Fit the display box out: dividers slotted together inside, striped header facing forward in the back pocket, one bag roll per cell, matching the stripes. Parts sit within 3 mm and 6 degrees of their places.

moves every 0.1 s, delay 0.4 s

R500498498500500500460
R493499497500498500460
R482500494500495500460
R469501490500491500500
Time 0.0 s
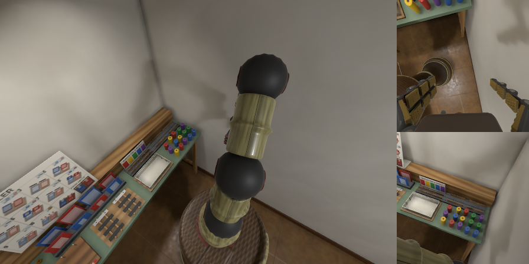C550 R562689397500600501567499574132e541544328

R457502487500487500500
R451503485500485500460
R449503485500484501460
R449503485500484501460
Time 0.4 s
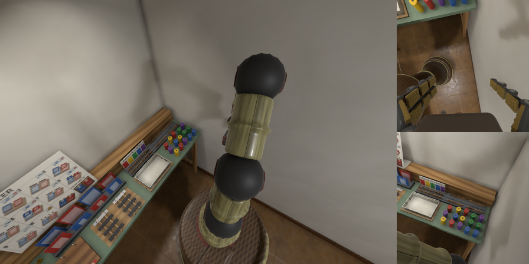C550 R555690395501600501561499579131e537544327

R450503484500484501460
R450503484500484501460
R450503483500485502460
R450503482500485502460
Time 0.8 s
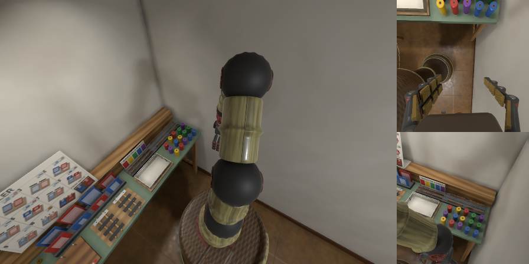C550 R534692390501600501542499591100e528542324

R450503482500484501460
R450503481499484501460
R450503480499484501460
R450503480500484501500
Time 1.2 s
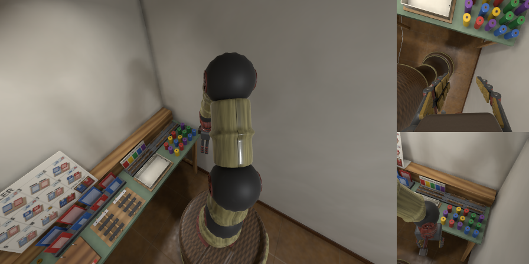C550 R512694384501600501520499598063e519541321

R451503479500484502500
R451503478499484502500
R451503478499484501500
R451503478500485501500
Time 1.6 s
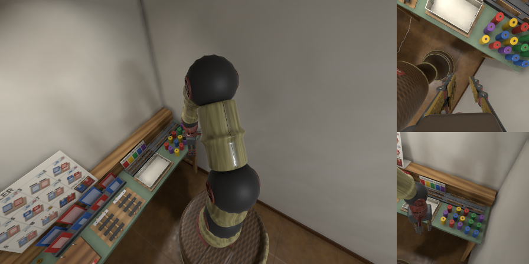C550 R490696376502600501496499600027e509541319

R452503477500485502500
R453503476499484502500
R453503476499484501500
R453504476499484501500
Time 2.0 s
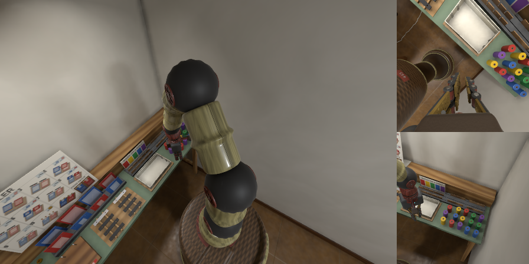C550 R469698367502600501473499596014e500543316

R453504475499484501500
R454503474499484501500
R454503474499484502500
R455503474499485502500
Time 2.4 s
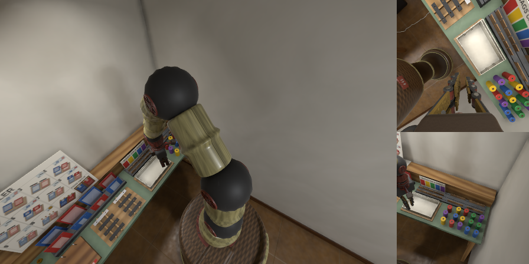C550 R449700357501600501451500587014e489545314

R455503474499485501500
R456503474499484501500
R457503475499485501500
R464502479499488501500
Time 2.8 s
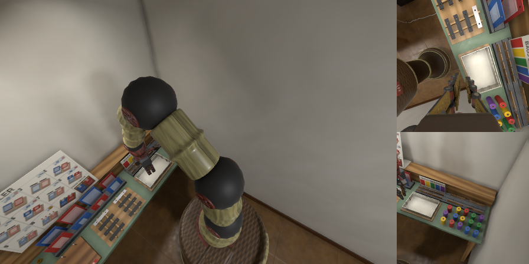C550 R429702346501600501432500573014e478548310

R475501485499491501500
R487500492500494502500
R496498498
hold
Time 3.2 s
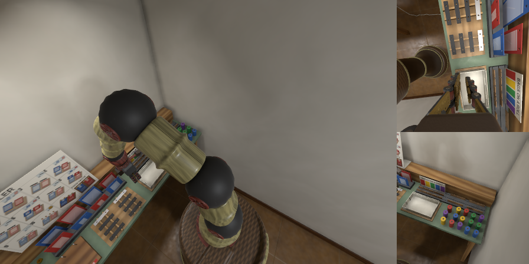C550 R411704336502600501418501557014e468553306

hold
hold
hold
hold
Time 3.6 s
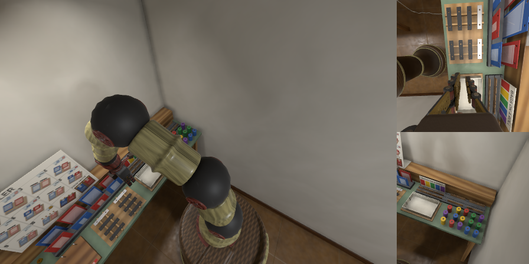C550 R407704334500600501415500553014e467553305

R502497500
hold
hold
hold
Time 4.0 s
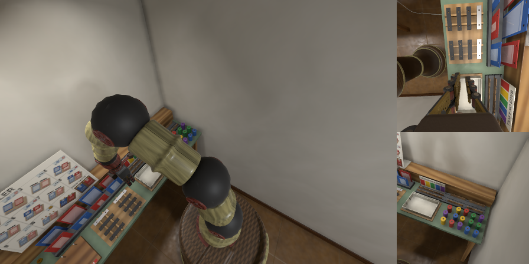C550 R407704334500600501415500553014e467553305

hold
B502498500
B506492500
B513485500
B519478500
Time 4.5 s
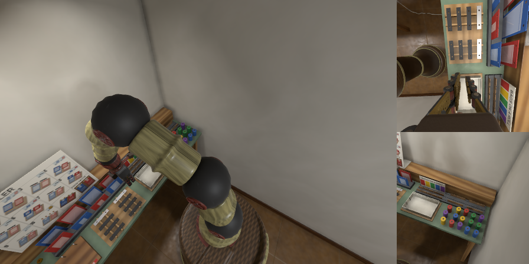C550 R407704334500600501415500553014e467553305

R501499503499500500500 B525471500
B529465501
B533461501
B535459500
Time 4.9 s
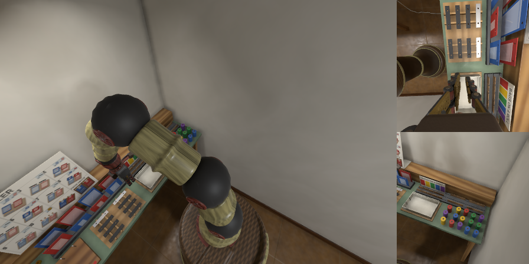C550 R407703335500600501415499553014e467553309

B536458500
B536457500
B535458501
R502498500 B533462501
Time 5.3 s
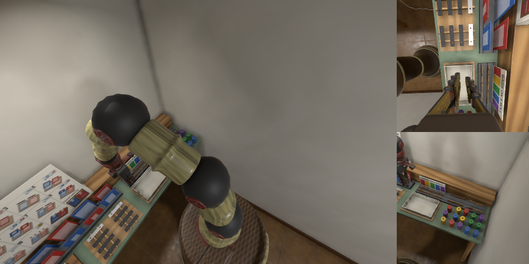C550 R407704334500600500415500553014e467553308

B529467500
B524472500
B519478500
B513485500
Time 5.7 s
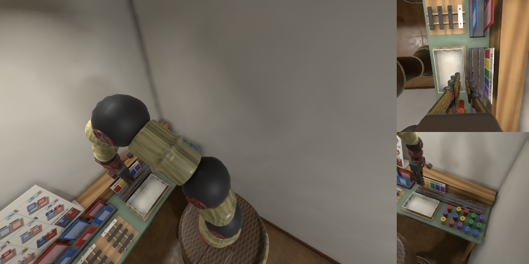C550 R407704333500600500415500553014e467553306

B506493500
hold
hold
hold
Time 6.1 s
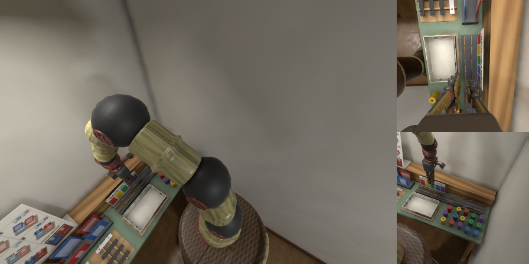C550 R407704333500600500415500553014e467553304

hold
hold
hold
hold
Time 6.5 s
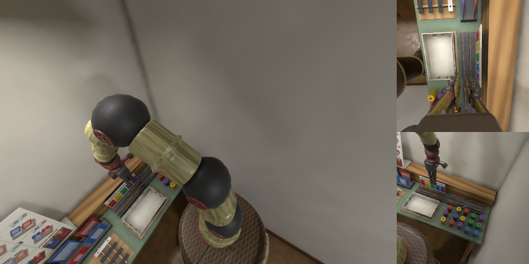C550 R407704333500600500415500553014e467553305

hold
R502499500
R502504500e496508502
R501511501e497516502
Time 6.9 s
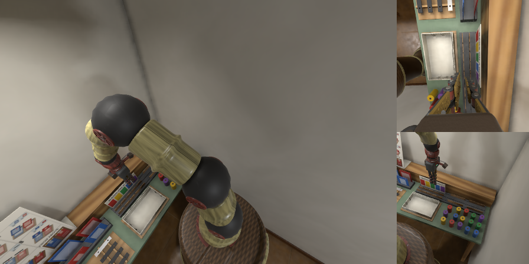C550 R407704334500600500415500553014e467553304

R501518500e497523501
R502522500e496526502
R502525500e494527503
R502523500e495525503
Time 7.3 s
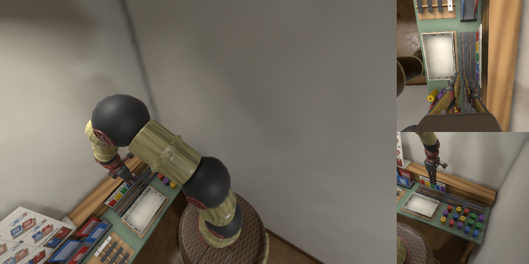C550 R407704334500600500415500553014e466555305

R501519500e496523502
R501517500e497522501
R502518500e497523501
R502520500e497524502
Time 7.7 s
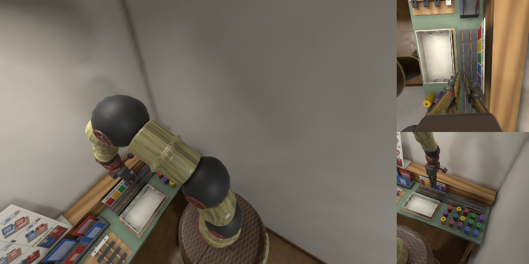C550 R407706334500600500415500553014e466555305

R502519500e497524502
R501518500e497523501
R501517500e497522501
R502516500e497521501
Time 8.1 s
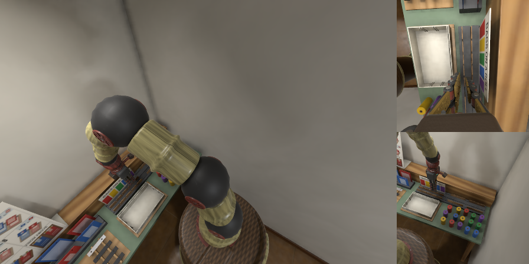C550 R407706334500600500415500553014e466555305

R502512500e499519500
R501505500e500513500
R501500500
hold
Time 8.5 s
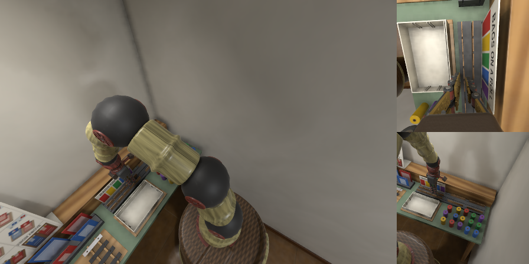C550 R407706334500600500415500553014e466555305

hold
hold
R501507503
R501515505
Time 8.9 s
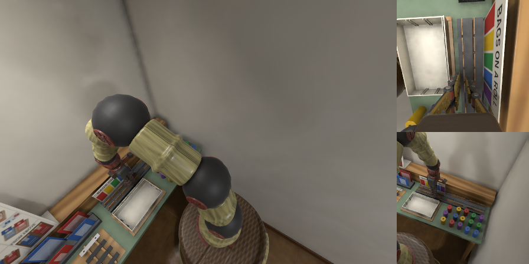C550 R407704334500600500415500553014e467553305

R502518504
R502515502
R502508500
hold
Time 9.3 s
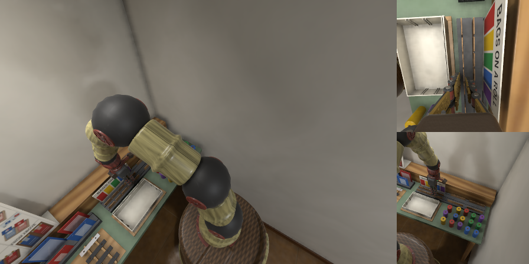C550 R407706335500600500415500553014e464556306

R501498500
R501498500500500500486
hold
hold
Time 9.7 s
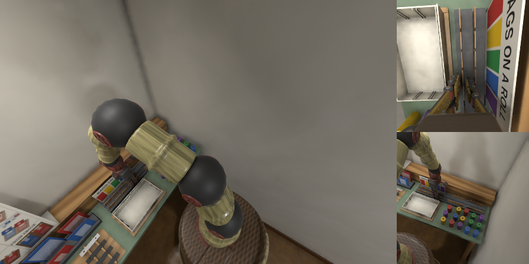C550 R407712335500600500415500553014e463558307

hold
hold
hold
hold
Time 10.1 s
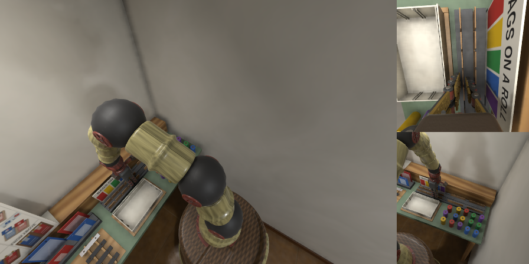C550 R407712335500600500415500553014e463558307

hold
hold
hold
hold
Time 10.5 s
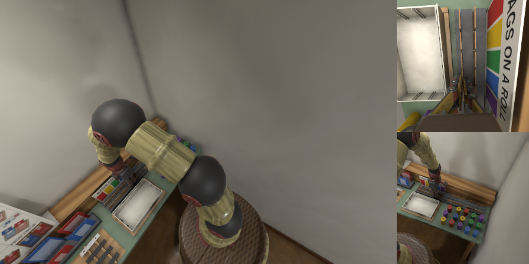C550 R407712335500600500415500553002e463558307

hold
hold
hold
R502498501
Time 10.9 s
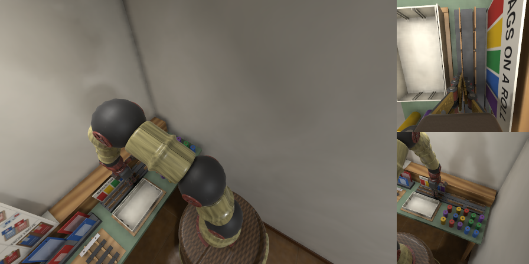C550 R407712335500600500415500553001e463558307

hold
R502498500
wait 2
R502489500
R503478499
R511469493499500501500
R521467487498500501500
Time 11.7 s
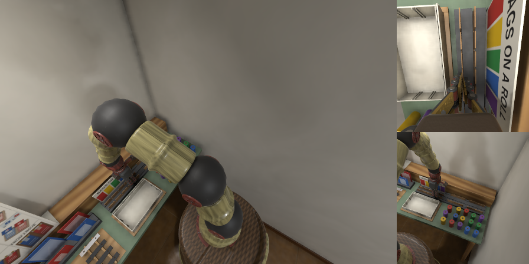C550 R407712336500600500415500553001e463558307

R532475480
R539486475498500500500
R541495473498500500500
R539499474498500500500
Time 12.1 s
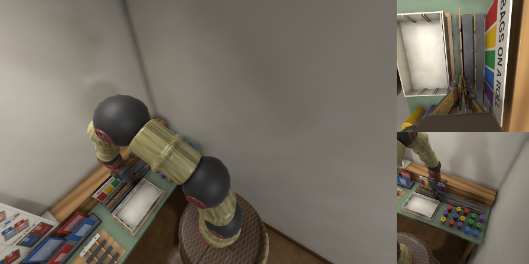C550 R410703333499600500415499553001e472550303

R535503477498500500500
R528505482
R519507489499500500500
R511507494
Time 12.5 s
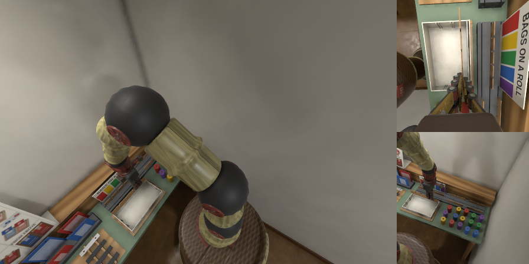C550 R425698323498600498415499553001e482543297

hold
R502500499
hold
hold
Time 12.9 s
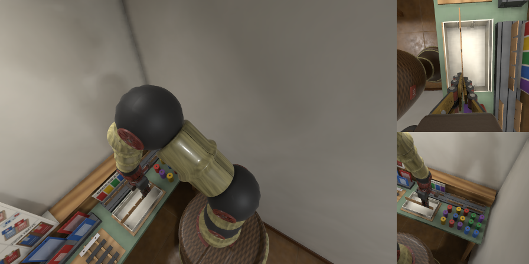C550 R435701317497600496415500553001e485542296

hold
hold
hold
R501501500
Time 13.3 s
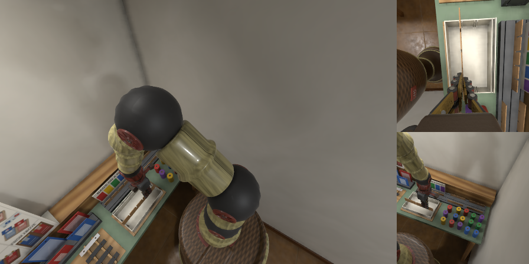C550 R436701316498600496415500553001e485542296

R500503500
R500505501
R501505501
R502503502500500500500
R503501502
R502501501501500499500
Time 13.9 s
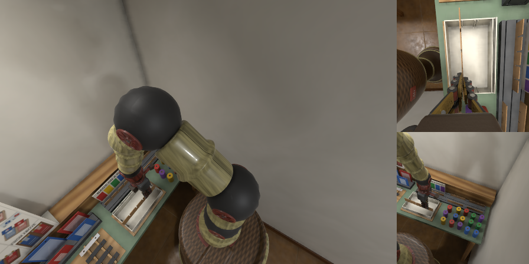C550 R435703316498600496415500553001e483543296

R501503500502500499500
R500507499503500499500
R501512499502500499500
R501513499
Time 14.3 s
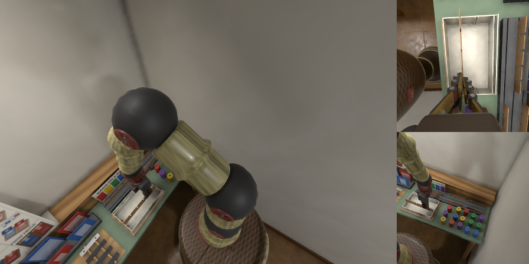C550 R436705317498600496415500553001e482544297

R502512499501500500500
R502508500
R501504500500500500510
R501500500500500500508
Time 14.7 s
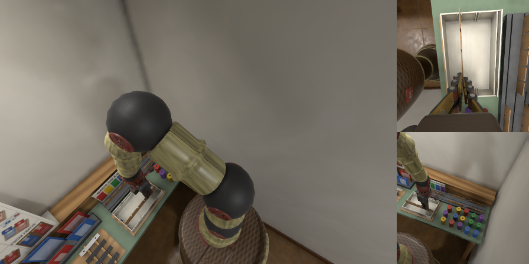C550 R435709316500600499415501553001e478547298

hold
hold
hold
hold
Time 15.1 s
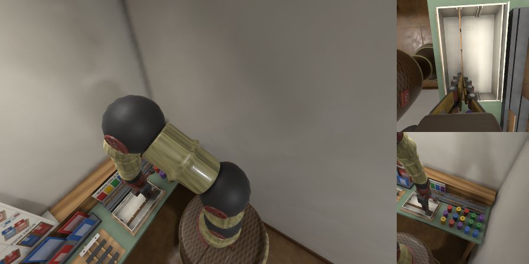C550 R435713316501600500415501553001e476549298

hold
hold
R501488500
R497478502
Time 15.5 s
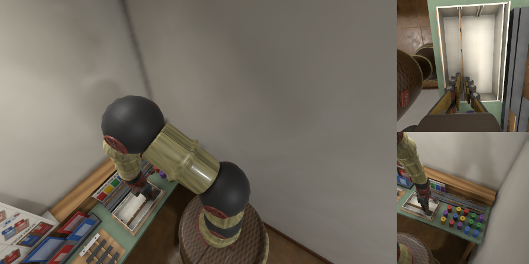C550 R436713316501600500415501553014e476549298

R484476511501500502500
R472482520
R461489527501500502500
R457496529501500502500
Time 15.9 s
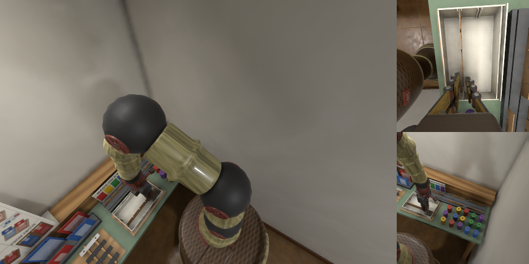C550 R435708317500600500415500553014e479546297

R457498529501500503500
R460499527502500503500
R466499524
R472501519501500502500
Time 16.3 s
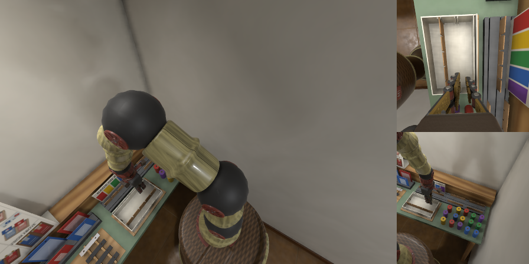C550 R419704327498600501415497553014e474548300

R481502514501500502500
R489503509
R495501504
hold
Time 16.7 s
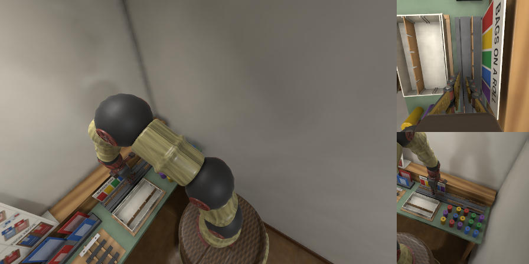C550 R404704337495600503415495553014e467554305

hold
hold
R501505500
R501512500
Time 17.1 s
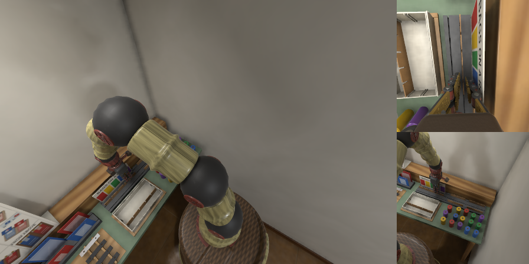C550 R401705340495600503415494553014e465556307

R501514500
R501511500
R502506500
hold
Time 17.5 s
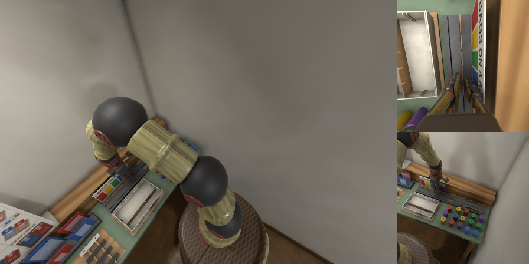C550 R401708340495600503415494553014e463558307

hold
R502498500500499500486
R501498500
hold
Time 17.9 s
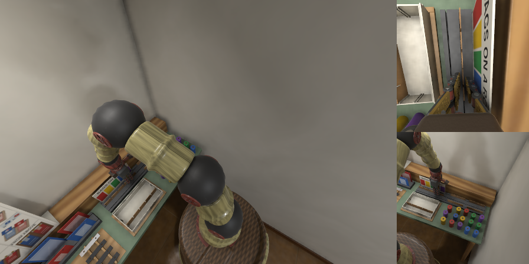C550 R401712340494600504415493553014e462560308

hold
hold
hold
hold
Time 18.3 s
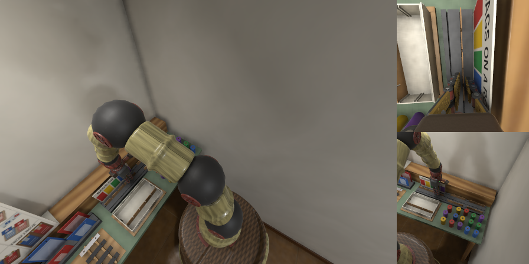C550 R400712340495600503415493552014e462560308

hold
hold
R501498500500500501500
hold
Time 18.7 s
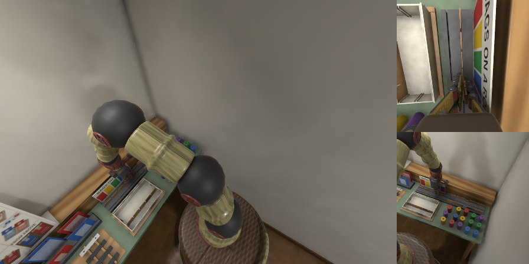C550 R401712340495600503415494552002e462560308

hold
hold
hold
hold
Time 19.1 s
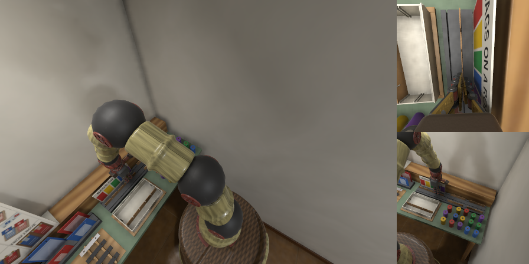C550 R401712340494600503415493552001e462560308

hold
R500498500
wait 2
R502487500
R504475498500500500500
R515468491498500499500
R529470482497500498500
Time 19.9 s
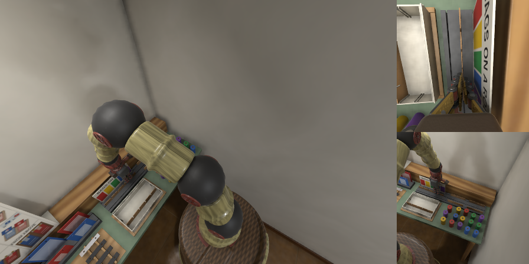C550 R400712339494600503415493553001e462560308

R539481475496500499500
R544492471496500498500
R541500473496500498500
R534502478497500498500
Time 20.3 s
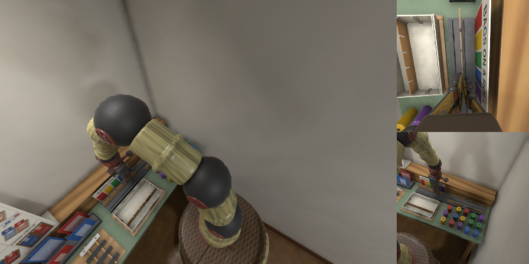C550 R407701335495600502415495553001e471551304

R524503485
R516504490
R508502495499500499500
R504500498
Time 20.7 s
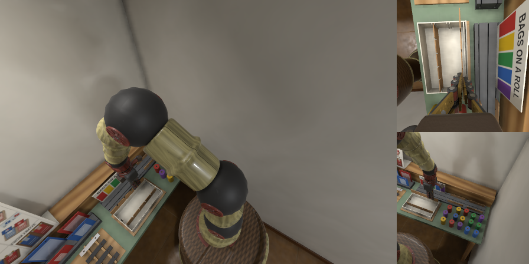C550 R422700325496600497415498553001e479545299

hold
hold
hold
hold
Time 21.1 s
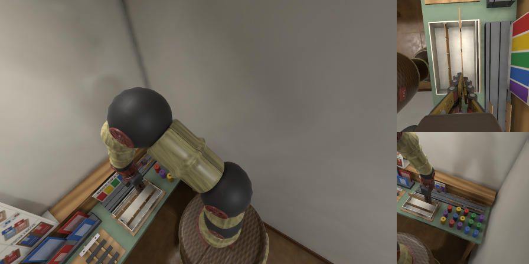C550 R426701322498600496415500553001e480545299

R502499500
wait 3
R502501500
R502504500
R502506500
R502505501
R503503502
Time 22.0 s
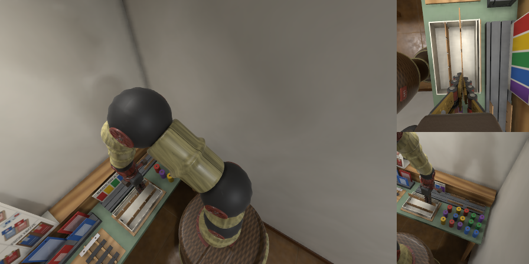C550 R426701322498600496415500553001e480545299

R503501502
R502501501501500500500
R501503500502500499500
R501508499502500498500
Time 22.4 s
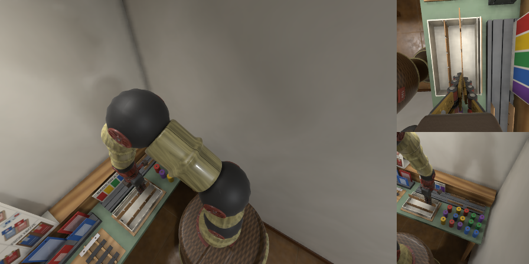C550 R427704322498600496415500553001e478547300

R501512499502499499500
R501513499
R501511499501500500500
R501508500
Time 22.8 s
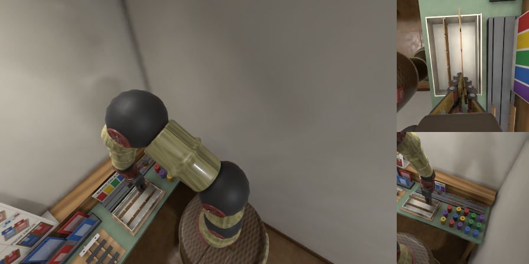C550 R427706322499600498415500553001e476548300

R501504500500500500510
R501500500500500500508
hold
R502500500
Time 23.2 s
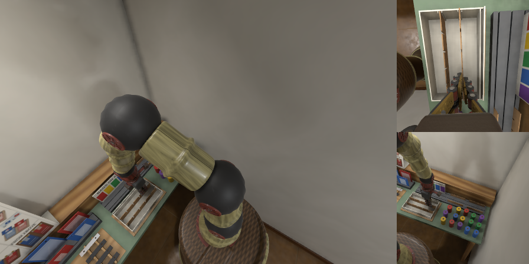C550 R427712322500600499415500553001e472552301

hold
hold
hold
hold
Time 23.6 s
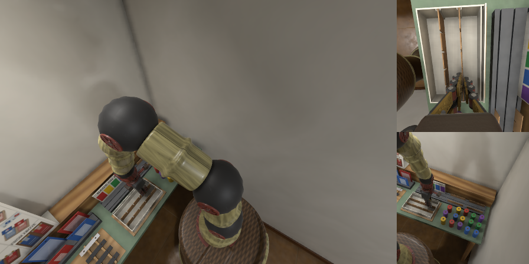C550 R426713322500600500415500553013e472552301

R501489500
R501479503501500500500
R501474516505500498500
R502476530507500496500
R502484541509500494500
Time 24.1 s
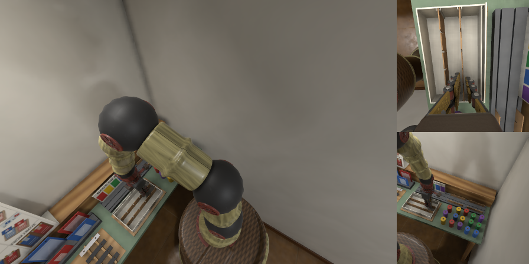C550 R427713322500600499415500553014e473551301

R502492548510500493500
R502497551510500494500
R502498551510500494500
R503499549511500494500
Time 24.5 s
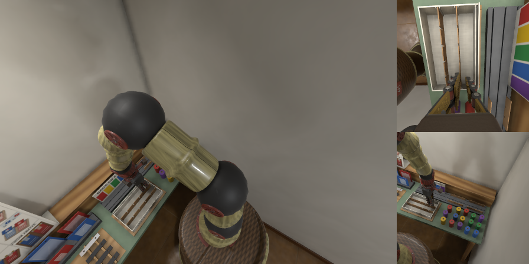C550 R427703331504600507415500553014e476548301

R503499546511500494500
R503500540509500495500
R502501533507500496500
R502503523505500498500
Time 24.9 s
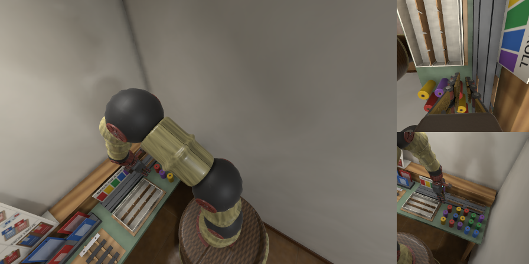C550 R428702352513597520415501553014e473552307

R502504514
R502503506502500500500
hold
hold
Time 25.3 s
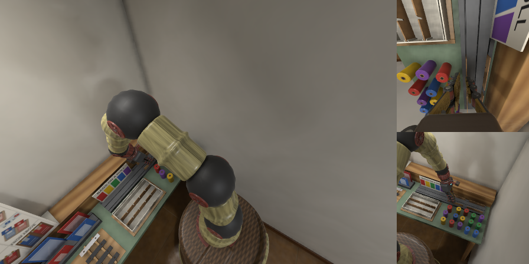C550 R428703367519593530415501553014e470556312

hold
hold
hold
hold
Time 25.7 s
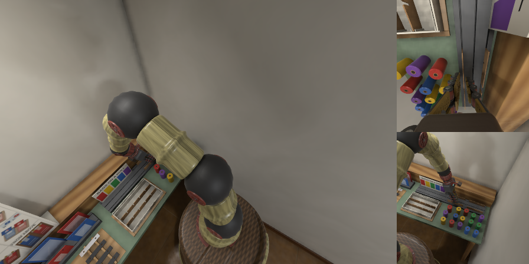C550 R429704370520593532415500553014e469557313

R501504500
R501510501
R501512501
R501510501
R501506500
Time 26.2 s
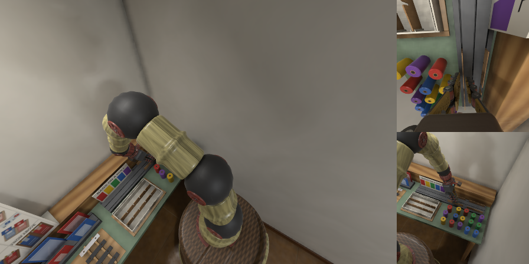C550 R428705370520593532415500553014e469558313

hold
hold
R502498499500499500486
hold
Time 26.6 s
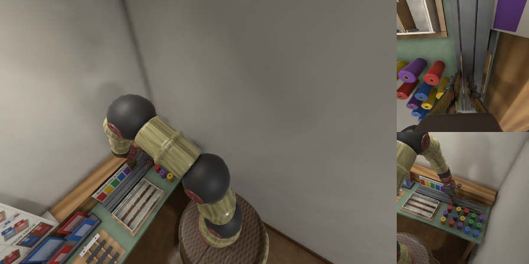C550 R428710370520593532415500553014e467561314

R501498500
hold
hold
hold
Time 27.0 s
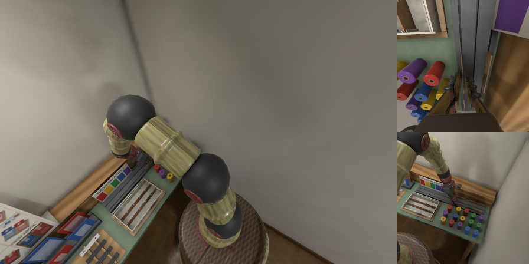C550 R428710370520593532415500552014e466561314

hold
hold
hold
hold
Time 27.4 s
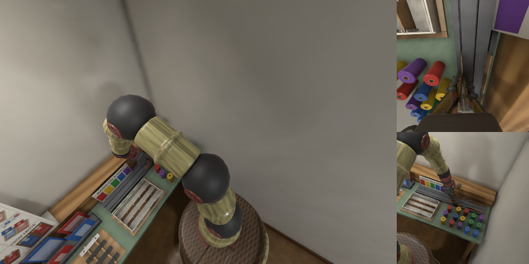C550 R428709370520593532415500552002e466561314

hold
hold
R501489500500502500500
R501480500500504501500
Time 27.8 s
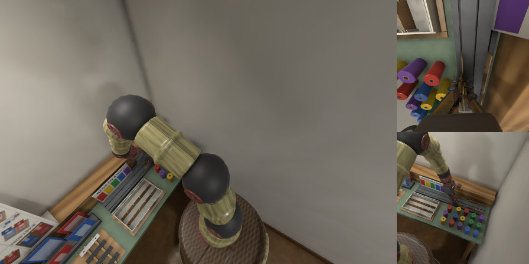C550 R428709370520593532415500552001e466561314

R501475499500510501500
R502475497500516501500
R501477494499518501500
R502479491499518501500
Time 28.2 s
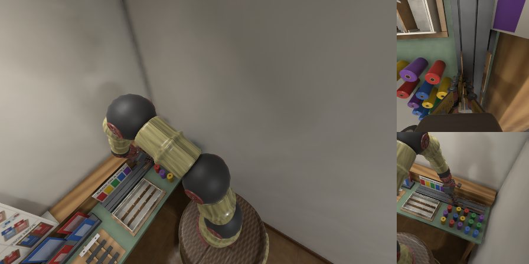C550 R428706370520593532416500554001e468559313

R502481487500519501500
R503485482500519500500
R503491479499518500500
R503495478499518501500
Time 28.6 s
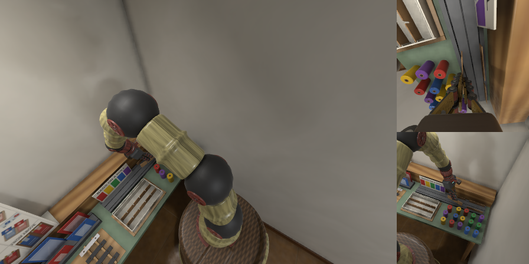C550 R428696368525593525432499573001e470555311

R502497477499519501500
R502498477499519501500
R503498477499518501500
R503499477499518501500
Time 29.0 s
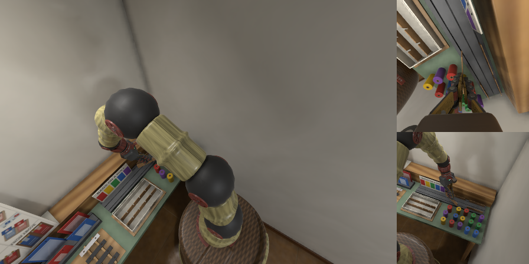C550 R429692359530594517454498589001e471553309

R503499477500519501500
R503499477500519501500
R503498477499518501500
R503499477499518501500
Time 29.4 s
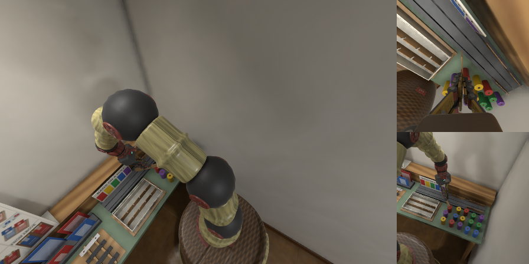C550 R429692349532594508480498598001e471552307

R502499477499519501500
R502500477499519501500
R502501477499518501500
R503502477499518501500
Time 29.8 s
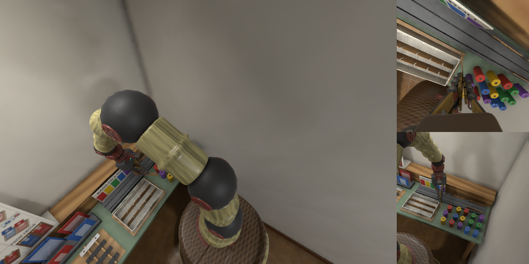C550 R430692339532595499508498600001e472551305

R502504479499518501500
R502507481499517501500
R502510486499513501500
R502511492500507501500
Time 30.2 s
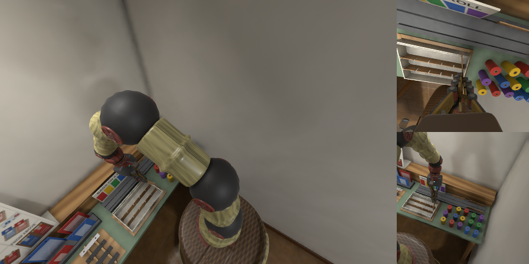C550 R430694329529595490535499594001e473550303

R502506497500503501500
hold
hold
hold
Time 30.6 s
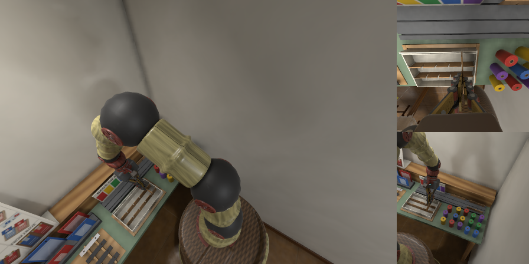C550 R430698323526595484552500586001e472551304

hold
hold
hold
R504501499
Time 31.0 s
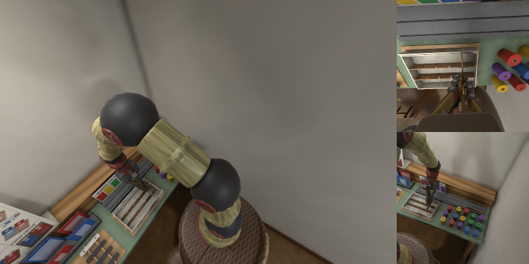C550 R430699323525595484553500585001e472551304

R506503497499499501500
R508505496
R508505497
R507504497
R505502498500500499500
R502502499499500498500
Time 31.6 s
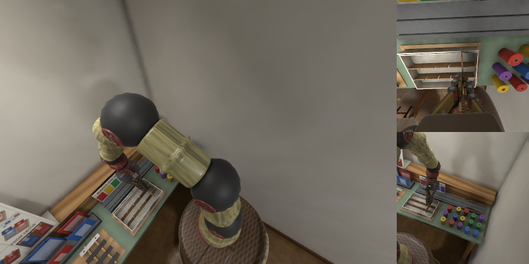C550 R431700322525595483552501586001e472552304

R500504501498500497500
R499508502497500496500
R500512501498500497500
R500513501499500498500
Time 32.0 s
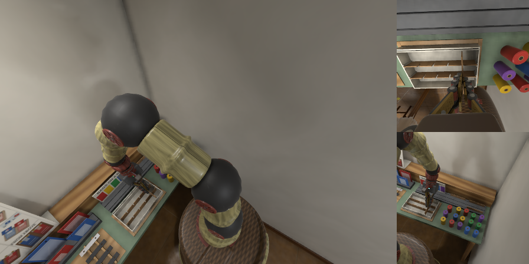C550 R433702321526595483552501586001e471553304

R501512500
R501509500
R501505500500500500510
R501501500500500500507
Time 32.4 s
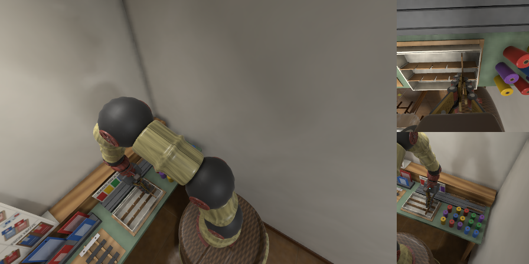C550 R433707321530593480552501586001e466558307

hold
hold
hold
hold
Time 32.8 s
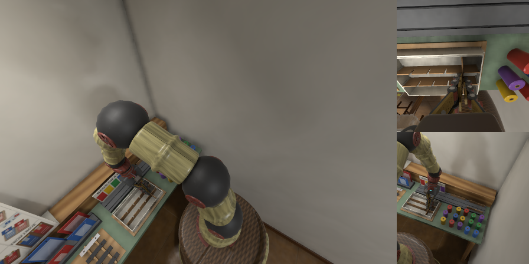C550 R433710322531593480552501586001e464560308

hold
hold
R502488500500499500500
R502478502500496500500
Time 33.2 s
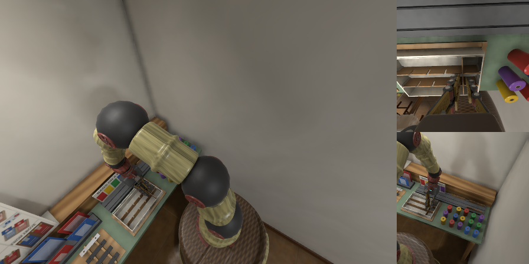C550 R433711321531593480552501586013e464560308

R503472511500490501500
R506474520500484500500
R507480528500482500500
R507488533500481500500
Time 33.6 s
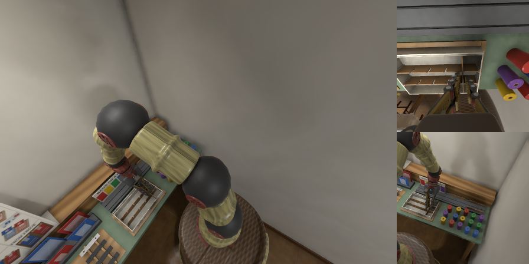C550 R433706322532593481550501587013e466557307

R508494536500481500500
R509497536500481499500
R509498536501482499500
R509499536501482500500
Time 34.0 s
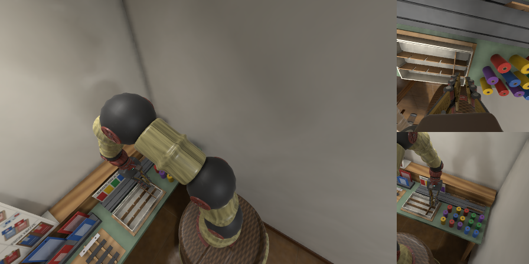C550 R435698333535593489526502596013e470554307

R509499536501481501500
R509499536501481500500
R508499536501481500500
R508499536501481500500
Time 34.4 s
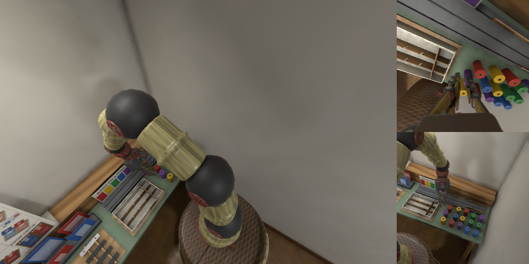C550 R439698348537593499500502600013e471554311

R508499537501481500500
R509499536501481500500
R508499536501481501500
R508499536501481501500
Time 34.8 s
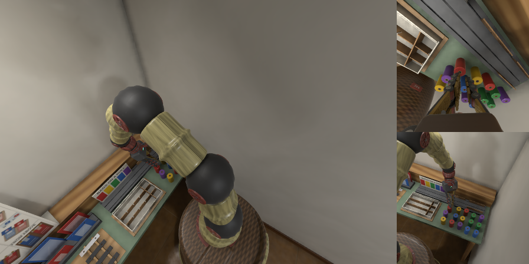C550 R442698363536593509472501596013e473555315

R508499537501481500500
R508499536501481500500
R508500536501481501500
R508502535501481501500
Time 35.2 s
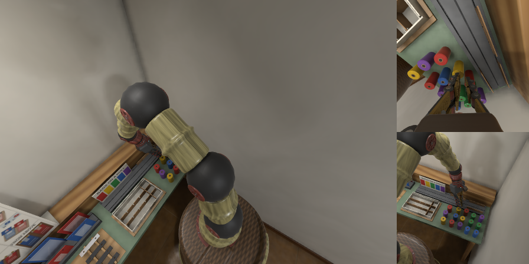C550 R445698379531593519447501585013e476555320

R508506533501482500500
R506510529501484500500
R504513519501489501500
R503512510501494501500
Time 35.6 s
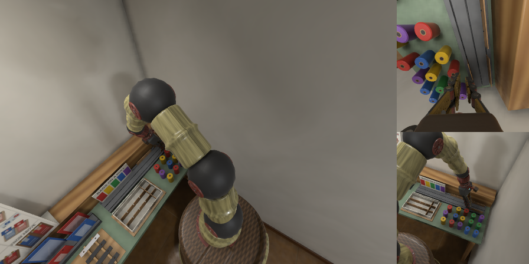C550 R448698394525593527426501567013e479556325

R502507502
hold
R500498499
R500498499500500500500
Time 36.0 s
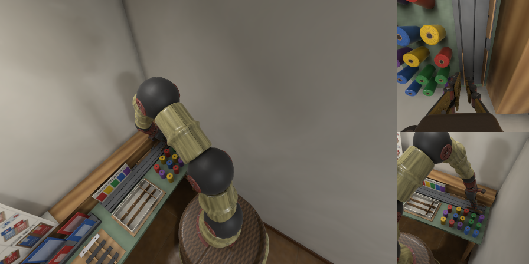C550 R450703403520593531415500553013e480559329

hold
R501499500
hold
hold
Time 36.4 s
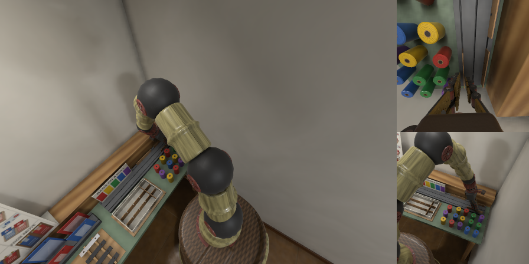C550 R450704403520593532415500553013e480560330

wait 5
R500498499
hold
hold
hold
R500505500
R500511500
R500512501
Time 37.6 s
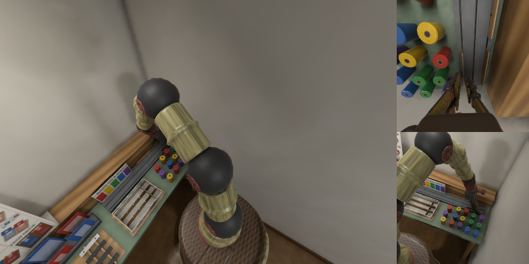C550 R450704403520593532415500553013e480560330

R500509501500499500500
hold
R501500499
hold
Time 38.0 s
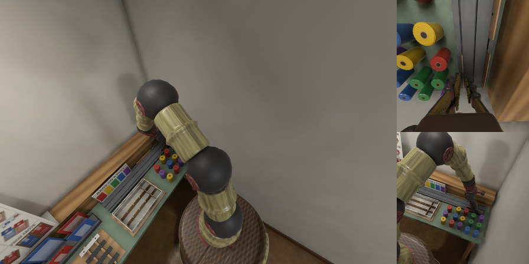C550 R449708404520593531415500553013e478562332

R501499499500500500487
hold
hold
hold
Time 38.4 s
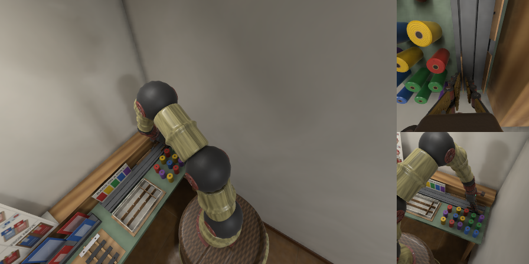C550 R449709404520593531415500552013e478563332

hold
hold
hold
hold
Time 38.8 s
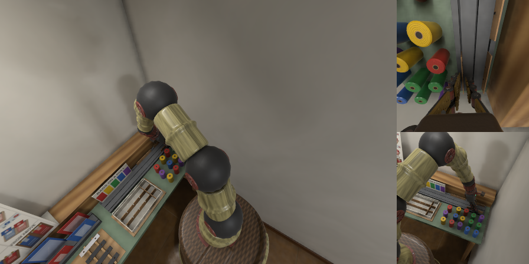C550 R449710404520593531415500552010e478563332

hold
hold
hold
hold
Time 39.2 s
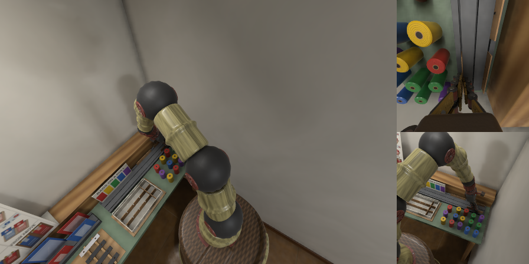C550 R449710404520593531415500552002e478563332

R500487499500502500500
R500476498500504501500
R498466492500510501500
R497464483500516501500
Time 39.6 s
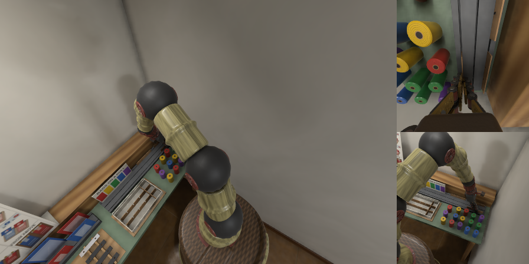C550 R449710404520593531415500552001e478563332

R493471473500518500500
R492481465500519500500
R490489461499519501500
R490494459499519501500
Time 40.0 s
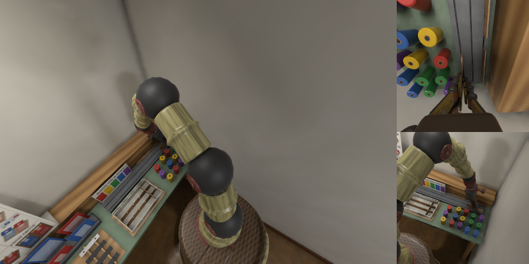C550 R448698400522593529423499563001e480556327

R491498458499520501500
R491499458499520501500
R490499458499519501500
R490499458499519501500
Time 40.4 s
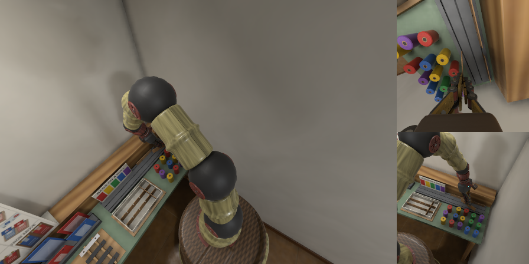C550 R444692385528593522443498582001e478553320

R490499458499519501500
R491499459498519501500
R491499459498519501500
R491499458499519501500
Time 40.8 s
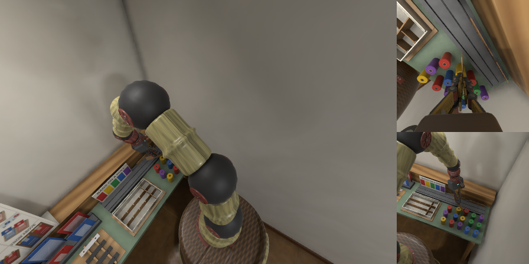C550 R439692367532594513468497595001e475552314

R490499458499520501500
R490499458499520501500
R490499459499519502500
R491499459499519502500
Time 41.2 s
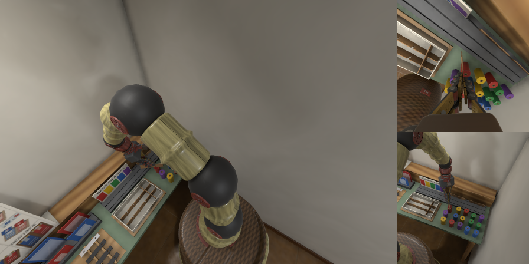C550 R435692350533594504495498600001e473551308

R491500458499519501500
R490502459499519501500
R491506462499518501500
R492509468499516502500
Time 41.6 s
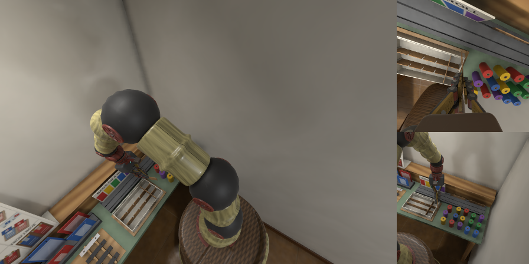C550 R430692332530595494524498597001e473550303

R496511479499511501500
R499511489499506501500
R500507496
R501502499
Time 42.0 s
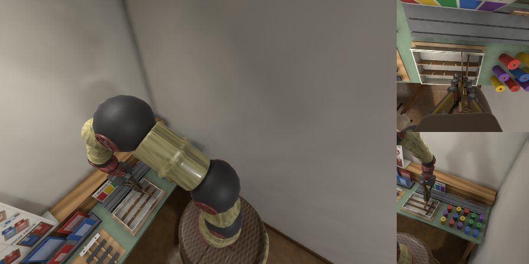C550 R425695316527595487547499588001e471550299

hold
hold
hold
hold
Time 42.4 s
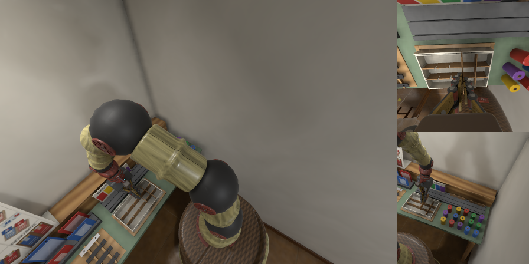C550 R424699314525595485552500585001e469552299

hold
R504501499499501501500
R507504497
R509506496
R508506496
R506504497499500500500
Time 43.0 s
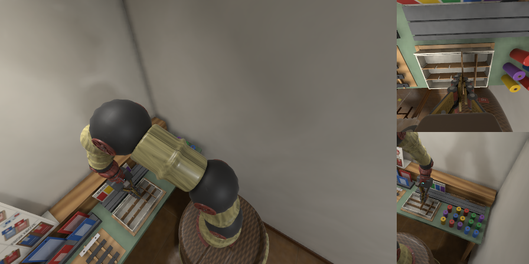C550 R424699313525596484552500585001e469552299

R505502498
R503502499499500498500
R501504500498500496500
R499508501497500496500
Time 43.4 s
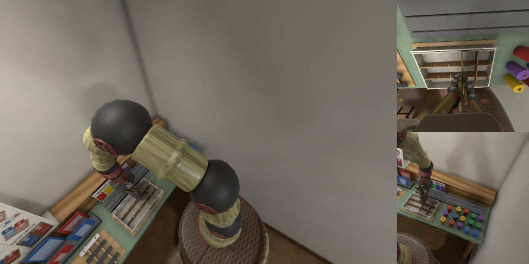C550 R427702312524596483553501585001e469553299

R499512501498500497500
R500513501499500498500
R501512501
R502509500
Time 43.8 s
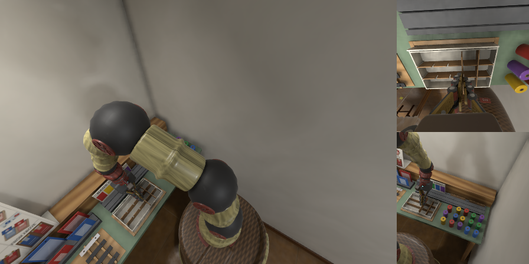C550 R427704312528594481553501585001e465556301

R502505500500500500510
R501501500500500500507
hold
hold
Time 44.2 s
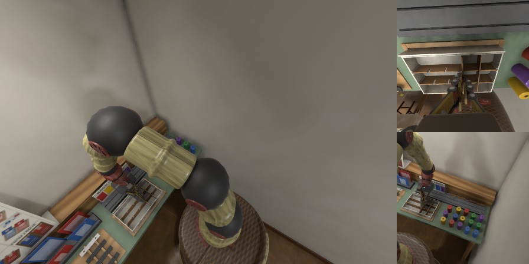C550 R427710312531593479553501585001e461560303

R501501500
hold
hold
hold
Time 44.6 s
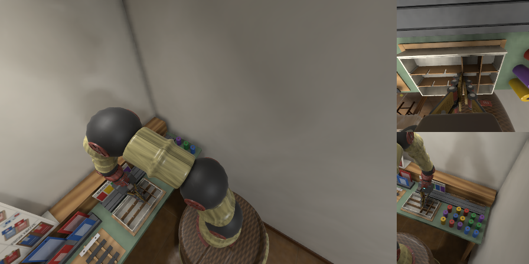C550 R427710312531593479553501585008e460561303

R501489501500498501500
R501480503500496501500
R499478511501490501500
R499484519501484500500
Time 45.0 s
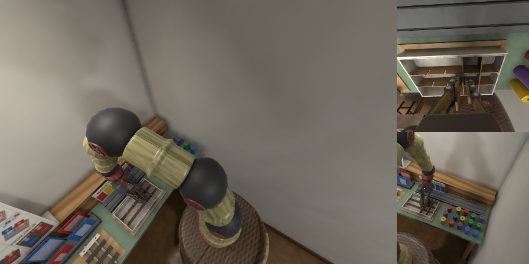C550 R427711312531593479553501585013e460561303

R497489524501482500500
R496493526501482500500
R497496527501482500500
R497498527502481500500
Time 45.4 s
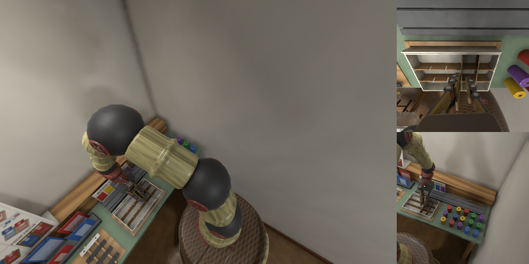C550 R426704315532593483543501590013e463557302

R497498527502481500500
R497498527502481501500
R497498527501482501500
R496498527501482501500
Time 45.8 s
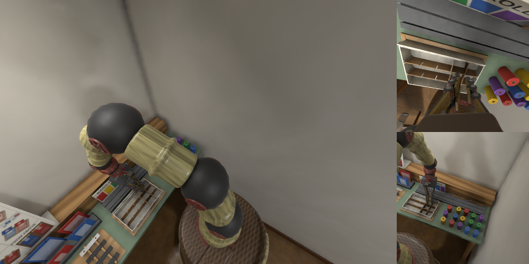C550 R425702326535593493518500598013e462558304

R496498527502482500500
R497499527502481500500
R497499527502481501500
R496498527502482501500
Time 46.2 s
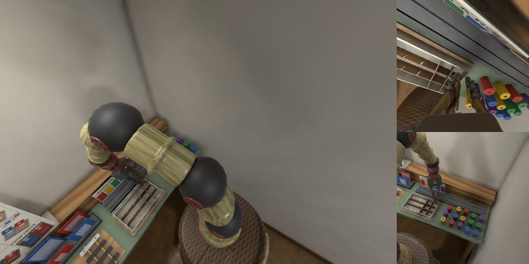C550 R423702338535594504490499600013e462559306

R496498527501482501500
R496499527501481501500
R497499527502481501500
R497498526502482500500
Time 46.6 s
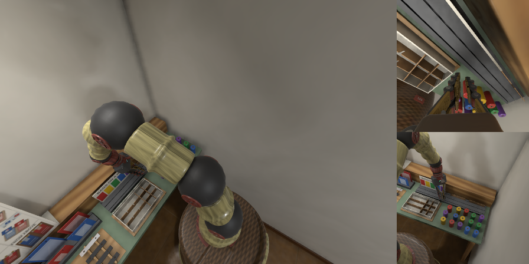C550 R421702350532593516463497593013e462560308

R496498526502482501500
R496499527502482501500
R497500526501482501500
R496501525501482501500
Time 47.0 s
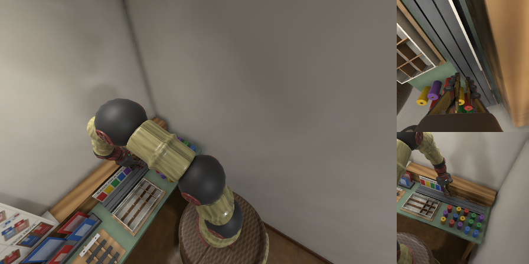C550 R419702361526593525439495579013e463560310

R497502520501487500500
R499503514501493500500
R500502507
R501500502
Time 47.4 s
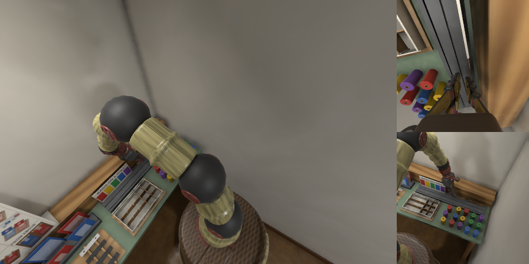C550 R417702373518593532421494561013e465560314

hold
hold
hold
hold
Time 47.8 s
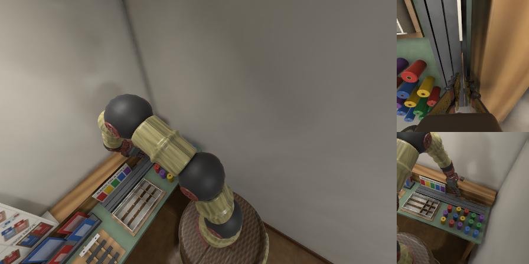C550 R416704378515593535415494553013e464562316

hold
R501505500
R501510500
R502512500
R501509500
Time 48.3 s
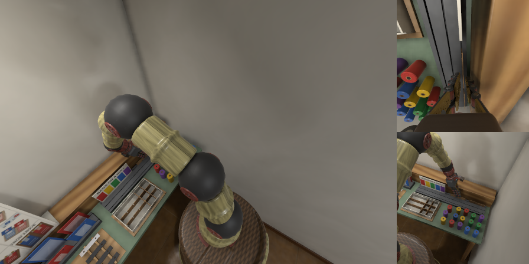C550 R416704378514593535415493553013e464561316

R501505500
hold
hold
R502498500500500500487
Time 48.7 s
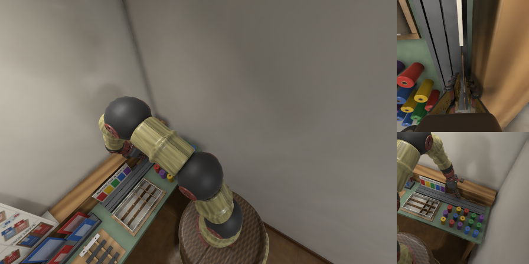C550 R416709378515593535415494553013e462565317

hold
hold
hold
hold
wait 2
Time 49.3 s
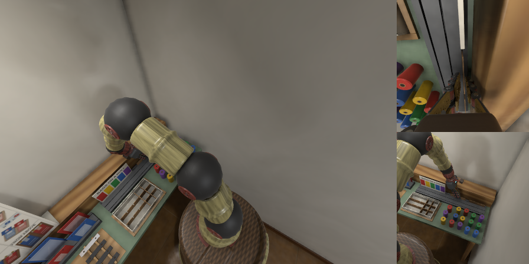C550 R416710378515593535415494553013e462565317

hold
hold
hold
hold
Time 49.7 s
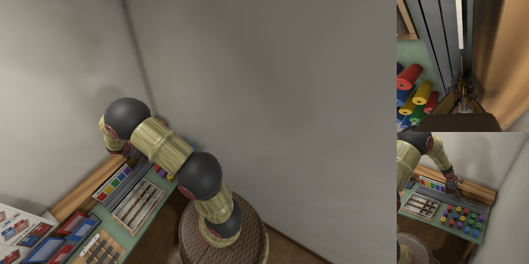C550 R416710378515593535415493553002e462565317

hold
R502488499500502501500
R503477497500504501500
R503469491499510501500
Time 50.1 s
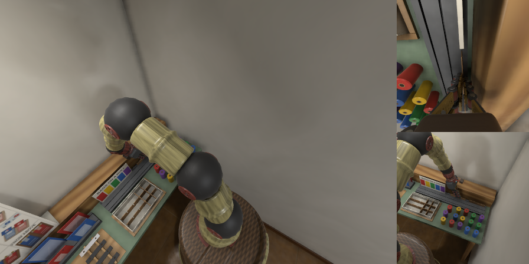C550 R416710378515593535415493553001e462565317

R504472484499516501500
R503481478499519500500
R502488473498519500500
R502493470498519500500
R504495469498519500500
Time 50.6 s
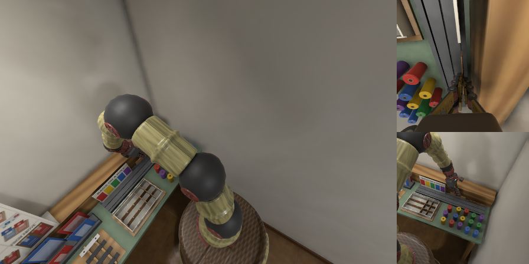C550 R416701375516593533421492561001e465559313

R504497469499519501500
R503498469499519501500
R503499468498519501500
R502499468498519501500
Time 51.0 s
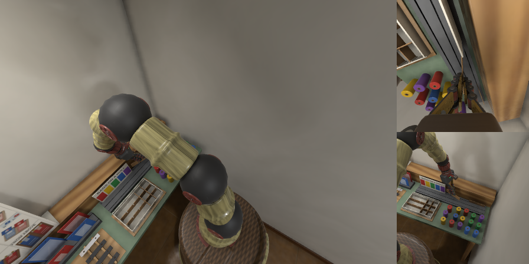C550 R417696364524594526441493580001e465557309

R502499469498519501500
R503499468498518500500
R503499468498518500500
R503499468498519501500
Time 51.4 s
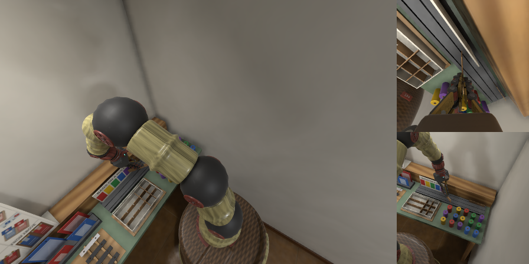C550 R418696350529594517465494594001e464556305

R503499468498519501500
R503499469498519501500
R502499469498519501500
R503499468498519501500
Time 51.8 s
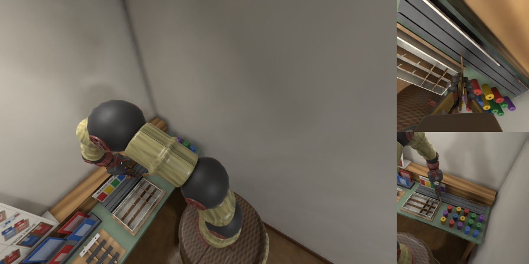C550 R418696337531595507491495600001e464555302

R503500468498519501500
R502500468498519501500
R502500469499519501500
R503501471499518501500
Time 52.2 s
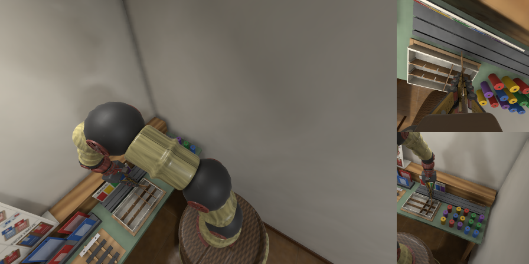C550 R418696323530595497519497598001e465554299

R502503477498512501500
R502504485499506500500
R502502493
hold
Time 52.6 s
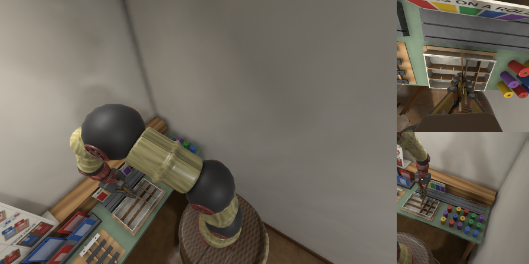C550 R419697310527596488545499589001e467552296

hold
hold
hold
hold
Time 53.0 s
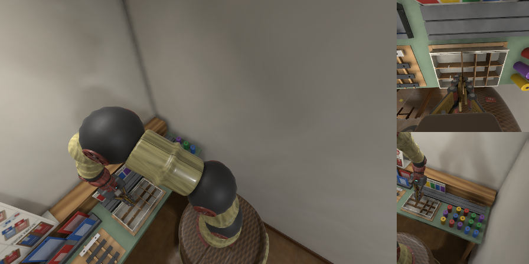C550 R419698304526595485553500585001e466552295

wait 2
R504502498499501501500
R506505496
R508507496499500501500
R507506496
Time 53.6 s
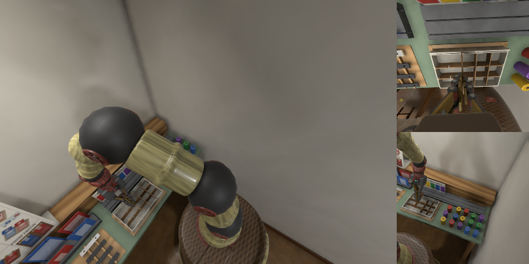C550 R419698304525595485553500585001e466552295

R506504497
R505501498499500500500
R503502499498500498500
R501504500498500496500
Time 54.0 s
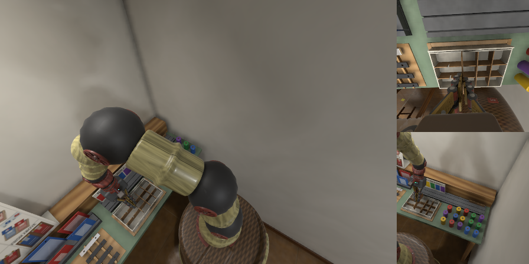C550 R421701303524596483553501585001e466553295

R499509501498500496500
R499512501498500497500
R500512501
R501511501
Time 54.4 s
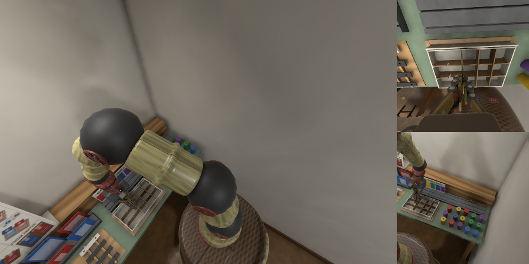C550 R422703302527594481553502585001e464555296

R501509500500500500500
R501506500500500500510
R501502500500500500507
hold
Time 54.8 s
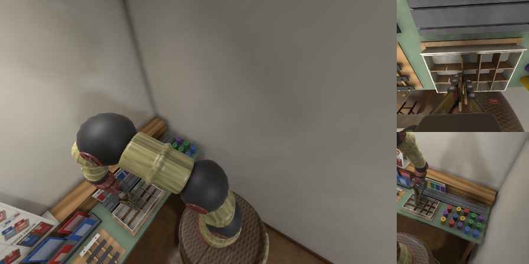C550 R421709302530593479553502585001e459560298

hold
hold
hold
hold
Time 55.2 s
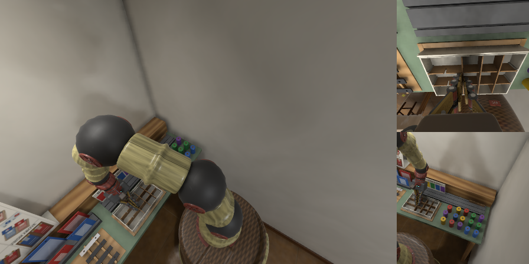C550 R421710303531593479553501585010e458561298

hold
R502497500
R502488501500499500500
R502477503500496500500
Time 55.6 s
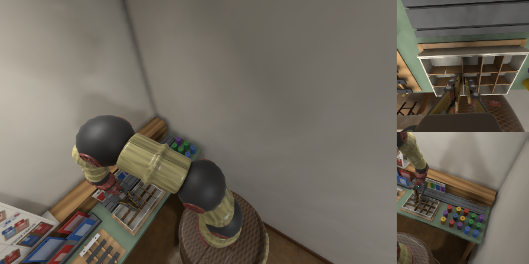C550 R421711302531593479553501585013e458561298

R504470515500490501500
R506471528501484501500
R506479540501482500500
R507489546501481499500
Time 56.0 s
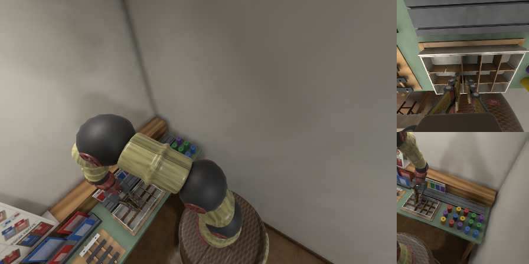C550 R422706303531593480551501586013e461558297

R507496549501481500500
R508498549502481500500
R508499548502480500500
R508499548502480500500
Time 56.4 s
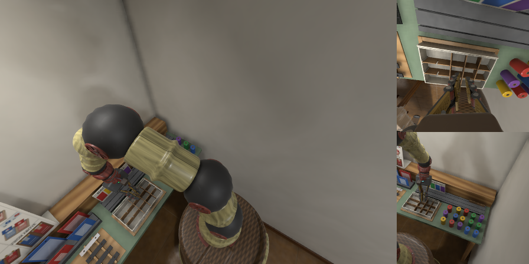C550 R423698318534593489528501596013e464555301

R508499549502480500500
R508499549502481501500
R508499549502481501500
R508499549503480500500
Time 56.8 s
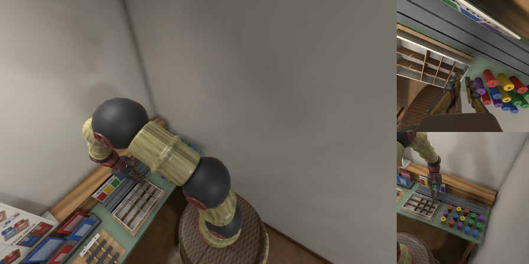C550 R427698339535593500500500600013e466556306

R507499549503480500500
R507499548502481501500
R507499548502481501500
R508499549502480500500
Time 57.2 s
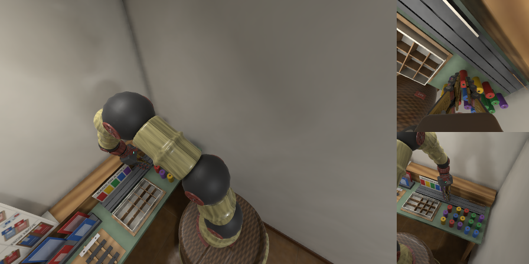C550 R430698360533594512472498596013e468557313

R507499549502480500500
R507499549502480501500
R507500549502481501500
R507501548502481501500
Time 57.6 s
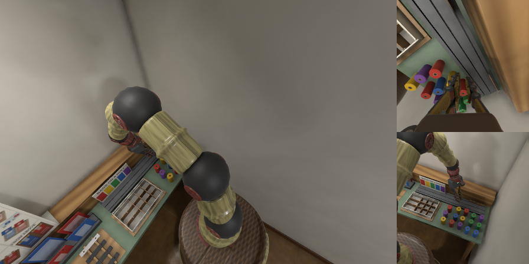C550 R433698380528593522446496584013e471558319

R506506543502482501500
R506510535502485501500
R504512522502490500500
R502512511502495500500
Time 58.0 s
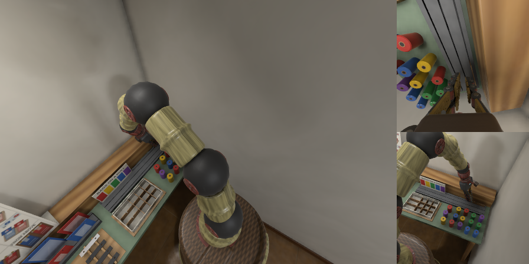C550 R435698401520593530425495566013e474560327

R500507503501498501500
hold
hold
hold
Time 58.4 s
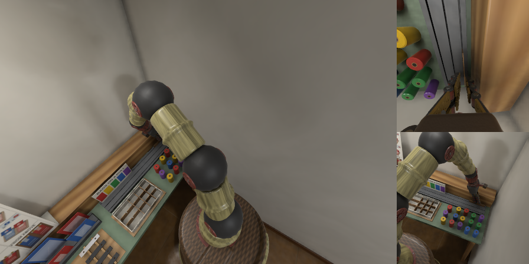C550 R437703411515593535416494553013e475564332

R501499500
hold
hold
hold
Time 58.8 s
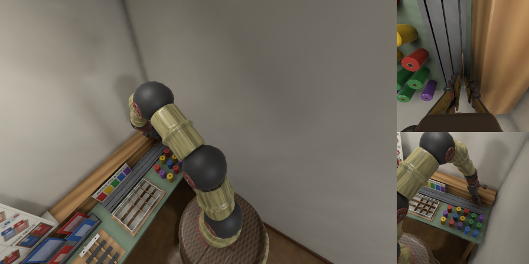C550 R437704411514593535415493553013e475564333

R501504500
R500510500500499500500
R500513500
R500509501
R501504500
hold
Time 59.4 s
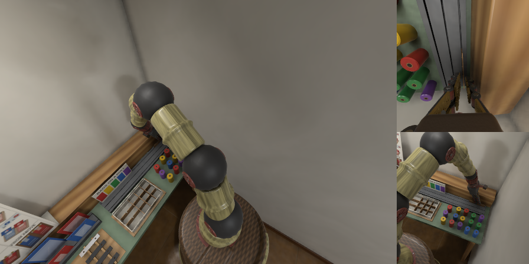C550 R437706412514593535415493553013e474566334

hold
R501498500500500500487
hold
hold
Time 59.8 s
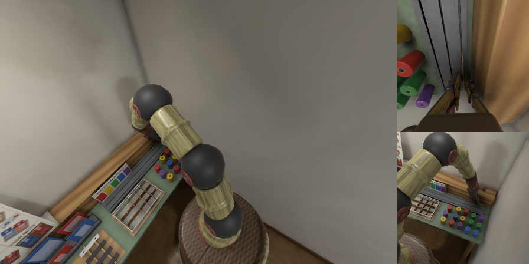C550 R437710412514593535415493552013e474567335

hold
hold
hold
hold
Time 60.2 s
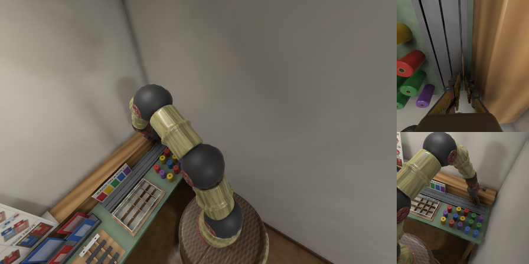C550 R437710412514593535415493552013e473567335

hold
hold
hold
hold
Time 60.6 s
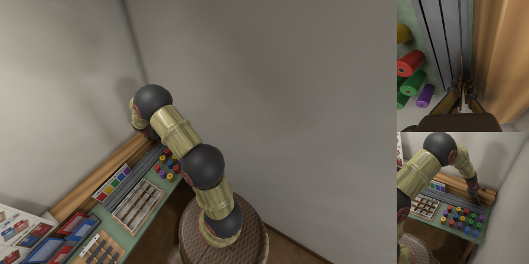C550 R437710412514593535415493552002e473567335

hold
R501487498500501500500
R502475496500504500500
R501463487500510500500
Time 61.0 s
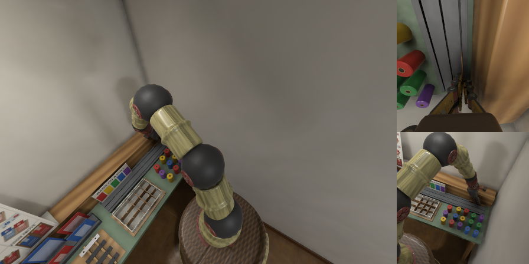C550 R437710412514593535415493552001e473567335

R499461475499515501500
R495470462499518501500
R492482452498519500500
R490492447498520500500
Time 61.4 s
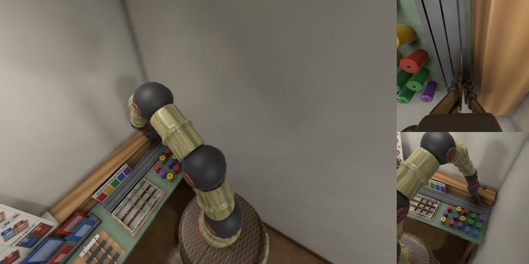C550 R437701409516593534419493558001e475562331

R489497446498520500500
R491500445498520500500
R491499445498520501500
R491499446497520501500
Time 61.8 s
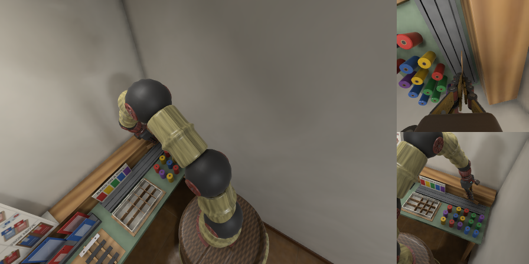C550 R433692392523593528438492578001e475556321

R491499446497519501500
R490499446498519501500
R490499446498520501500
R490499446497520501500
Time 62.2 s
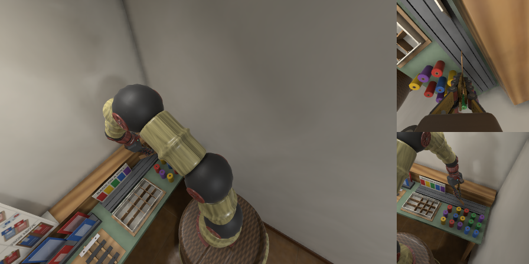C550 R429692369528594518463493593001e471554313

R490499446497520501500
R491499446498520501500
R491499445498520501500
R491499445498520501500
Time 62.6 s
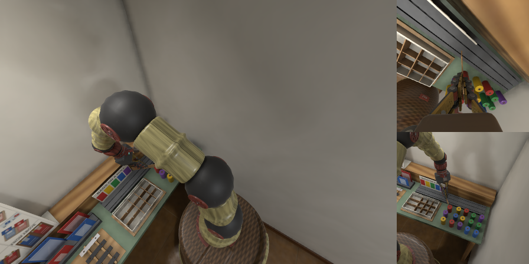C550 R424692346531595508490495599001e469553306

R490499446498520501500
R490500447497520501500
R491502448497519501500
R492506454498517501500
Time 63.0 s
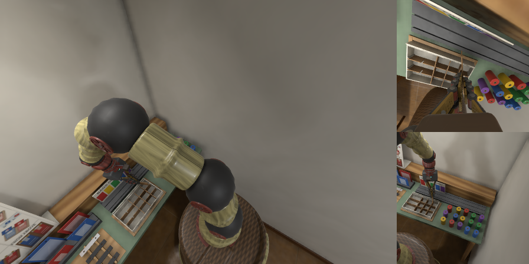C550 R419692323530595498519496598001e467552298

R494509462498515501500
R497512476498510501500
R499512489499505501500
R500507496
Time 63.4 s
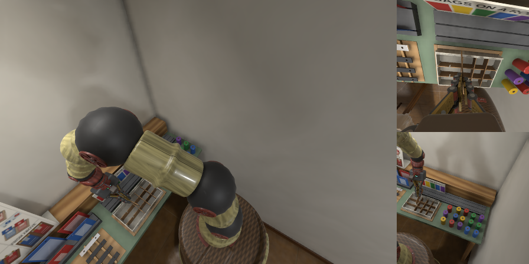C550 R414694302527595488544498590001e466552292

hold
hold
hold
hold
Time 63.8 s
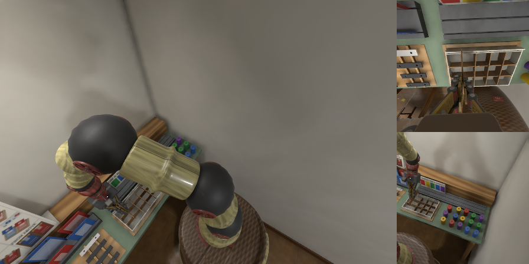C550 R413698295525595484553500585001e463554290

hold
hold
hold
hold
hold
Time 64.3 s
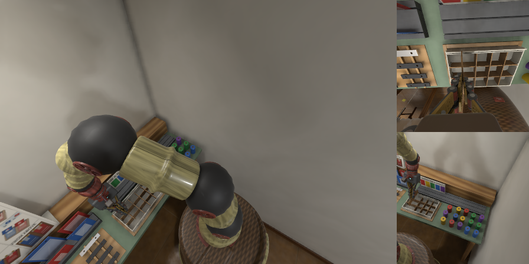C550 R413698295525596484553500585001e463554290

hold
R502499501
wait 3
R505501498499500501500
R508503496
R509505496499501501500
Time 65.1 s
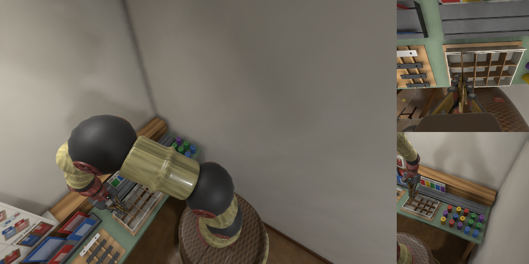C550 R413699295525596484553500585001e463554290

R508506497
R506504497
R504501498500500499500
R502501499499500498500
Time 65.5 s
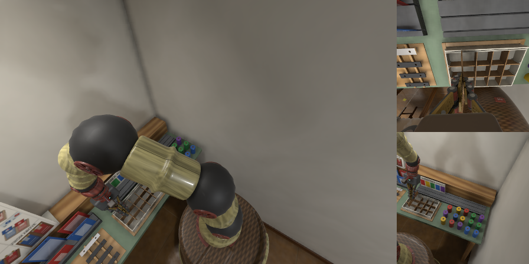C550 R415700294524596483553502585001e464554290

R500504501498500497500
R499508501497500496500
R499511501498500497500
R500513501499500498500
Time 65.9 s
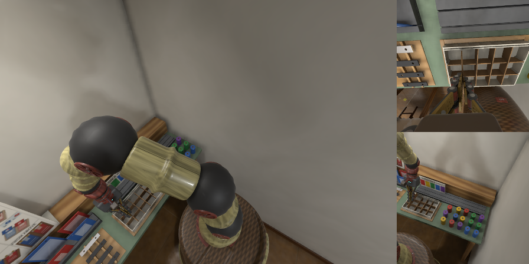C550 R417702293525595482554501584001e463555291

R502512501
R502509500
R501505500500500501510
R501502500500500500507
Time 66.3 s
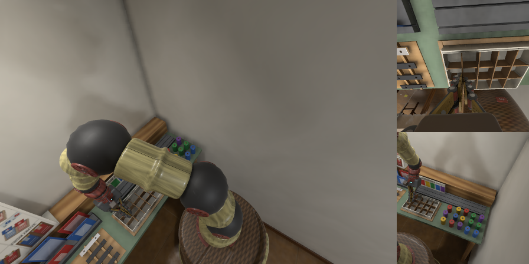C550 R416707293530593480554501584001e457560292

hold
hold
hold
hold
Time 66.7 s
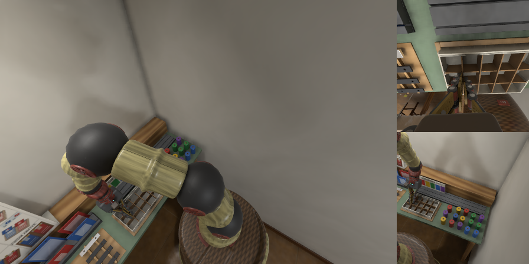C550 R416710293530593479554501584001e455562293

hold
hold
hold
hold
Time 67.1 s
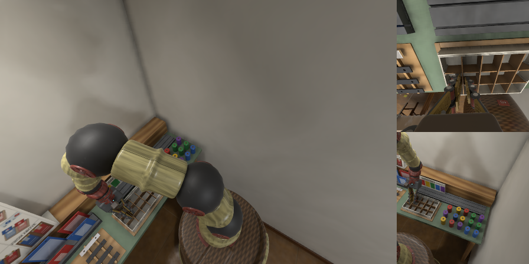C550 R416711293531593479554501584013e455562293

R502488500500498501500
R501478500499495502505
R501471501499489503500
R501470502500485504500
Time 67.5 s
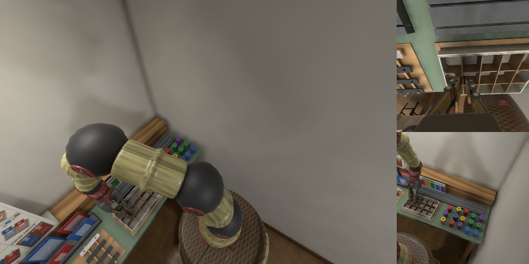C550 R416711293531593479554501584013e455562293

R500470504500482505500
R499471506499482505500
R498472509499482504500
R496473512499482504500
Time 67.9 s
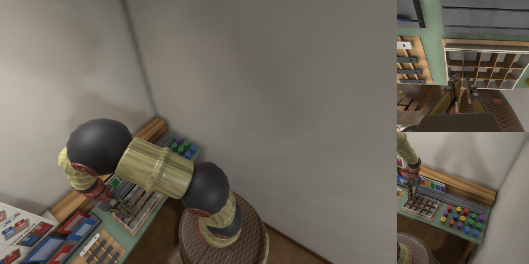C550 R416700294529594483541504591013e462555290

R495476515500482505500
R494479518500482505500
R493484522500482505500
R491488524499482505500
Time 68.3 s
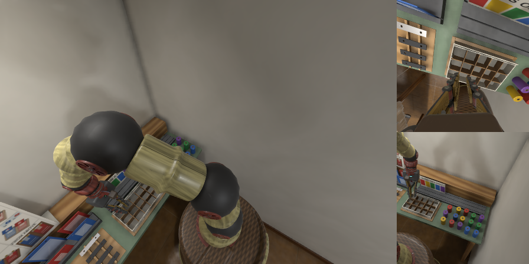C550 R414689298526596490514507599018e469548289

R491493526499482505500
R490496527500482505500
R490498526500482505500
R490498526500482505500
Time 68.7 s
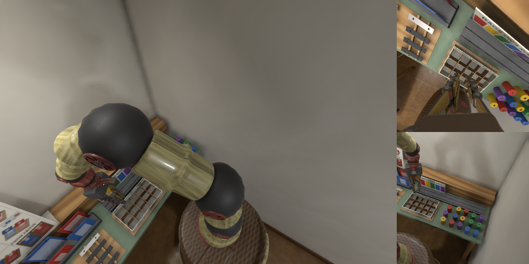C550 R411682307520598495487508599018e473546290

R491498526500482505500
R490498527500482506500
R490498527500482506500
R490499527500482505500
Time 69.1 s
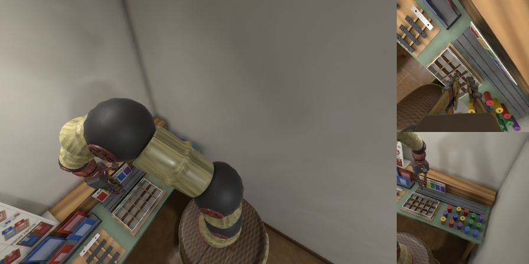C550 R406681318514599499460507591018e473546293

R491499526500482505500
R490499526500482506500
R491499526500482506500
R491501525500483505500
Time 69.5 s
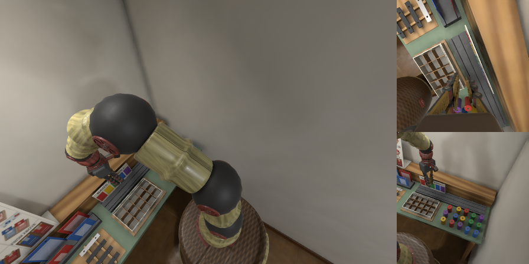C550 R401681329507600501437503577018e473547298

R493502520500488504500
R495503514500493502500
R499502507
hold
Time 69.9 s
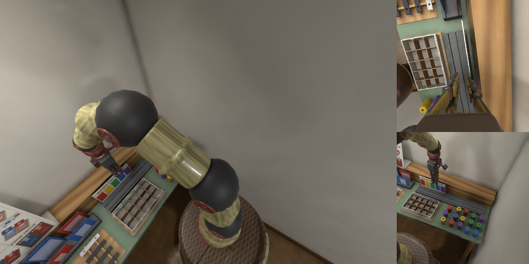C550 R397682341499600502418498558018e472549303

hold
hold
R501506500
R500514500
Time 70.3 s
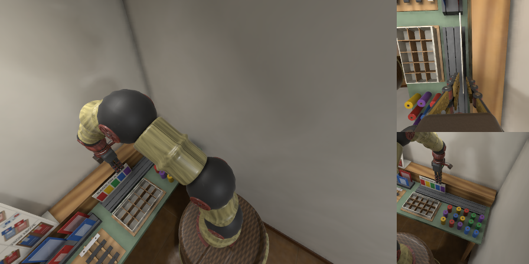C550 R395683344498600501415497553018e471550304

R500517500
R500514500
R502507499
hold
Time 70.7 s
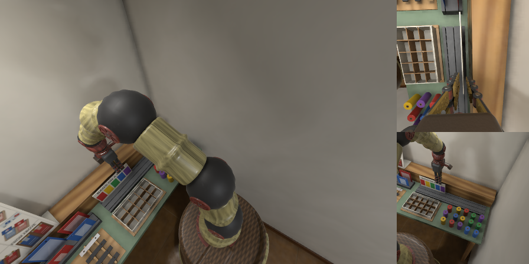C550 R395687344498600501415497553018e469552305

hold
R501498501500500501482
R501499501
hold
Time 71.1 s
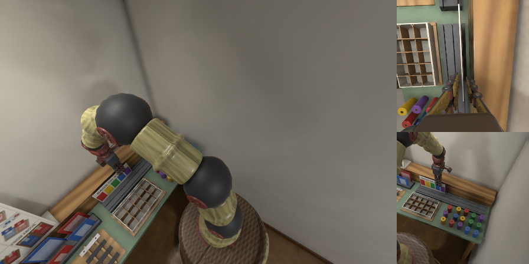C550 R395691344497600501415497553018e468554306

hold
hold
hold
hold
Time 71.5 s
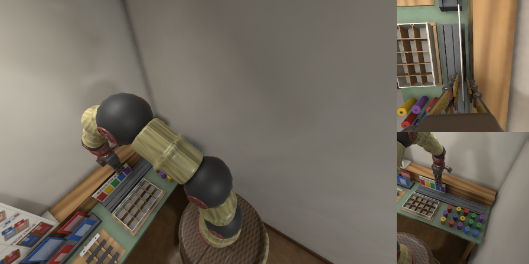C550 R395691344497600501415497553015e468554306

hold
R502487500
R504475498
R515467491499500500500
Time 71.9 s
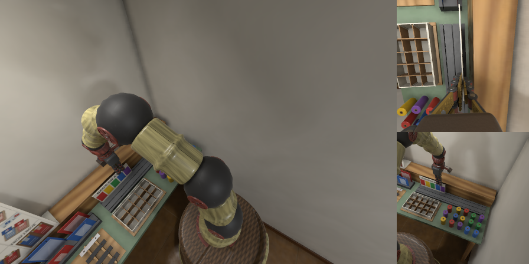C550 R395691344497600501415496553002e468554306

R527468483498500500500
R538477477497500500500
R543489474497500499500
R540498475497500499500
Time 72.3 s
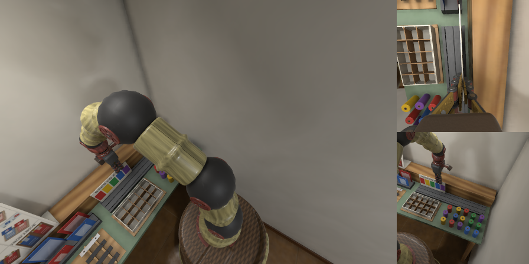C550 R398683342497600501415496553001e474549303

R533502479497500499500
R524504485
R515504491
R508502496
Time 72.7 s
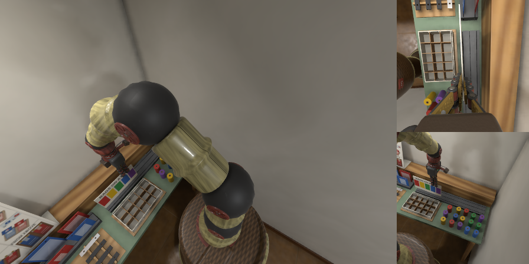C550 R413677332496600498415497553001e486541297

hold
hold
hold
hold
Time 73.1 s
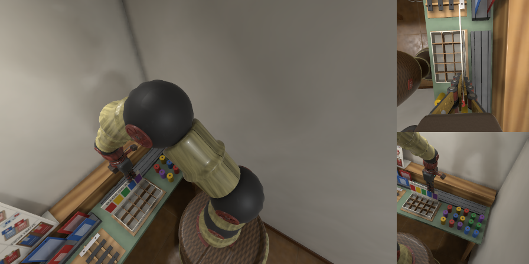C550 R419679328497600496415499553001e490539295

hold
R498502502
R495505504
R495504505
R496502505
R499503503
R501505501
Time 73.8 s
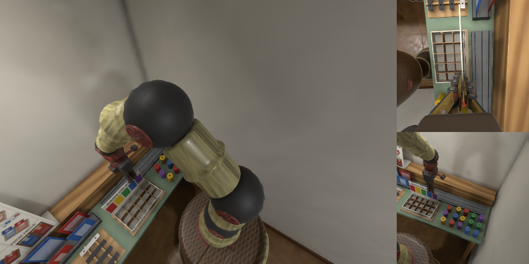C550 R419680328497600496415499553001e488540296

R502504501
R503502502
R502501501501500499500
R501503499502500499500
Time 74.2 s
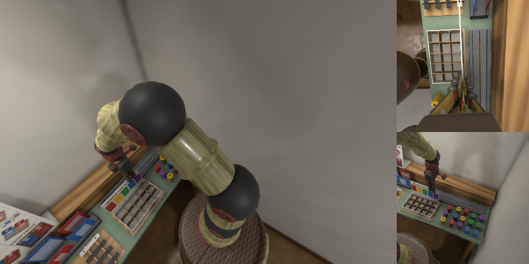C550 R417682330497600496415500553001e486542297

R500507497503500499500
R500511496502500499500
R500512498501500499500
R500511500500500499500
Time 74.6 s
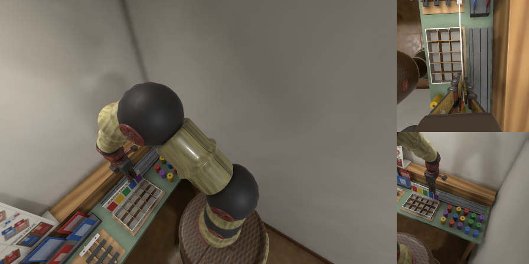C550 R417684330498600497415500553001e485542297

R500508501499500498500
R500504500499500498512
hold
hold
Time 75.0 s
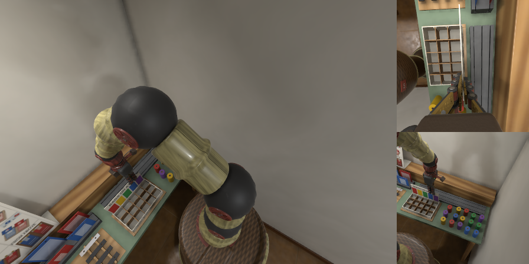C550 R417689329500600500415500553001e481545298

hold
R501499500
hold
hold
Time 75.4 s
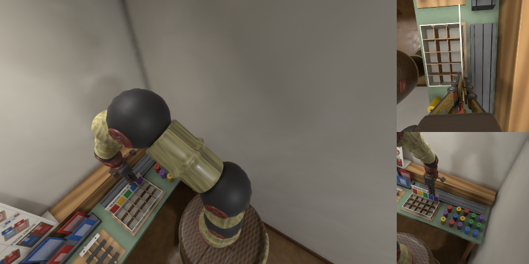C550 R416691329502600499415502553001e479546298

hold
R502487500500501500500
R504477501500503500529
R512477506500509501500
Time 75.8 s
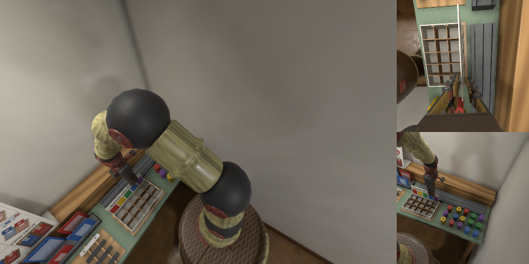C550 R416692329502600499415503553018e479546299

R521485511500515501500
R527492514500519500500
R527495515501519500500
R528497515501519500500
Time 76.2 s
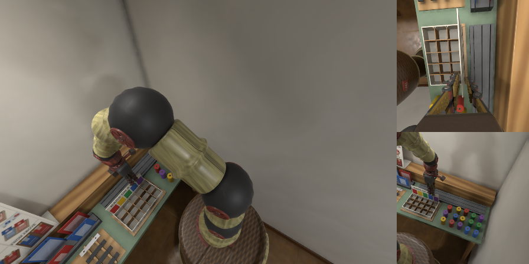C550 R417686330502600499417502556018e484543297

R528498515500519500500
R528499515500519499500
R528500515501519499500
R527503515501519500500
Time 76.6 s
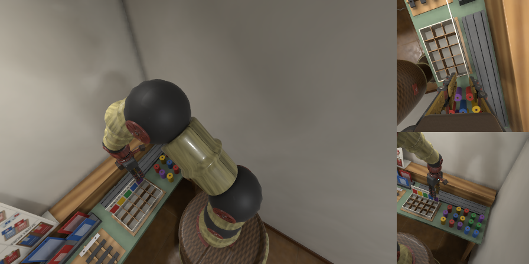C550 R427683336500600499435501576042e492540297

R526508514501519500500
R524514512501519500500
R520519511501519500500
R515523508501519500500
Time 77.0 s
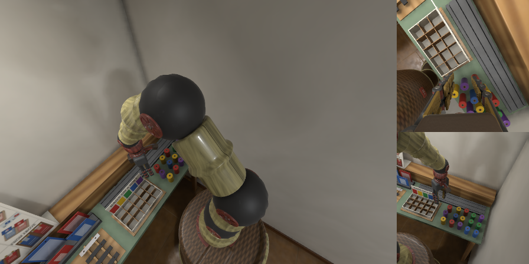C550 R439683342500600499459501591047e497539299

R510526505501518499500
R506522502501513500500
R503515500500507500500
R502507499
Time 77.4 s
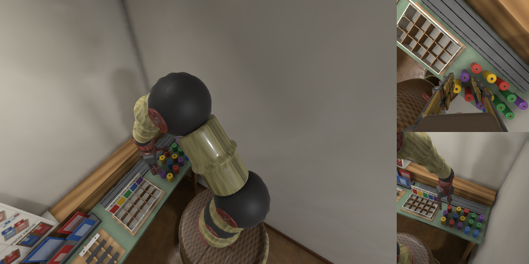C550 R448691347499600500487500599047e496541303

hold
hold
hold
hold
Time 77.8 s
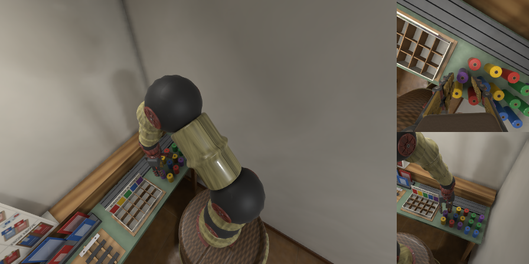C550 R450700348499600500504500600047e493545307

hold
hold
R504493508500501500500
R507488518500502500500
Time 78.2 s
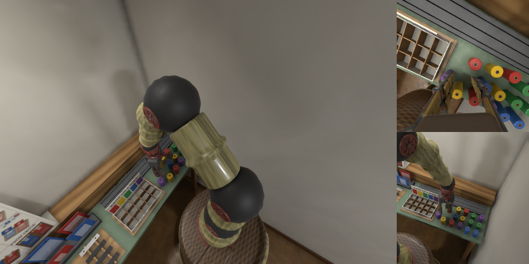C550 R450700348499600500504500600047e493545307

R511489531500504501500
R514493541500505500500
R516497547500506500500
R516498549501506500500
R516499548501506500500
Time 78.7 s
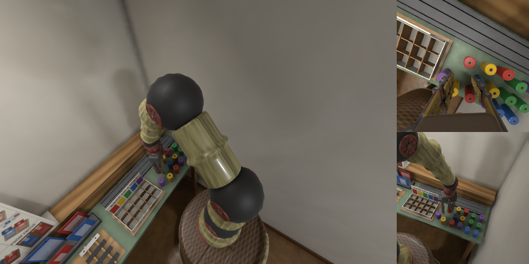C550 R452697356499600500507500600047e495544310

R516499547501506500500
R516499547501506499500
R516499548501506499500
R515499547501506500500
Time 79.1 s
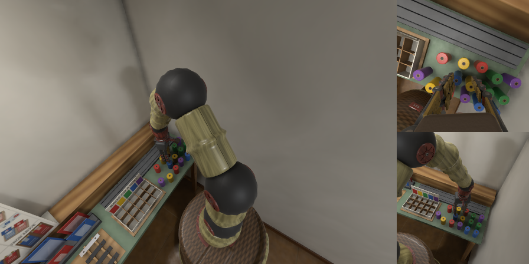C550 R459696375498600499515501599047e497547319

R514501545501505500500
R512502539501504500500
R510504530501504500500
R507506519
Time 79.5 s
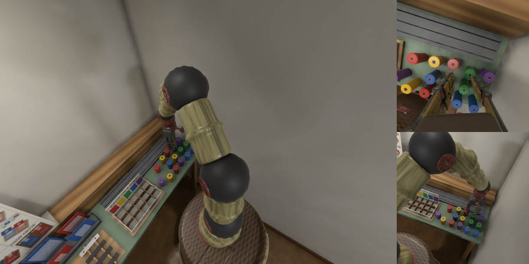C550 R466696396499600499524501597047e499552331

R504506510
R501504503
R500500500
hold
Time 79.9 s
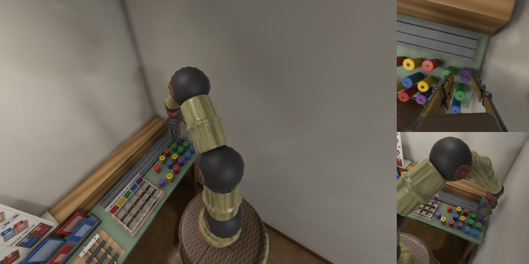C550 R470699409498600499529501596047e500558339

hold
hold
hold
R499498498
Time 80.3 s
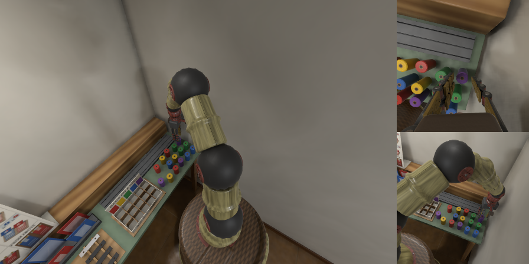C550 R470700411499600500529501596047e499559340

hold
R499498498
hold
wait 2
R500504498
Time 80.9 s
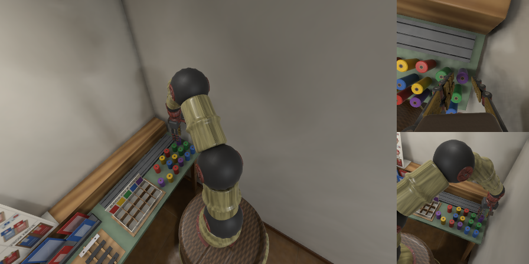C550 R470700410499600500529500596047e499558340

R500510498
R500512498
R500509498
R500504498
R500500498
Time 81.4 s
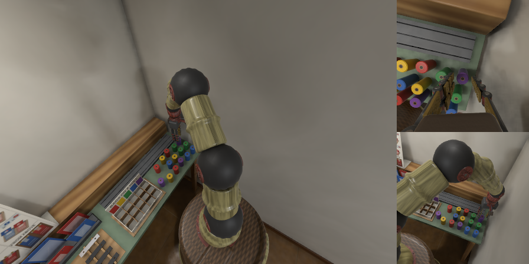C550 R470702410499600500529500596047e499560341

hold
R500498498500501500460
R500498499500501500460
R500498499500500500460
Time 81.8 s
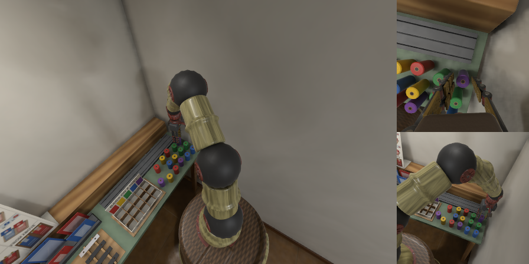C550 R470706410499600500529500596047e498561342

hold
hold
hold
R500498499501500500460
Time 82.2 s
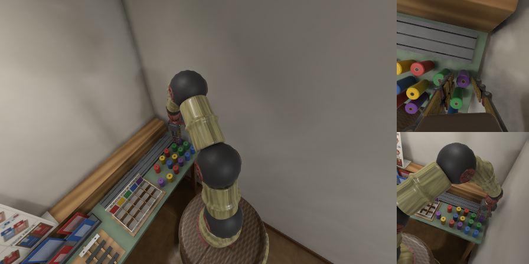C550 R470706410499600500529501596047e498561342

hold
hold
hold
hold
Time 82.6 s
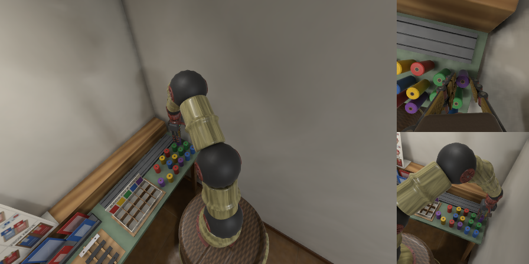C550 R470706410499600500529500596034e498561342

hold
hold
hold
R501486498
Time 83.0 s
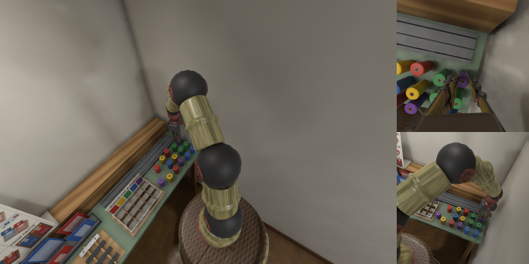C550 R470706410499600500529500596031e498561342

R500472497500501500500
R500457494500502500500
R499453486499503499500
R493464471499504499500
R487482456499504500500
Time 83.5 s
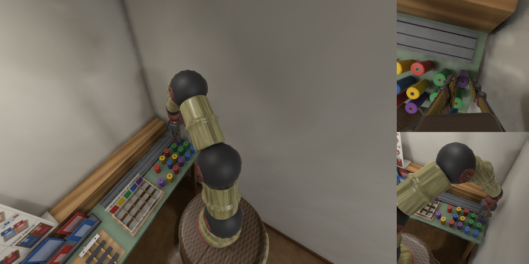C550 R470702410499600501529500596030e500558339

R481495448500504500500
R476498447500504500500
R474498448499504500500
R474498449499504500500
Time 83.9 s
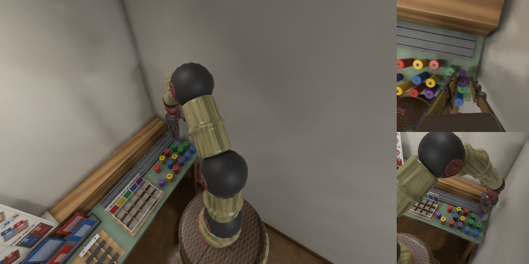C550 R468687401499600500534500594030e501548327

R474499450499504500500
R474499450499504501500
R474498450499504501500
R475498449498503500500
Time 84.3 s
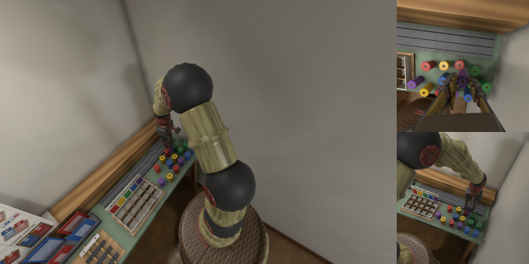C550 R458686380499600501540499592030e499543315

R474499450498503500500
R473499451499504501500
R472499452499504501500
R471500456499504501500
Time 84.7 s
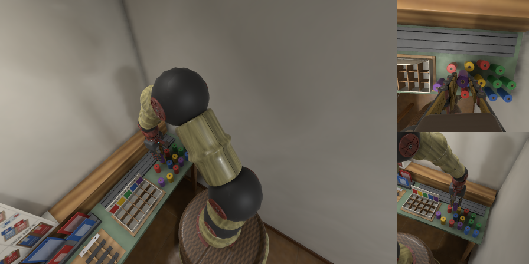C550 R446686359500600502545499589030e496541305

R474509467499503501500
R480518480499503501500
R489520491
R497515497
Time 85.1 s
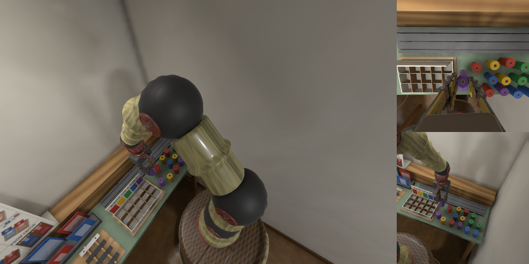C550 R434686339500600501550499587030e492540297

R501508499
hold
hold
hold
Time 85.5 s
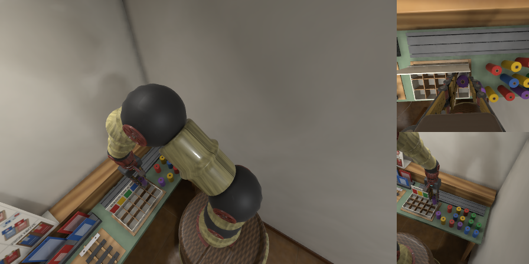C550 R427693331500600501553500585030e486544298

hold
hold
R502498501
R503498502
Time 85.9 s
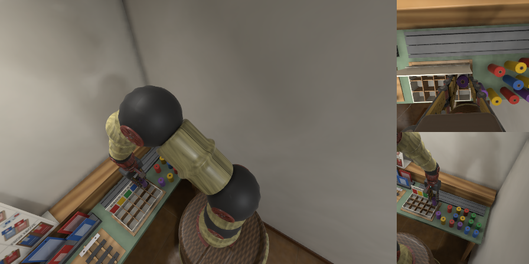C550 R426695331499600501553500585030e485544299

hold
hold
hold
R500501500
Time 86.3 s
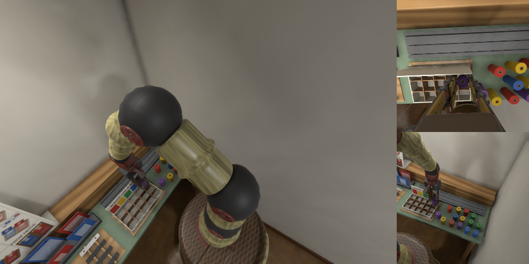C550 R426695331499600501553500585030e485544299

R499504501
R500509501499500500500
R501513501
R501516500
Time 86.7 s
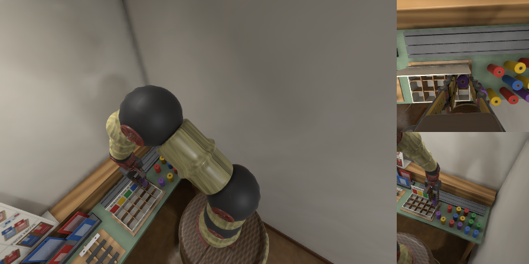C550 R426695332499600501553500585030e485545299

R501517500
R502513499
R502507500501500501513
hold
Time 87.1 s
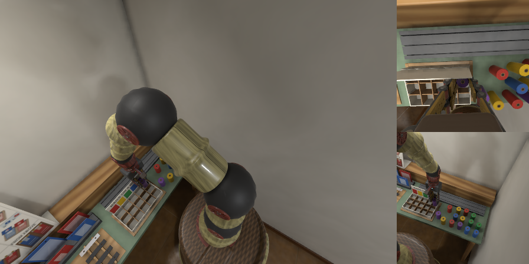C550 R426701332499600500553501585030e481548301

R502501500500500500500
hold
hold
hold
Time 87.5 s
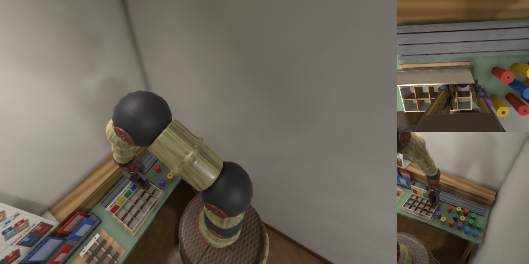C550 R426705332499600500553500585030e479550303

hold
hold
R501499500
hold
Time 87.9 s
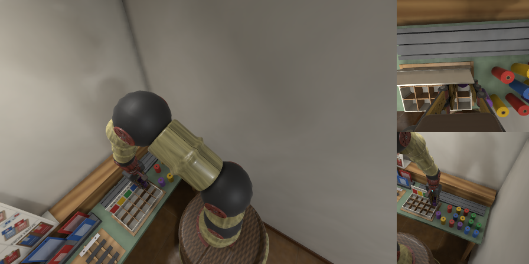C550 R426705332499600500553501585030e478550303

hold
hold
hold
R501488500
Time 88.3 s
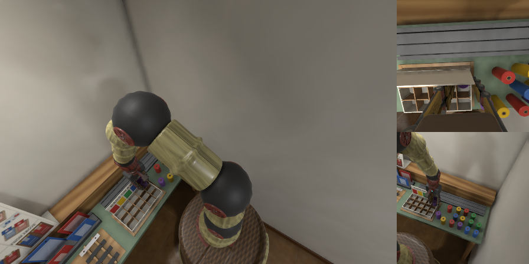C550 R426705332499600500553500585043e479550303

R504478502500501500504
R516477513500503500500
R528484525500504500500
R533492537500505500500
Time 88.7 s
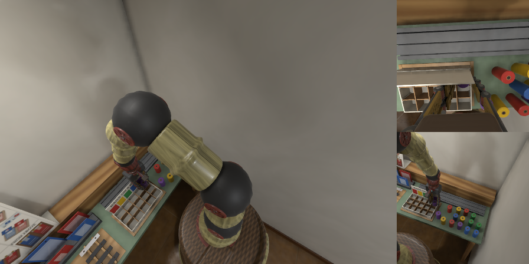C550 R426704332499600500553500585043e480549302

R531497543500505500500
R530500545500505500500
R528500546500505499500
R528499547501506499500
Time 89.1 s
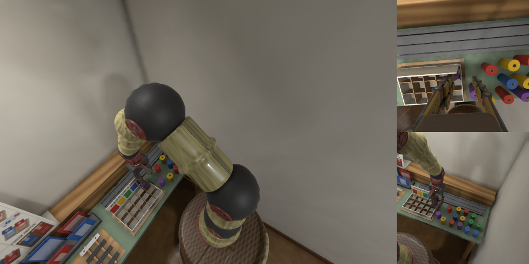C550 R435697342499600500557501582047e487545304

R528499547501506499500
R528499547501505500500
R527499547501505500500
R526499547501505499500
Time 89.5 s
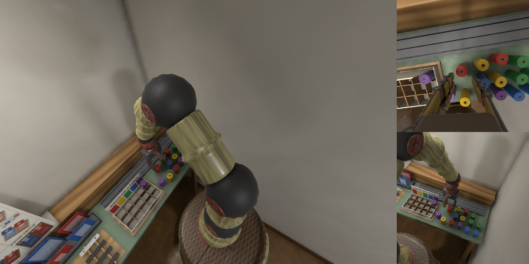C550 R447697361499600499563501577047e492546313

R524500546501505499500
R517501542501505500500
R511502535501504500500
R506505524
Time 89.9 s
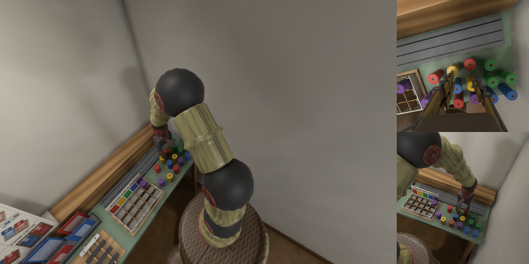C550 R459697380499600499569502572047e496549323

R503507512501501499500
R501505503
hold
hold
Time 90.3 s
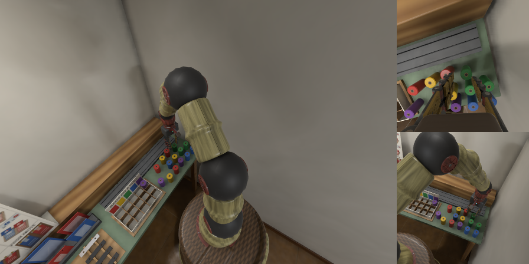C550 R464699395498600499573502569047e497553331

R500498499
hold
hold
R500499498
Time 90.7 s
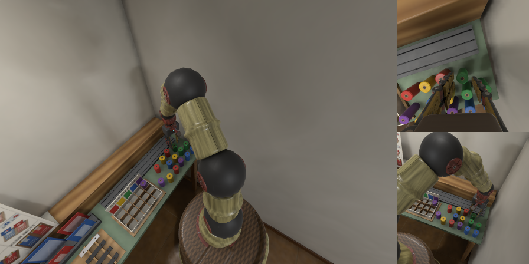C550 R464700396499600500573501568047e497554333

hold
R500498498
hold
hold
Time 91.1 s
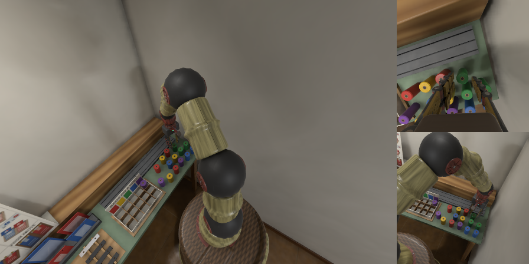C550 R464700396499600500573501568047e497554333

hold
R500504499
R500510499
R500512498
R500509499
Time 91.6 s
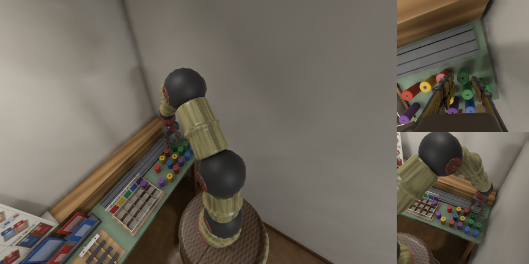C550 R464700396499600500573501568047e497554332

R500504499
hold
hold
R500498499500500500460
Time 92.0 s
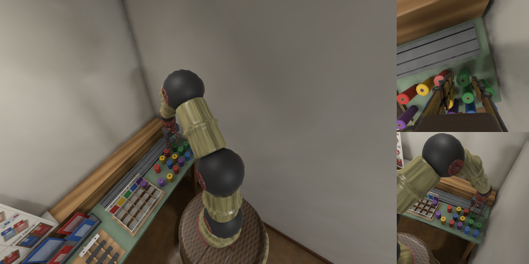C550 R464705396499600500573501568047e496557335

R500498499500500500460
R500498499501500500460
hold
R501498499500500500500
R501498499500500500460
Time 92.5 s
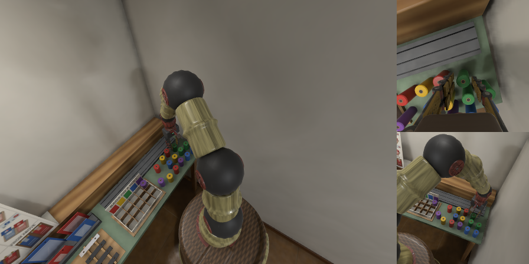C550 R464706396499600500573501568047e495557335

hold
R500499499
hold
hold
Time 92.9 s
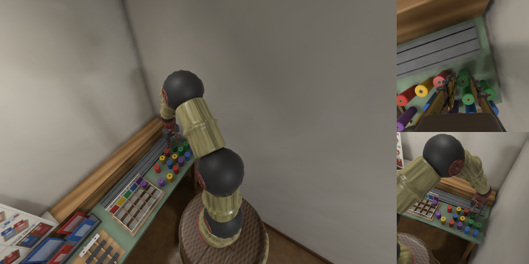C550 R464705396499600500573500568034e495557335

hold
hold
R500487499
R500474498500499500500
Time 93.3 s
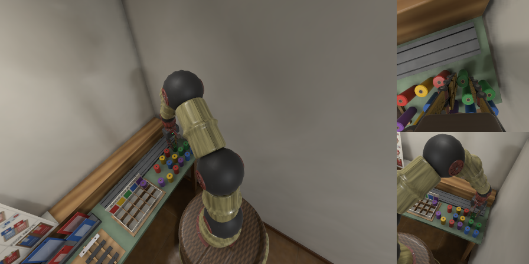C550 R464705396499600500573500568031e495557335

R500459495500498500500
R500454488499497500500
R494463474500497500500
R488479459499496500500
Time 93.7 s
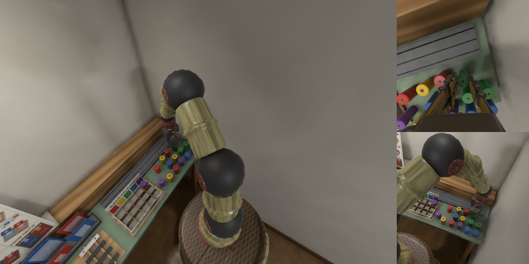C550 R464700396499600501573500569030e497554332

R482492451499496500500
R477496451499497500500
R475499451499497500500
R474499452499496500500
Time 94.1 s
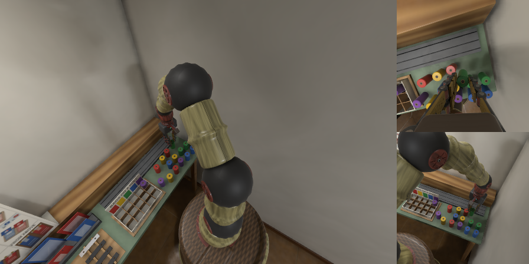C550 R461686386499600501569500572030e499545320

R474498452499496500500
R474498452499496501500
R474499452499497501500
R474499452499497501500
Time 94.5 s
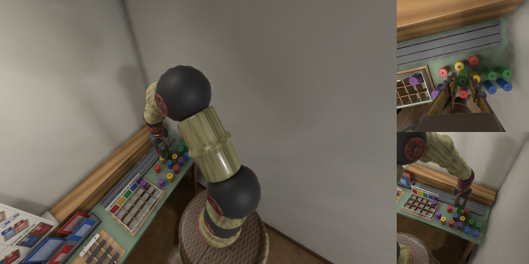C550 R451686366500600501566500575030e498542309

R474499452499496501500
R474498453499496501500
R474498453499497500500
R473499454499497500500
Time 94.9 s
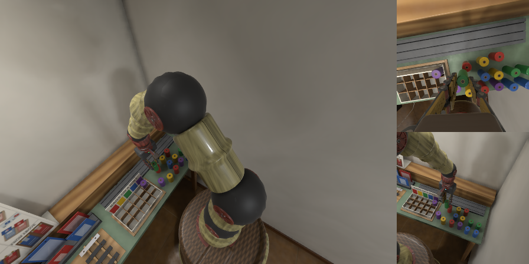C550 R439686346500600501562499579030e495540300

R471499456499496501500
R470500460498496501500
R474509470498497501500
R482519482499498501500
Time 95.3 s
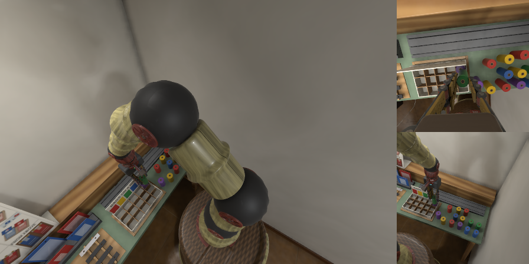C550 R427686326500600502558499582030e491540293

R491520492
R498515497499499501500
R501507499
hold
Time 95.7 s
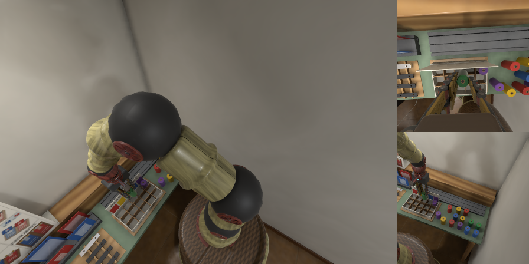C550 R416690314500600501554499584030e483543291

hold
hold
hold
hold
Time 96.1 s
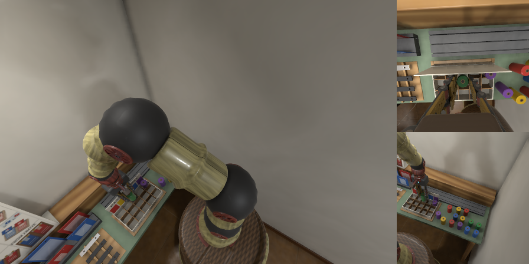C550 R415694313499600500553501585030e480545291

R502498501
hold
hold
R502499500
hold
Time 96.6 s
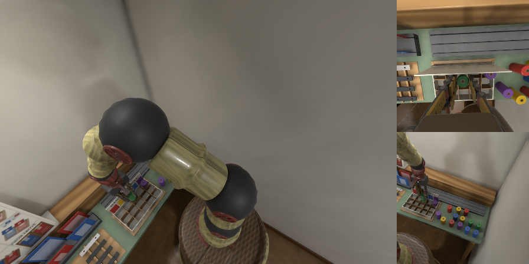C550 R415694313499600500553500585030e480545291

hold
R501500500
R500504501
R500509501
R500513500
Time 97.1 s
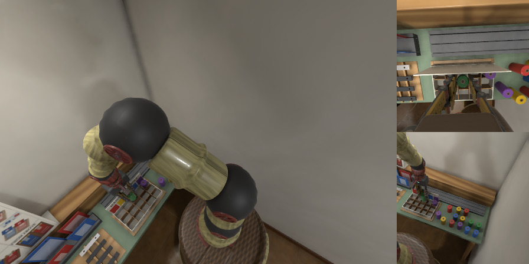C550 R415694313499600500553500585030e480545291

R501517500
R501517500
R502513500
R502506500500500501513
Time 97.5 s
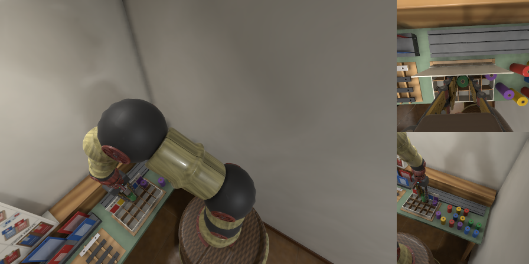C550 R415698313499600500553500585030e477547292

R502501500
hold
hold
hold
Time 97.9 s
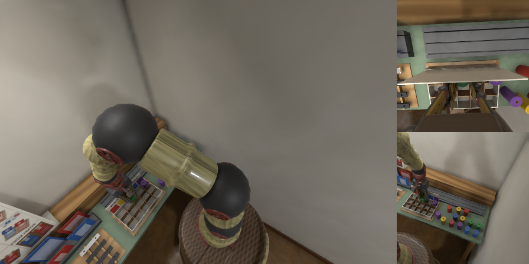C550 R415704313499600500553500585030e474550294

R501498500
hold
hold
R501487500
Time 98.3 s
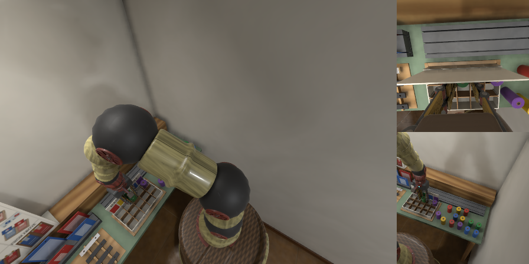C550 R415705313499600500553501585043e473550294

R504476502500500500504
R514473512
R527478523
R531487535
R532495543
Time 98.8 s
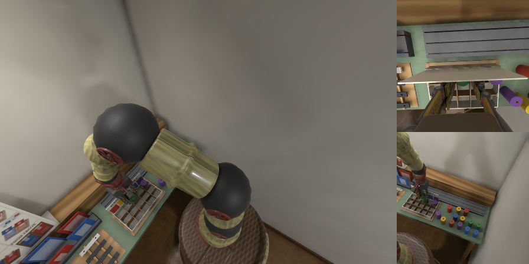C550 R415700313498600500553501585043e477548293

R531500547
R528499548
R526499548
R524500548
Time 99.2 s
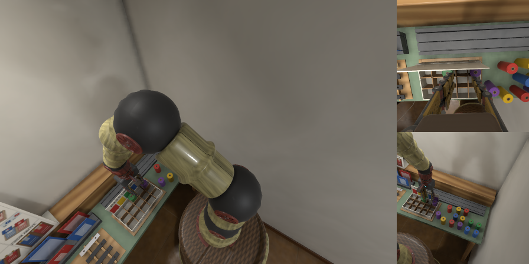C550 R427695327498600500553501585047e485544297

R518503543
R511507536
R505511522
R502512510
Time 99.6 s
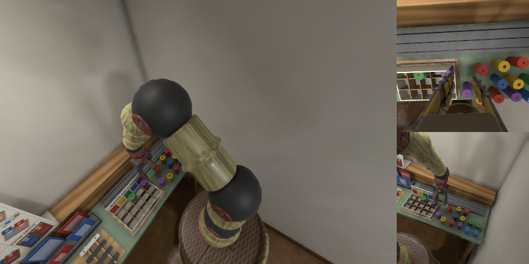C550 R438695347498600499553502585047e490544306

R501507502
hold
hold
hold
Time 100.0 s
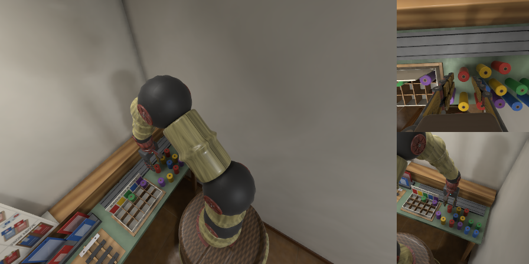C550 R441699357499600499553501585047e488548312

hold
hold
hold
hold
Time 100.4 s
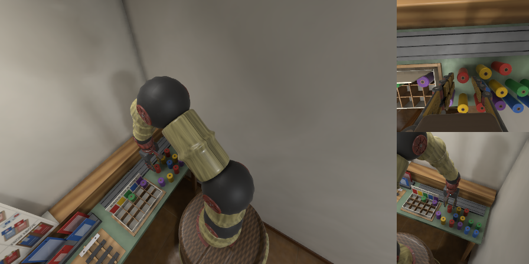C550 R441700357499600500553500585047e487548313

R501505500
R501512500
R501514500
R501510500
R501504500
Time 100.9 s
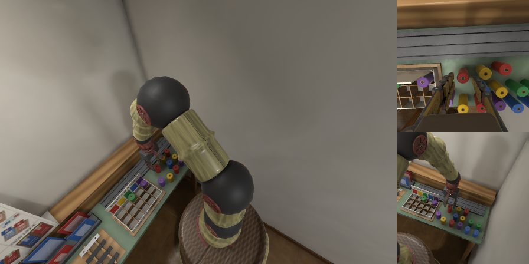C550 R441700357499600500553500585047e487549313

R501500500
hold
R501498500500500500460
R501499500500500500460
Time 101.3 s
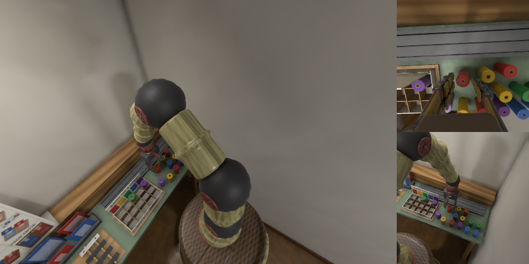C550 R441706357499600500553500585047e485551315

R501499500500500500460
hold
R501498500500500500460
R501498500500500500464
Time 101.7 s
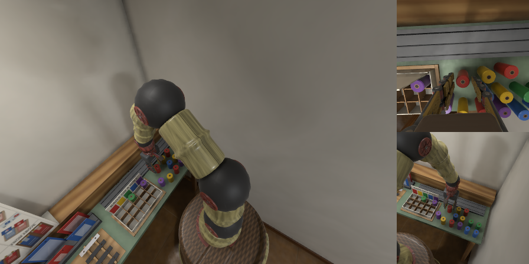C550 R440706357499600500553500585047e485552315

hold
hold
hold
hold
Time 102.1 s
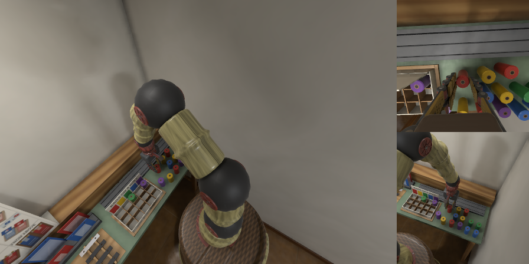C550 R440706357499600500553500585033e484552315

hold
hold
R502487499
R502473499
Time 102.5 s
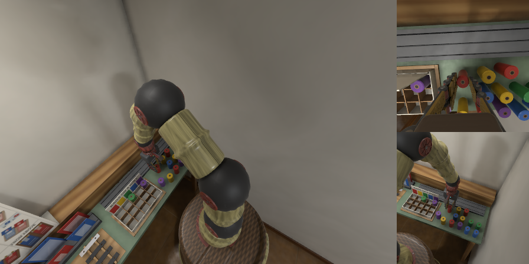C550 R440706357499600500553500585030e484552315

R501459497
R500454490
R495462476
R490477462
R483491454
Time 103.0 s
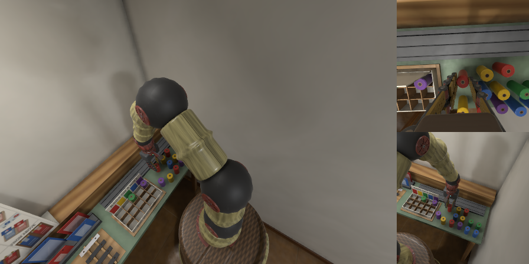C550 R441699357499600501553500585030e490546310

R477497452
R475499452
R475499453
R475499453
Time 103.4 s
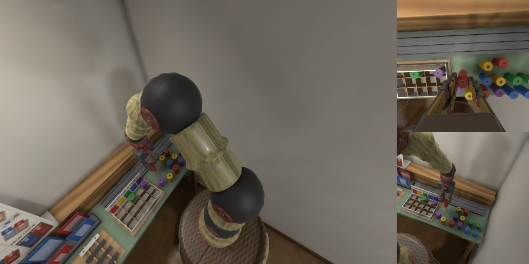C550 R437685346499600501553499585030e493540299

R474499452
R473498452
R473499453
R471499456
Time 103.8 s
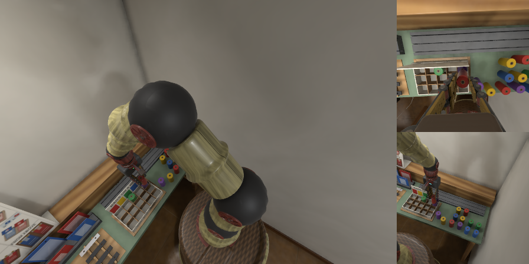C550 R426685325500600501553499585030e490540292

R470501460
R475510470
R482519482
R491520492
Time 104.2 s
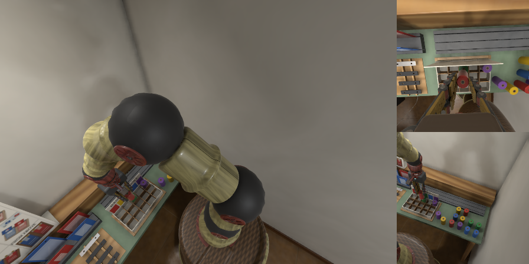C550 R414685306500600501553499585030e484541286

R498515497
R501507499
hold
hold
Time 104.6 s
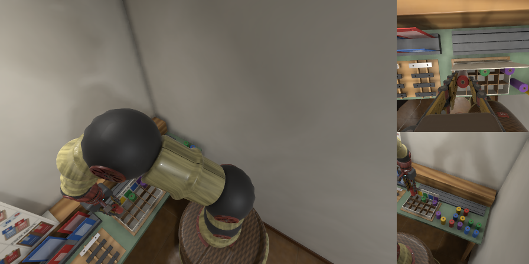C550 R404691295500600500553500585030e475546284

hold
hold
hold
R501502501
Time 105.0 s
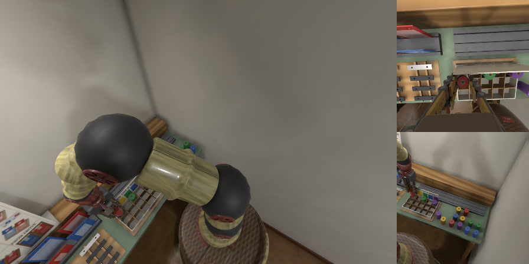C550 R403694294499600500553501585030e474547284

R501505501
R501510500
R501513500
R501517500
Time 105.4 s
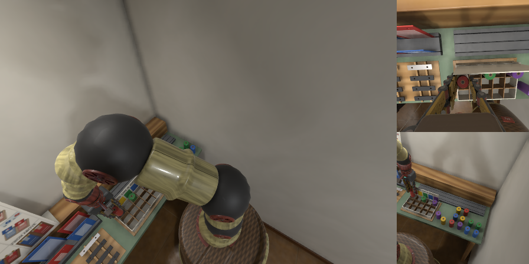C550 R403694295499600500553501585030e473547284

R501517500
R502513500
R502507500500500501513
hold
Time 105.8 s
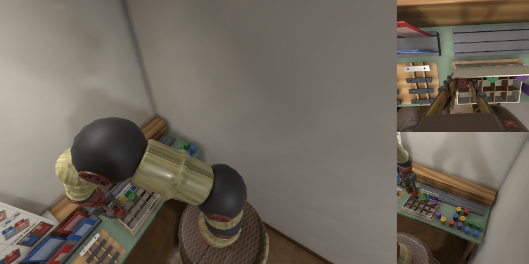C550 R403701295499600500553501585030e469550285

hold
hold
hold
hold
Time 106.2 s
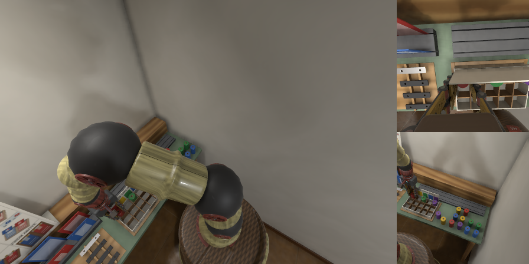C550 R403705295499600500553501585030e467553285

hold
hold
hold
hold
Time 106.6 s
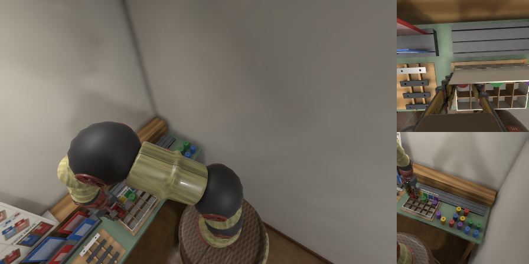C550 R403705295499600500553501585043e467553285

R502487500
R503475502500500500504
R511466511
R522466521
R531475532
R537487538
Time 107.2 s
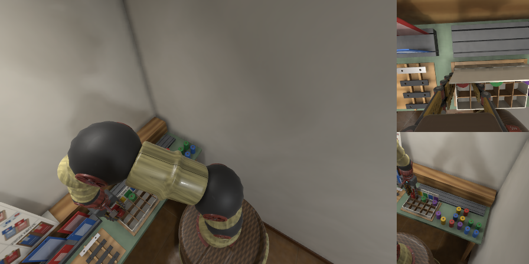C550 R403702295499600500553501585043e471550285

R539496541
R539499541
R540500540
R540499540
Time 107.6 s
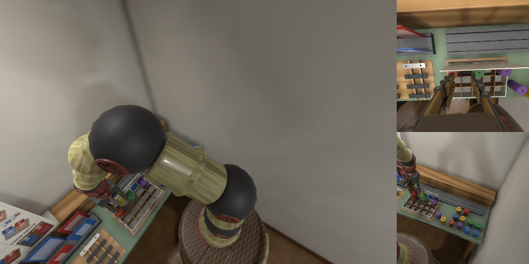C550 R413690305498600499553501585047e483543289

R540499541
R540500541
R540500541
R540500541
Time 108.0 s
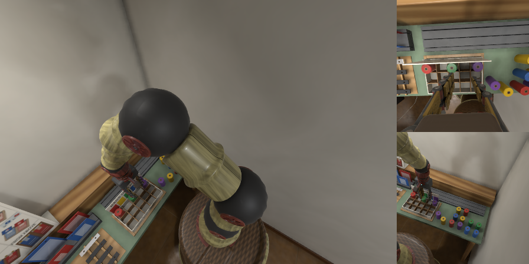C550 R429690322498600499553502585047e492540294

R540499542
R540499542
R539500541
R539500541
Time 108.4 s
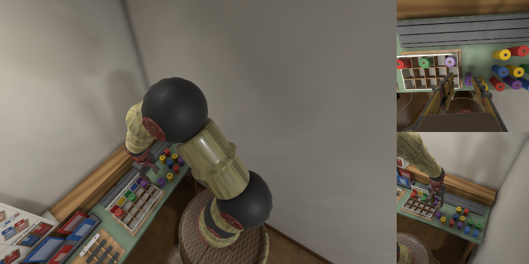C550 R445690339498600499553502585047e498540299

R540500542
R540500542
R540500541
R539500541
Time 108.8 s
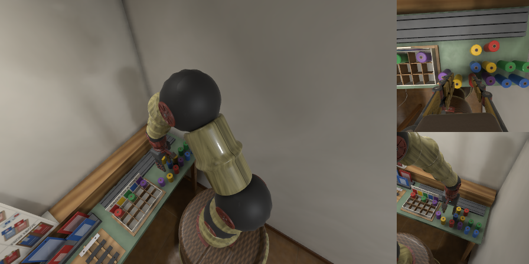C550 R462690357498600499553502585047e503540306

R539502540
R537506539
R531512532
R523518524501500500500
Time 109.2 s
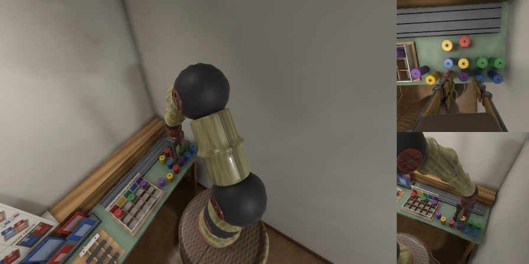C550 R479691374498600499553501585047e508542315

R514519513
R506515505
R501508500
hold
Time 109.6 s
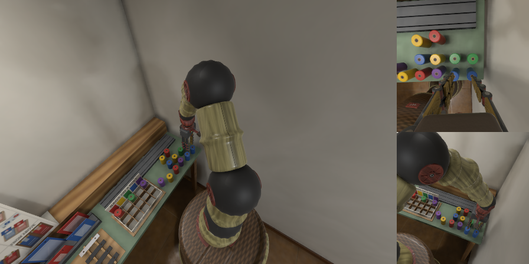C550 R493695389498600499553501585047e512547325

hold
hold
hold
hold
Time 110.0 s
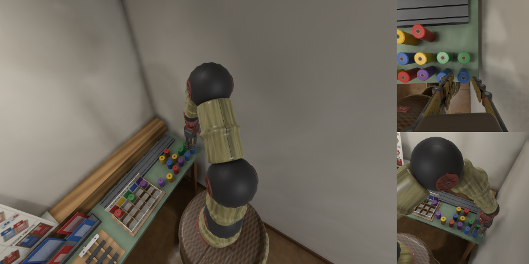C550 R495700392498600500553501585047e512549328

R500498498
R499498497
hold
hold
hold
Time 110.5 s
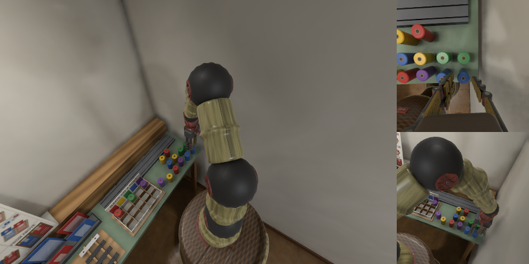C550 R495700392499600500553501585047e512549328

R501505500
R501511500500501500460
R501509499500501500460
R500501499500500500460
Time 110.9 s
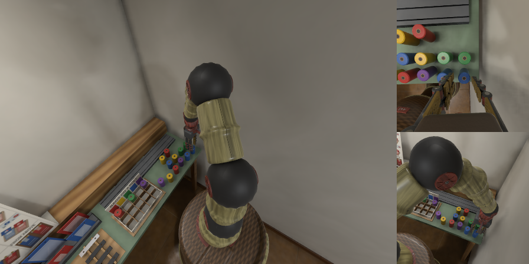C550 R495700391499600500553501585047e512549328

hold
R500498499500500500460
R500499499500500500465
hold
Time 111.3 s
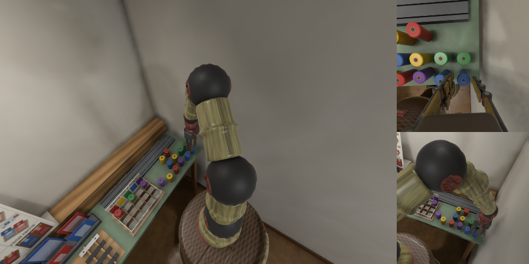C550 R495704392499600500553501585042e511551331

hold
hold
hold
R500499499501500500500
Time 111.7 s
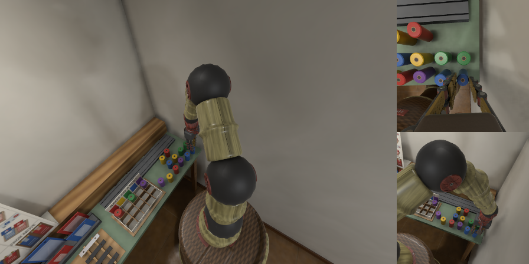C550 R495704392499600499553501585032e511551331

hold
hold
R500486499
R500472499
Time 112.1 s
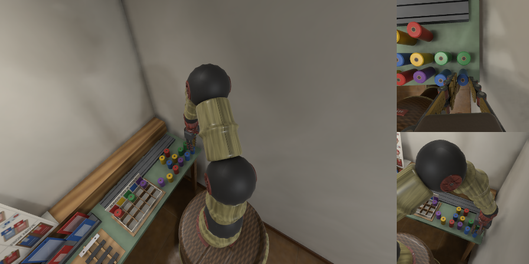C550 R495704392499600500553501585030e511551331

R500456497
R499449493
R493452484
R486462474
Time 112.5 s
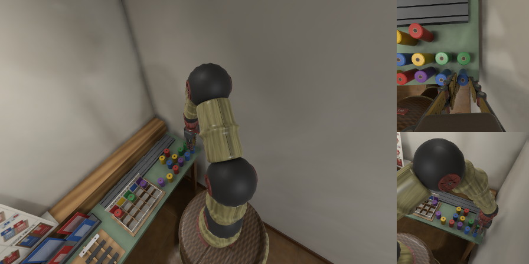C550 R495698392499600501553500585030e512548327

R476478465
R467491460
R462498458
R460499459
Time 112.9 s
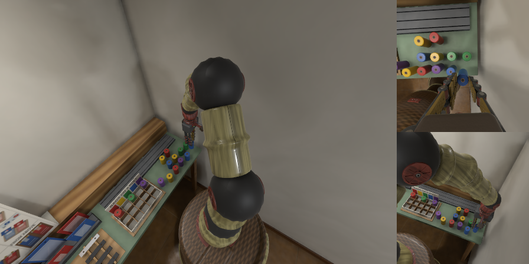C550 R492680386499600501553500585030e514539312

R460499459
R460498459
R460498459
R460498460
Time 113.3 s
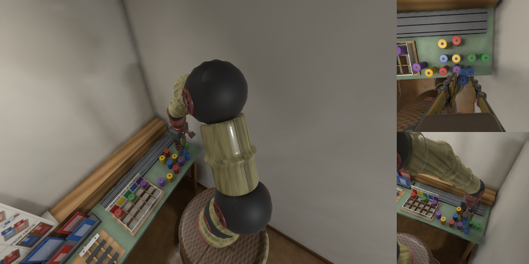C550 R477678370500600501553499585030e511536302

R460499460
R460499461
R460499461499500500500
R460498460
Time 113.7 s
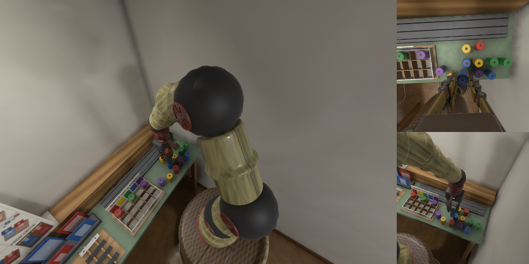C550 R459677353499600501553499585030e508535296

R459498461
R458499464
R459505469
R462513476
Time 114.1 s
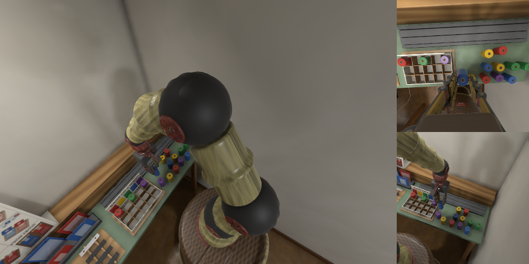C550 R441677336500600501553499584030e502535292

R475524486
R489531494
R499528498
R501518500
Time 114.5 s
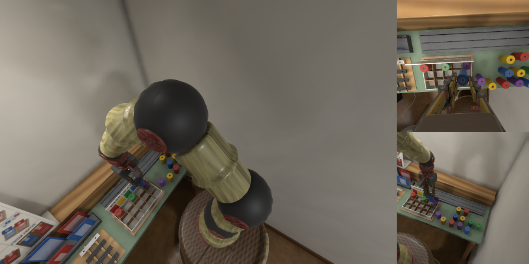C550 R424680323500600501553499585030e492538292

R502508500
hold
hold
hold
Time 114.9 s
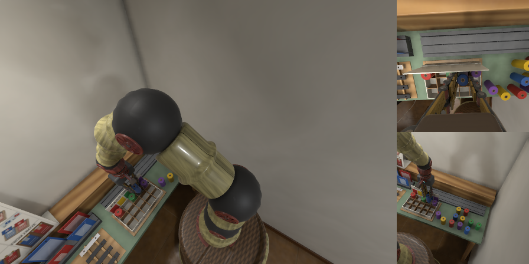C550 R421691321500600500553500585030e484543294

R501499500
hold
R502499501
hold
hold
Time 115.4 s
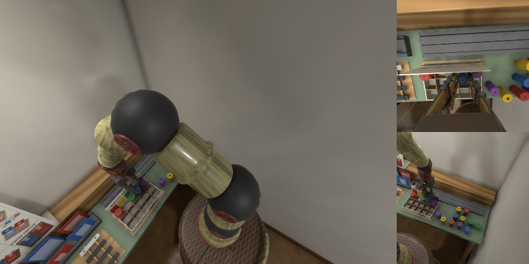C550 R421692322499600500553500585030e484543294

hold
R501501501
R500505501500499500500
R500509501
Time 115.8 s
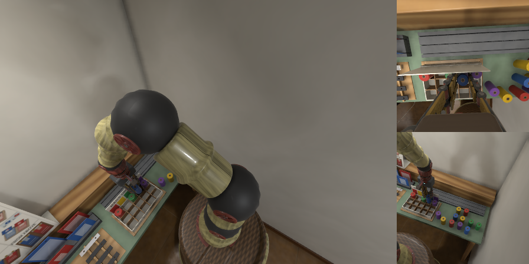C550 R421692322499600500553500585030e484543294

R500512501
R501514500500500501500
R502513500
R502509500
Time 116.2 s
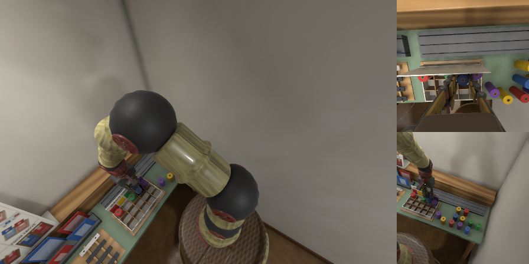C550 R420695322500600500553500585030e481545295

R501504500500500500510
hold
hold
hold
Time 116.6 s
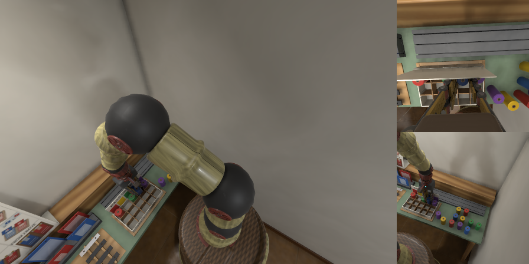C550 R420701322499600500553501585030e478548297

R502498500
hold
hold
hold
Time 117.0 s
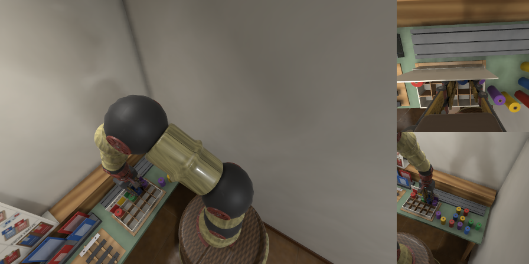C550 R420701322499600500553500585041e478548297

R501498500500500500477
hold
hold
hold
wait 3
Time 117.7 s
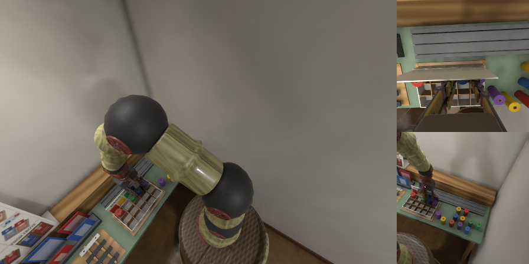C550 R420701322499600500553500585037e478548297

hold
hold
R500497500
R500498500
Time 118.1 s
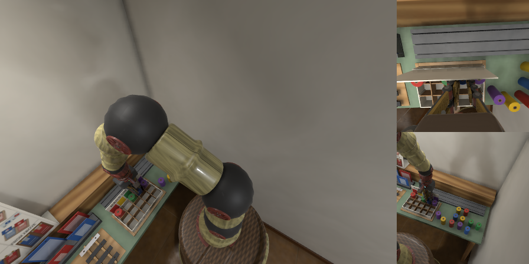C550 R420701322499600500553500585017e478548297

R501502500
R501504500
hold
R502501500
R503500500
R504500501
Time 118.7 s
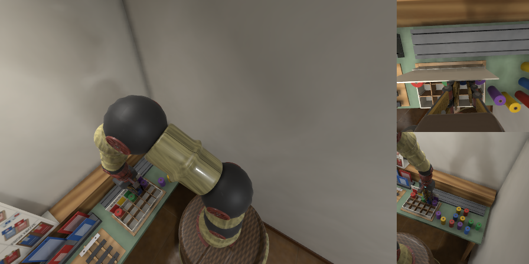C550 R420702322499600500553500585017e477548297

R505500501
hold
hold
R502498500
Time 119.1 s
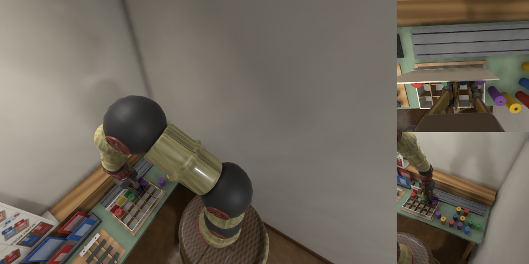C550 R420702322499600500553500585018e477548297

R502495500
R501491500
R500487500
R500488499
hold
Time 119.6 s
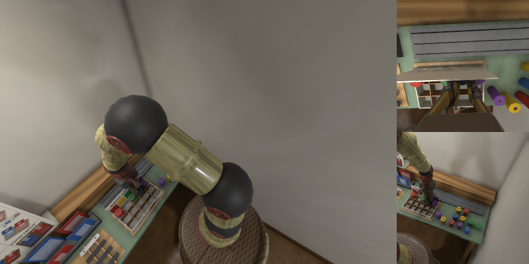C550 R421702323499600500553501585017e478548297

hold
hold
hold
hold
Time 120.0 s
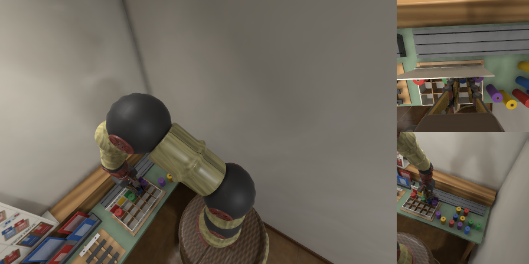C550 R420698322499600500553500585018e480546296

R502498500
hold
R502498500
R502497500
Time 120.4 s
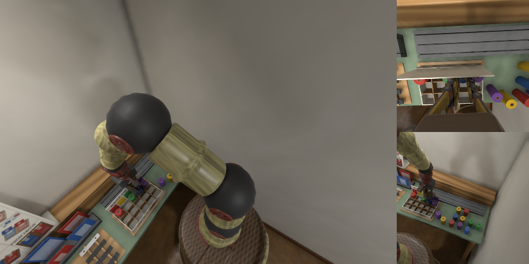C550 R420698322499600500553500585017e480546296

hold
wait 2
R509493504
R519488509500500501530
R533489515
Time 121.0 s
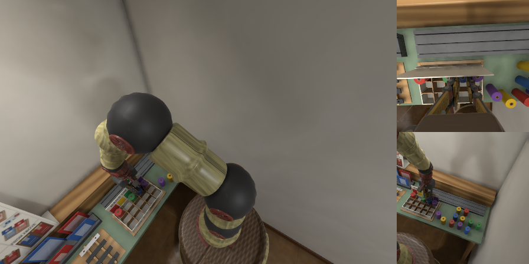C550 R421698322499600500553500585018e480546296

R544493520
R548497522
R548498523
R548500522
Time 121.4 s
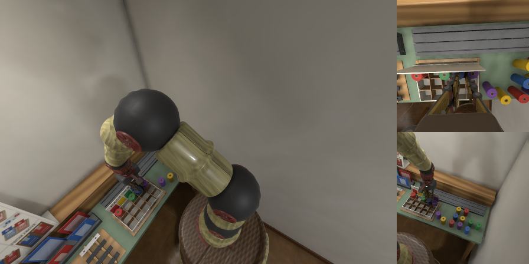C550 R428695326498600500553501585017e487543296

R547502522
R541506519
R533509515
R521511509
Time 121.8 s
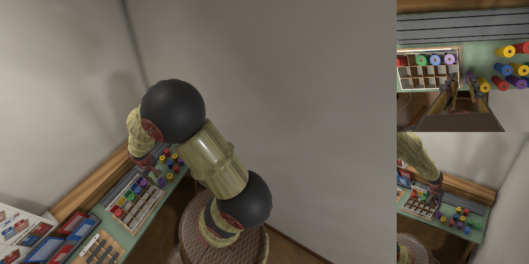C550 R448694335498600499553502585034e497540298

R511510504
R504506502
R502501501
hold
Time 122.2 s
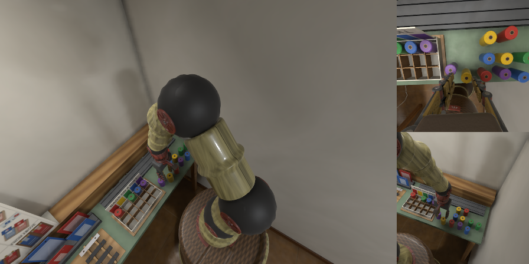C550 R461698342498600499553502585047e501541301

hold
hold
hold
hold
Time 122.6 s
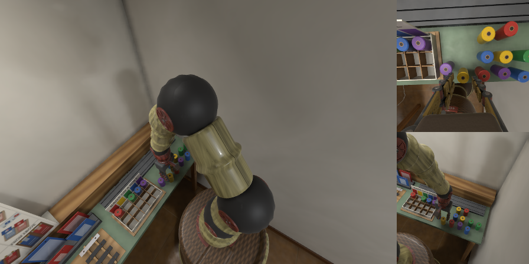C550 R463700342499600500553501585047e501542302

hold
hold
R500499499
hold
R501499500
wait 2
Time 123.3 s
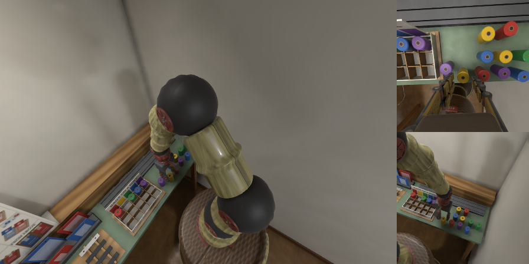C550 R462700342499600500553500585047e500542302

R501503500
R501507501
R501509501
R501507501
hold
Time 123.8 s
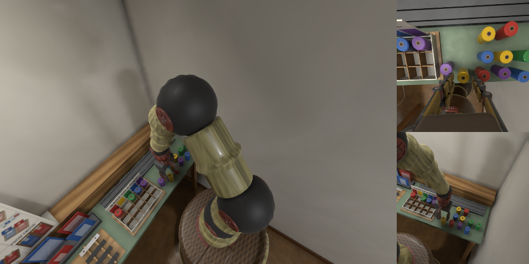C550 R462700342499600500553500585047e500542303

R502503499500501500460
R501501500500500500460
R501499500500500500460
hold
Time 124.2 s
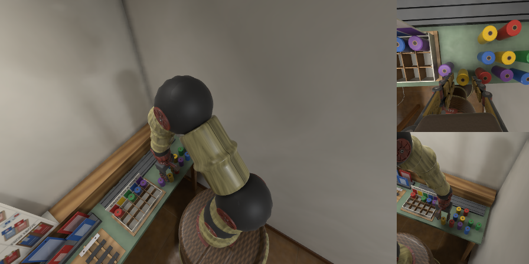C550 R462703343498600500553501585047e498544305

hold
R501499499501500500460
R501499500500500500465
R501499500500500500500
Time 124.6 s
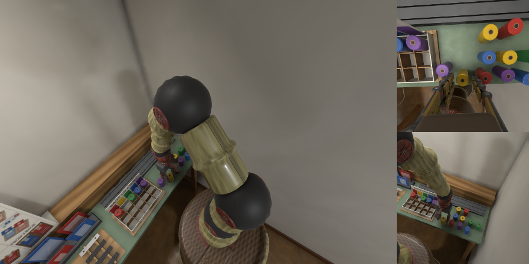C550 R463704343498600500553501585045e498544305

hold
hold
hold
hold
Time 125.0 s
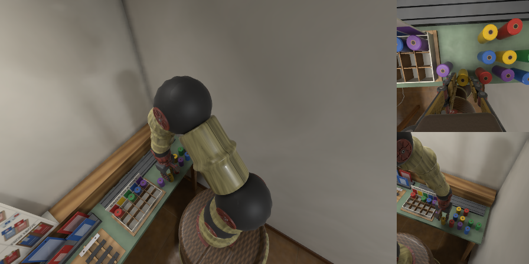C550 R462704343499600500553501585032e498544305

R501486500
R501472500
R501457498
R499450495
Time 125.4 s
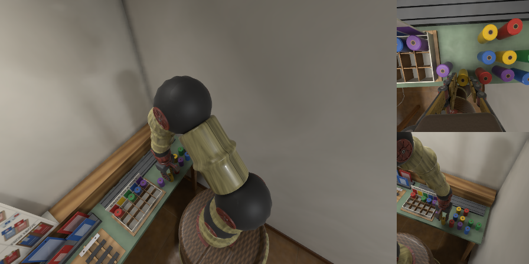C550 R462704343499600500553501585030e498544305

R493451487
R485461479
R472477471
R462492466
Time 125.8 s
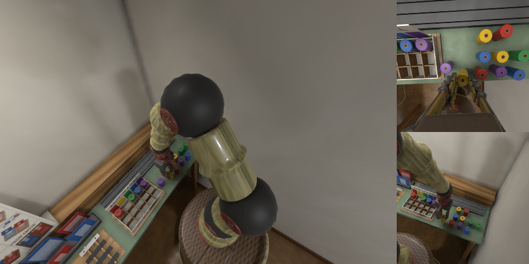C550 R462691342498600501553500585030e508536294

R456499465
R455499465
R456498465
R456498466499500501500
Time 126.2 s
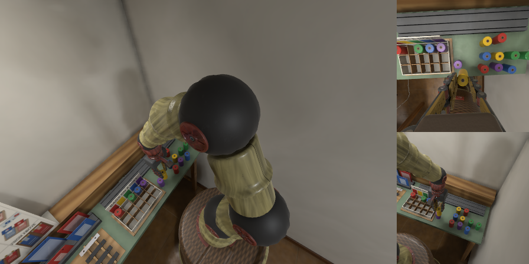C550 R453677332499600501553499585030e509533287

R455498467
R454500469
R454505474
R458512480
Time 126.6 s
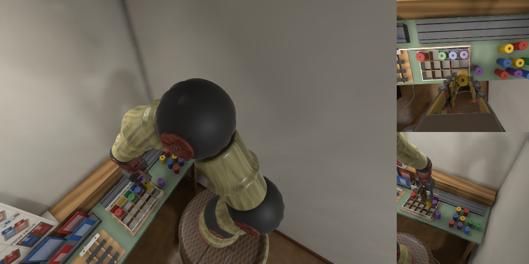C550 R434677318500600501553499585030e501535286

R473523489
R489531496
R499528499
R501518499
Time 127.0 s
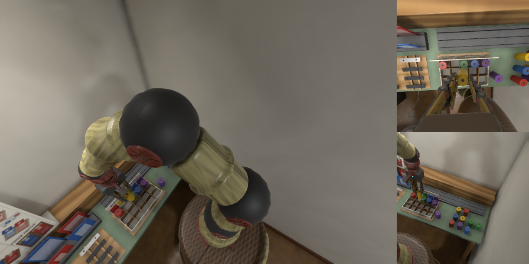C550 R414679306500600501553499585030e486539286

R501508499
hold
hold
hold
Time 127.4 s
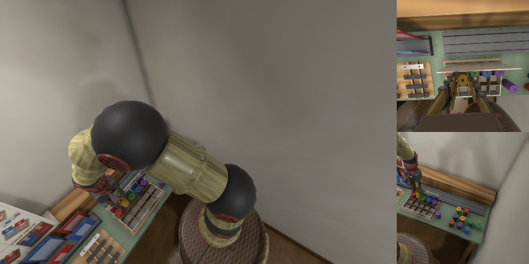C550 R410690304499600500553500585030e479544287

hold
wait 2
R501502500
R500505500
R500509500
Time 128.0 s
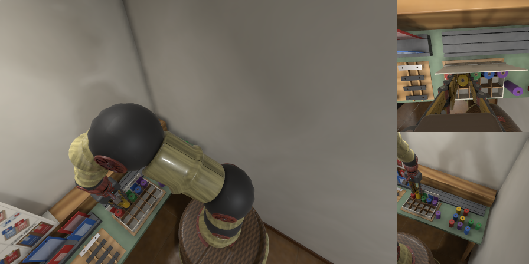C550 R409692304499600500553501585030e478545288

R501511500
R502513500
R502513500
R501509500
R501504500500500500510
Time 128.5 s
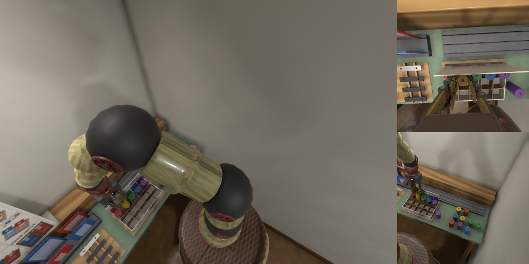C550 R409695304499600500553500585030e475547288

hold
hold
hold
hold
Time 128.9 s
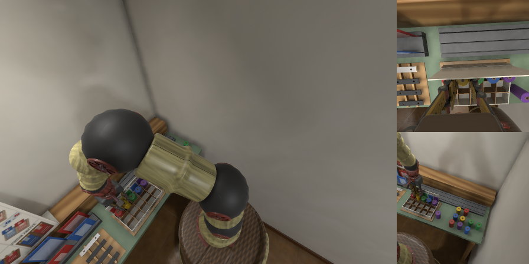C550 R409701304499600500553500585030e472549289

hold
hold
hold
R506492503
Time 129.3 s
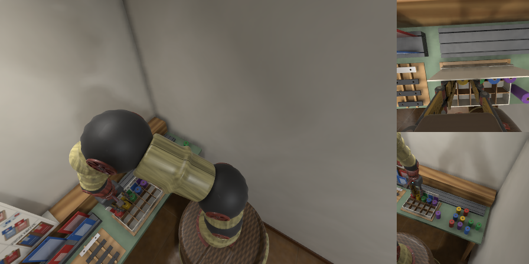C550 R409701304499600500553500585040e472549289

R512485508500499501507
R523485517
R534490525500500500500
R538496529
R539498530
R540499531
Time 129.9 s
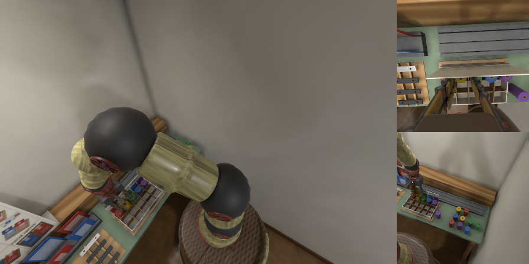C550 R412697306498600500552501585040e478546290

R539499531
R539500529
R537501527
R532502524
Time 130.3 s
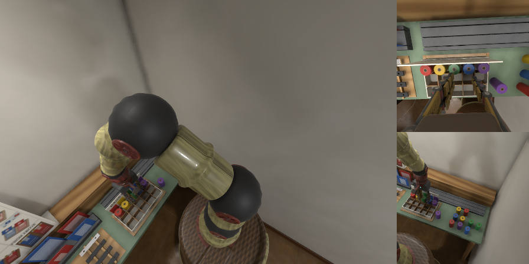C550 R427696318498600500553501585047e487543294

R526504520
R517506514
R510506507
R505504503
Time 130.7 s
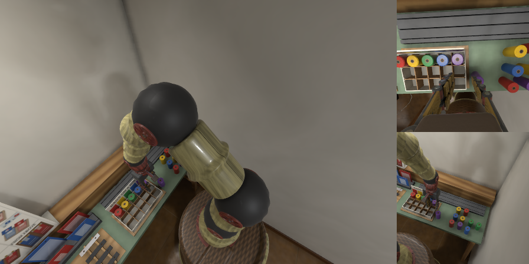C550 R443697330498600500553501585047e494541298

R503501501500500500500
R502499500
hold
hold
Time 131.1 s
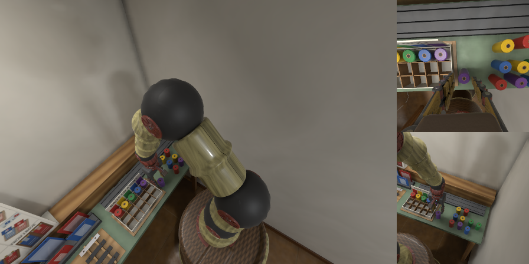C550 R449700335499600500553501585047e494542301

hold
hold
hold
R501505500
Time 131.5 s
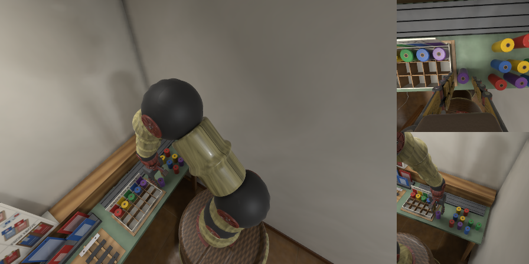C550 R449700335499600500553501585047e494543301

R502511500
R502513500
R501510500
hold
R502500500
hold
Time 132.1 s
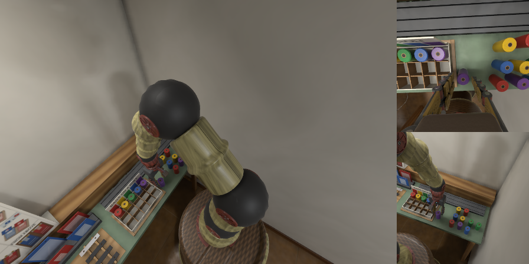C550 R450704335499600500553501585047e491545303

R502499500500500500460
R501499500500500500460
R501499500500500500460
R501498500
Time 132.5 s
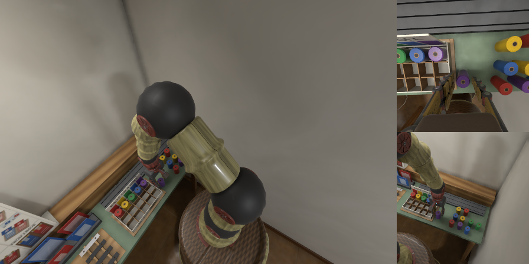C550 R450706335499600500553501585047e490546304

hold
R501498500500500500460
R501499500500500500465
hold
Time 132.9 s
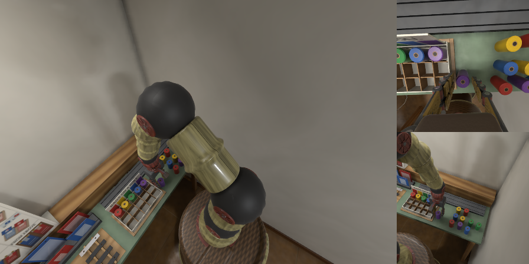C550 R450706335499600500553501585045e490546304

hold
hold
hold
hold
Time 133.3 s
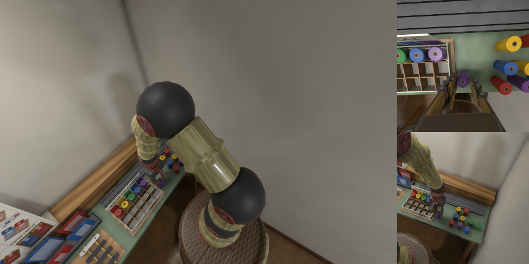C550 R449706335499600500553501585032e490546304

R502491500500497501500
R501483500500493501500
R500479499500488500500
R498480498500484500500
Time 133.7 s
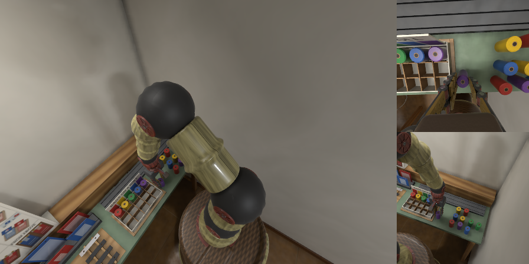C550 R449706335499600500553501585030e490546304

R496482496500482500500
R493483495500481500500
R490486493500481500500
R488490491500482500500
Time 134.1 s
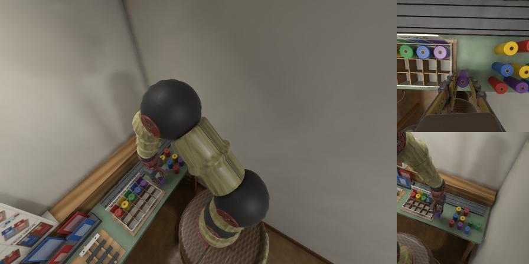C550 R449699335498600500541501591030e495542300

R487495490500482500500
R486497490500482500500
R486499490500482501500
R486500491500482501500
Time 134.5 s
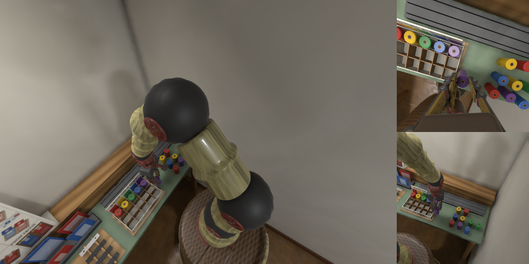C550 R445693332499600500514500599030e496540296

R489502492499487501500
R492504494499493500500
R496503496
R499500499500499501500
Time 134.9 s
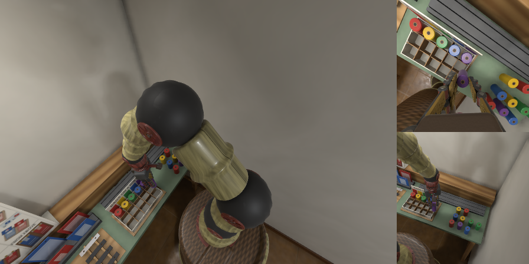C550 R439693328499600501487499599030e493541295

hold
hold
hold
hold
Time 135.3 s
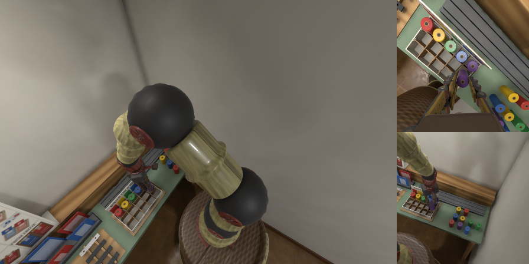C550 R435695326499600500477500597030e490542296

hold
hold
hold
R501501499
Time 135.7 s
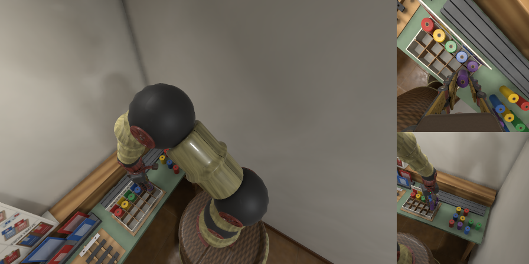C550 R435695326498600500477500597030e490542296

R501505499500501500500
R501510499
R501514500
R502517500
R502517500
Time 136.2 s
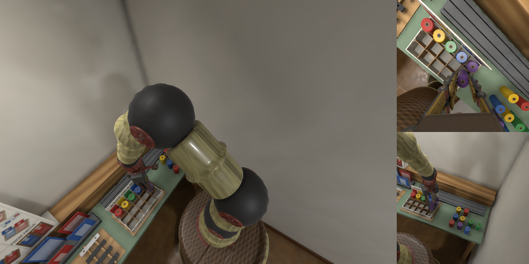C550 R435695326498600500477500597030e489542296

R501512500
R501507500501500500513
hold
hold
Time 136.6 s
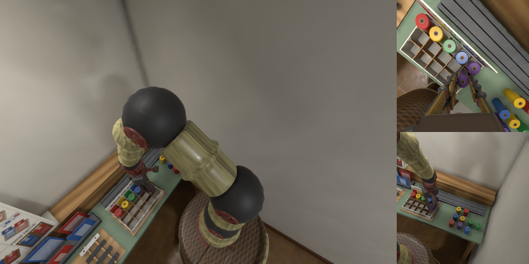C550 R435702326499600500478500597030e485546299

hold
hold
hold
hold
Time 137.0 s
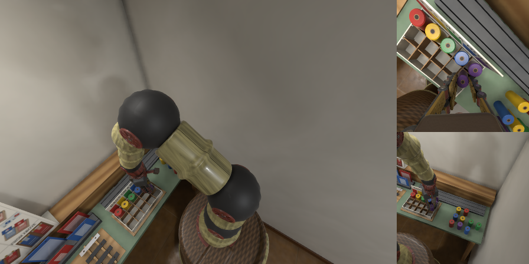C550 R435705326499600500478499597033e483547300

hold
hold
R501488500
R504479503500500500504
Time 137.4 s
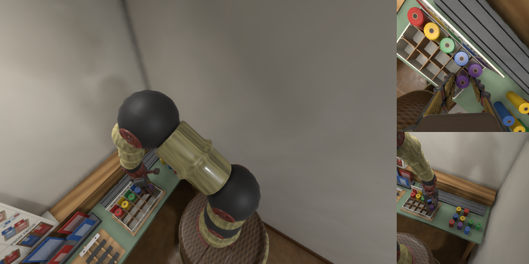C550 R435706326499600500478499597043e483547299

R515478514
R527484525
R533491533
R535496537500500500500
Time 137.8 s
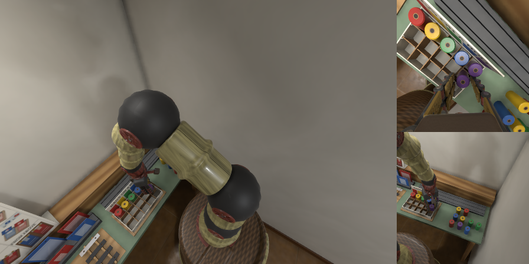C550 R435703326499600501478499597043e487545298

R537499538500500500500
R537500538
R537500537
R537500537
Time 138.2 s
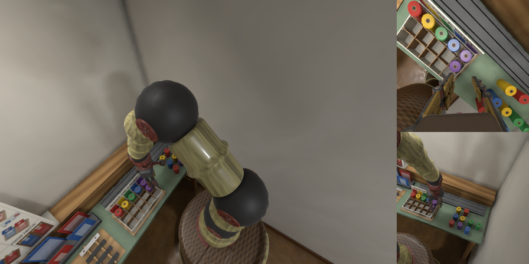C550 R446697337498600500478500597047e494542302

R538499538
R538499538
R536500537
R535501535
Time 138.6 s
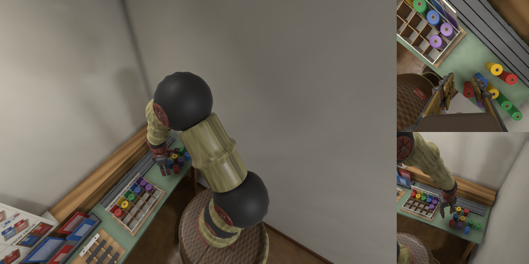C550 R461697353498600499478500597047e501542308

R531502531
R525502526
R518504517
R511505510
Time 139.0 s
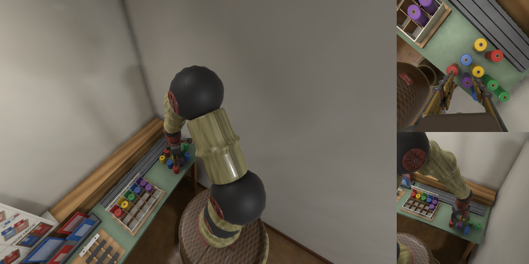C550 R477698368498600499478500597047e506544316

R505503504
hold
hold
hold
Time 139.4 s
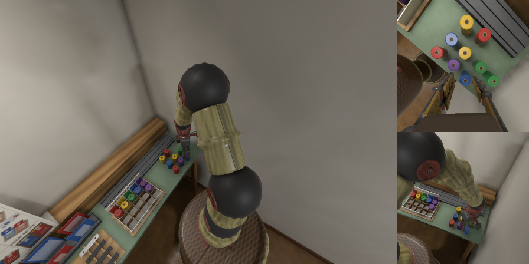C550 R486700378498600500478500597047e508546321

hold
hold
R500499499
hold
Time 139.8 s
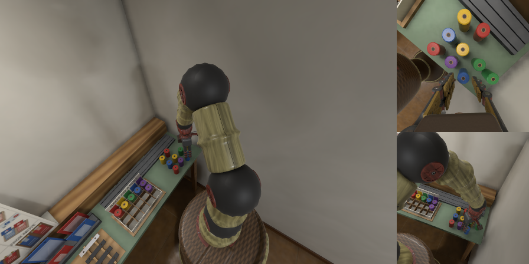C550 R487700379499600500478499597047e508546321

R500498498
R500498498
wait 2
R500505500
R500511500
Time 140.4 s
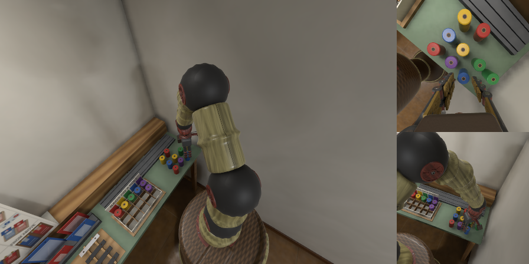C550 R487700379499600500478499597047e508546321

R501513500
R501510500
hold
hold
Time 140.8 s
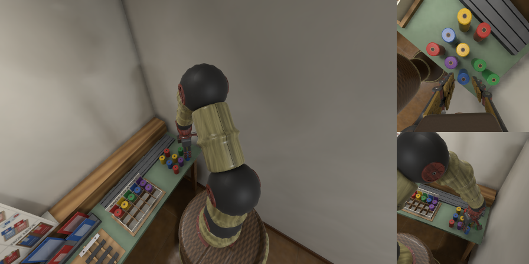C550 R486703379499600500478499597047e508548323

R500498498
R500499498500500500460
R500499499500499500460
R500498499500499500460
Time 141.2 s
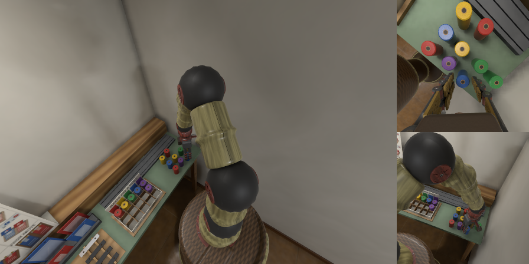C550 R487706379499600500478499597047e507549325

hold
hold
R501499499500501501460
R501499499500501501465
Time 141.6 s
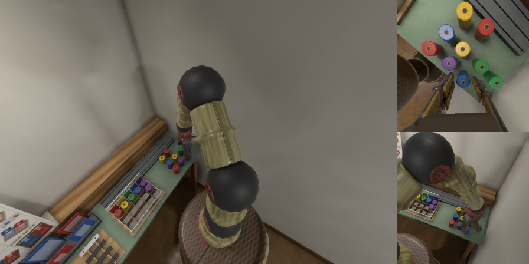C550 R487706379499600500477500597047e507549325

R500499499500500500500
R500499499
hold
hold
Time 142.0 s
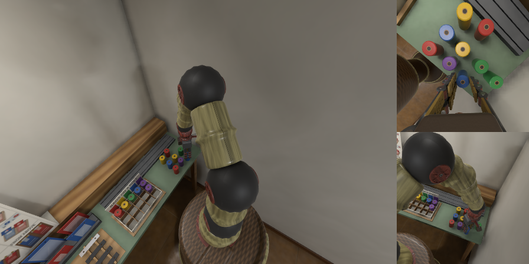C550 R487706379498600500478499597033e507549325

hold
R501487499
R501474499
R500460499
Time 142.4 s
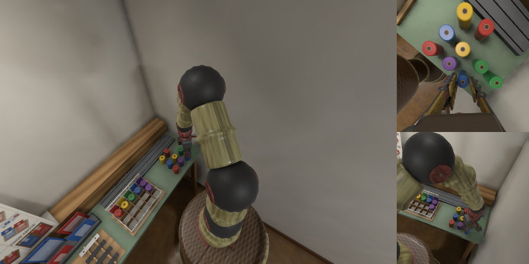C550 R487706379499600500477500597030e507549325

R500452496
R499447494
R497449490
R489462478
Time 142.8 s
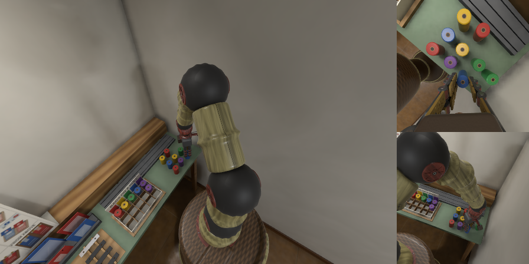C550 R487697379498600501477499597030e510544319

R481478465
R473491458
R468496457
R466499458
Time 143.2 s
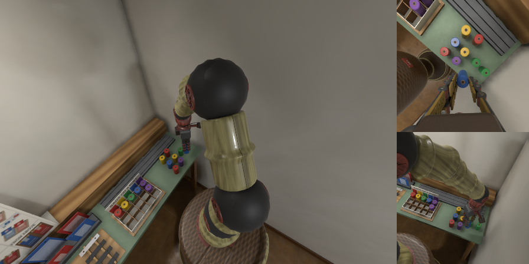C550 R484677374498600501478499597030e514536303

R465499459
R465499459499500501500
R465499459
R465499459
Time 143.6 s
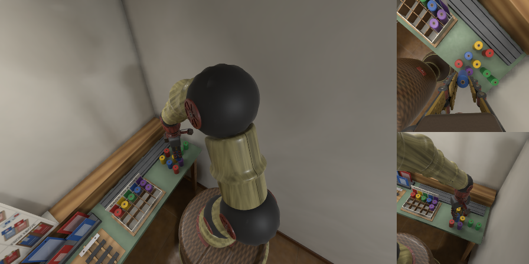C550 R472674357499600501477499597030e514533293

R465498460
R465498460
R464499461
R462499463
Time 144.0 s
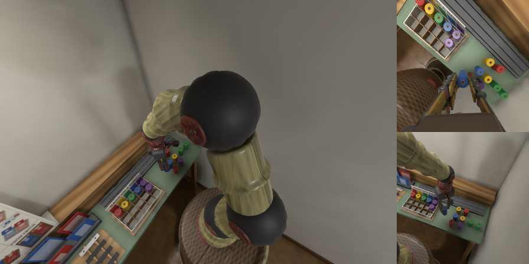C550 R456674340499600501478498597030e512533288

R462502466
R469517475499500501500
R478533485
R488538493
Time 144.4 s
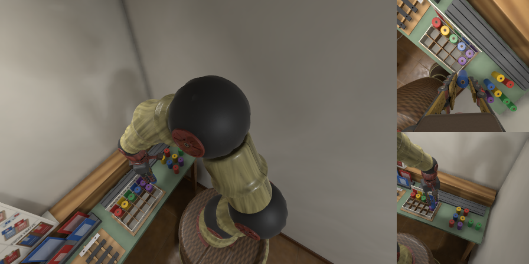C550 R440674324499600501478499597030e507533286

R496534497
R501525499
R502517499
R502508499
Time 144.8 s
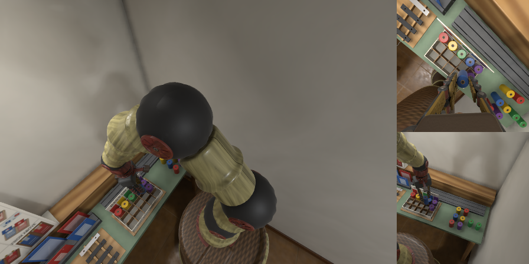C550 R430686317500600500478500597030e494538290

hold
hold
hold
hold
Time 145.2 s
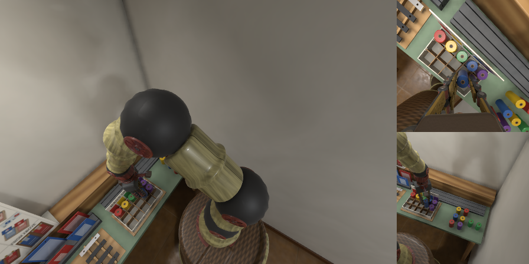C550 R430694316499600500478499597030e489541292

R502499501
hold
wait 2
R501501500
R500505501
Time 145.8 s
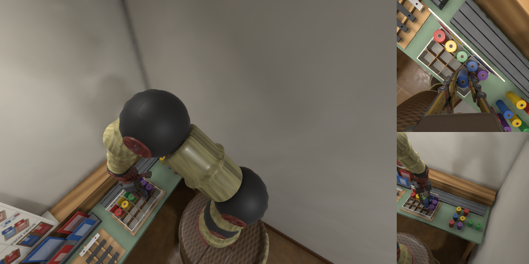C550 R430694317498600500478499597030e489541292

R500510501
R500514500
R501517500
R501517500
R501512500
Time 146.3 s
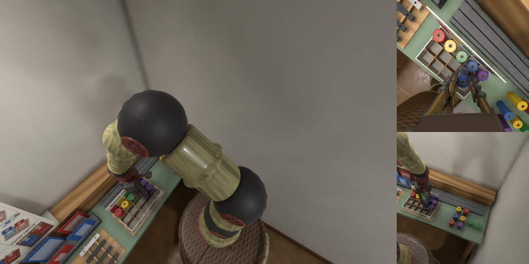C550 R429697317499600500478500597030e486543293

R502507500500499500513
hold
hold
hold
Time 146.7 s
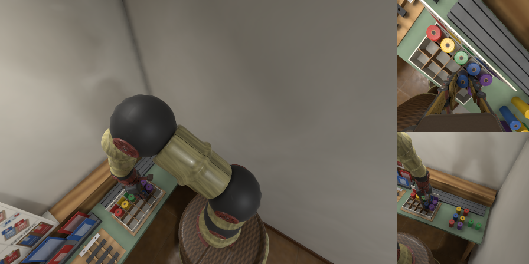C550 R429704317499600500478500597030e481547295

R501499500
hold
hold
hold
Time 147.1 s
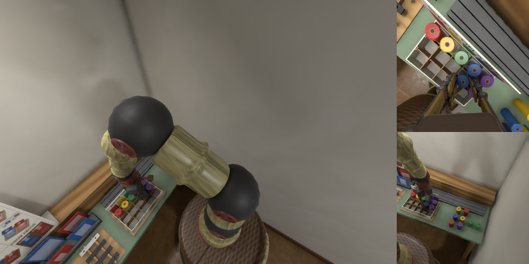C550 R429705317499600500477500597042e481547295

R502488500
R503477502500500500504
R510473514
R519477528
R525486539500501500500
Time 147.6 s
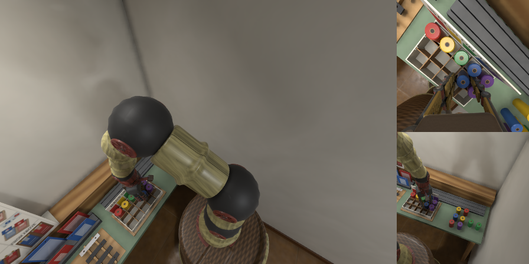C550 R430704317499600500477500597043e482546295

R528495544
R529499546
R529499546
R530499545
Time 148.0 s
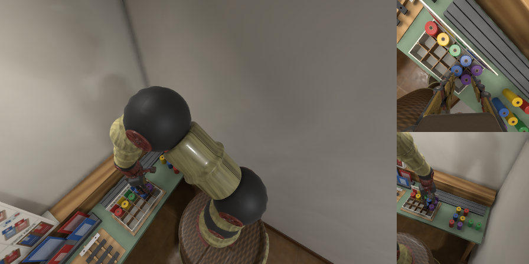C550 R436695327498600500477500597048e490542297

R530499545
R529499545
R529499546
R529499546
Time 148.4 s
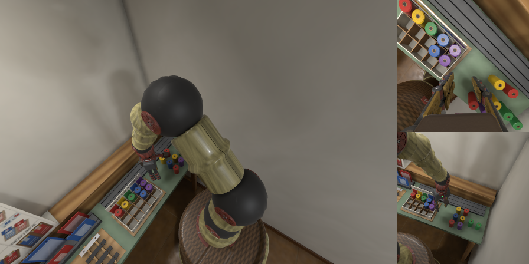C550 R448695346498600500477500597047e495542304

R529499546
R529500545
R528502543501500500500
R524505538
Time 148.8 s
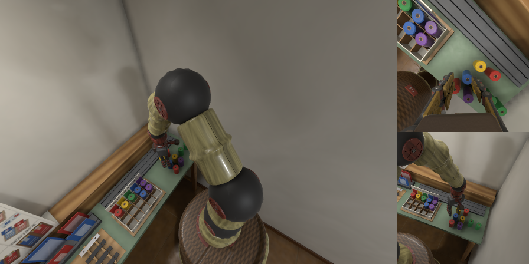C550 R460695365499600500477500597047e499544313

R520507530
R513510519
R506510509
R502506503
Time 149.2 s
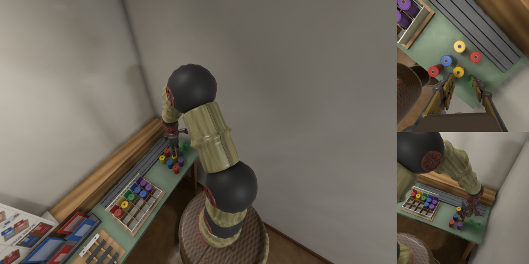C550 R472696383498600500477500597047e502547323

hold
hold
hold
hold
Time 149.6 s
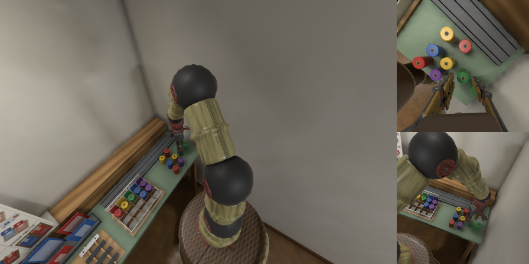C550 R475700389499600500477500597047e503550328

hold
R499499498
hold
R500498498
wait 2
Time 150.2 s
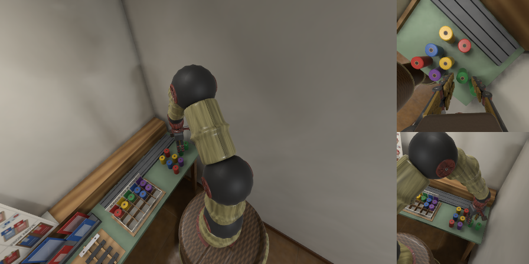C550 R475700389499600501477499597047e502550328

R501505499
R501511499
R501512498
R501509498
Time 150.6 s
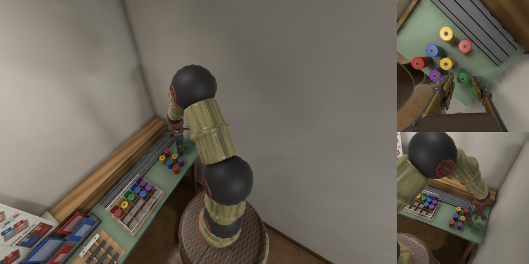C550 R475700389499600501477499597047e502550328

R501504499
hold
R500498499
R500499498500500500460
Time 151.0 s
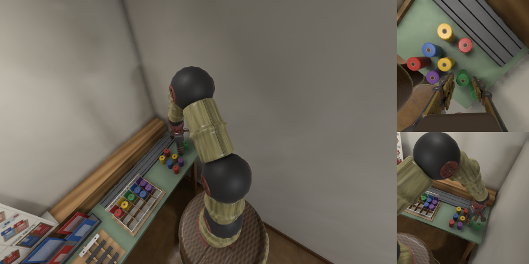C550 R475705388499600500477499597047e501553330

R500499498500500500460
R500498499500500500460
hold
R500498499500500500460
R501499499500500500465
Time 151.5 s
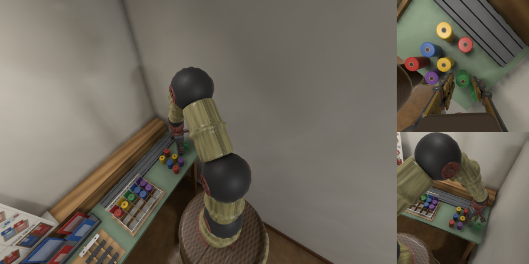C550 R475706388499600500477499597047e501553331

hold
hold
hold
hold
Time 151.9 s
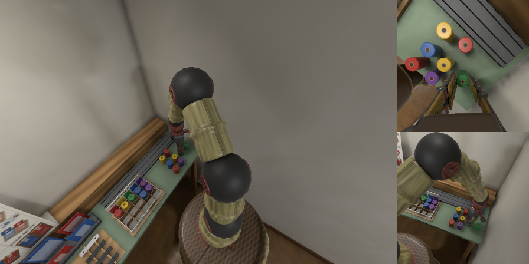C550 R475706389499600500477499597033e501553331

hold
hold
R500487499
R500474498
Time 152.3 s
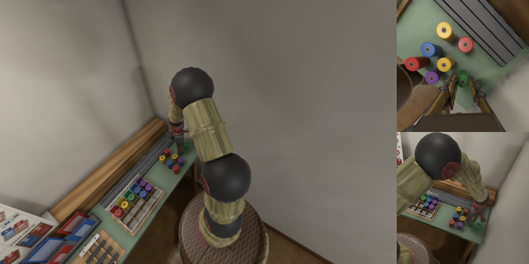C550 R475706389499600500477499597031e501553331

R500459498
R501451496
R499446495
R498449489
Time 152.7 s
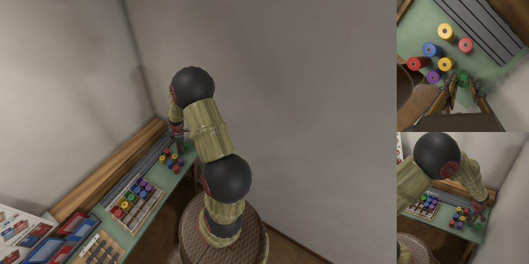C550 R475701388499600501477499597030e503550327

R493462476
R487478462
R481491454
R476496452
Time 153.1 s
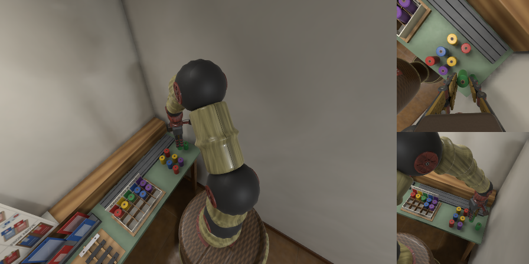C550 R475680386499600501477499597030e507540315

R473498453
R472498453
R472499453
R472499453
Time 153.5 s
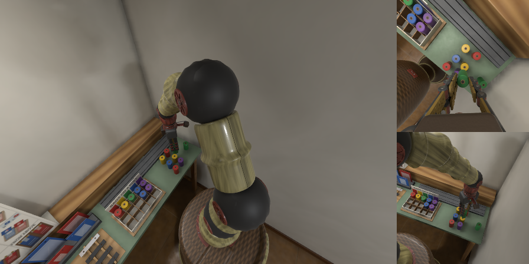C550 R467674369499600501477499597030e509536302

R472499454499500501500
R472498454
R472498454
R473499454499500501500
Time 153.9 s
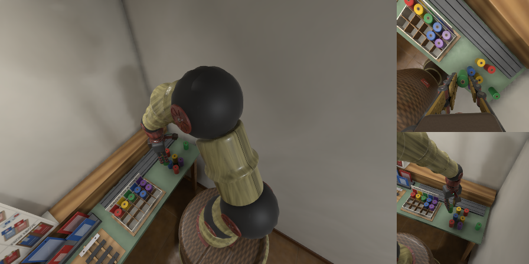C550 R455674349499600501477498597030e508534293

R473499455
R472499455
R469499457
R468502460
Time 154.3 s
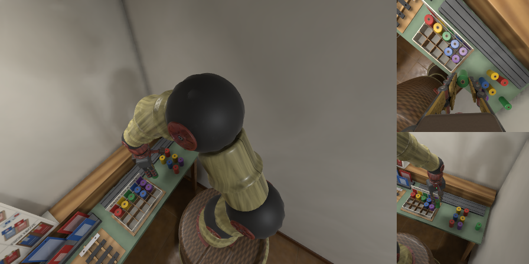C550 R443674330499600502478498597030e507534288

R473517470
R481532482
R489538492499500501500
R496534497
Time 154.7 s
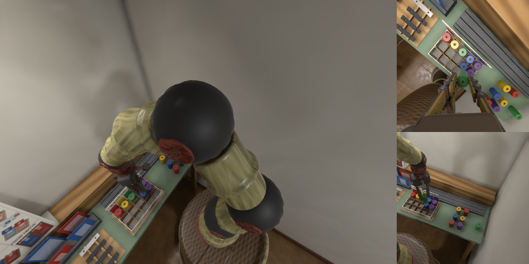C550 R429675312499600502478498597030e501534285

R500525498
R501516499
R502508499
hold
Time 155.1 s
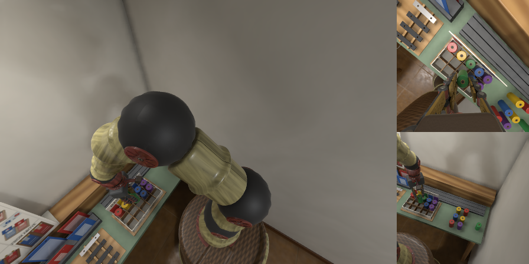C550 R424689307500600501477499597030e489540287

hold
hold
hold
R501498501
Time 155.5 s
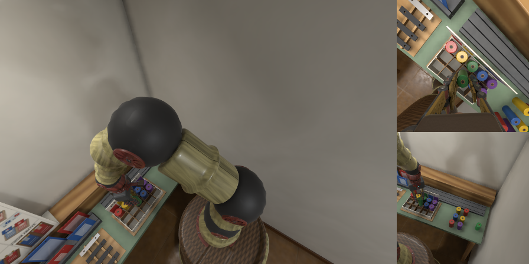C550 R424694307499600501477499597030e485542288

R502498501
R502498501
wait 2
R502501500
R502504500
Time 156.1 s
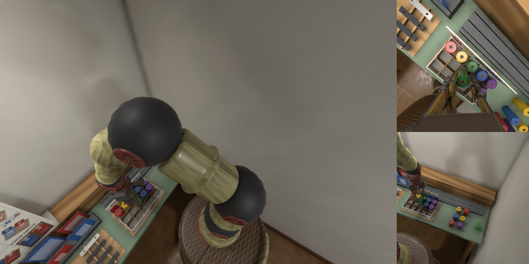C550 R424694307499600501478499597030e486542288

R502509500
R501513500
R501516500
R501517500
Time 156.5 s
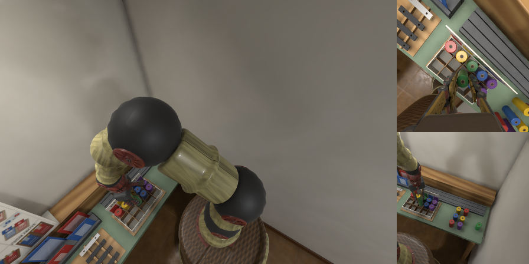C550 R424696307499600501477499597030e485543289

R501512500
R501506500500500500513
R502502500
hold
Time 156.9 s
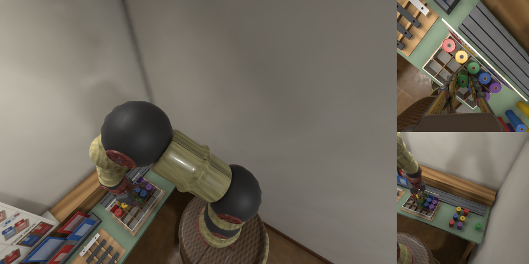C550 R424703307499600501477499597030e480546290

hold
hold
hold
hold
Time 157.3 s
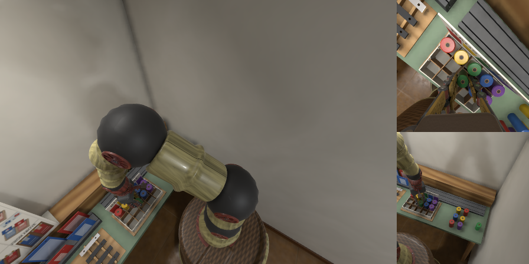C550 R424705307499600501477499597030e478547291

hold
hold
hold
R502487500500501500500
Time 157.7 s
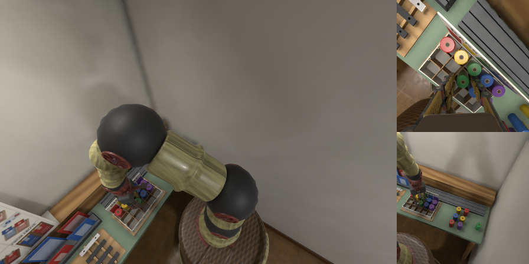C550 R424705307499600501477499597043e478548291

R502477503500504500504
R506475513500510501500
R509480523500515501500
R512487530499518500500
R512493534499519499500
R513497535500519499500
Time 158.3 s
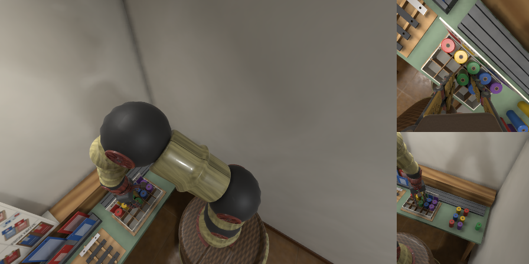C550 R424699308499600501482499598043e484544290

R512498534501519500500
R513498533501519500500
R513498534501519500500
R513499535501519500500
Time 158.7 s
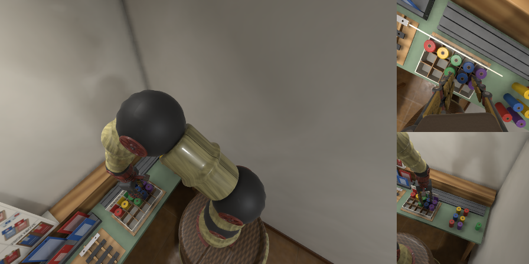C550 R429695321499600499508501600047e487543295

R512499534501519500500
R513499534500519499500
R513499534500519499500
R513499534501518500500
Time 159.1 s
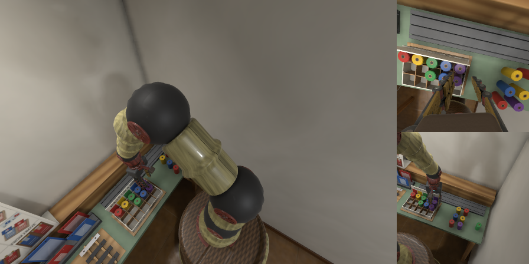C550 R434695336498600500536501593047e489543301

R513499534501518500500
R512499534501519500500
R513501533500519499500
R512504532500518499500
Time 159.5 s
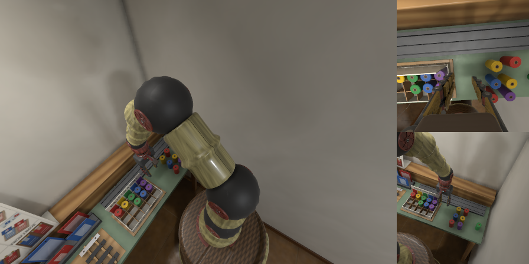C550 R439695350499600499561501579047e490545308

R511507530501517500500
R508509521501512500500
R505510511501506500500
R502506503
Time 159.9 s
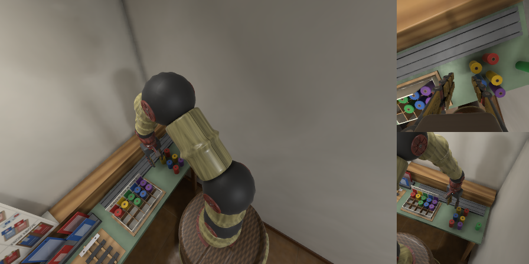C550 R444695365499600499580502559047e490547316

hold
hold
hold
hold
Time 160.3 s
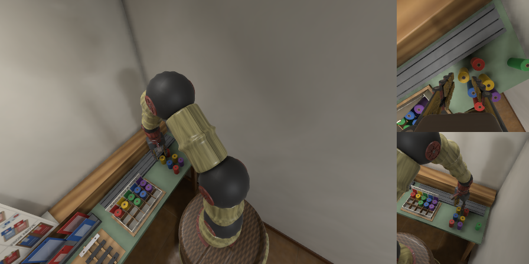C550 R447700372499600499588501547047e489550320

hold
hold
hold
hold
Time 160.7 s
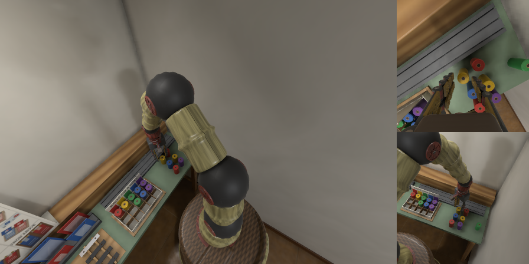C550 R447700373499600500588501547047e490550320

hold
R501505499
R502511499
R502512499
R502509500
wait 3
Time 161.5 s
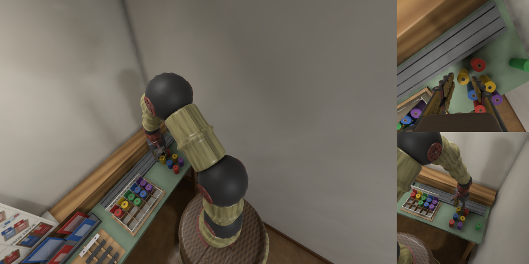C550 R447704372499600500588501547047e488552322

R501499499500500500460
R500499500500500500460
R500499500500500500460
hold
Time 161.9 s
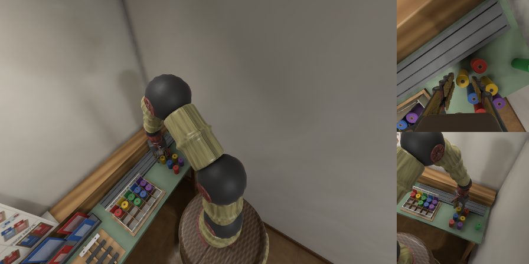C550 R447705372499600500588501547047e488553323

hold
R501498499500500500460
R501498499500500500465
hold
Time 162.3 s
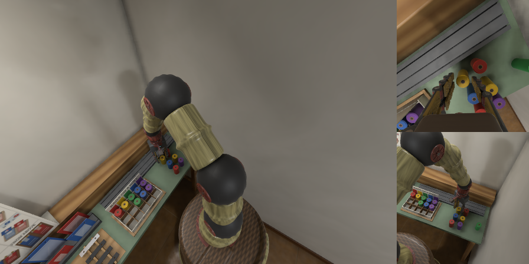C550 R447706372499600500588501547045e488553323

hold
hold
hold
hold
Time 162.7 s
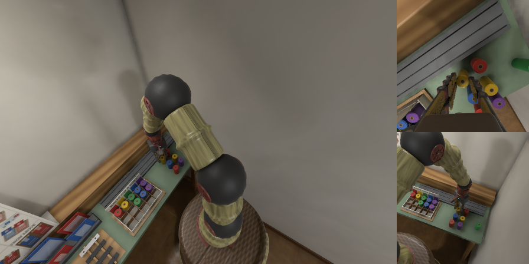C550 R447706372499600500588501547032e488553323

R501486500500498500500
R501472500500495500500
R501457499500489501500
R502449496500485500500
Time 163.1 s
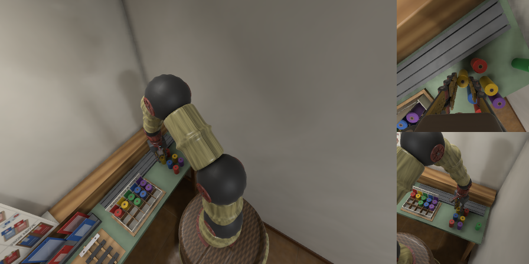C550 R447706372499600500588501547030e488553323

R501444493500483500500
R500448486500483500500
R497465470500483499500
R493483455499483499500
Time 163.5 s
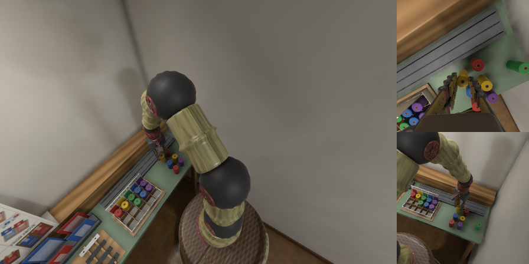C550 R447693372498600500582501557030e494545315

R488494447499482499500
R484497446499482500500
R482499447499482501500
R482499447499483501500
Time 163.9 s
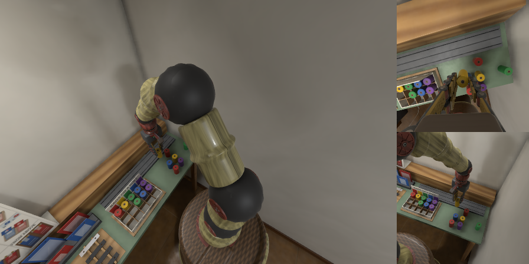C550 R446675363499600501566500575030e500537302

R482498447499483501500
R482498447499483500500
R481499448498482500500
R480499448498482500500
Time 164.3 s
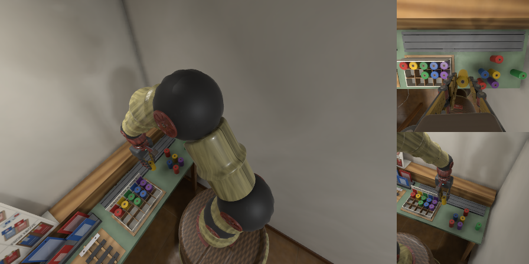C550 R439674341499600501544499590030e502535292

R479499449499483501500
R478501451499483501500
R479514461498482501500
R482529474498483500500
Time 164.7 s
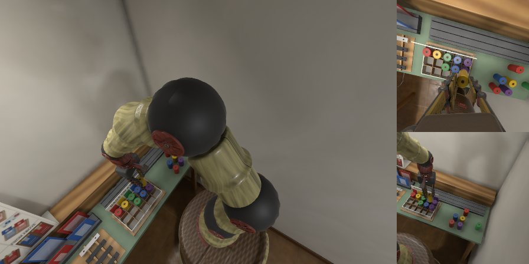C550 R430674319500600501519499598030e501535286

R489538487499485501500
R496537495499488501500
R501527498499492501500
R502517499500496501500
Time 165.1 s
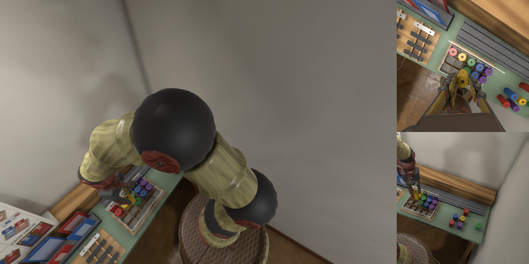C550 R420678301499600501493499600030e491538284

R502508500
hold
R501499500
hold
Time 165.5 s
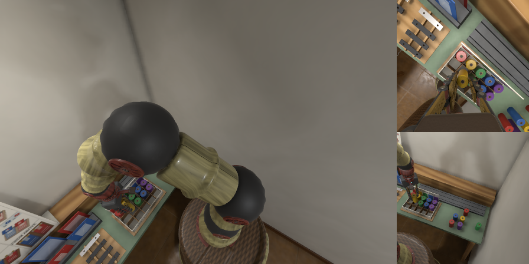C550 R418692298499600500478500598030e484542285

hold
hold
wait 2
R502501500
R502504499
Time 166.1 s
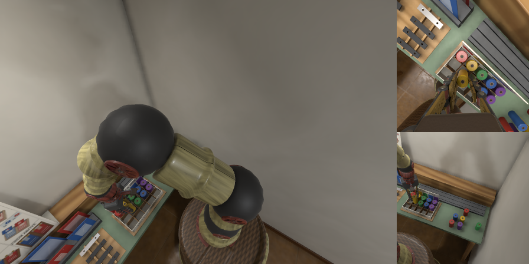C550 R418694298499600500478500597030e483543285

R501509499
R501513500
R501516500
R501517500
R501513500
R501506500500500501513
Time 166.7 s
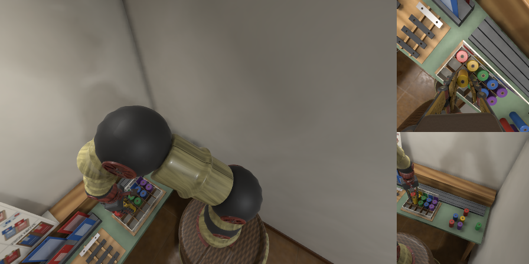C550 R418698298499600500478500597030e479545286

R502501500
hold
hold
hold
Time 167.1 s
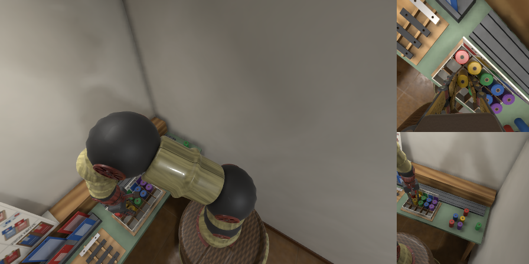C550 R418704298499600500478500597030e476548286

hold
hold
hold
R502488501
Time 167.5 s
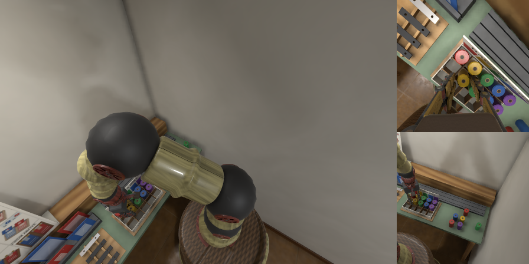C550 R418705298498600500478500597043e475548286

R504478503500500500504
R514477515
R527484529
R534492538
R536497540
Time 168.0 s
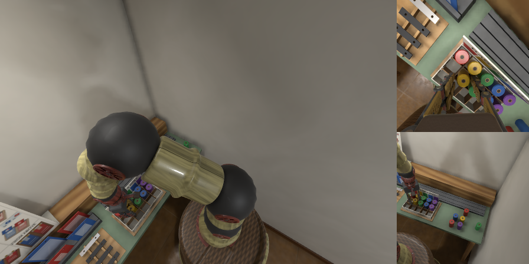C550 R419702298499600500478500597043e479546286

R537499540
R537499540
R537499540
R537499540
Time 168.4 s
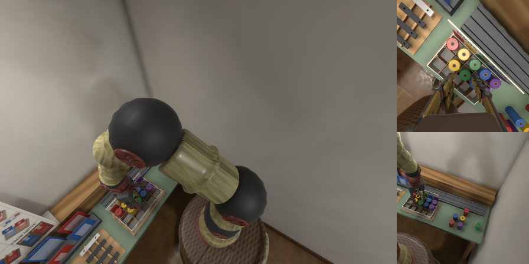C550 R429697310498600500478500597047e488542291

R537500541
R537500541501500499500
R536500541
R535500539
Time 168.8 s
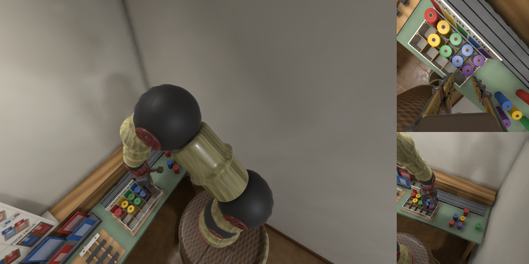C550 R444697327498600499477500597047e496541297

R532502534501500499500
R527503528
R518505520
R511506512
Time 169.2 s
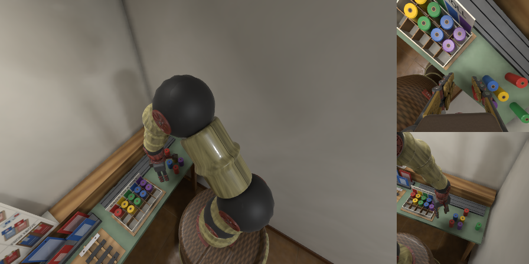C550 R460697344498600499477500597047e501541304

R505504505
R502501501501500500500
hold
hold
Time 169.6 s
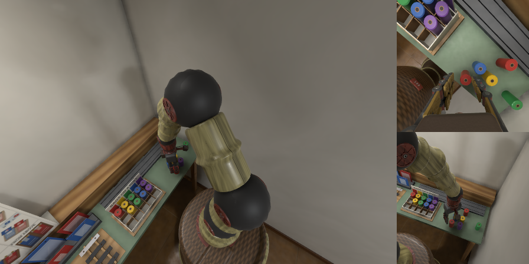C550 R469699355498600499477501597047e502543309

hold
hold
hold
R501505500
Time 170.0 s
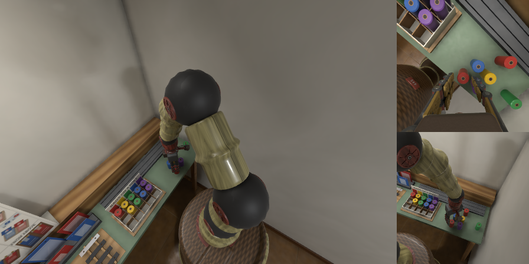C550 R470700356499600500477500597047e502543309

R501511500
R501513500
R501510500
hold
R501500499
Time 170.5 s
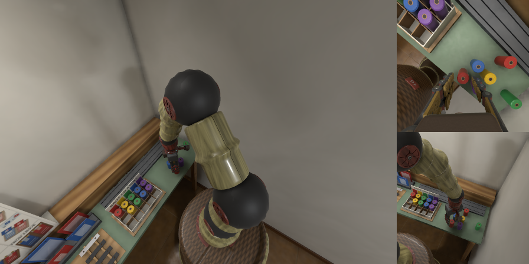C550 R470702356499600500477500597047e501544311

hold
R501499499500500500460
R501499500500500500460
R501499500500500500460
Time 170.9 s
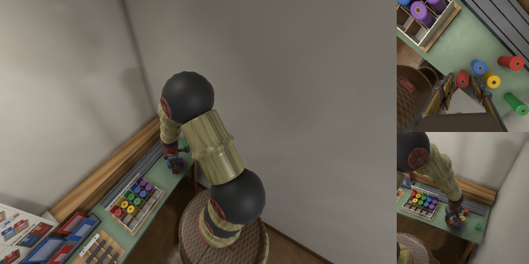C550 R470706356499600500477500597047e500546313

hold
hold
R501498499500500500460
R500498499500500500464
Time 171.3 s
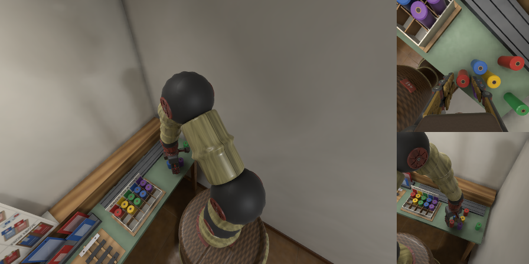C550 R470706356499600500477500597047e500546313

hold
R501499500
hold
hold
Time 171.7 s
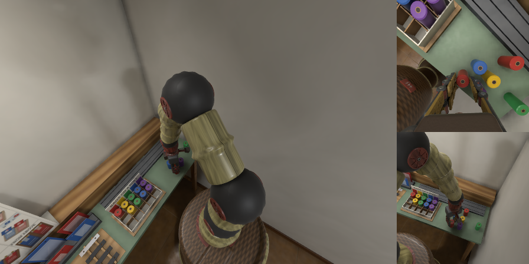C550 R470706356499600500477500597034e500546313

hold
R501487500
R501473499
R501459499
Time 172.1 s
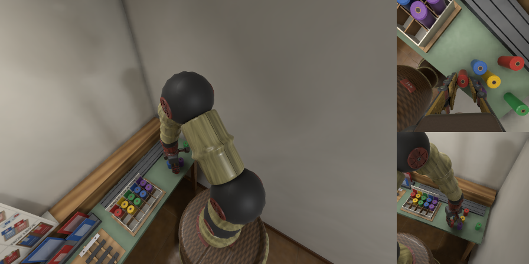C550 R470706356499600500477500597031e500546313

R500450497
R499445495
R497448489
R489464476
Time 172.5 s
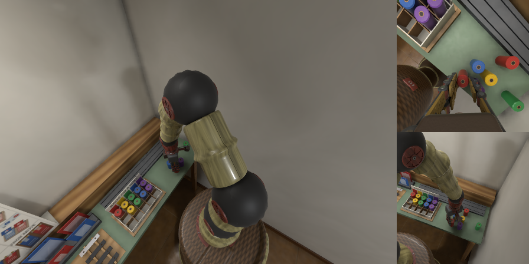C550 R470699355499600500477499597030e505541306

R480482463
R472493457
R468497456
R466499456
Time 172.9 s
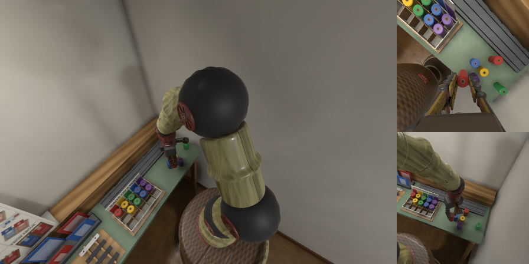C550 R469677352498600501478499597030e513533291

R466499457
R466498458
R466498458
R466498458
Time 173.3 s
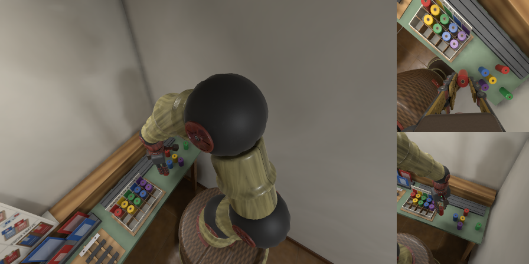C550 R456675335500600501478499597030e513532286

R466499458
R465498458
R464498459
R462498461
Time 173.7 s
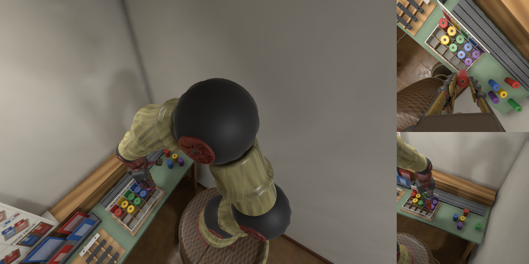C550 R441675317499600501478499597030e508533284

R463502464
R468516472
R476531482
R487538491
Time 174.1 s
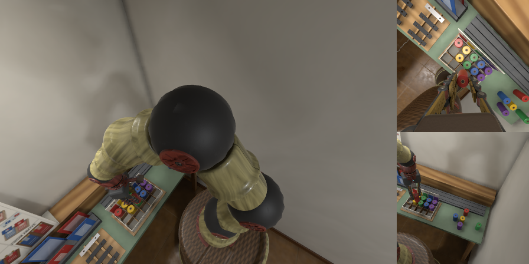C550 R426674300499600501477499597030e499534282

R495535497500500501500
R500526499
R502517499
R502508499
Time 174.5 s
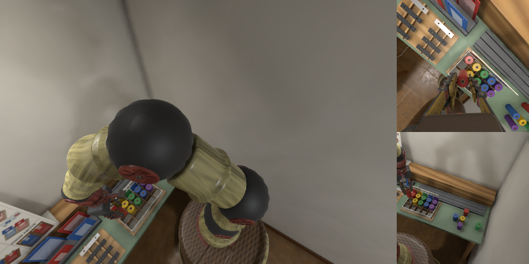C550 R413683290500600500477500597030e485540281

hold
hold
hold
hold
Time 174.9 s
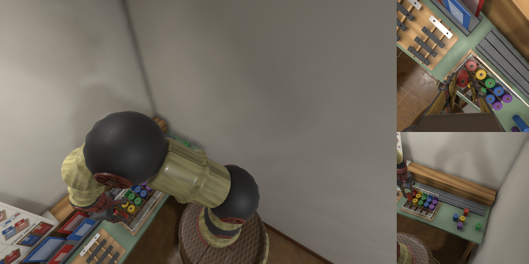C550 R412694289499600500477500597030e479544281

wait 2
R502501500
R502504500
R502509500
R501513500
R501517500
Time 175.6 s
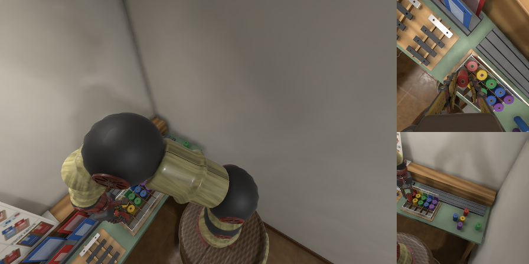C550 R412694289499600500477500597030e479544281

R501518500
R501512500
R502506500500500501513
hold
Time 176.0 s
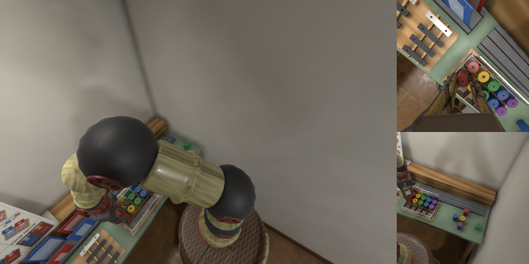C550 R412701289499600500477500597030e474547282

hold
R501499500
hold
hold
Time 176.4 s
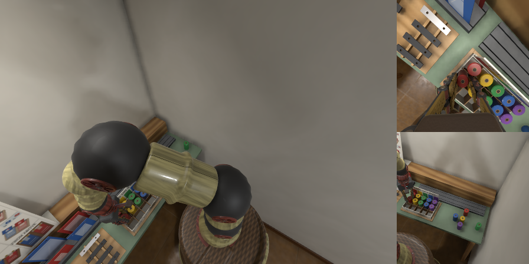C550 R413705289498600500477500597031e472549282

hold
hold
R502487501
R504477504500500500504
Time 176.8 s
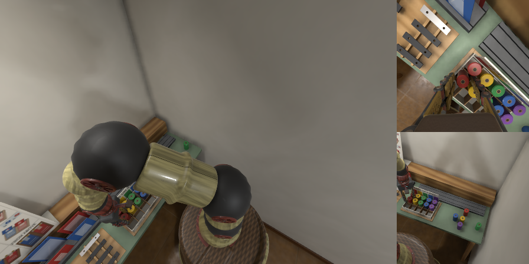C550 R412705289498600500477500597043e472549282

R514477517
R526484531
R533492540
R534497542
R535500543
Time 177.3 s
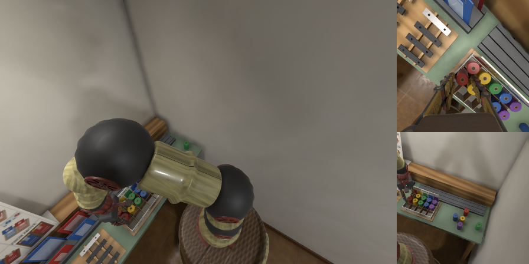C550 R414699290498600500477500597044e478545283

R534499543
R536499543
R536499543
R536500543
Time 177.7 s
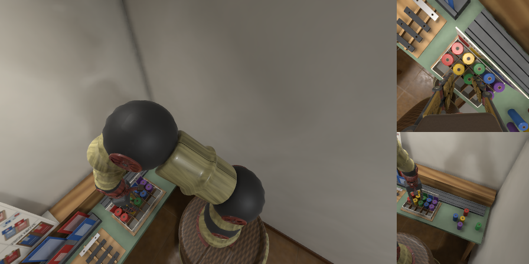C550 R426697307498600499477500597048e486542290

R535500543501500499500
R535499543
R535499543
R535499544
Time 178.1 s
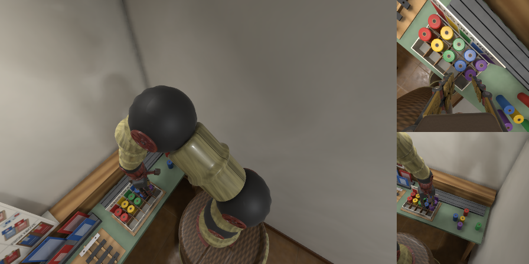C550 R441697325498600499477500597048e493541297

R535500544
R535500543
R534500542501500499500
R530501537
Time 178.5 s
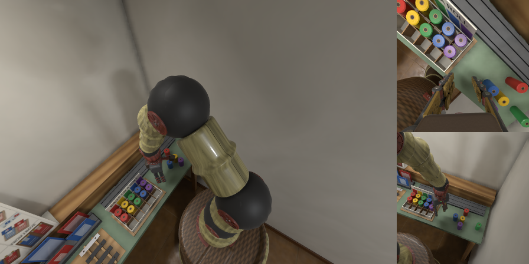C550 R456697343498600499477501597048e499541304

R525503531
R517505521
R510505513
R505503505
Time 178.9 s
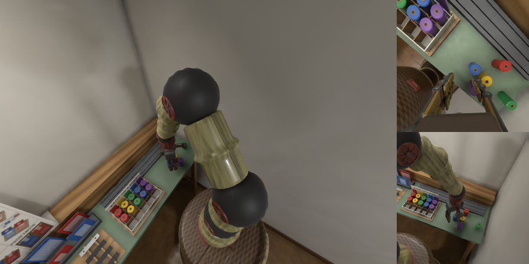C550 R470698361498600499477501597048e503543312

hold
R501499499
hold
hold
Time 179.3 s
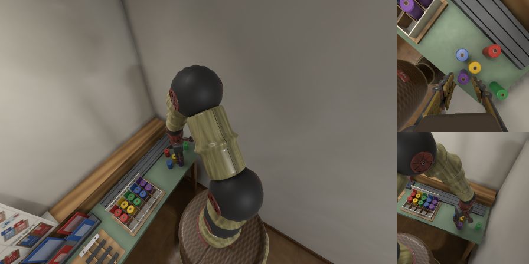C550 R476700369499600499477500597047e504545317

hold
hold
R500498499
hold
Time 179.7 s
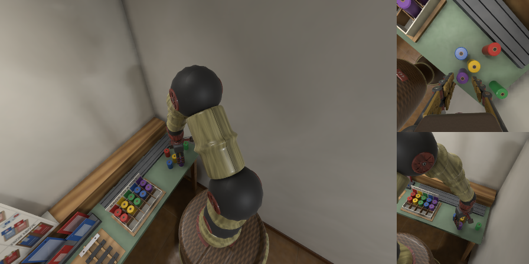C550 R477700369499600500477500597048e504545317

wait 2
R501505498
R501512498
R501513498
R500510499
R501505499
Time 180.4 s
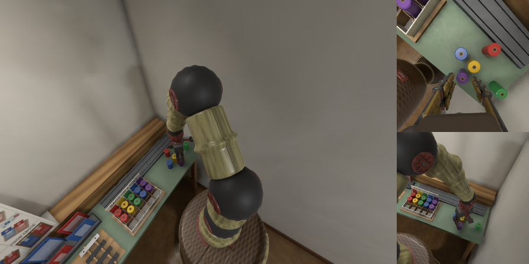C550 R476701369499600500477500597047e504545317

hold
hold
R501498499500500501460
R500498499500500501460
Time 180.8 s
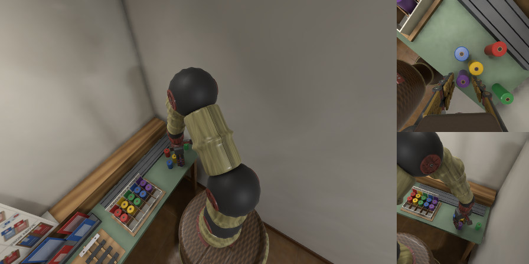C550 R477706368499600500477500597048e502548320

R500499499500500500460
hold
R501498500500500500460
R501498500500500500460
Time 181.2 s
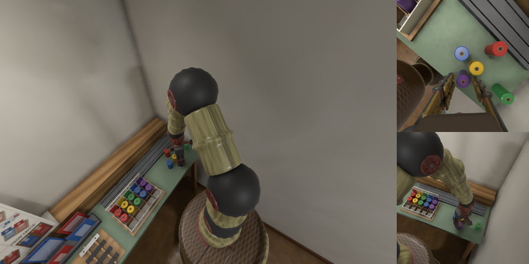C550 R477706369498600500477500597047e502548320

hold
hold
hold
hold
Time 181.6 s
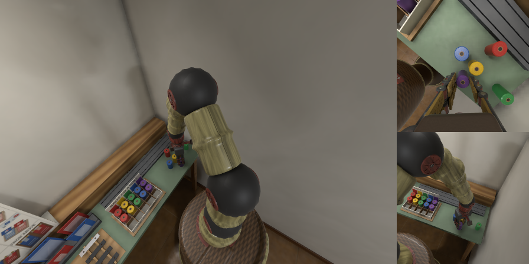C550 R477706369499600500477500597034e502548320

hold
hold
R500486499
R499473497
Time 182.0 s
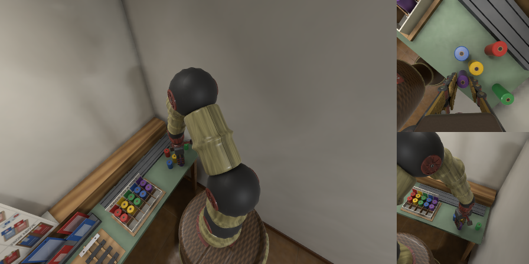C550 R477706369499600500477500597031e502548320

R495461490
R490458481
R481465470
R475478460
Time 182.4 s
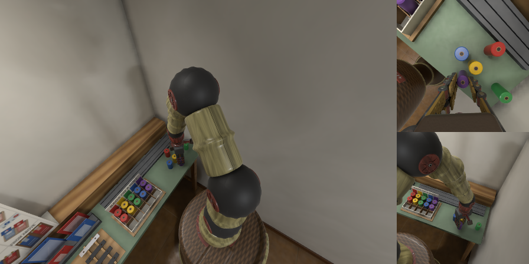C550 R476701368499600500477500597030e504545316

R471490455499500500500
R470496454
R471498453
R471499453
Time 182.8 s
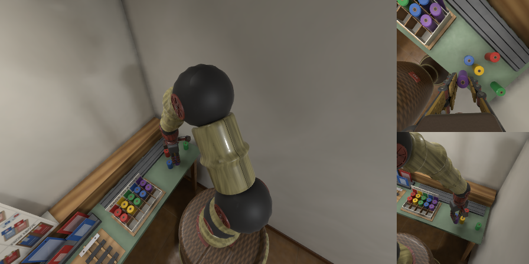C550 R469687357499600501477499597030e507537302

R471500453
R472504455
R477510463
R484516472
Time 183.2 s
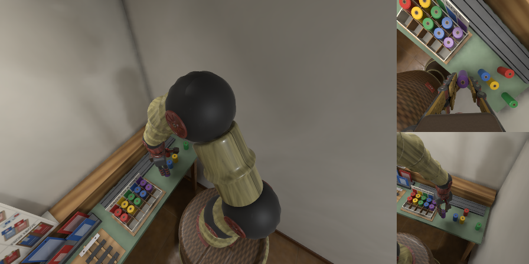C550 R456686338500600501477499597030e506536293

R491517484
R497515492
R500508498
R502502499500500500500
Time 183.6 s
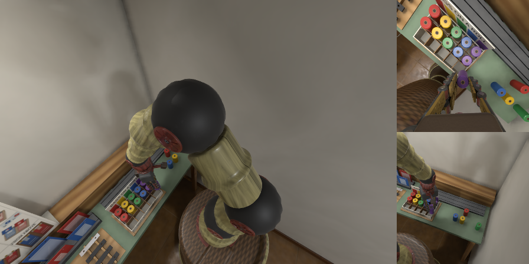C550 R445690322499600501477499597030e500537291

hold
hold
hold
hold
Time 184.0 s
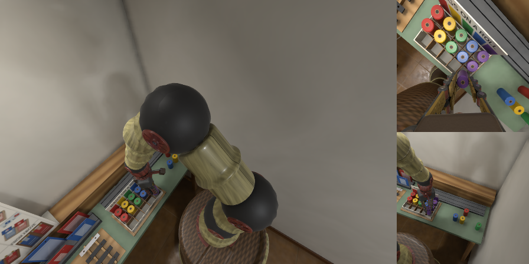C550 R444695320499600500477500597030e497539292

hold
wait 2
R502498501
hold
hold
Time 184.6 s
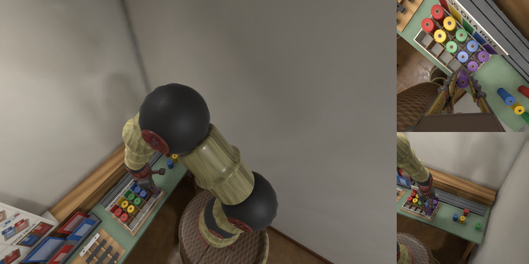C550 R444695320499600500477500597030e496539292

hold
R501500500
R500503500
R500509500
R501514500
R502517500
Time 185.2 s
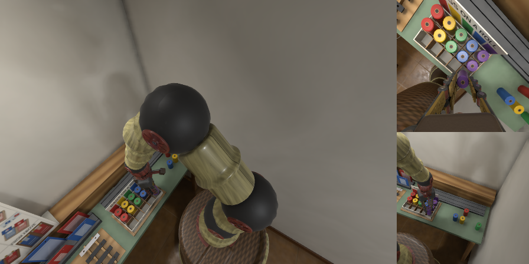C550 R444695320499600500477500597030e496539292

R502517500
R502512500
R501506500500500501513
hold
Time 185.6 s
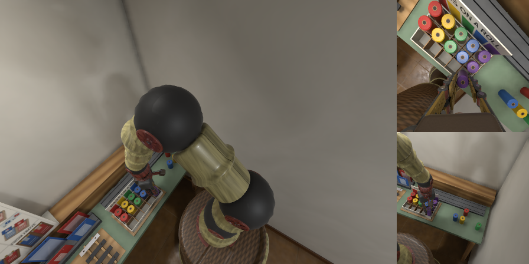C550 R444700320499600500477500597030e492542295

hold
R501499500
hold
hold
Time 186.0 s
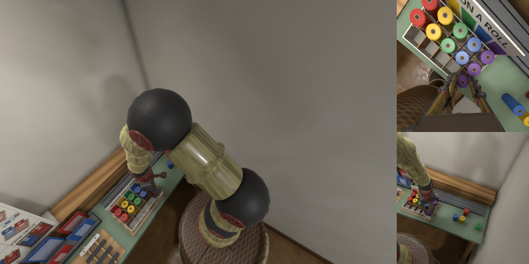C550 R444705320499600499477500597030e489544296

hold
hold
R502489500
R502479503500500500504
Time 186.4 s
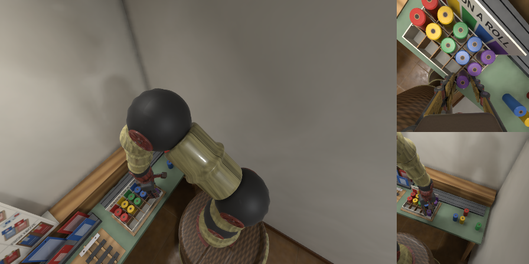C550 R444705320499600499477500597043e489544296

R506474514
R510476527
R514486539
R515494546
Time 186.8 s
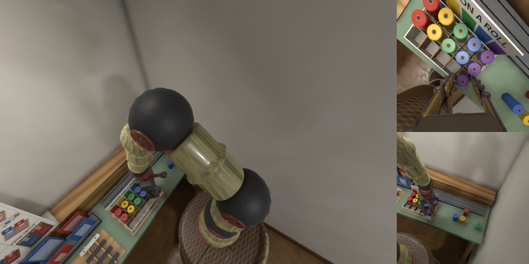C550 R444701320499600500477500597043e492542295

R516499548
R516500548
R517501547
R516502544
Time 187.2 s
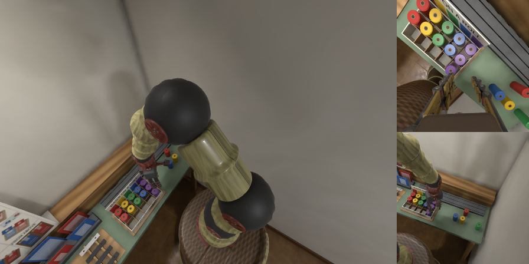C550 R449695336498600499477501597047e497540299

R514504538
R511507531
R507510520
R504509510
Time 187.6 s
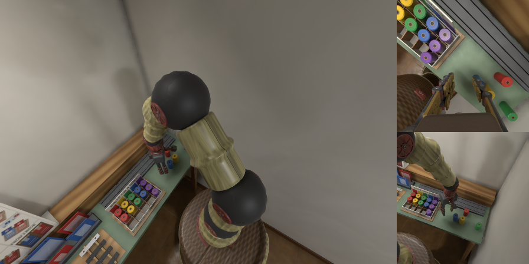C550 R456695355499600499477501597047e497543308

R502505503
hold
R501499499
hold
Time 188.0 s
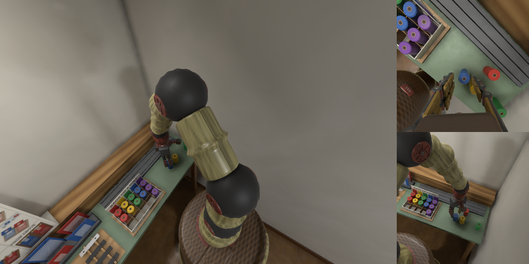C550 R459700364499600499477501597047e496546315

hold
hold
R500499500
hold
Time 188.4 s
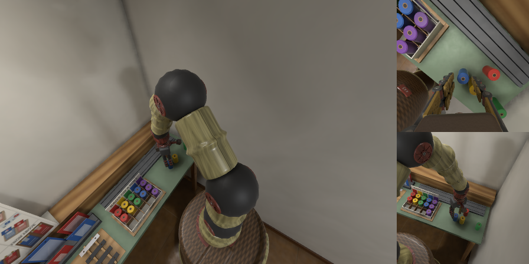C550 R459700364499600500477500597047e496546315

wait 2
R501505499
R501511499
R502513500
R502510500
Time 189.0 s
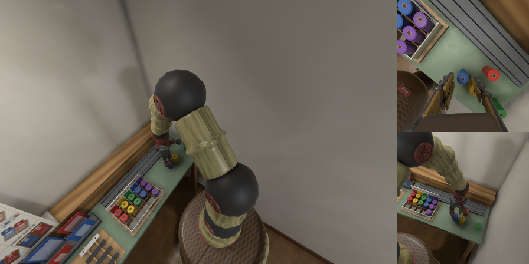C550 R459700365499600500477500597047e496546315

R502505499
hold
hold
R501498500500500500460
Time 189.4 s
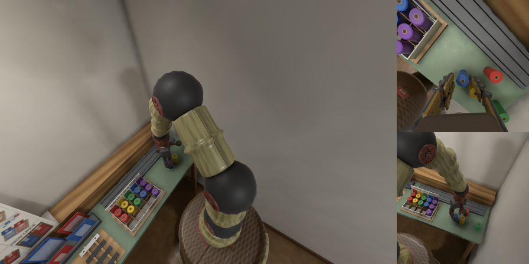C550 R459705365499600499477500597047e494549318

R500499500500500500460
R500499500500500500460
hold
hold
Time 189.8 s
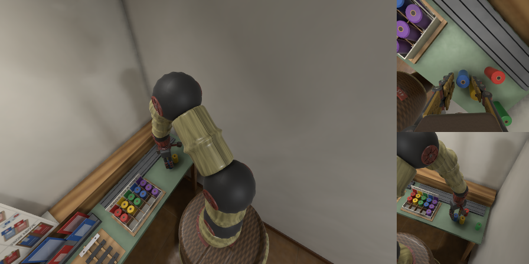C550 R459706364499600500477500597047e494549319

R501498499500500501460
R501498499500500501465
hold
R501499500
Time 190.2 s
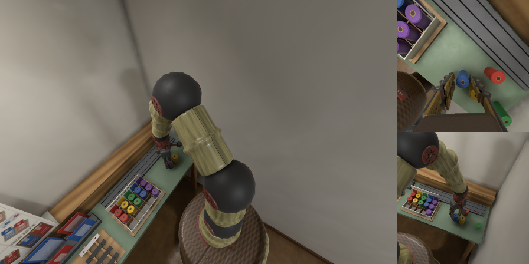C550 R459706364499600500477500597038e494549319

hold
hold
hold
R501486500
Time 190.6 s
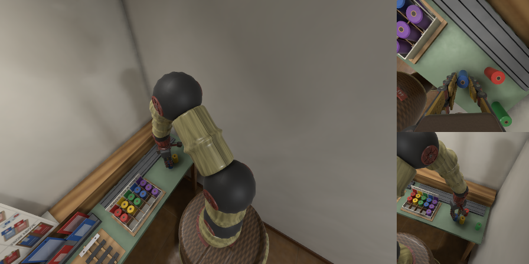C550 R459706364498600500477500597031e494549319

R501472499
R501456498
R502448496
R501444493
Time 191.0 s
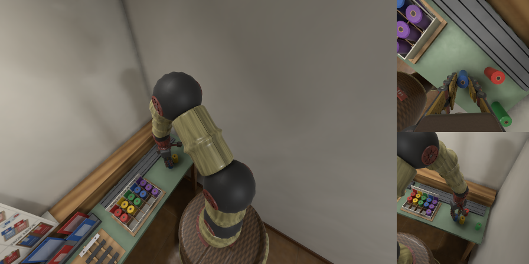C550 R459706364499600499477500597030e495548318

R500448486
R496465470
R492484454
R487495446500500499500
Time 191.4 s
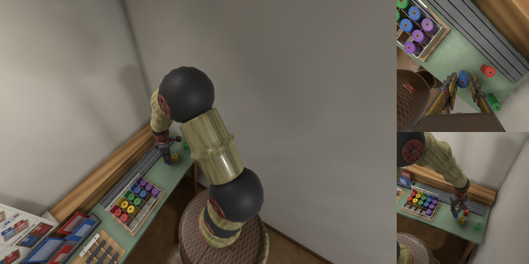C550 R459687364498600500477499597030e503539305

R484497445
R482498446
R481499447
R479499448
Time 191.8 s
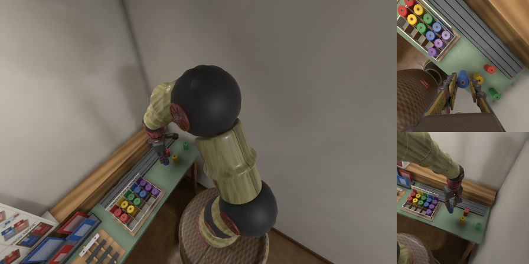C550 R457675349499600501478499597030e509534292

R478501450
R479515460
R482530472
R488537486
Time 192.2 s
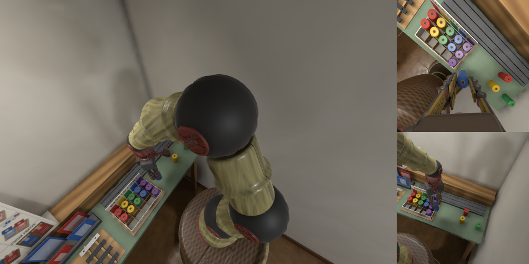C550 R448674327500600502478498597030e511532285

R495536494
R500528498
R502519499
R502508499
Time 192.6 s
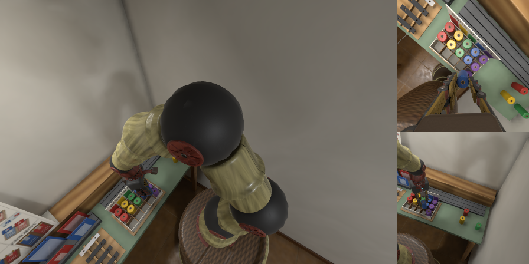C550 R439683312500600501477499597030e501536287

hold
hold
hold
hold
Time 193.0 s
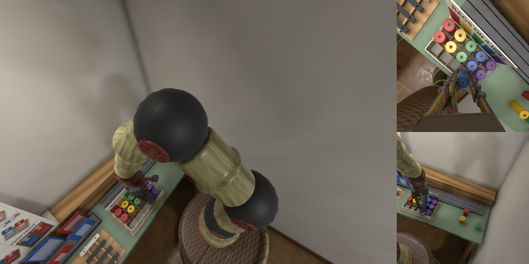C550 R439694311499600500478500597030e495539289

hold
hold
hold
hold
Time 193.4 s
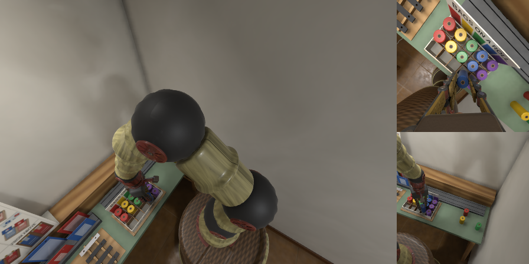C550 R438694311499600500477500597030e494539289

R502499500
hold
hold
R502498500
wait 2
R501501500
R500504500
R501509499
R501513500
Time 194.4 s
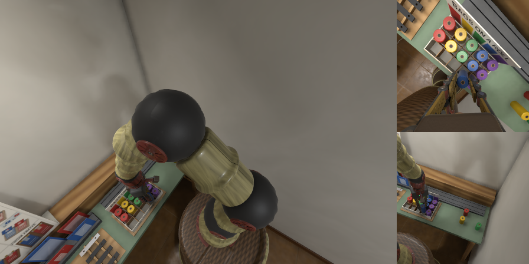C550 R439694311499600500477500597030e494539289

R501516500
R501517500
R501513500
R501506500500500500513
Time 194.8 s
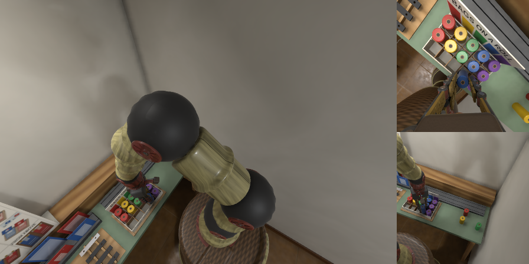C550 R439699311499600500477500597030e491541290

R502501500500500500500
R502499500
hold
R502499500
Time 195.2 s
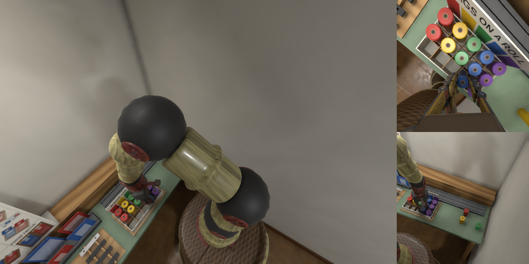C550 R438705311499600500477500597030e486544292

hold
hold
hold
R501487500
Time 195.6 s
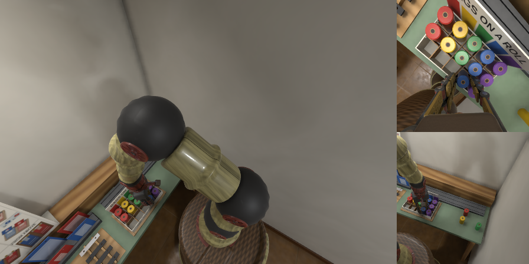C550 R438705311499600500477500597043e486545292

R503477503500500500504
R510474517
R517479534
R522487545
R524494549500500500500
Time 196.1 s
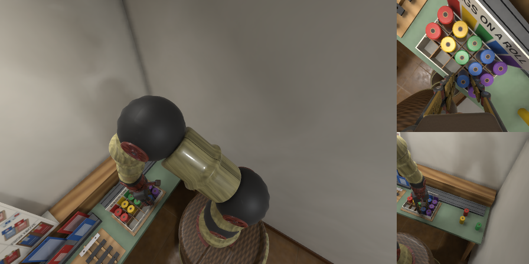C550 R439702311499600500477500597043e490542291

R525498549
R525499549
R525499549
R525499549
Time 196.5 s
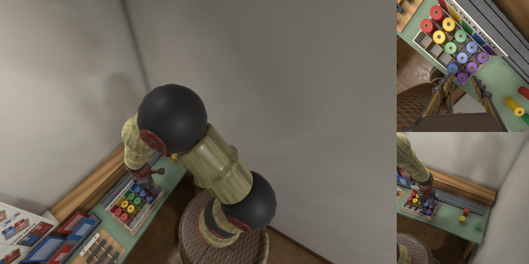C550 R446695326499600499477501597047e497540296

R525500550
R525500550
R525500550
R525499550
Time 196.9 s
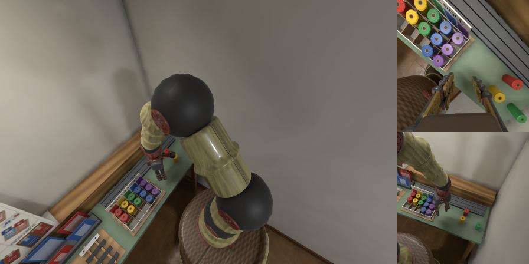C550 R456695346498600499477501597047e500541304

R525499550
R525500549501500500500
R524500549
R523501547
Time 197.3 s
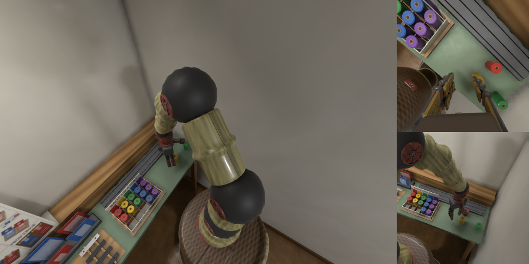C550 R466695367499600499477501597047e502544315

R520504542
R517507533
R511509521
R506509511
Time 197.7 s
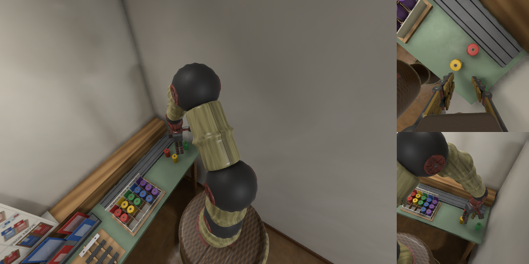C550 R477695388498600499477501597047e505548327

R502506503
hold
hold
hold
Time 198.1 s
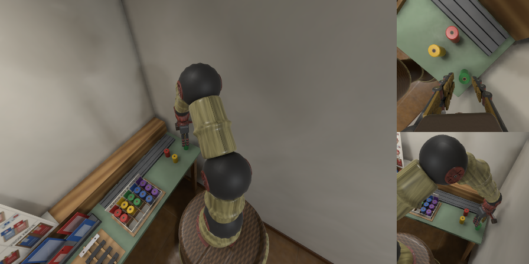C550 R483699400499600499477501597047e506553333

hold
hold
hold
R500505499
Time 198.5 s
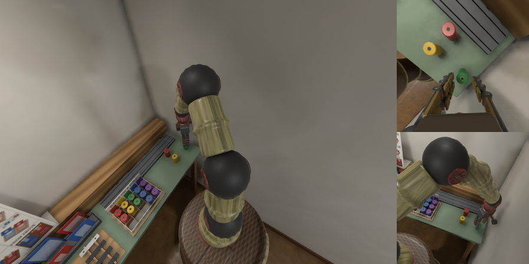C550 R483700401500600500477500597047e506553334

R501511498
R501512498
R501509499
R500505498
R500501498500500501460
R500498499500500501460
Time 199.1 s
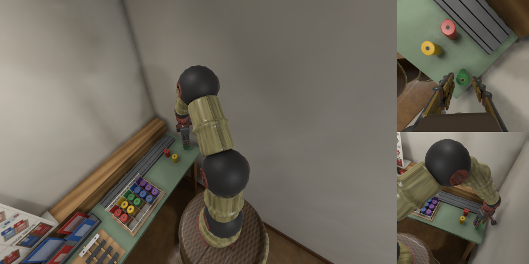C550 R483704401500600500477500597047e505555336

R501498499500500500460
R500498499
R500498499500500500460
R500498498500500501460
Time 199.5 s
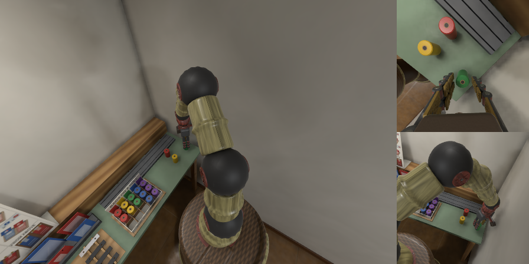C550 R483706401499600500477500597047e505556337

hold
hold
hold
hold
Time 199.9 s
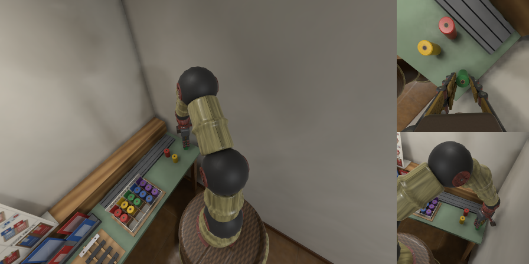C550 R483706401499600500478499597034e505556337

hold
hold
hold
hold
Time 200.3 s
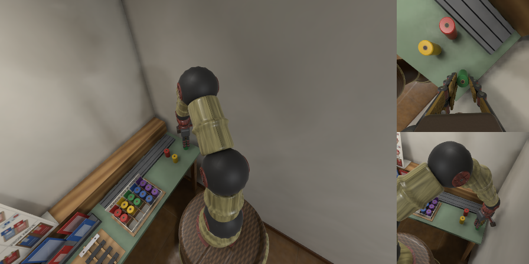C550 R483706400499600500478499597031e505556337

R499498498
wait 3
R500486499
R500473498
R499458496
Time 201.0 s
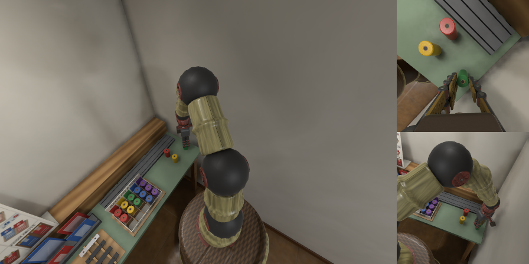C550 R483706400499600500477500597030e505556337

R497452492
R492452483
R487459473
R482475461
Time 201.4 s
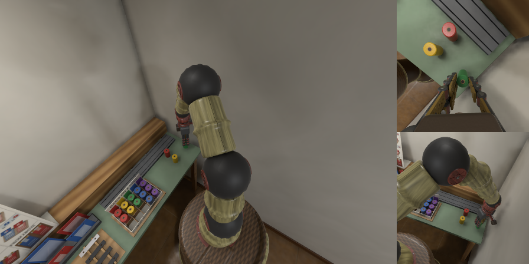C550 R483696399498600501478499597030e507550331

R478490454
R476498450
R476498450
R476499450
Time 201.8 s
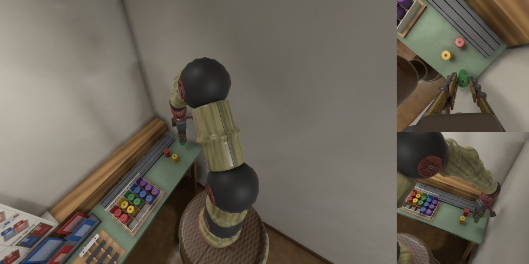C550 R478680389498600501478499597030e508541316

R477499450
R477499450
R476498450499500500500
R476499450
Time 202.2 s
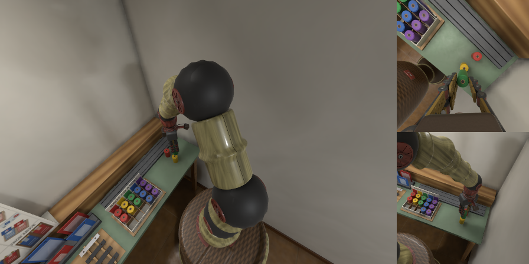C550 R467679369499600501478498597030e507537305

R476499450
R477499450
R477498451
R477499451
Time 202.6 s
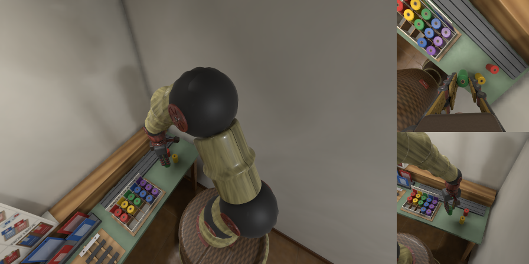C550 R457679348500600502478498597030e507535295

R477499451
R478499451
R478500452
R479507456
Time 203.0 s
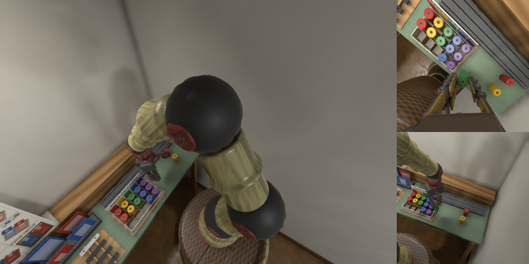C550 R446679328499600502478498597030e507534288

R482515463
R489525476
R497530489
R500526498
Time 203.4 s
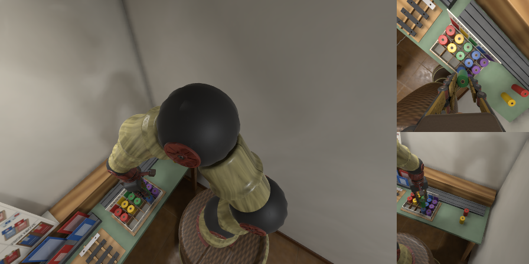C550 R436680308499600501478498597030e503535284

R501517500
R502508500
R502502499
hold
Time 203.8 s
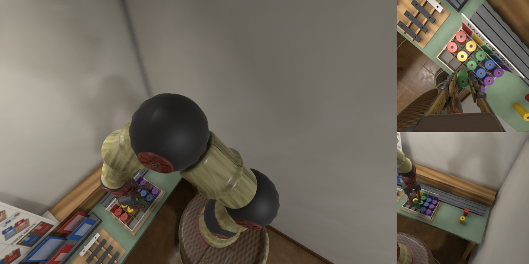C550 R433692301499600500478500597030e494539285

hold
hold
hold
R502498501
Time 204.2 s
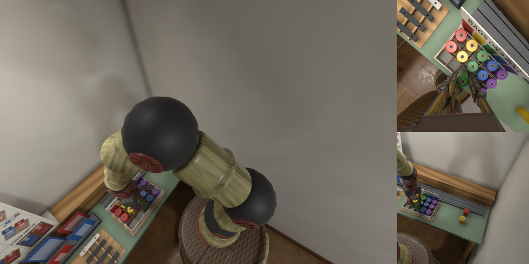C550 R433694301499600500478500597030e492540285

R503498502
hold
hold
R501499500
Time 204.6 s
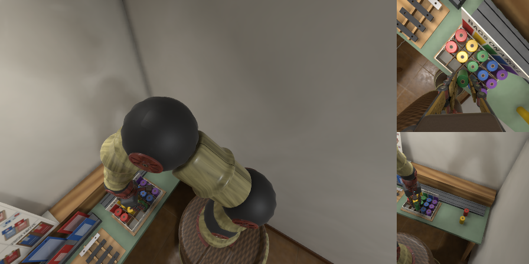C550 R433694301499600500478500597030e492540285

hold
R501500500
R502502500500499500500
R502507500
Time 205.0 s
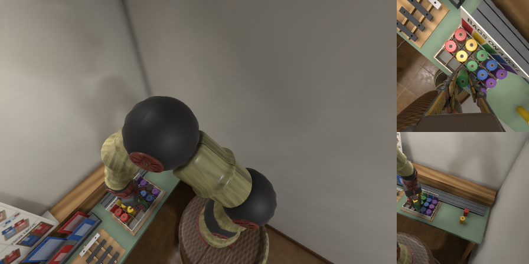C550 R433694302499600500478500597030e492540286

R502512500500500500500
R501515500
R501518500
R501515500
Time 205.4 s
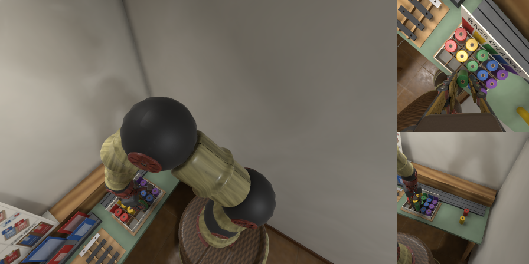C550 R433696302499600500477500597030e490541286

R502509500
R502503500500500501513
hold
R501499500500500500500
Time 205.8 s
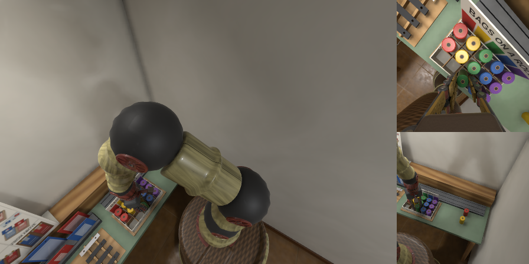C550 R433704302499600500477500597030e485545288

R501499500
R501499500
hold
hold
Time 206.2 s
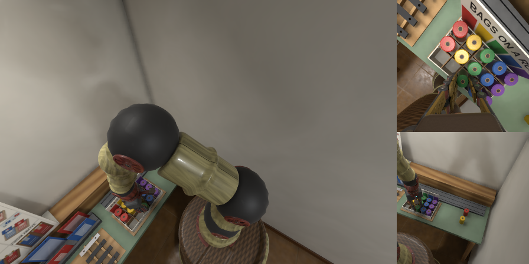C550 R433705302499600500477500597033e484545288

hold
R502487501
R503476504500500500504
R509473519
R518479536
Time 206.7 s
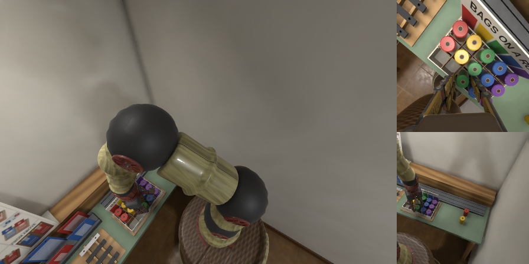C550 R433705302499600500477500597043e484545288

R522488547
R522495551
R523499552
R524499552
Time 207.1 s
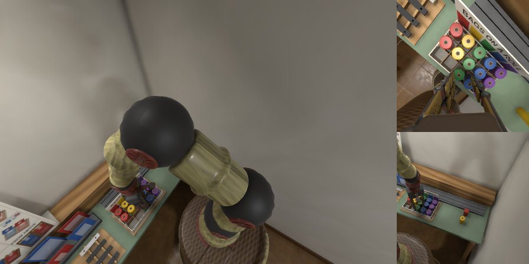C550 R437696310499600500477500597047e493540289

R524499552
R524499552
R524500552
R524500552
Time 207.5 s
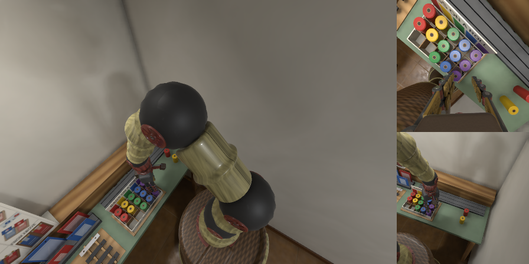C550 R446695331499600499477501597047e496540297

R524500552
R523501550
R520504544501500500500
R517507537
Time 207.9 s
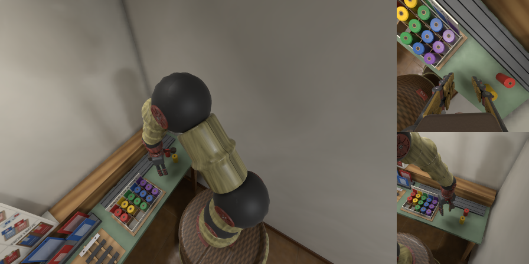C550 R456695353499600499477501597047e498542307

R511509524
R506510513
R503506504
hold
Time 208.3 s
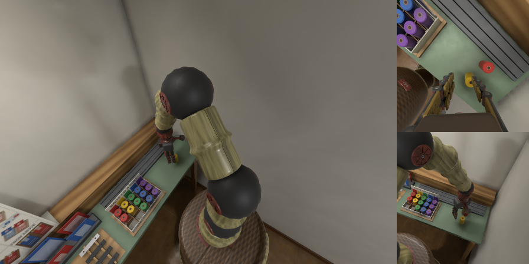C550 R465697372498600499477501597047e500546317

hold
R500499499
hold
hold
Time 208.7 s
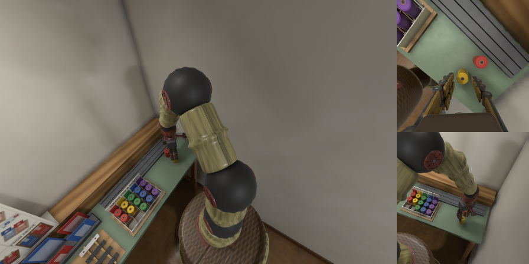C550 R467700375499600500477500597047e499548320

hold
R500499499
hold
hold
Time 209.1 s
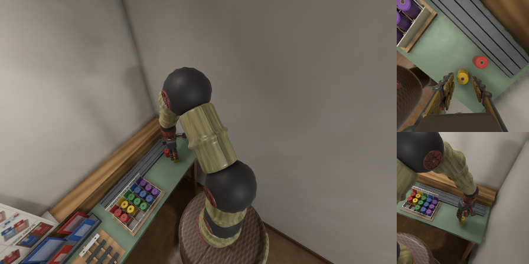C550 R466700375499600500477500597047e499548321

hold
R501505499
R502511498
R502513498
R502510499
R501505499
hold
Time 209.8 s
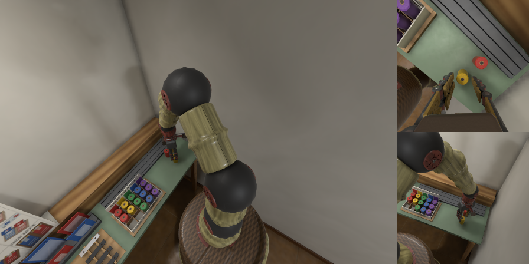C550 R466702375499600500477500597047e498549322

hold
R501498499500500500460
R501498499500500500460
R501499500500500500460
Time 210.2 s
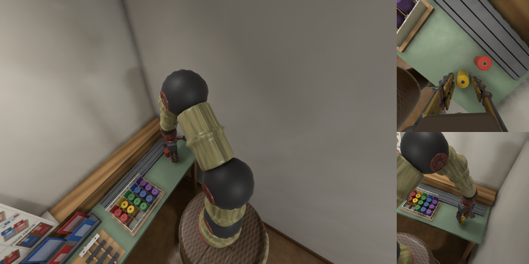C550 R467706375499600500477500597047e497551324

hold
hold
R500498499500500500460
R500498499500500500463
hold
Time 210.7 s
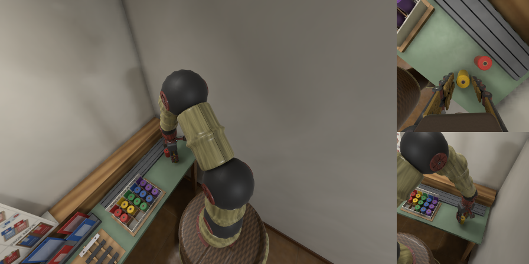C550 R467706375499600500477500597046e497551324

hold
hold
hold
hold
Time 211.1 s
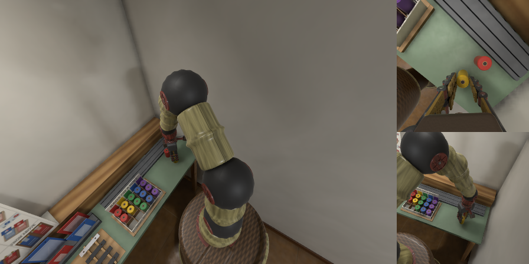C550 R467706375499600500477500597033e497551324

hold
R501498499
hold
R501498499
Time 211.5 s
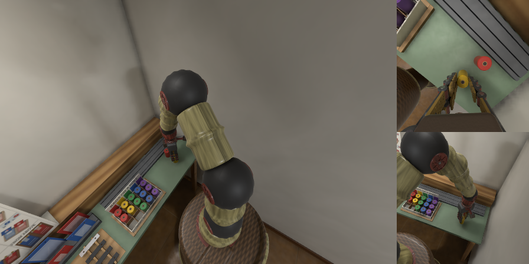C550 R467706375499600500477500597030e497551324

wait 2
R501486499
R501472498
R499457496
R497450491
R492451482
R488460471
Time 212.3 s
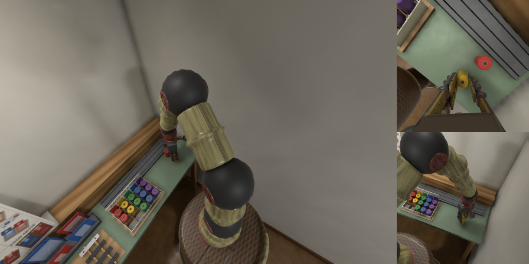C550 R467702375499600500477500597030e500548320

R482477460
R478491453
R477498449
R477499448
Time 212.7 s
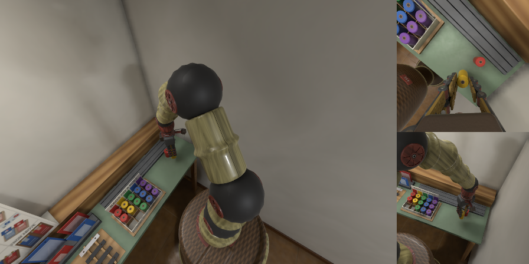C550 R464683370499600501477499597030e505538306

R477499448
R477498448499500501500
R477498448
R478499448
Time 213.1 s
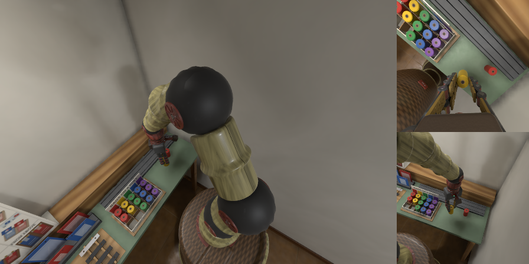C550 R455679350500600501477499597030e506536295

R478500449
R478499449
R478499449499500500500
R478500450
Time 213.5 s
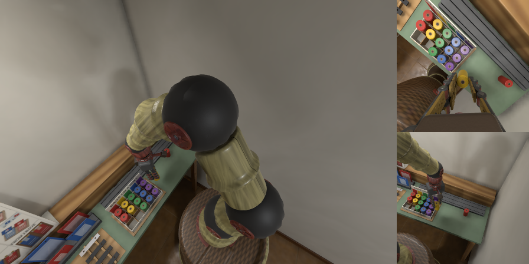C550 R444679328499600501477499597030e506534288

R479505453
R482513458
R489524473
R496531488
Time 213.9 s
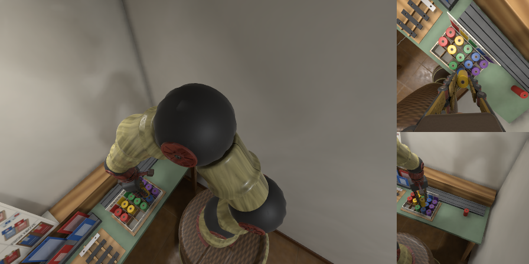C550 R434679307500600502477498597030e502535283

R500527497
R501519500
R502508500
R502502499
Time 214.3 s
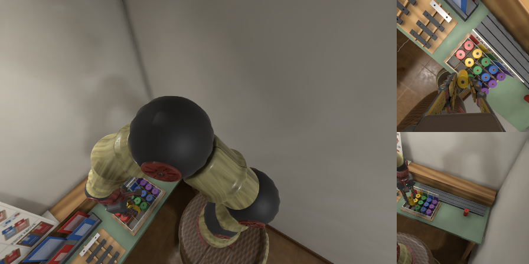C550 R428687293500600501477499597030e493538282

hold
hold
hold
hold
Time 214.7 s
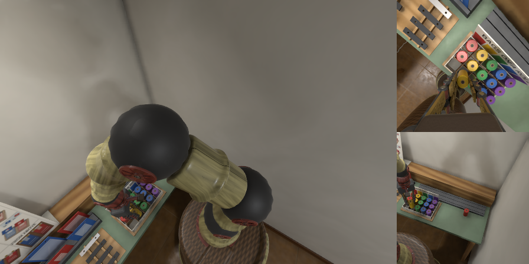C550 R427694292499600500477500597030e489541282

R502498501
hold
R502499501
hold
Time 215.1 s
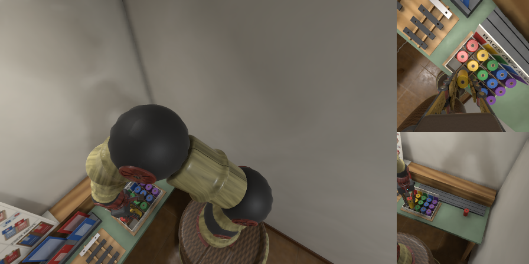C550 R427694292499600500477500597030e489541282

hold
hold
R501501500
R501505500
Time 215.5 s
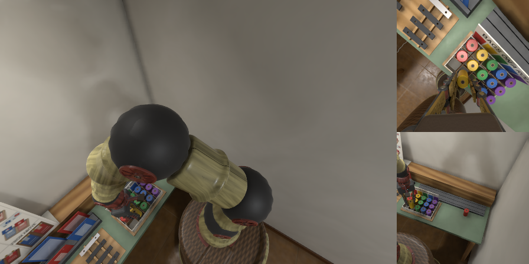C550 R427694292499600500477500597030e489541282

R501510500
R500513500
R501516500
R501517500
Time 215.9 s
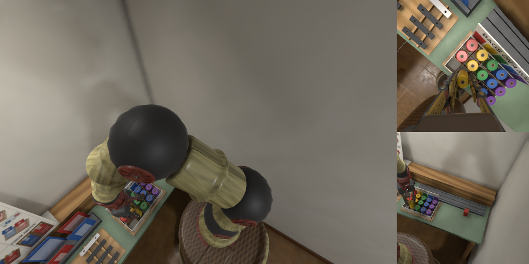C550 R427696292499600500477500597030e487541282

R502513500
R501507500500500501513
hold
R502499500
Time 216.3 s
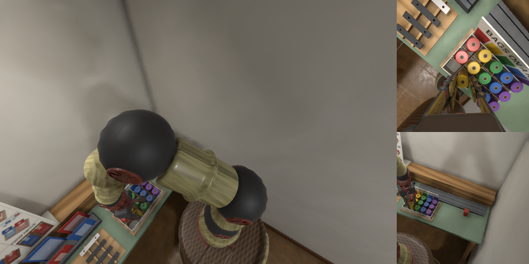C550 R427703292500600500477500597030e482545283

hold
hold
hold
hold
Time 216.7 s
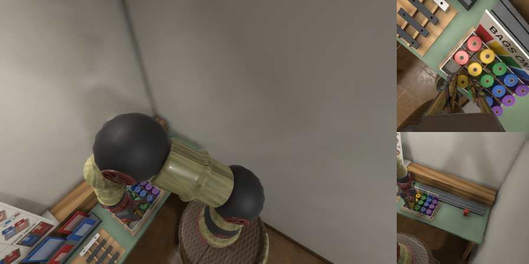C550 R427705292499600500477500597030e480546284

hold
hold
hold
R501487501
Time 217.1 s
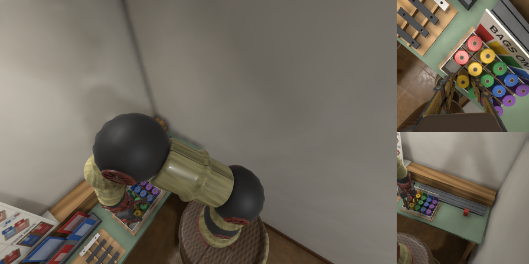C550 R427705292499600500477500597043e480546284

R502476503500500500504
R505469514
R509471528
R512481542
R513493550
R514499553
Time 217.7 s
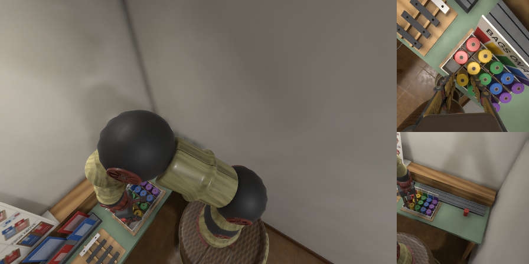C550 R428699293499600500477500597043e487542284

R514500553
R515499552
R515499552501500500500
R515499553
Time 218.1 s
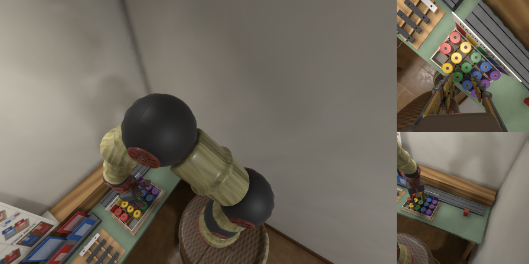C550 R432693312499600499477500597047e491540291

R515500553
R514499554
R514500554
R514500553501501500500
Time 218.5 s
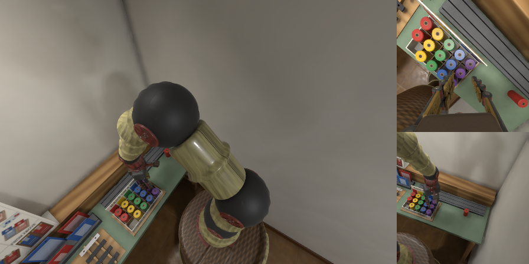C550 R438693334498600499477501597047e492542300

R515500553
R515501553
R514503551
R512508543
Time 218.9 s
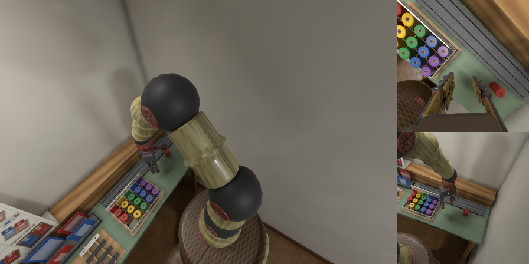C550 R444693356499600499477501597047e493544310

R509512534
R506513520
R503512509
R501507502
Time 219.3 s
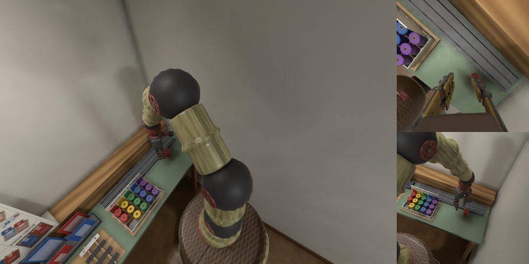C550 R450694378498600499478501598047e493549322

hold
hold
R501499499
hold
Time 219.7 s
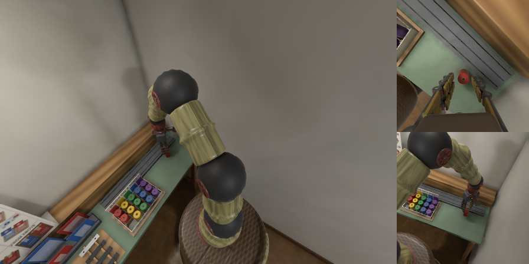C550 R452700385499600499478501598047e491553327

hold
hold
R500499498
hold
hold
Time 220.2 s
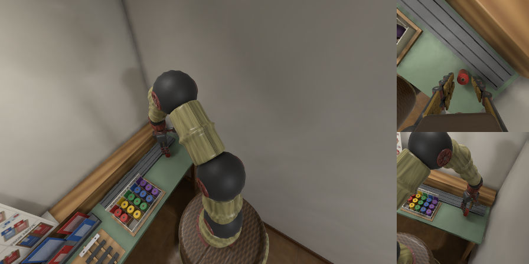C550 R452700386499600500478500598047e491553327

hold
R503504500
R504510500
R503513499
R501510500
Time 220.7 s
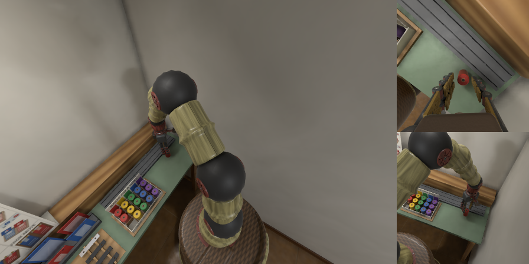C550 R452700385499600500478500598047e491553327

R501505499
hold
hold
R501498499500500500460
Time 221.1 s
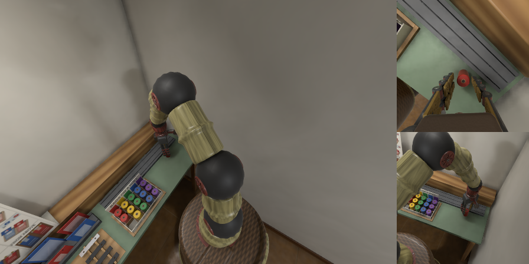C550 R452705385499600500478500598047e490556329

R500498500500500500460
R500498500500500500460
hold
R501499499
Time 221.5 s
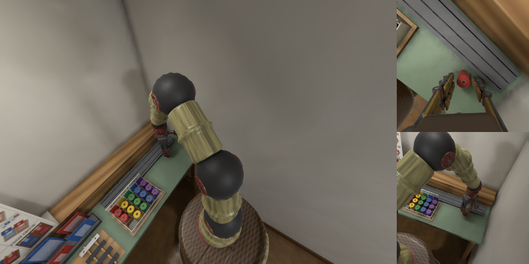C550 R453706385499600500478500598047e490556330

R501499499500500500460
R501499499500500500461
hold
hold
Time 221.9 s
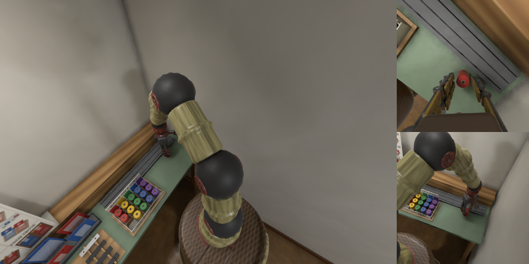C550 R453706385499600500478500598039e490556330

hold
hold
hold
R501487499
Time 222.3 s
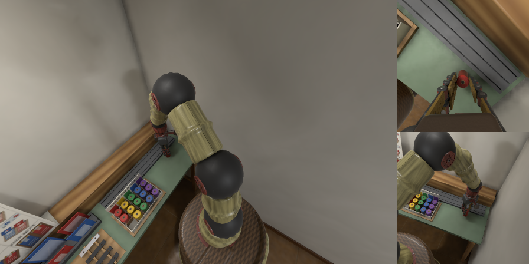C550 R453706385499600500478500598031e490556330

R500474499
R500459497
R499452493
R496451485
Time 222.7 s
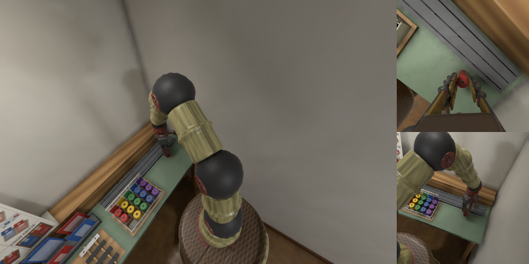C550 R453705385499600500478500598030e491555329

R493458474
R489474462
R487489453
R486497449
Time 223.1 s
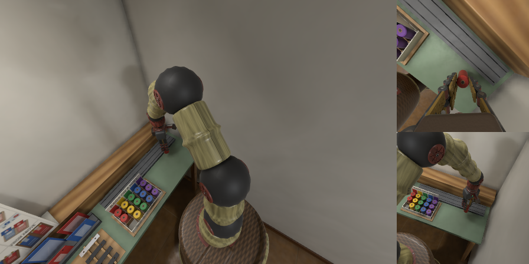C550 R452686382499600500478499598030e496546319

R485498448
R486499448
R487499448
R486499448
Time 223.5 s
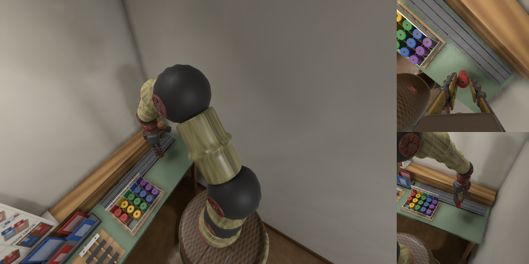C550 R446679364499600501478499598030e498540306

R486498449
R486498449
R487498449
R486499449
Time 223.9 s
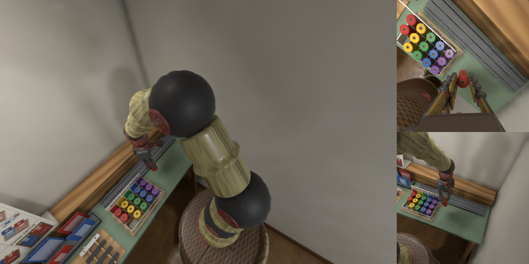C550 R439679342499600501478499598030e499537296

R486499449
R486498449
R486498449499500500500
R486499449
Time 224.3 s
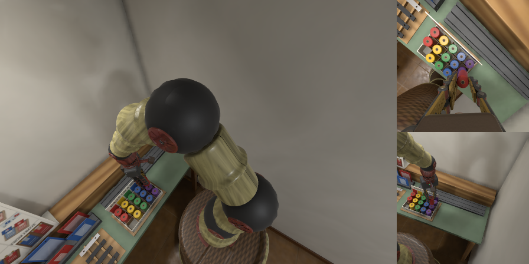C550 R433679321499600501478499598030e500536288

R486500450
R488507454
R490516462
R494525477
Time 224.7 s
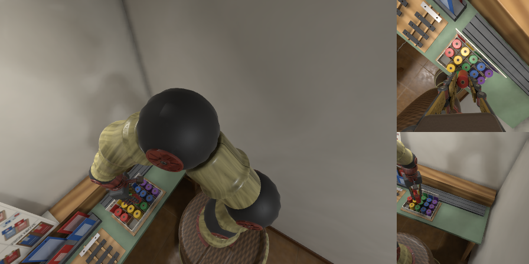C550 R426679299500600501478499598030e498536282

R498529490
R500525498499500501500
R501516500
R502507500
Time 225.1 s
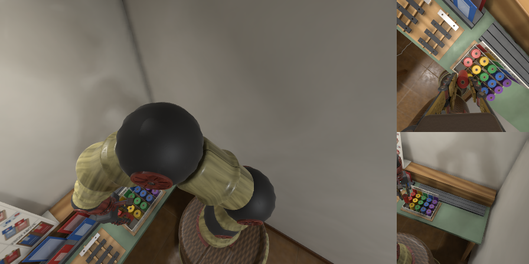C550 R421686284500600501478499598030e491538279

hold
hold
hold
hold
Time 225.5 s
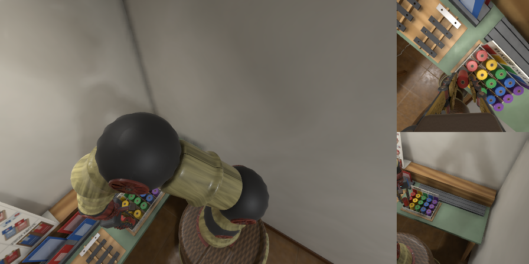C550 R422694283499600500478500598030e486542279

hold
hold
R502498501
hold
hold
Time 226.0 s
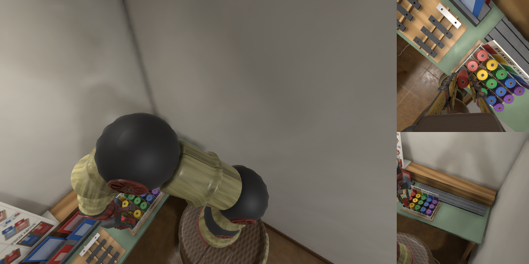C550 R421694283499600500478500598030e485542279

hold
R501501500
R500505499500499500500
R501510499
R501513500
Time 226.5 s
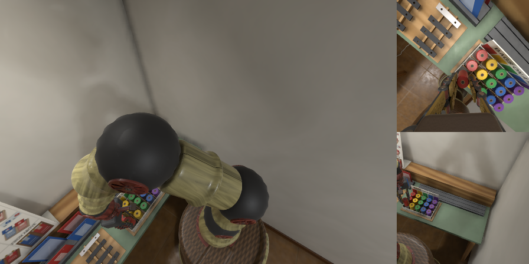C550 R422694283499600500478500598030e485542279

R502516500
R501517500
R502513500
R502507500500500501513
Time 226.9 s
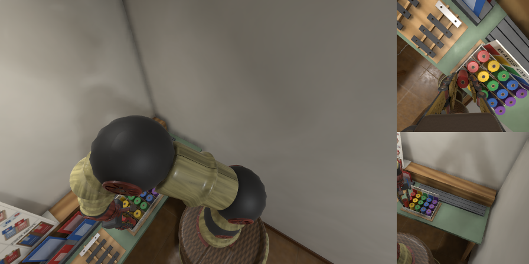C550 R421699283499600500477500597030e482544279

hold
hold
hold
hold
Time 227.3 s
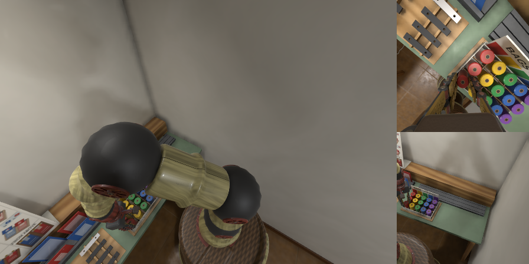C550 R421705283499600500477500597030e478547279

hold
hold
hold
R501490500
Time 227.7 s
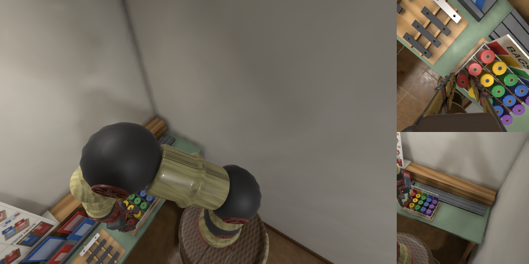C550 R421705283499600500477500597043e478547279

R501480501500501500540
R500468504500505500540
R500462508500509499540
R495461517500513500540
R492466527500515500540
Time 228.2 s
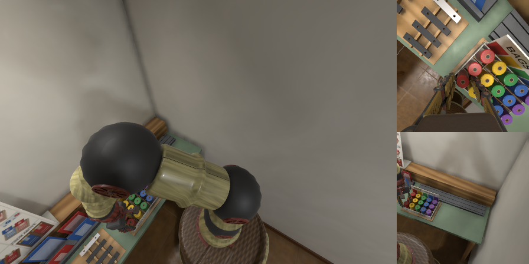C550 R421702283498600500477500597043e481545279

R490470532500516499540
R490474531500514499540
R493481524501510500540
R496487515501507500540
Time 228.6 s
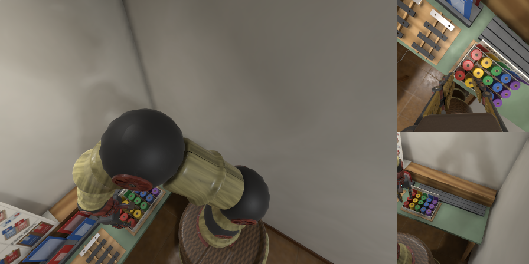C550 R419687288498600500492500600055e489539281

R499493507501504500540
R500496502501501500538
hold
R502499500500500500500
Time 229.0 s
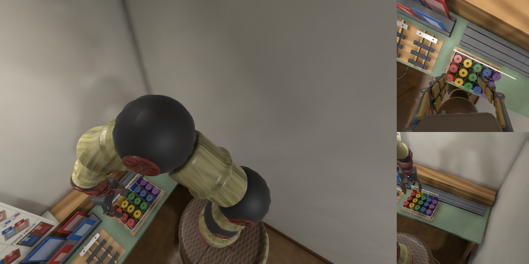C550 R416678300499600499510501600090e492537283

hold
hold
R501498500
hold
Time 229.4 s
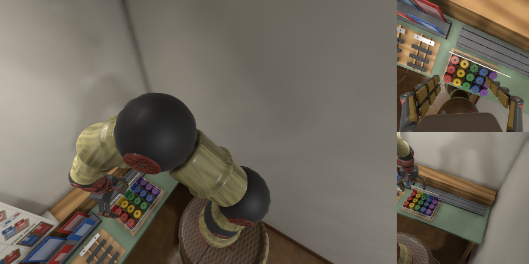C550 R415677301499600500512500599125e491537284

hold
hold
hold
hold
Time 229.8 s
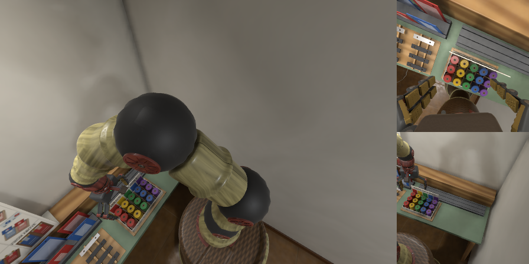C550 R415677301499600500512500599132e491537284

hold
hold
hold
hold
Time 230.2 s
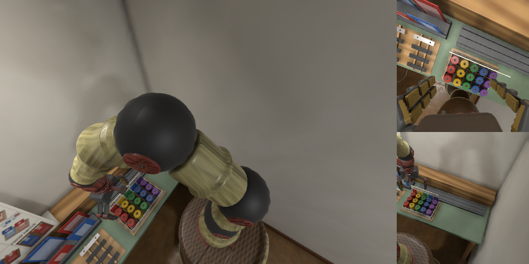C550 R415677301499600500512500599132e491537284

hold
hold
hold
hold
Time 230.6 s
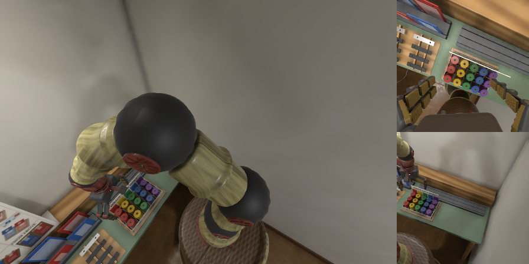C550 R415677301499600500512500599132e491537284

done
